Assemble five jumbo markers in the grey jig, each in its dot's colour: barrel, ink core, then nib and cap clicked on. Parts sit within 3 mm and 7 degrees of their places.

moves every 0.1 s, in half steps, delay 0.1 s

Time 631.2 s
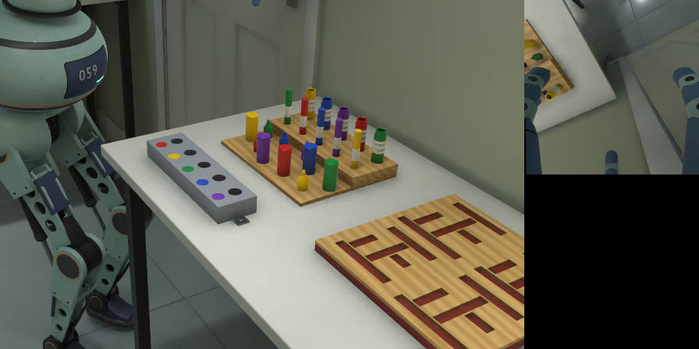C529 R509593628499600500541500591142t500418647i571541647m429541647e437482624

hold
B501501496
B502503486
B504507472
B507510459
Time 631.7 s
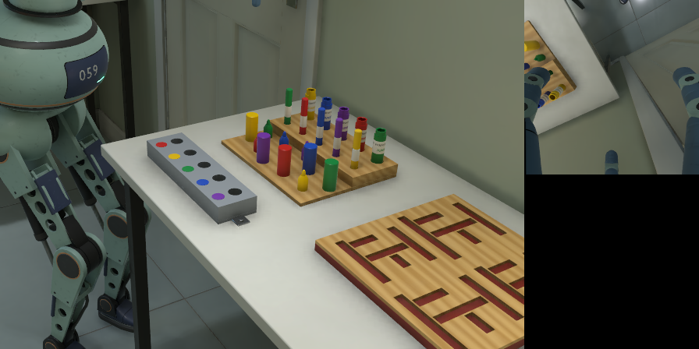C529 R510593623499600500545500589142t500418647i571541647m429541647e438482623

B509513448
B511515439
B512517432
B512517428
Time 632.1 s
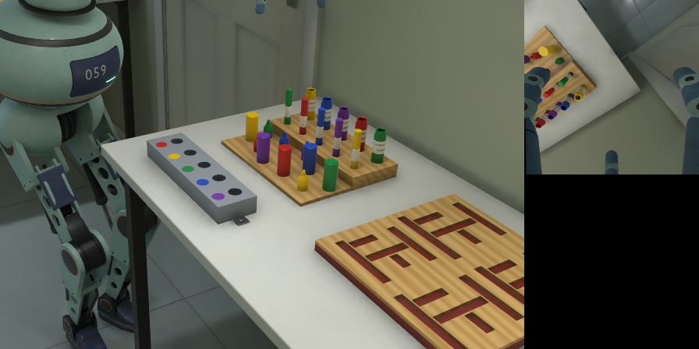C529 R515593609499600500558500581142t500418647i571541647m429541647e442482620

B512517427
B513517428
B512517431
B510515440
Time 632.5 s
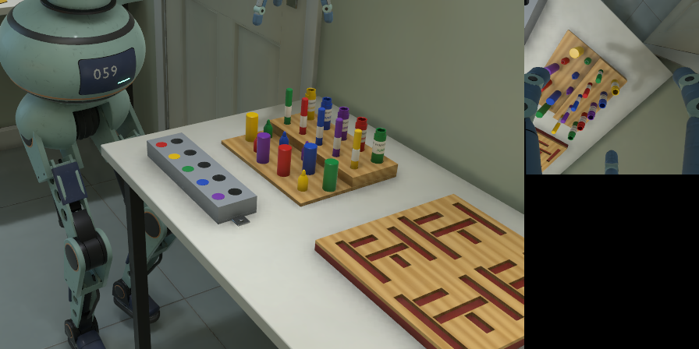C529 R517593585499600501576500564142t500418647i571541647m429541647e450482612

B509512448
B507510459
B505507472
B502503486
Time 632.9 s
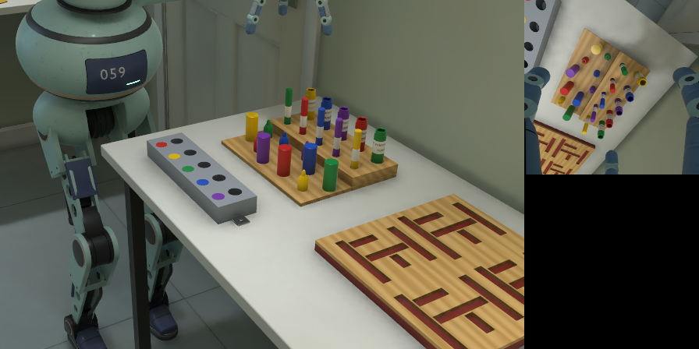C529 R516593572499600501584500555142t500418647i571541647m429541647e452482608

hold
hold
hold
hold
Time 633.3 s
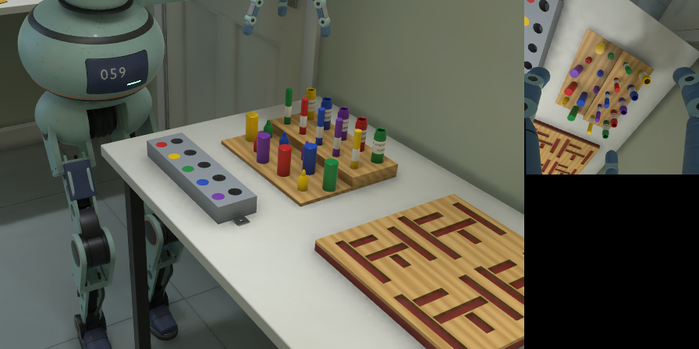C529 R515593571500600501585500553142t500418647i571541647m429541647e452482608

hold
hold
R502502498500498500500t500501500i499500500m501500500
R516512493500492500500t500512500i490494500m510494500
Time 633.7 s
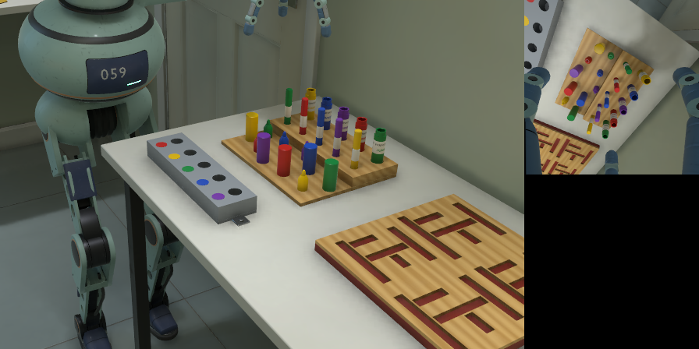C529 R515593571499600500584500554142t500418647i571541647m429541647e453483607

R531524488500484500500
R541530482500472500500t500510499i491495499m509495499
R547534481500462500500t500507499i491495499m509495499
R547534481500458500500t500506500i490495500m510495500
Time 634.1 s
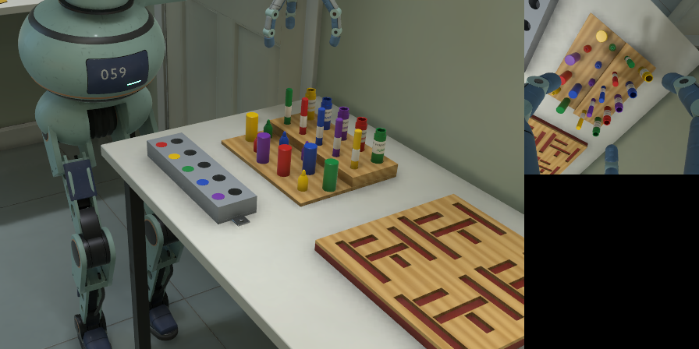C529 R522598568499600501575500567121t500431647i559534647m441534647e458487605

R547536481498456498500t500506500i490494500m510494500
R545534480498458498500t500506500i489494500m511494500
R547534481500458498500t500507500i490494500m510494500
R547534481500458500500t500508500i490494500m510494500
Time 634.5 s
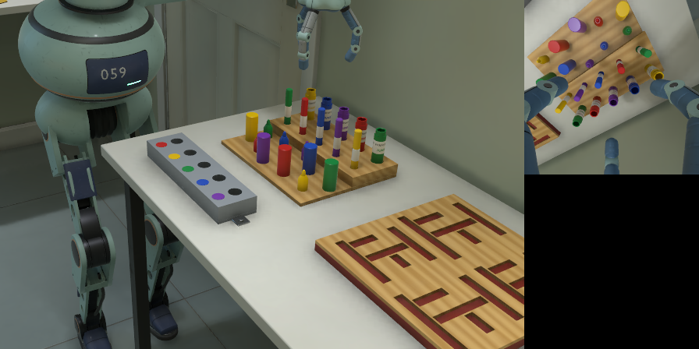C529 R534607563499600501545500589094t500440646i545526647m455526647e470498599

R547536481498458500500t500508500i490494500m510494500
R547536481498458498500t500509500i490494500m510494500
R547534481500456498500t500509500i490494500m510494500
R547534481500456498500t500511500i490494500m510494500
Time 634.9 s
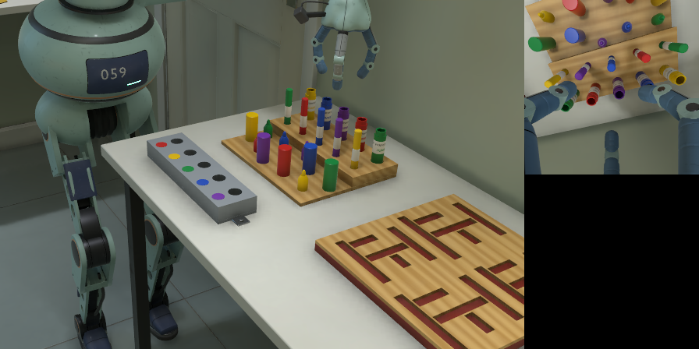C529 R543614559499600500518500598072t500450646i535520647m465520647e476506596

R545534480498462498500t500512500i490494500m510494500
R539530484498478500500t500512500i491495500m509495500
R533524486t500512500i495497500m505497500
R519514491t500512500i497498500m503498500
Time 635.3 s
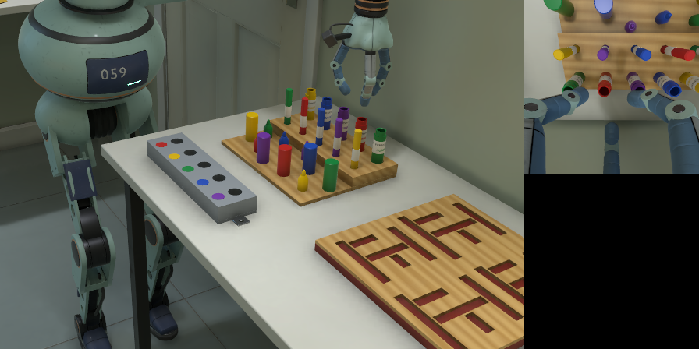C529 R552621556499600500495500600045t500464647i524514647m476514647e484518593

R506506496500500498500t500504499i494496498m506496498
R500500500t500514495i479488490m521488490
Rt500505499i494497498m506497498
R500502500t500501501i506504502m494504502
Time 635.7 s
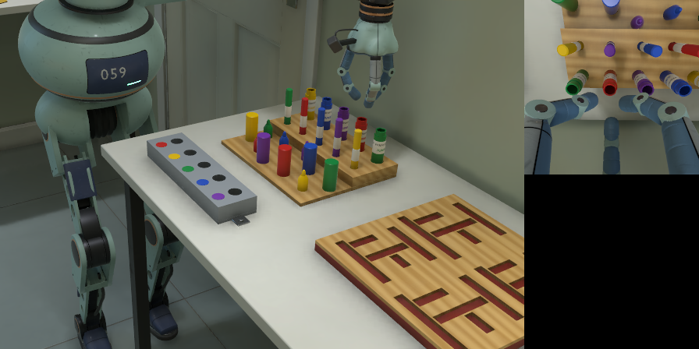C529 R554622555500600500495500600013t500479644i510506641m490506641e485521592

R496516496t500496503i512507505m488507505
R492532492
R490544491
R492548494
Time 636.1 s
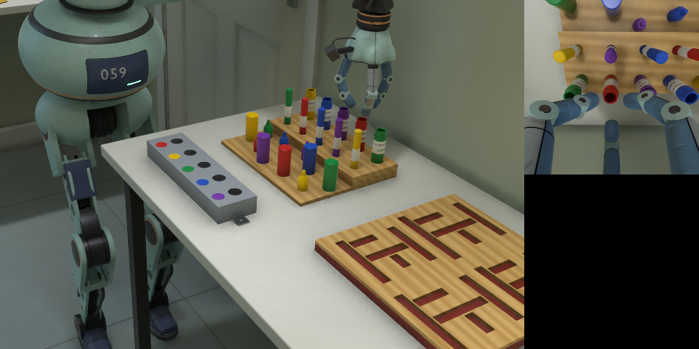C529 R553628553500600500495500600034t500475647i521512646m479512646e486524591

R496546496
R500536498
R500518500
hold
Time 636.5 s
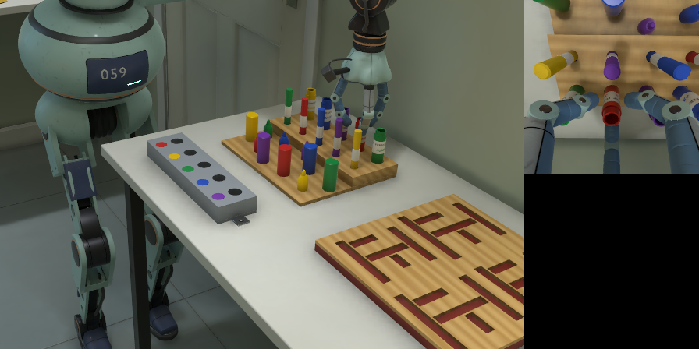C529 R552636553500600500495500600034t500475647i522513646m478513646e487528590

R500500500
hold
Rt500505500i495497500m505497500
Ri492495500m508495500
Rt500505500i496498500m504498500
Rt500505500i496497500m504497500
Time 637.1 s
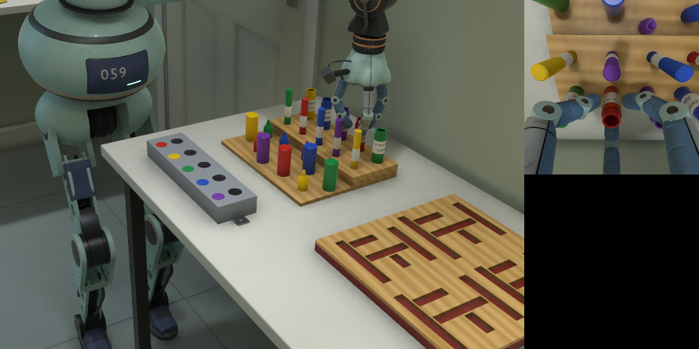C529 R552636553500600500495500600026t500478647i518511647m482511647e487528590

Rt500502499i498499499m502499499
Rt500506497i491495496m509495496
Rt500511494i485491491m516491491
Rt500514493i482489489m518489489
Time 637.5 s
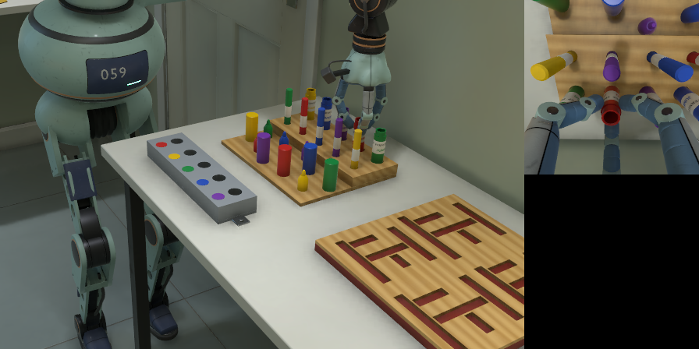C529 R552636553500600500495500600020t500481646i515509646m485509646e487528590

R500496500i483490490
R500480500
R500462500
R498450500
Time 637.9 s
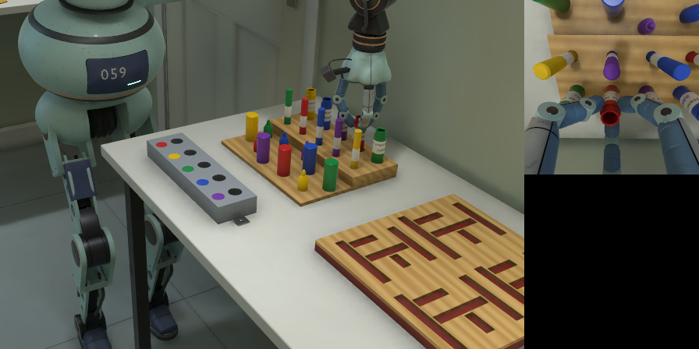C529 R552633553500600500495500600017t500482646i514508645m487508645e487525590

R498450502
R500468500
hold
hold
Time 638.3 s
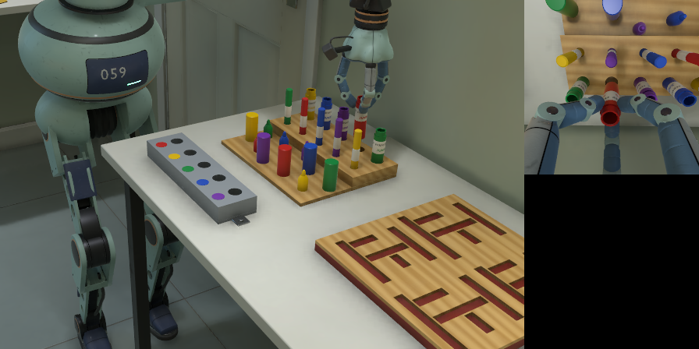C529 R552625553500600500495500600017t500482646i514508645m487508645e485521591

hold
R498476502
R494450502m515489490
R480424501
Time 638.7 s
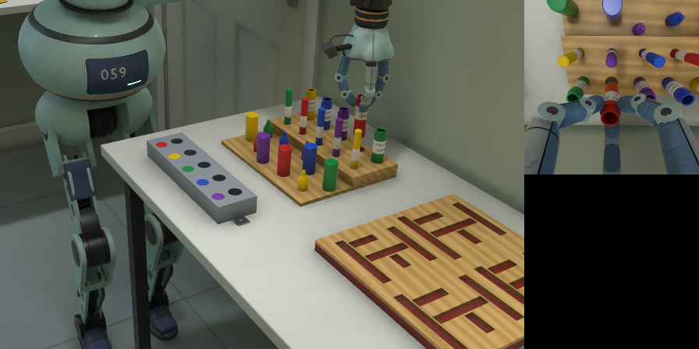C529 R552623553500600500495500600017t500482646i514508645m487508645e484520591

R458412500
R426430498
R396462498t500514493i485489490
R386494498
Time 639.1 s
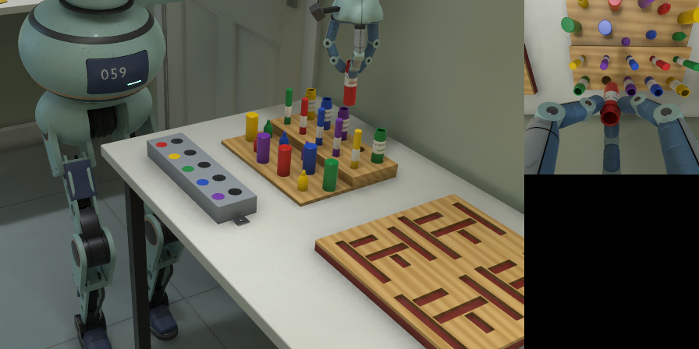C529 R540606553501600500495500600017t500482646i513508645m486508645e471502595

R380516497
R382526497500498502500
R384524498
R382524499
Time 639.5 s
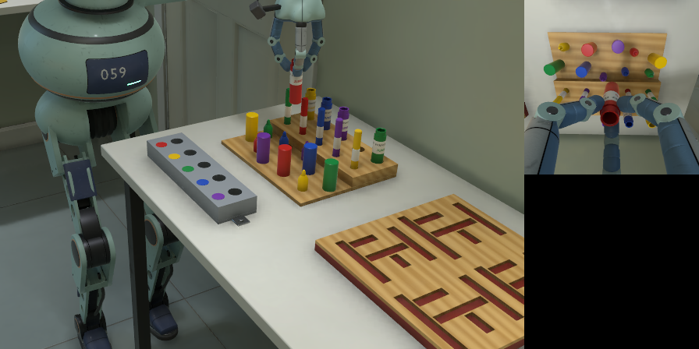C529 R517608552501600500495500600017t500482646i514507645m486508645e461493595

R380526499
R382526497
R382526497
R390526498
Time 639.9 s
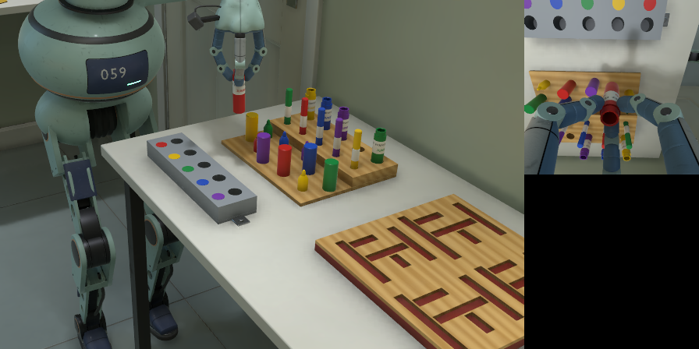C529 R487614552501600500494500600017t500482646i514507645m486508645e447486595

R396530498i485490491m515488490
R424530500
R456528500
R480516499
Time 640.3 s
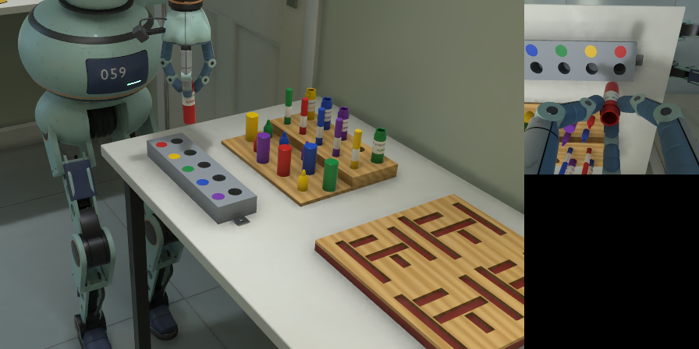C529 R468621552501600500494500600017t500482646i514507645m486508645e442485592

hold
R500500500
hold
R500502500
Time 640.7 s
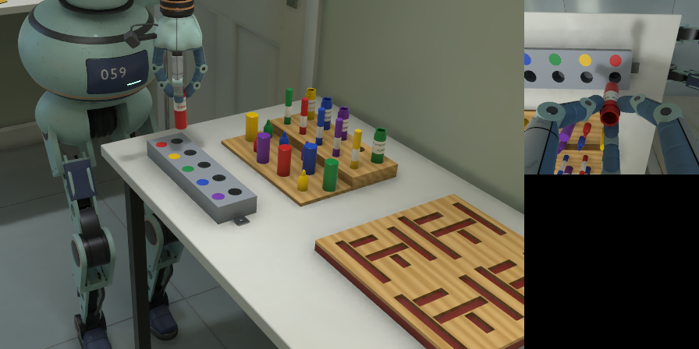C529 R466622552500600500494500600017t500482646i514507645m486507645e442485592

R494516504494500504500
R487530509488500505500
R493532510
R498528504
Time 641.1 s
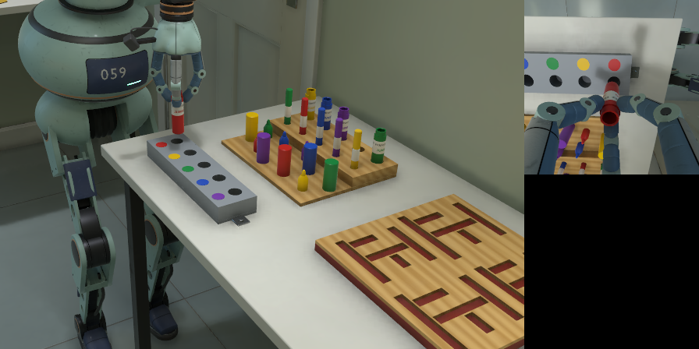C529 R464626553498600495494505600017t500482646i514507645m486507645e444487591

R498530500
R500534500
R500534500
R500530500
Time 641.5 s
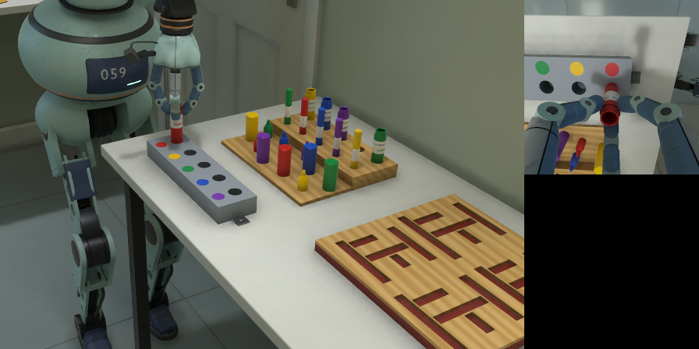C529 R464632553498600495494505600017t500482646i514507645m486507645e446490587

R500518500
hold
R500500500
hold
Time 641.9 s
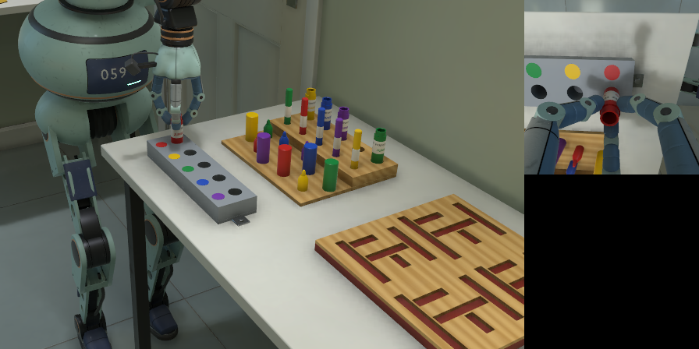C529 R464637553498600495494505600017t500482646i514507645m486507645e448493584

Rt500511495i489492494m511491493
Rt500504498i496497498m504497498
Rt500499500i501501500m499501500
Rt500497500i503502500m497502500
Rt500495500i504502500m496502500
Rt500492500i508505500m492505500
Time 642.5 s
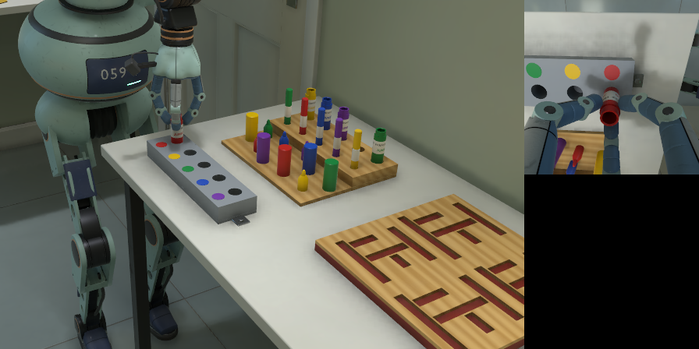C529 R464636553498600495494505600023t500479646i516509646m484509646e448493584

Rt500495500i507504501
Rm496503501
R500496500m498501501
R504476502
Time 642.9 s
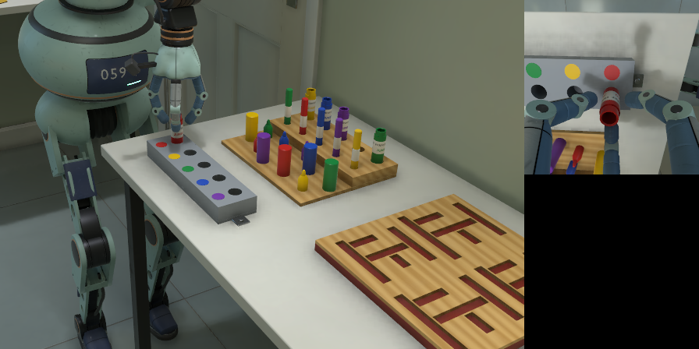C529 R464636553498600495494505600037t500473646i523513646m477513646e448493584

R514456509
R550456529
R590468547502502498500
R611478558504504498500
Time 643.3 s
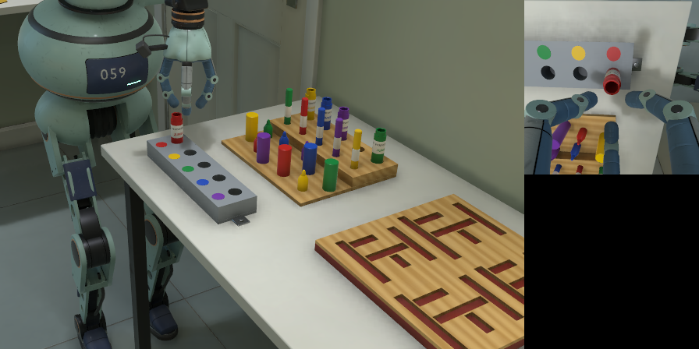C529 R475628559498600495495505600038t500473646i523513646m476513647e449488593

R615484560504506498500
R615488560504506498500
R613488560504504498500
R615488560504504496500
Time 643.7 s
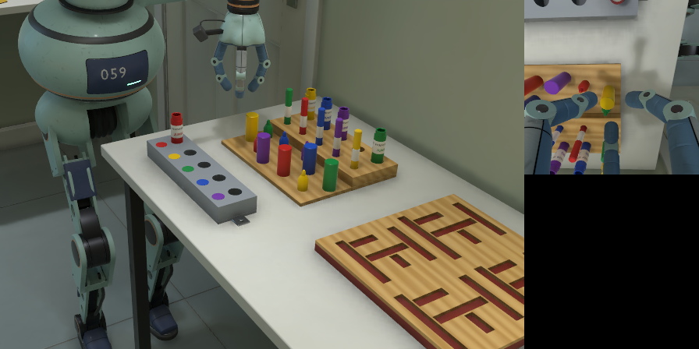C529 R500624572498600497499503600038t500473646i523513646m476513647e460490600

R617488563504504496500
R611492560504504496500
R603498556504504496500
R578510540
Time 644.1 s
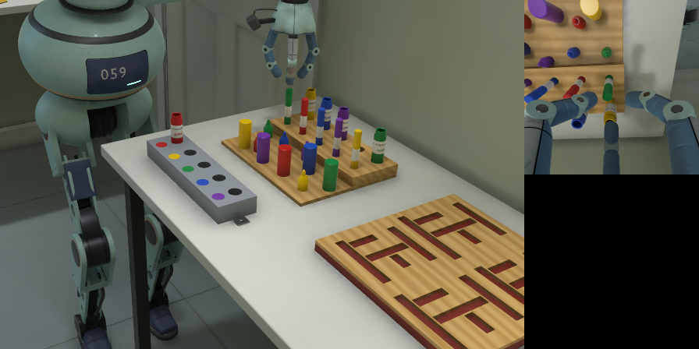C529 R524623585500600499502501600038t500473646i523513646m476513647e470494606

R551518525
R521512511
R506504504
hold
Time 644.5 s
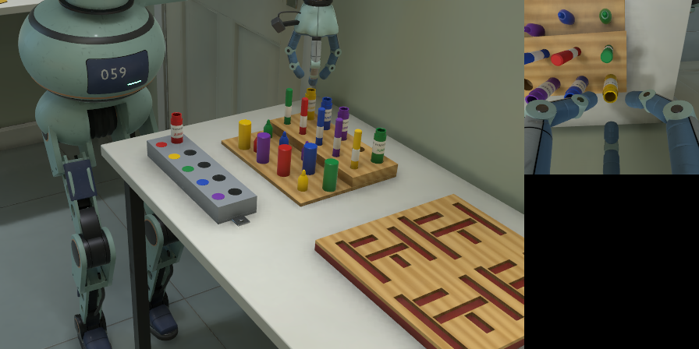C529 R531625589500600500502500600038t500473646i523513646m476513647e475498607

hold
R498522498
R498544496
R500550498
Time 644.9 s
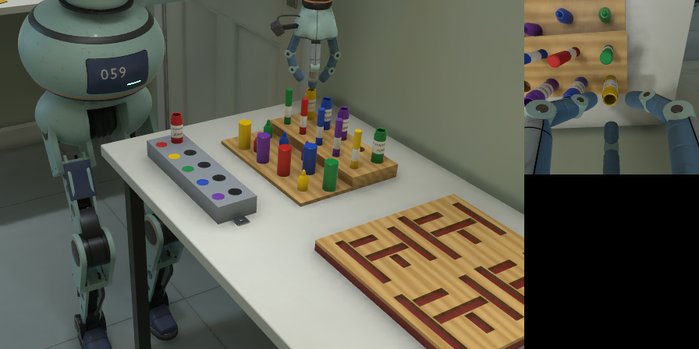C529 R531628589500600500502500600038t500473646i523513646m476513647e476499607

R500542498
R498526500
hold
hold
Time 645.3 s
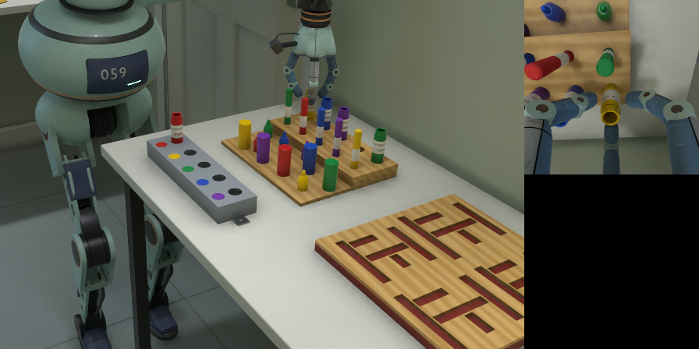C529 R531636589500600500502500600038t500473646i523513646m476513647e480504605

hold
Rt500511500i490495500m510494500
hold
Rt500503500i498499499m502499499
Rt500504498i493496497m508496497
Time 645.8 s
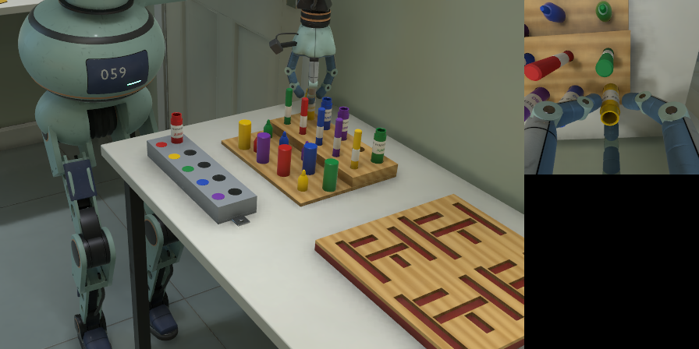C529 R530636589500600500502500600021t500482646i516509647m484509647e480504605

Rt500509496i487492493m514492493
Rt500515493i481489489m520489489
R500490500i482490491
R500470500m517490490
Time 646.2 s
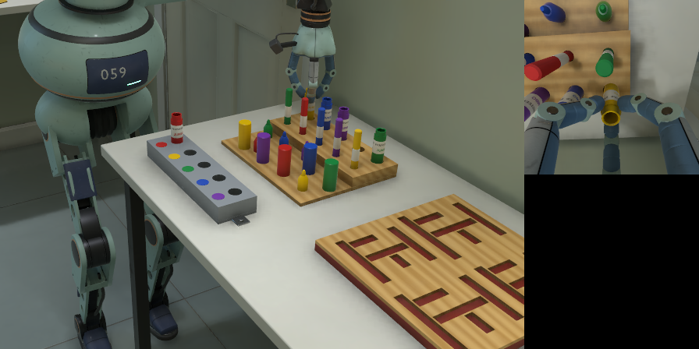C529 R530636589500600500502500600017t500483646i514508645m486508646e480504605

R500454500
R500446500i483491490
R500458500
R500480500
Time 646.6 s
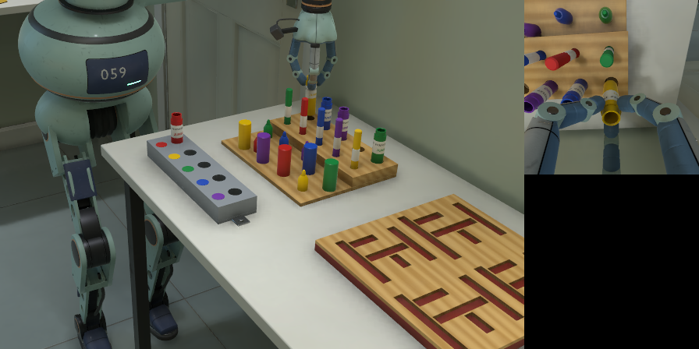C529 R531627588501600500502500600017t500483645i514508646m486508646e475499606

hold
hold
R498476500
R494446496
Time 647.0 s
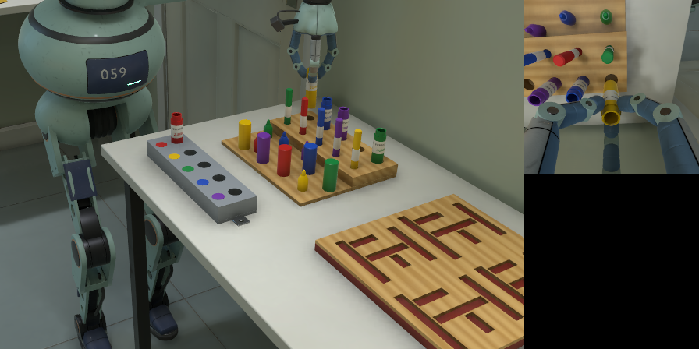C529 R531624588500600500502500600017t500483645i514508646m486508646e474497607

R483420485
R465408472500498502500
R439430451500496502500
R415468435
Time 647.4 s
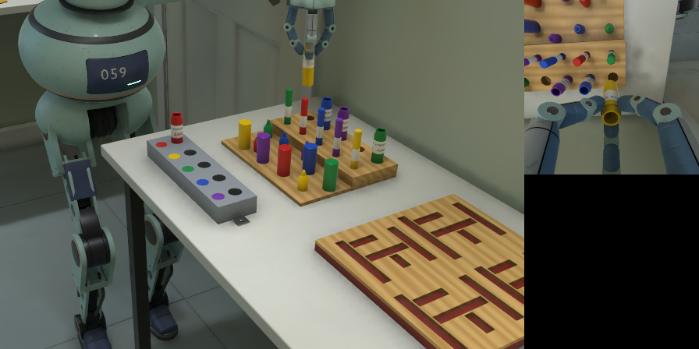C529 R525606584500600499501501600017t500483645i514508646m486508646e461487608

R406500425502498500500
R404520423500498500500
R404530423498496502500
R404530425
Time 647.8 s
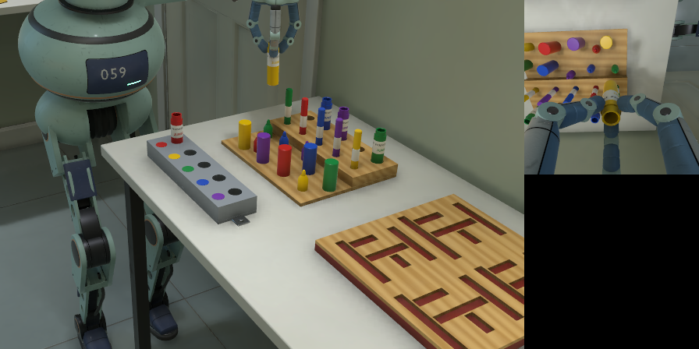C529 R507606570501600500499500600017t500483645i514508646m486508646e453484604

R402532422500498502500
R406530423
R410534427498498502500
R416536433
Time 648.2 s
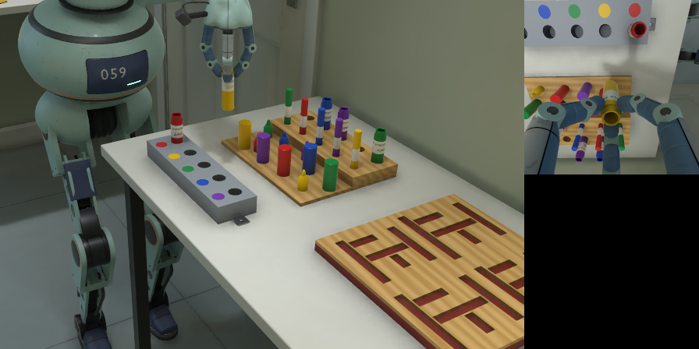C529 R483614551501600501497499600017t500483645i514508646m486508646e446486594

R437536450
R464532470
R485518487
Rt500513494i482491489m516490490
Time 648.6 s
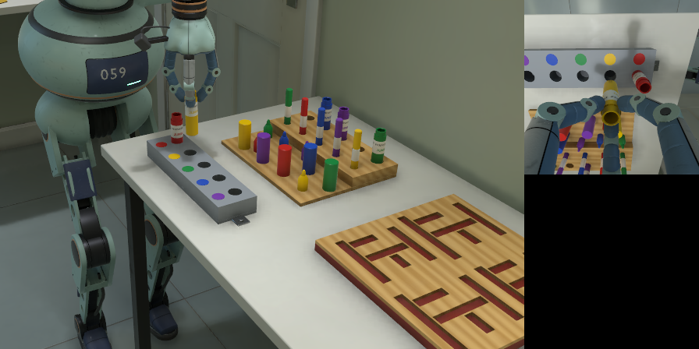C529 R472621542500600500497500600017t500483645i514508646m486508646e444489587

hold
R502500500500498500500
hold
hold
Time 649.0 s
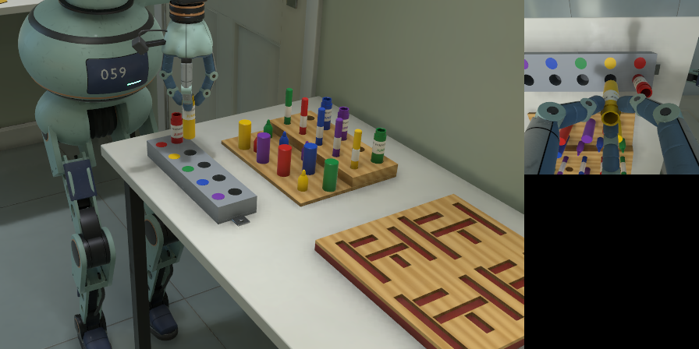C529 R471621542500600500496500600017t500483646i513508645m486507646e444489587

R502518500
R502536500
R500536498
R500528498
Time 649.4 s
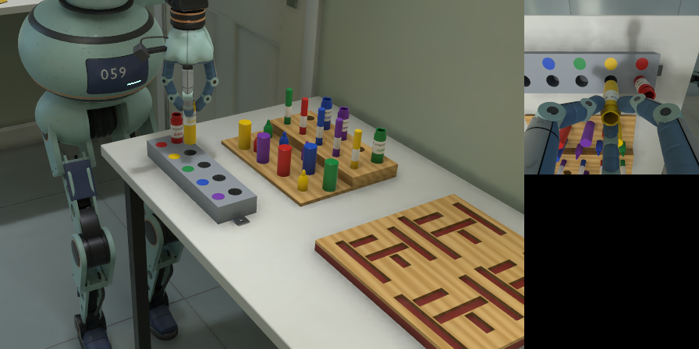C529 R472626542500600500496500600017t500483646i513508645m486507646e446493584

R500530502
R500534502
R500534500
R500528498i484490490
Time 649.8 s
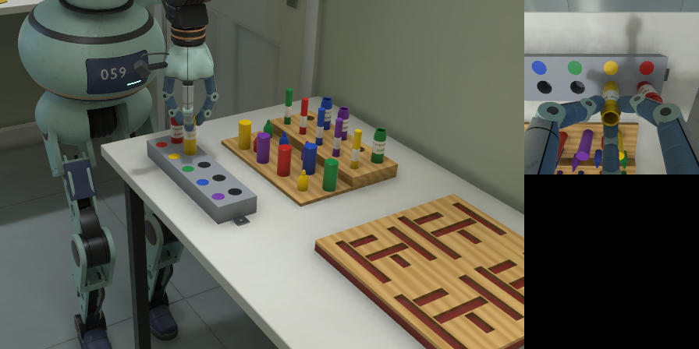C529 R472632542500600500496500600017t500483646i513508645m486507646e448496581

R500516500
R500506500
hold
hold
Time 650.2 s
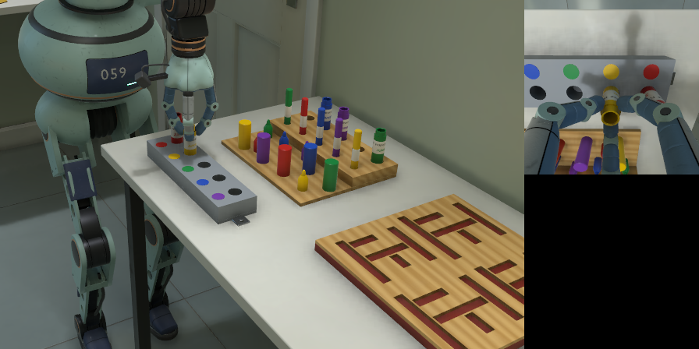C529 R472636541500600500496500600017t500482646i514507645m486507646e449498579

Rt500510496i487493493m512493494
Rt500504499i495497498m504497498
Rt500499500i501500500m499501500
Rt500497500i503502500m498502500
Rt500495500i504502500m496502500
Rt500492500i508505500m492505500
Rt500494500
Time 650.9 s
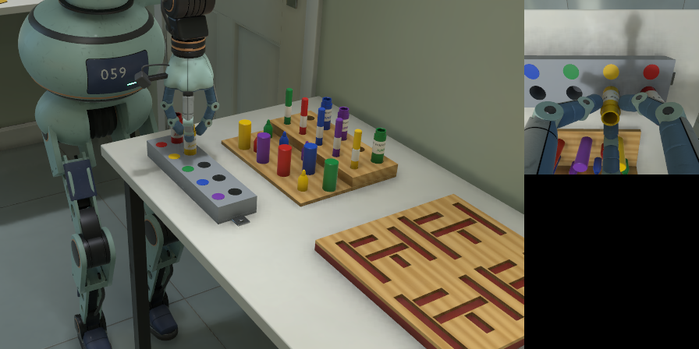C529 R472636541500600500496500600023t500479646i516509646m483509646e449498579

Rm496503500
R500496500i502502501m499502501
R504474500
R514454501
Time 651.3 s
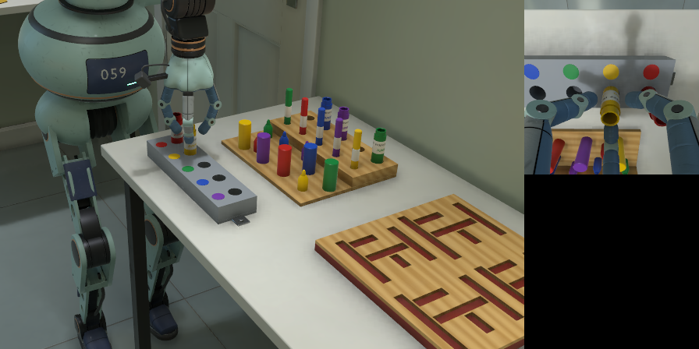C529 R472635541500600500496500600038t500473646i523513646m477513646e449497580

R554454501
R598464501
R620478501
R630486501
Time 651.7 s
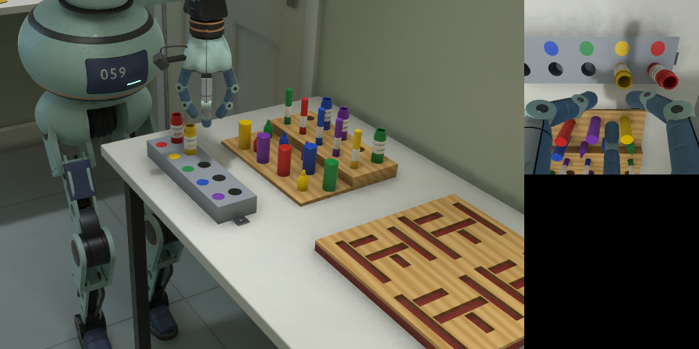C529 R483627542500600500496500600038t500473646i523514647m477514647e452495584

R628490501
R628490501
R628490501
R628490501
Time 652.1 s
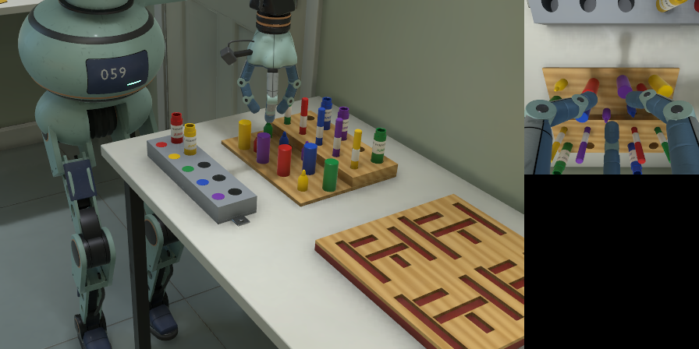C529 R515624542499600500496500600038t500473646i523514647m477514647e468506586

R626490501
R626492501
R626496501
R618500501
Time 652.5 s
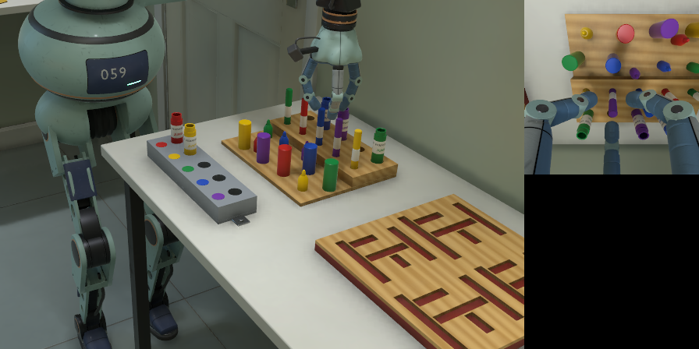C529 R543622542499600500496500600038t500473646i523514647m477514647e482522586

R586510501
R556518499
R526510497
R508504498
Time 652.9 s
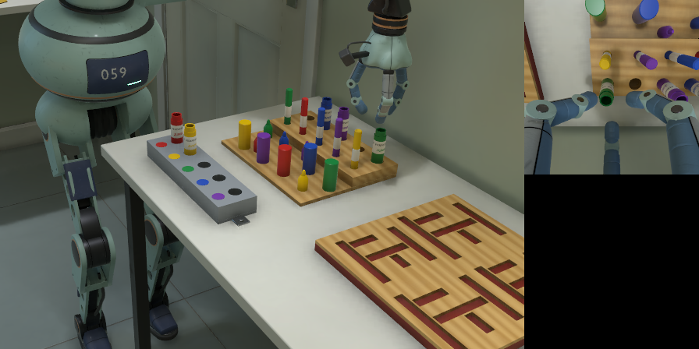C529 R559624542499600500496500600038t500473646i523514647m477514647e489536587

hold
hold
R502522500
R504546500
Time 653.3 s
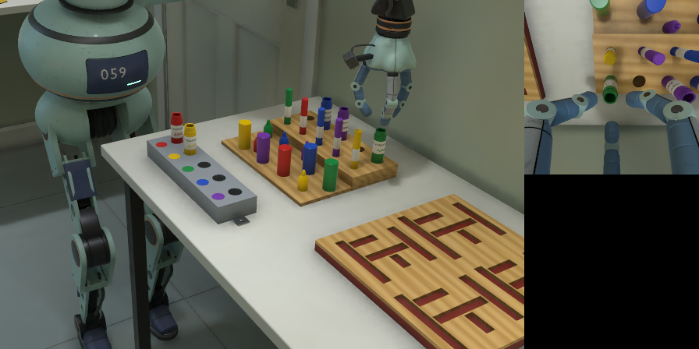C529 R560625542500600500496500600038t500473646i523514647m477514647e490539586

R504556500
R502546498
R500526500
R498510500
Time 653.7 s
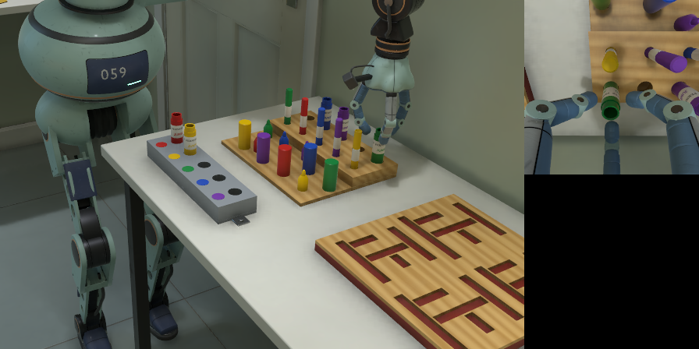C529 R560636542499600500496500600038t500473646i523514647m477514647e491545586

hold
hold
Rt500505501i495497500m505496500
Rt500511501i490494500m510494500
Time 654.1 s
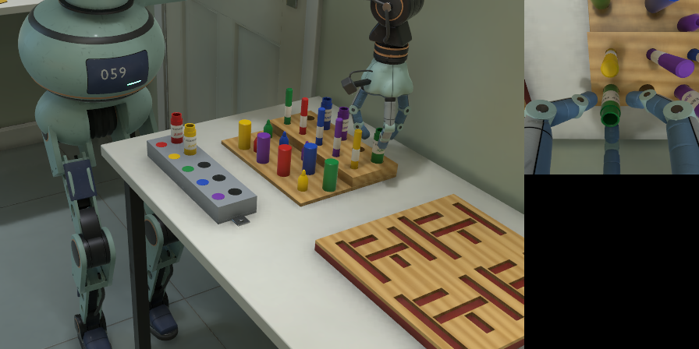C529 R560636542500600500496500600036t500474646i523513647m478513647e491545586

Rt500504500i497498499m502498499
Rt500506498i492495497m508495497
Rt500504500i496498500m504498500
Rt500507498i493496498m508496498
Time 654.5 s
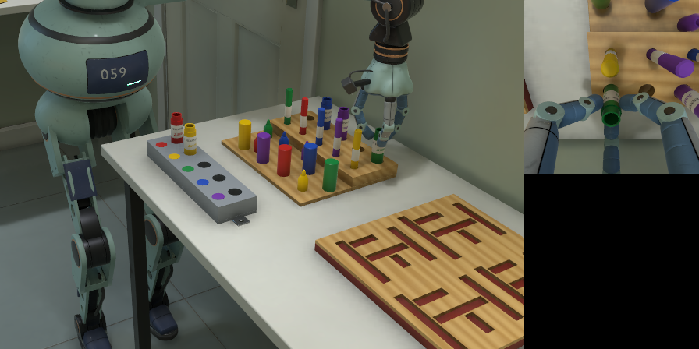C529 R560636542500600500496500600020t500481647i515509646m484509646e491545586

Rt500512495i487493493m513492493
Rt500515492i482489488m519489488
R500498500
R500480500i483491490m517489489
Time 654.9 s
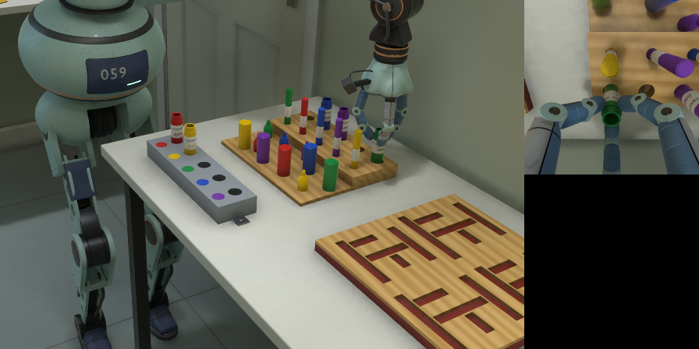C529 R560636542500600500496500600017t500483646i515508645m486509646e491545586

R500460500
R500450500
R500450500
R500470502
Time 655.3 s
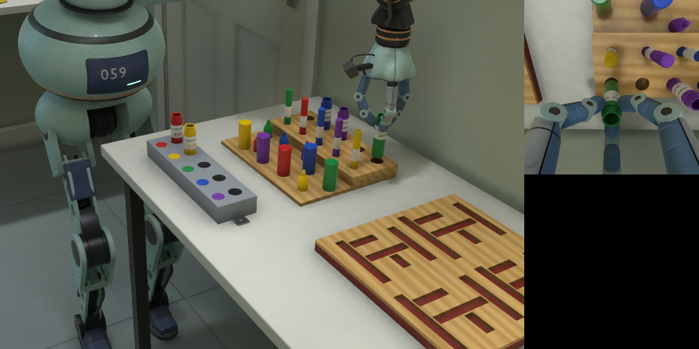C529 R560626542500600500496500600017t500483646i514508646m486508646e490539586

R500488500
R500500500
hold
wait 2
R498472500
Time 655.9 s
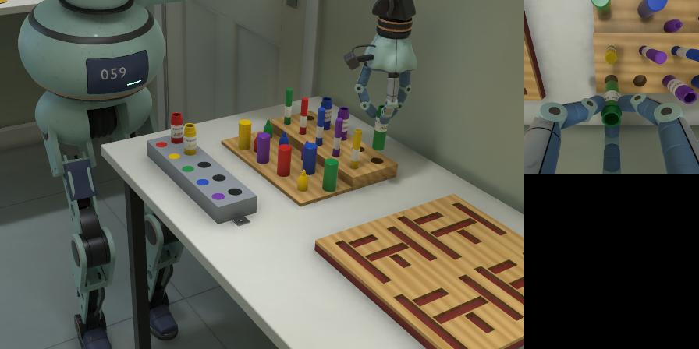C529 R560625542500600500496500600017t500483646i514508646m486508646e490538587

R492442500
R474412497
R448402491
R413432485
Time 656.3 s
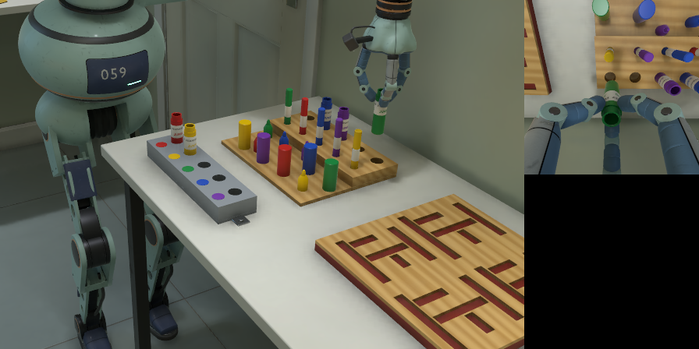C529 R557611541500600500496500600017t500483646i514508646m486508646e484524588

R383474481
R373506479i482492490m516489490
R373522479
R371530481
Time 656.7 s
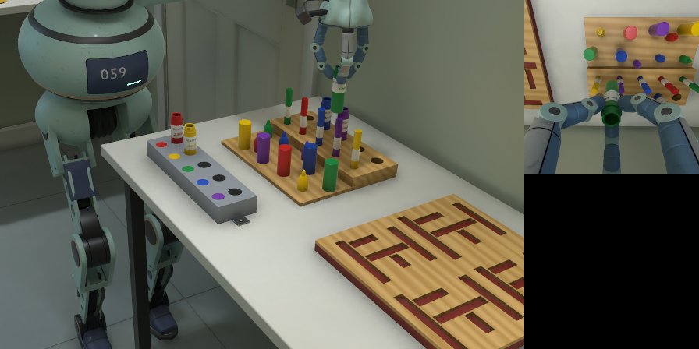C529 R531606537500600500496500600017t500483646i514508646m486508646e468505587

R371530481
R371530481
R373532479
R375534479
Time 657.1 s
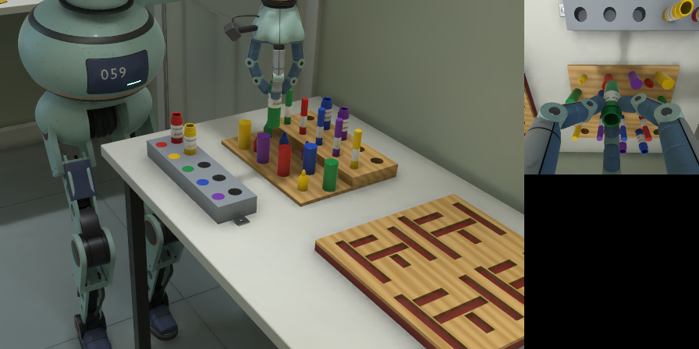C529 R503613533501600500496500600017t500483646i514508646m486508646e456497585

R385534482
R415532487
R446528491
R474518497
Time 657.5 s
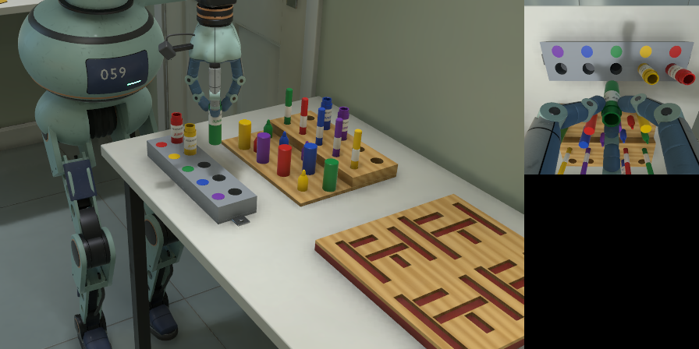C529 R482619530501600500496500600017t500483646i514508646m486508646e449495582

hold
R500500500
hold
R500502500
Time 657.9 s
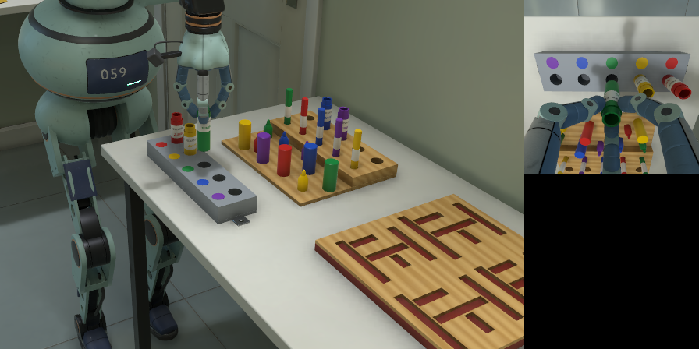C529 R479622530500600500496500600017t500483646i514508646m486508646e448496581

R502518500
R502534500
R500534500
R500528500
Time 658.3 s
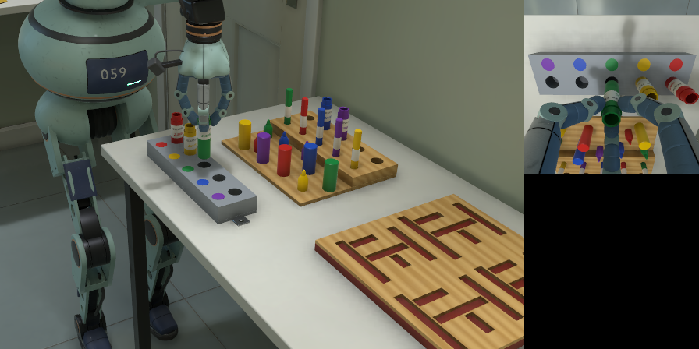C529 R479627530500600500496500600017t500483646i514508646m486508646e449498579

R500530500
R500534500
R500534500
R500528498
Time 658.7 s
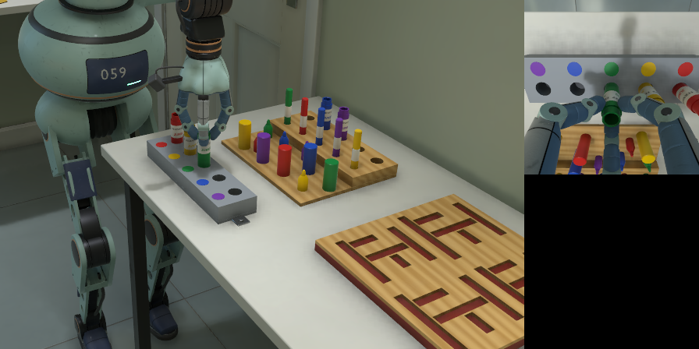C529 R479634530500600500496500600017t500483646i514508646m486508646e452503575

R500516500
R500506500
hold
hold
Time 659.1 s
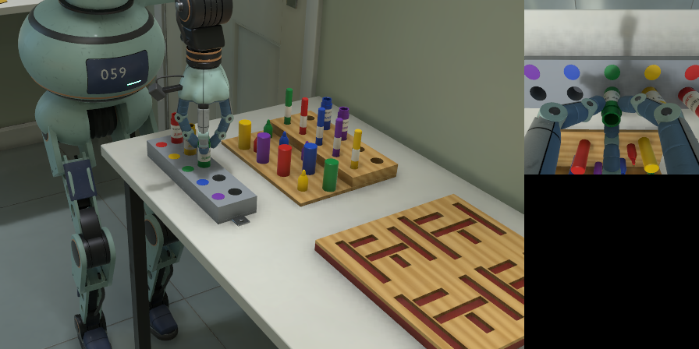C529 R479637530500600500496500600017t500483646i514508646m486508646e452504574

Rt500510495i486494493m513491492
Rt500504499i495498498m504497498
Rt500499500i501500500m499501500
Rt500497500i503501500m498502500
Rt500495500i504502500m496502500
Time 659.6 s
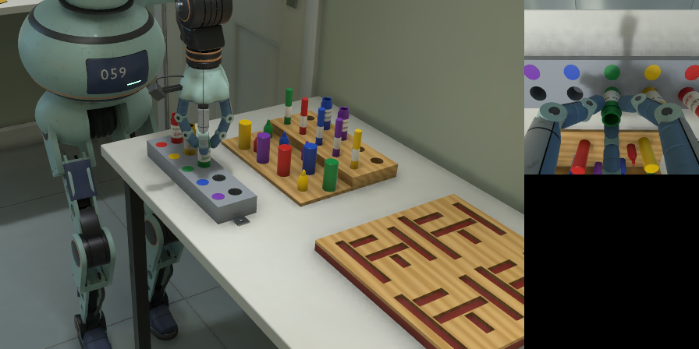C529 R479637529500600500496500600020t500482647i516509646m484509646e452504574

Rt500491500i508505500m492504500
Rt500493500
Ri504503501
R502496500
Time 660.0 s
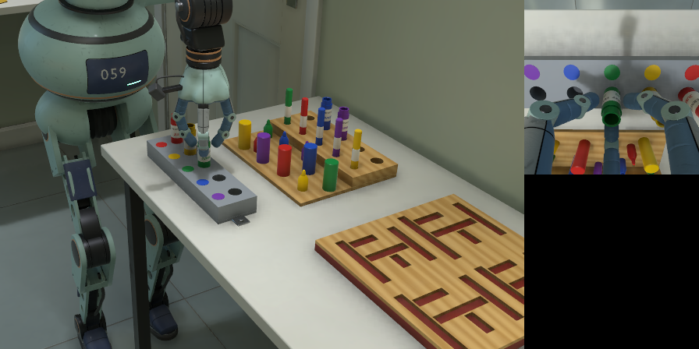C529 R479637529500600500496500600035t500474647i522513646m478512646e452504574

R504474502
R513454511
R546456539500502500500
R579468564500504500500
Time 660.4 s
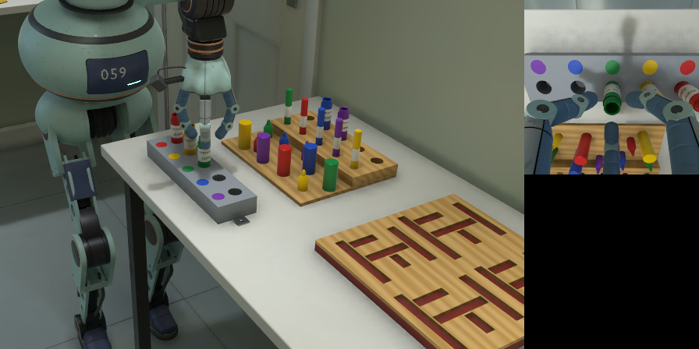C529 R481631530500600500496500600038t500473646i523514647m476514646e452501577

R596480577
R602486582502502500500
R603488584502504498500
R604488582500504498500
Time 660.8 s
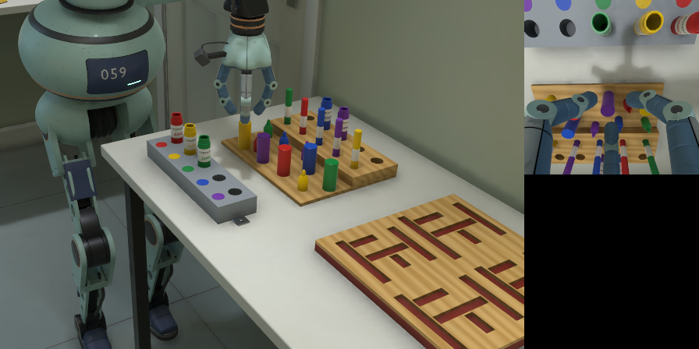C529 R500626546499600500498500600038t500473646i523514647m476514646e459498587

R600488580500504500500
R602488582
R600492582502502498500
R590498573502502498500
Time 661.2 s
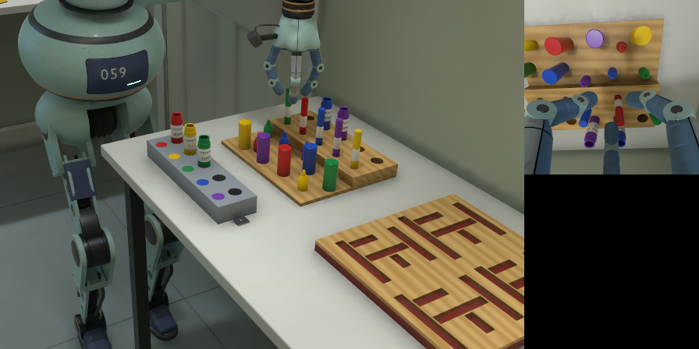C529 R525623566499600499501501600038t500473646i523514647m476514646e472500598

R569508556
R544516535
R519512515
R506504504
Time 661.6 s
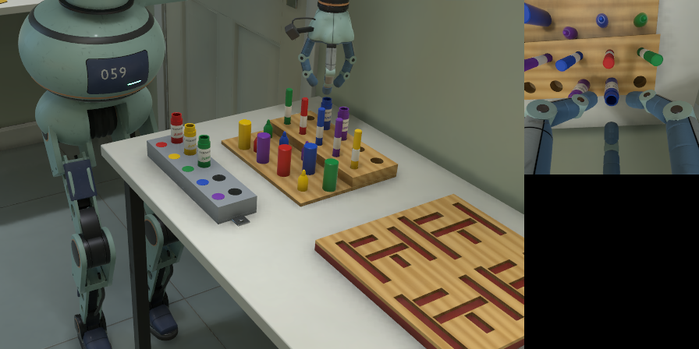C529 R538625576499600500502500600038t500473646i523514647m476514646e478504601

hold
hold
R498522498
R498544498
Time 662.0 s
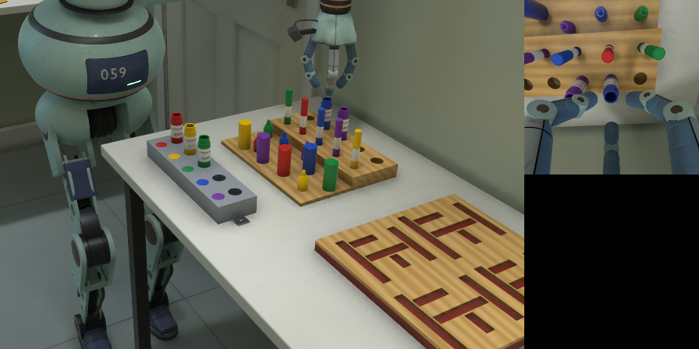C529 R538626577500600500502500600038t500473646i523514647m476514646e478504602

R500550500
R500544500
R498526500
hold
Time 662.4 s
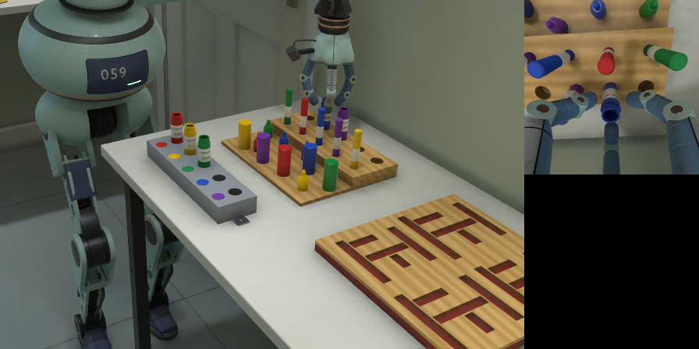C529 R538636577500600500502500600038t500473646i523514647m476514646e482510600

R500500500
hold
Rt500506500i495496500m505498500
Rt500512500i490494500m510495500
Rt500510500i495497500m510494500
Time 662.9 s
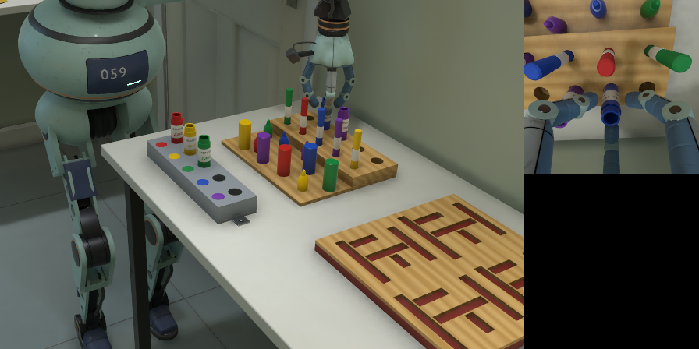C529 R538636577500600500502500600029t500479647i519511647m480512646e482510600

Rt500505500i495497499m504497500
hold
Rt500506497i490495495m507496496
Rt500512494i484491492m514492492
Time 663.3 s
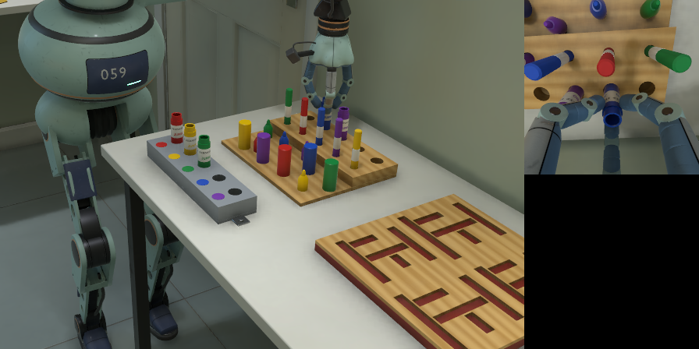C529 R538636577500600500502500600021t500483647i516509647m483510647e482510600

Rt500511495i487492493
R500498500
R500480500t500509496m512493494
R500460500
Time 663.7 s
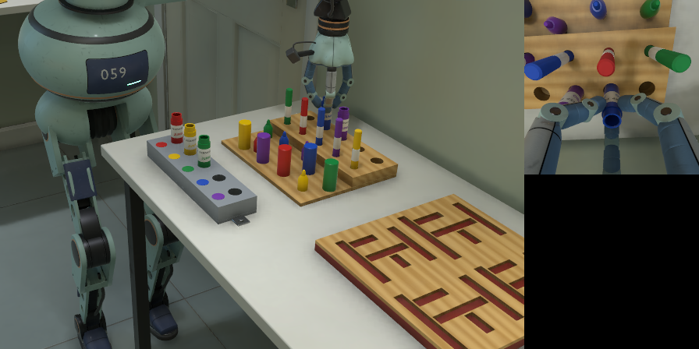C529 R538635577500600500502500600018t500484646i515508646m485509646e482510600

R500450500i487494494
R498452500
R500470500
hold
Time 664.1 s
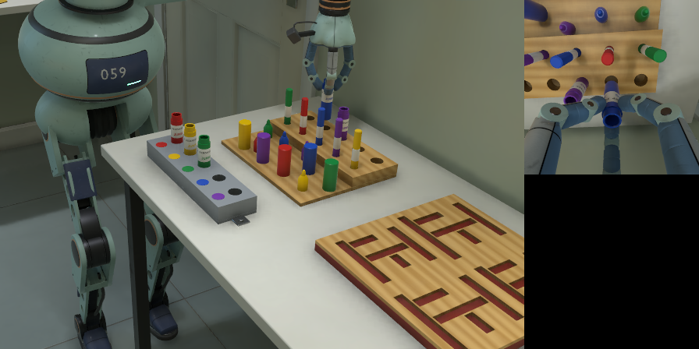C529 R538625577500600500502500600018t500484646i514508646m485509646e478504602

hold
R500500500
R500494500
R500474498
R496448496
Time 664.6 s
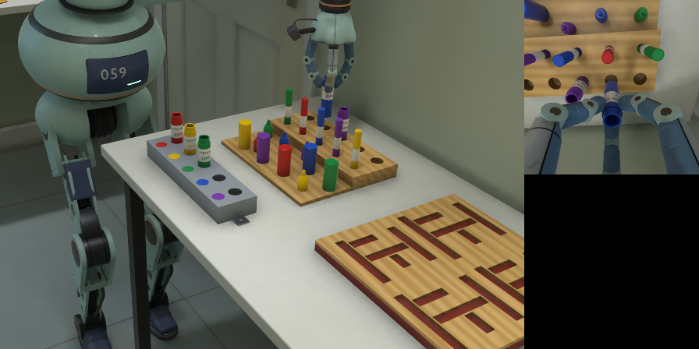C529 R538624577500600500502500600018t500484646i514508646m485509646e478504602

R483418481
R466406464500498500500
R443430437t500510495i487492493m513492493
R427470416500498500500t500512494i485491491m515491492
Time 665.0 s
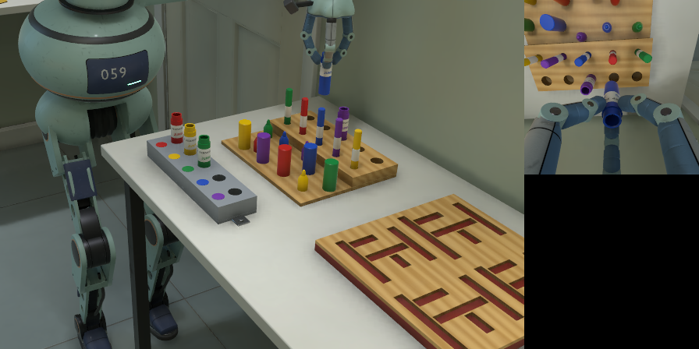C529 R533606571501600500501500600018t500484646i514508646m485509646e467494602

R419502405500496502500t500510495i487492493m513492493
R417520403
R417530407500498500500
R417530407i487494494m512493494
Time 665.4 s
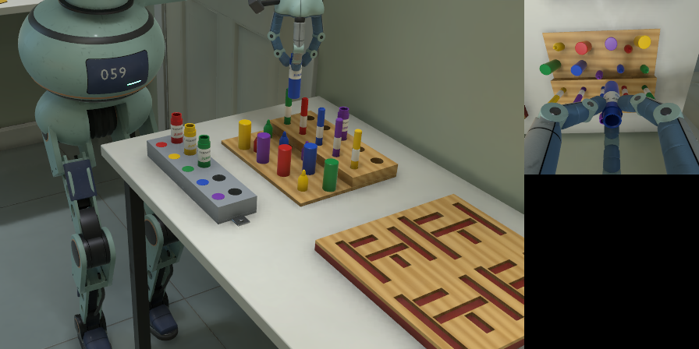C529 R517607553500600500499500600017t500484646i515508646m485509646e461493595

R415530403498498502500t500511495i486493493m513492493
R419530405498496502500t500512494i484491491m515491492
R421532409t500514493i482490489m517490490
R425536416
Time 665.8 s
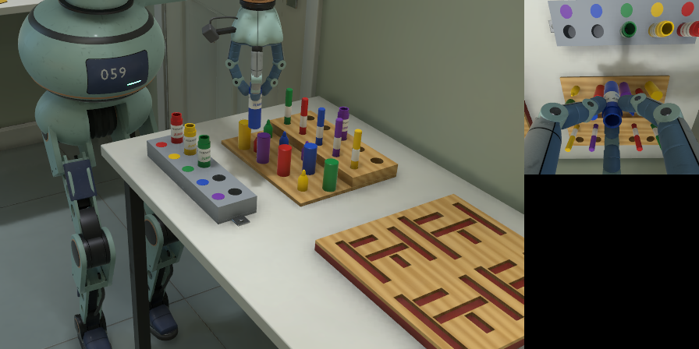C529 R499613532500600501497499600017t500484646i515508646m485509646e455497585

R445536437
R468532462
R487520485t500512494i485492492m514491492
Rt500509495i488494494m511493494
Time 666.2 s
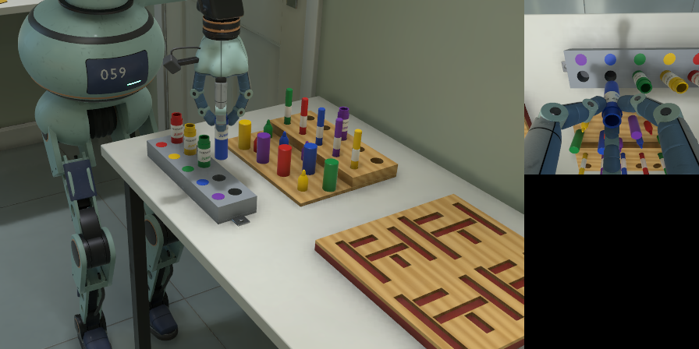C529 R486622518500600501497499600017t500485646i514508646m485509646e452503575

hold
hold
R502518500
R502534500
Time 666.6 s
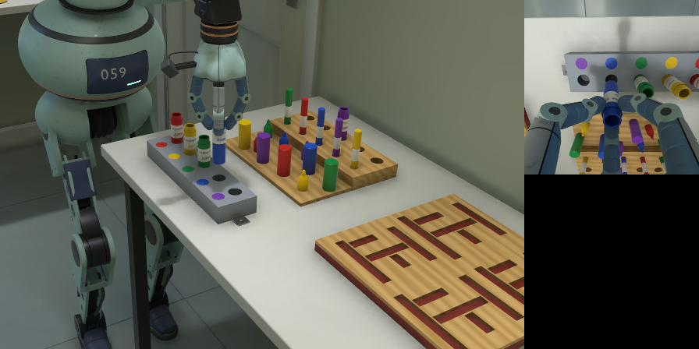C529 R486622518500600500497500600017t500484646i514508646m485509646e452503575

R502536500
R500530500
R500530500
R500532500
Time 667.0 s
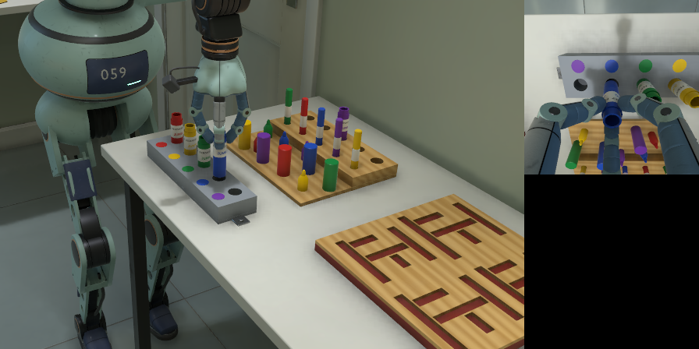C529 R487629518500600500497500600017t500484646i514508646m485509646e454507573

R500532500
R500528500
R500518500
hold
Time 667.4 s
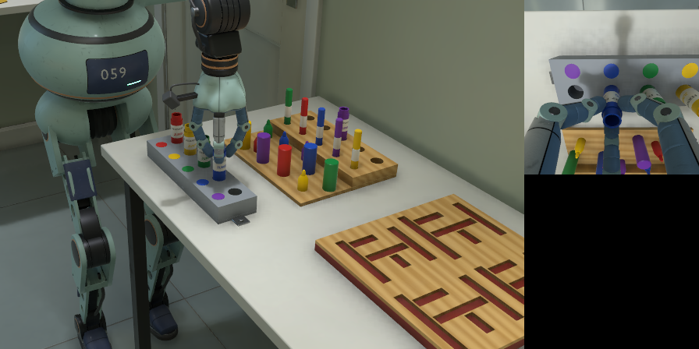C529 R487636518500600500497500600017t500484646i514508646m485509646e455511570

hold
R500500500500498500500t500507497i491495496m509494496
Rt500502499i497498499m503498499
Rt500499500i501501500m499501500
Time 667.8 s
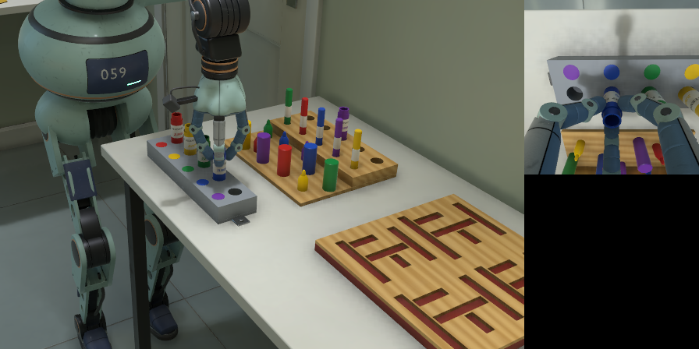C529 R487637518500600500496500600018t500484646i515508646m485509646e455511570

Rt500497500i503502500m497502500
Rt500495500i504503500m496502500
Rt500491500i508505500m492504500
Ri506504500m495503500
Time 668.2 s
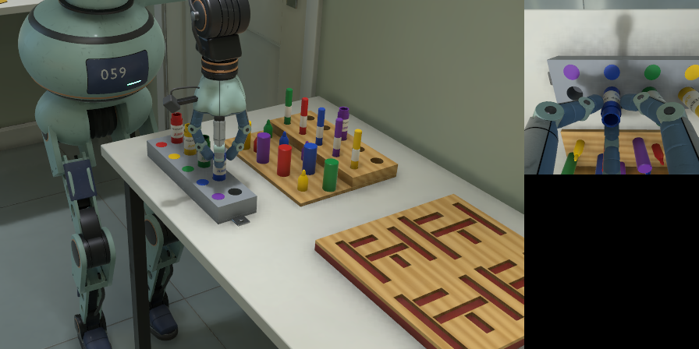C529 R487637518500600500496500600026t500479646i518510647m481511646e455511570

Ri504502500
R500496500
R504476502
R513454511t500500501
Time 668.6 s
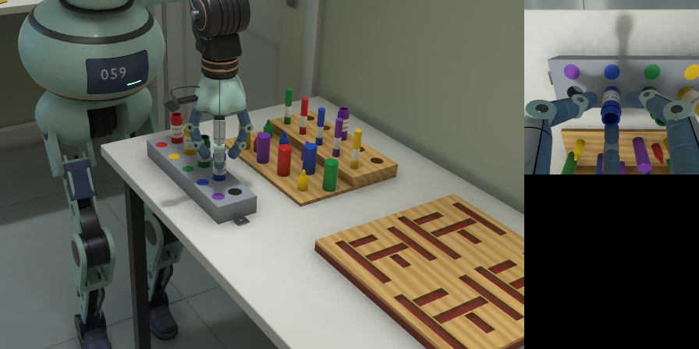C529 R487635518500600500496500600037t500473646i523513647m477513646e455510571

R544454537
R579468564
R598480580
R602484582
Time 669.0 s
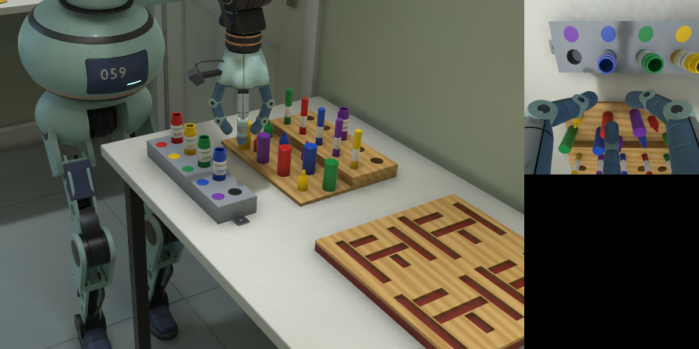C529 R499627528500600500496500600038t500473647i523513647m477513646e458506577

R598486580
R602486582
R602488582
R602490582
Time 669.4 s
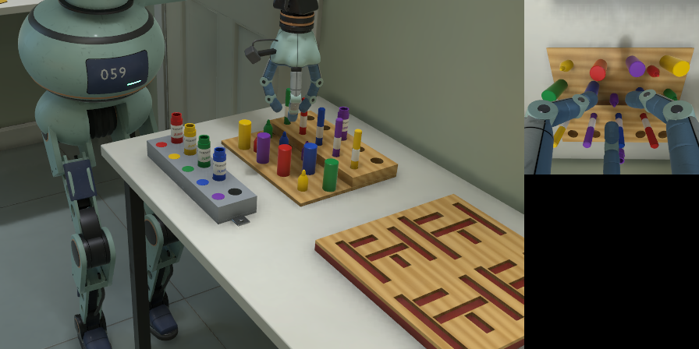C529 R524624548499600500496500600037t500473647i523513647m477513646e470505589

R600492580
R590496573500498498500
R567508556
R544516535
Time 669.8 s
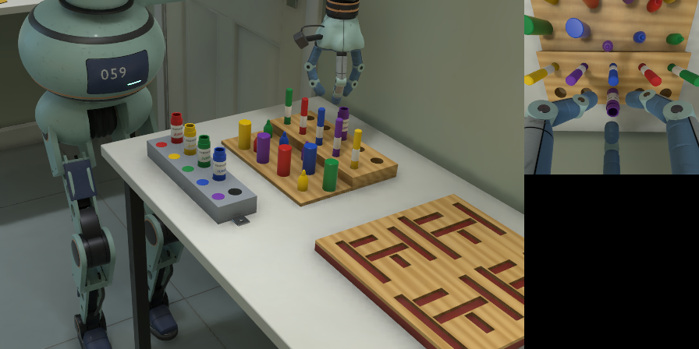C529 R543623563500600499495501600037t500473647i523513647m477513646e480510596

R521512515
R506504504
hold
hold
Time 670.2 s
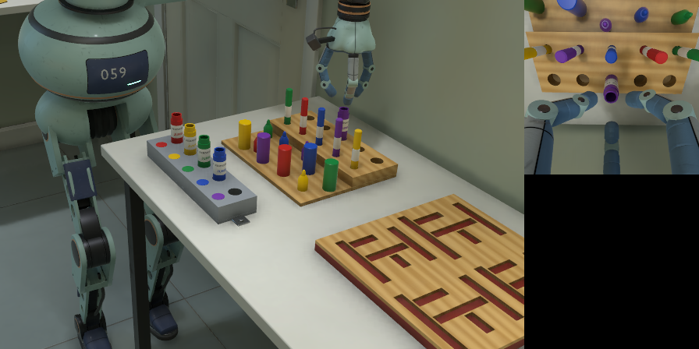C529 R546625565500600500495500600037t500473647i523513647m477513646e482512597

R500522498
R500546498
R500552498
R500544500
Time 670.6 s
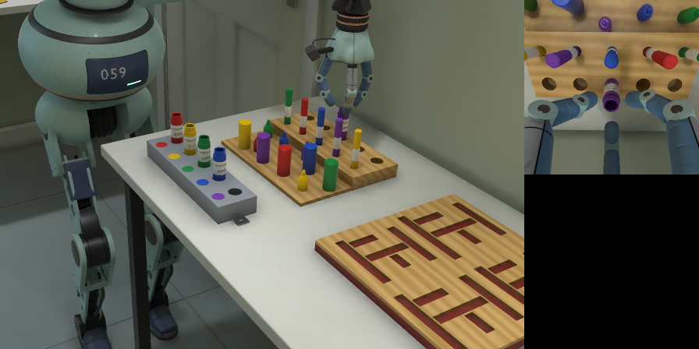C529 R545632565500600500495500600037t500473647i523513647m477513646e483514596

R500526500
hold
hold
hold
Rt500511500i490495500m509495501
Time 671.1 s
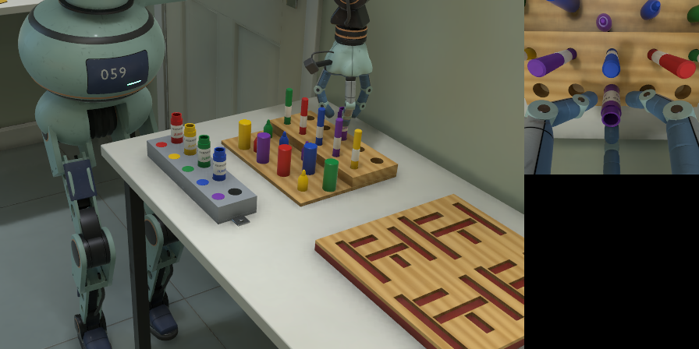C529 R545636565500600500495500600037t500473647i523513647m477513646e485518595

Rt500505499i495497499m504498499
Rt500504500i497498500m503498500
Rt500505500i496497500m505497500
Rt500505500i496498500m503498500
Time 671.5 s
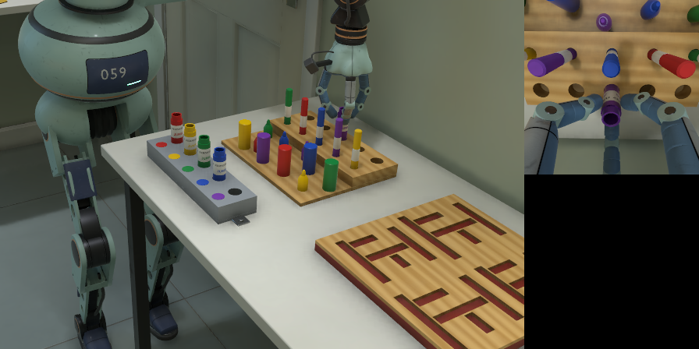C529 R545636565500600500495500600026t500479647i518510646m482511646e485518595

Ri496498500m504498500
Rt500504498i495497497m505497497
Rt500510495i488493493m513493493
Rt500515492i482489489m519489489
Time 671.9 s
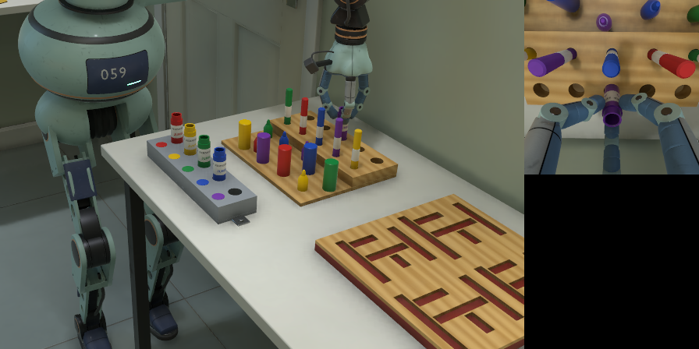C529 R545636565500600500495500600020t500483647i516509647m484509647e485518595

hold
R500490500
R500470500
R500452500i482491490
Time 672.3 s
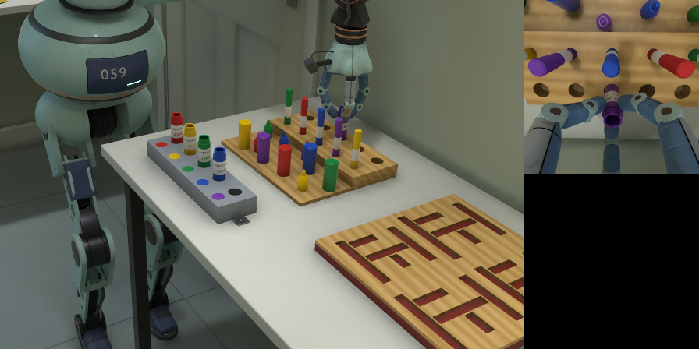C529 R545635565500600500495500600017t500485646i515508646m485509646e485517595

R500448502
R500460500
R500480500
hold
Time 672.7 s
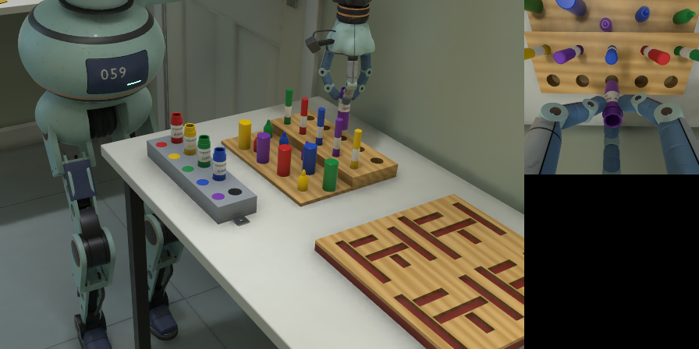C529 R546625565500600499495501600017t500485646i515508646m485508646e482511597

hold
hold
R498474498
R494444496
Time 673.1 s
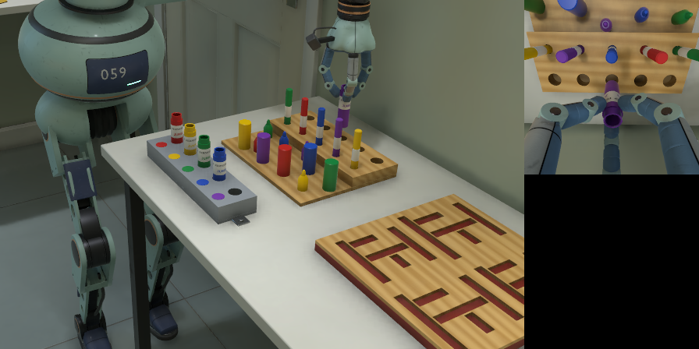C529 R546624565500600500495500600017t500485646i515508646m485508646e482512597

R483414483
R468404466
R447430439
R429468416
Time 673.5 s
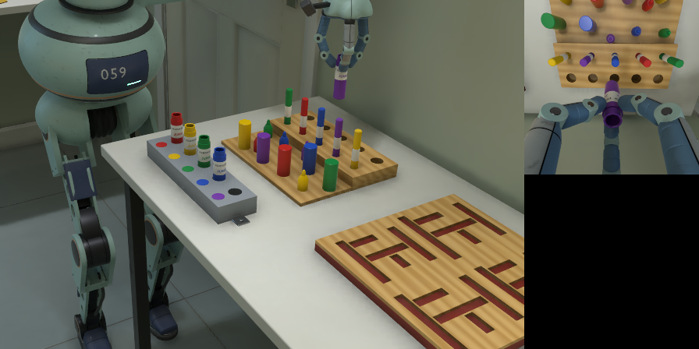C529 R540606559501600499495501600017t500485646i515508646m485508646e475503598

R419502407502502502500
R417522405
R415532403
R417532405
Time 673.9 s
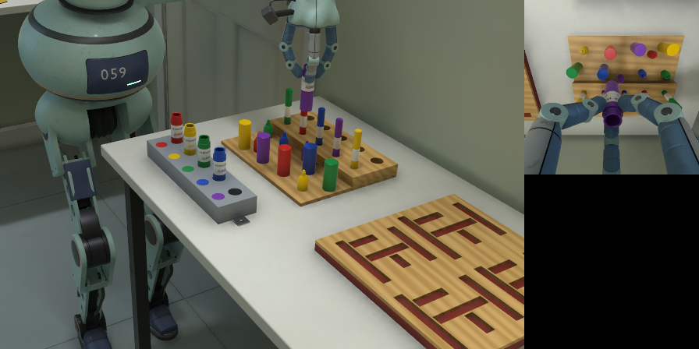C529 R520608536500600501496499600017t500485646i515508646m485508646e465502587

R417530405
R417532403
R421534407i482491489m518491489
R426538418
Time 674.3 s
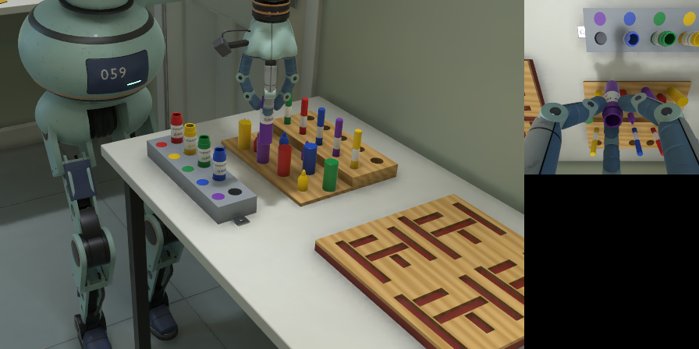C529 R504614518500600501496499600017t500485646i515508646m485508646e460505578

R445538439
R468532462
R487518483
hold
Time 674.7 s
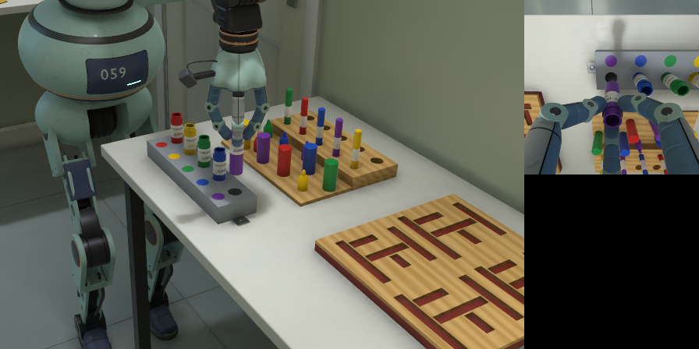C529 R494622506500600501496499600017t500485646i515508646m485509646e456512570

hold
R500500502498500500500
hold
R502510500
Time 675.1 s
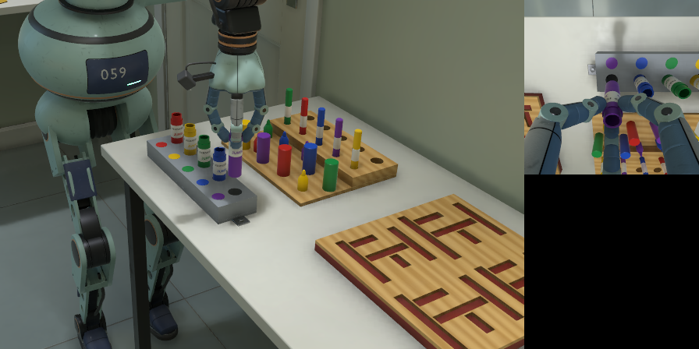C529 R494622506500600500496500600017t500485646i515508646m485509646e456513569

R502528498
R502536498
R500530498
R500528500
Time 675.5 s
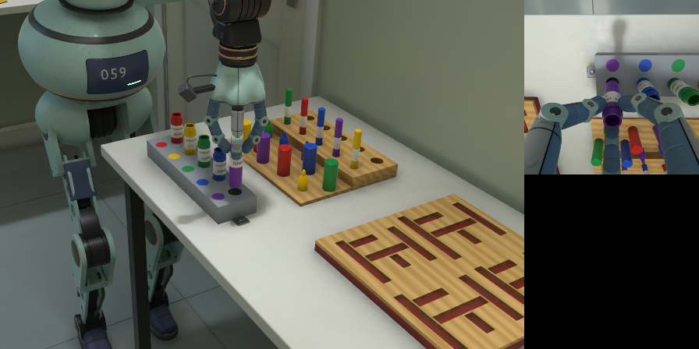C529 R494628506500600500496500600017t500485646i515508646m485509646e457515568

R500532500
R500534500
R500532500
R500524500
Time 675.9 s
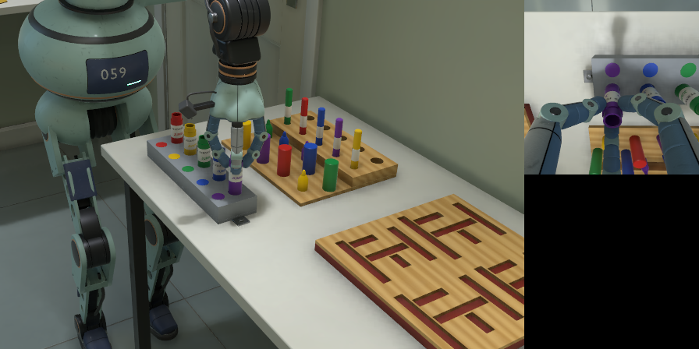C529 R494635506500600500496500600017t500485646i515508646m485509646e458520566

hold
hold
hold
R500500500t500506497i491496495m510495495
Rt500499500i499500500m501500500
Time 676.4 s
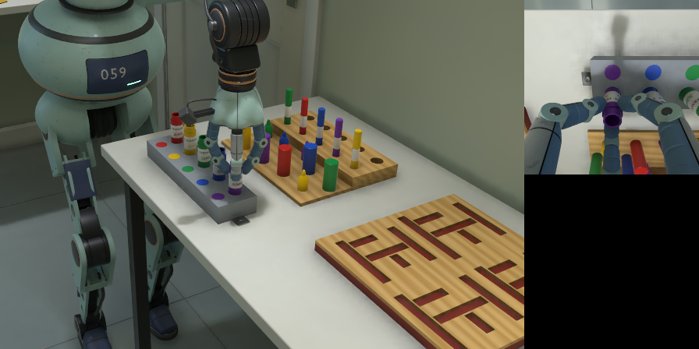C529 R494637506500600500496500600018t500484646i515509646m485509646e458521565

Rt500498500i502501500m498501500
Rt500496500i503502500m497502500
Rt500491500i507504500m493504500
Rt500491500i507504500m493504500
Rm495503500
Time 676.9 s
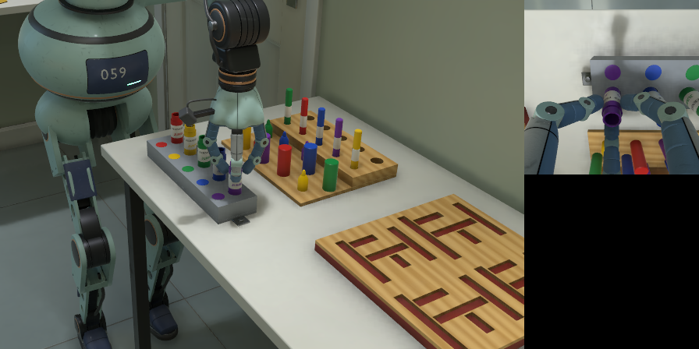C529 R494637506500600500496500600027t500479646i518510646m481511646e458521565

hold
R500488502
R502464502i500500501
R513452525
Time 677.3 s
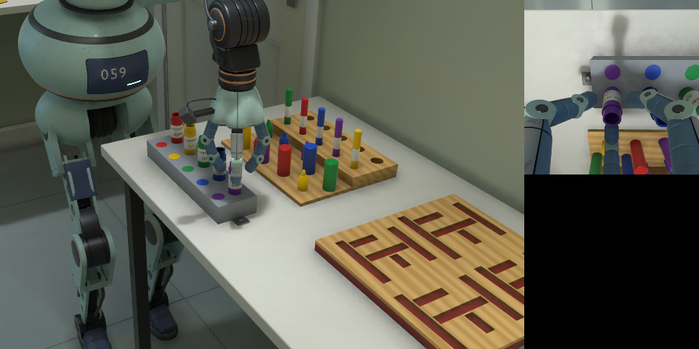C529 R494636506500600500496500600039t500473646i524513646m476514646e458520566

R533458564
R549472595
R554482607
R554488609
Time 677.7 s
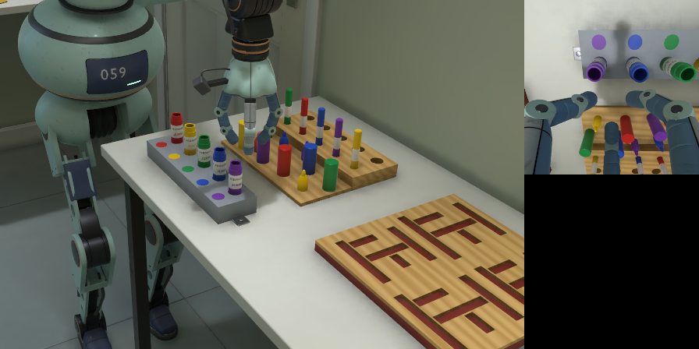C529 R502627521500600499496501600039t500473646i524513647m476514646e461508577

R556492609
R558492609
R556492611
R554492607
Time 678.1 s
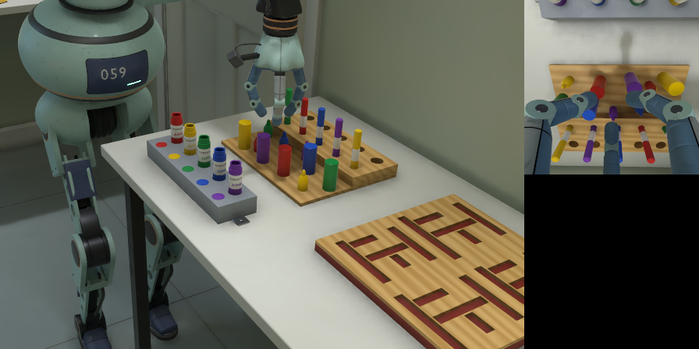C529 R514625546500600499496501600039t500473646i524513647m476514646e467502589

R552494603502498500500
R545496589
R533500564
R518502537
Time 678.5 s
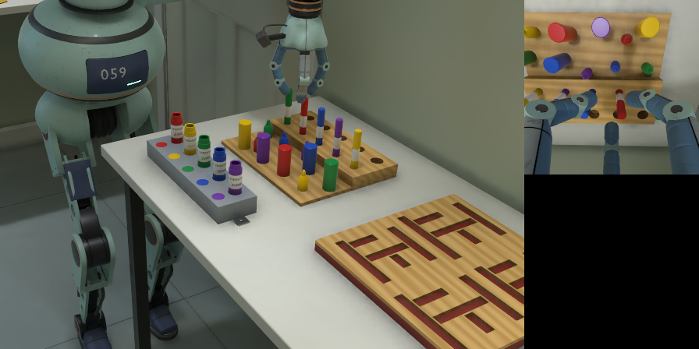C529 R524623565500600499495501600039t500473646i524513647m476514646e470500596

R507502514
hold
hold
hold
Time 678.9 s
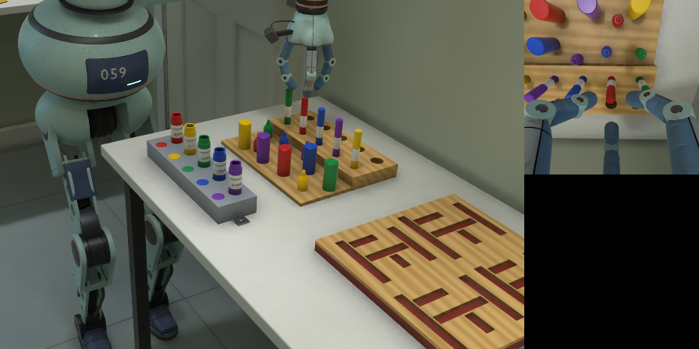C529 R526624569500600500495500600039t500473646i524513647m476514646e472500598

R498514498
R498528498
R500532498
R502526498
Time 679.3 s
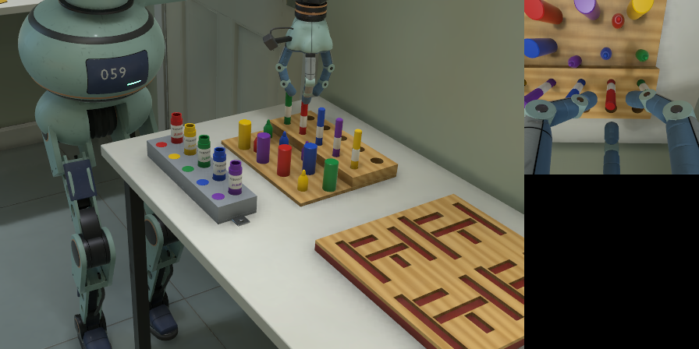C529 R526628569500600500495500600039t500473646i524513647m476514646e473501598

R500516500
hold
hold
Rt500505501i494497500m504497501
Rt500511501i489494500m510494501
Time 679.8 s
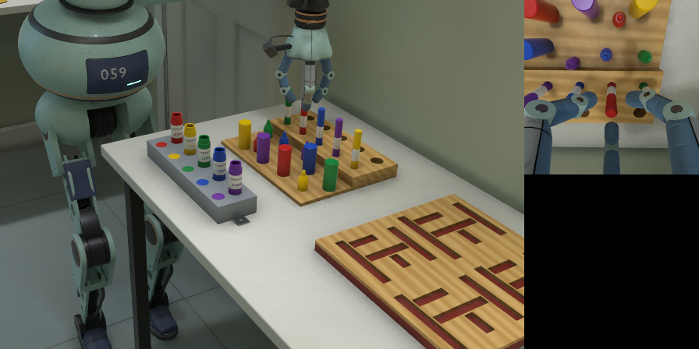C529 R526630569500600500495500600039t500473646i524513647m476514646e474503597

Rt500511500i489494499m510494500
Rt500512499i492496499m511494499
Rt500505498i494496497m506497497
Rt500504500i496498500m504498500
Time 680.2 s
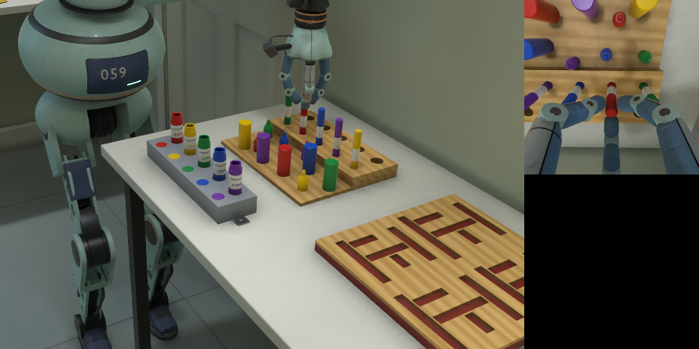C529 R526630569500600500495500600012t500486646i512507646m487507647e474503597

Rt500503499i495497498m505497498
Rt500509496i489494494m512493494
R500496500t500510495i488493492m513492492
R500480500t500509495
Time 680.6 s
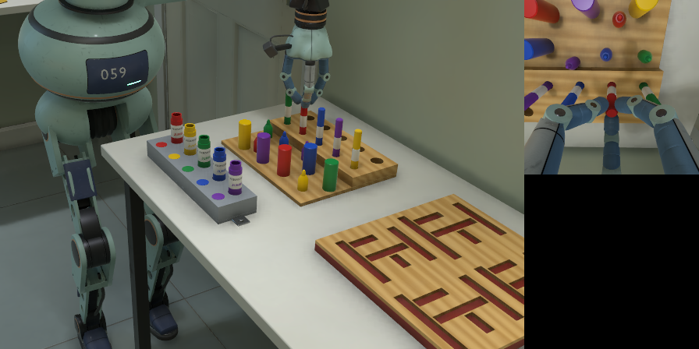C529 R526630569500600500495500600009t500488646i511506646m489506647e474503597

R500460500
R500450500
R500452500i489494494
R500470500
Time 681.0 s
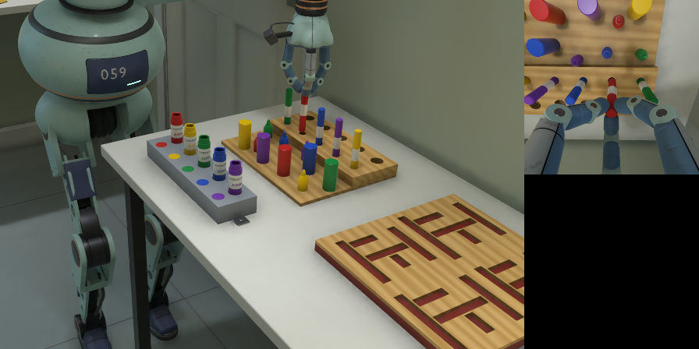C529 R526623569500600500495500600008t500488646i510506645m489506646e471499598

hold
hold
hold
R476492495
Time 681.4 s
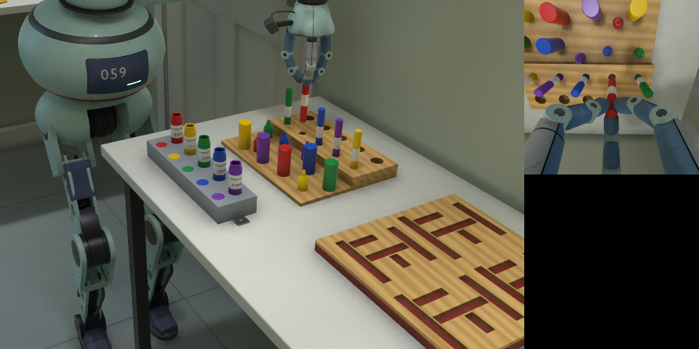C529 R526619569500600500495500600009t500488646i511506646m489506646e470497599

R451482487
R421474478
R399470472
R386468470500502500500
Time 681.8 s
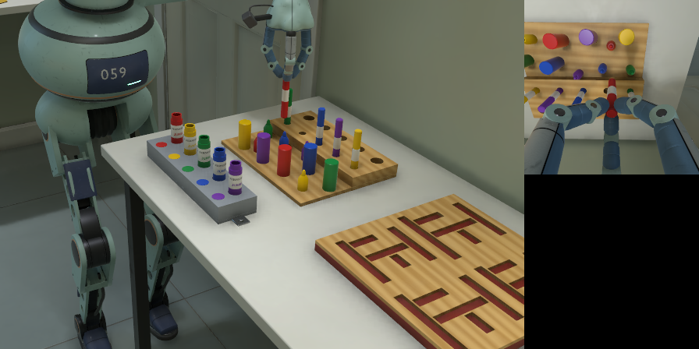C529 R510614565500600500495500600009t500488646i511506646m489506646e459489599

R384470469t500510494i487493492m513492491
R382470467t500512494i485492491m515491490
R382470467t500513493i483491490m517490489
R386472470
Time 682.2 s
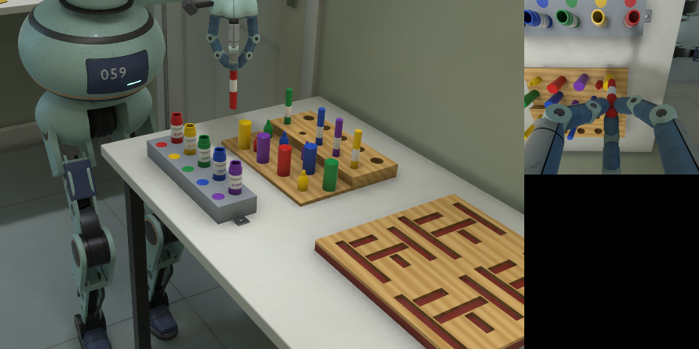C529 R488608559501600500496500600008t500488645i510506645m489506646e447483601

R392474470
R417480477
R445486485
R472492492
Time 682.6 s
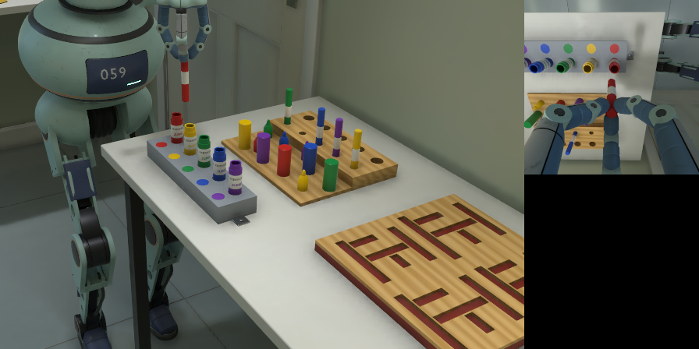C529 R466603553501600500496500600008t500488645i510506646m489506646e434477605

R492498498
hold
R500500500500500502500
hold
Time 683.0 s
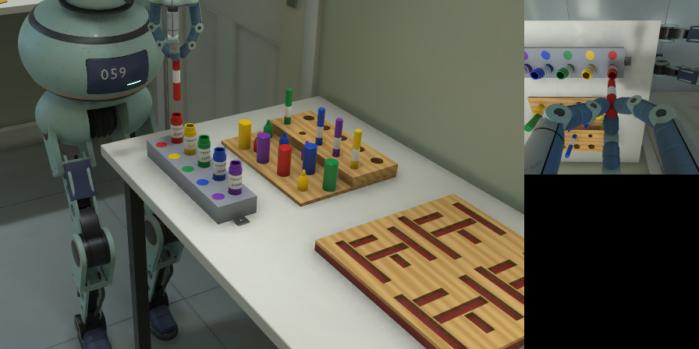C529 R465602553500600500496500600008t500488645i510506646m489506646e434477605

hold
R500516500
R498532500
R498534498
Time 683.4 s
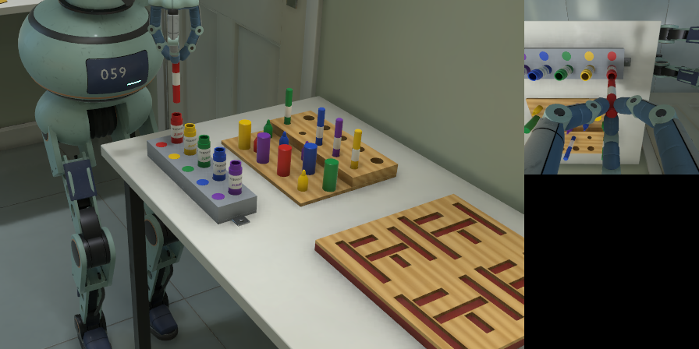C529 R465606553500600500496500600008t500488645i510506646m489506646e435478603

R500530500
R500532500
R500538500
R500546500
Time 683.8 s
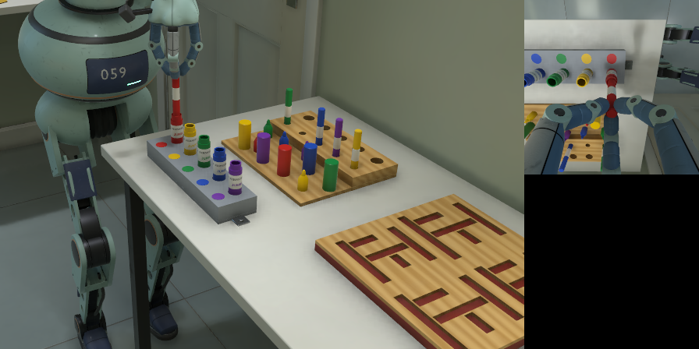C529 R464613553500600500496500600008t500488645i510506646m489506646e438481598

R500554500
R500554500
R500552500
R500546500
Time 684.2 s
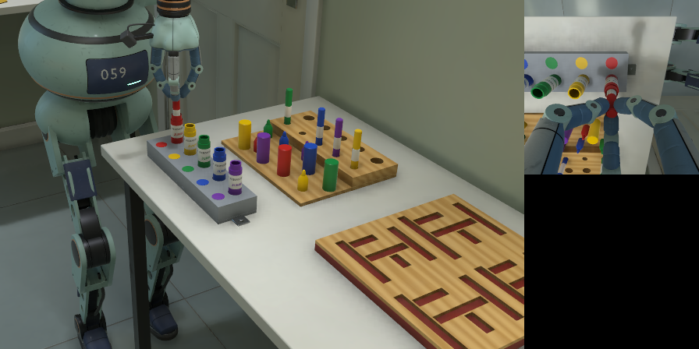C529 R464625553500600500496500600008t500488645i510506646m489506646e443487590

R500534500
R500516500
R500506500
hold
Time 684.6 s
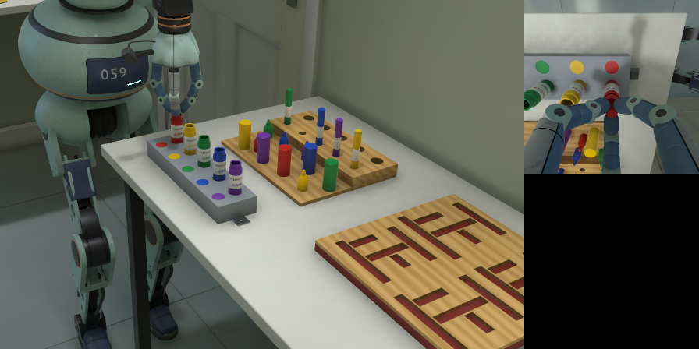C529 R464630553500600500496500600008t500488645i510506646m489506646e444489587

hold
Rt500510495i487493492m513493492
Rt500503499i496498498m504497498
Rt500499500i501501500m499500500
Rt500497500i503502500m497501500
Rt500495500i504502500m496502500
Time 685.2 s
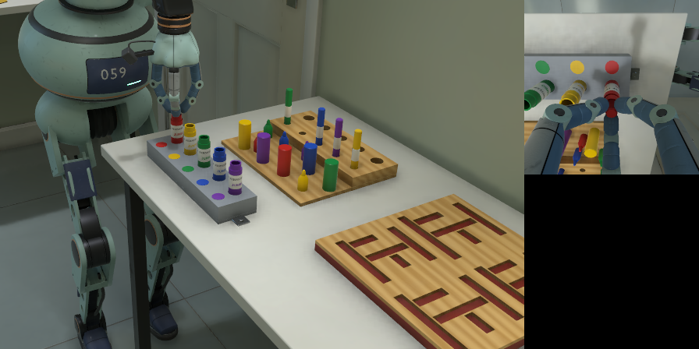C529 R464630553500600500496500600011t500487646i512507646m488506646e444489587

Rt500492500i507504500m493504500
Rm495504500
hold
R500496500i502501501
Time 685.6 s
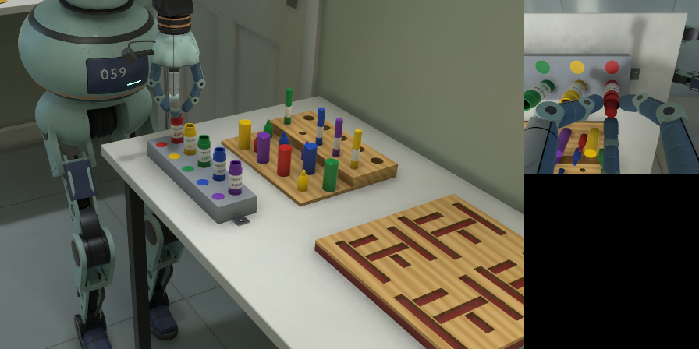C529 R465630553500600500496500600026t500479646i518510646m482510646e444489587

R506476500
R516458497t500500501
R553456489m500500501
R591466481
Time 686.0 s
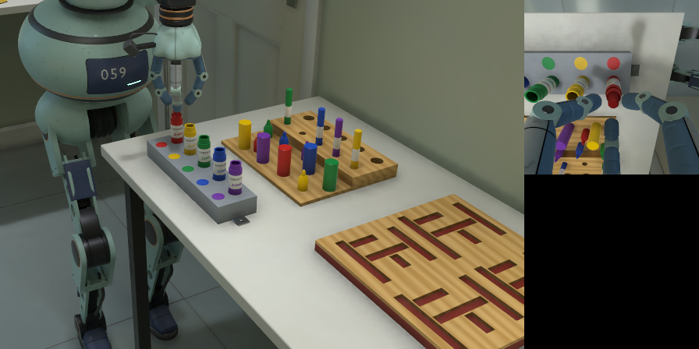C529 R466625553500600500496500600028t500478646i519511647m481511646e443487590

R611484476
R618498472
R622504473
R622506475
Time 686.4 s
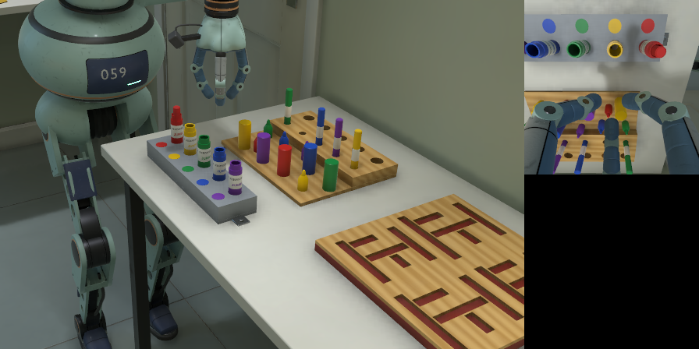C529 R492621547499600500496500600028t500478647i519511647m481511647e456494589

R620506475
R620506473
R620506475
R618506474
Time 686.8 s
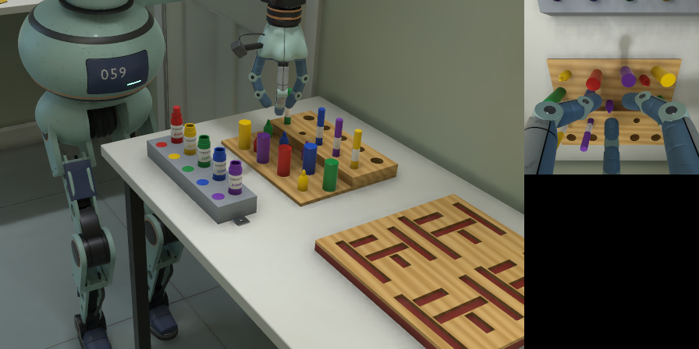C529 R519622541499600500496500600028t500478647i519511647m481511647e469507585

R616506474
R608506476500498496500
R583504481
R555502487
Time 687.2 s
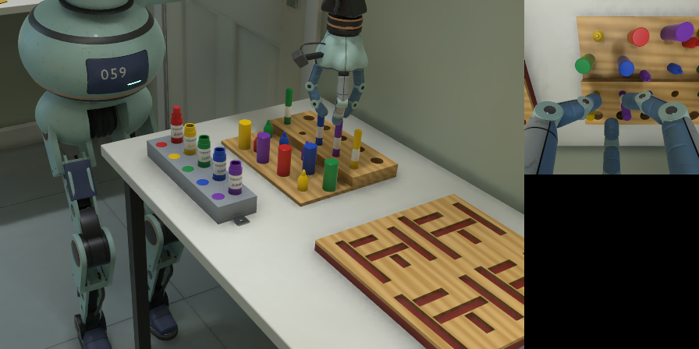C529 R540623536499600500495499600028t500478647i519511647m481511647e479521583

R528500494
hold
R500500498
hold
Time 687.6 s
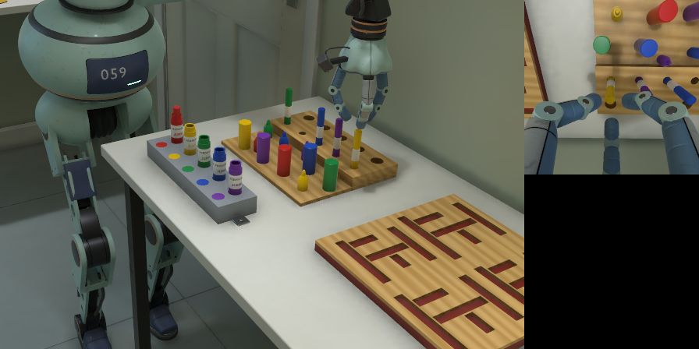C529 R548623535500600500495500600028t500478647i519511647m481511647e483529583

R500502500
R502514498
R502528498
R502532498
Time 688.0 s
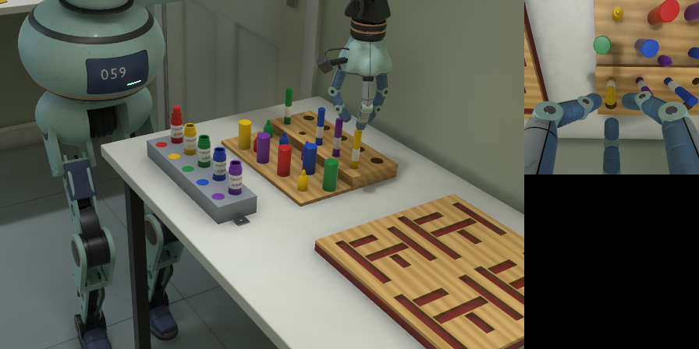C529 R548626534500600500495500600028t500478647i519511647m481511647e483531582

R502528500
R500516500
hold
R500502500
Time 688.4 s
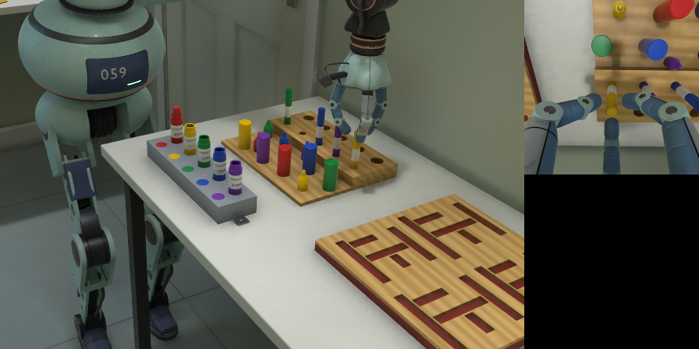C529 R549630534500600500495500600028t500478647i519511647m481511647e484533582

hold
R500500500
hold
Rt500511500i490494500m510494500
Rt500505498i495497498m505497498
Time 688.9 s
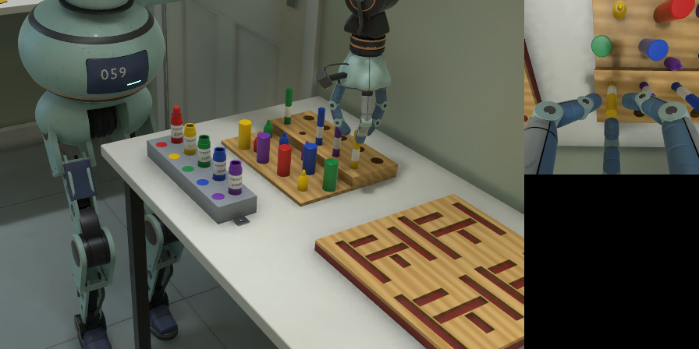C529 R549631534501600500495500600028t500478647i519511647m481511647e484533582

Rt500504499i496498499m504498499
Rt500502499i498499499m502499499
Rt500508498i492495497m509495497
Rt500503501i498499501m503498501
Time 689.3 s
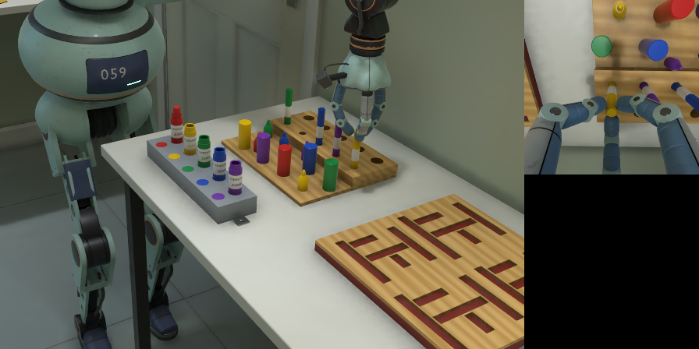C529 R548631534501600500495500600014t500485646i513508646m487507646e484533582

Rt500499500i499500500m501500500
Rt500505497i492496496m507496495
Rt500511494i485492491m515491490
Rt500513493i483490489m517490489
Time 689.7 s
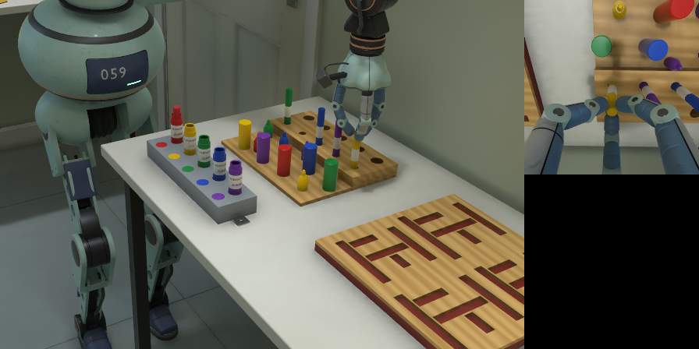C529 R548631534500600500495500600010t500487646i511506646m489506646e484533582

R500488500i484491489
R500470500
R500454500
R500448500
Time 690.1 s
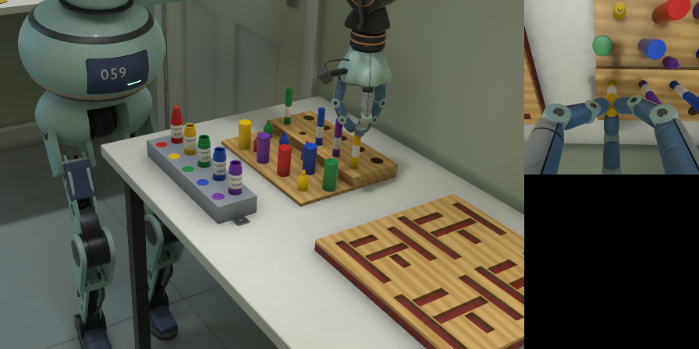C529 R549628534501600500495500600008t500488645i511506645m490506645e484531582

R500458500
R500480500500500502500
hold
hold
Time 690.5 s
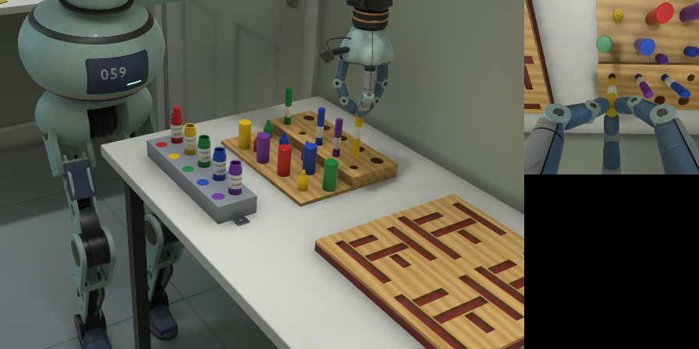C529 R549619534500600500495500600008t500488645i511506645m490506645e483528583

hold
R482484503
R460468504
R426462506
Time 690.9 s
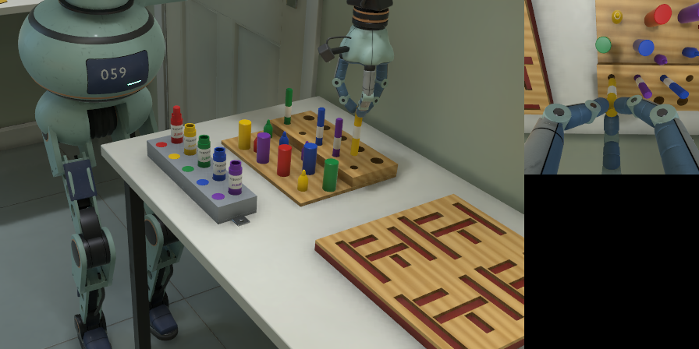C529 R546617534500600500495500600008t500488645i511506645m490506645e480522584

R397468508
R381474511500502500500
R377480511
R375480511
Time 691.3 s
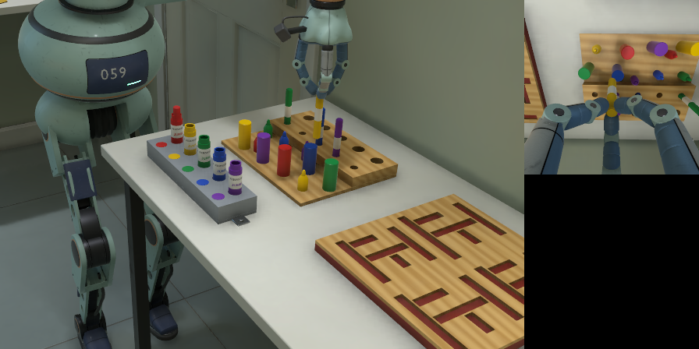C529 R523611536501600499496501600008t500488645i511506645m490506645e464501587

R377480511
R375480511
R375480511
R381482509
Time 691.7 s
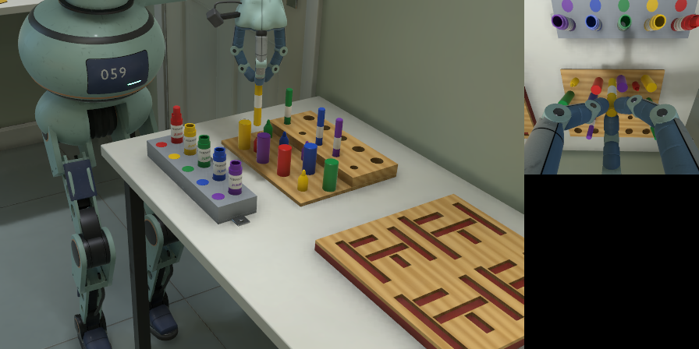C529 R499607539501600499496501600008t500488645i511506645m490506645e453491591

R389482510
R413486507
R442490505
R472496502
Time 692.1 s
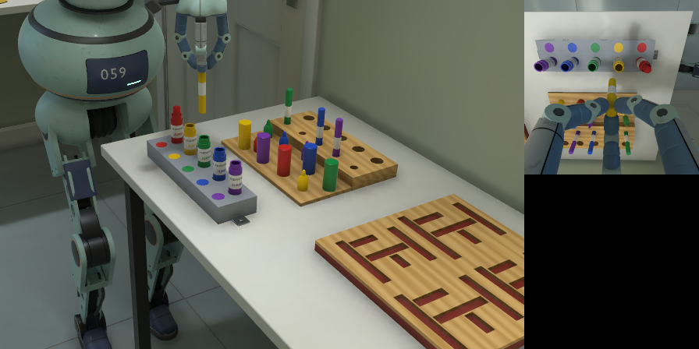C529 R474603541501600500496500600008t500488645i511506645m490506645e439482597

hold
hold
hold
R498516498
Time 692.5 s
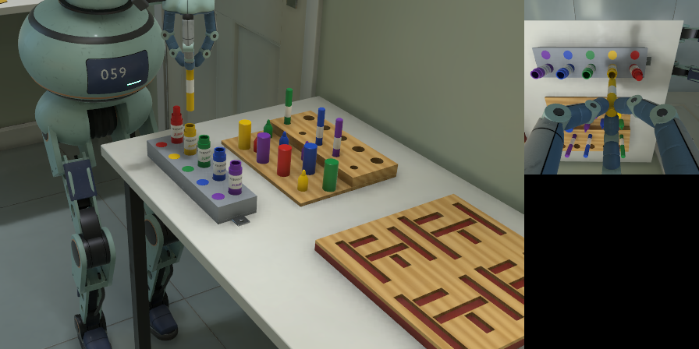C529 R472602541500600500496500600008t500488645i511506645m490506645e439482597

R498532498
R500536498
R500530498
R500532500
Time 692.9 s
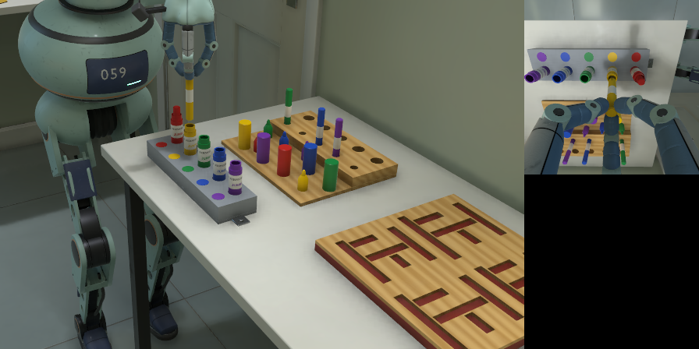C529 R472608541500600500496500600008t500488645i511506645m490506645e441484593

R500536500
R500546500
R500552500
R500554500
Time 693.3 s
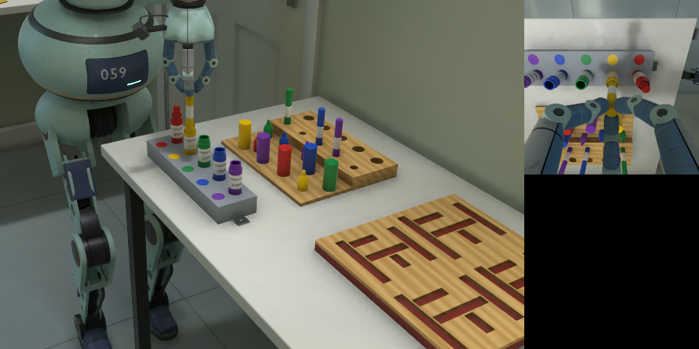C529 R472618541500600500496500600008t500488645i511506645m490506645e444489588

R500552500
R500544500
R500534500
R500518500
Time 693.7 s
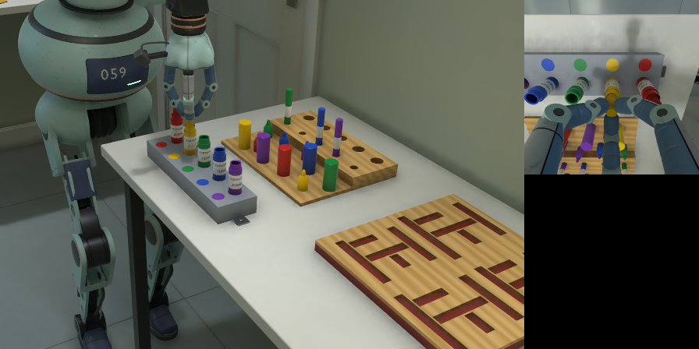C529 R472628541500600500496500600008t500488645i511506645m490506645e447494583

hold
hold
Rt500509495i488494493m512493493
Rt500503499i496498498m504497498
Rt500499500i501500500m499500500
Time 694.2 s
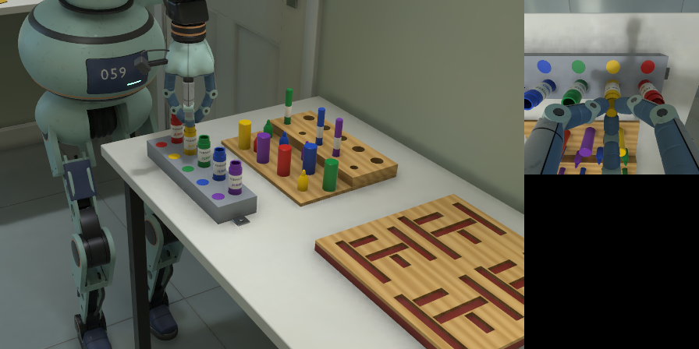C529 R472629541500600500496500600008t500488645i511506645m490506645e447494582

Rt500497500i503501500m497502500
Rt500495500i504502500m496502500
Rt500492500i506504500m493504500
Rt500494501i505504501
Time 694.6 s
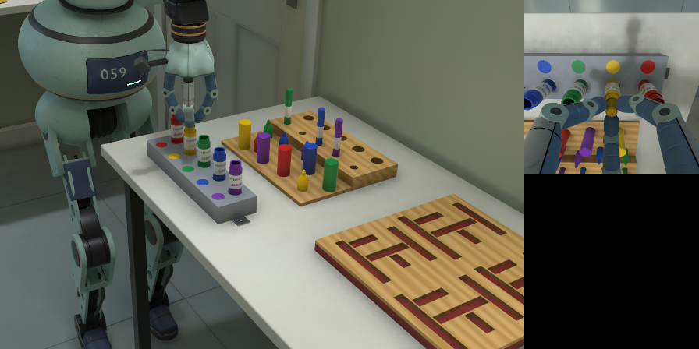C529 R472629541500600500496500600016t500483646i514507645m486508646e447494582

Rm496503501
R502498502
R510484509
R523470519
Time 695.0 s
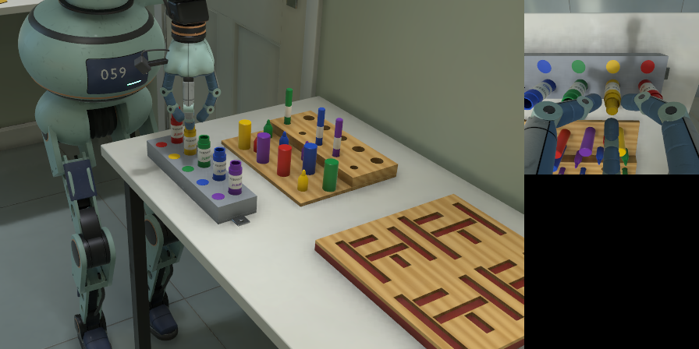C529 R472629541500600500496500600027t500478647i518511646m481511646e447494583

R552474543
R578484568
R594492579
R596498579
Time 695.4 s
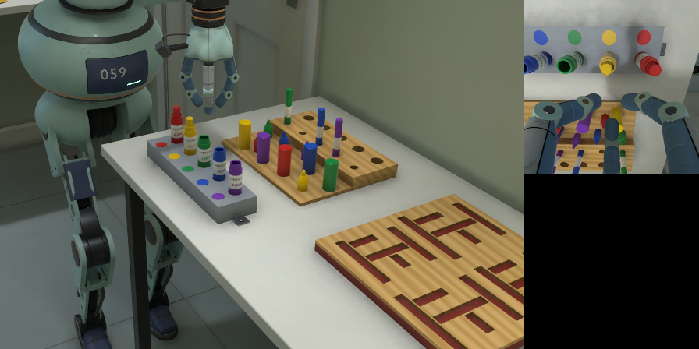C529 R483624550500600500496500600027t500478647i518511646m481511647e451491590

R596500579
R594498579
R590498579
R584500573502498498500
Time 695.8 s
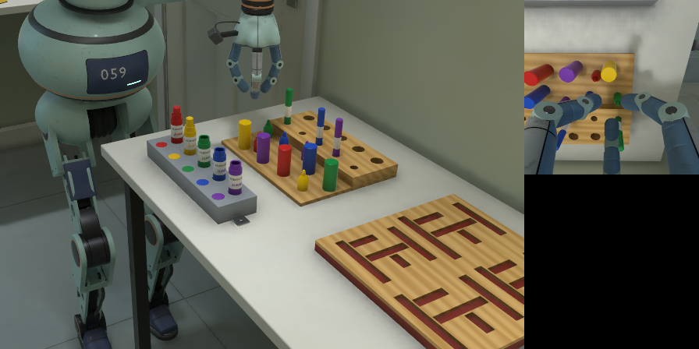C529 R506624570499600499496501600027t500478647i518511646m481511647e463492600

R567500558
R544500538
R521500517
R506500504
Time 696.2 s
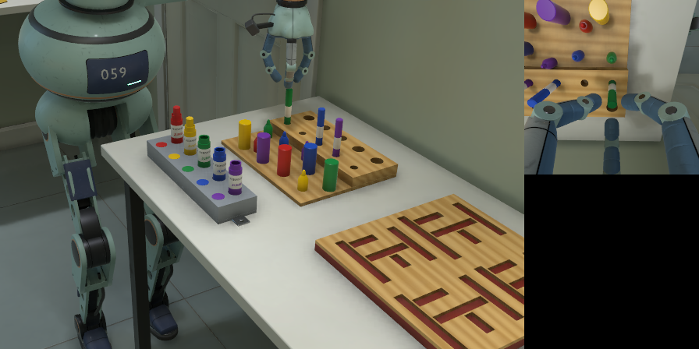C529 R519624581500600500495500600027t500478647i518511646m481511647e468494603

hold
hold
R498514498
R498528498
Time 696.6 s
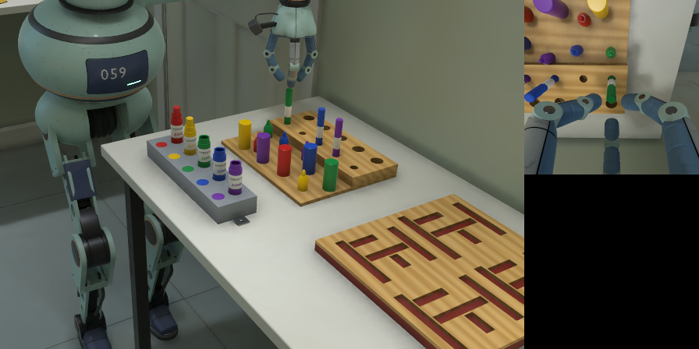C529 R519624581500600500495500600027t500478647i518511646m481511647e468494603

R500532498
R500528500
R500516500
R498506500
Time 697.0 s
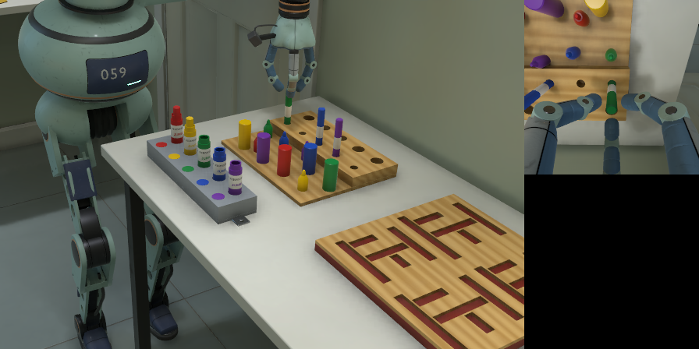C529 R519630581500600500495500600027t500478647i518511646m481511647e471498601

hold
hold
Rt500506500i496497500m505497500
Rt500504500i499499500m502499500
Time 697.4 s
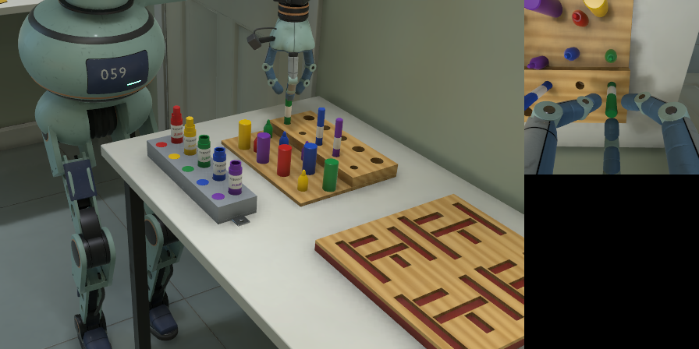C529 R519631581500600500495500600025t500480647i518510646m482511647e471498601

Rt500506498i492496497m508495497
Rt500505500i496498500m505497500
hold
Rt500503501i499499502m502499501
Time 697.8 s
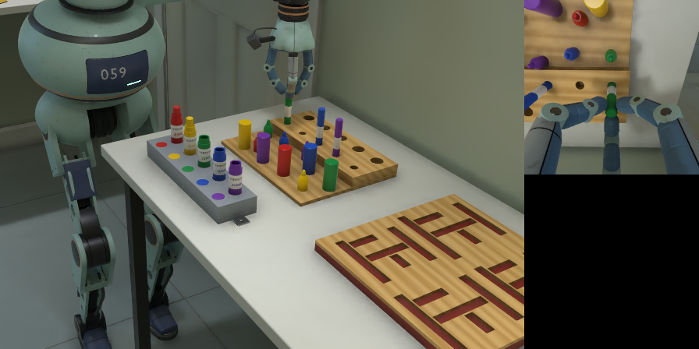C529 R519631581500600500495500600013t500486646i513508646m488507646e471498601

Rt500503500i497498501m503498500
Rt500502499i498499499m503498499
Rt500507496i491495494m510494494
Rt500512493i485491490m516491490
R500496500t500514492i482490488m519489487
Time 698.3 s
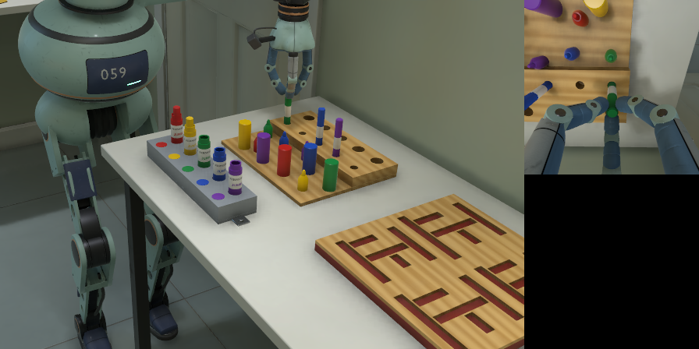C529 R519631581500600500495500600010t500488646i512507646m489507647e471498601

R500478500
R500460500m517490488
R500450500
R500452500m517490489
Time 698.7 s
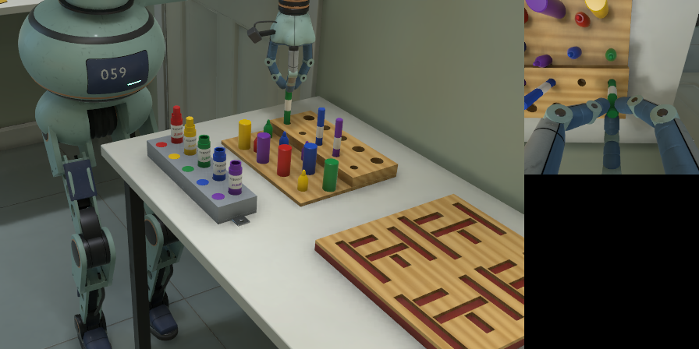C529 R519625581500600500495500600008t500489646i511506646m490506646e468493603

R500470500
R500490500
hold
hold
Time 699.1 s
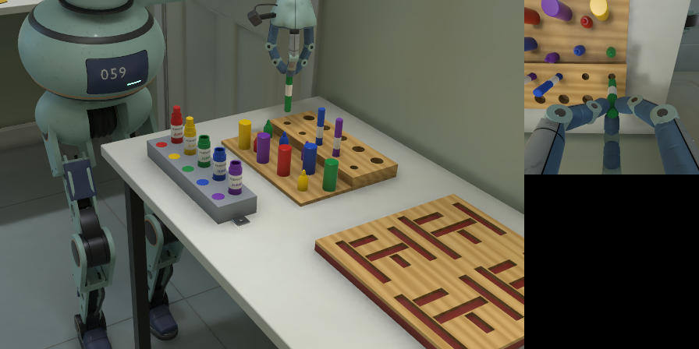C529 R519619581500600500495500600008t500489646i511506646m490506646e466491604

R487490481
R470478460
R450470435
R435470414
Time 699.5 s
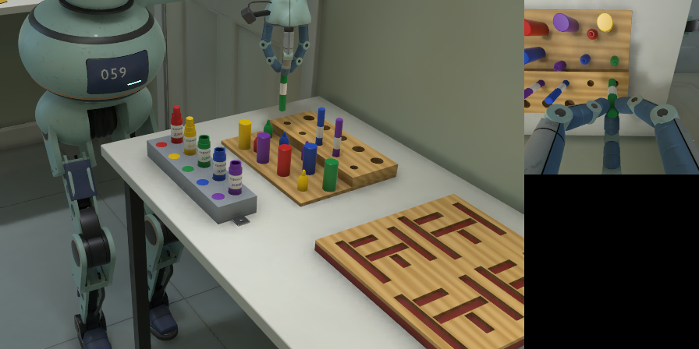C529 R513615573500600500495500600008t500489646i511506646m490506646e460489602

R427472404
R425472404500502502500
R425472402
R423472402
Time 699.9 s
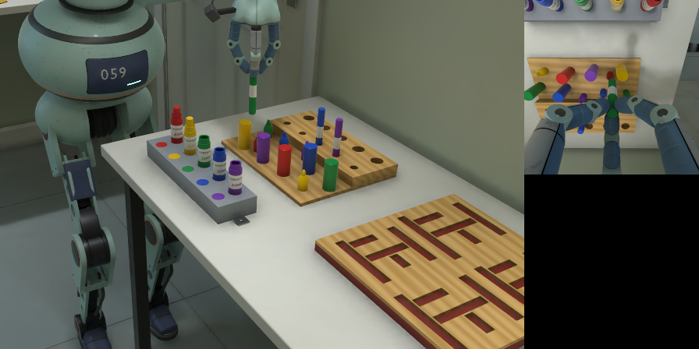C529 R498610554500600501496499600008t500489646i511506646m490506646e453487598

R425472404
R433474410
R448482431
R463488454
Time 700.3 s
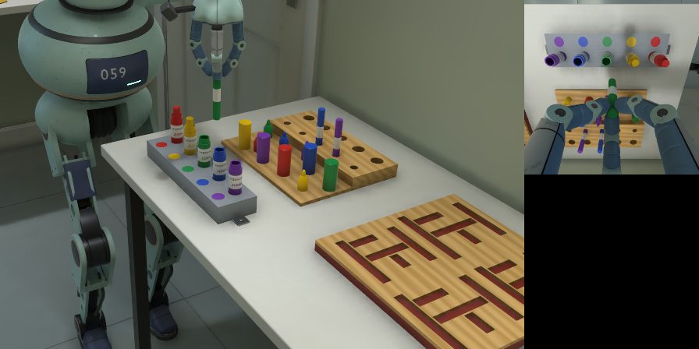C529 R483604534500600501496499600008t500489646i511506646m490506646e445487591

R483494477
R496498494
hold
R500500500498500500500
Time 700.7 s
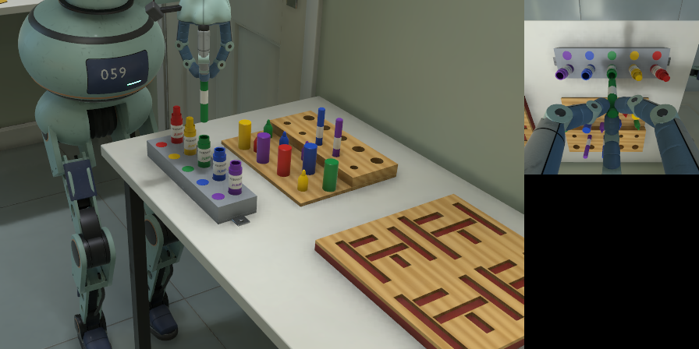C529 R480603529500600501496499600008t500489646i511506646m490506646e444488589

hold
hold
R500516500
R500532500
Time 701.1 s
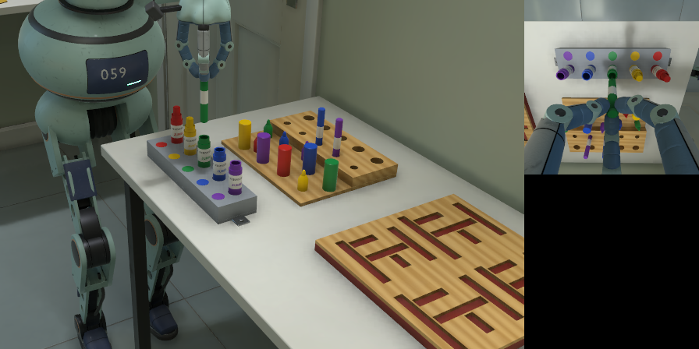C529 R480603529500600500496500600008t500489646i511506646m490506646e443488589

R500534500
R500530500
R500532500
R500538500
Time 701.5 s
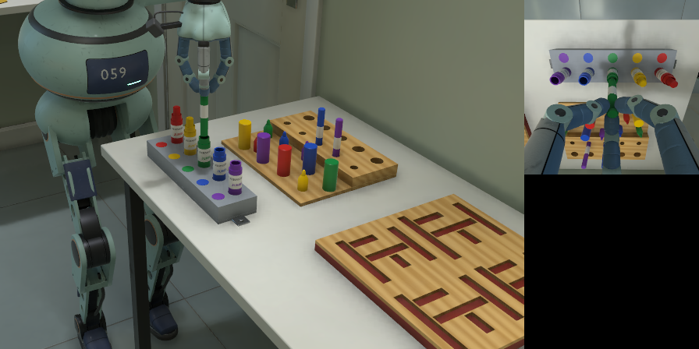C529 R479611529500600500496500600008t500489646i511506646m490506646e446491585

R500546500
R500552500
R500556500
R500552500
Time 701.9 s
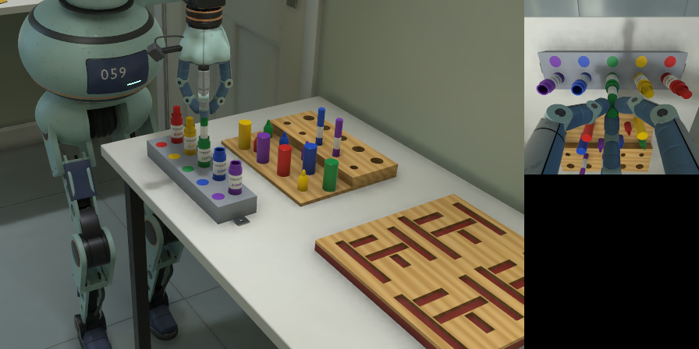C529 R479623529500600500496500600008t500489646i511506646m490506646e449496581

R500544500
R500534500
R500518500
hold
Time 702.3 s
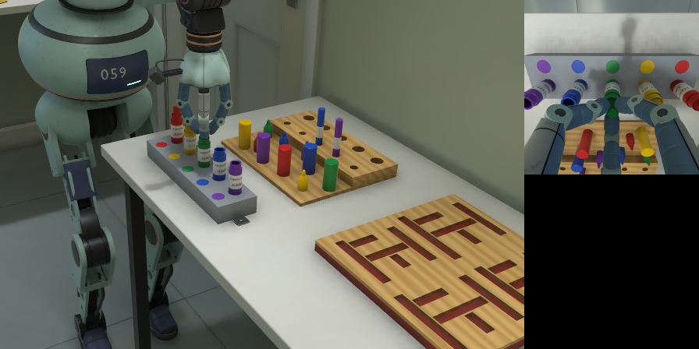C529 R479630529500600500496500600008t500489646i511506646m490506646e450500578

hold
Rt500510495i486494492m513492492
Rt500503499i495498498m505497498
Rt500499500i501500500m499501500
Rt500497500i503501500m498502500
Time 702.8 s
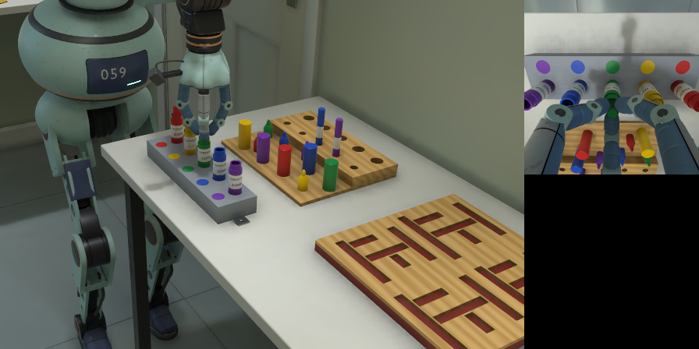C529 R479630529500600500496500600009t500488646i512507646m489506646e451500577

Rt500495499i504502499m496502499
Rt500491500i507504500m492504500
Ri505503501m493503501
Rm496502501
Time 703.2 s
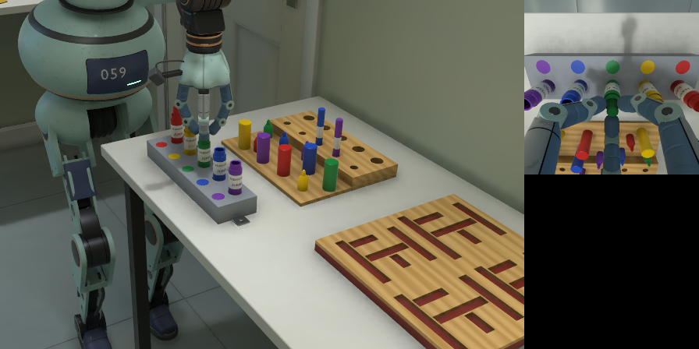C529 R479630529500600500496500600019t500483646i516509645m485509646e451500577

R502496500
R510480505
R523464513
R556466529
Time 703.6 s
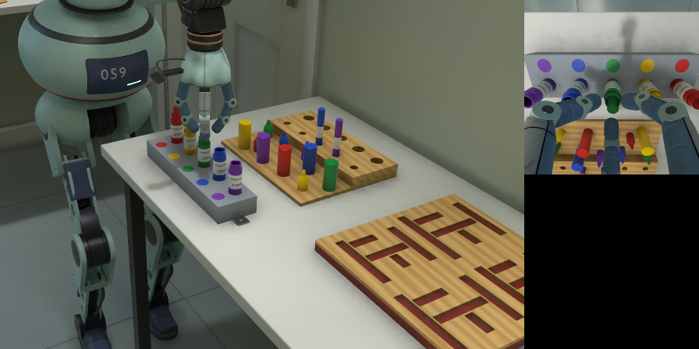C529 R480628530500600500496500600027t500478646i519510647m481510647e451499578

R588480547
R605492556
R609498556
R611500558
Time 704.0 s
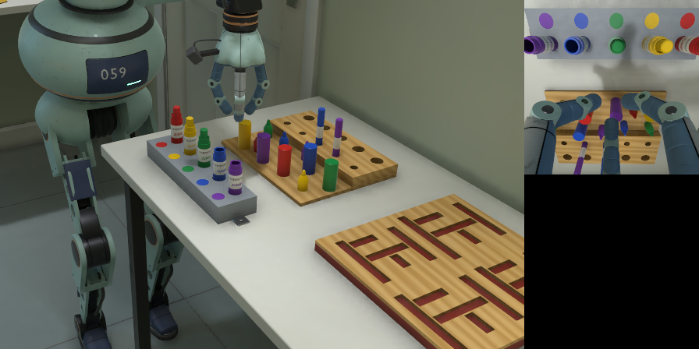C529 R500623540500600500496500600027t500478646i519510647m481510647e460499586

R611502558
R607502556
R599502552
R576502540
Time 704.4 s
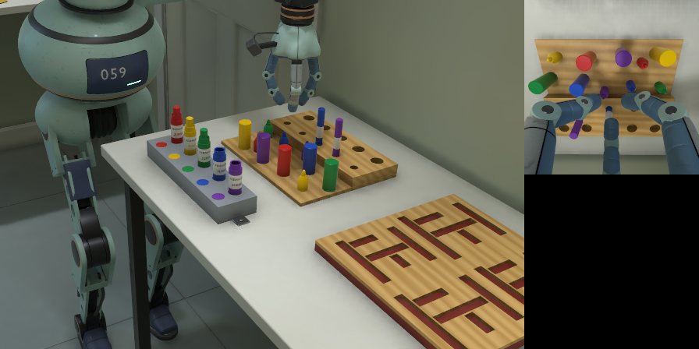C529 R521623551499600500496500600027t500478646i519510647m481510647e469503590

R551502527
R525500513
hold
hold
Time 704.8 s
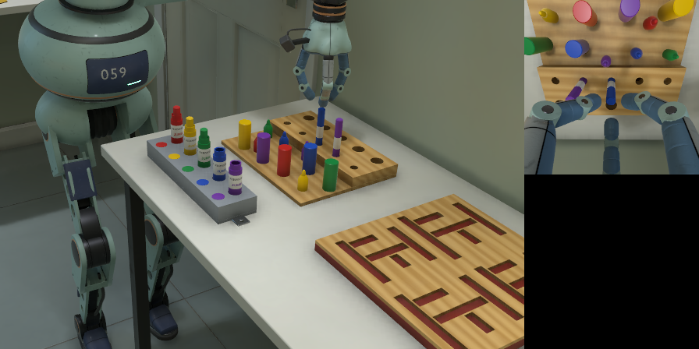C529 R534624558500600500496500600027t500478646i519510647m481510647e475507593

hold
R500516498
R500530498
R500532498
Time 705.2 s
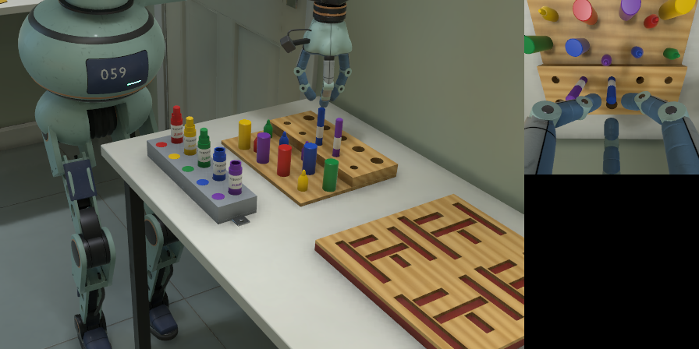C529 R534626558500600500496500600027t500478646i519510647m481510647e476509592

R500526500
R500518500
R500506500
hold
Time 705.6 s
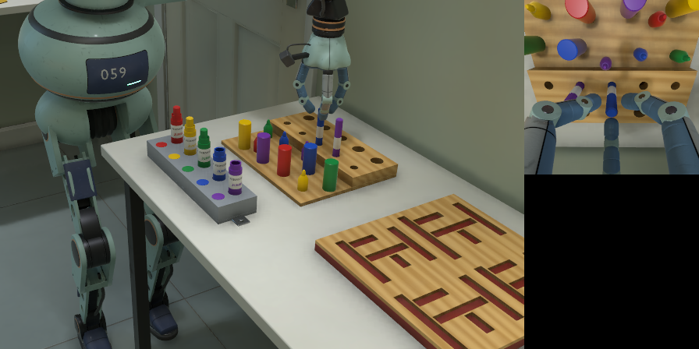C529 R534631557500600500496500600027t500478646i519510647m481510647e478511592

hold
Rt500505501i495497500m505497500
Rt500511501i490495500m509495500
Rt500507500i495497500m505497500
Rt500505498i493496497m508496497
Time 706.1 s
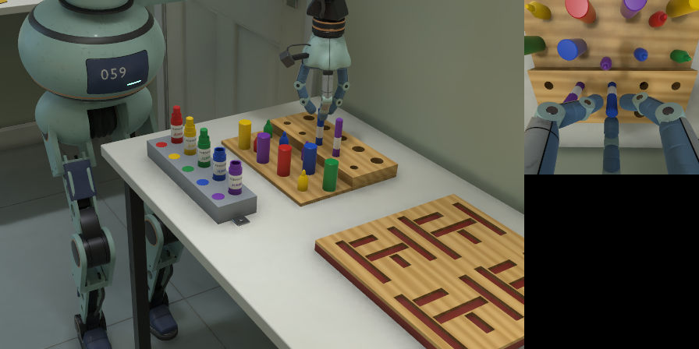C529 R534631557500600500496500600015t500485647i513508647m487508647e478511592

Rt500503500i497498500m504498500
Rt500507497i493496496m508496496
Rt500512494i486493492m514492492
Rt500515491i481489487m519489487
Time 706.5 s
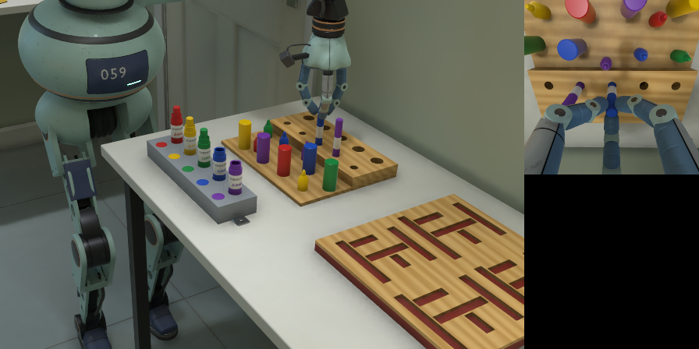C529 R534631557500600500496500600010t500487647i512506647m489506647e478511592

R500496500t500514492i481490488m518489488
R500480500
R500460500
R500448500
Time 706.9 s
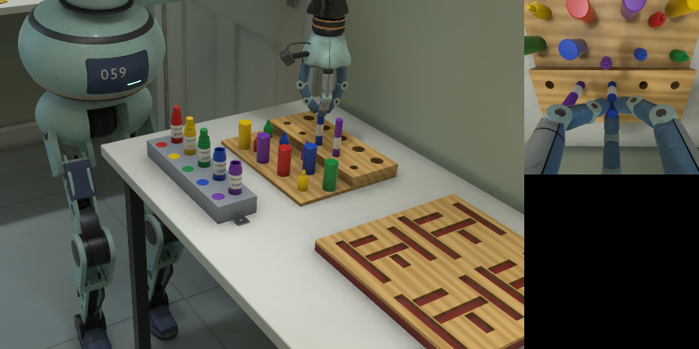C529 R534628557500600500496500600008t500489646i511506646m490506646e476508593

R500450500
R500470500
hold
hold
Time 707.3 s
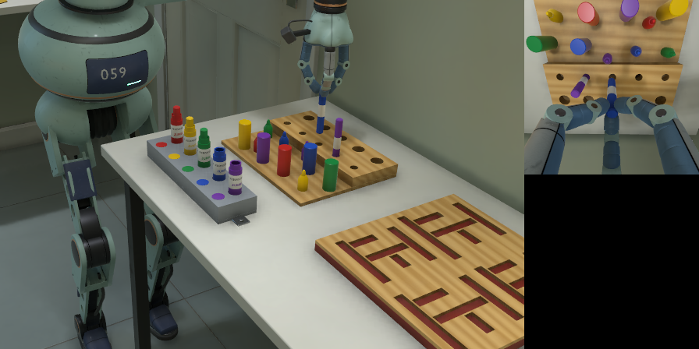C529 R534619557500600500496500600008t500489646i511506646m490506646e474505594

hold
R485486489
R465474472
R443468451
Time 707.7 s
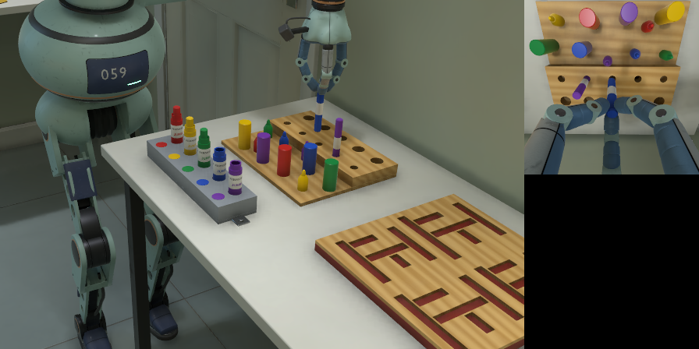C529 R530616555500600500496500600008t500489646i511506646m490506646e471502593

R423468436
R412470425
R410474425
R408474423
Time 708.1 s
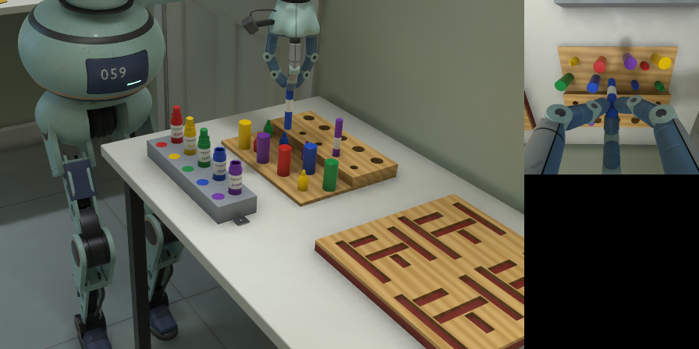C529 R512610539501600500496500600008t500489646i511506646m490506646e460497589

R408472423
R412474427
R418476431
R437480446
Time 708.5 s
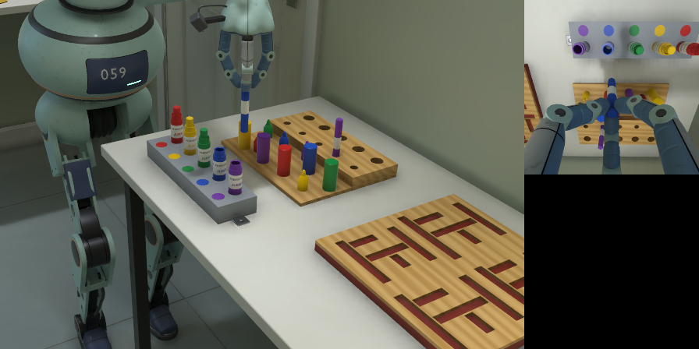C529 R495605525501600500496500600008t500489646i511506646m490506646e453495585

R460488464
R479494483
hold
R500500500
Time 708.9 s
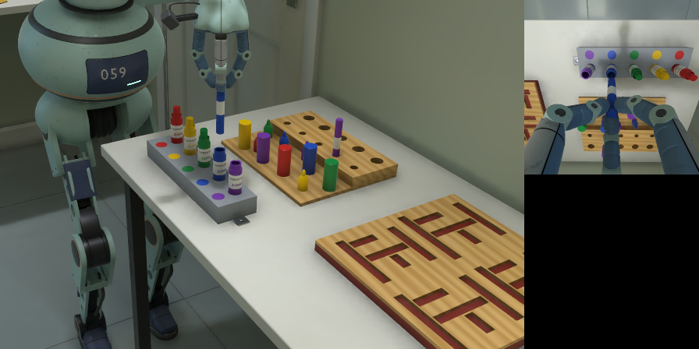C529 R487602518500600500496500600008t500489646i511506646m490506646e448495582

hold
R500504500
R500516498
R500530498
R500534500
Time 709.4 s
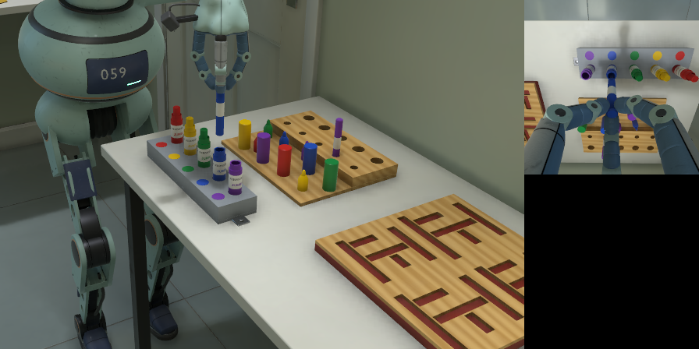C529 R487605518500600500496500600008t500489646i511506646m490506646e449496581

R500530500
R500532500
R500538500
R500548500
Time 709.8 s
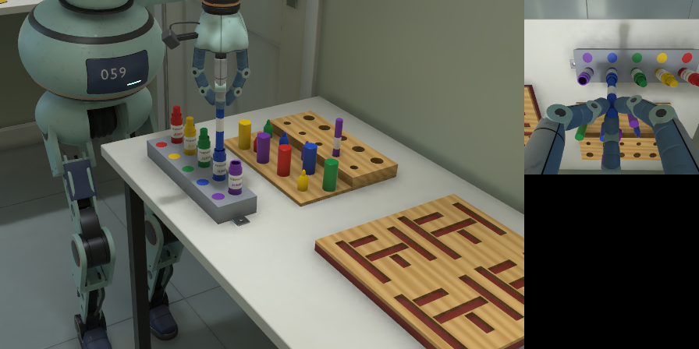C529 R487612518500600500496500600008t500489646i511506646m490506646e450499578

R500554500
R500554500
R502552500
R502544500
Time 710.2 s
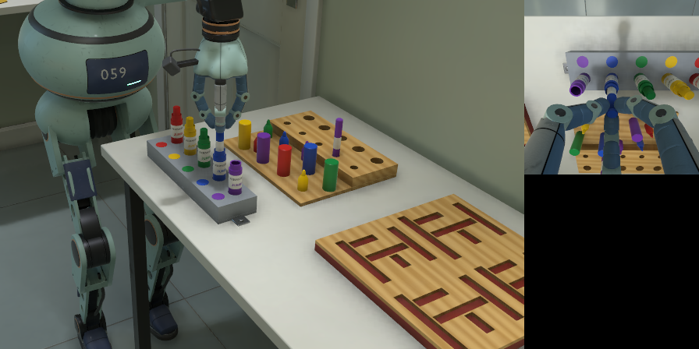C529 R487622518500600500496500600008t500489646i511506646m490506646e452504575

R500534500
R500518500
hold
R500500500
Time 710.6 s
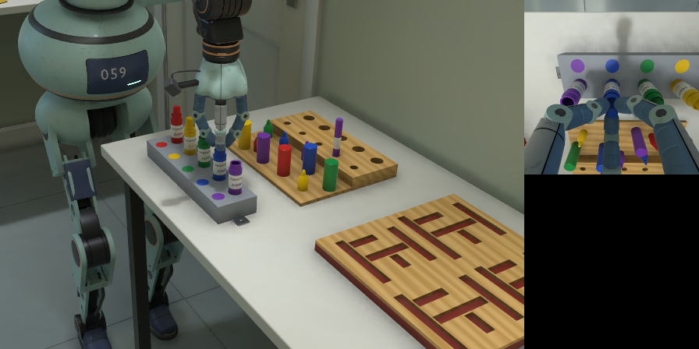C529 R487630518500600500496500600008t500489646i511506646m490506646e454507572

hold
Rt500510495i486493492m514492491
Rt500503499i495498498m505497498
Rt500499500i501500500m499500500
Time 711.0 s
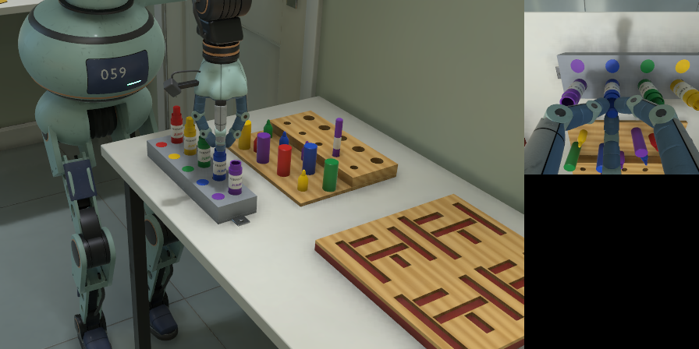C529 R487630518500600500496500600008t500489646i511506646m490506646e454507572

Rt500497500i503502500m497502500
Rt500495499i504502499m496502499
Rt500491500i507504500m492505500
Rt500493500m494504500
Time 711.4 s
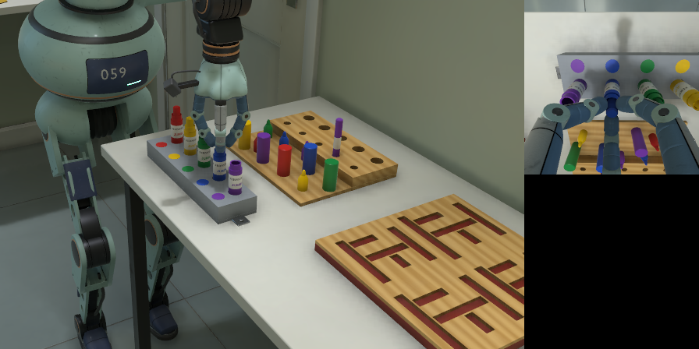C529 R487630518500600500496500600014t500485646i513507646m487507646e454507572

Rt500496501
R502498500i501501500
R510482505
R523466513
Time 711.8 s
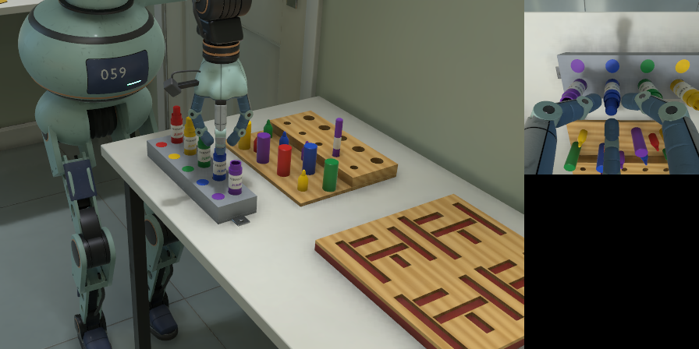C529 R487629518500600500496500600028t500478647i519511646m481511646e454507573

R556470531
R590482547
R607492556
R609498556
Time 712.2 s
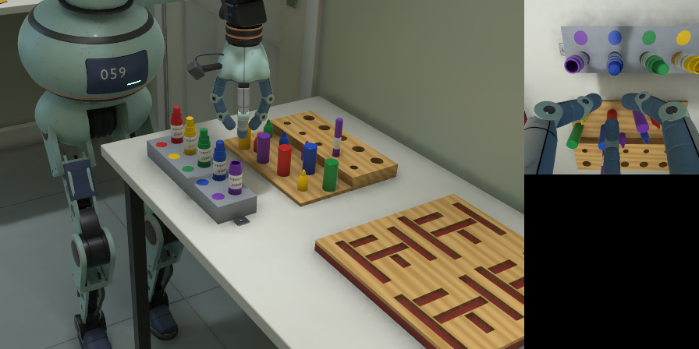C529 R502624526500600500496500600028t500478647i519511646m481511646e461506579

R609500556
R609500556
R603500556
R597500551
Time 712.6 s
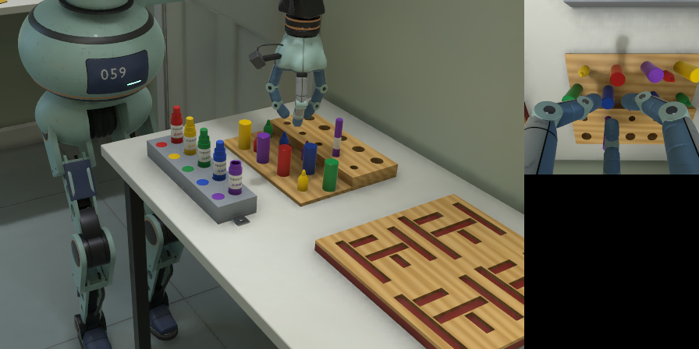C529 R523623537500600500496500600028t500478647i519511646m481511646e470510583

R578500540
R551502527
R525500513
R508500502500498498500
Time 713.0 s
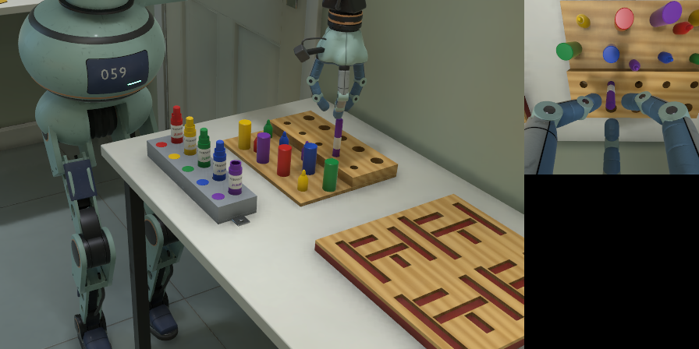C529 R541624546499600500496500600028t500478647i519511646m481511646e479516588

hold
hold
R500514498
R500528498
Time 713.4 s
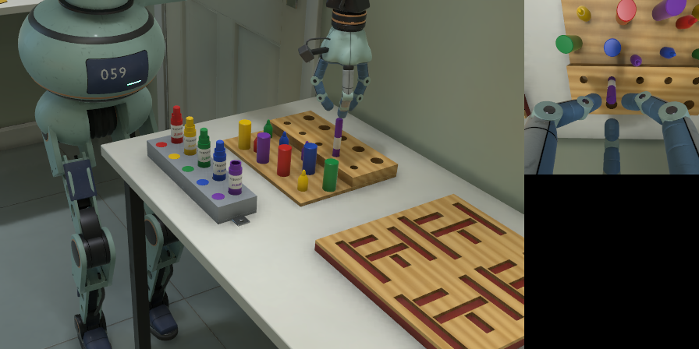C529 R541624546500600500495500600028t500478647i519511646m481511646e479516588

R500532500
R500528500
R500516500
R500506500
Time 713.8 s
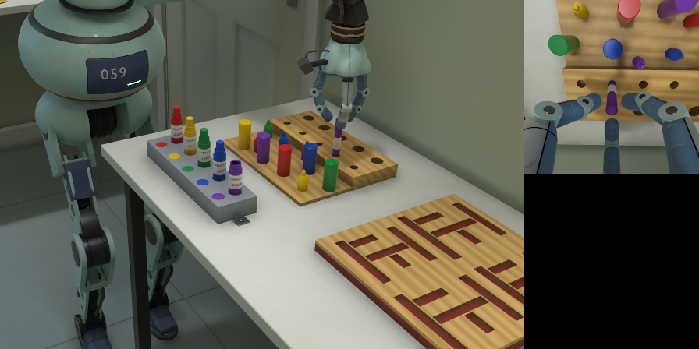C529 R541630546500600500495500600028t500478647i519511646m481511646e481520587

hold
hold
Rt500506500i496497500m505497500
Rt500511500i490494500m510494500
Rt500504500i497498500m503498500
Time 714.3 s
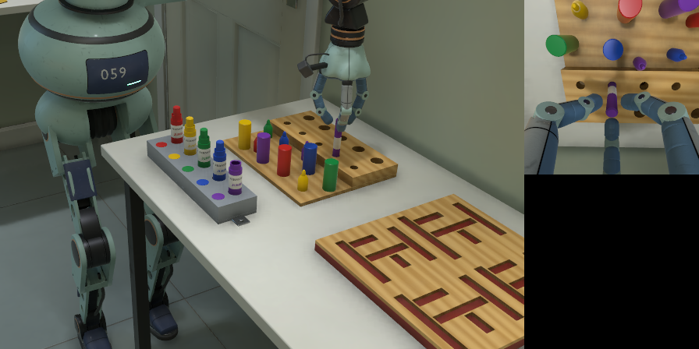C529 R541631546500600500495500600019t500484647i515509647m485509647e481520587

Rt500505498i493496497m506496497
Rt500503500i496498500m504498500
Rt500506498i494497498m506496498
Rt500511495i488493493m512493493
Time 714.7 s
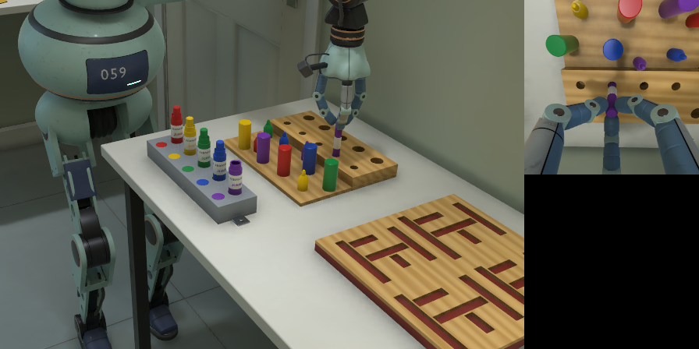C529 R541631546500600500495500600010t500487647i511506647m488507647e481520587

Rt500515491i482490487m518489487
R500496500t500514492i483490488
R500480500m517490489
R500460500i484491489
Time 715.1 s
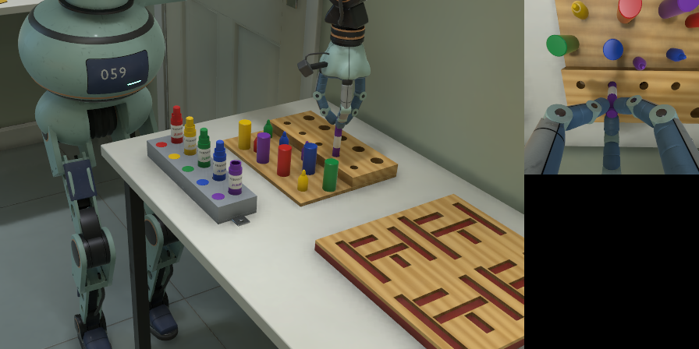C529 R541629546500600500495500600008t500489646i510506645m489506645e480519587

R500450500
R500450500
R500470500
R500490500
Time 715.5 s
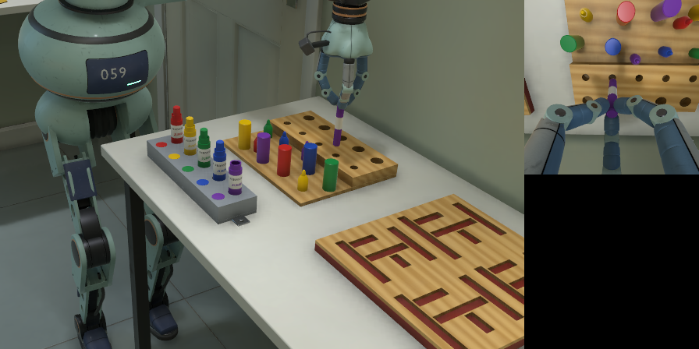C529 R541619546500600500495500600008t500489646i510506645m489506645e478514589

hold
hold
R488482491
R473464476
R446458455
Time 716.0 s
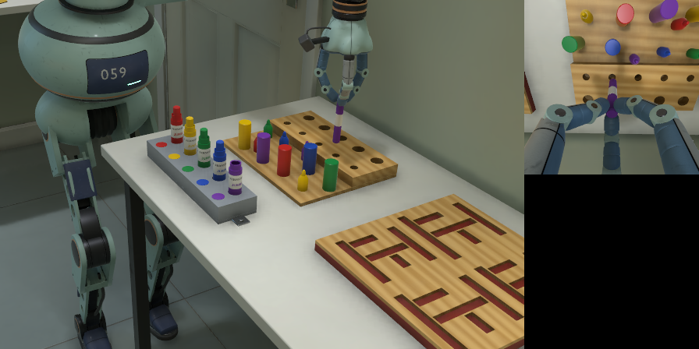C529 R539617544500600500495500600008t500489646i510506645m489506645e476511588

R423462436
R410468423
R408476421500502502500
R408480421
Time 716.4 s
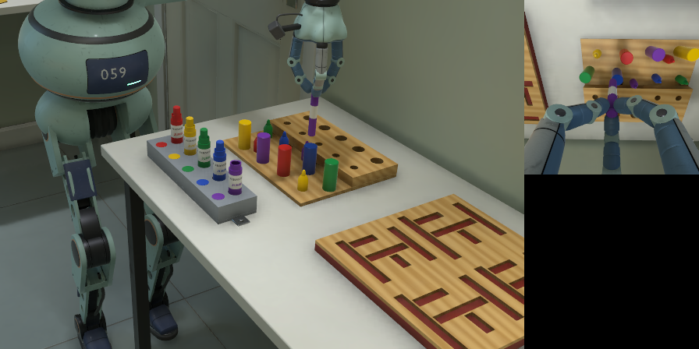C529 R525609532501600500495500600008t500489646i510506645m489506645e468506584

R408478421
R408478421
R414482427
R433486444
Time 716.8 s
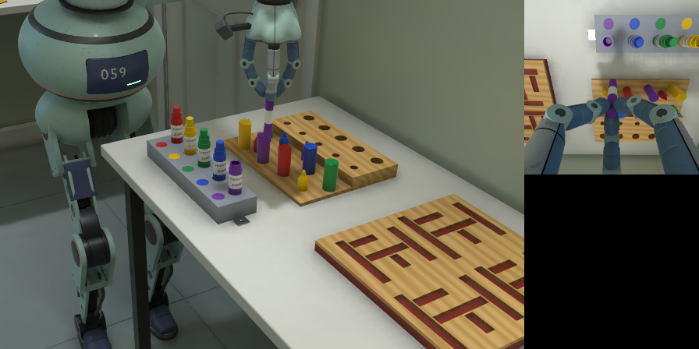C529 R505605515500600500496500600008t500489646i510506645m489506645e458504578

R458490464
R479494481
hold
hold
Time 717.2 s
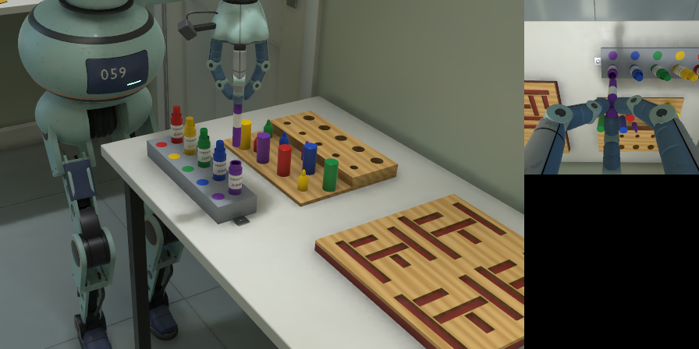C529 R494602506500600500496500600008t500489646i510506645m489506645e453505574

hold
R498518502498500498500
R496534504496500496500
R498534502
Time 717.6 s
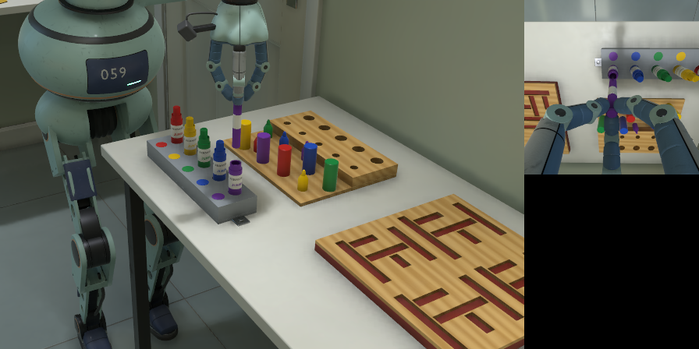C529 R494605506501600499496501600008t500489646i510506645m489506645e453505574

R500528500
R500532500
R500540500
R500546500
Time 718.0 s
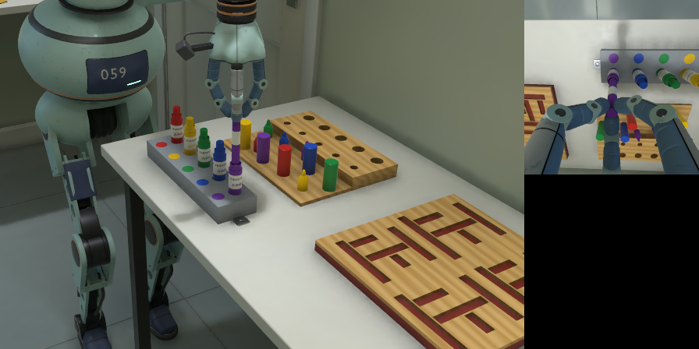C529 R494612506502600498496502600008t500489646i510506645m489506645e454508572

R500552500
R500554500t500513493i483492490
R500554500
R500546500
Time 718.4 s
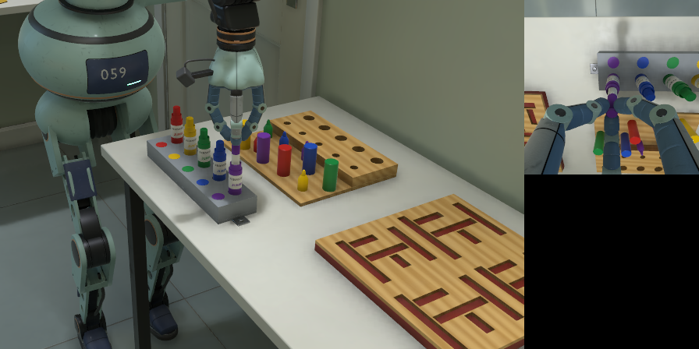C529 R494622506502600498496502600008t500489646i510506645m489506645e455512570

R500534500
R500518500
hold
hold
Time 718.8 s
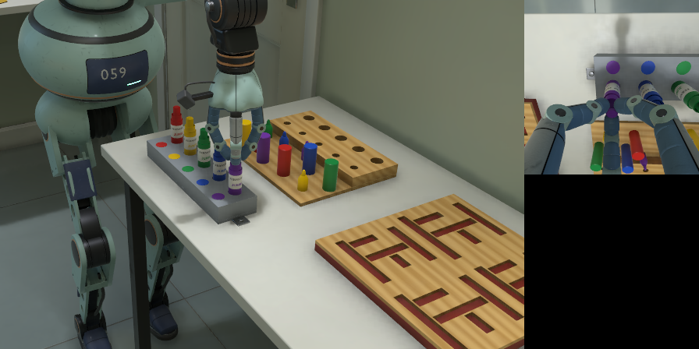C529 R494630506502600498496502600008t500489646i510506645m489506645e456516568

Rt500510495i487493493m514493492
Rt500503499i495498498m505497498
Rt500499500i501500500m499500500
Rt500497500i502502500m497501500
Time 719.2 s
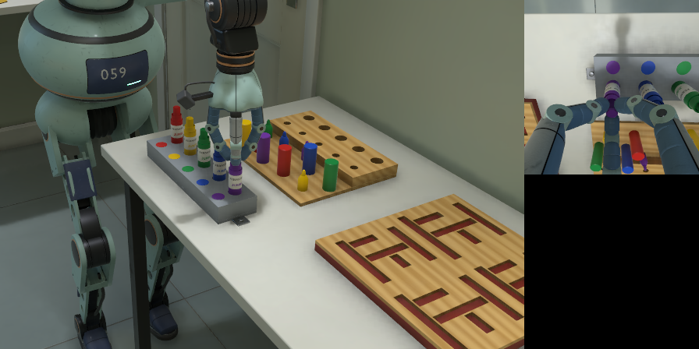C529 R494630506502600498496502600010t500487646i511506646m488507646e456516568

Rt500495499i504502499m496502499
Rt500491500i507504500m493504500
hold
Rt500496501m496502501
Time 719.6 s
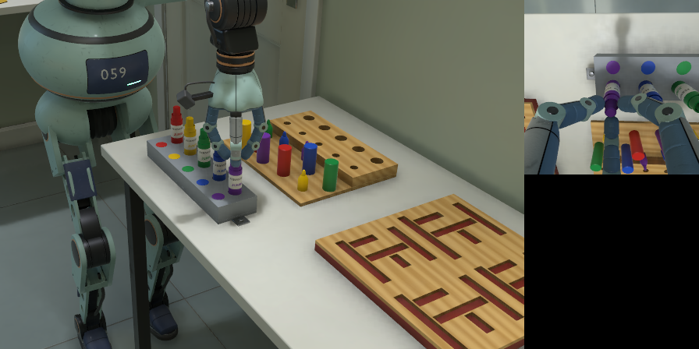C529 R494630506502600498496502600025t500479646i517510646m482510646e456516568

R502496500i502501501
R510478505500498500500
R523464513500494500500
R556486531500486500500
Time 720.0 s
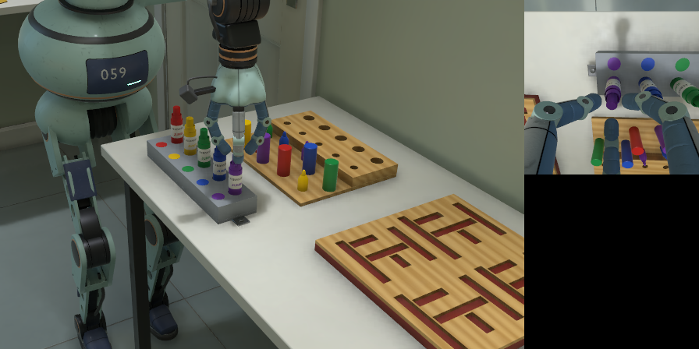C529 R496626507502600498494502600028t500478647i519511647m481511646e457514569

R592516547502476502500
R603538554502472504500
R597544551502474502500
R576538540502482500500
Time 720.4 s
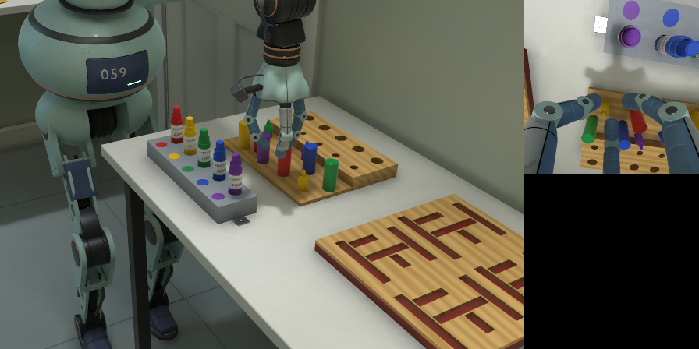C529 R517632518500600500475500597028t500478647i519511647m481511646e469521573

R551526527502492500500
R525514513
hold
hold
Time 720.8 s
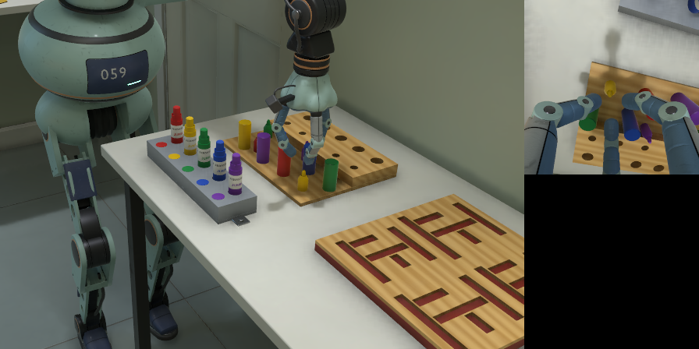C529 R524636522500600500472500596028t500478647i519511647m481511646e473525574

hold
hold
R502520498
R502542498
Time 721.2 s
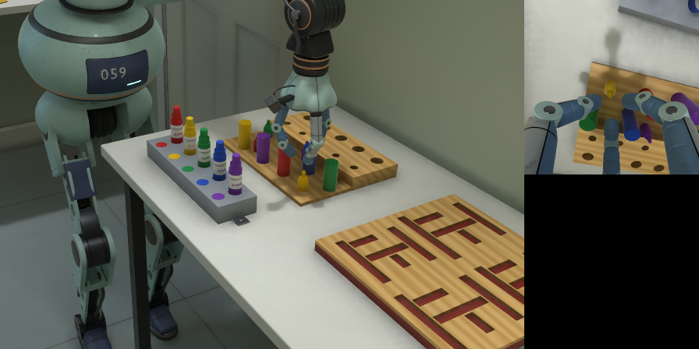C529 R524637522500600500472500596028t500478647i519511647m481511646e473526574

R502548498
R500540498
R500524500
hold
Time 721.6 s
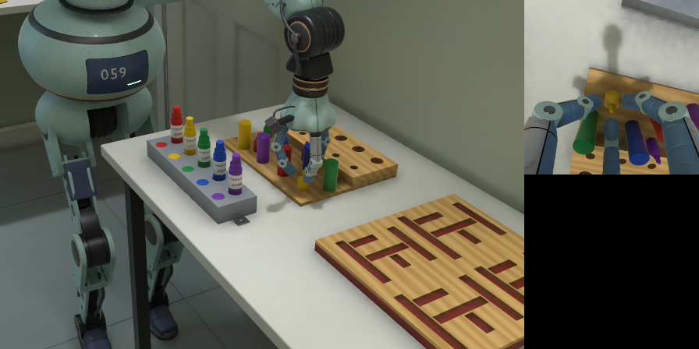C529 R524645521500600501472499596028t500478647i519511647m481511646e475531572

R500500500
hold
Rt500505500i496498500m504498500
hold
Rt500506500i495497500m504498500
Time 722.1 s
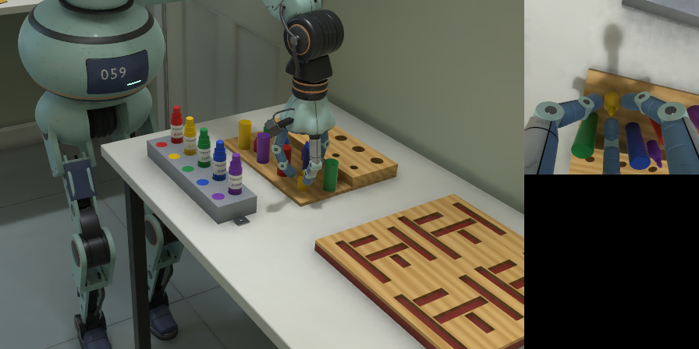C529 R524646521500600500472500596022t500482647i517510647m483510647e475532572

Rt500505500i495497500m504498500
Rt500505500i495497500m504498500
Rt500505500i495497500m504498500
Rt500504500i495497500m504497500
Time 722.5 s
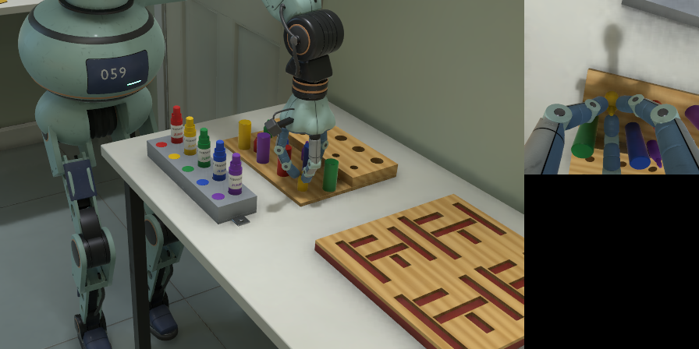C529 R524646521500600500472500596012t500487647i512507647m487508647e475532572

Rt500501500i499499500m503498500
Rt500504498i495497497m504498498
Rt500506496i493496495m507497495
R500498500t500506497m506497496
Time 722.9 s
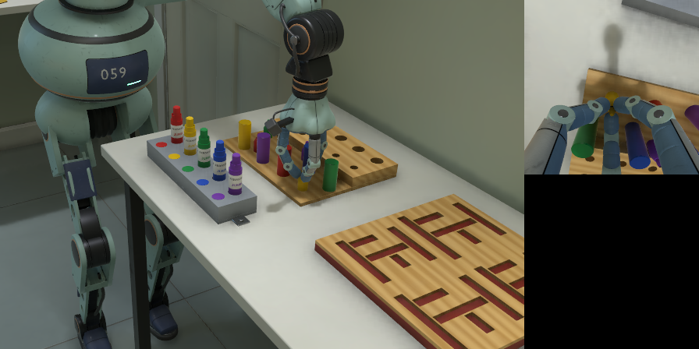C529 R524646521500600500472500596007t500489647i510505647m489506647e475532572

R500482500t500506497i493496496m507496496
R500464500i493496497m507496497
R500456500
R500456500t500505498
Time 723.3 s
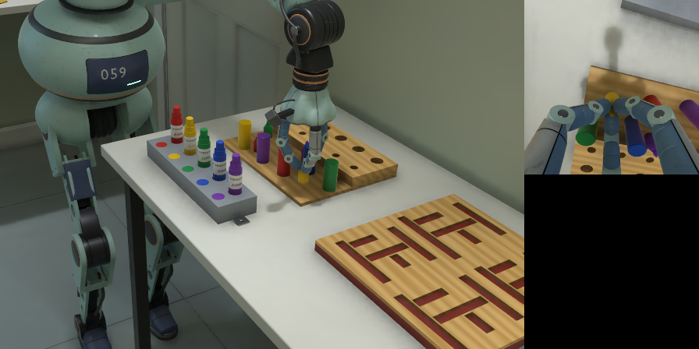C529 R524639521500600500472500596006t500490646i509505646m490506646e474528573

R500472500500498500500
hold
R500500500500500500500
hold
R498498500
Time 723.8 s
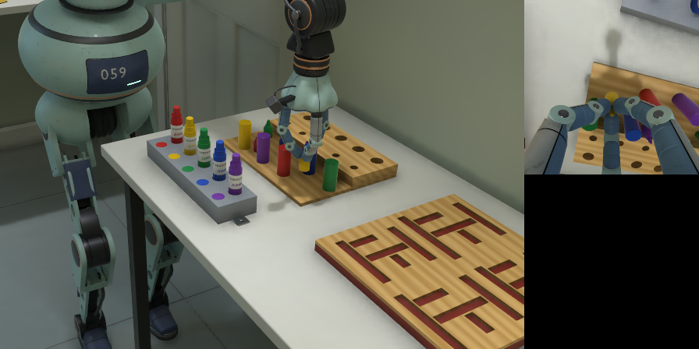C529 R524636521500600500471500596006t500490646i509505647m490506646e473526574

R488484505500502500500
R471466510500504500500
R443456521500510500500
R414454531500514500500
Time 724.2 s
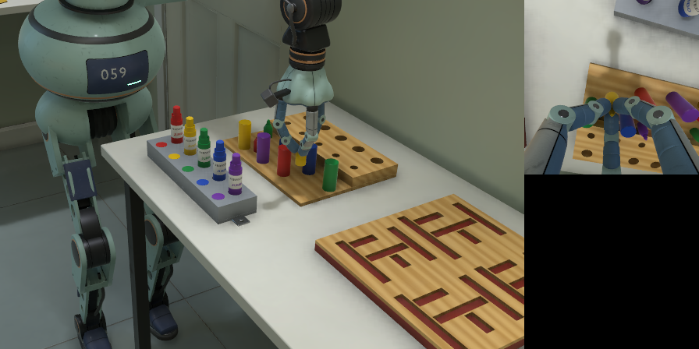C529 R520631523500600500474500596006t500490646i509505647m490506646e468516576

R400456538500516500500
R394460540502516502500i494495496
R394462540502516502500
R396464538500516502500
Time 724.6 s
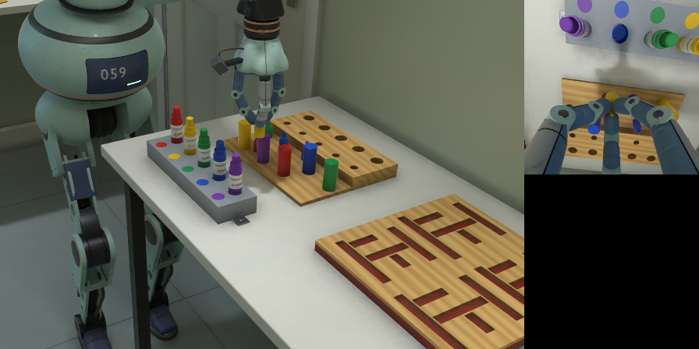C529 R500622530501600500484500599006t500490646i509505647m490506646e458502581

R398468538500514502500
R404474535502512502500
R426488526502508502500
R455502516
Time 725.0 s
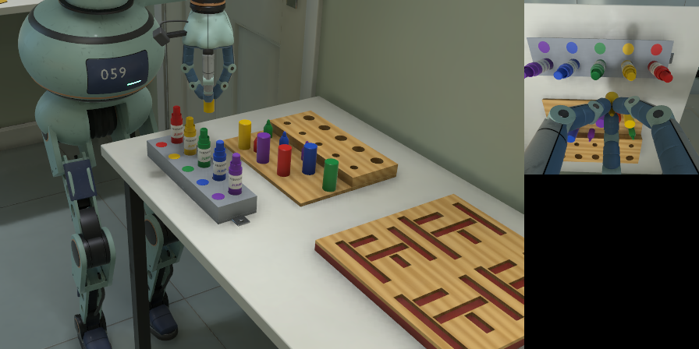C529 R478615539500600499495501600005t500490646i509505646m490506646e445489589

R477504509
hold
hold
hold
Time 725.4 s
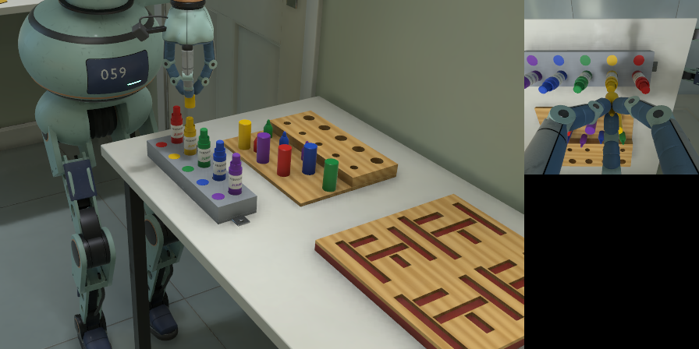C529 R472615541500600500496500600005t500490646i509505646m490506646e443487590

R500514498
R498526496
R500528496
R500524498
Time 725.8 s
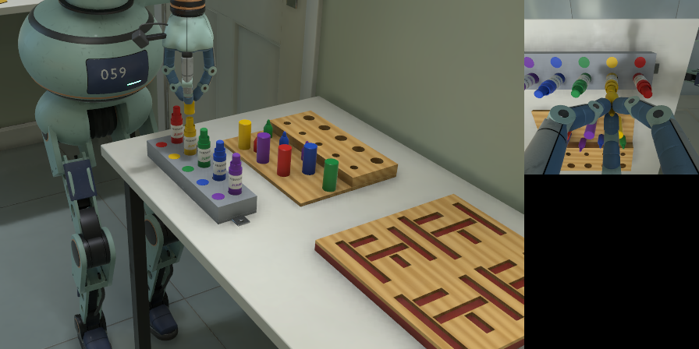C529 R472619541500600500496500600005t500490646i509505646m490506646e444488589

R500526502
R500526502
R500526500
R500522500
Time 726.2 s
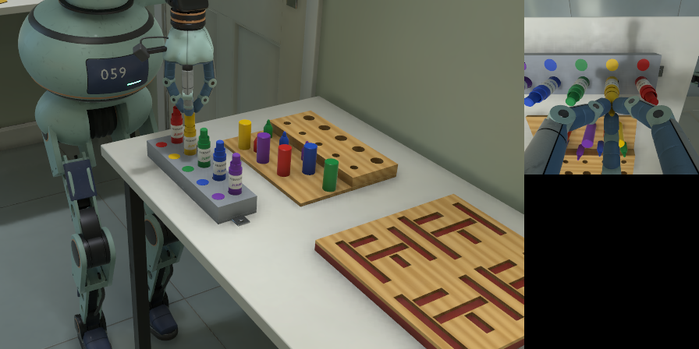C529 R472625541500600500496500600006t500490646i509505646m490506646e446491585

R500526500
R500532500
R500532500
R498528500502500500500t500506498i492495497
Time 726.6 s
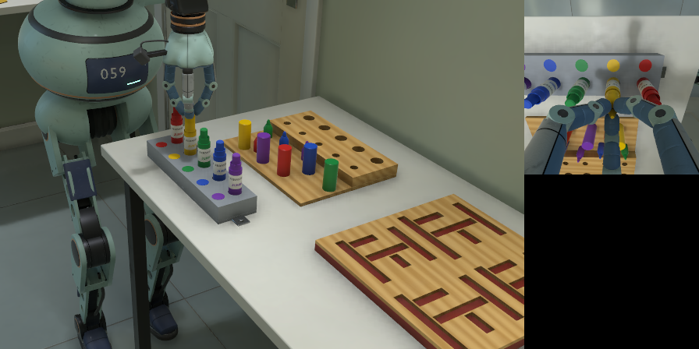C529 R472626541500600499496501600007t500491646i510506646m489507646e446492584

R498516502
R500504502
R500492502
R500484500
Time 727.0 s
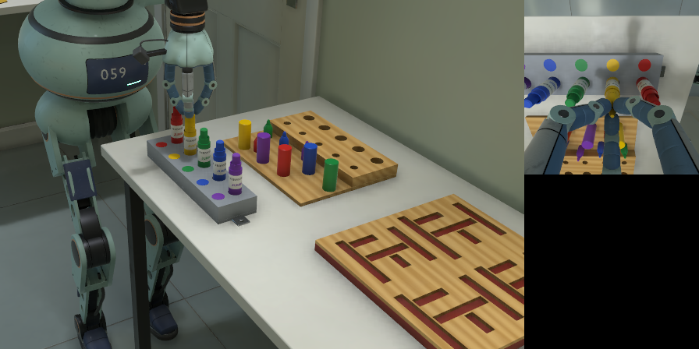C529 R472625541500600500496500600006t500491646i509506646m489506646e446492585

R500486500
hold
hold
hold
R500508500
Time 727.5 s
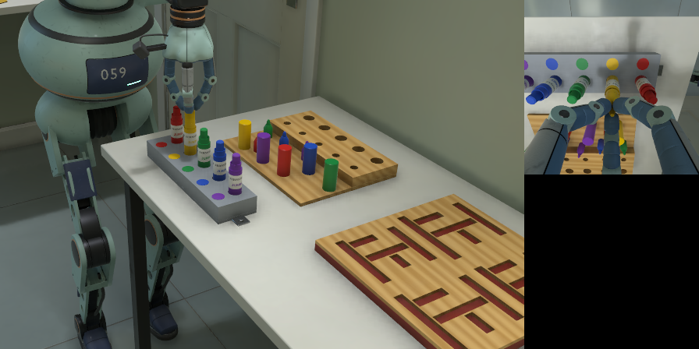C529 R472623541500600500496500600006t500491647i509505647m489506646e445490586

R500516500
hold
R500504500
hold
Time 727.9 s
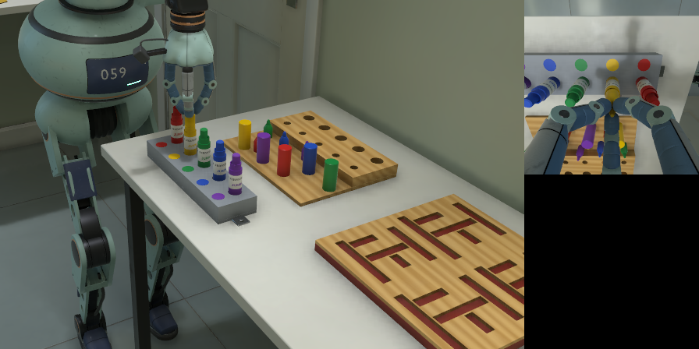C529 R472625541500600500496500600006t500491646i509505647m489506646e446491585

hold
Rt500504498i495497497m505497497
Rt500501499i498499499m502499499
Rt500499500i501501500m499501500
Rt500497500i503501500m497502500
Rt500495500i504502500m496502500
Rt500488500i509505500m491505500
Rt500491500
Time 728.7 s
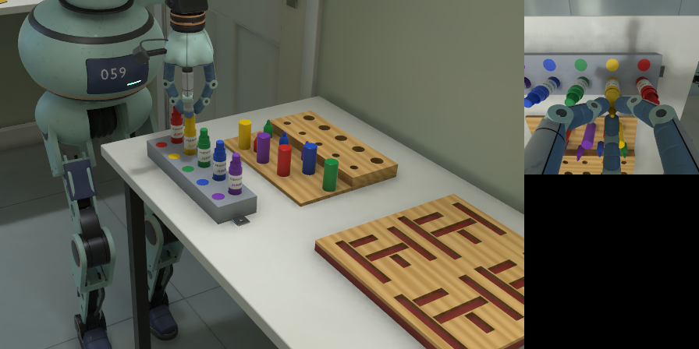C529 R472625541500600500496500600014t500486647i512507647m486508646e446492585

Ri505503500m497502500
R502496500t500499500
R510484509m501499500
R525476521500502500500
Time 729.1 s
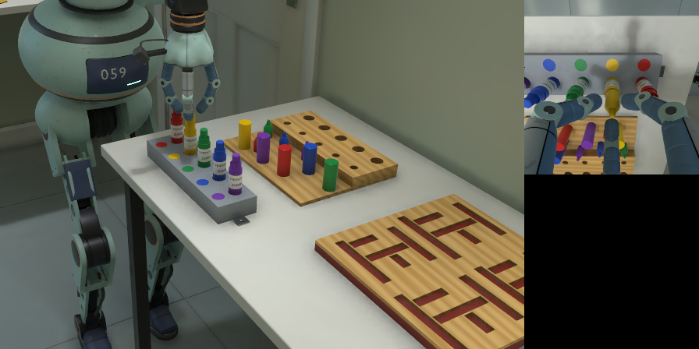C529 R472625541500600500496500600027t500479647i519511647m481511646e446491585

R553494547500504500500
R582520571500506500500
R596536581500508500500
R597542586500508498500
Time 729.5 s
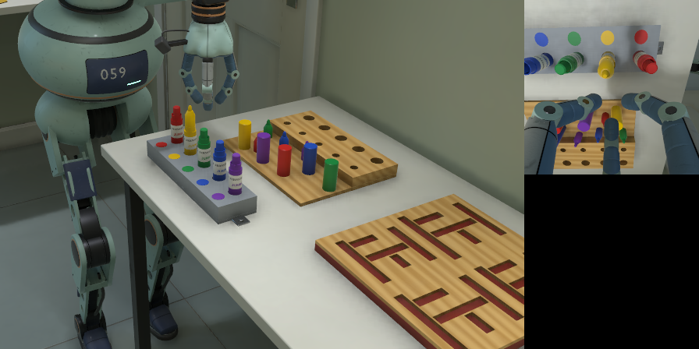C529 R483624550500600500499500600027t500479647i519511647m482511646e451490590

R594542583502508498500
R586538575502508498500
R569530560
R548520541
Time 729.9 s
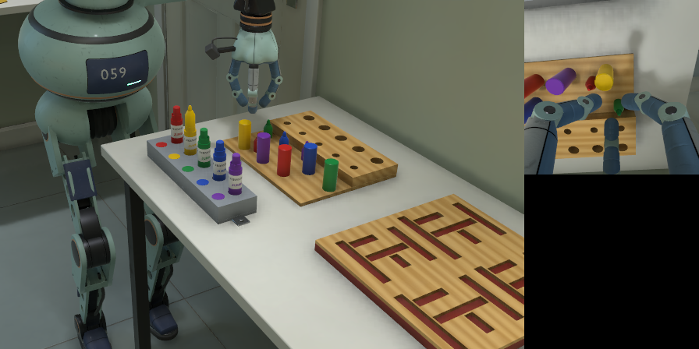C529 R505634570500600500506500600027t500479647i519511647m482511646e467498595

R523510519
hold
R500500500
R500500500500500500500
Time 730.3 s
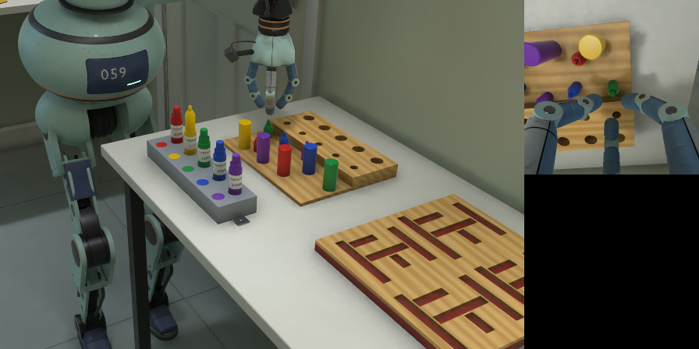C529 R509636574500600500506500600027t500479647i519511647m482511646e469499596

hold
hold
R498520500
R496540500
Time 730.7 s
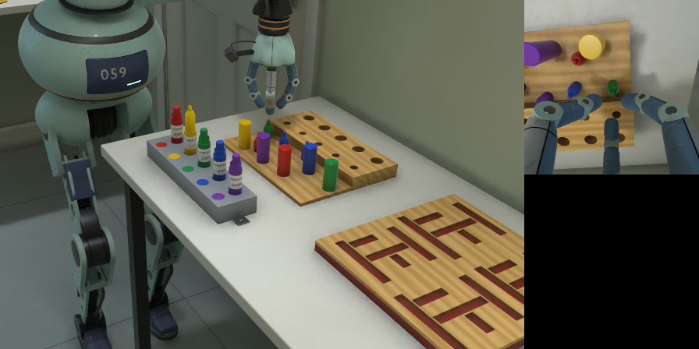C529 R509636574500600500506500600027t500479647i519511647m482511646e469499596

R496546500
R498540500
R498524502
hold
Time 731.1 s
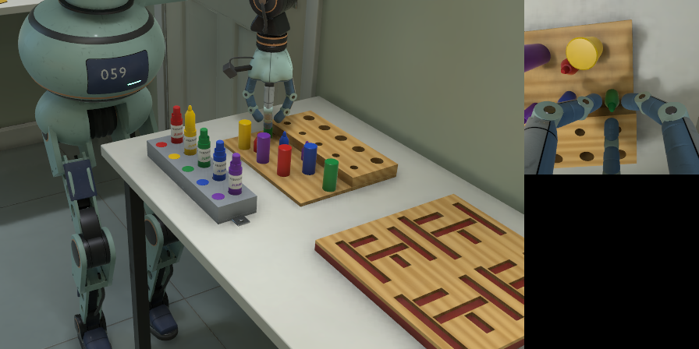C529 R509645574500600500506500600027t500479647i519511647m482511646e474505593

R500500500
hold
Rt500505500i496497500m504498500
hold
Rt500505500i496497500m504498500
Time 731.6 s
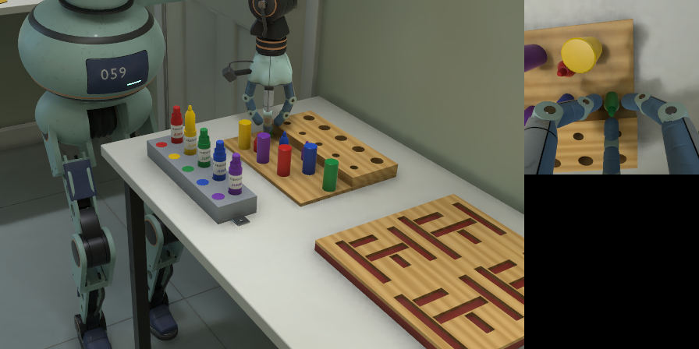C529 R509645574500600500506500600025t500480647i518510647m482510646e474505593

Rt500505500i495498500m504498500
Rt500505500i495498500m504498500
Rt500505500i495498500m504498500
Rt500504500i496497500m504497500
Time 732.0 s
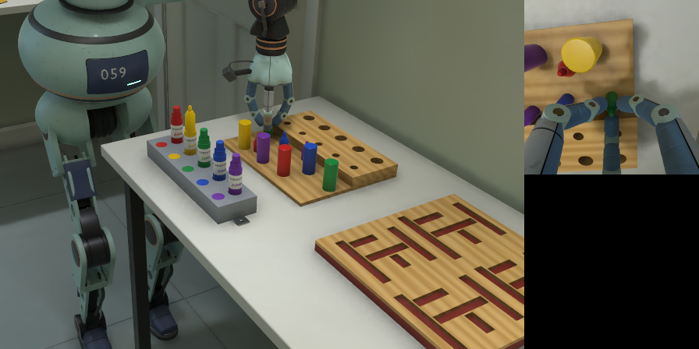C529 R509645574500600500506500600013t500487647i513507647m487508647e474505593

Rt500501499i498498499m502499499
Rt500504497i494496496m506497496
Rt500505497i493496495m506496496
R500498500t500506498
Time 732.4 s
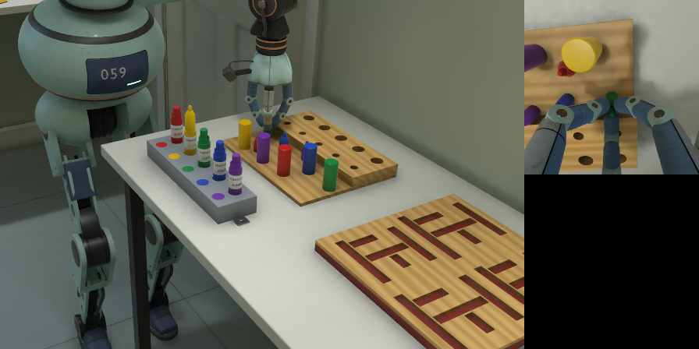C529 R509645574500600500506500600008t500489646i510506647m489506646e474505593

R500482500i494497497
R500464500m506497497
R500456502
R500456500
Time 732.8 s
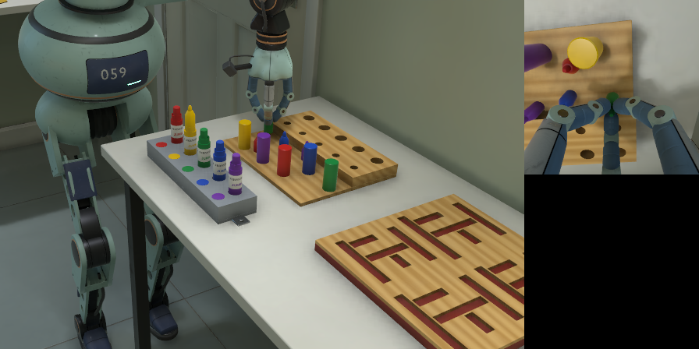C529 R509641574500600500506500600006t500490646i509506646m489506646e472502594

R500472500
hold
R500500500
hold
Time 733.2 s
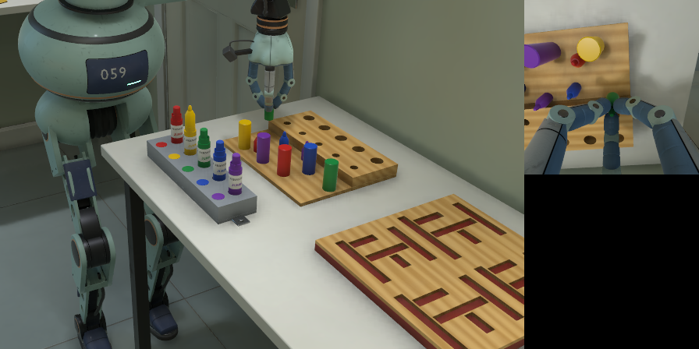C529 R509635574500600500506500600006t500490646i509506646m490506646e469498596

R498496500
R496478494
R491460483500498500500
R472448458500496500500
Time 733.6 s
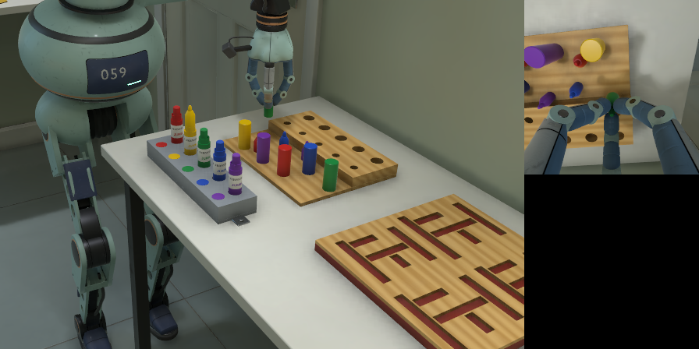C529 R508631572500600500505500600006t500490646i509506646m490506646e466496597

R456446435500496500500
R445454417500494500500
R439466406500494502500
R435474402500494502500
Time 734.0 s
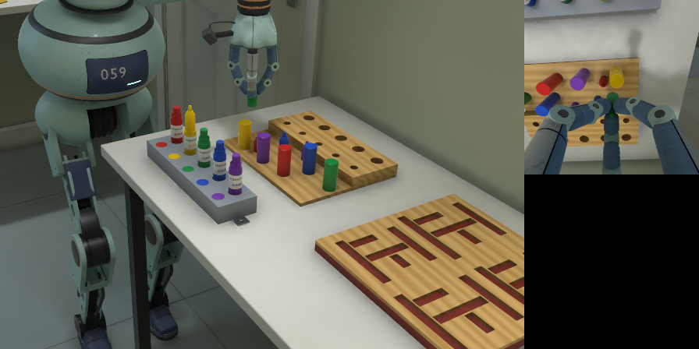C529 R498622558501600500502500600006t500490646i509506646m490506646e458491595

R435476402498494500500
R437476406498494500500
R445480417500494502500
R458488436
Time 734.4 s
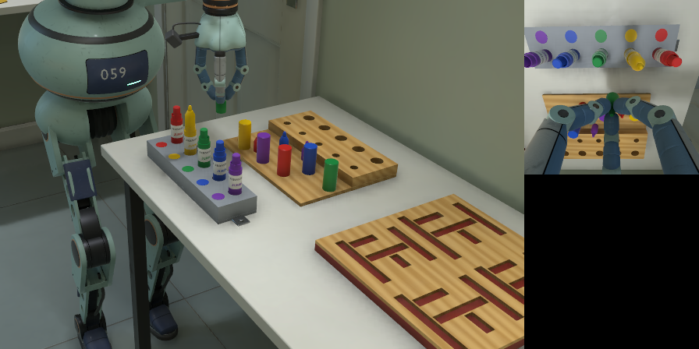C529 R484616537501600500497500600006t500490646i509506646m490506646e449491588

R470496456
R485500479
hold
hold
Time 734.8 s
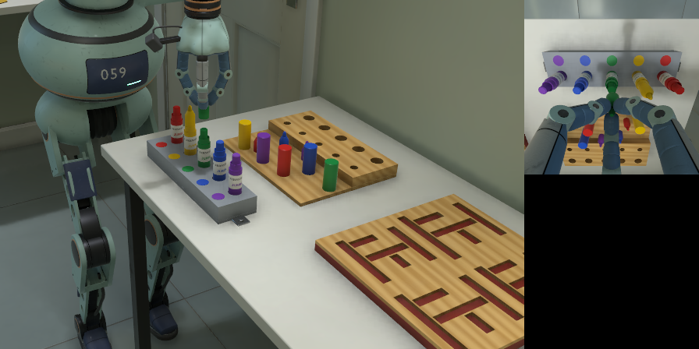C529 R479615529500600501496499600006t500490646i509506646m490506646e446493584

R502500500
R502502500498500500500t500505497i495495497m506498497
R502514502492500502500
R502524502490500503500
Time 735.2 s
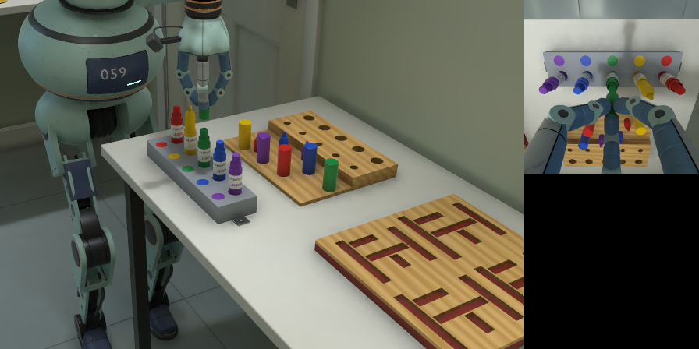C529 R479616529500600499496501600006t500490646i510506646m490506646e447493584

R500528502492500504500
R500526502
R500526500
R500528500
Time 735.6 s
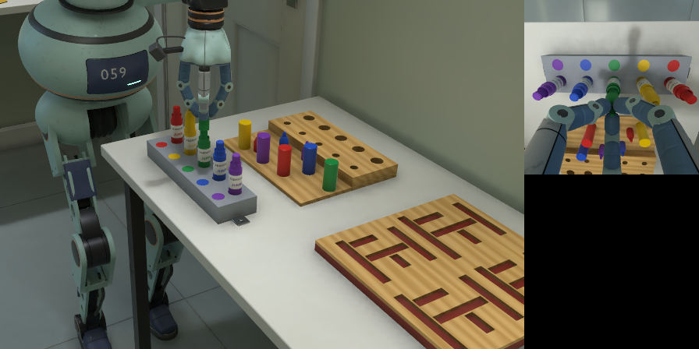C529 R479622529498600494496506600006t500490646i510505646m490507646e449494583

R500526500
R500524500
R500526500i493497497m505497498
R500532500502500500500t500504498m506496497
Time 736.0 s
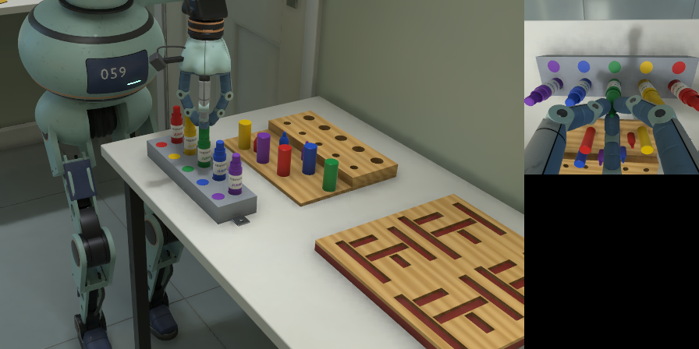C529 R479625529498600494496506600007t500490646i510505646m490507645e450497581

R500530500t500505498i492496496m507495497
R498528502t500506498i491495496m508495497
R498516502
R500502500
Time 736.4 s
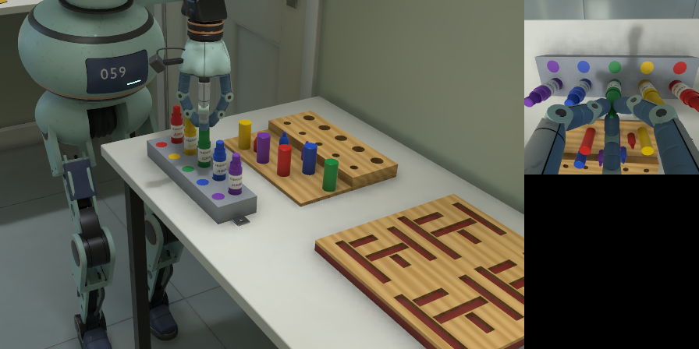C529 R479626529499600494496506600007t500490645i510505646m489506645e450497581

R500492500
R500484500
R500486500t500505498i493496497m506496497
hold
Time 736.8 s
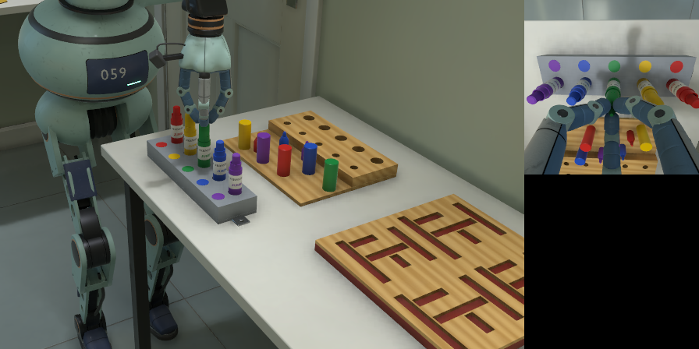C529 R479623529498600495496505600006t500490646i510505646m490506646e449496582

R500498500
hold
hold
hold
R500508500
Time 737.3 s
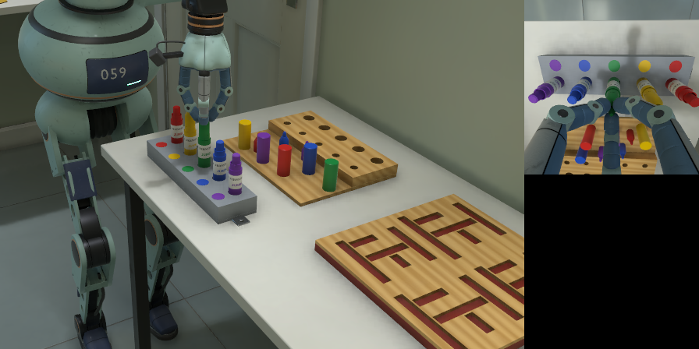C529 R479623529498600495496505600006t500490646i510505647m490506646e449495582

R500514500
R500512500
hold
hold
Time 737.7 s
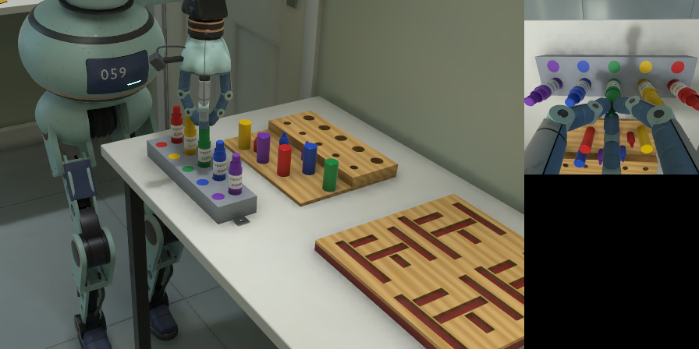C529 R479625529498600495496505600006t500490646i510505647m490506646e450496581

Rt500504498i495497497m505498497
Rt500501499i498499499m502499499
Rt500499500i501501500m499501500
Rt500497500i503502500m497501500
Rt500495500i504503500m496502500
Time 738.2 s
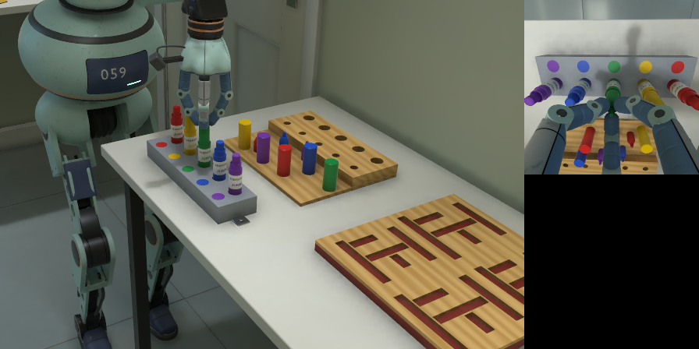C529 R479625529498600495496505600009t500488646i511506647m489507646e450496581

Rt500490500i509505500m491505500
Rt500492500i506504500m495503500
Ri504502500
R502496502t500499500
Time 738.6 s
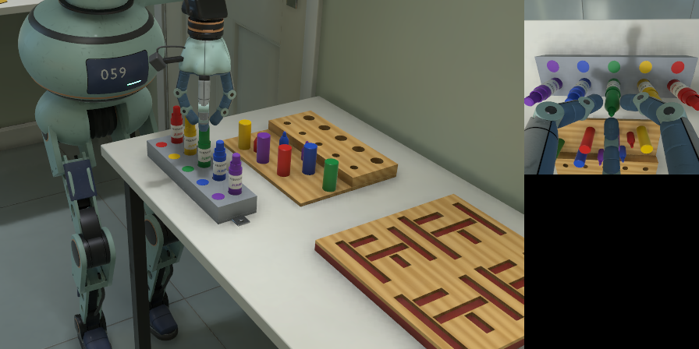C529 R479625529498600495496505600026t500479646i518510647m482510646e450497581

R510482507
R521472519
R552490543502500498500
R580518567504500498500
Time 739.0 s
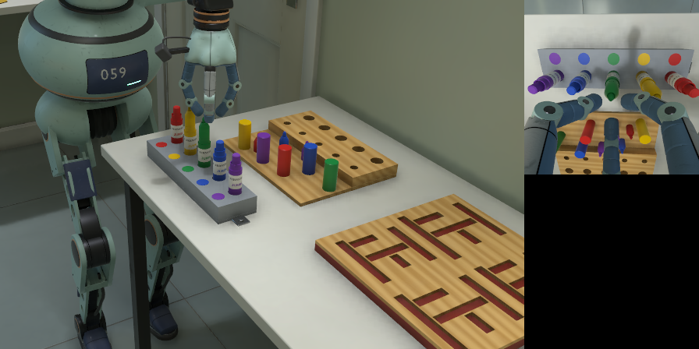C529 R483621532499600495496505600026t500479646i518510647m482510646e450495583

R594536577506500498500
R598542580
R592544577504498498500
R586542573506498498500
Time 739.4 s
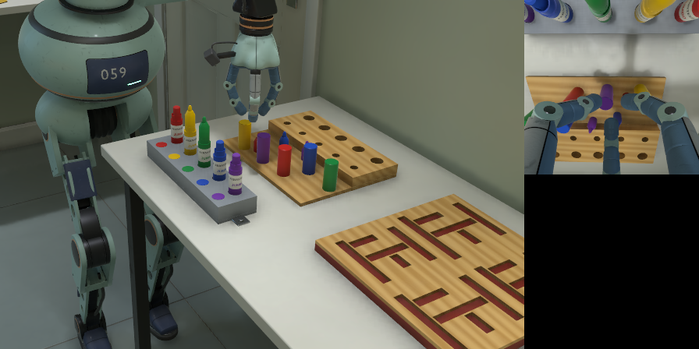C529 R506630551499600498495502600026t500479646i518510647m482510646e464500588

R567532556504500498500
R546520539
R521510519
R506502504
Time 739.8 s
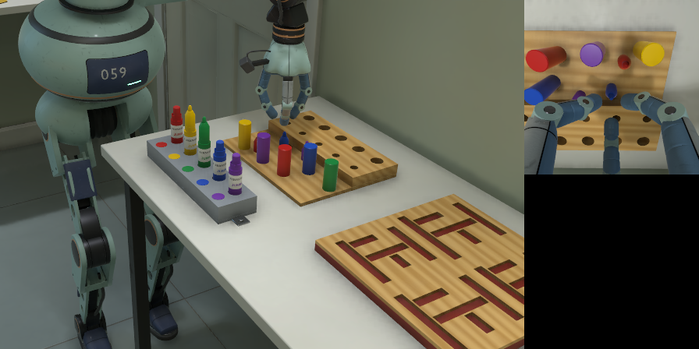C529 R516635560499600500495500600026t500479646i518510647m482510646e471504591

hold
hold
R500522500
R502542498
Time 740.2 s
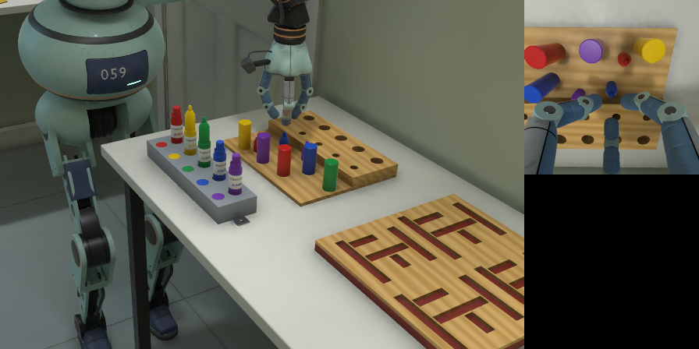C529 R516637560500600500495500600026t500479646i518510647m482510646e472506590

R502546498
R500540500
R498524500
hold
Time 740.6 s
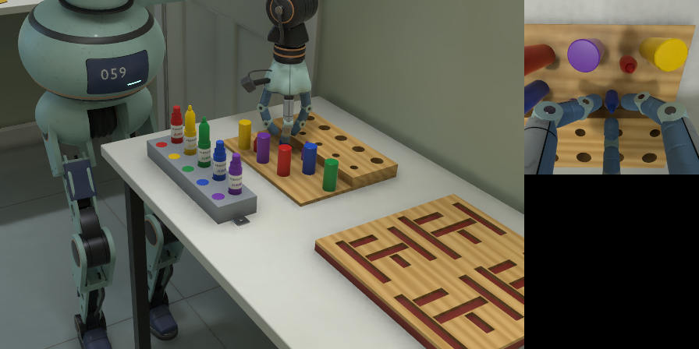C529 R516645560499600500495500600026t500479646i518510647m482510646e475510588

R500500500
hold
Rt500505500i496498500m504498500
hold
Rt500505500i496498500
Rt500505500i495497500m504498500
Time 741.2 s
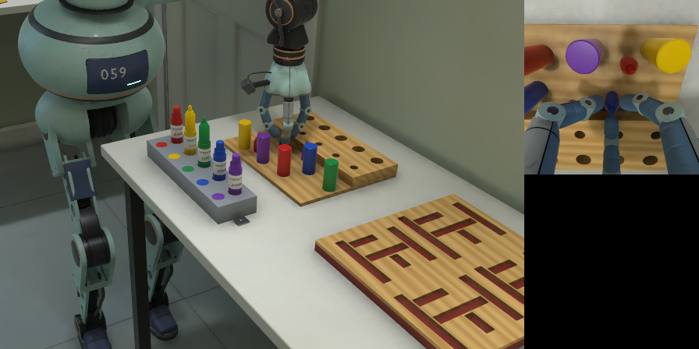C529 R517645560500600500495500600019t500483646i515509647m485509646e475511588

Rt500505500m504498500
Rt500505500i495497500
Ri496498500m504498500
Rt500501499i497499498m502499499
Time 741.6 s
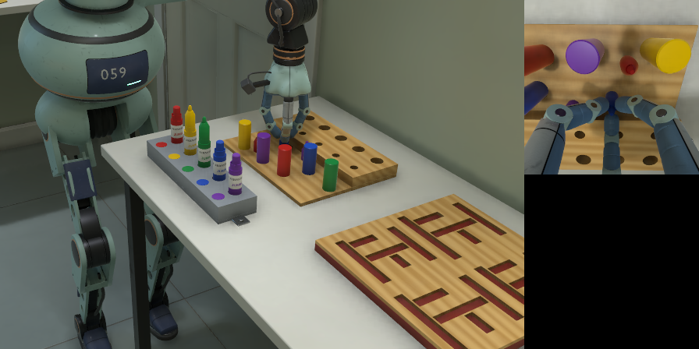C529 R517645560500600500495500600009t500488647i511506647m488507646e475511588

Rt500504498i494497496m506497497
Rt500505497i493496496m506496496
R500498500i494496497
R500482500
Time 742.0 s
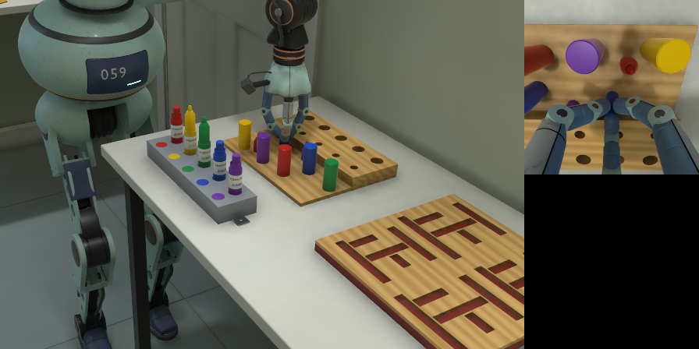C529 R517645560500600500495500600006t500490646i509505646m490506646e475511588

R500464500i495497497
R500456500
R500458500
R500472500
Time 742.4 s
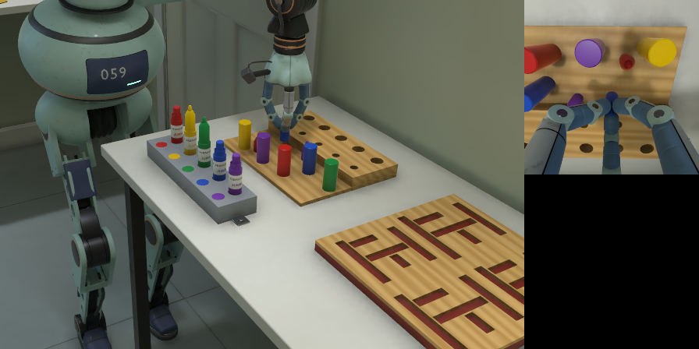C529 R517639560500600500495500600005t500490646i509505646m490505646e473507590

hold
hold
hold
R494482492
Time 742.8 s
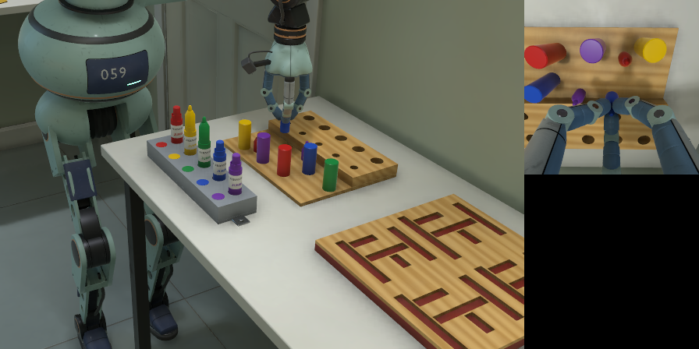C529 R517635560500600500495500600005t500490646i509505646m490505646e471505591

R487462481
R468454458
R454454435
R444458419
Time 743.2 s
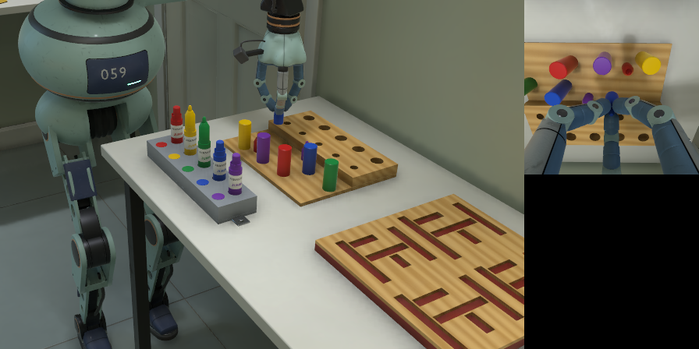C529 R512627554500600500495500600005t500490646i509505646m490505646e467501590

R439466412
R435470410
R437470410500502500500
R441472415
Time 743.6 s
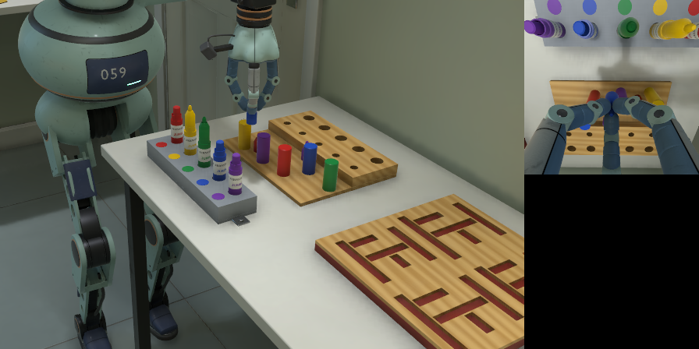C529 R497619532501600501496499600005t500490646i509505646m490505646e456498583

R444478421
R457486442
R472492462
R487496479498500502500
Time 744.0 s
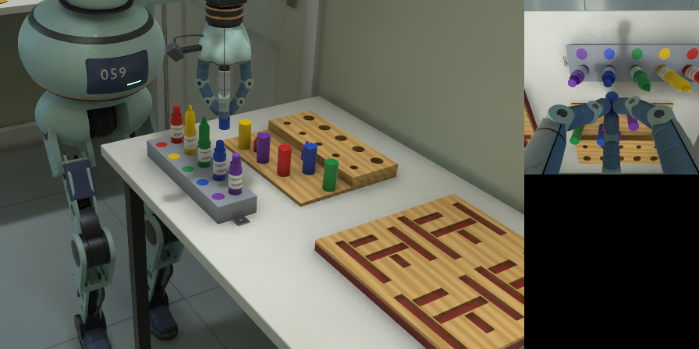C529 R487615519501600501496499600005t500490646i509505646m490505646e451500578

hold
hold
hold
R500514500
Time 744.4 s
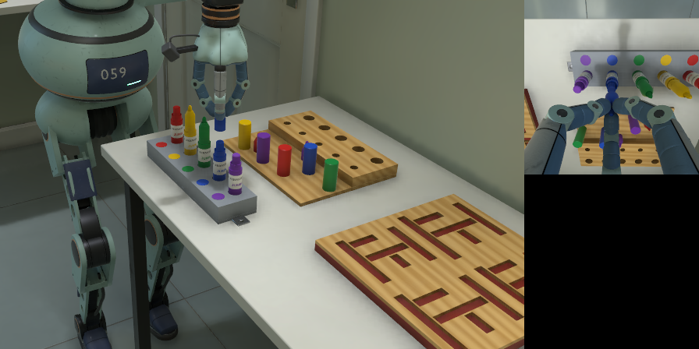C529 R487615518500600500496500600005t500490646i509505646m490505646e451500578

R500526500
R500530500
R500526500
R500526500
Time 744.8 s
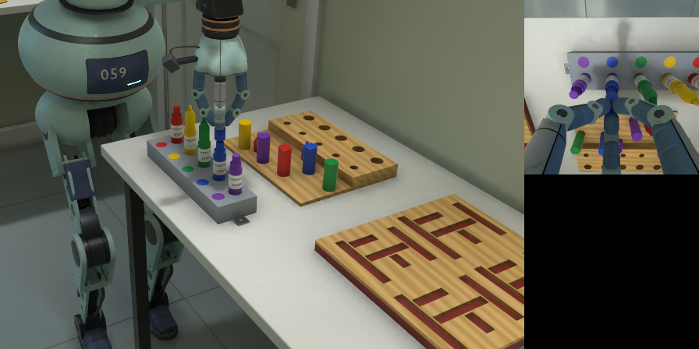C529 R487620518500600500496500600005t500490646i509505646m490505646e452502576

R500528500
R500526498
R500522500
R500526502
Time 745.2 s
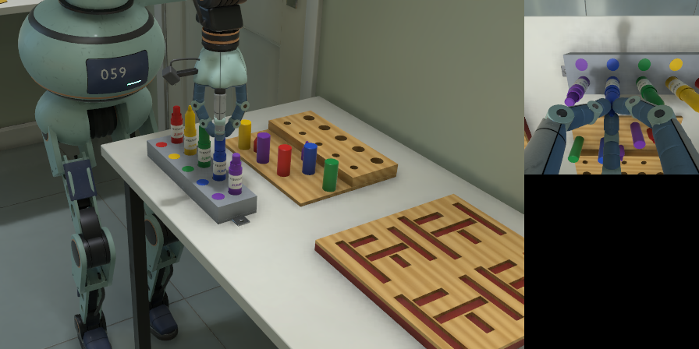C529 R487625518500600500496500600005t500490645i509505646m490506645e453505574

R500534500
hold
R500528500
R500516502t500504499i492495497m508495497
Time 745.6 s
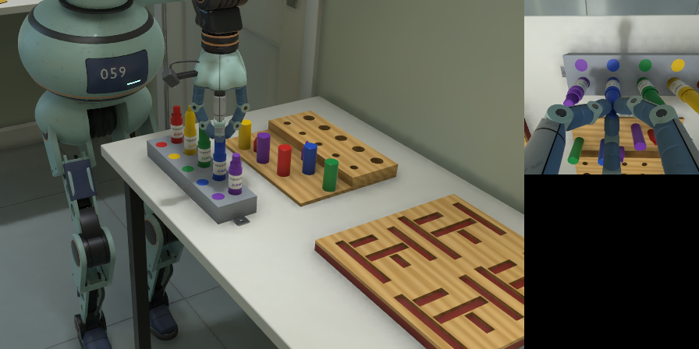C529 R487626518500600499496501600007t500491645i510506645m489507645e453506573

R500502502t500505498i491494496
R500492500
R500484500t500505498i493496497m507496497
R500484500t500504498i494497497m505497497
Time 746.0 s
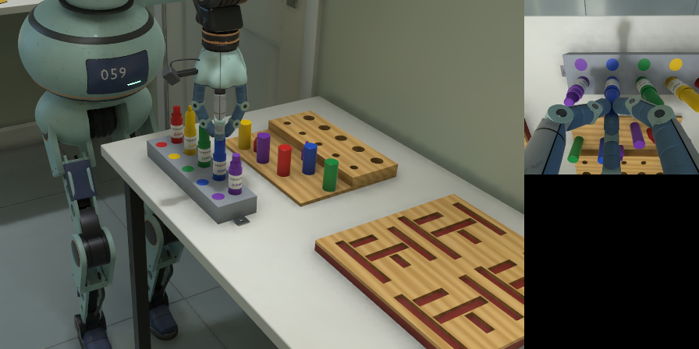C529 R487624518500600500496500600005t500490645i509505646m490506646e453505574

hold
hold
hold
R500508500
R500514500
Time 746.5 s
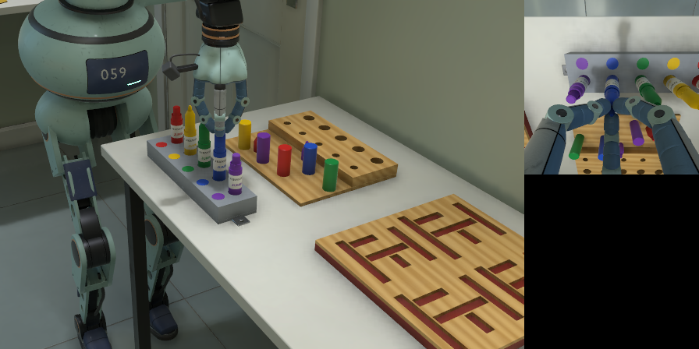C529 R487623518500600500496500600006t500490645i509505646m490506646e452504575

R500512500
R500504500
hold
hold
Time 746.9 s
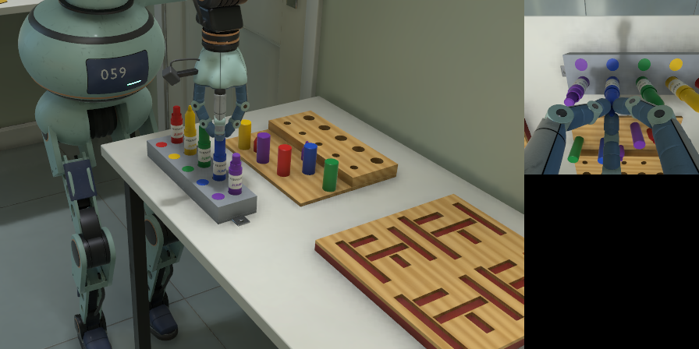C529 R487625518500600500496500600006t500490646i509505646m490506646e453505574

Rt500503499i496497498m504497498
Rt500501499i498499499m501499499
Rt500499500i501501500m499501500
Rt500497500i503502500m497502500
Rt500495500i504503500m496503500
Rt500491500i508505500m493504500
Rt500493501m495503501
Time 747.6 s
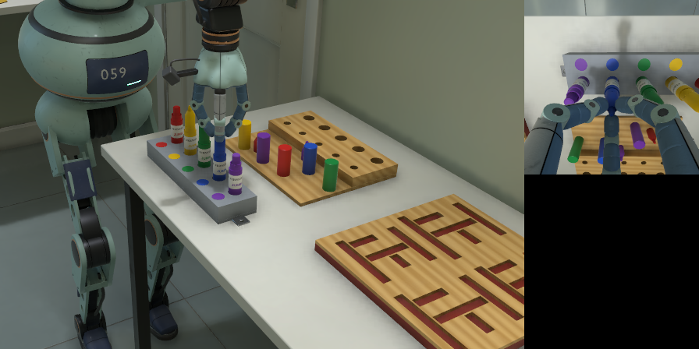C529 R487625518500600500496500600017t500484646i514508646m485509646e453505574

hold
R500498500t500498501i502501501
R506484504
R515474513500504500500
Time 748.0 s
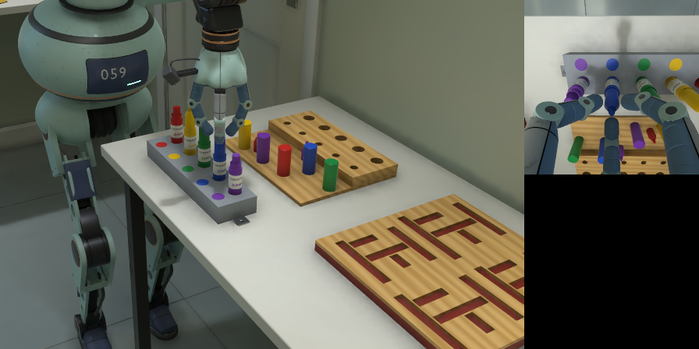C529 R487624518500600500496500600026t500480647i519511646m482510647e453505574

R542488534500518500500
R569510554500534500500
R581526563500542500500
R584532567500544498500
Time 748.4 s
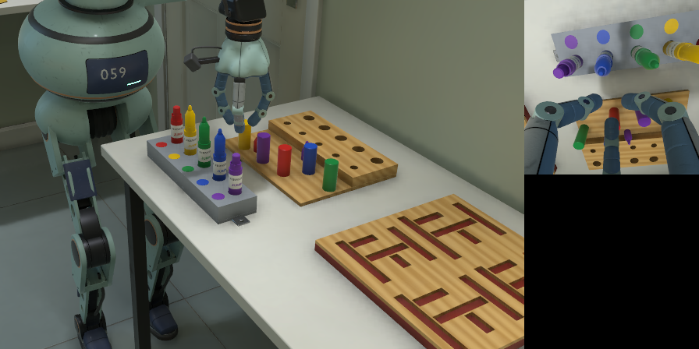C529 R500624528499600499518501598026t500479647i519511647m482510647e459504579

R586534569502546498500
R582534567502546498500
R579530562500542498500
R573528558500536500500
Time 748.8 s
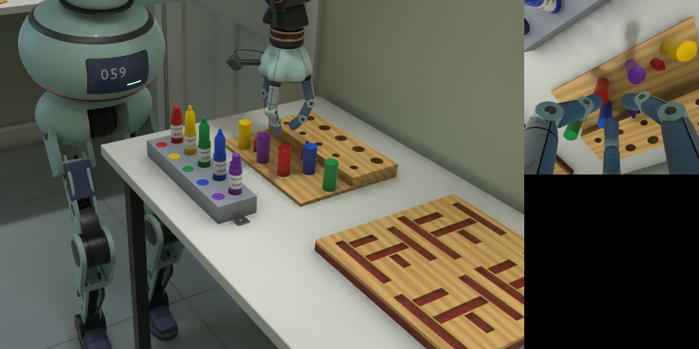C529 R516631541500600500546500589026t500479647i519511647m482510647e467508583

R556522545500522500500
R536516528
R517508513
R506502504
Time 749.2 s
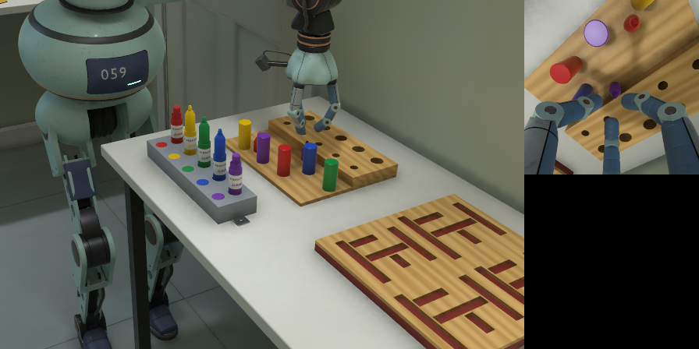C529 R527635550499600500558501582026t500479647i519511647m482510647e475512587

hold
hold
R498520502
R498540504
R500546502
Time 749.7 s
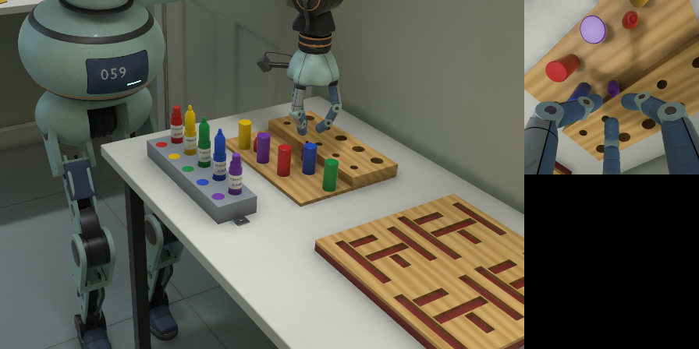C529 R527638550500600500558500582026t500479647i519511647m482510647e477515586

R500542502
R500524502
R500508500
hold
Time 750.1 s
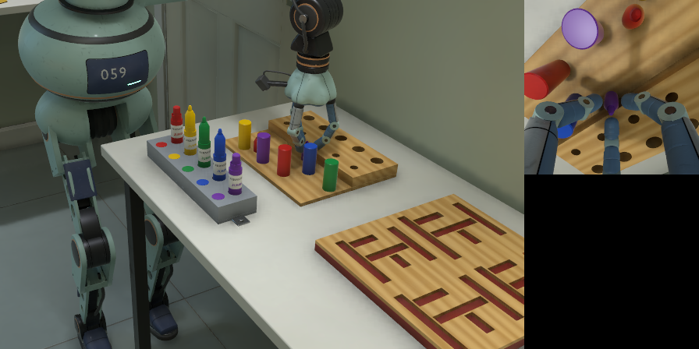C529 R527645551500600500558500582026t500479647i519511647m482510647e479519585

hold
Rt500505500i495497500m504497500
hold
Rt500505500i495497500m505497500
Rt500505500i495497500m505498500
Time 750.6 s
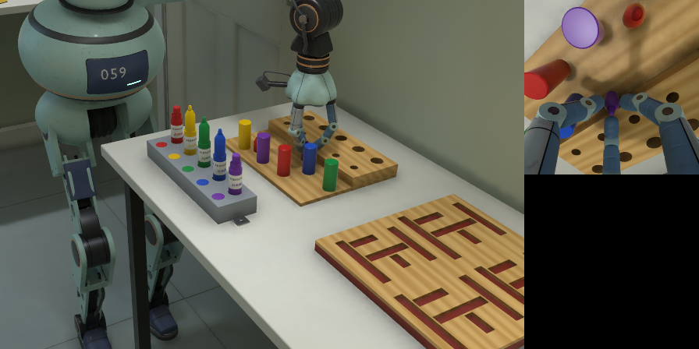C529 R527645551500600500558500582018t500484647i515509647m485508647e479519585

Rt500505500i495497500m505498500
Ri497498500m503499500
Rt500504498i494497497m505497497
Rt500506497i492495495m508495496
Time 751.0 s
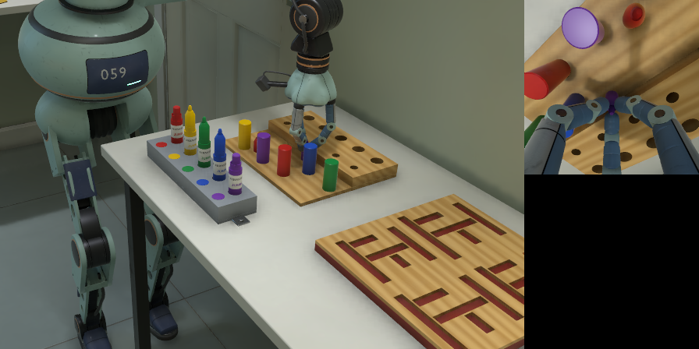C529 R527645551500600500558500582008t500488647i511506647m489506647e479519585

R500498500
R500482500i494496497
R500464500m506497497
R498454500i494497497
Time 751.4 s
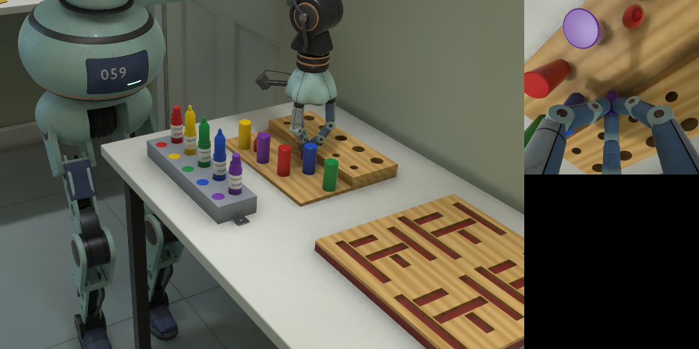C529 R527644551500600500558500582005t500490646i509505646m491505646e478518585

R498456502
R500472500
hold
hold
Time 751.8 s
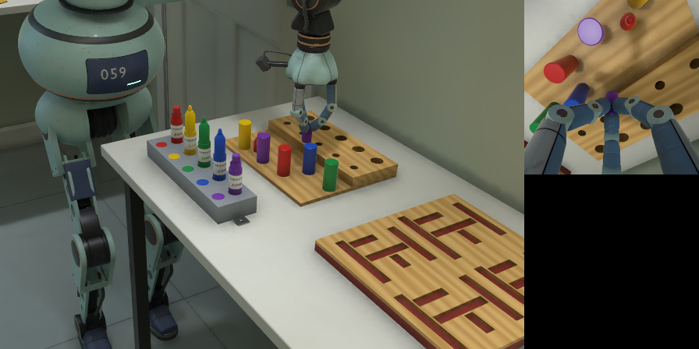C529 R527635551500600500558500582005t500490646i509505646m491505646e476512587

hold
R494480494500496500500
R487458483500488500500
R468448458500476500500
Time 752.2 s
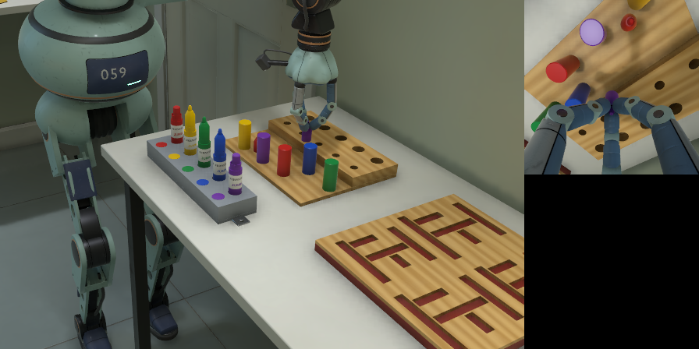C529 R527634550500600500557500582005t500490646i509505646m491505646e475511587

R450448433500466500500
R437456416500460500500
R433466408500458500500
R433472406500458502500
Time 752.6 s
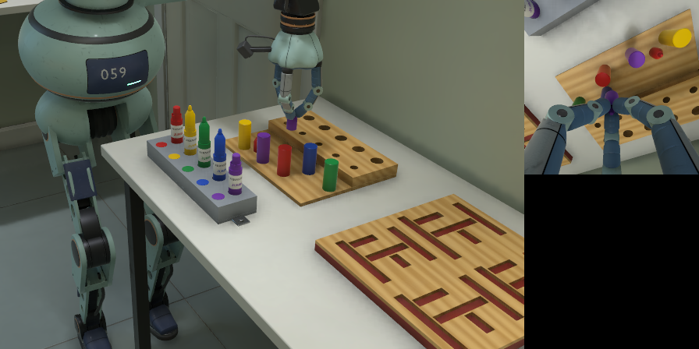C529 R517623537500600500536500593005t500490646i509505646m491505646e466506584

R431474408500458502500
R431476410500460502500
R438480418498466500500
R452488435498480500500
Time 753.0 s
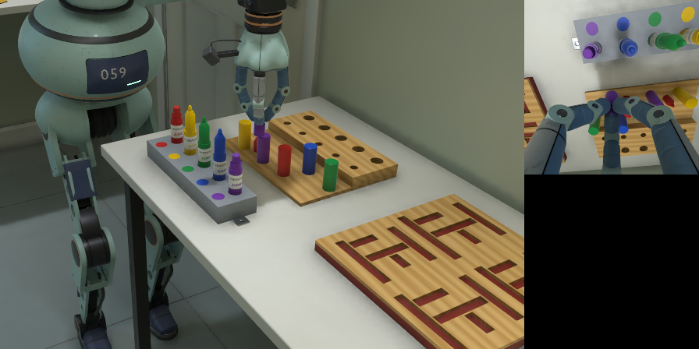C529 R500616514500600500502500600005t500490646i509505646m491505646e457508574

R468494456
R485498479500498502500
R496500494
hold
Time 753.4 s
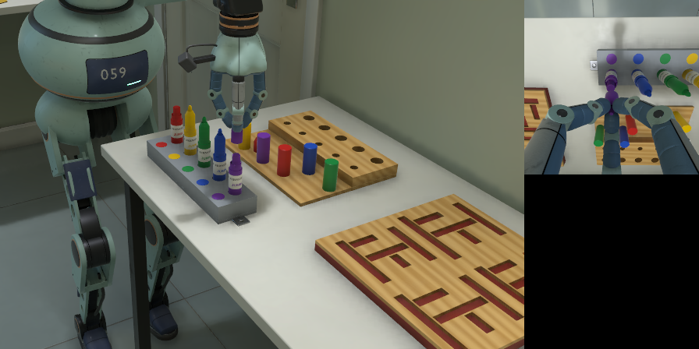C529 R494615506500600500496500600005t500490646i509505646m491505646e455509571

hold
R500514498
R500526498
R500530498
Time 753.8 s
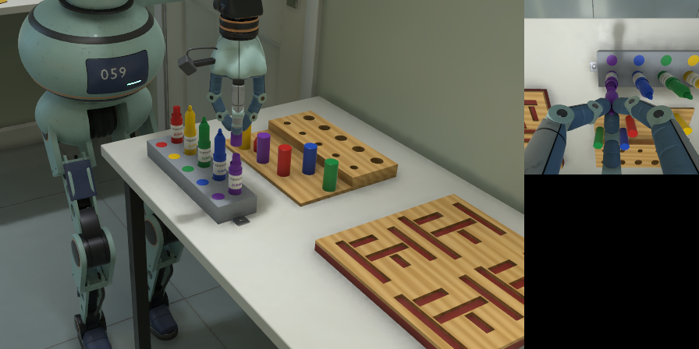C529 R494617506500600500496500600005t500490646i509505646m491505646e455510571

R500526500
R500526500
R500526500
R500524500
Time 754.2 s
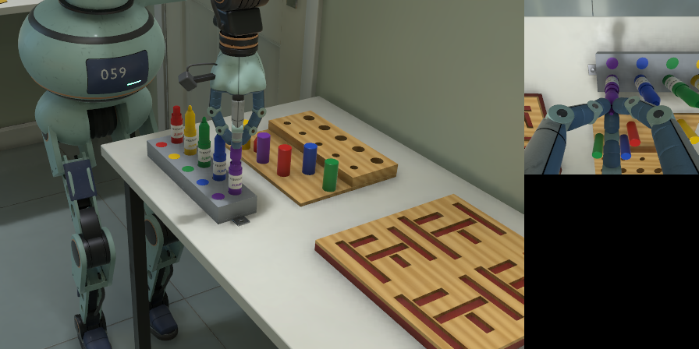C529 R494623506500600500496500600005t500490646i509505646m491505646e456513569

R500522500
R500526500
R500532500
R500532500
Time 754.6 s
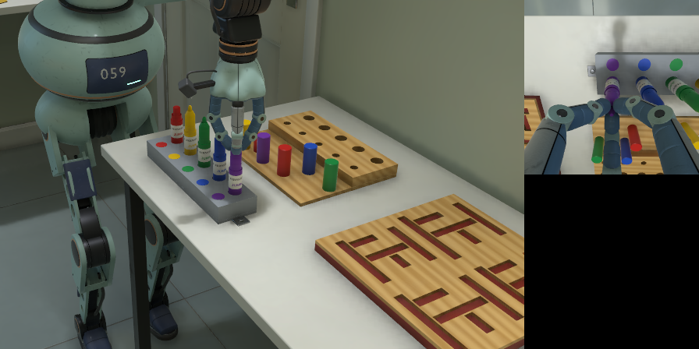C529 R494625506500600500496500600005t500490646i510506646m491506646e457515568

R500528500
R500516500
R500502502t500505498i491494496m508494496
R500492502
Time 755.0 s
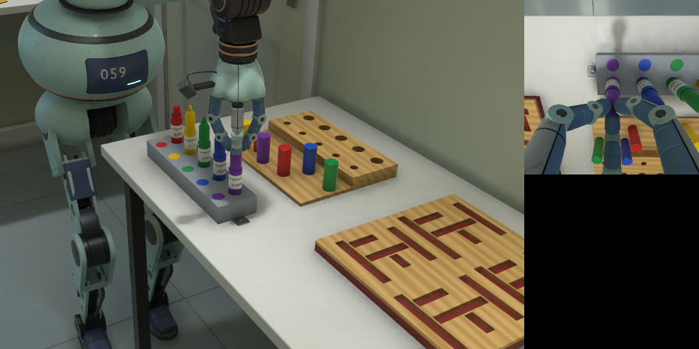C529 R494625506500600500496500600005t500490645i509506646m491506646e456515568

R500484500t500504498i493496497m506496497
R500484500
R500492500
hold
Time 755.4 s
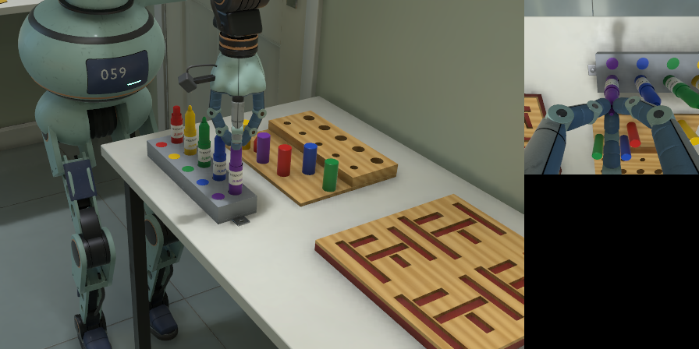C529 R494623506500600500496500600005t500490646i509505646m491506646e456513569

hold
R500508500
R500516500
R500512500
hold
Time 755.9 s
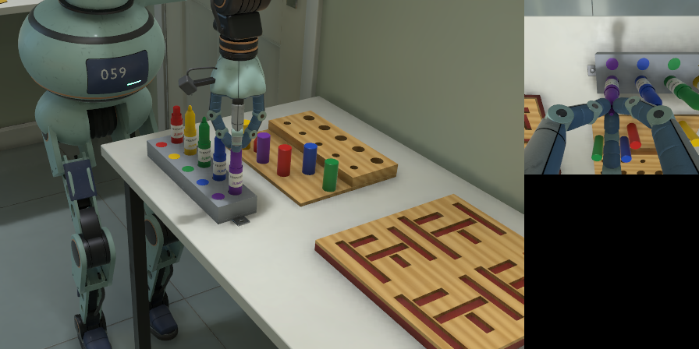C529 R494625506500600500496500600005t500490646i509505646m491506646e456515568

hold
Rt500504499i495497498m505497498
Rt500501499i498499499m502499499
Rt500499500i501501500m499501500
Rt500497500i503502500m497502500
Rt500495500i504503500m496502500
Rt500486500i513507500m488507500
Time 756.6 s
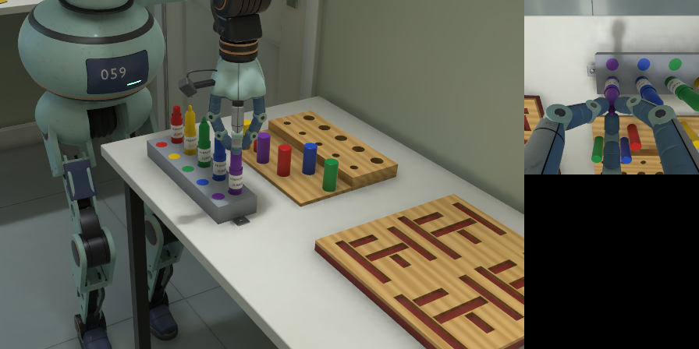C529 R494625506500600500496500600010t500487646i511507647m489507646e456515568

Rt500488500i511506500m490506500
Ri508504500
hold
hold
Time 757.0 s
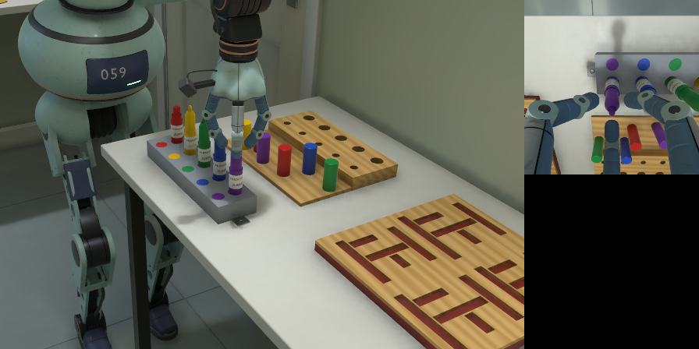C529 R494625506500600500496500600035t500475646i522513647m478513646e456515568

R500496500t500500501
R502474504
R505456514
R515468553
R525496592
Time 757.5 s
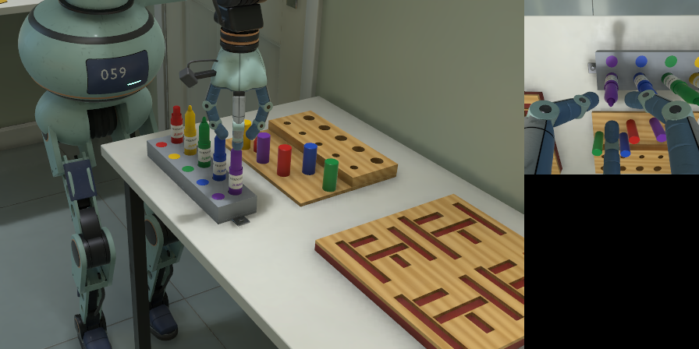C529 R495619509500600500496500600035t500475647i522513647m478513646e456509573

R532526610
R532548612
R530556610
R528552602500498498500
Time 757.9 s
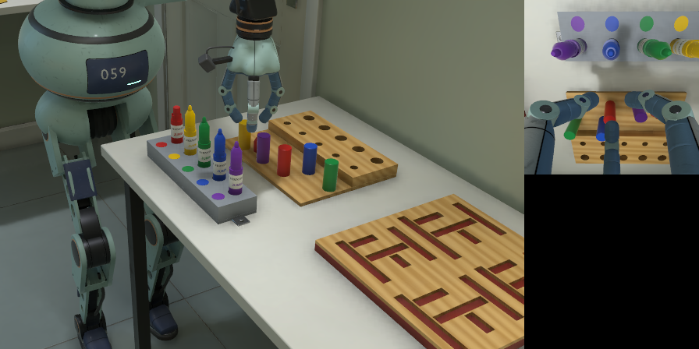C529 R502626533499600500496500600035t500475647i522513647m478513646e461503582

R522540579
R515528553
R507514524
hold
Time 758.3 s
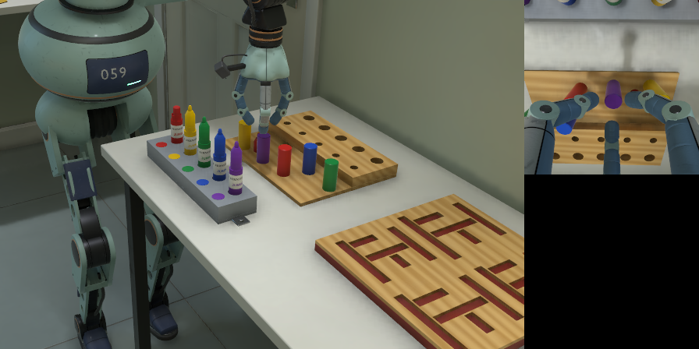C529 R506633547500600499495501600035t500475647i522513647m478513646e465503585

R500500500
hold
R500504500
R502518496
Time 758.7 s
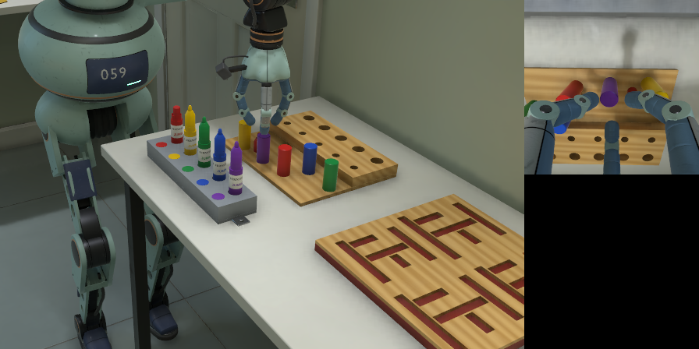C529 R506634548500600500495500600035t500475647i522513647m478513646e465503585

R502532494
R502538494
R500536498
R500522500
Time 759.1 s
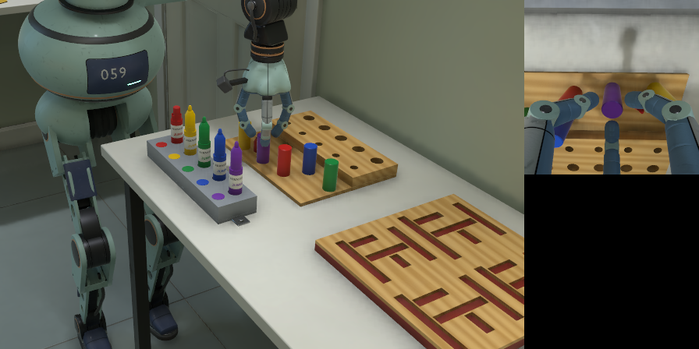C529 R506641547500600500495500600035t500475647i522513647m478513646e467507583

R500506500
hold
hold
Rt500506500i495497500m504497500
hold
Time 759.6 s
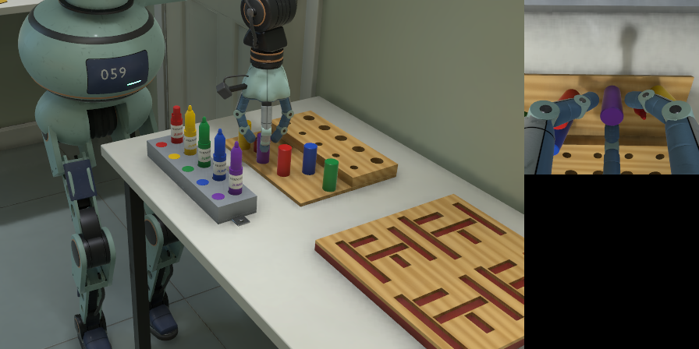C529 R506642547500600500495500600033t500476647i522512647m479513646e468509582

Rt500506500i495497500m504497500
Rt500504500i495497500m504498500
Rt500502500i499499500m501500500
Rt500506497i493496496m507496497
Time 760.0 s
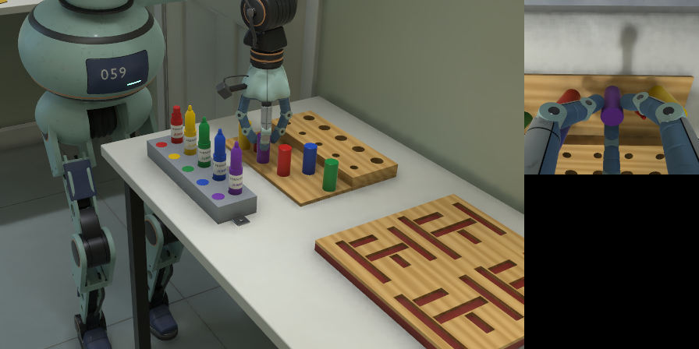C529 R506642547500600500495500600023t500482647i517510647m482510647e468509582

Rt500511494i487493492m513493493
Rt500513493i484491490m516491491
R500498500
R500482500t500511495i485491492
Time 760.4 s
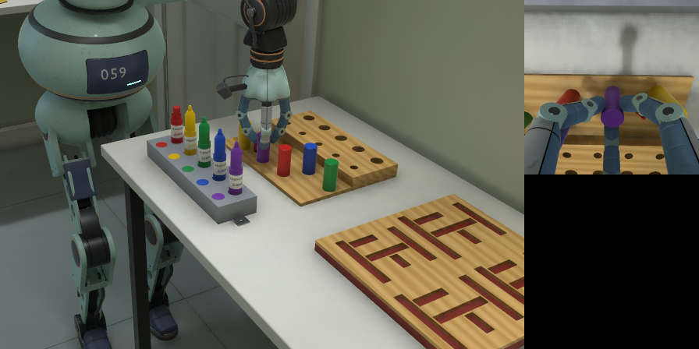C529 R506642547500600500495500600019t500484646i515509645m483509646e468509582

R500464500
R500454500
R500458502
R500472500
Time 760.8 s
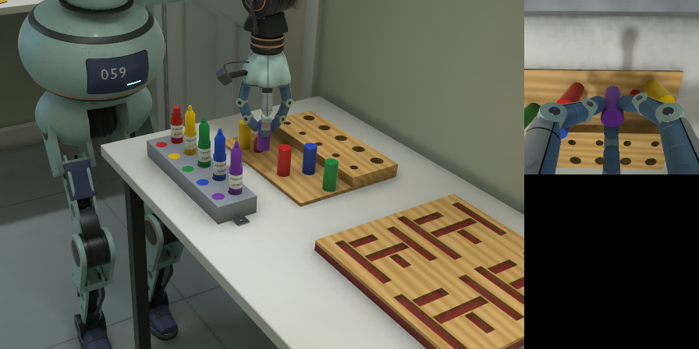C529 R506633547500600500495500600019t500484646i515509646m483509646e465504585

hold
hold
hold
R493486482
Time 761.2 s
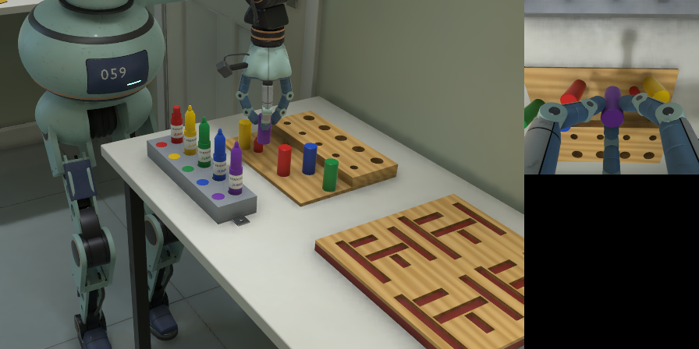C529 R506632547500600500495500600019t500484646i515509646m483509646e465503585

R486470457
R480452433
R475438412
R471430404500502500500
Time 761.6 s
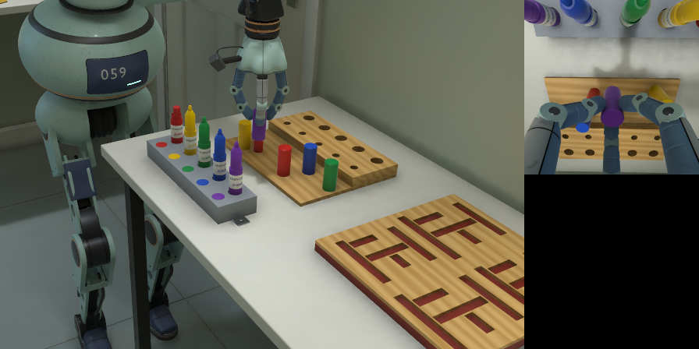C529 R503624536500600500495500600019t500484646i515509646m484509646e461502583

R471432402
R471438402
R473446406500500502500
R480476431
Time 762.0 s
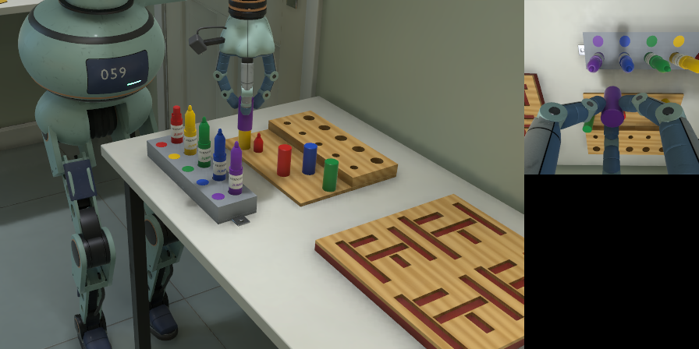C529 R496608512500600500496500600019t500484646i515509646m484509646e454504576

R486504457
R493508478
hold
hold
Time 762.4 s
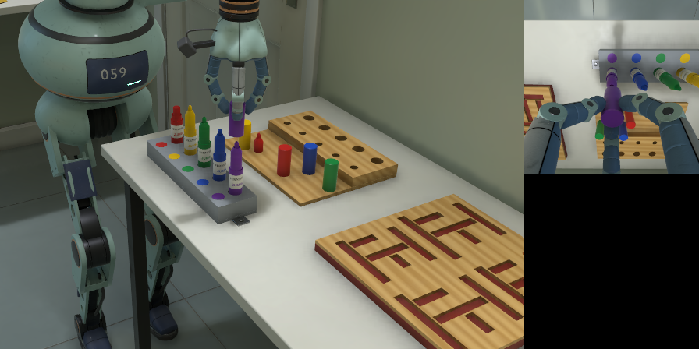C529 R494609506500600500496500600019t500484646i515509646m484509646e454507573

Ri485492492m516492491
R500504500
R500518500498500496500
R500534500498500494500
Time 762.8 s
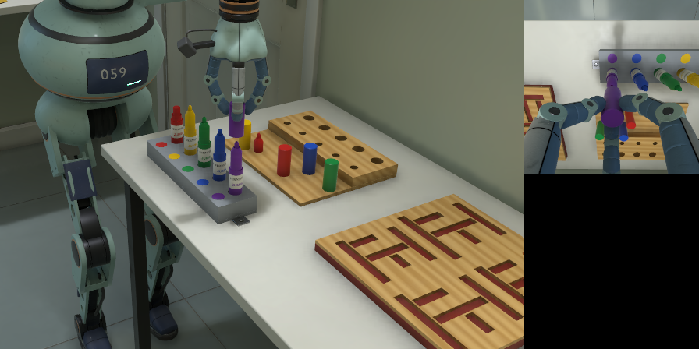C529 R494610506500600500496500600019t500484646i516509646m484509646e454507572

R500534500
R500530500
R500528500
R500532500
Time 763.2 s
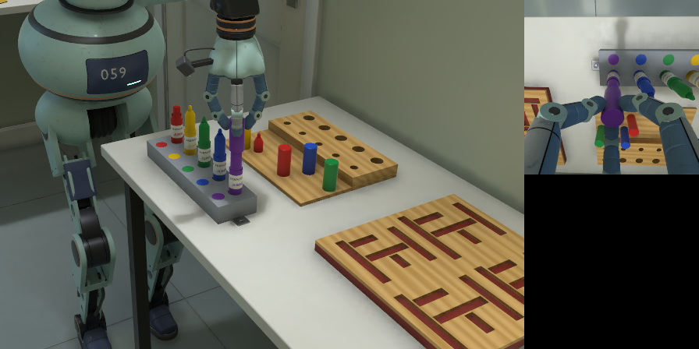C529 R494617506502600499496501600019t500484646i516509646m484509646e454509571

R500534500
R500530500
R500516500
hold
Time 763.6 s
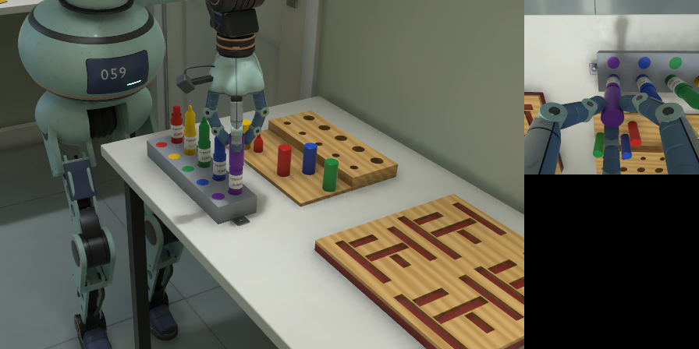C529 R494623506502600500496501600019t500484646i516509646m484509646e455513569

R500500500
hold
Rt500514493i481490489m521490488
Rt500525485i469483477m532483475
Rt500532477i461478465m539478463
R500508500i461478464m539478463
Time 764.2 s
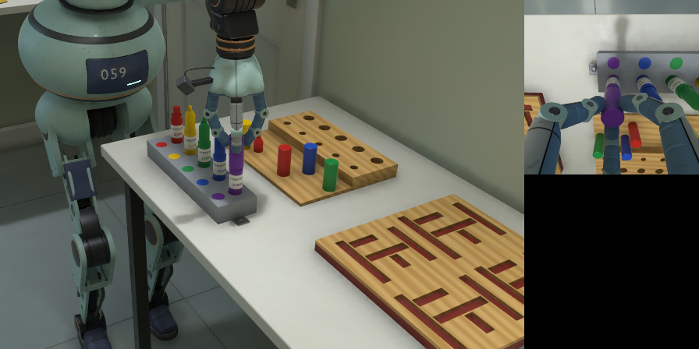C529 R494624506502600499496501600018t500485645i515509645m484509645e455513569

R500516500
R500522500t500530479
R500526502m539478464
R500532502
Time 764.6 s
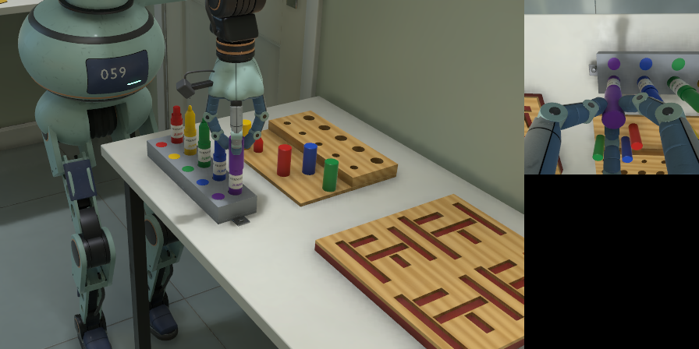C529 R494625506503600499496501600017t500486644i515509645m485509644e456514568

R500536502t500531478m538477466
R500536502
R500534502
R500522502
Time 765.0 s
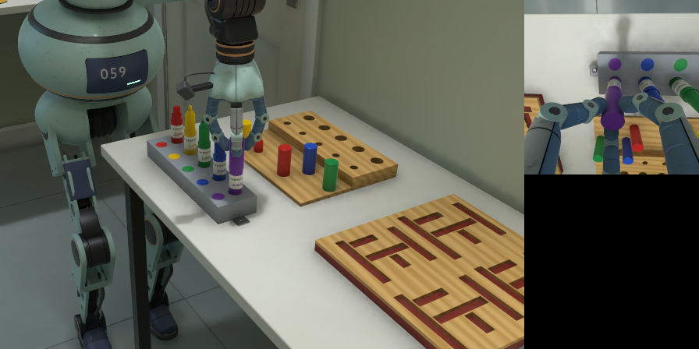C529 R494626506503600498496502600017t500486644i515508644m484509644e456514568

R500508502
R500498502
R500488502
R500488500
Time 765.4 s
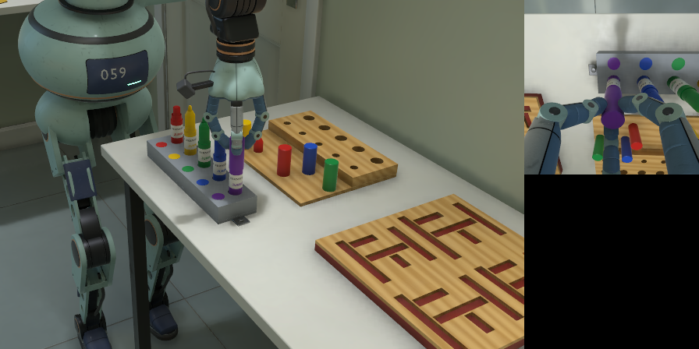C529 R494625506502600499496501600017t500486644i514509644m484509645e456514569

Ri463477465m540479464
hold
hold
hold
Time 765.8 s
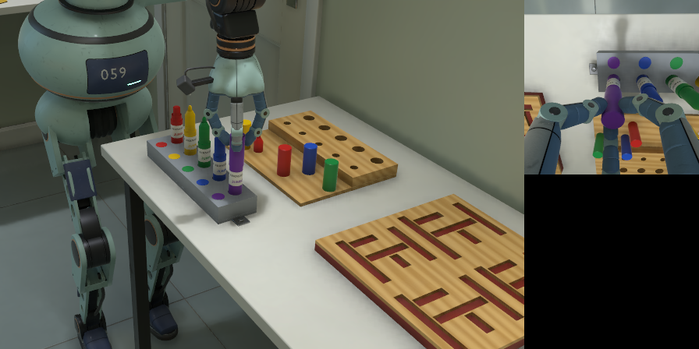C529 R494624506503600499496501600017t500486644i514509644m483508645e455513569

R500506500
R500512500
R500510500
hold
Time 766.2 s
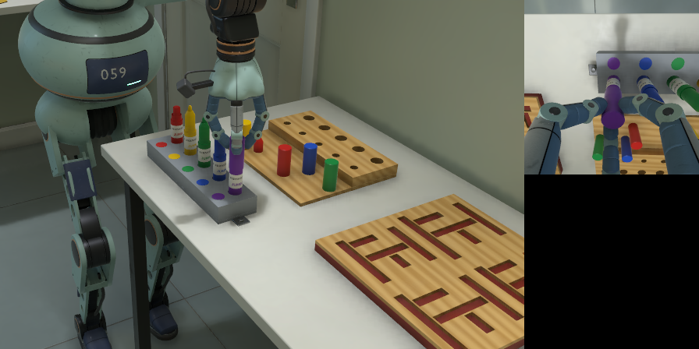C529 R494625506503600499496501600017t500486644i514509644m483508645e456514569

hold
Rt500517491i478486486m524488486
Rt500499500i499500500m501500500
Rt500498500i501501500m499501500
Rt500497500i503502500m497502500
Rt500490500i508504500m492505500
Rt500487501i511505501m491506501
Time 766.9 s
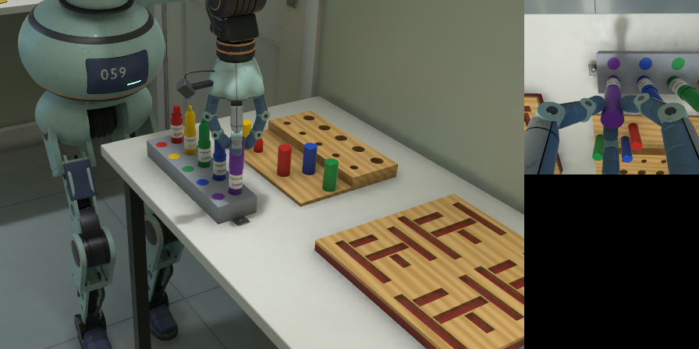C529 R494625506503600499496501600024t500482645i517511645m480510646e456514569

Rt500490501i508504501m494504501
Ri504502501m498502500
R500486502i501500501
R500462502
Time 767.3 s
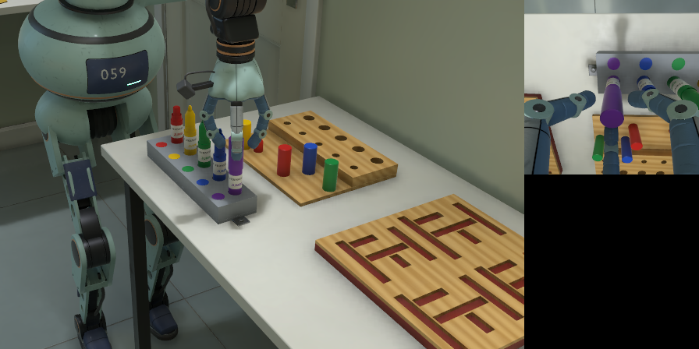C529 R494625506503600499496501600044t500471646i525515646m474515646e456514568

R505452524
R511460563
R519486593500500502500
R522522607
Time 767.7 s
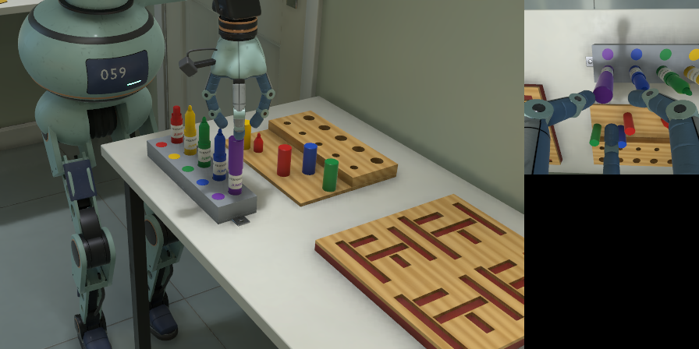C529 R495617512503600499496501600044t500470646i526515647m474515646e454506574

R524548611502500502500
R522556613
R520556609502498502500
R520554607
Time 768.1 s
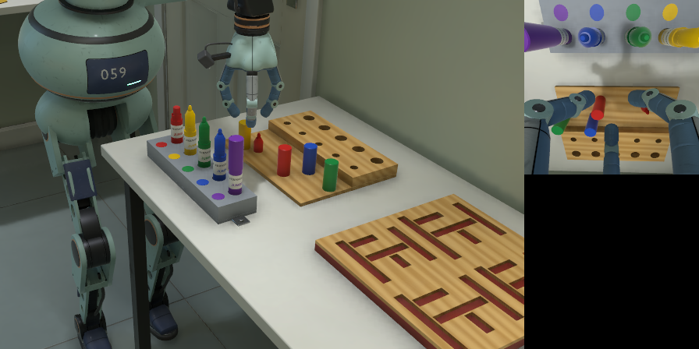C529 R500626540501600499496501600044t500470646i526515647m474515646e460500585

R517546589
R512532565
R508520540502500500500
hold
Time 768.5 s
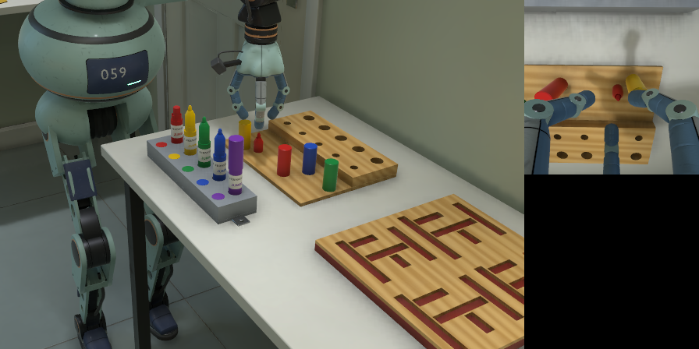C529 R504634556500600499495501600044t500470646i526515647m474515646e465500588

hold
hold
R500500500
R500504500
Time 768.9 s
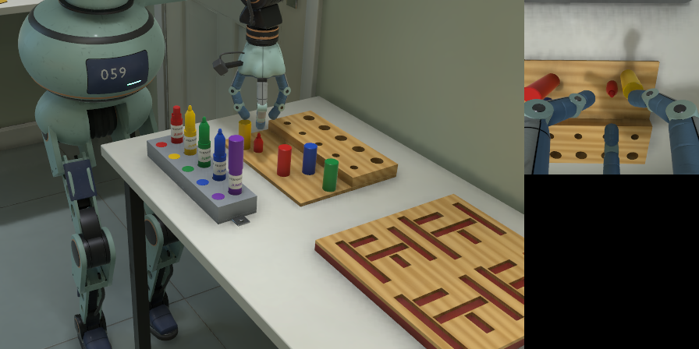C529 R504635558500600500495500600044t500470646i526515647m474515646e465501589

R500522500
R500540500
R502548500
R502558500i506503505
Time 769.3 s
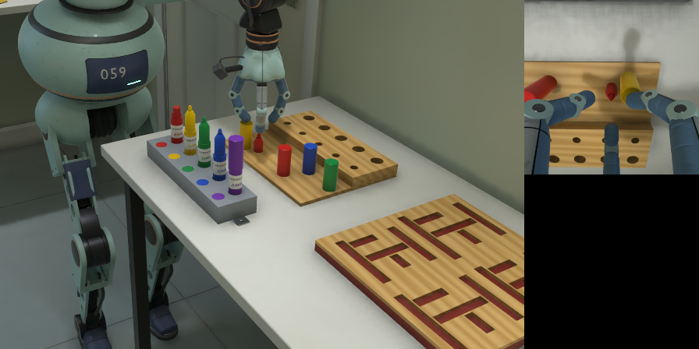C529 R504639558500600500495500600037t500470646i516510639m474515646e467504587

R500550500i516509511
R496538502i526515516
Ri530517517
Ri535520518
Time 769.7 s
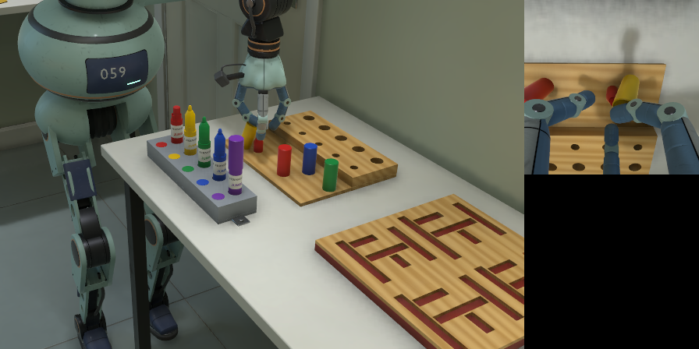C529 R504641558499600500495500600029t500470646i506504633m474515646e468505586

Rt500504501i523513518m503498501
Ri516509514
Rt500504500i514508513m504498500
Rt500506500i513507513m505497500
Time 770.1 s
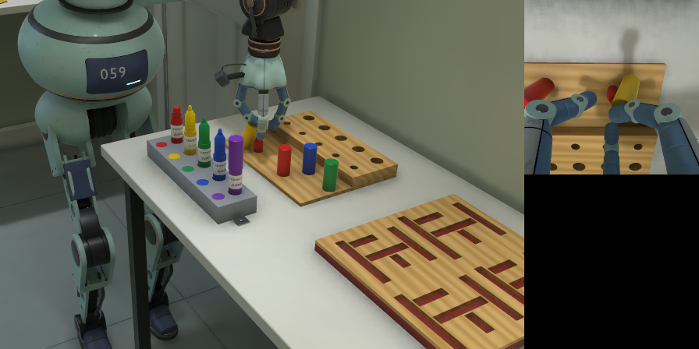C529 R504641558499600500495499600024t500473647i504502634m475514647e468505586

Rt500506500i514508513m505497500
Rt500505500i514508513m505497500
Rt500506500i514508513m505497500
Rt500506500i514508513m505497500
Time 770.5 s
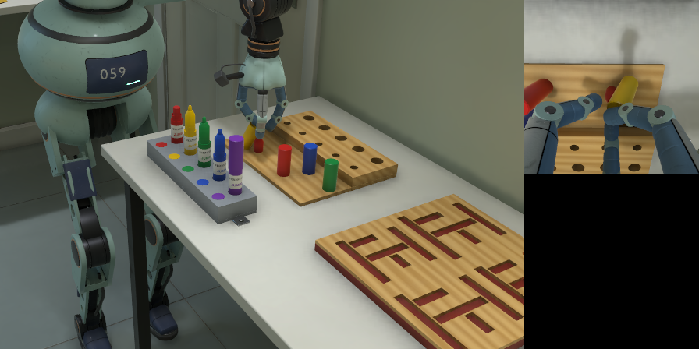C529 R504641558499600500495499600014t500480647i497498633m482510647e469506586

Rt500506500i516509514m505497500
Rt500501499i517510516m505497500
Rt500505498i520512516m503499498
Rt500509496i518511515m507497496
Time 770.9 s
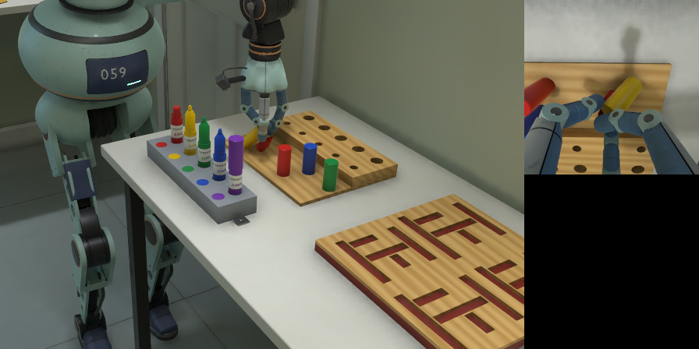C529 R505643557500600500495500600018t500481648i488493629m484508648e469506586

Rt500513495i517510514m512494493
Rt500513494i516509513m513494493
R490520507i516509514
R490504507
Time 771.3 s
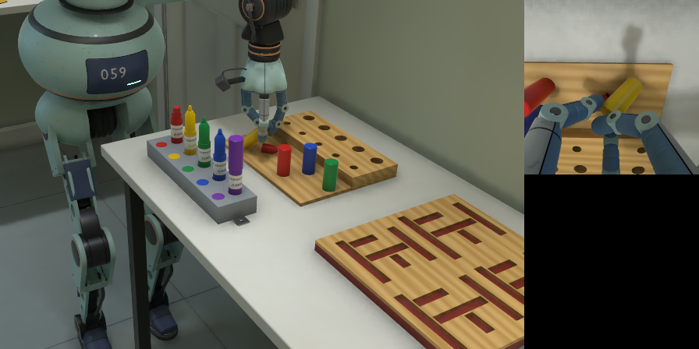C529 R505643557501600499495501600018t500481648i487493628m484508647e469506586

R492486508
R494472504
R498466500t500510496i505503504m509491495
R500474500t500507497i503501502m507494496
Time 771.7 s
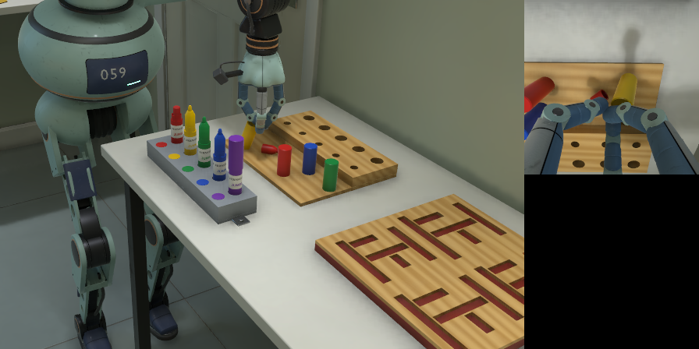C529 R504639558500600500495500600002t500488645i498499639m491508645e467503588

hold
Rt500502501i510505508m500497502
hold
Rm501496501
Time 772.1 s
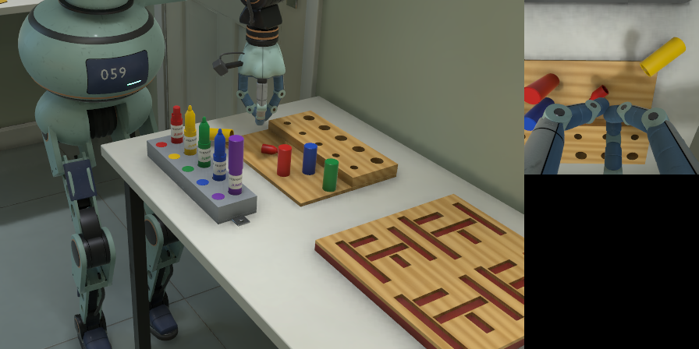C529 R504636558500600500495500600002t500488646i501501642m490508647e465501589

Rt500504498i500500501m504497497
Rt500501500i502501501m501499500
hold
hold
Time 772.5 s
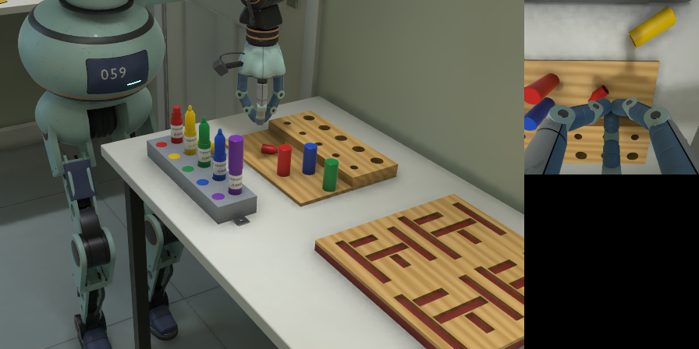C529 R504636558500600500495500600002t500491646i507504646m492505646e465501589

hold
hold
R504494500501496510500t500494500i505503500m495503500
R508486498505490522500t500487500i511507500m489507500
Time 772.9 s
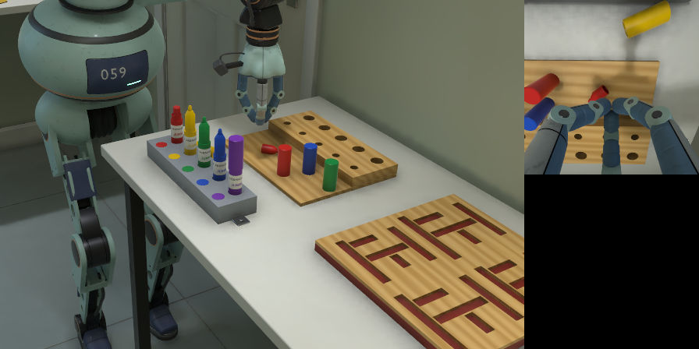C529 R504635558499600500495500600004t500490647i508505647m491505647e466501589

R516488495506486528500m490506500
R525494491508484533500i507504500
R531500490510484535500
R533504490510484535500
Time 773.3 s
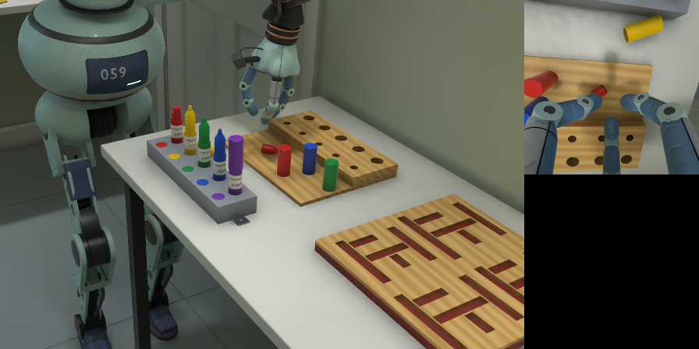C529 R508633556477597504485492599028t500478647i518511647m481511647e475510588

R529512492510484535500
R526518493512486533500
R518524495512486533500
R510528497512486531500
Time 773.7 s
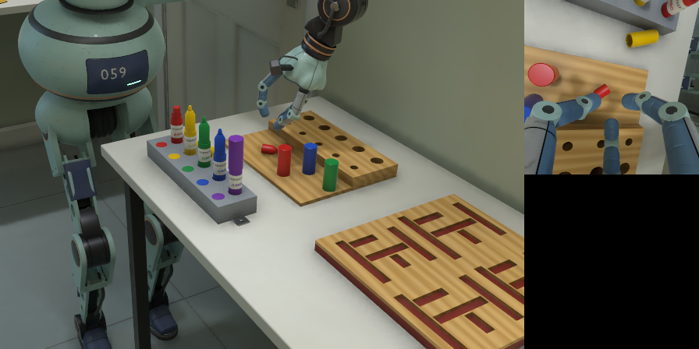C529 R513635555455589508478480596029t500478647i519511647m481511647e484525586

R506524498509490521500
R502518500503496510500
hold
R498502500500500500500
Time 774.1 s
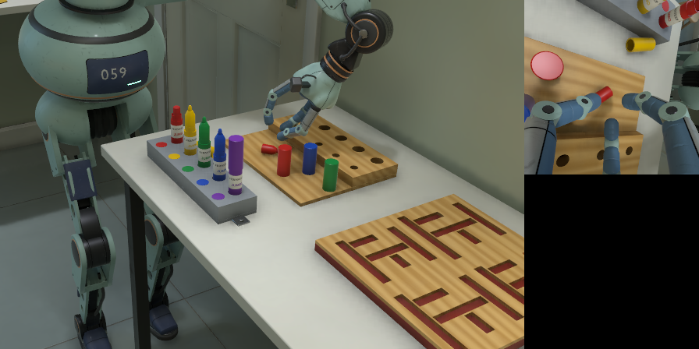C529 R514640554440580510475470592029t500478647i519511647m481511647e490541586

hold
hold
R494514500
R488528501500498500500
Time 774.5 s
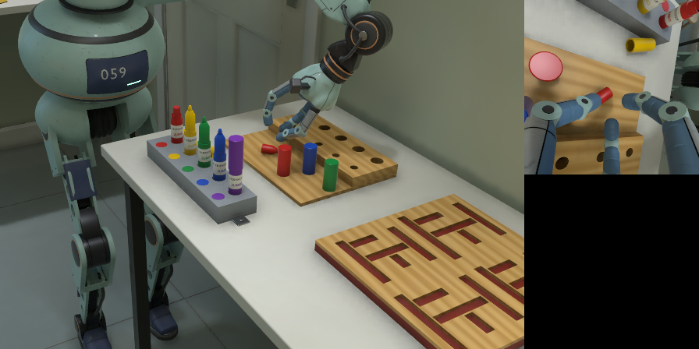C529 R514640554441580510475470592029t500478647i519511647m481511647e490540586

R484534501
R482534501500498500500
R482530503
R484526503
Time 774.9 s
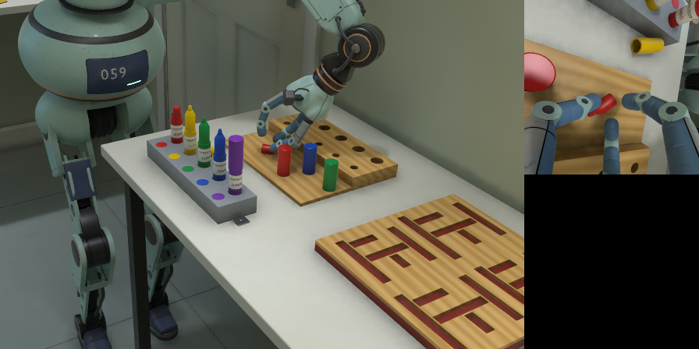C529 R510647555440580509474470592029t500478647i519511647m481511647e490543585

hold
R498504500
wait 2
Rt500503501m503497500
hold
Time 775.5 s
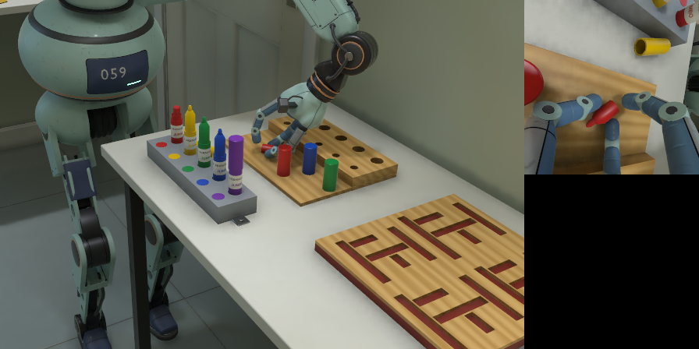C529 R508649555440580509474470592028t500479646i519511647m481511647e490543584

Rt500503501
Rt500504501m503498500
Rm504497500
Rt500504500m504497499
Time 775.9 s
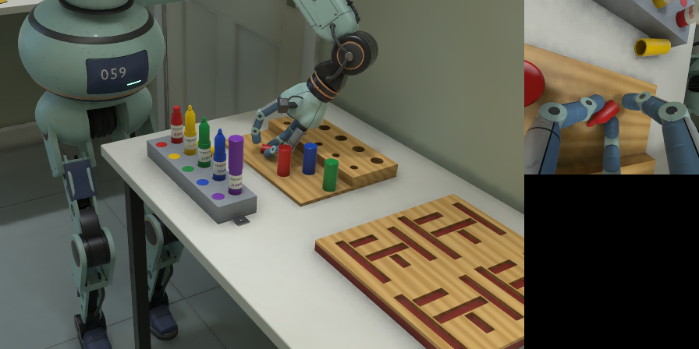C529 R509649555440580509474471592024t500482647i519511647m484510647e490543584

Rt500504499m505496498
Rt500504498
Rt500503498m503495498
Rt500500498m502495498
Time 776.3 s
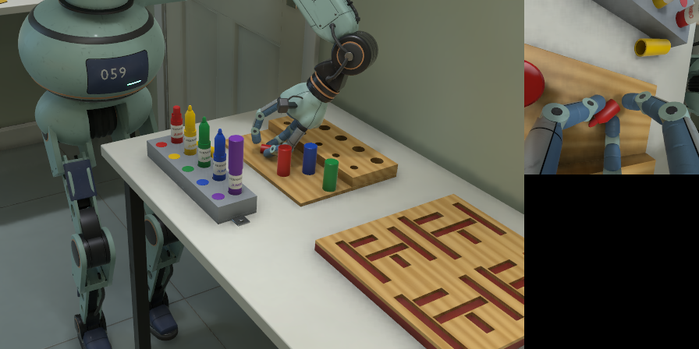C529 R508649555440580509474471592022t500483647i519511647m485510648e490543584

Rm500494498
Rt500500498m499494498
hold
Rt500502499
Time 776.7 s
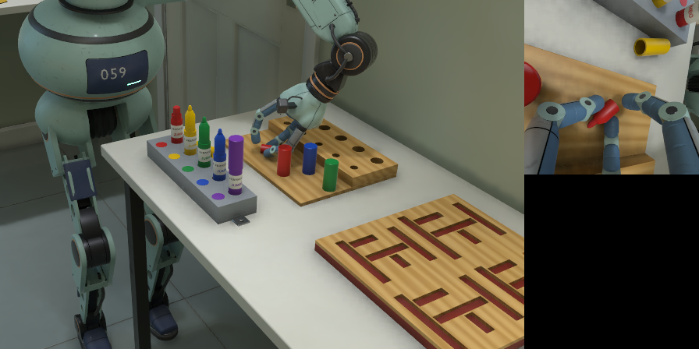C529 R508650555440580509474470592023t500481646i519511647m484509647e490543584

R502498500t500504500m500495498
R502486500500500498500m501496499
R500470500500500494500t500504501m502496499
R498458500499500484500t500505500m505498499
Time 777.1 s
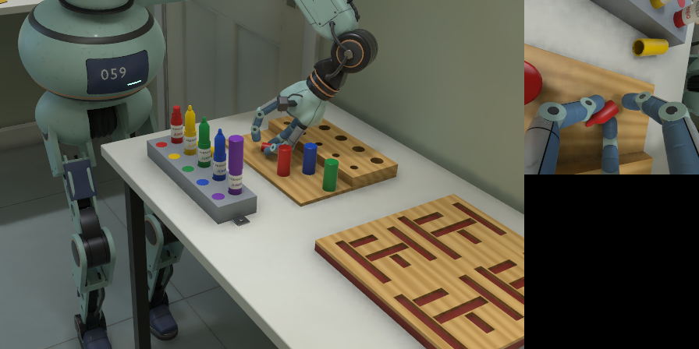C529 R508648555441580509474470592024t500482647i519511647m483508647e489542584

R498454502495500474500m506499499
R496452502494500468500
R496452500496500466500
R496454500496500468500
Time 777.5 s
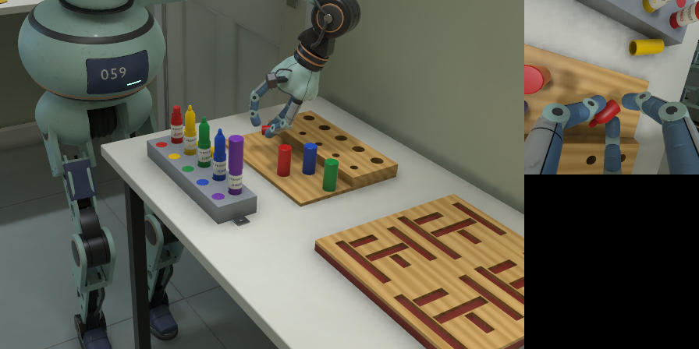C529 R508637555462592506468481593022t500484648i519511647m485511647e480519586

R498454500496500468500
R498454502496500468500
R496454500496500468500
R496460500496500468500
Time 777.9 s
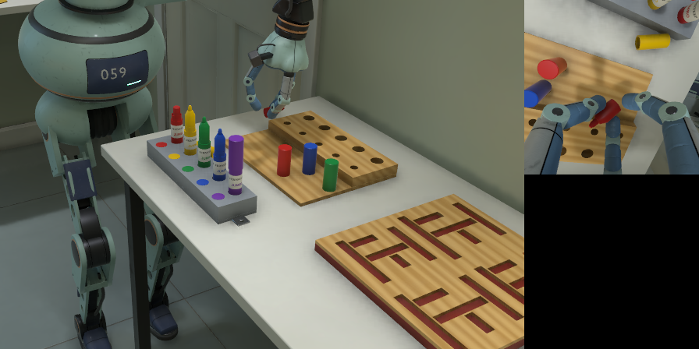C529 R508628555482598503465491593022t500484648i519511647m485511647e472506589

R496466500496500470500
R498480500497500482500
hold
hold
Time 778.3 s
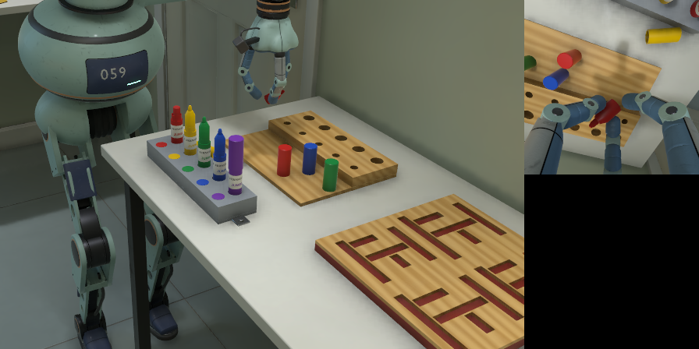C529 R508622555500600500464500593022t500484648i519511647m485511647e462496592

hold
hold
Rt500497498i503502499m500496498
Rm499494498
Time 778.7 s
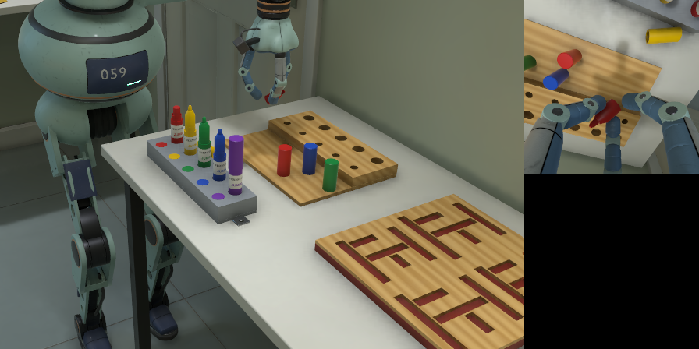C529 R508622555500600500464500593023t500483647i519511646m485510647e462496592

Rt500497498i504502500
Rt500501499i505503501m500495499
Rt500504499i505503501m502497499
Rt500505500i505503500m504500499
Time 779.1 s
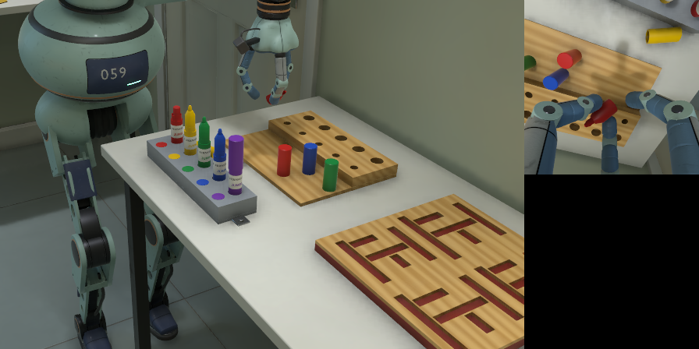C529 R508622555500600500464500593028t500480646i524514646m483506646e462496592

hold
hold
hold
R500490500496510502500
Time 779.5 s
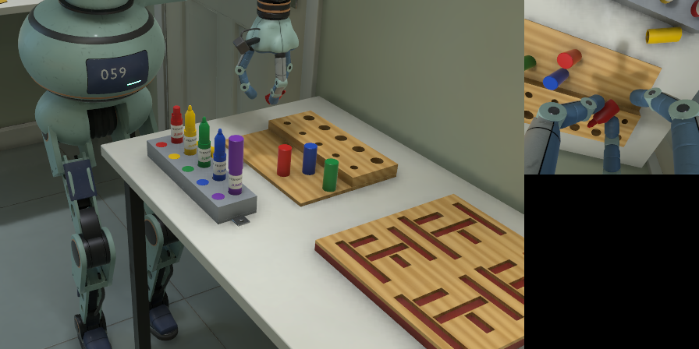C529 R508622555500600500464500593030t500482647i528516646m485509646e462496592

R500480502492522506500
R502468502485536509500
R502462502479546511500
R492456502475552511500
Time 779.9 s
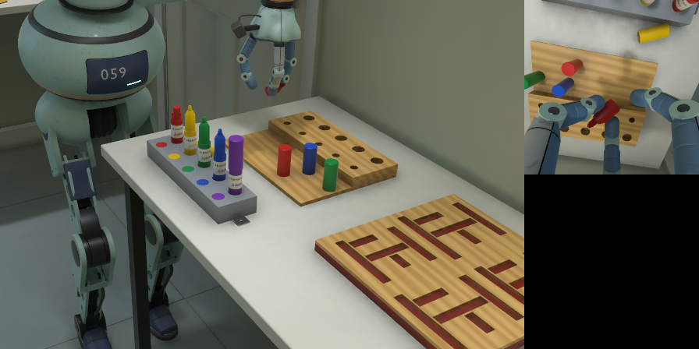C529 R508616555493599490488509599030t500482647i528516646m485509646e462493597

R482456503473554509500
R466470502474554507500
R452482499472554504500
R446494499470552502500
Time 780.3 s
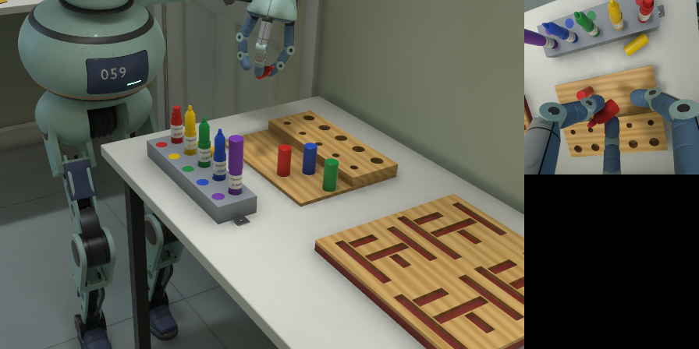C529 R502609555482596477522527594030t500482647i528516646m485509646e460489601

R444500501468552502500
R446502501466550500500
R446502501462550498500
R444502501462548496500
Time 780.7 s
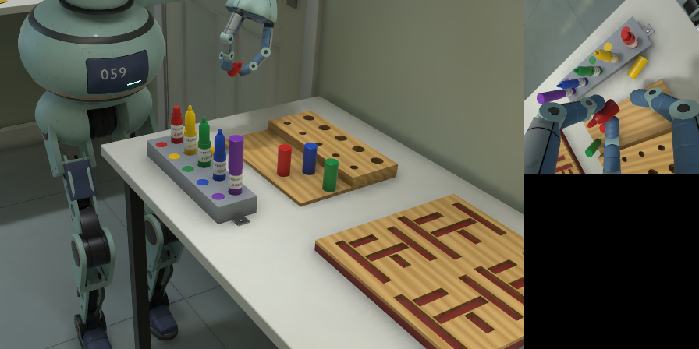C529 R488609554468586461557550565030t500482647i528516646m485509646e459487605

R444502501462546494500
R446502499460544492500
R446504499459542490500
R446508501457540488500
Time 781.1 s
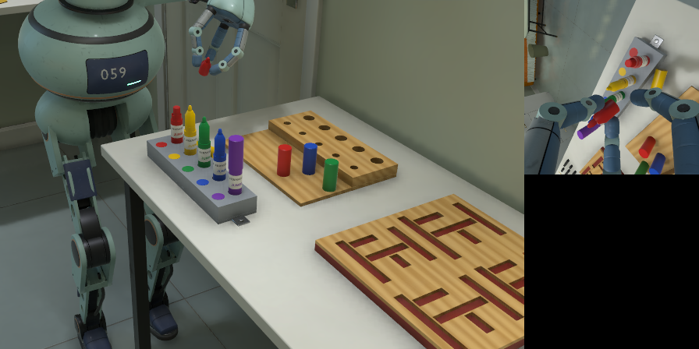C529 R475609554458575448576560526030t500482647i528516646m485509646e460488605

R448514501455540487500
R462528500455538485500
R476542501457534484500
R488546501469522488500
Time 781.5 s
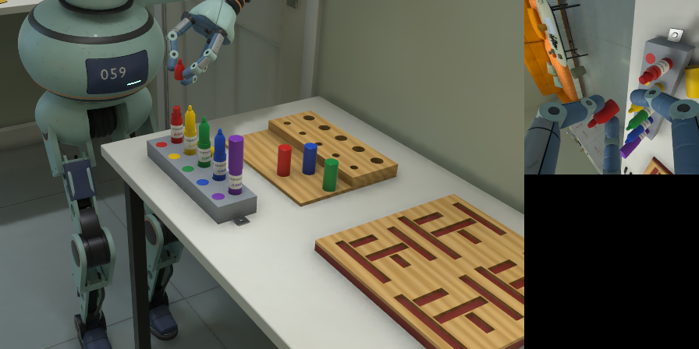C529 R467613554451562439583554488030t500482647i528516646m485509646e465492604

R496540500482512493500
R500530500494506498500
R500520500
R500510500
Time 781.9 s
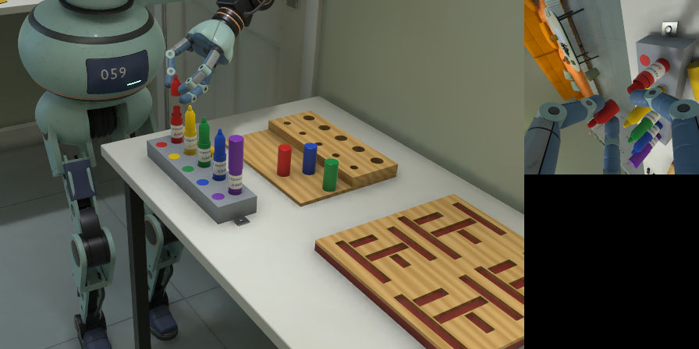C529 R466621554448557437584549475030t500482647i528516646m485509646e475502600

hold
hold
hold
R500512504
R500526508
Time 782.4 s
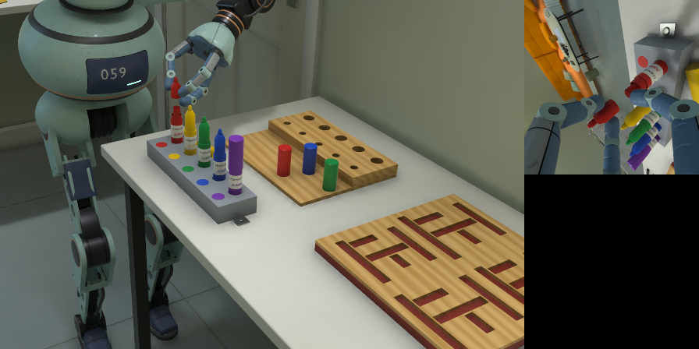C529 R466622554448557437584549475030t500482647i528516646m485509646e476503600

R502528506
R500524502
R500522500
R500522500
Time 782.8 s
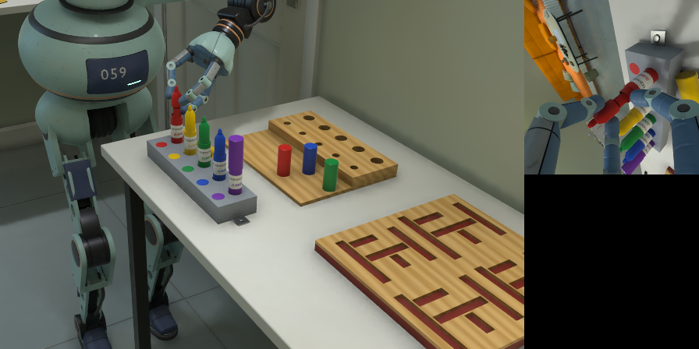C529 R466627555448557437584549475030t500482647i528516646m485509646e479506599

R500514500
hold
hold
hold
Rt500501500m500499500
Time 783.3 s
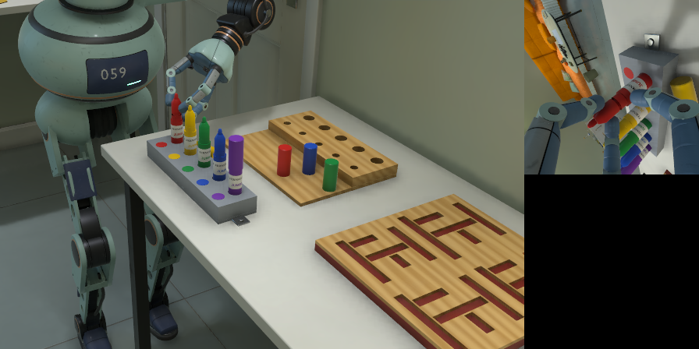C529 R466630555448557437584549475030t500482647i528516646m485509646e480509598

Rt500501500m500499500
Rt500499500i501501500m499501500
Rt500497500i503502500m497501500
Rt500495500i505503500m496502500
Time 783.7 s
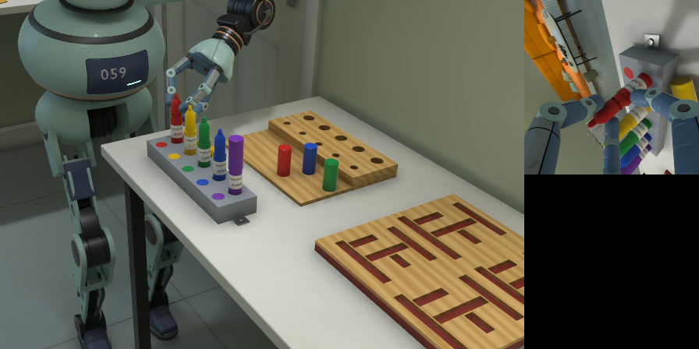C529 R466630555448557437584549475032t500481647i528517646m484510647e480509598

Rt500487499i506503500m489506499
Rt500489500i502501501m491505500
Rt500493500i498499500
Ri495497500
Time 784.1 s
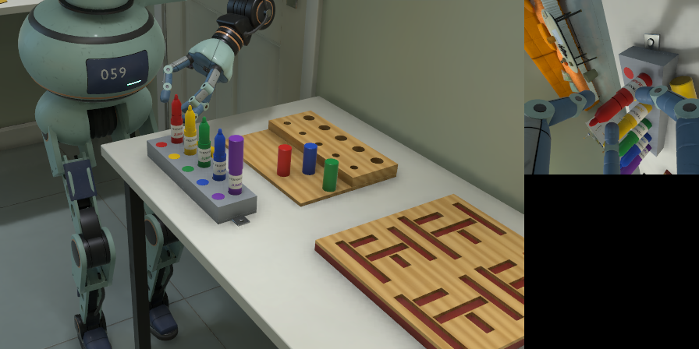C529 R466630555448557437584549475050t500469647i533519647m475515646e480509598

R502494502i495497500
R504490504
R506486506
R506484506i499499500
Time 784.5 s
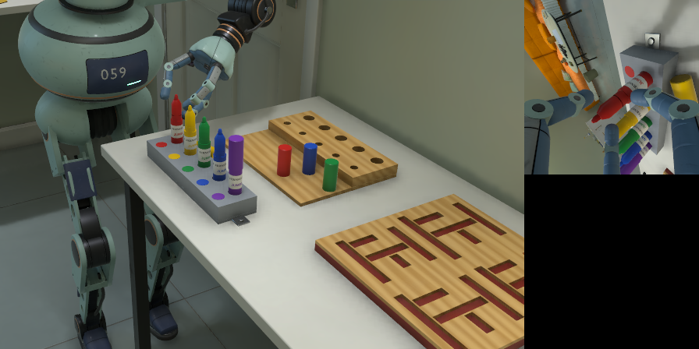C529 R466628555448557437584549475047t500469647i528516647m473516647e480508599

R506482506
R506482506502498500500
R504482506516494497500
R504480504531488492500
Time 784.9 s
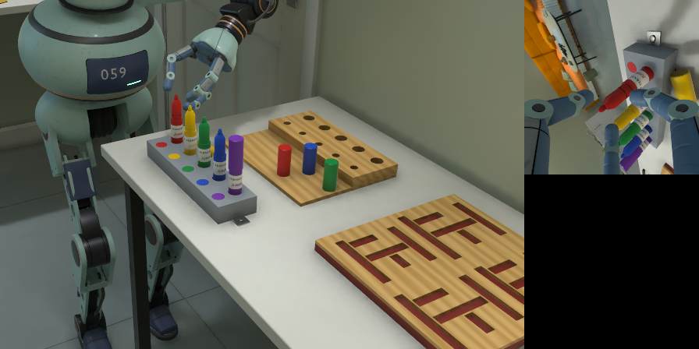C529 R468625557449559437584549477047t500469647i528516647m473516647e478505601

R500478500537484490500
R498478498539484490500
R496480494539484490500
R492480492537482488500
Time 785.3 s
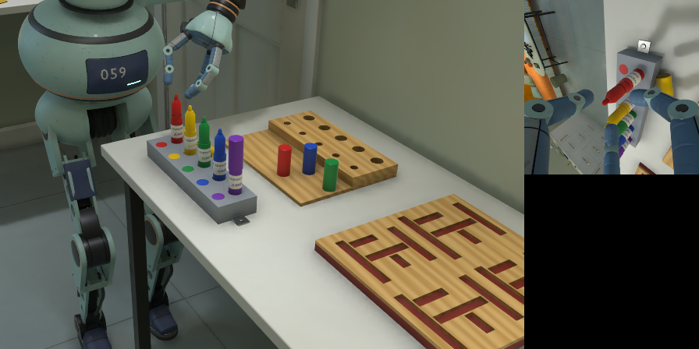C529 R468621557460578451589546500047t500469647i528516647m473516647e465492602

R491482489535480486500
R491482487535480486500
R489484485535478486500
R489484485533478484500
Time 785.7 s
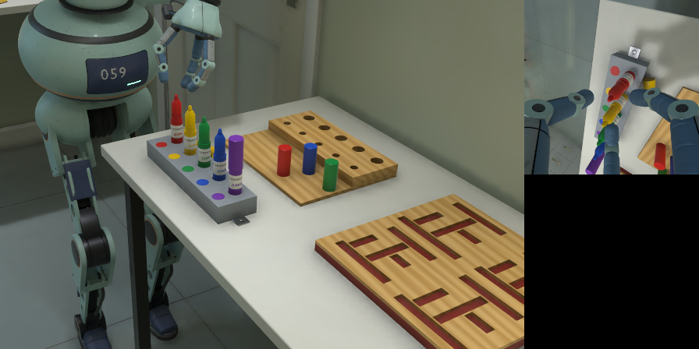C529 R466617555477593472591531527047t500469647i528516647m473516647e448483601

R489488485533476484500
R489492487531476482500
R493500490529476480500
R496506494527478481500
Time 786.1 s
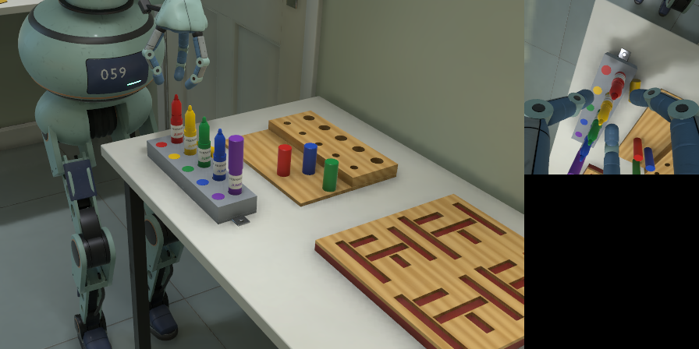C529 R465615553494600492588509547047t500469647i528516647m473516647e440481599

R500506498519484487500
hold
hold
hold
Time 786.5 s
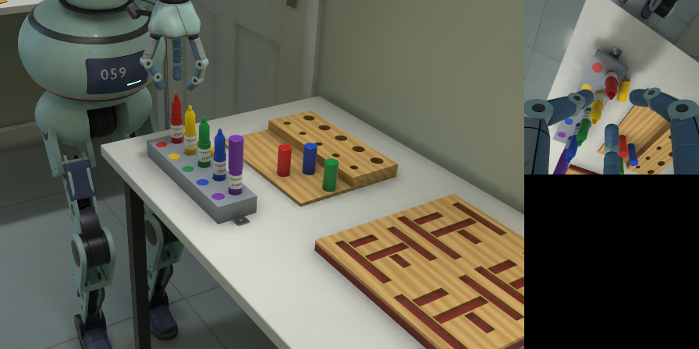C529 R465616553500600500585500553047t500468647i528516647m473516647e439482596

R498518500
R498534500
R500538500
R500534500
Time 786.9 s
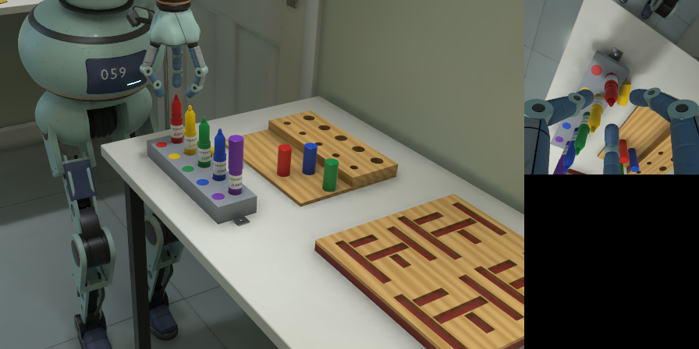C529 R465621553500600500584500553047t500468647i527516647m473516647e440484594

R500520500
hold
hold
Rt500506500i495497500m504497500
hold
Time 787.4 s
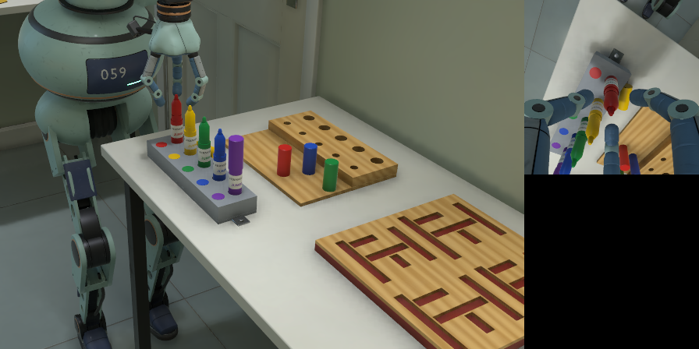C529 R465624553500600500584500553047t500468647i528516647m473516647e442486591

Rt500506500m505497500
Rt500506500i495497500m505497500
Rt500506500i495497500m505498500
Rt500506500i495497500m505497500
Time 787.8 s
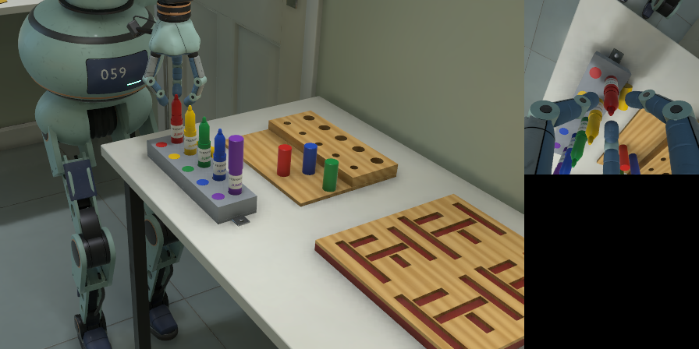C529 R465624553500600500584500553034t500476647i522513647m478512647e442486591

Rt500506500i495497500m505497500
Rt500506500i495497500m505497500
Rt500506500i495497500m505497500
Rt500506500i495497500m505497500
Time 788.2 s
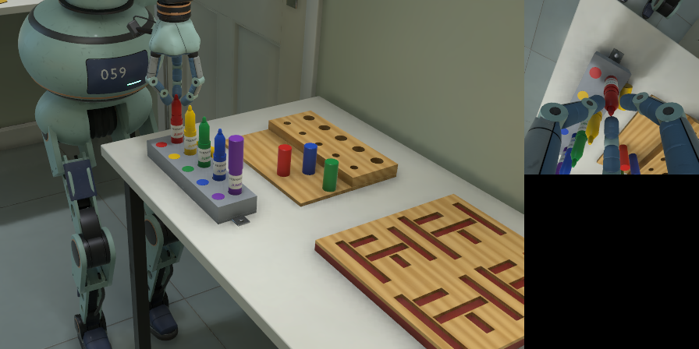C529 R465624553500600500584500553020t500484647i516509647m484509647e442486591

Rt500505500i495497500m505497500
Ri495497500m505497500
Rt500504498i496498498m505497498
Rt500506496i493496495m508496495
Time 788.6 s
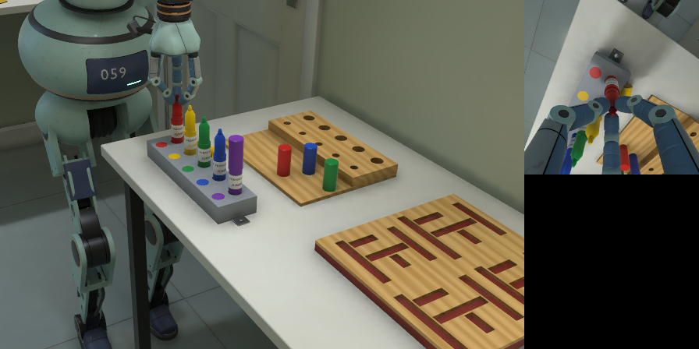C529 R465624553500600500584500553009t500489647i511506647m489506648e442486591

Rm507496495
hold
Rt500505498i494497497
hold
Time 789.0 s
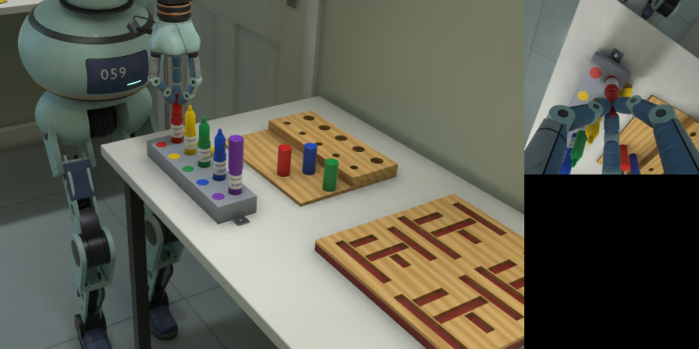C529 R465624553500600500584500553006t500490646i510506646m490506646e442486591

hold
hold
R500502500
R500510500
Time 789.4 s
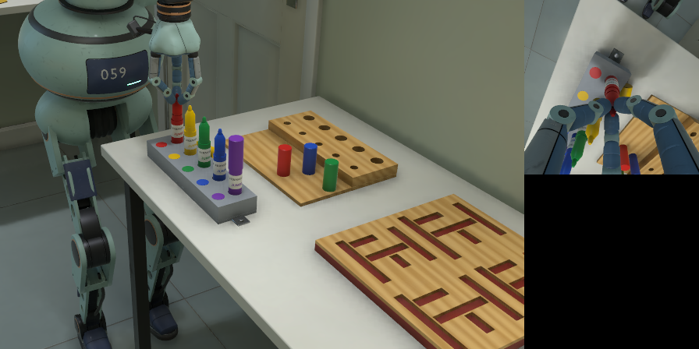C529 R465624553500600500584500553006t500491646i511506646m490506646e442486591

R500518500
R500526500
R500530502
R500530502
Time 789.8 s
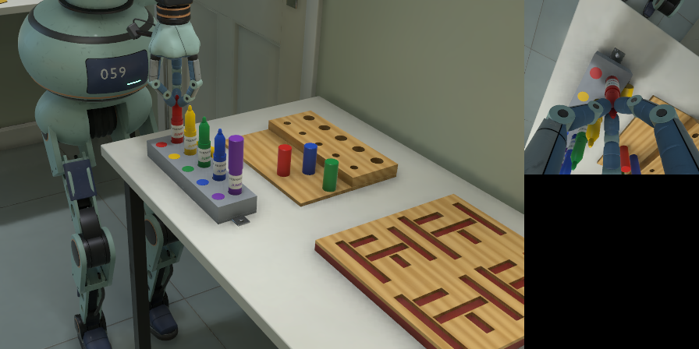C529 R464626553500600500585500553007t500491646i511506645m489506645e443487590

R500526502
R500514502
R502502502
R502492502
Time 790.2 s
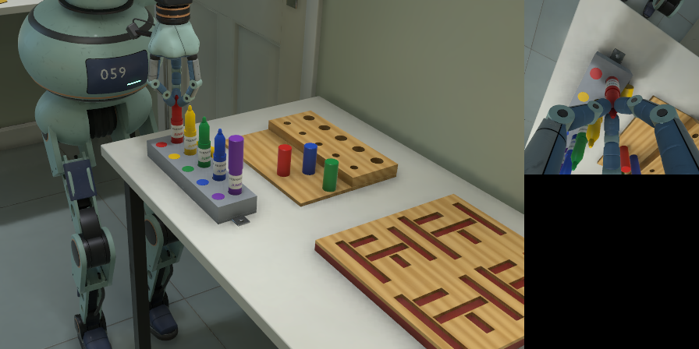C529 R464625553500600500585500553007t500490646i511506645m489506646e443487590

R500484502
R500484500
R500492500
hold
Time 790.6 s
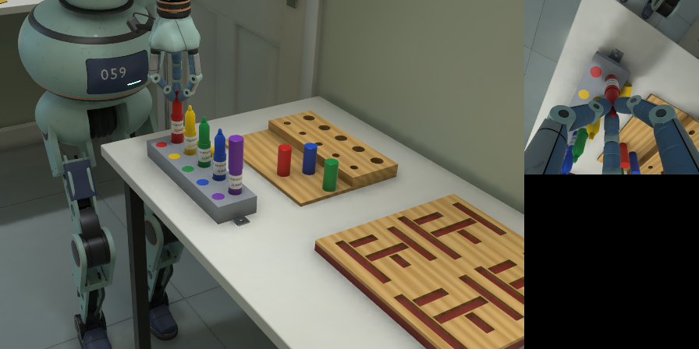C529 R465623553500600500584500553007t500491646i511506646m490506646e442485592

hold
R500510500
R500516500
R500512500
hold
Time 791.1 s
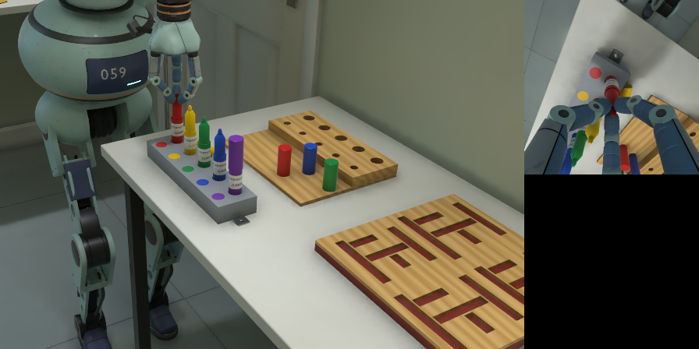C529 R465624553500600500584500553007t500491646i511506646m490506646e442486591

hold
Rt500492500i507504500m493504500
Rt500491498i507504499m493504499
Rt500491498i507504499m493504499
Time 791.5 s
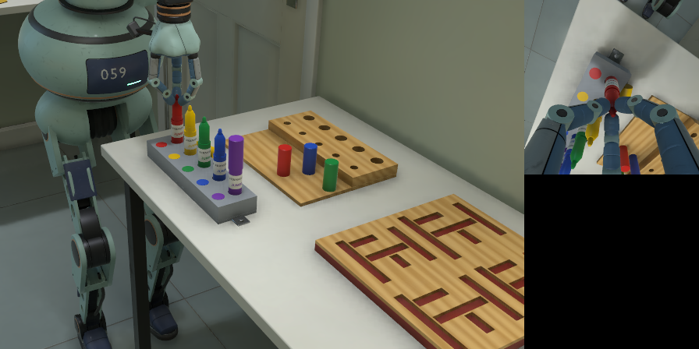C529 R465625553500600500584500553016t500485646i514508645m486508645e442487590

Rt500488499i508504499m492504499
Rt500483502i509506501m489506501
Rt500480503i507504502m488507502
Rt500480501m487508502
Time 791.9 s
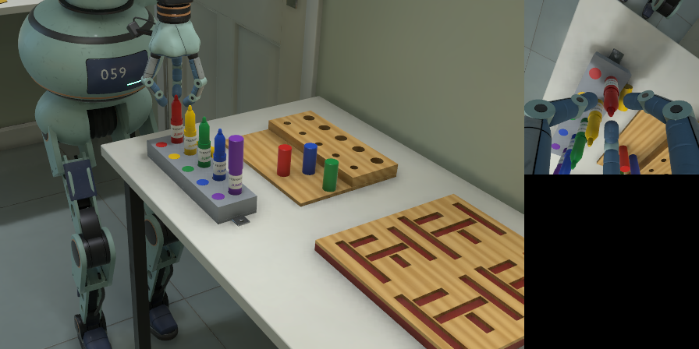C529 R465625553500600500584500553044t500467646i523514646m475514646e442487590

Rt500484500m487508501
Rt500491500m488507500
Rt500496500m490505500
hold
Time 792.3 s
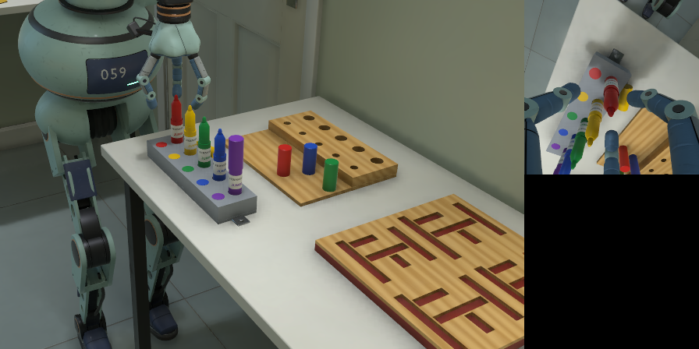C529 R465625553500600500584500553065t500452647i525514647m461523647e442487590

Rm497502500
hold
R500494500
R500488500
R500482500496490502500
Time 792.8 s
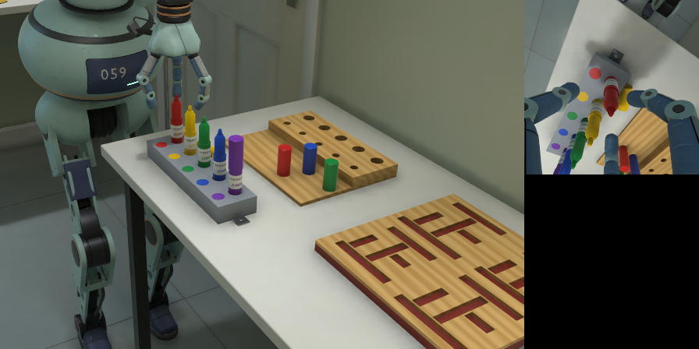C529 R465624553500600500584500553068t500451647i525514647m458524647e442486591

R502480500494478506500
R504478502491464510500
R508480504489452513500
R516488509487444517500
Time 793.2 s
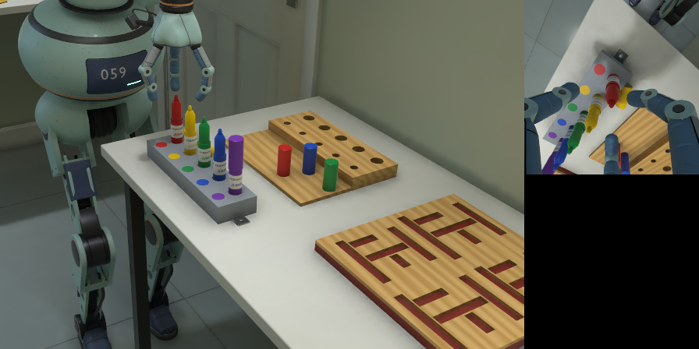C529 R465620553497600496575505566068t500451647i525514647m458524647e442484595

R521500513489444519500
R523506513491444522500
R521508513493446522500
R521508513493446524500
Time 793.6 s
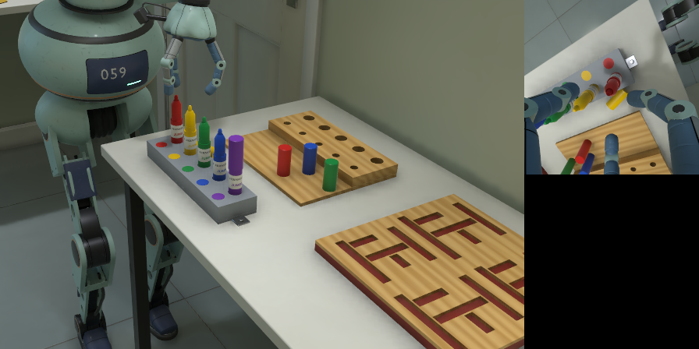C529 R469619555485597483533521592068t500451647i525514647m458524647e447484599

R521510513495446526500
R521510513497448526500
R521510513496448528500
R521510513498448530500
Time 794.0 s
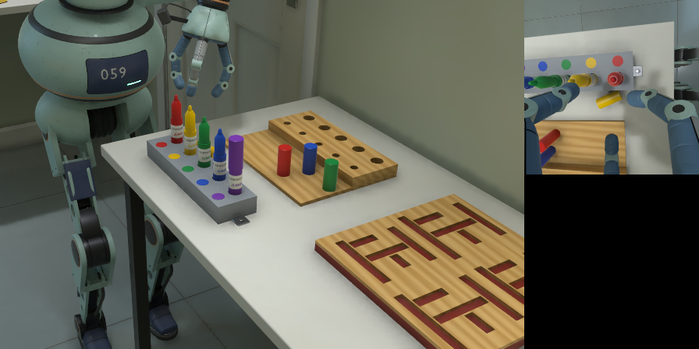C529 R473621558477594473495527596068t500451647i525514647m458524647e453486600

R521510513500450530500
R521510511500452532500
R519512511502452534500
R517516511504452536500
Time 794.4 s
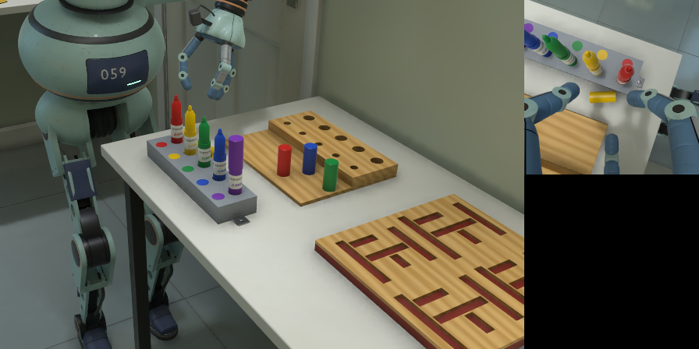C529 R478623560467586460448519584068t500451647i525514647m458524647e464492602

R518518509504454536500
R514522507506454538500
R508524502506456538500
R504526498508458540500
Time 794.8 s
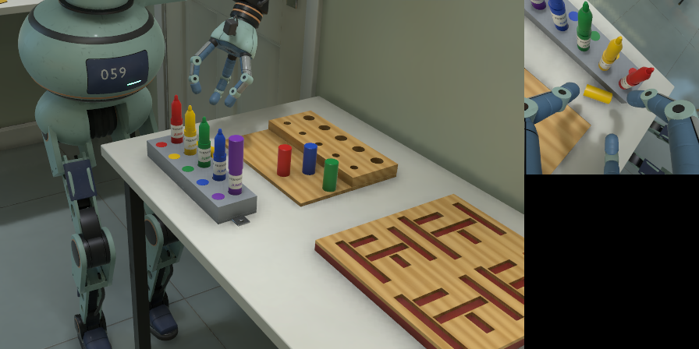C529 R481627562460577451420496560068t500451647i525514647m458524647e474500603

R500526498508460542500
R498524496508464538500
R496524494508470535500
R494524494505482520500
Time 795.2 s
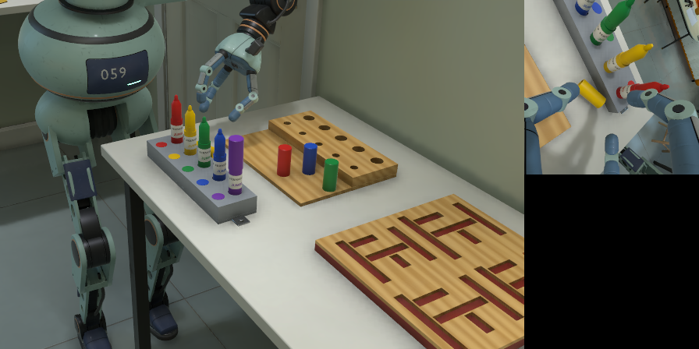C529 R481632561454568444412470537068t500451647i525514647m458524647e481507603

R492524494
R492520492
R494518494
R496514496
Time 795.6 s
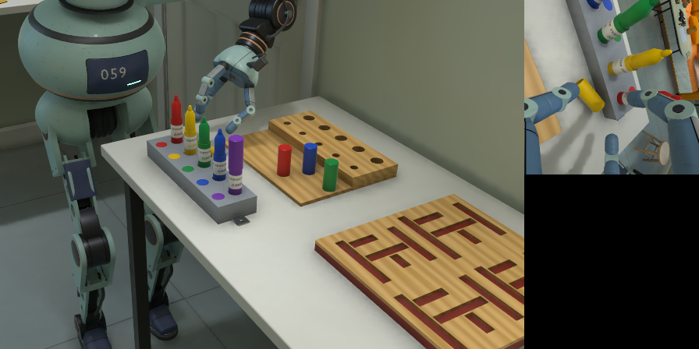C529 R479637559452565441412462529068t500451647i525514647m458524647e484512601

R498510496
R498506498
hold
hold
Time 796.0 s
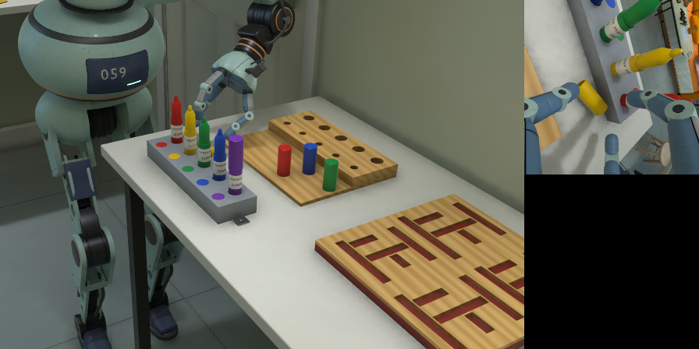C529 R478639558452565441412462529068t500451647i525514647m458524647e485514600

hold
R499512488
R497524478
R497530480
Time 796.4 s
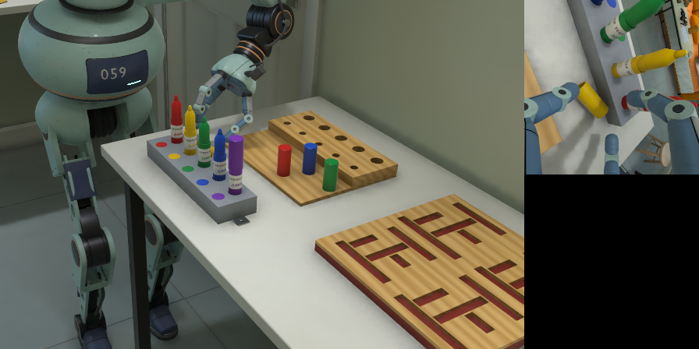C529 R478641557452565441412462529068t500451647i525514647m458524647e485515599

R495528486
R495524488
R494520492
R496512496
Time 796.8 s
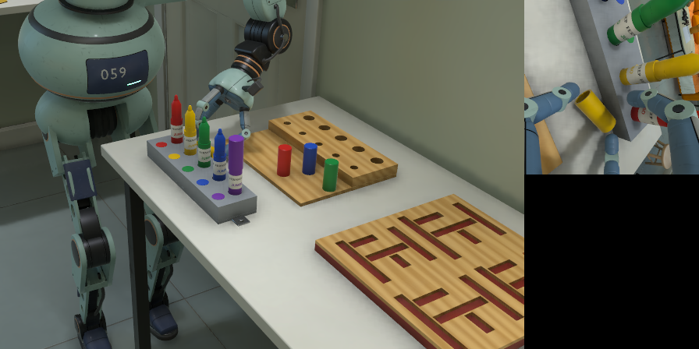C529 R477647553452565441412462529068t500451647i525514647m458524647e487520595

hold
hold
hold
Rt500509500m506496500
hold
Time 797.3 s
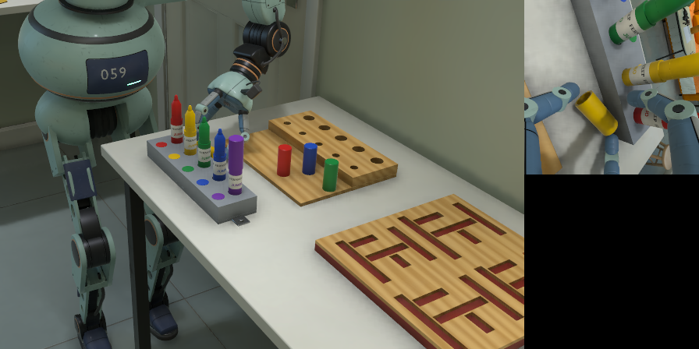C529 R477648553452566441412462529068t500452647i525514647m458524647e487522595

Rt500509500m506496500
Rt500507500m506497500
Rm506497500
Rm506497500
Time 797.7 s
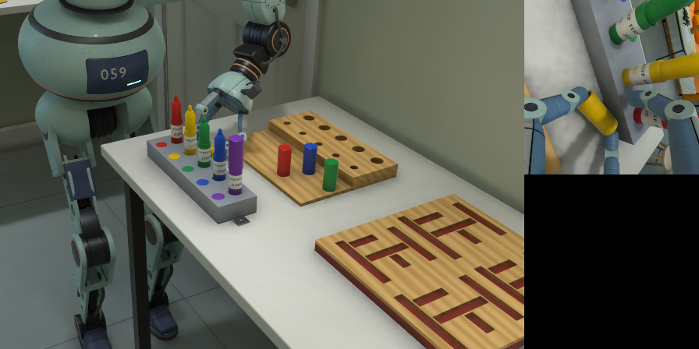C529 R477648553452566441412462529054t500463647i525514647m466520647e487522595

Rt500504500m506496499
Rm506494498
Rt500505499m506494498
Rm505493498
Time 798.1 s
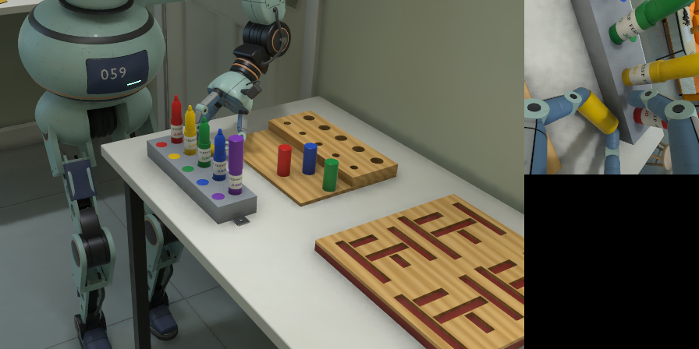C529 R477648553452566441412462529052t500464647i525514647m469519647e487522595

Rt500505498m504492499
hold
hold
R502492502
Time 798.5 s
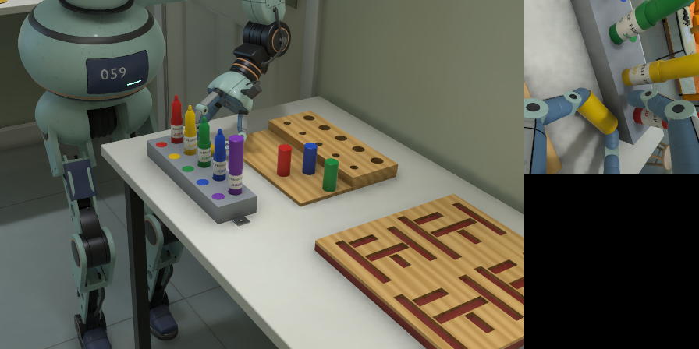C529 R477648553452566441412462529052t500464646i525514647m468519647e487522595

R504486506
R506480508
R506478508
R508478508
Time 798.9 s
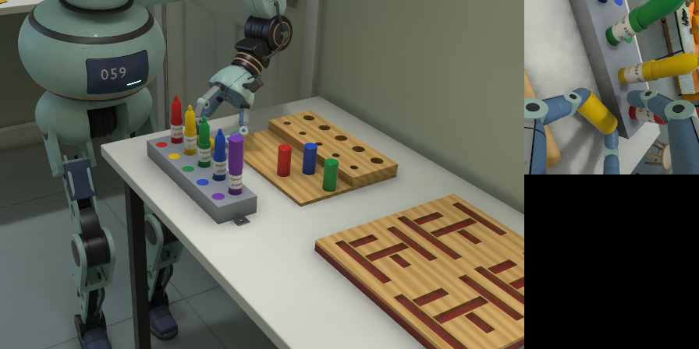C529 R478644554452566441412462529052t500464646i525514647m468518647e487519596

R508478508500502498500
R508476506499512484500
R508478506496526470500
R512480505494536462500
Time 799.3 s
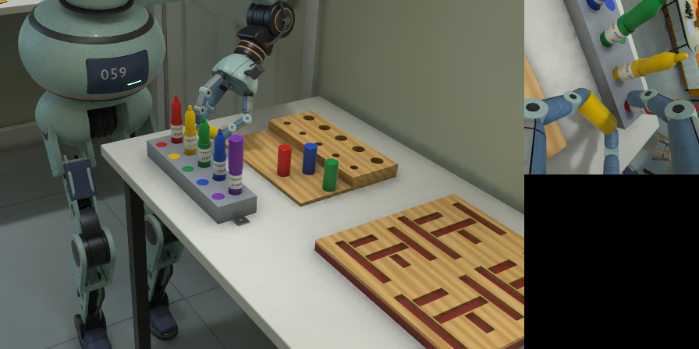C529 R480639556455570445411473538052t500464646i525514647m468518647e483512598

R516482505494540458500
R520486505494544456500
R520490503496546458500
R522492501498546460500
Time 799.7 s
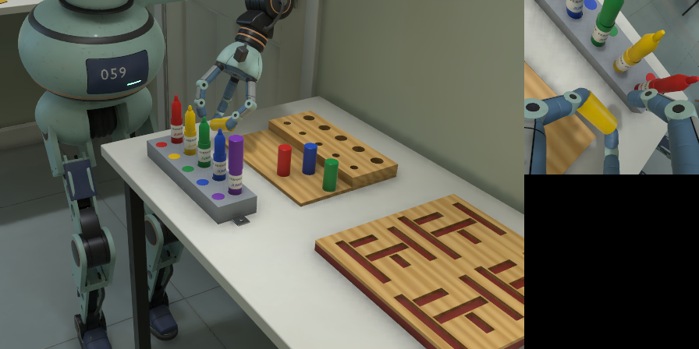C529 R484636558463581455425503566052t500464646i525514647m468518647e476504598

R524494501498546462500
R524498501500550464500
R524498501502552464500
R522498501504550466500
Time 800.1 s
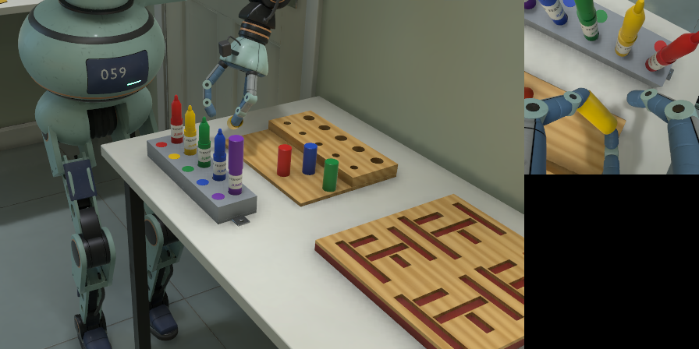C529 R490636558473590467458520589052t500464646i525514647m468518647e472501596

R522498501506550466500
R522498501506552468500
R522498501508554472500
R524498501509554474500
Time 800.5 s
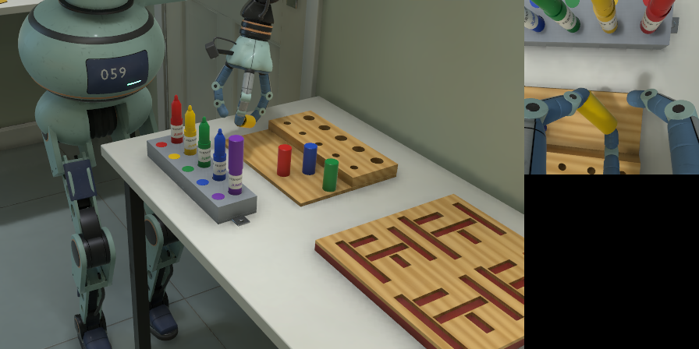C529 R494635559483596478496522597052t500464646i525514647m468518647e469499595

R524500499511556475500
R522500501513556477500
R522502501515556479500
R522506501517556481500
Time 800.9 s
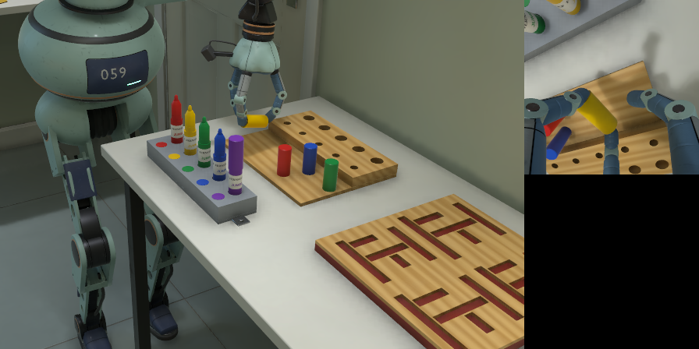C529 R500636560495600493546508589052t500464646i525514647m468518647e466499591

R518512499517556483500
R512518501519556485500
R506522500521556485500
R502524498523556487500
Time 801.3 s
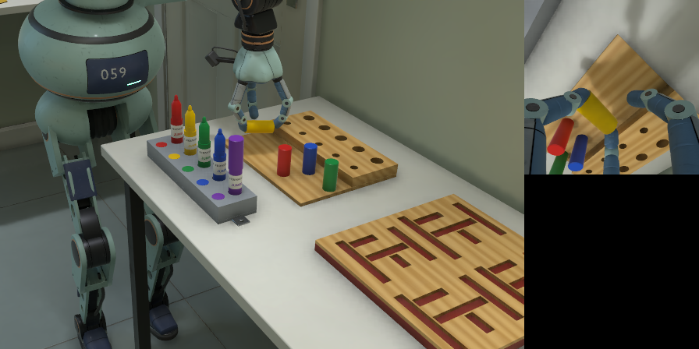C529 R504639560507600507579491561052t500464646i525514647m468518647e465502586

R498524498523552491500
R498520498516536495500
R500516500510520497500
hold
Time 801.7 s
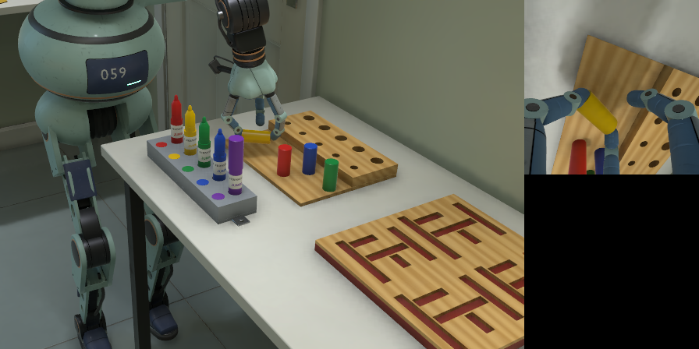C529 R504644560514598516592481534052t500464646i525514647m468518647e464507581

R500502500
hold
hold
R500512500
R500522502
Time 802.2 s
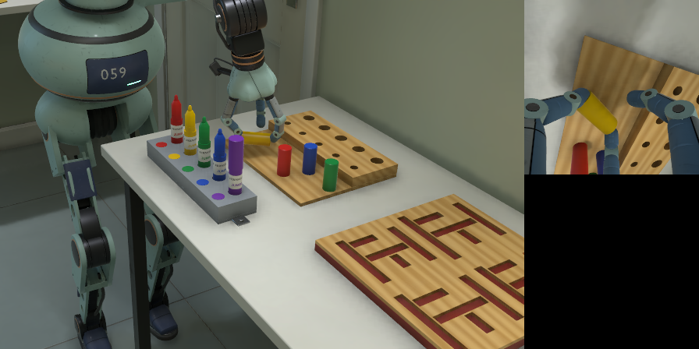C529 R504645560515598516592480534052t500464646i525514647m468518647e465508580

R500522500
R500516500
hold
hold
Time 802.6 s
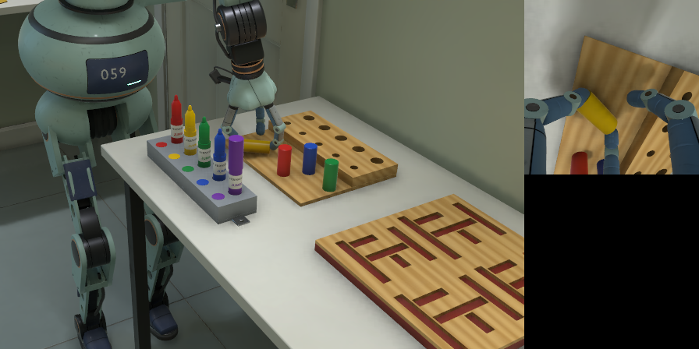C529 R504648560515598516592480534052t500464646i525514647m468518647e466510579

R500500500
hold
Rt500500501m494503501
Rm493504501
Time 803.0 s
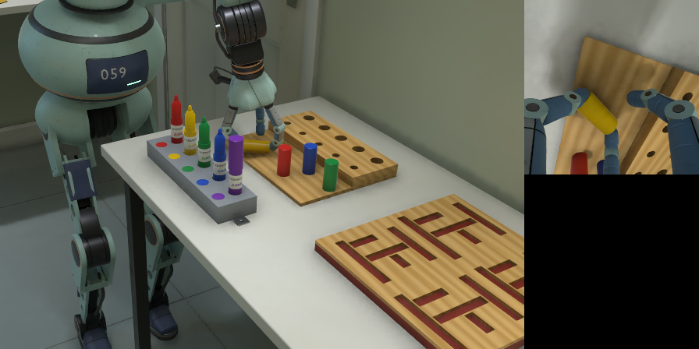C529 R504648560515598516592480534053t500464646i525514647m467519647e466510579

Rm493504501
Rm493504501
Rm494504500
Rt500500499m495503499
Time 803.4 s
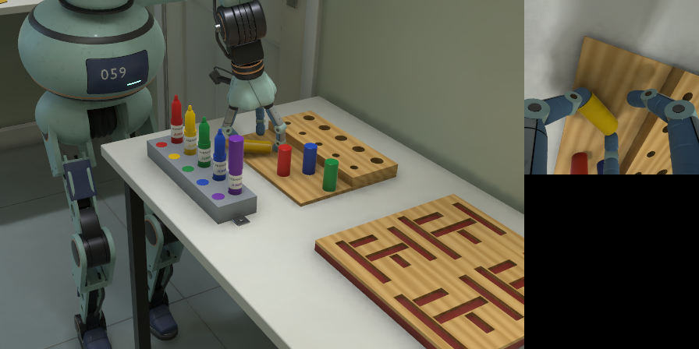C529 R504648560515598516592480534059t500464647i525514647m458524649e466510579

Rm496502499
Rm496502499
Rm496503499
hold
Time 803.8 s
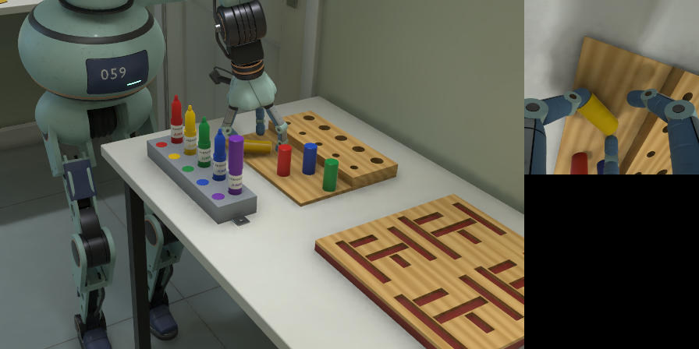C529 R504648560515598516592480534063t500464646i525514647m453527647e466510579

hold
R496500500
R490500501
R490498501
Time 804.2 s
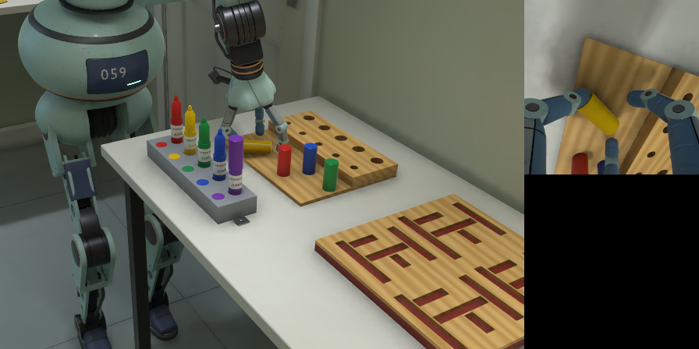C529 R503648560515598516592480534064t500464646i525514647m452528647e465510579

R492496500
R494488500
R498480500
R500468500
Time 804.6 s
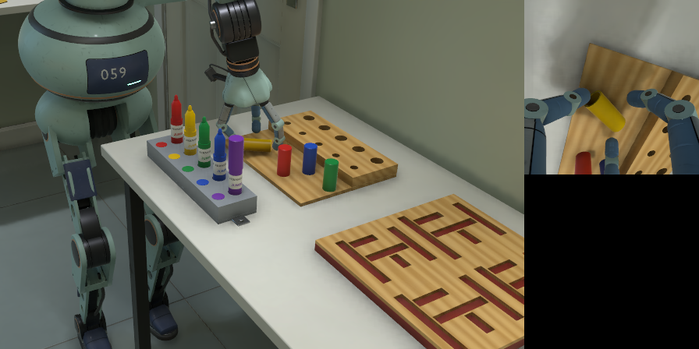C529 R501646560515598516592480534064t500464646i525514647m452528647e464508579

R500464500
R500476500
hold
hold
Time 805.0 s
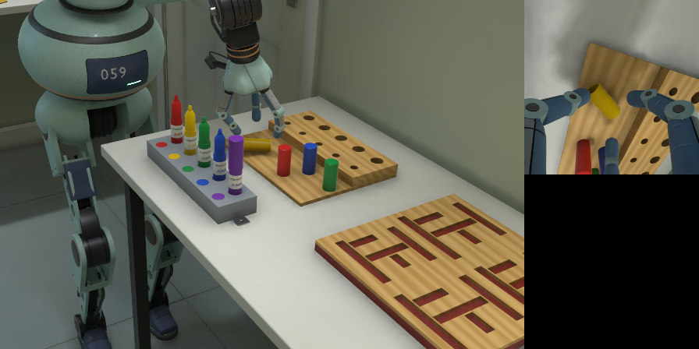C529 R501641560515598516592480534064t500464646i525514647m452528647e462504582

hold
R500496500t500509500i498499500m510494500
R500494500500498502500
R502492500496478508500t500504500m510494500
R504490500493456516500t500503500m510494500
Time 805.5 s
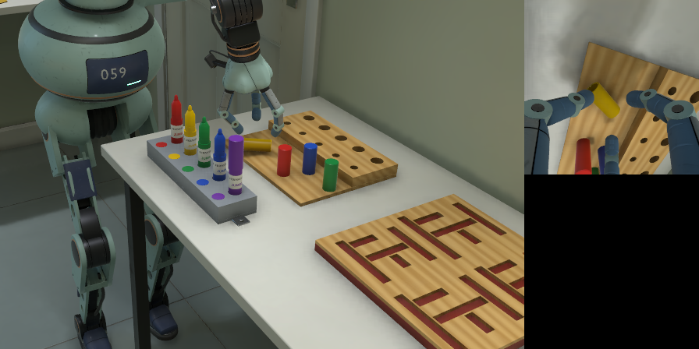C529 R501640560514598516592481535054t500471646i524513647m458524647e462504582

R504488502495448520500m511494500
R506488500497446522500m511494500
R508490498499446522500m510494499
R510492499501446522500t500503499i495498498m503498498
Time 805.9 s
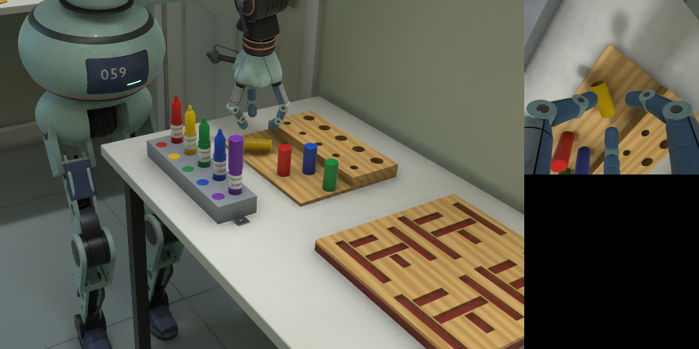C529 R502637560493599514571495570041t500474646i523513647m471517647e468506585

R512494499505446522500t500500501i500501500m504497500
R512496499509448523500t500502499i497498499m503498499
R514498499511450523500t500506498i493495497m509495497
R514498499513448525500t500499500i502501500m501499500
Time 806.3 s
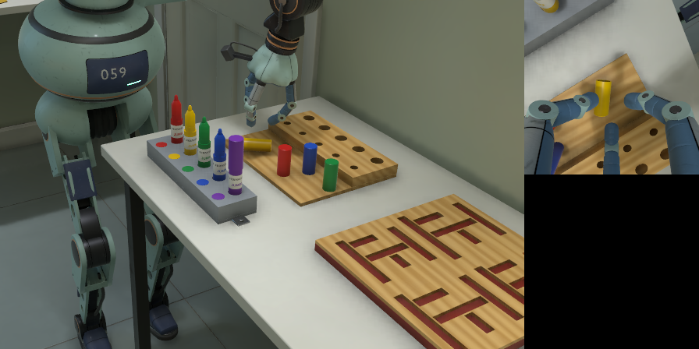C529 R504636560474596512542500591036t500475646i521513646m476514646e473510587

R514500499517450523500i504502501
R514504499519452523500
R512508499521452523500m499501501
R510510501525452525500
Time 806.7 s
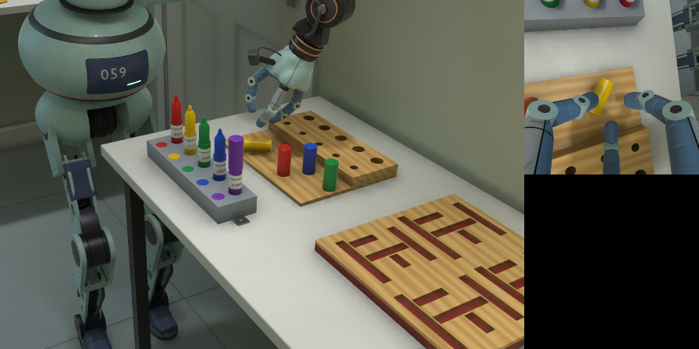C529 R506636559451587509501491600036t500474646i522513646m477513646e484524588

R506510500527454526500
R504510500527460524500
R502508500519474517500
R500508500510486509500
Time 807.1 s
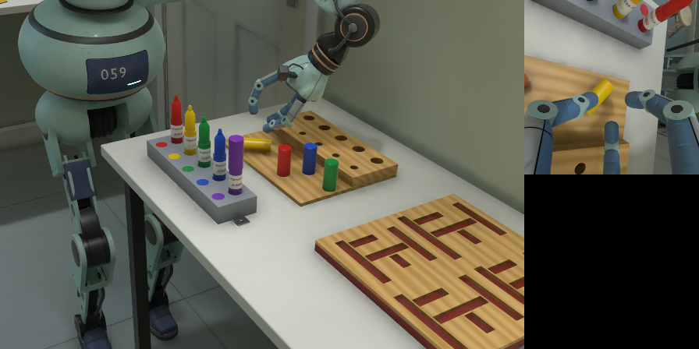C529 R507637559434575506473469591037t500474646i523513646m477513646e490536588

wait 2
R500500500500500500500
hold
R500502500
R498516496
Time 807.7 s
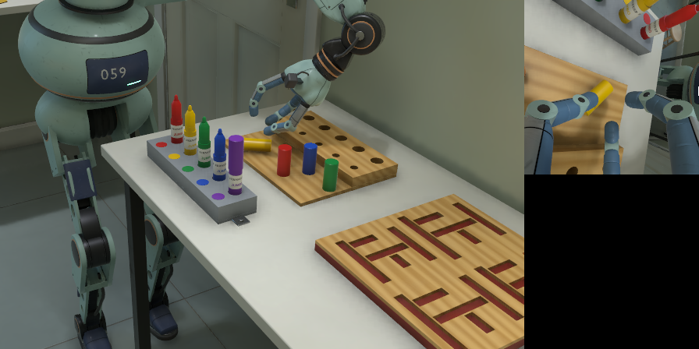C529 R507638559432573506471466589037t500474646i523513646m477513646e491537589

R497530490
R495536490
R494534496
R494530500
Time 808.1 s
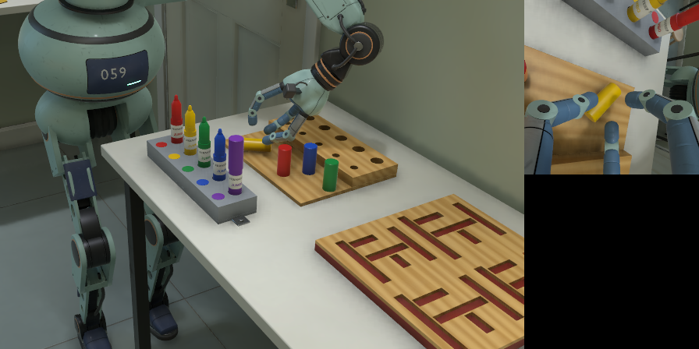C529 R507643558432573506471466589037t500474646i523513646m477513646e491542587

R496522500
R498512500
R500504500
hold
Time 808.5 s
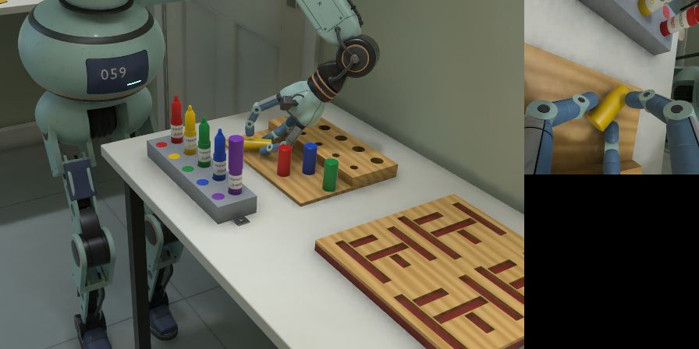C529 R505648558432573506471466589037t500474646i523513646m477513646e491545587

hold
Rt500505501m503498501
hold
Rt500505500m503498500
Rt500503499m505497499
Rt500504499
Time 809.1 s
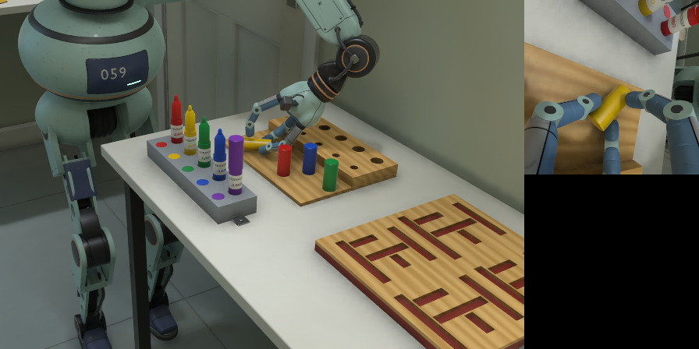C529 R506648558432573506471466589032t500478647i523513646m479512647e492545587

Rt500506498m505497499
Rt500508498m504496499
Rt500508498m504495499
Rm504493498
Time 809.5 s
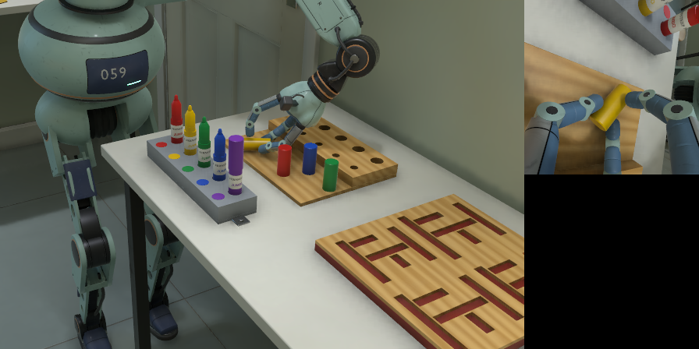C529 R506648558432573506471466589030t500481647i523513646m481513648e492545587

Rm504491497
hold
hold
R500486500
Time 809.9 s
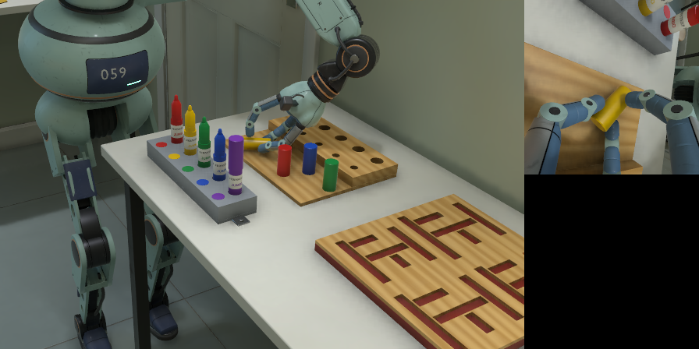C529 R506648558432573506471466589030t500482647i523513646m479512648e492545587

R500472500
R498464500496502492500
R498460500493506482500
R498456500491510473500
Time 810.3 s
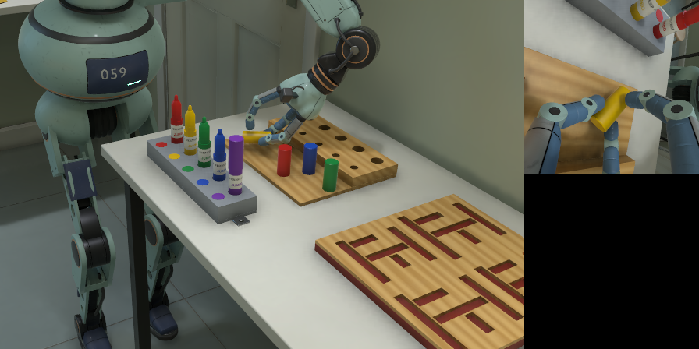C529 R506644558434575505470468590030t500482647i523513646m478512648e490539587

R498458502490512469500
R496456500488514465500
R496458500490514465500
R496458500492516465500
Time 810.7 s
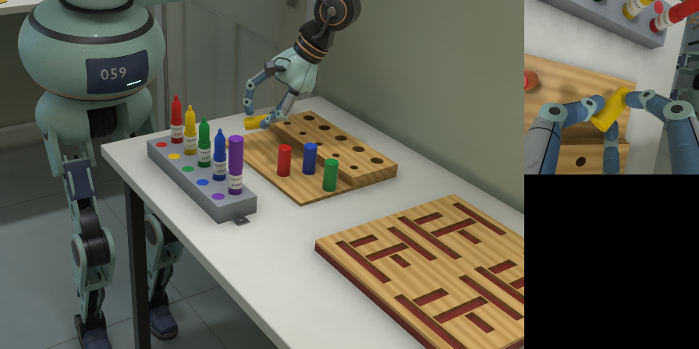C529 R506635558453588503472482594030t500482647i523513646m478512648e481519588

R496458500492516465500
R496458500494516466500
R498458500496516466500
R496464500496516466500
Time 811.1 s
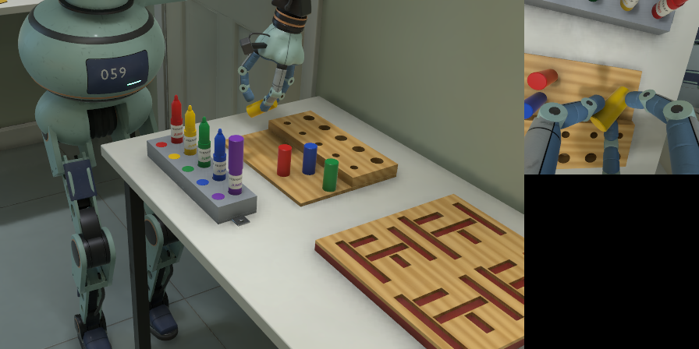C529 R506626558478598501481494598030t500482647i523513646m478512648e469502591

R496472500496514468500
R498482500497510480500
R500494500
hold
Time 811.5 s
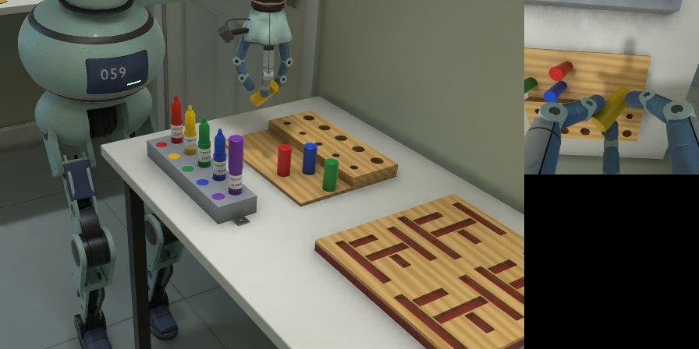C529 R506619558500600499491501600030t500482647i523513646m478512648e459492595

hold
R500490500496510502500
R500480502490524505500
R502468504484536507500
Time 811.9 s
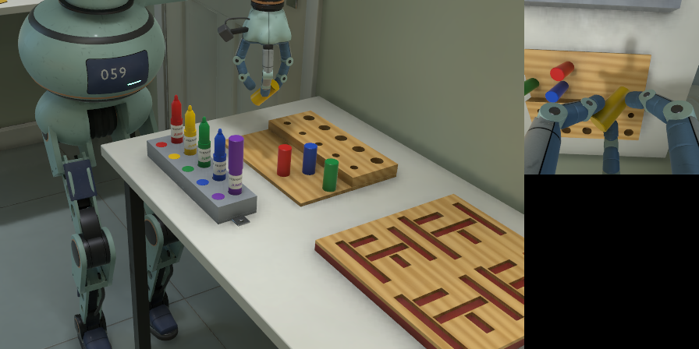C529 R506619557500600498494502600030t500482647i523513646m478512648e459492595

R502460504480546507500
R496452500476550507500
R488452495474552505500
R472464490472552500500
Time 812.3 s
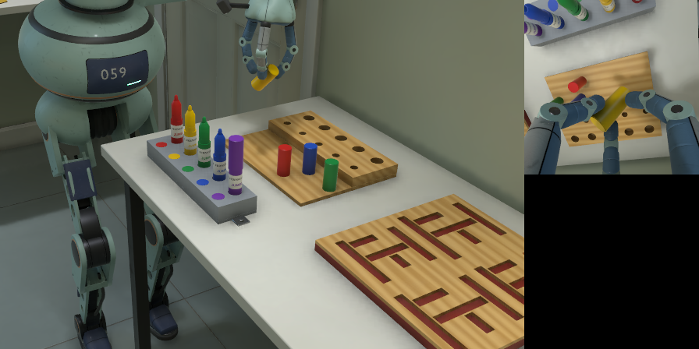C529 R505609557490598482530520593030t500482647i523513646m478512648e457487603

R457478484472552498500
R449492481470550498500
R447500481468548496500
R447502481468548494500
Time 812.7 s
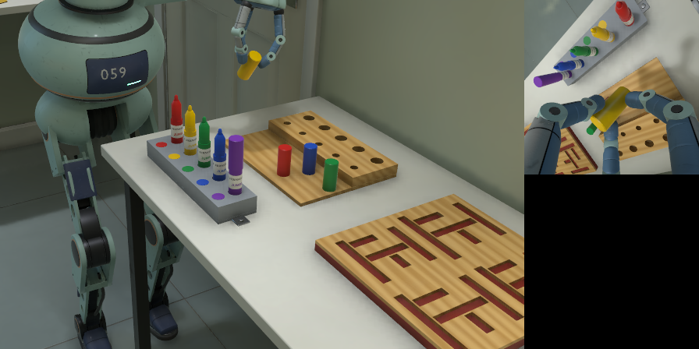C529 R495605553482592466562538569030t500482647i523513646m478512648e454484606

R447500479468548492500
R447500479464548490500
R447502479463546488500
R449506481463544486500
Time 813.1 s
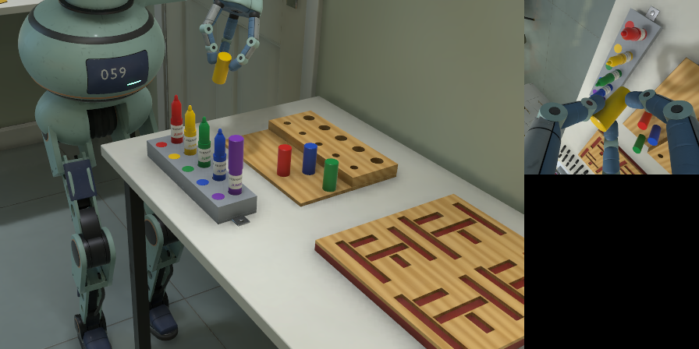C529 R484604549474585454581545537030t500482647i523513646m478512648e453484606

R453512481465540484500
R463520486469532486500
R474526491477522489500
R488524495488512495500
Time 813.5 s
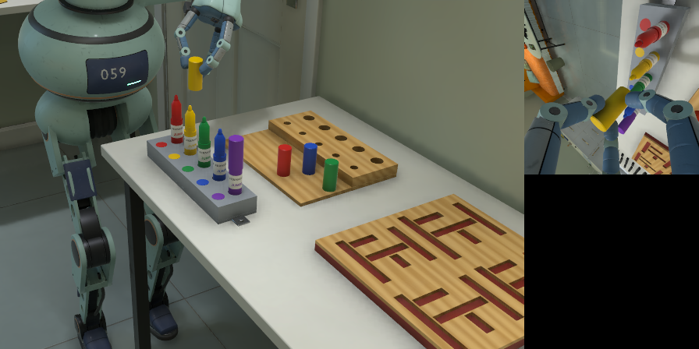C529 R473607544467573440592540498030t500482647i523513646m478512648e457487603

R494520500
hold
hold
hold
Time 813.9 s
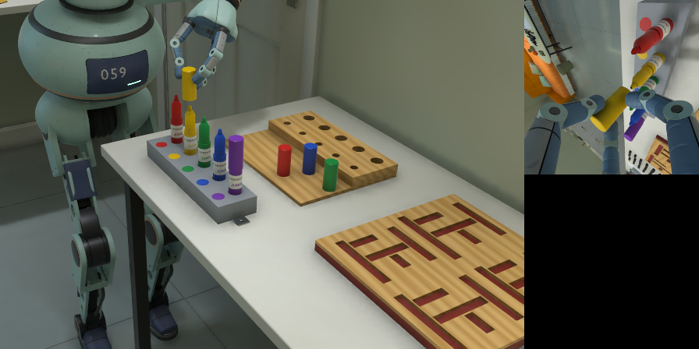C529 R472611544465571439592539493030t500482647i523513646m478512648e459488602

R502520500
R502536500
R502536500
R500530500
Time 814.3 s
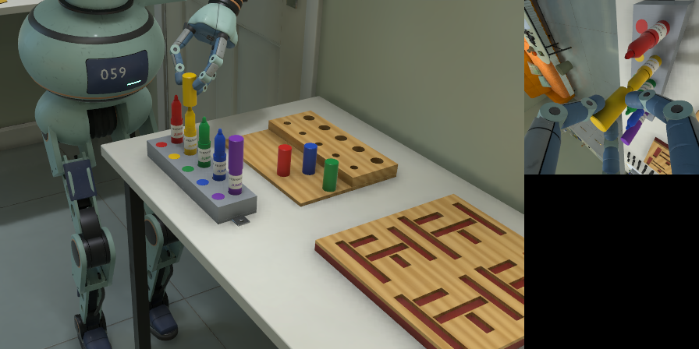C529 R472616544465571439592539493030t500482647i523513646m478512648e463492599

R498530500
R500532500
R500532500
R500530500500500498500
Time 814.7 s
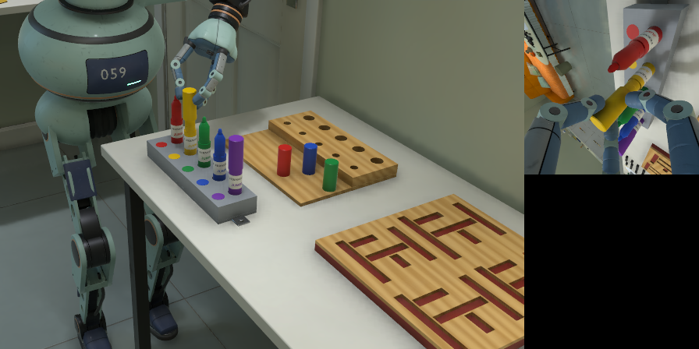C529 R472622544465571439592539493030t500482647i523513646m478512648e467497596

R500518500
hold
hold
Rt500499500m504498499
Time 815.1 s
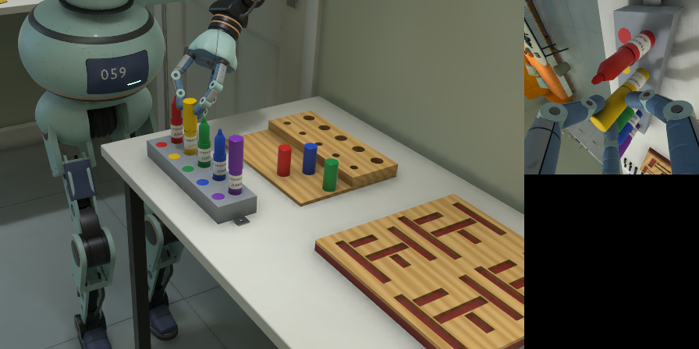C529 R472626544466572439592538493030t500482647i523513646m478512648e468498595

Rm501499500
Ri501501500m499500500
Rt500498500i503502500m497501500
Rt500496499i505503500m495502499
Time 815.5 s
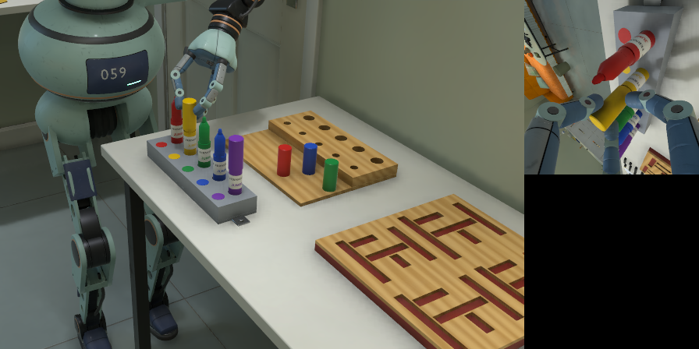C529 R472626544466572439592538493032t500480647i523513646m478513649e468498595

Rt500484499i509505500m490505498
Rt500488499i506503500m494504498
Rt500492500i501501500
R500498502t500499500m500501500
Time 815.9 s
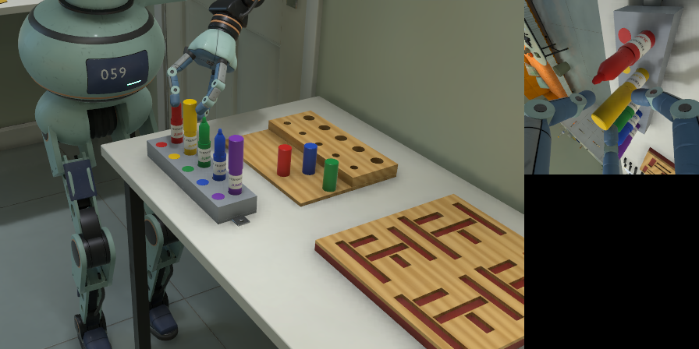C529 R472626544466572439592538493052t500467646i531517646m470516647e468498595

R502494502m501500500
R502488504
R504484506
R504482508502500500500
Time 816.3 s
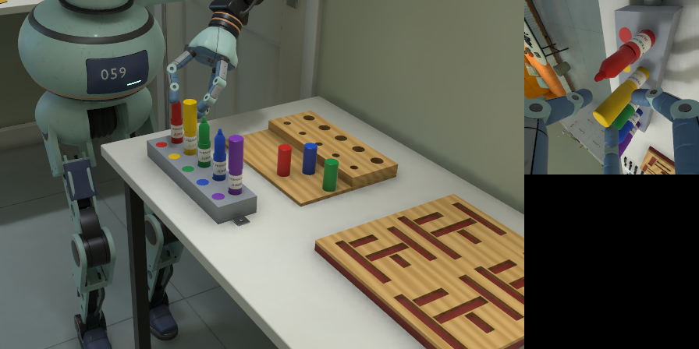C529 R473624545466572439592538493051t500467647i529517646m471517647e467497597

R504478506510496501500
R504478504520490499500
R502476504528486496500
R500476502534484494500
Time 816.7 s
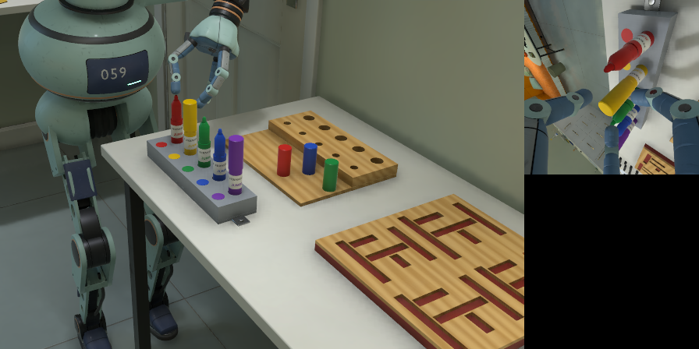C529 R474619546469578445593538502051t500467647i529517646m471517647e460490599

R498478496538482494500
R497480488538480492500
R493482484537478490500
R493484480535478490500
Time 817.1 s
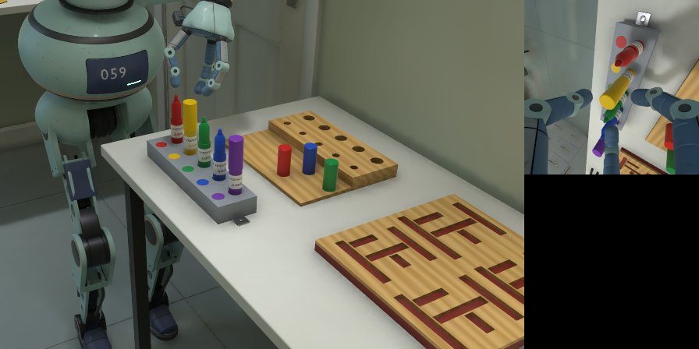C529 R473616546479591463593530521051t500467647i529517646m471517647e451485599

R491490479535478490500
R491496479535476488500
R493504486533476486500
R496508492531478484500
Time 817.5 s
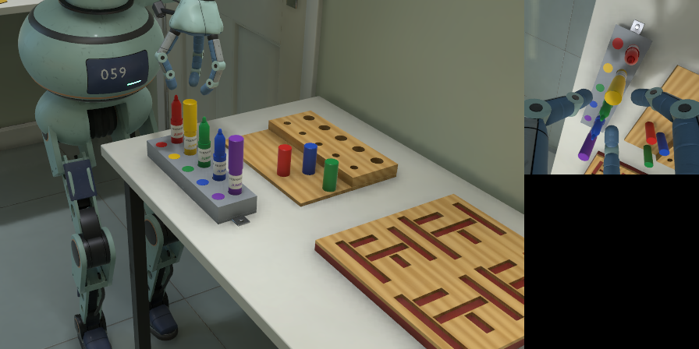C529 R472614542493599489589511545051t500467647i529517646m471517647e443485594

R500506496519486489500
R502502500506494496500
hold
hold
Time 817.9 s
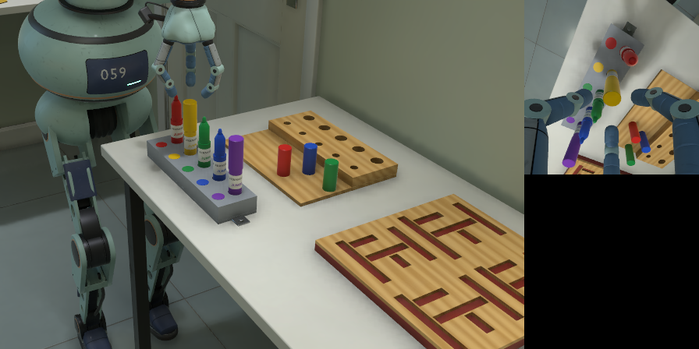C529 R472614541500600500585500553051t500467647i529517646m471517647e442486591

R500520500
R500538500
R500544500
R500538500
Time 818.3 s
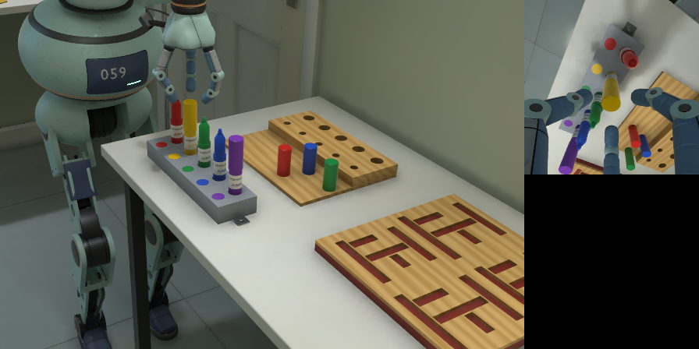C529 R472619542500600500585500553051t500467647i529517646m471517647e444488589

R498524502
hold
R500500500
hold
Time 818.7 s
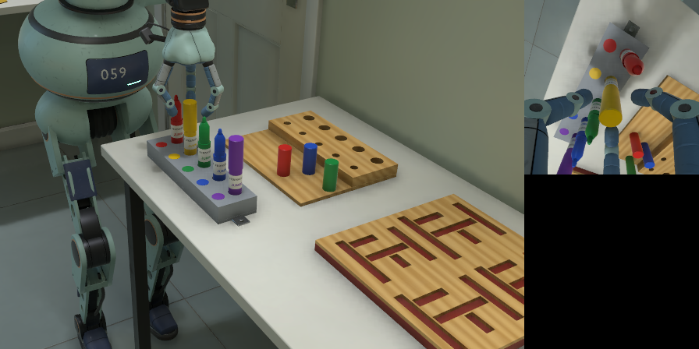C529 R472624542500600500585500553051t500467647i529517646m471517647e446491586

hold
hold
Rt500512500i491494500m510494500
hold
Rt500512500i490494500m511494500
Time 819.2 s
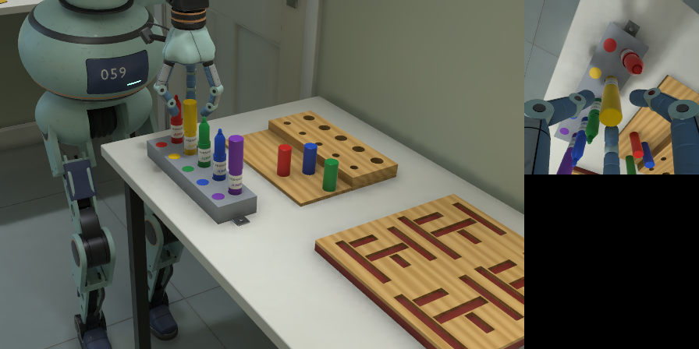C529 R472624542500600500585500553036t500476647i523513646m477513647e446491586

Rt500505500i491495500m505497500
Rt500505500i496498500m505497500
Ri496498500m504498500
Rt500505498i495497498m507496497
Rt500509496i489494494m512492493
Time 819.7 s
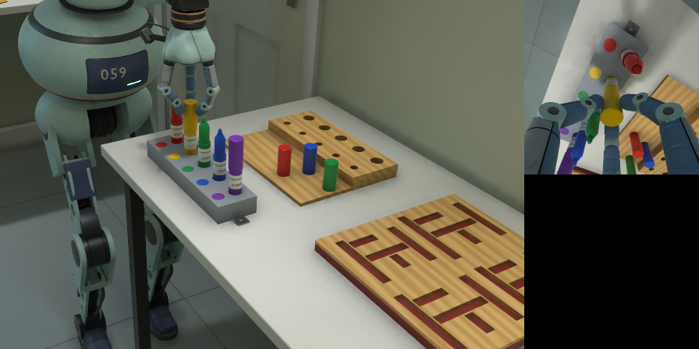C529 R472624542500600500585500553022t500482647i517509647m483510648e446491586

Rt500512494i485491491m516490490
Rt500512494
Ri486493492
hold
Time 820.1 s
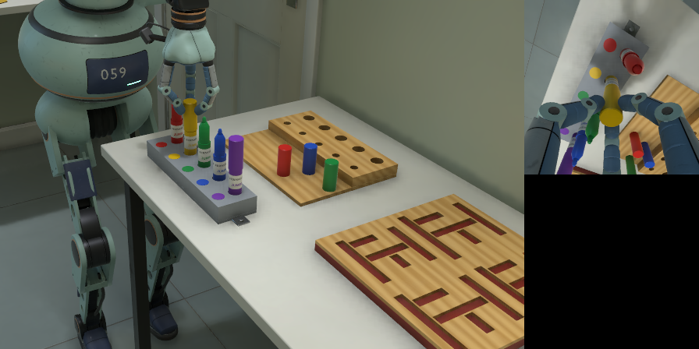C529 R472624542500600500585500553020t500483646i515508646m485510646e446491586

Rt500510495i488494494m512492493
Rt500508496i491495495m510493494
hold
Rt500515493i483491490m518488489
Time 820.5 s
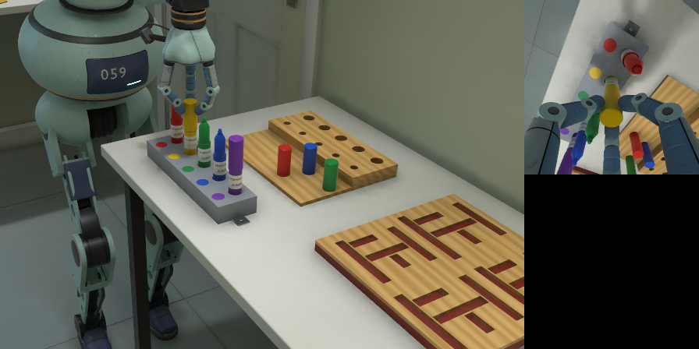C529 R472624542500600500585500553020t500482646i515508646m484510646e446491586

Rt500523487i474485481m528483480
R500506500t500525485i472484479m530482477
R500516500
R500524500
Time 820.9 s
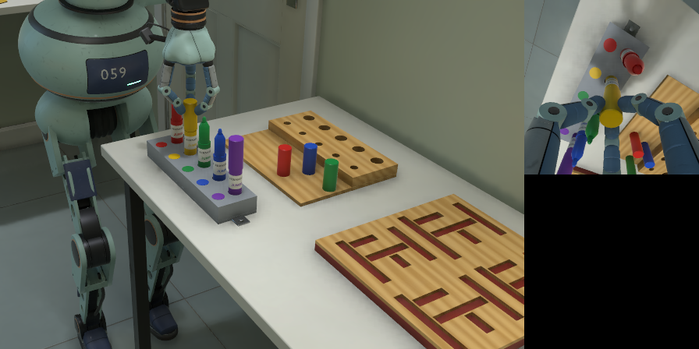C529 R472624542500600500585500553018t500483646i514508645m485510646e446491585

R500532500t500527483i469482476m533479473
R500534502t500529481i466480471m536478469
Rt500532478i463479467m539476464
R500522502
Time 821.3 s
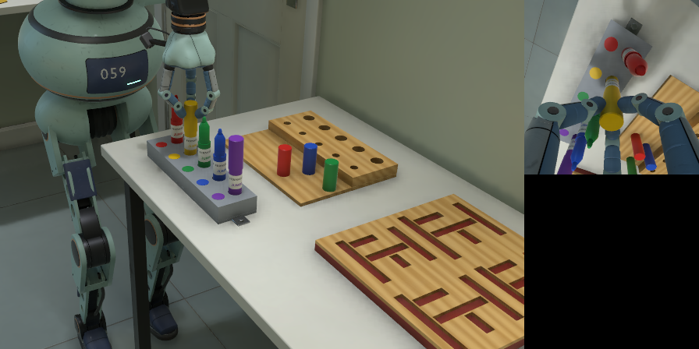C529 R472626541500600499585500553017t500484645i514508644m485510645e446492584

R500510502
R500498502
R500488502
R500484500
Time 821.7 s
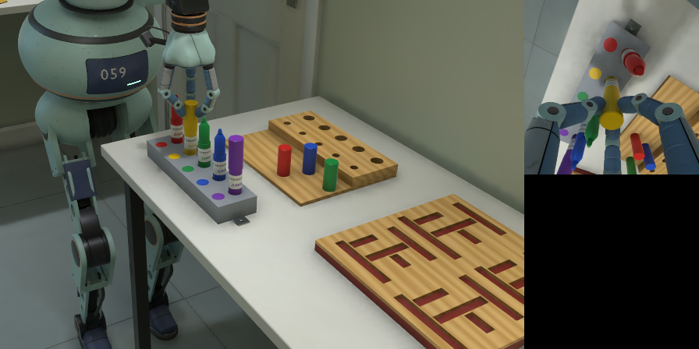C529 R472625542500600500585500553018t500484645i514508644m485510645e446491586

R500488500t500527482i467481473m534478471
Rt500523487i472484480m529481478
hold
hold
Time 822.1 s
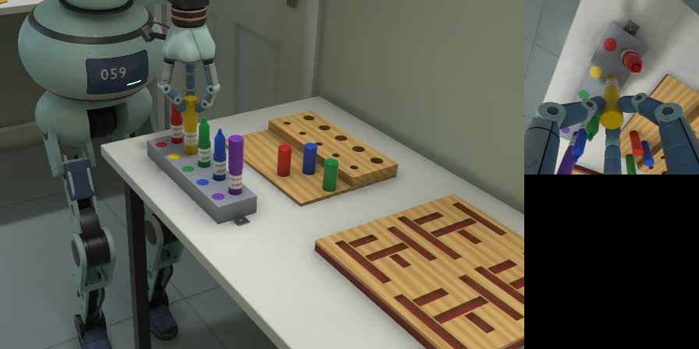C529 R472623541500600500585500553018t500484645i515508645m485510645e445490586

R500508500
R500516500
R500512500
hold
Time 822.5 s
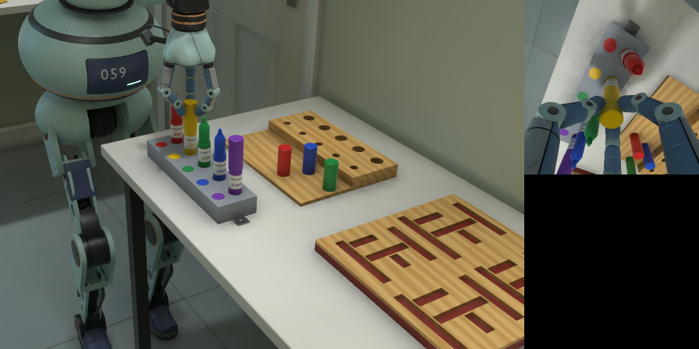C529 R472625541500600500585500553018t500483645i515508645m485510645e446491585

Rt500525485i469484477m531480476
Rt500524486i471485479m529481478
Rt500518490i477488485m523485485
Rt500506497i492496496m508495496
Rt500499500i501500500m499500500
Rt500497500i503501500m498502500
Rt500495500i504502500m496502500
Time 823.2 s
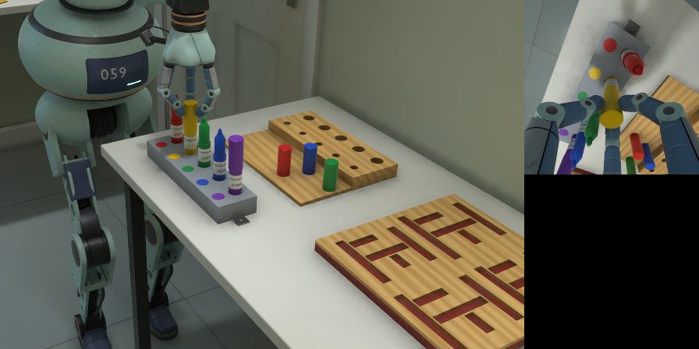C529 R472625542500600500585500553022t500482646i516508645m483511646e446491585

Rt500489500i509506501m491505500
Rt500490501m492504501
Rt500494501m494502501
R500496500
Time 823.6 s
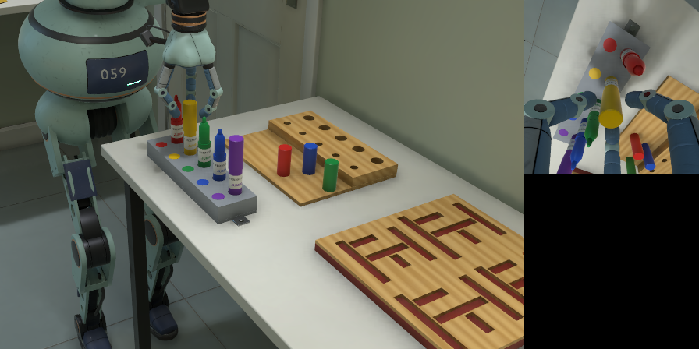C529 R472625542500600500585500553042t500471646i525514646m475515646e446492585

R500478500
R504460500500494500500
R530452498500466500500
R559456491500438500500
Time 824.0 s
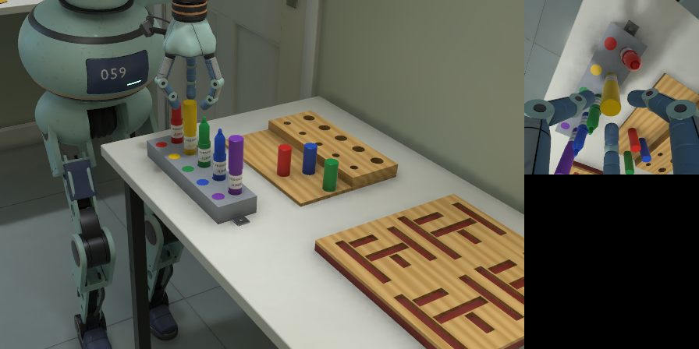C529 R475618541500600500579500562043t500470647i526514646m475515647e445488589

R565482490500436500500
R554512493500446500500
R550524493500450500500
R550524493500452500500
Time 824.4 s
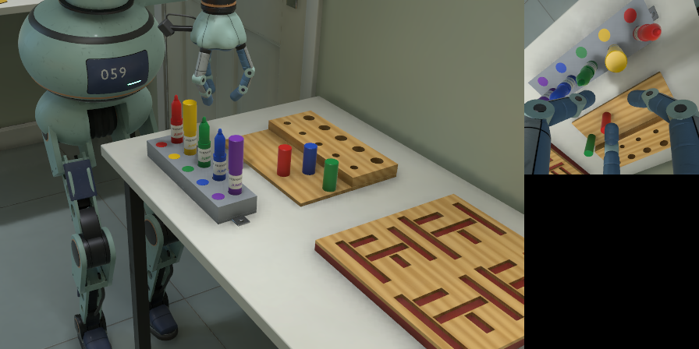C529 R486617540500600500549500587043t500470647i526514646m474515647e449491588

R550526493500452500500
R550528493498452500500
R548528493498454498500
R552530493500450498500
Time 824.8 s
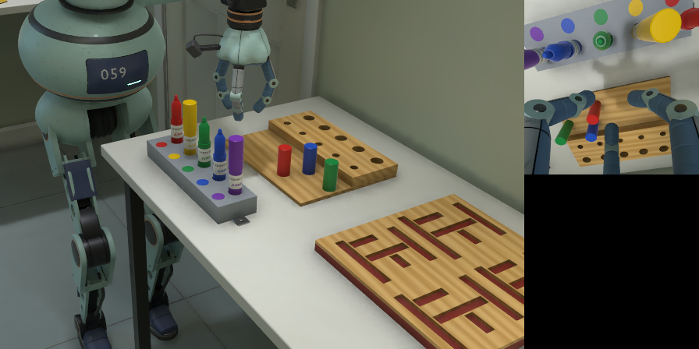C529 R497623538499600500514500599043t500470647i526514646m474515647e456497585

R565538490500440500500
R575544490500436500500
R563540491500458500500
R542526494
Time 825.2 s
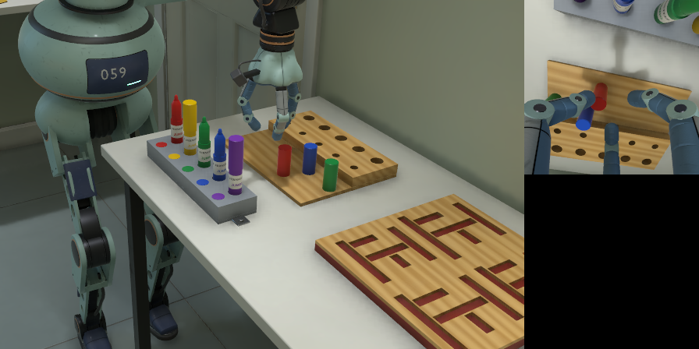C529 R513632536499600501469499595043t500470647i526514646m474515647e468510580

R520512497498498498500
hold
hold
hold
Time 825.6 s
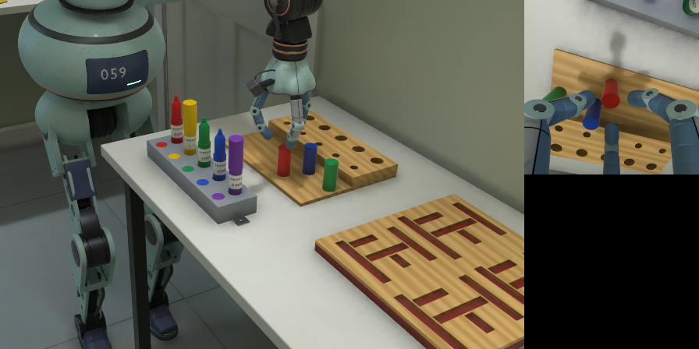C529 R515634535500600500468500595043t500470647i526514646m474515647e469512580

R500518500
R502534498
R502538498
R502534500
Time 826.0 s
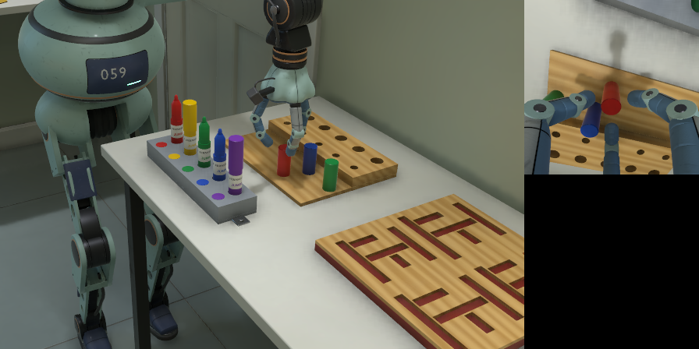C529 R516640535500600500468500595043t500470647i526514646m474515647e471516578

R502520500
hold
R500500500
hold
Rt500506500i496498501m505497500
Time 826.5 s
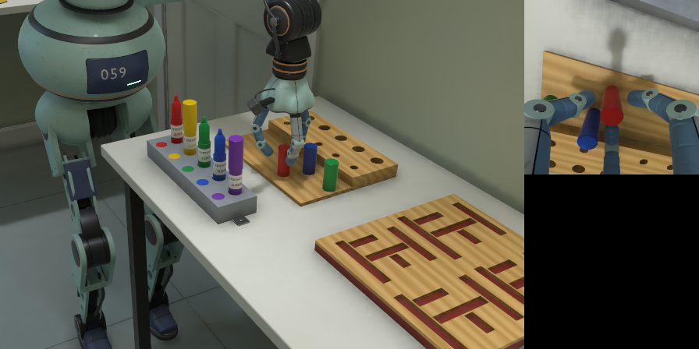C529 R516642535500600500468500595043t500470647i526514646m474515647e471518578

Rt500512500i491495501m510494500
Rt500512500i490495500m511494500
Rt500502499i496498499m503498499
Rt500506497i491495496m509495496
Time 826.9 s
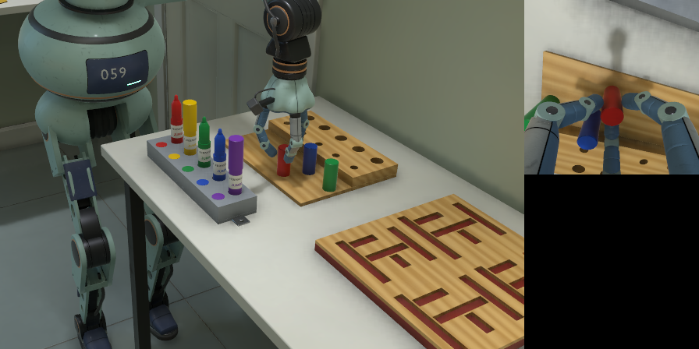C529 R516642535500600500468500595024t500481647i518510647m483510647e471518578

Rt500511495i486492493m514492492
R500496500t500514495i484491492m517491492
R500482500t500512495m516491492
R500466500i484491492
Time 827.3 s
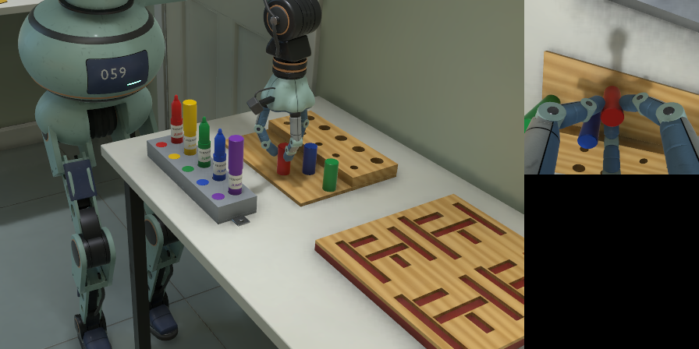C529 R516641535500600500468500595020t500483646i516509646m485509646e471517578

R500456500
R500456500
R498474502
hold
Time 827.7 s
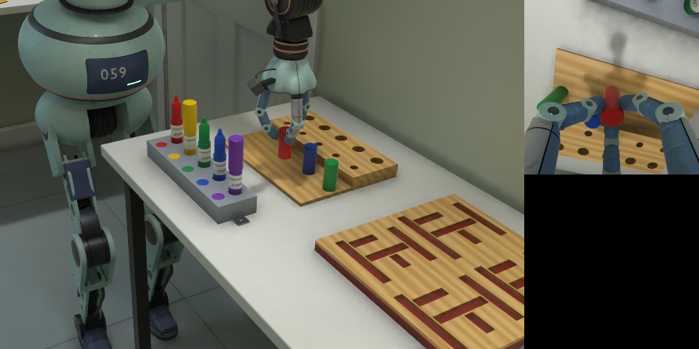C529 R516632535500600500468500595019t500483646i516509646m484509646e469512580

R500500500
hold
R496498500
R480486507500502500500
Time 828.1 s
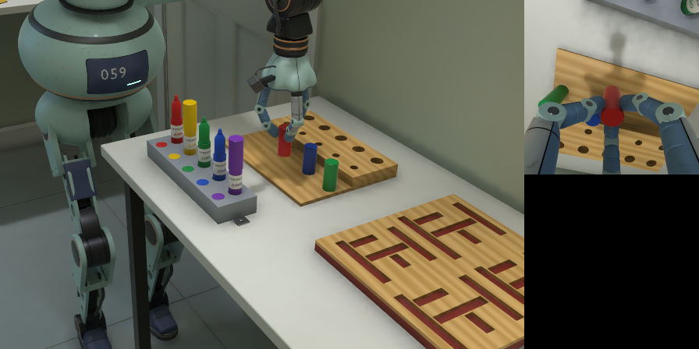C529 R516632535500600500468500595019t500483646i516509646m484509646e469512580

R457468516500506500500
R430448526500510500500
R410434533500516500500
R400426536502518500500
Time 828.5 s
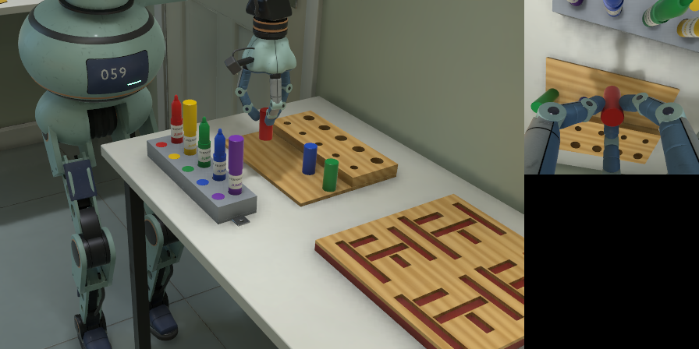C529 R502622540500600499476501597019t500483646i516509646m484509646e459498586

R400426537502518502500
R398426536502518502500
R396432538502518502500
R396454538500518502500
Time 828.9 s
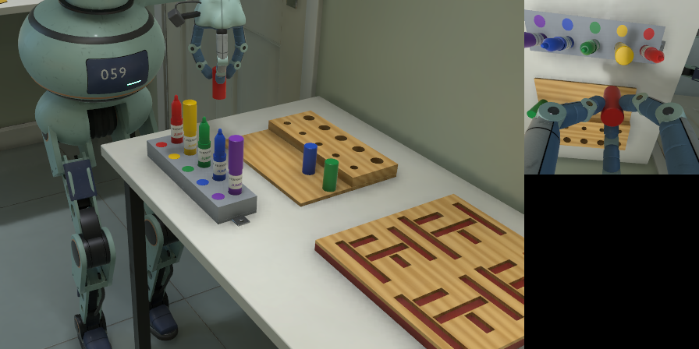C529 R482608548501600500487500599019t500483646i516509646m484509646e446485595

R402482535500516502500
R437516523i484492492m517492491
R473536509
R494530502
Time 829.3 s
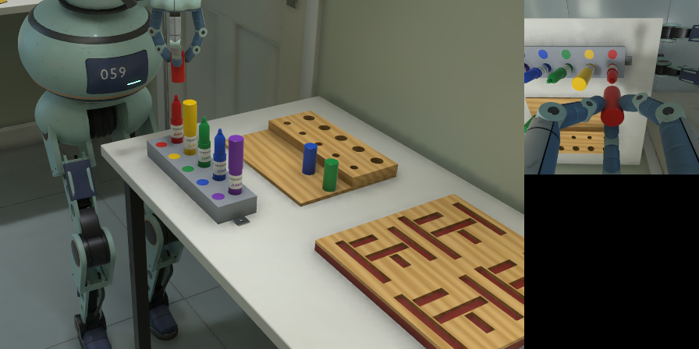C529 R465608554500600500496501600020t500483646i516509646m485509646e436478602

hold
hold
hold
R498518496
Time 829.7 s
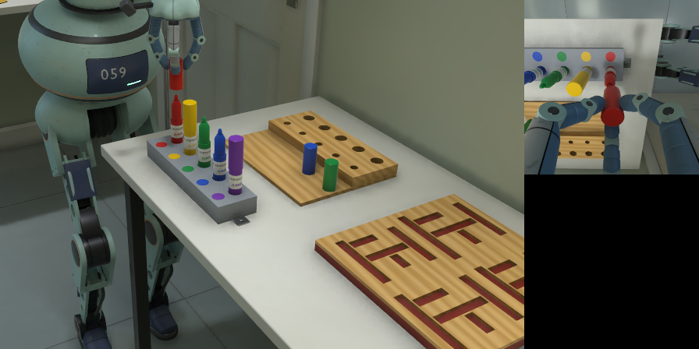C529 R465609554500600500496500600020t500483646i516509646m485509646e436479602

R498534492
R500534494
R500528498
R500530500
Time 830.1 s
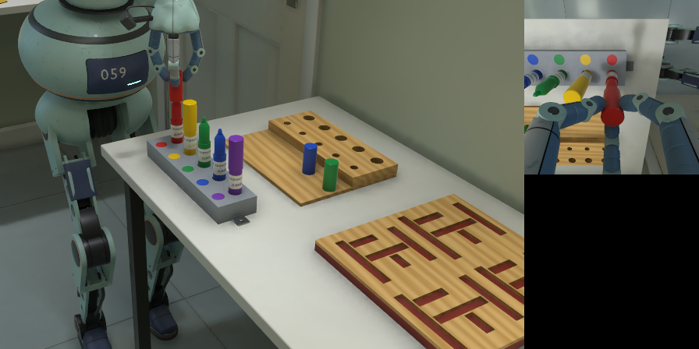C529 R465615553500600500496500600020t500483646i516509646m485509646e438481597

R500534500
R500532500
R500528500
R500516500
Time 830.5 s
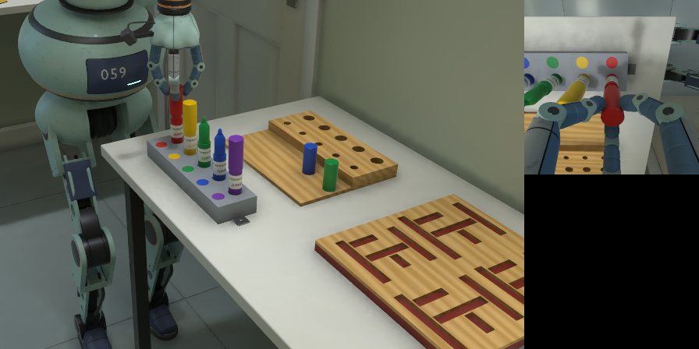C529 R465623553500600500496500600020t500483646i516509646m485509646e442485592

hold
Ri483493491
hold
Rt500514493i479490488m521490488
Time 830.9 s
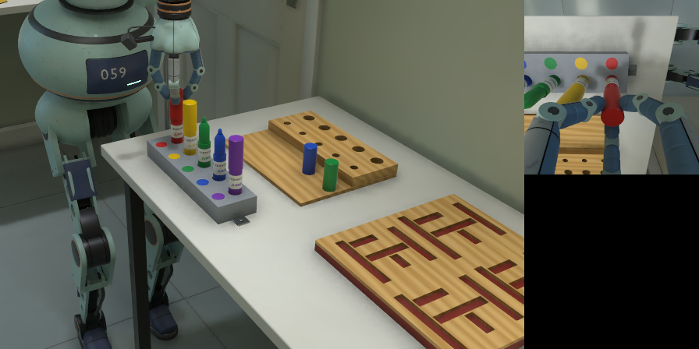C529 R465623553500600500496500600020t500483646i516510646m485509646e442486591

Rt500525485i468482475m533483475
R500502500t500532478i461477463m540478463
R500508500i460477463m540478462
R500516500i460478463
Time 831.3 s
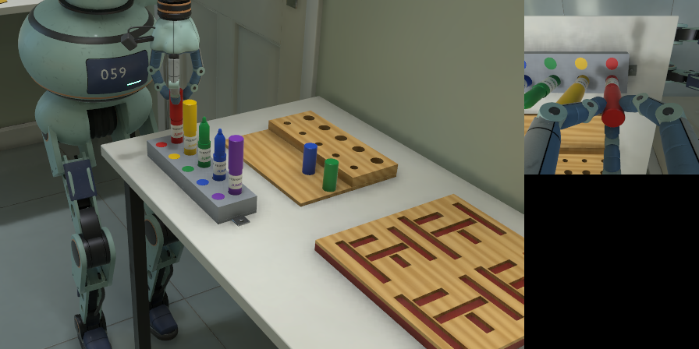C529 R465624553500600500496500600018t500485645i515509645m485509646e442486591

R500520500
R500526500
R498532500i461477465m539477464
R498536502502502500500
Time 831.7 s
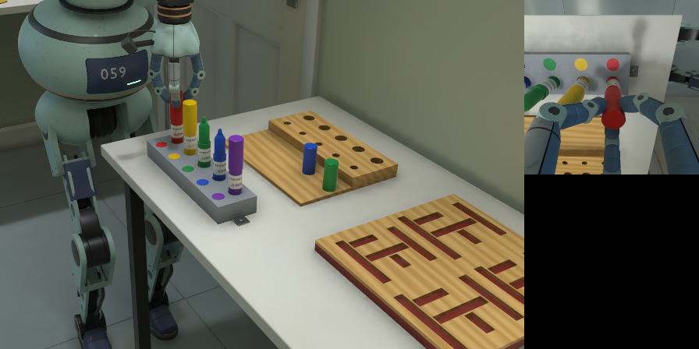C529 R465625553500600499496501600017t500485644i515509645m485509645e443487590

hold
hold
R500522502
R500508502
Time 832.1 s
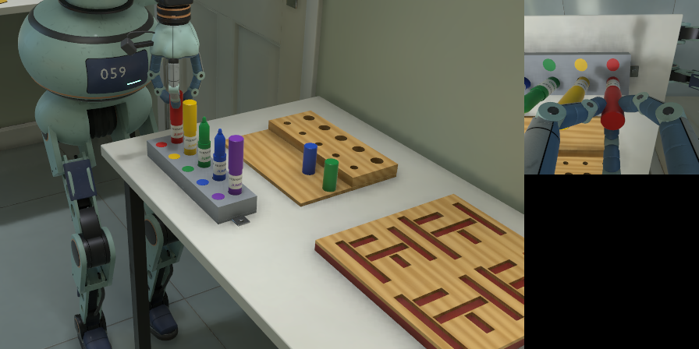C529 R465625553500600499497501600017t500485644i515509644m485508644e443487590

R500498502
R498490502
R500490500
R500494500
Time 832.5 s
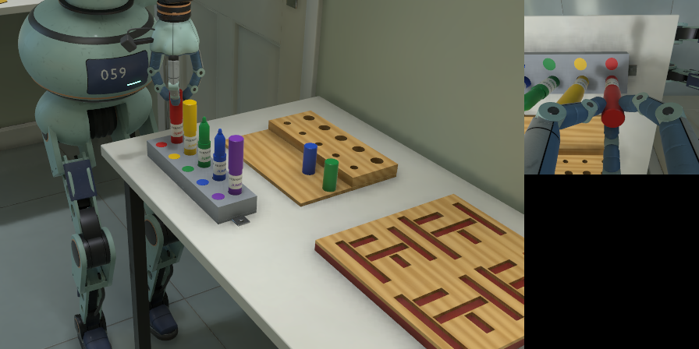C529 R464624553500600500497500600018t500485644i515509645m485508645e442486591

hold
hold
R500504500
R500506500
R500506500
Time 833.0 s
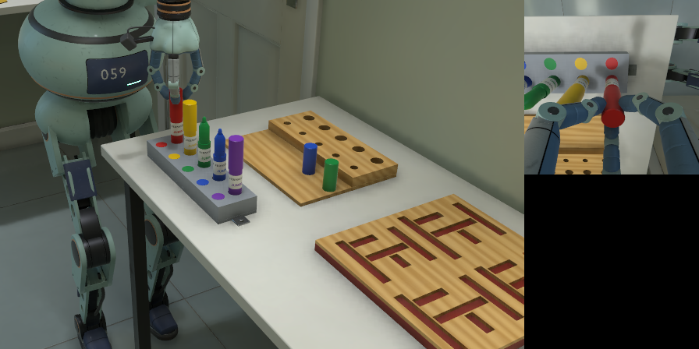C529 R465624553500600500497500600018t500485644i515509645m485508645e442486591

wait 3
Rt500517491i477487485m523487485
Rt500499500i499500500m501500500
Rt500498500i501501500m499501500
Rt500497500i503502500m497502500
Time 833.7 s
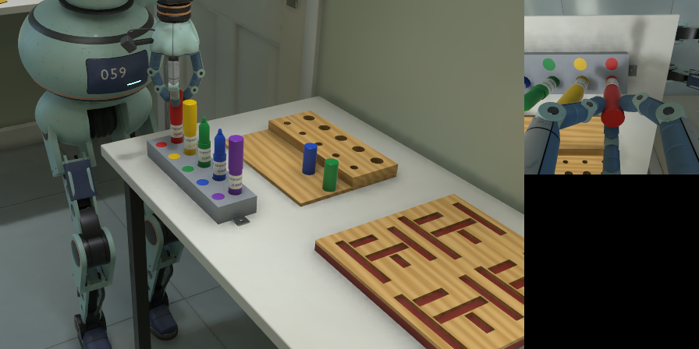C529 R465624553500600500497500600021t500483645i517510646m484509646e442486591

Rt500491500i508504500m492505500
Rt500488501i509505500m490506500
Rt500491501i507504501m493504501
Rt500496501i503502501
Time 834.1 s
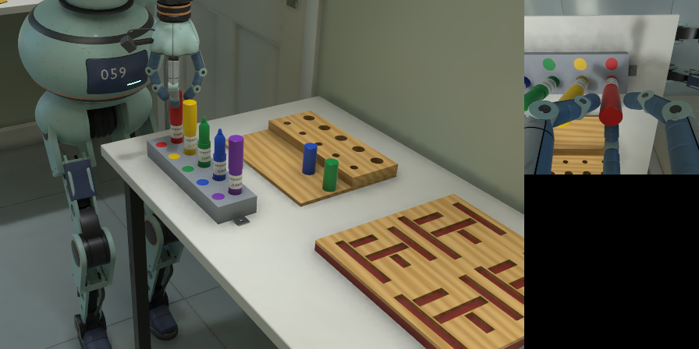C529 R465624553500600500497500600040t500472646i524514646m476514646e442486591

R500488500
R502464500
R523452491
R555456477
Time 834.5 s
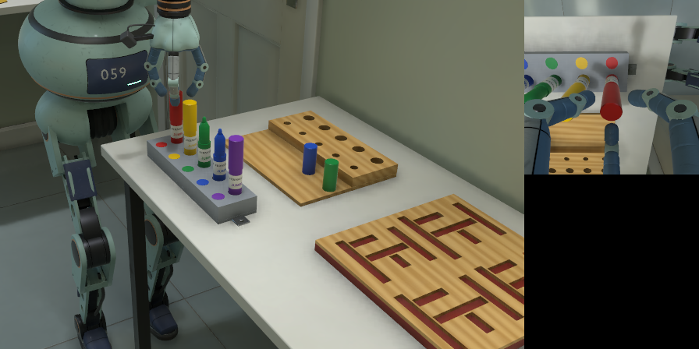C529 R465619553500600500497500600044t500470646i526515647m474515647e441484594

R586478463
R603508458500498500500
R609526454
R609532454
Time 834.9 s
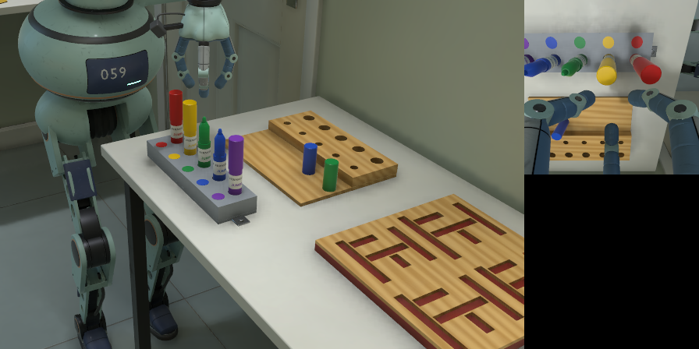C529 R481616546499600500496500600044t500470646i526515647m474515647e447488592

R607534456
R605536456
R607536456
R607536456
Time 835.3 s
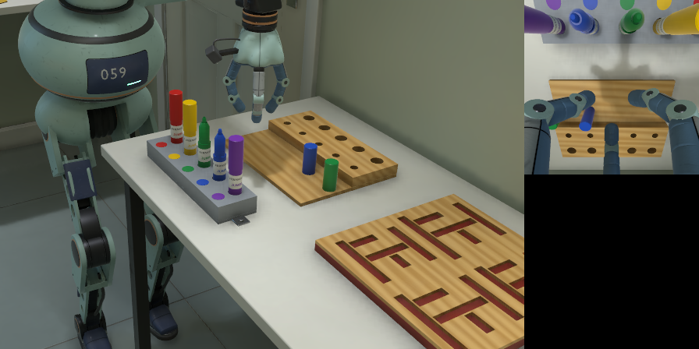C529 R508624535499600500496500600044t500470646i526515647m474515647e465507581

R603534456
R599534455
R584528465
R560522473
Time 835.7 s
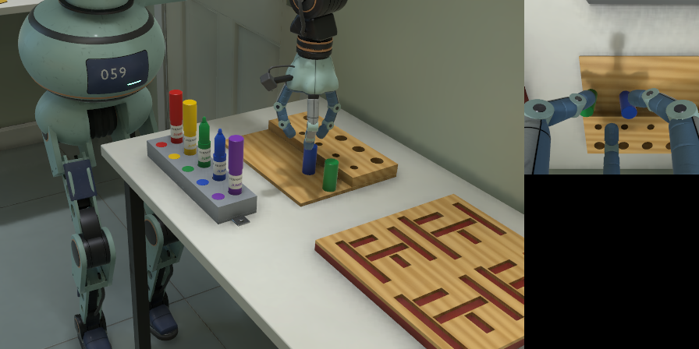C529 R530632525499600500496500600044t500470646i526515647m474515647e476527576

R535512484
hold
R502500498
hold
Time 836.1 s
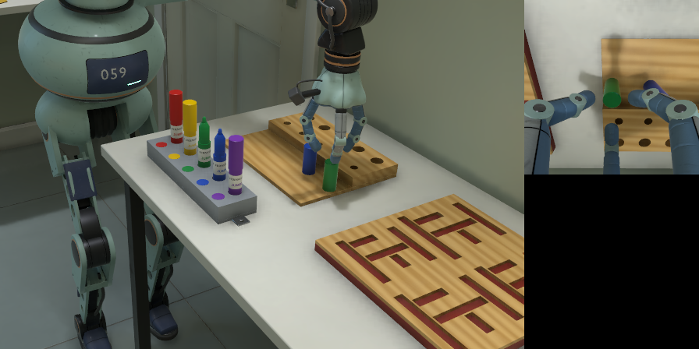C529 R536634523500600500496500600044t500470646i526515647m474515647e479533575

hold
R500518500
R500536500
R500542500
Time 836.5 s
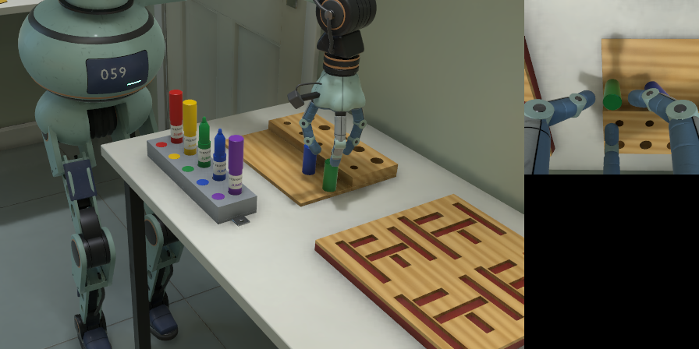C529 R536637522500600500496500600044t500470646i526515647m474515647e479534575

R500534500
R500520500
hold
hold
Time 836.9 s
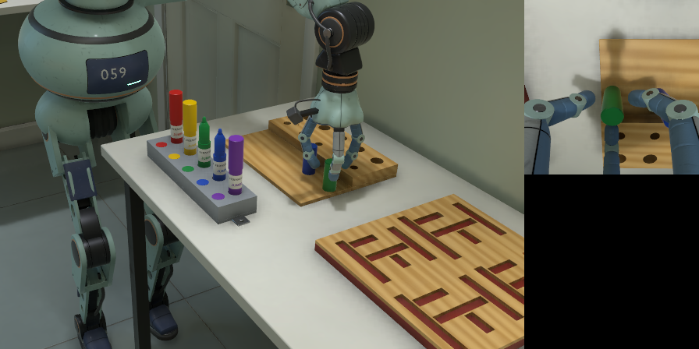C529 R536643522500600500496500600044t500470646i526515647m474515647e480538574

hold
Rt500511500i489494500m511494500
hold
Rt500511500i490494500m510494500
Rt500504499i494497498m506497498
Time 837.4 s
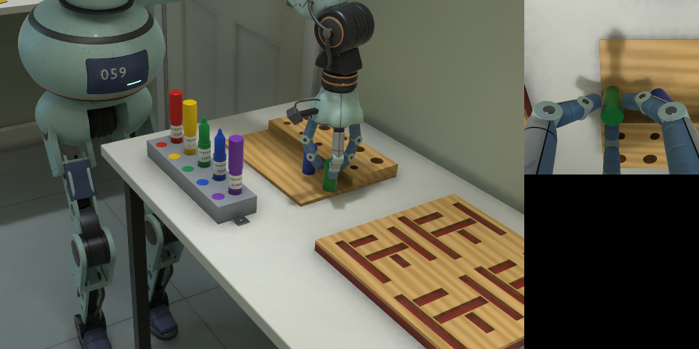C529 R536643522500600500496500600023t500481647i517510647m483510647e480538574

Rt500507496i490494494m510494494
Rt500512494i484491490m516491490
R500490500
R500474500i485492492m515492492
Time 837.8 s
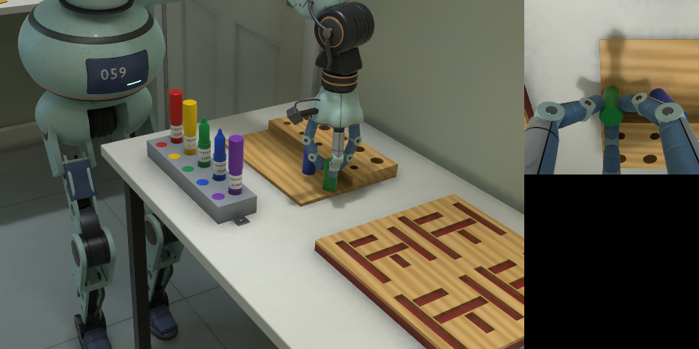C529 R536642522500600500496500600020t500482646i515509646m485509646e480538574

R500460500
R500454500
R500464502
R500482502
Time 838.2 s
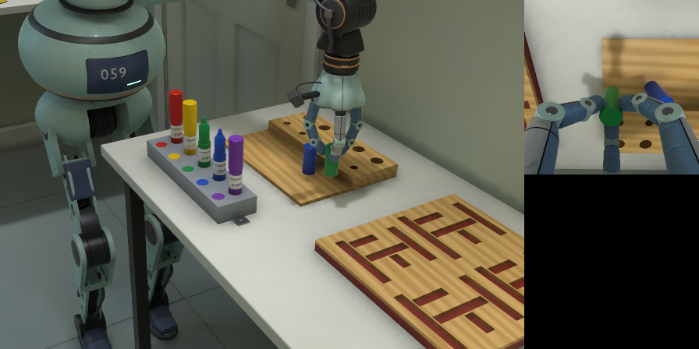C529 R536633523500600500496500600020t500482646i515509646m485509646e478532576

R500496500
hold
hold
R478490503
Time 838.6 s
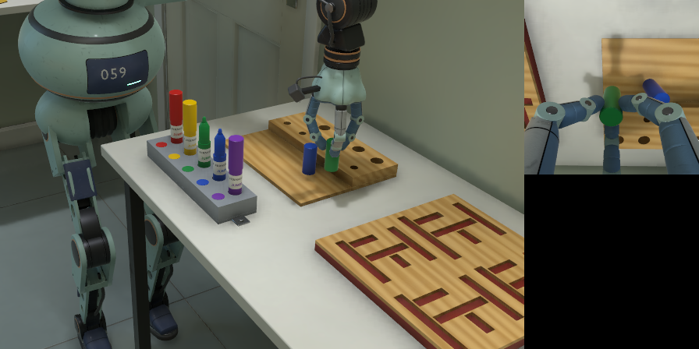C529 R536632523500600500496500600020t500482646i515509646m485509646e478532576

R452478505
R425464508
R407456511
R393448512i486492492m514491492
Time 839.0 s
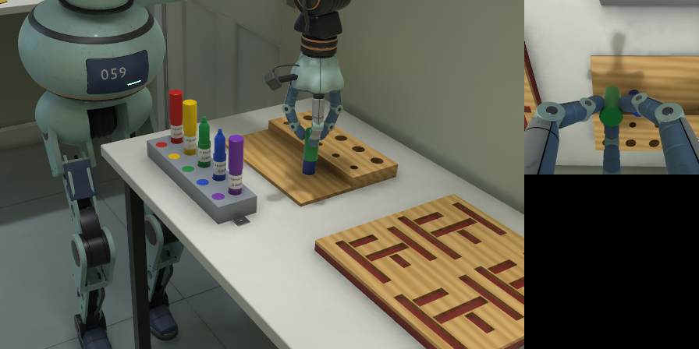C529 R524627524500600499496501600020t500482646i515509646m485509646e473521576

R389446514
R389446514
R391448514
R393452512
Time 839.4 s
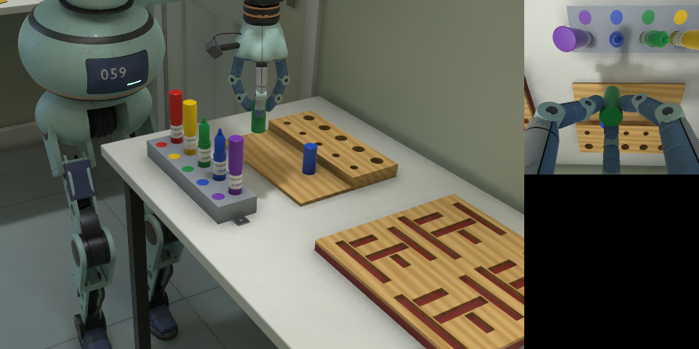C529 R500615527501600499496501600020t500482646i515509646m485508646e458502581

R401462511
R423480510
R450498507
R476504503
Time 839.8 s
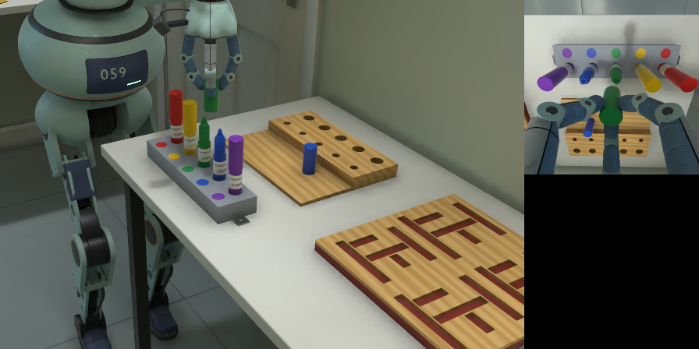C529 R481609529501600500496501600020t500482646i515509646m485508646e446490587

hold
hold
Rt500512494i487491493m514492493
R500504500
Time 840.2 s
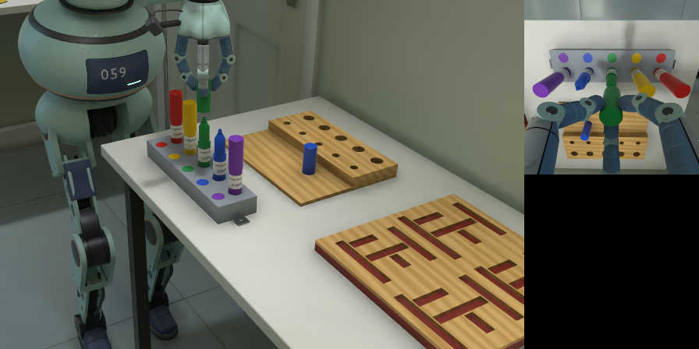C529 R479609530500600500496500600020t500482646i515509646m485508646e445490587

R500518500498502500500
R502532502494502500500
R502534502
R500530500
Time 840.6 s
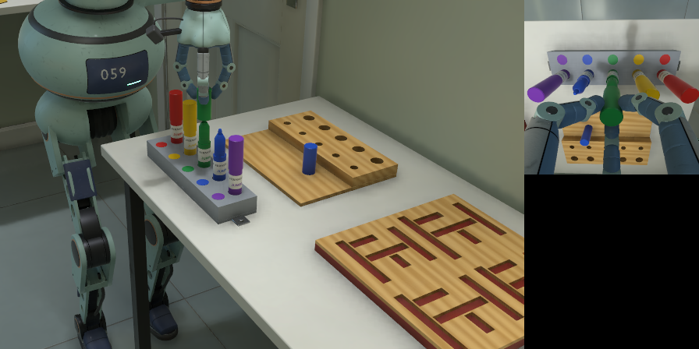C529 R479614530500600497497503600020t500482645i516508646m485509646e446491586

R500530498
R500532500
R500532500
R500528500
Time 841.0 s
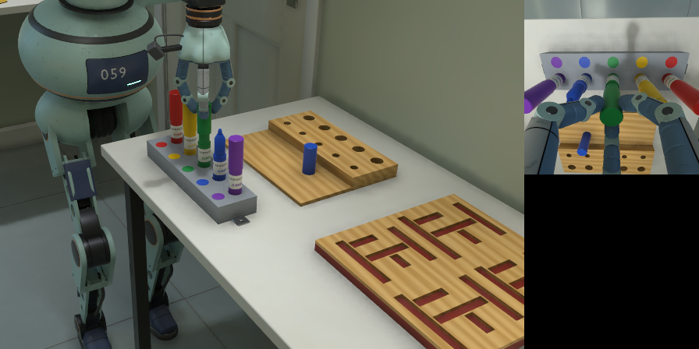C529 R479621530500600497497503600020t500482645i516508646m485509646e448494583

R500516500
hold
hold
R500500500t500516492i481490489m518488489
Rt500526484i469483476m530481476
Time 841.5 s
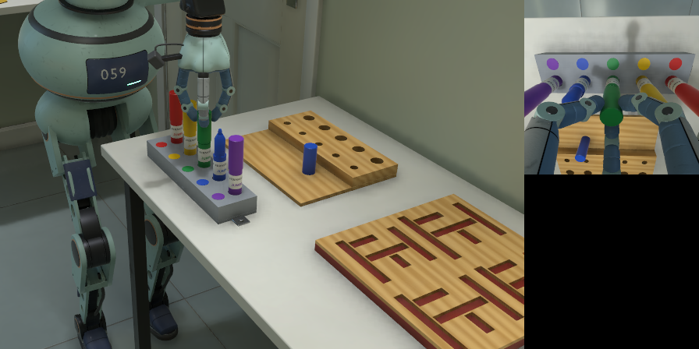C529 R479623530500600497497503600020t500482645i516508646m485509646e449496581

R500502500t500533477i462478465m538477465
R500508500t500533477m538477464
R500516500
R500520500
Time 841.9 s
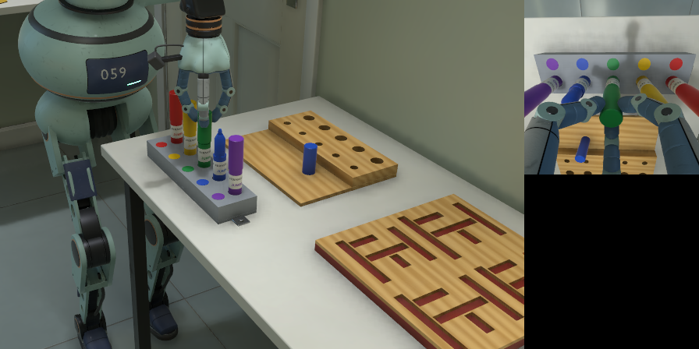C529 R479625530500600497497503600018t500483645i514508645m485509645e449497581

R500526500i463478467
R500532502t500532478i463478465m539477464
R500538502
hold
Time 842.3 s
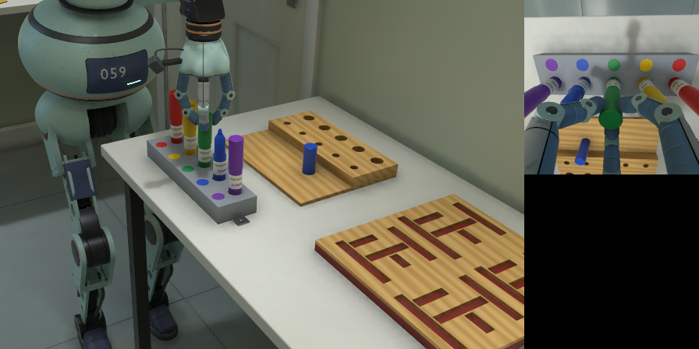C529 R479626529501600496497504600017t500483645i514508644m485509645e450497580

R498532502
R498522502i463479467
R498508502
R500498500
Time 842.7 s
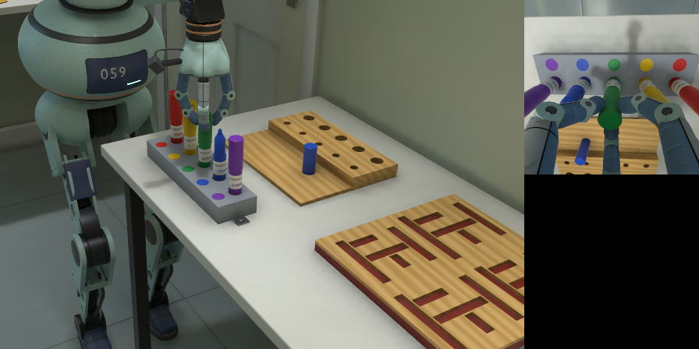C529 R479626530501600496497504600017t500483645i513507643m485508644e449497580

R500488500
R500488500
hold
hold
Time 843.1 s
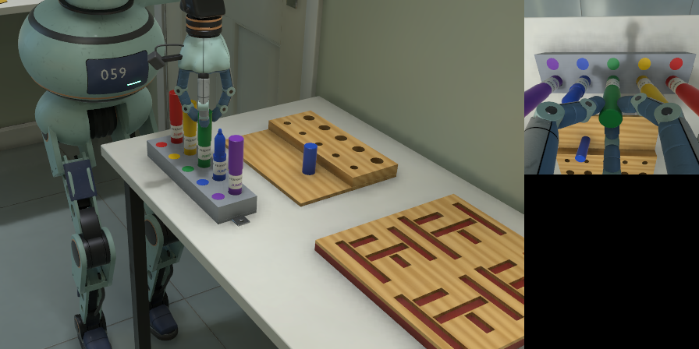C529 R479624530500600497497503600018t500483645i514508644m485509645e449496581

hold
R500506500
R500512500
hold
Rt500532479i462479465
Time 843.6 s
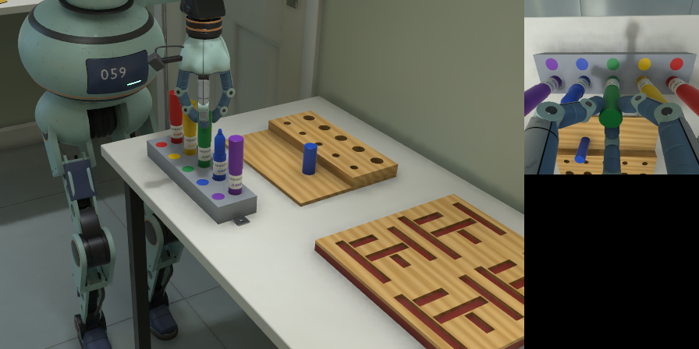C529 R479625530500600497497503600018t500483645i514508644m485509645e449497581

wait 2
R500502500t500518491i478488486m522486486
Rt500500499i499500500m501500500
Rt500498500i501501500m499501500
Rt500496500i503502500m497502500
Rt500491500i508505500m492505500
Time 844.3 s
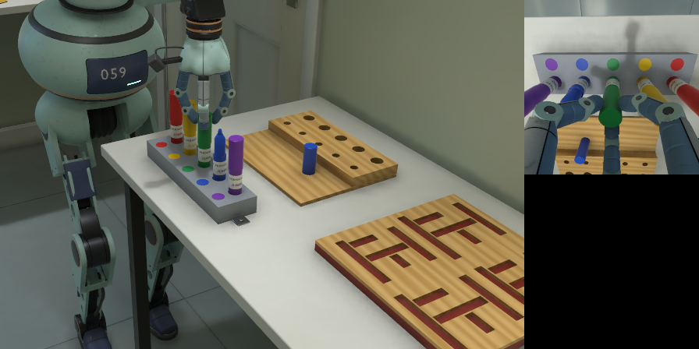C529 R479625530500600497497503600022t500480645i516509645m484510646e449497581

Rt500489501i510506501m490506501
Rt500493501m492504501
Ri504503501m496502501
R500488500
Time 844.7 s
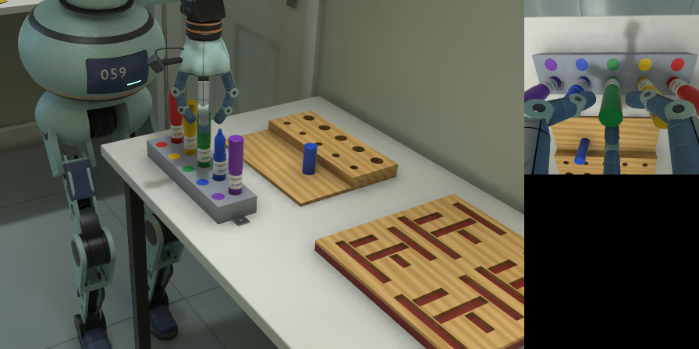C529 R479625530500600497497503600043t500470646i525514646m475515646e449497580

R500464500
R520454505
R556456509500498500500
R587482515502498500500
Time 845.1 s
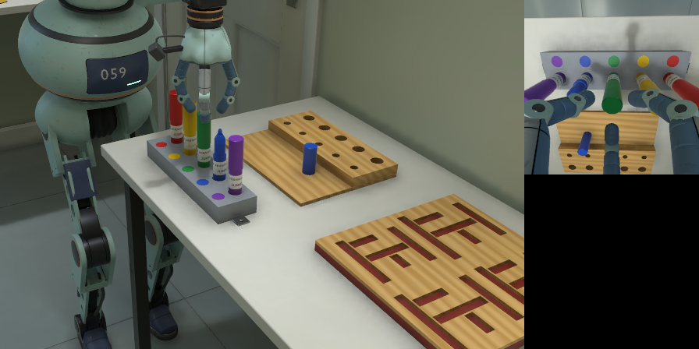C529 R481619530500600497497503600044t500470646i526515646m474515647e448494583

R605518516
R609546516502500500500
R605552516504500500500
R603554518
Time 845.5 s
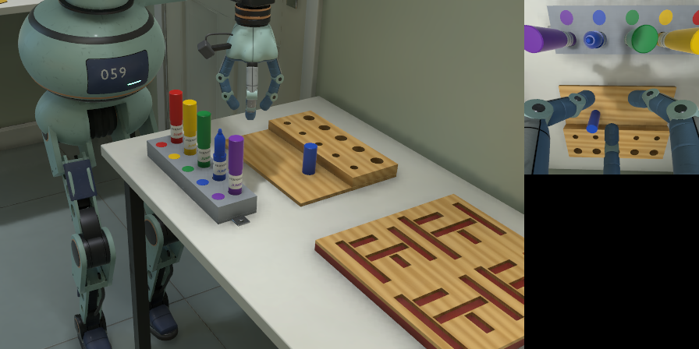C529 R505622534499600499496501600044t500470646i526515646m474515647e463504582

R599552518
R583544513500500498500
R562532509
R534518506
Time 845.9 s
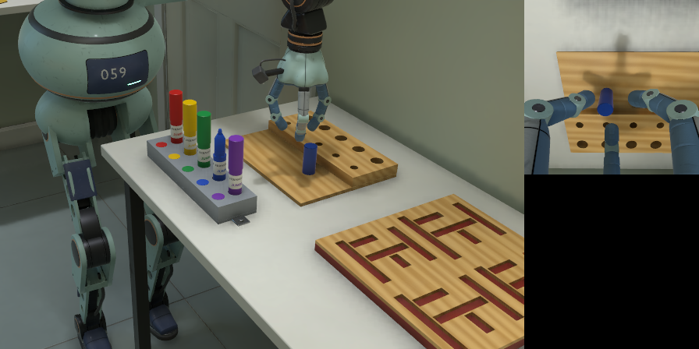C529 R525633537499600500496500600044t500470646i526515646m474515647e474517581

R514506503
R502502500
hold
hold
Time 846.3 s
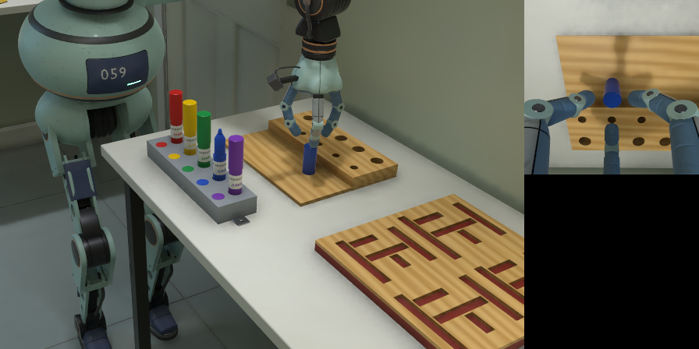C529 R528634538500600500496500600044t500470646i526515646m474515647e475518582

R500516500
R498534500
R498538498
R500534500
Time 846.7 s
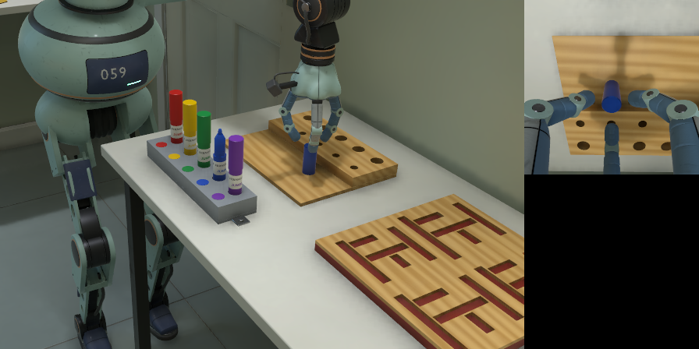C529 R528639538500600500496500600044t500470646i526515646m474515647e476521580

R500518500
hold
hold
hold
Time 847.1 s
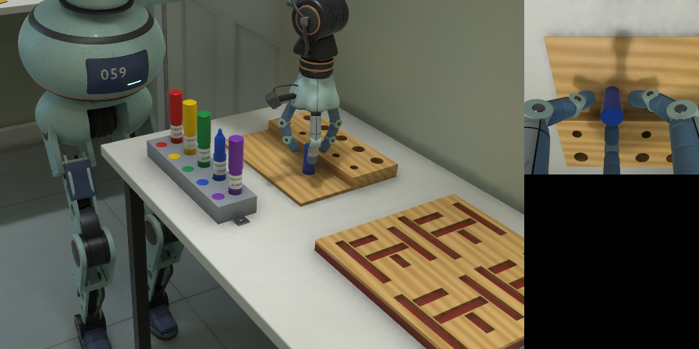C529 R528642537500600500496500600044t500470646i526515646m474515647e477523580

Rt500511501i490494501m511494500
hold
Rt500511500i490494500m510494500
Rt500505498i494496497m506496497
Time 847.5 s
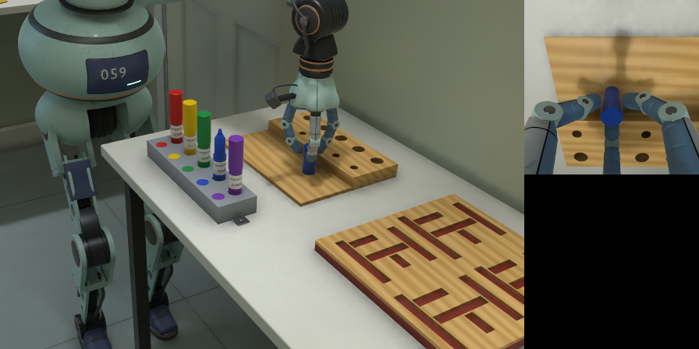C529 R528642537500600500496500600026t500479647i518511647m482511647e477523580

Rt500509496i489493494m511493494
Rt500513494i484490491m517490491
R500492500t500513494i484491491
R500474500
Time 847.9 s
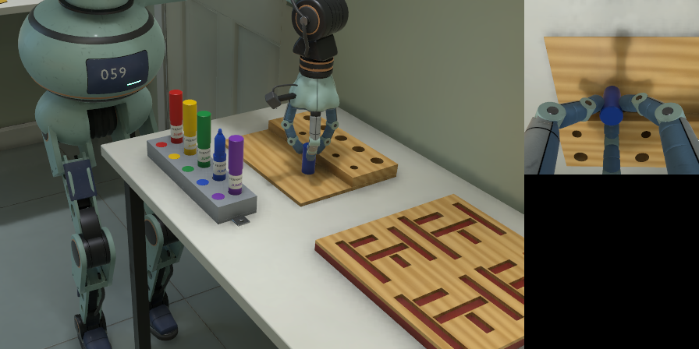C529 R528642537500600500496500600020t500482646i516509646m485509646e477522580

R500460500
R500454500
R500462500
R500482500
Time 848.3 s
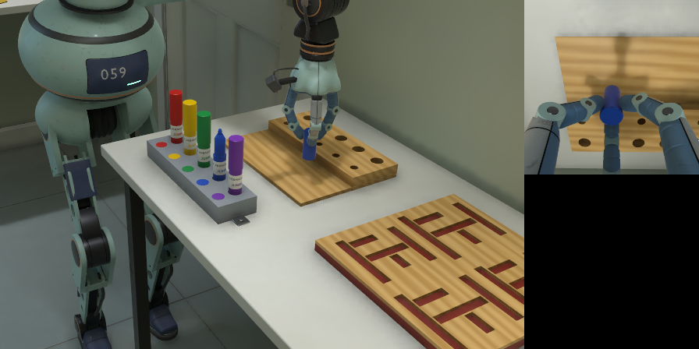C529 R528633537500600500496500600020t500482646i515509646m485509646e475518581

hold
hold
hold
R480486491
R457470480
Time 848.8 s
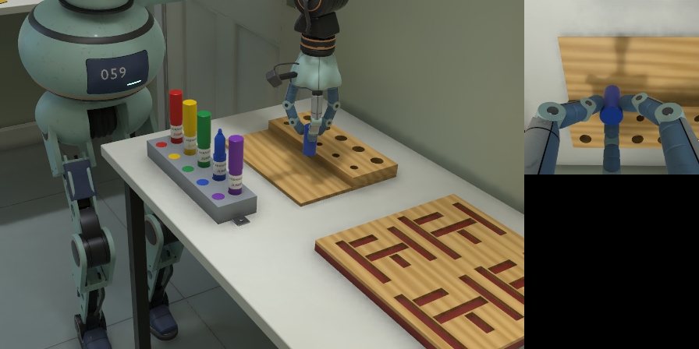C529 R528632537500600500496500600020t500482646i515509646m485509646e474517582

R432452468
R414440459
R406434455
R400432452
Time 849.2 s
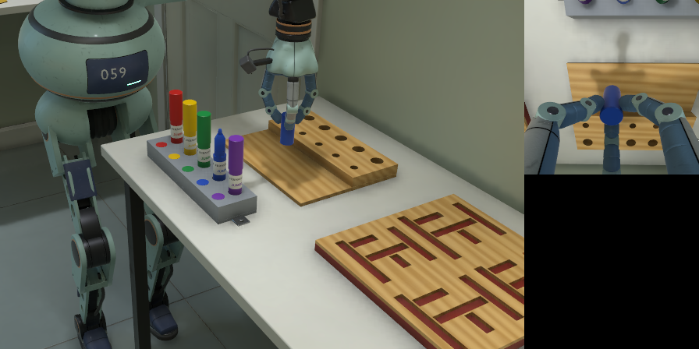C529 R511621530500600500496500600020t500482646i515509646m485509646e462504581

R402438455
R408446455
R430472466
R453496477
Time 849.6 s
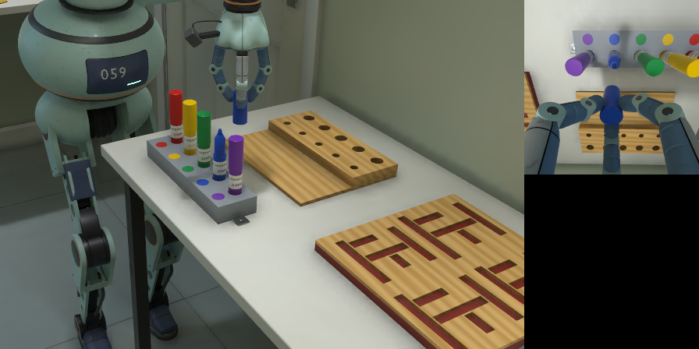C529 R491608520501600500496500600020t500482646i515509646m485509646e450497581

R479504489i485490492
hold
hold
hold
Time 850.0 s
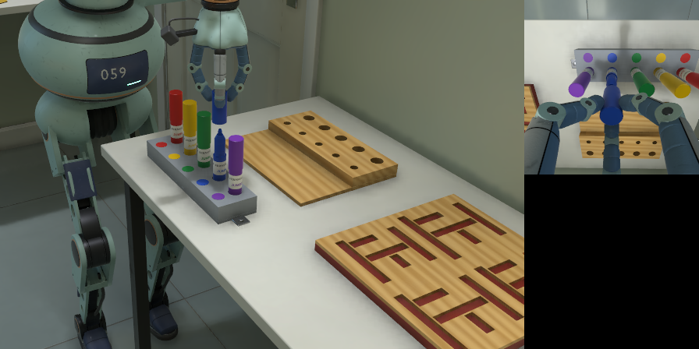C529 R487609518500600500496500600020t500482646i516509646m485509646e449497580

R500518500
R502536500
R502536498
R500528500
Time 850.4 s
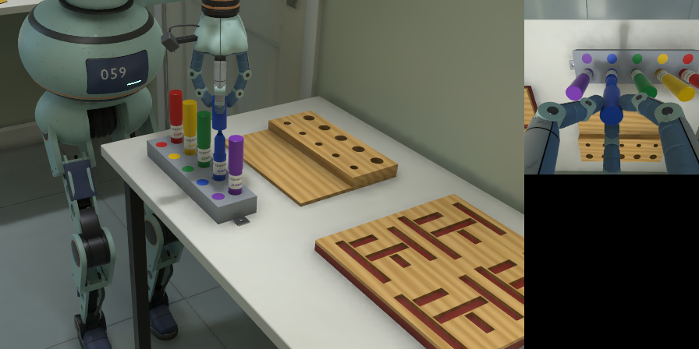C529 R487612518500600500496500600020t500482646i516509646m486509646e450499578

R500528500
R500534500
R500534500
R500528500
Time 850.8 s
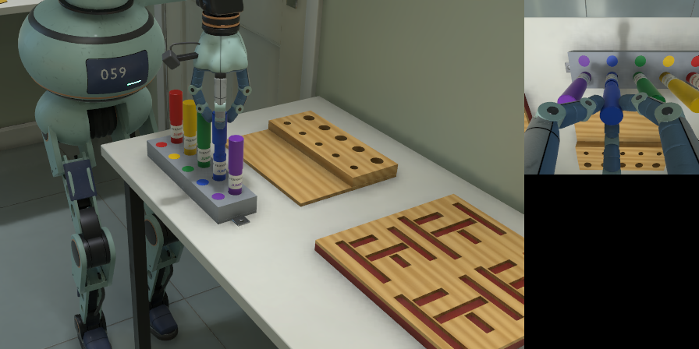C529 R487620518500600500496500600020t500482646i516509646m486509646e452503575

R500518500
hold
hold
hold
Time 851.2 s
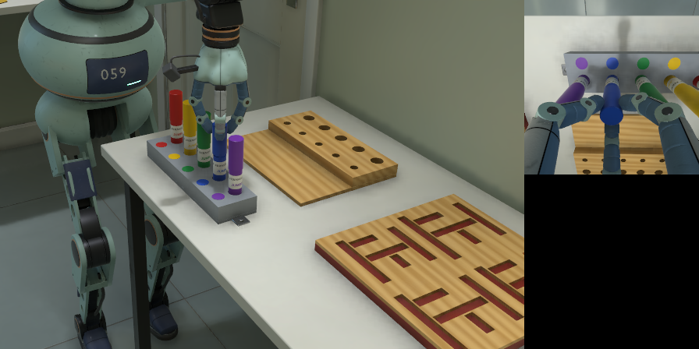C529 R487623518500600500496500600020t500482646i516509646m486509646e452504575

Rt500522488i474485482m525485482
Rt500532478i463478467m536479467
R500504500t500534476i460477463m539477463
R500512500
R500518500m537477464
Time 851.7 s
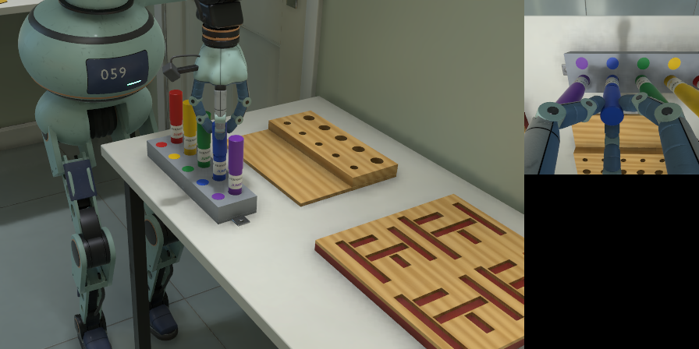C529 R487624518500600500496500600018t500483645i515509646m487509645e453505574

R500522500
R500528502i460476463
R500534502
R500536502
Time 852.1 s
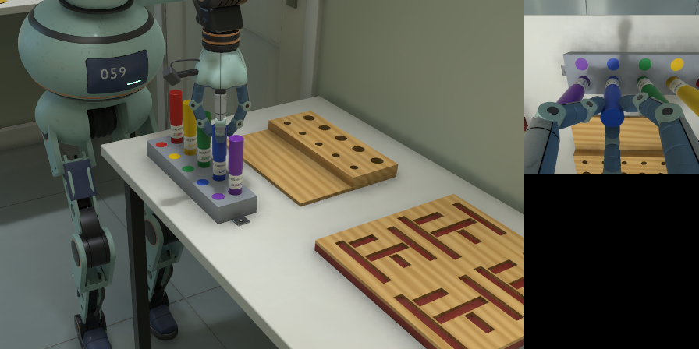C529 R487625518500600499496501600017t500484645i515509645m487509645e453505574

R500536502
R500528502
R498514502
R498502500
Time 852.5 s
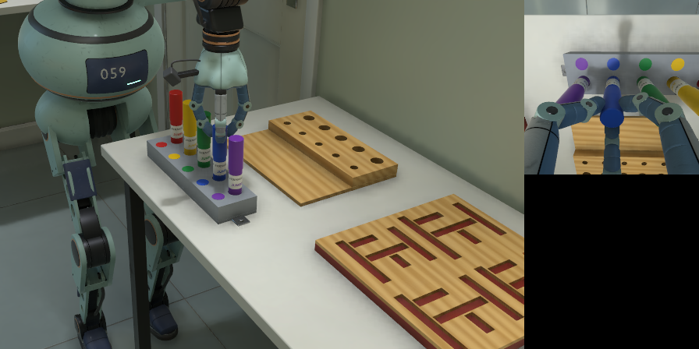C529 R487625518500600499496501600017t500483645i515509645m487508644e453505574

R500492500
R500488500
hold
R500496500
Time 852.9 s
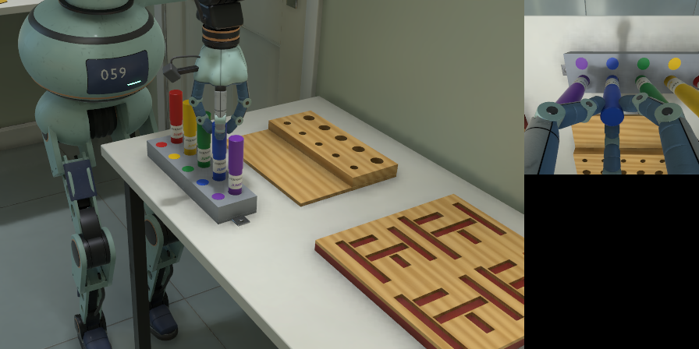C529 R487623518500600500496500600017t500483645i515509646m487508645e452504575

hold
hold
R500506500
R500510500
R500508500
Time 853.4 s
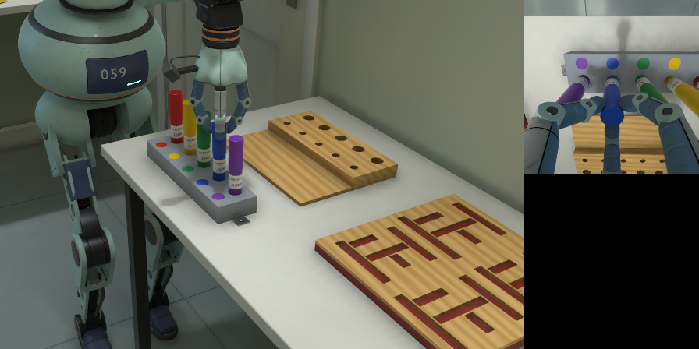C529 R487624518500600500496500600017t500483645i515509646m487508645e453505574

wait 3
Rt500518491i476486485m522487485
Rt500499500i499500500m501500500
Rt500498500i501501500m499501500
Rt500497500i503502500m497502500
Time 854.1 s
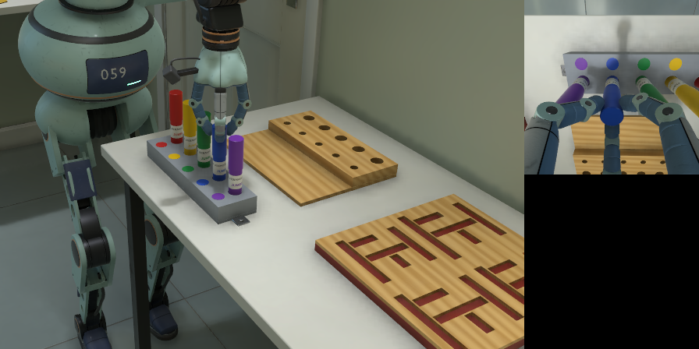C529 R487624518500600500496500600022t500481645i517510646m485509646e453505574

Rt500491500i509505500m491505500
Rt500488501i510506500m489506501
Rt500492501i507504500m491504501
Rm496502501
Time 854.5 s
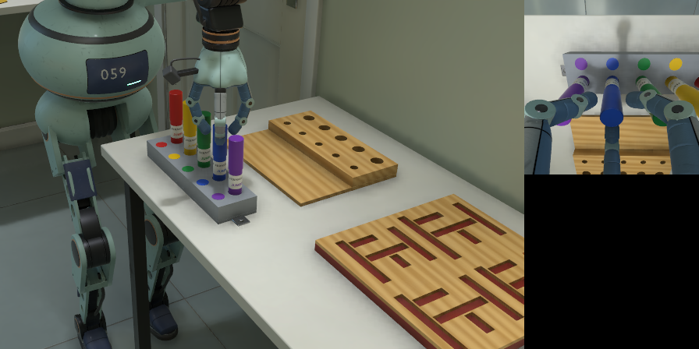C529 R487625518500600500496500600043t500470646i526515646m475515646e453505574

R500488500
R500464500
R508444506
R521434515
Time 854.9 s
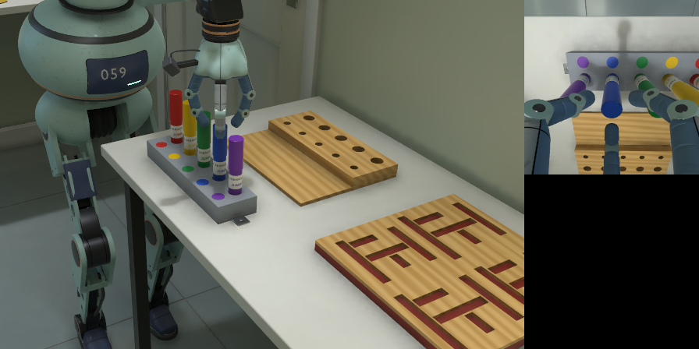C529 R487618518500600500496500600045t500470646i526515646m474515647e451501577

R541440524
R556456535
R566470542
R570478544
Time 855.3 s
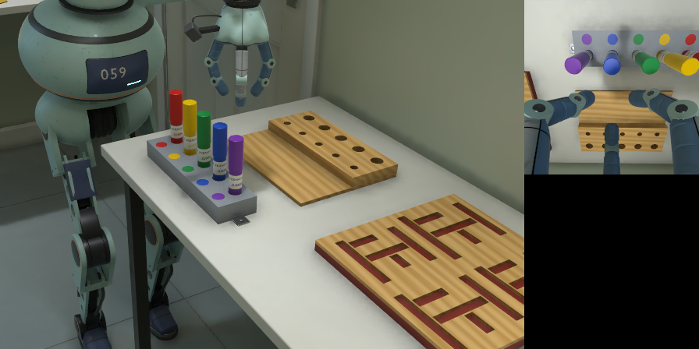C529 R499607525500600500496500600045t500470646i526515646m474515647e454497584

R562486540
R550490531
R533492520
hold
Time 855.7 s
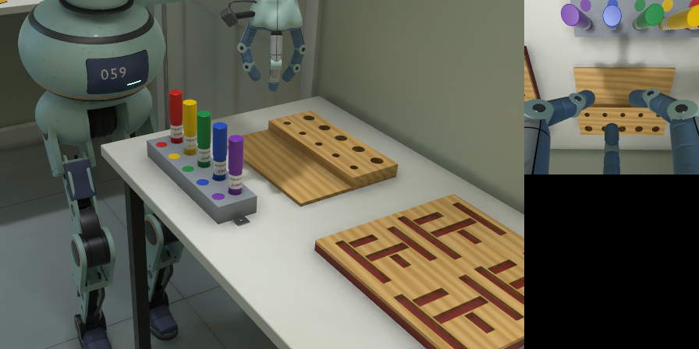C529 R510604532500600500496500600045t500470646i526515646m474515647e459497587

R502500502
hold
hold
hold
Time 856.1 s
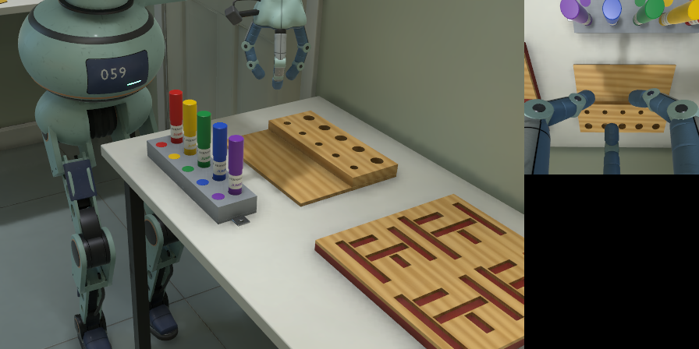C529 R510604533500600500496500600045t500470646i526515646m474515647e459497587

hold
hold
hold
hold
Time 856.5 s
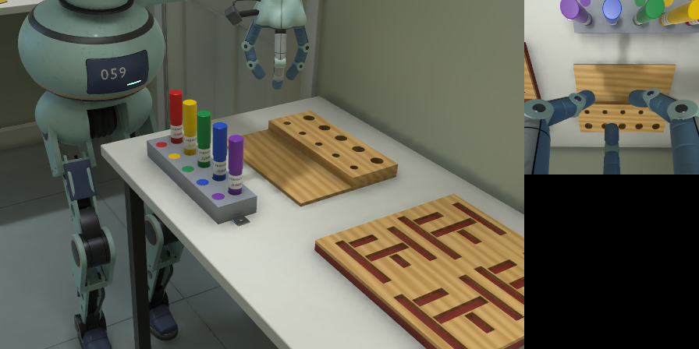C529 R510604533500600500496500600045t500470646i526515646m474515647e459497587

done
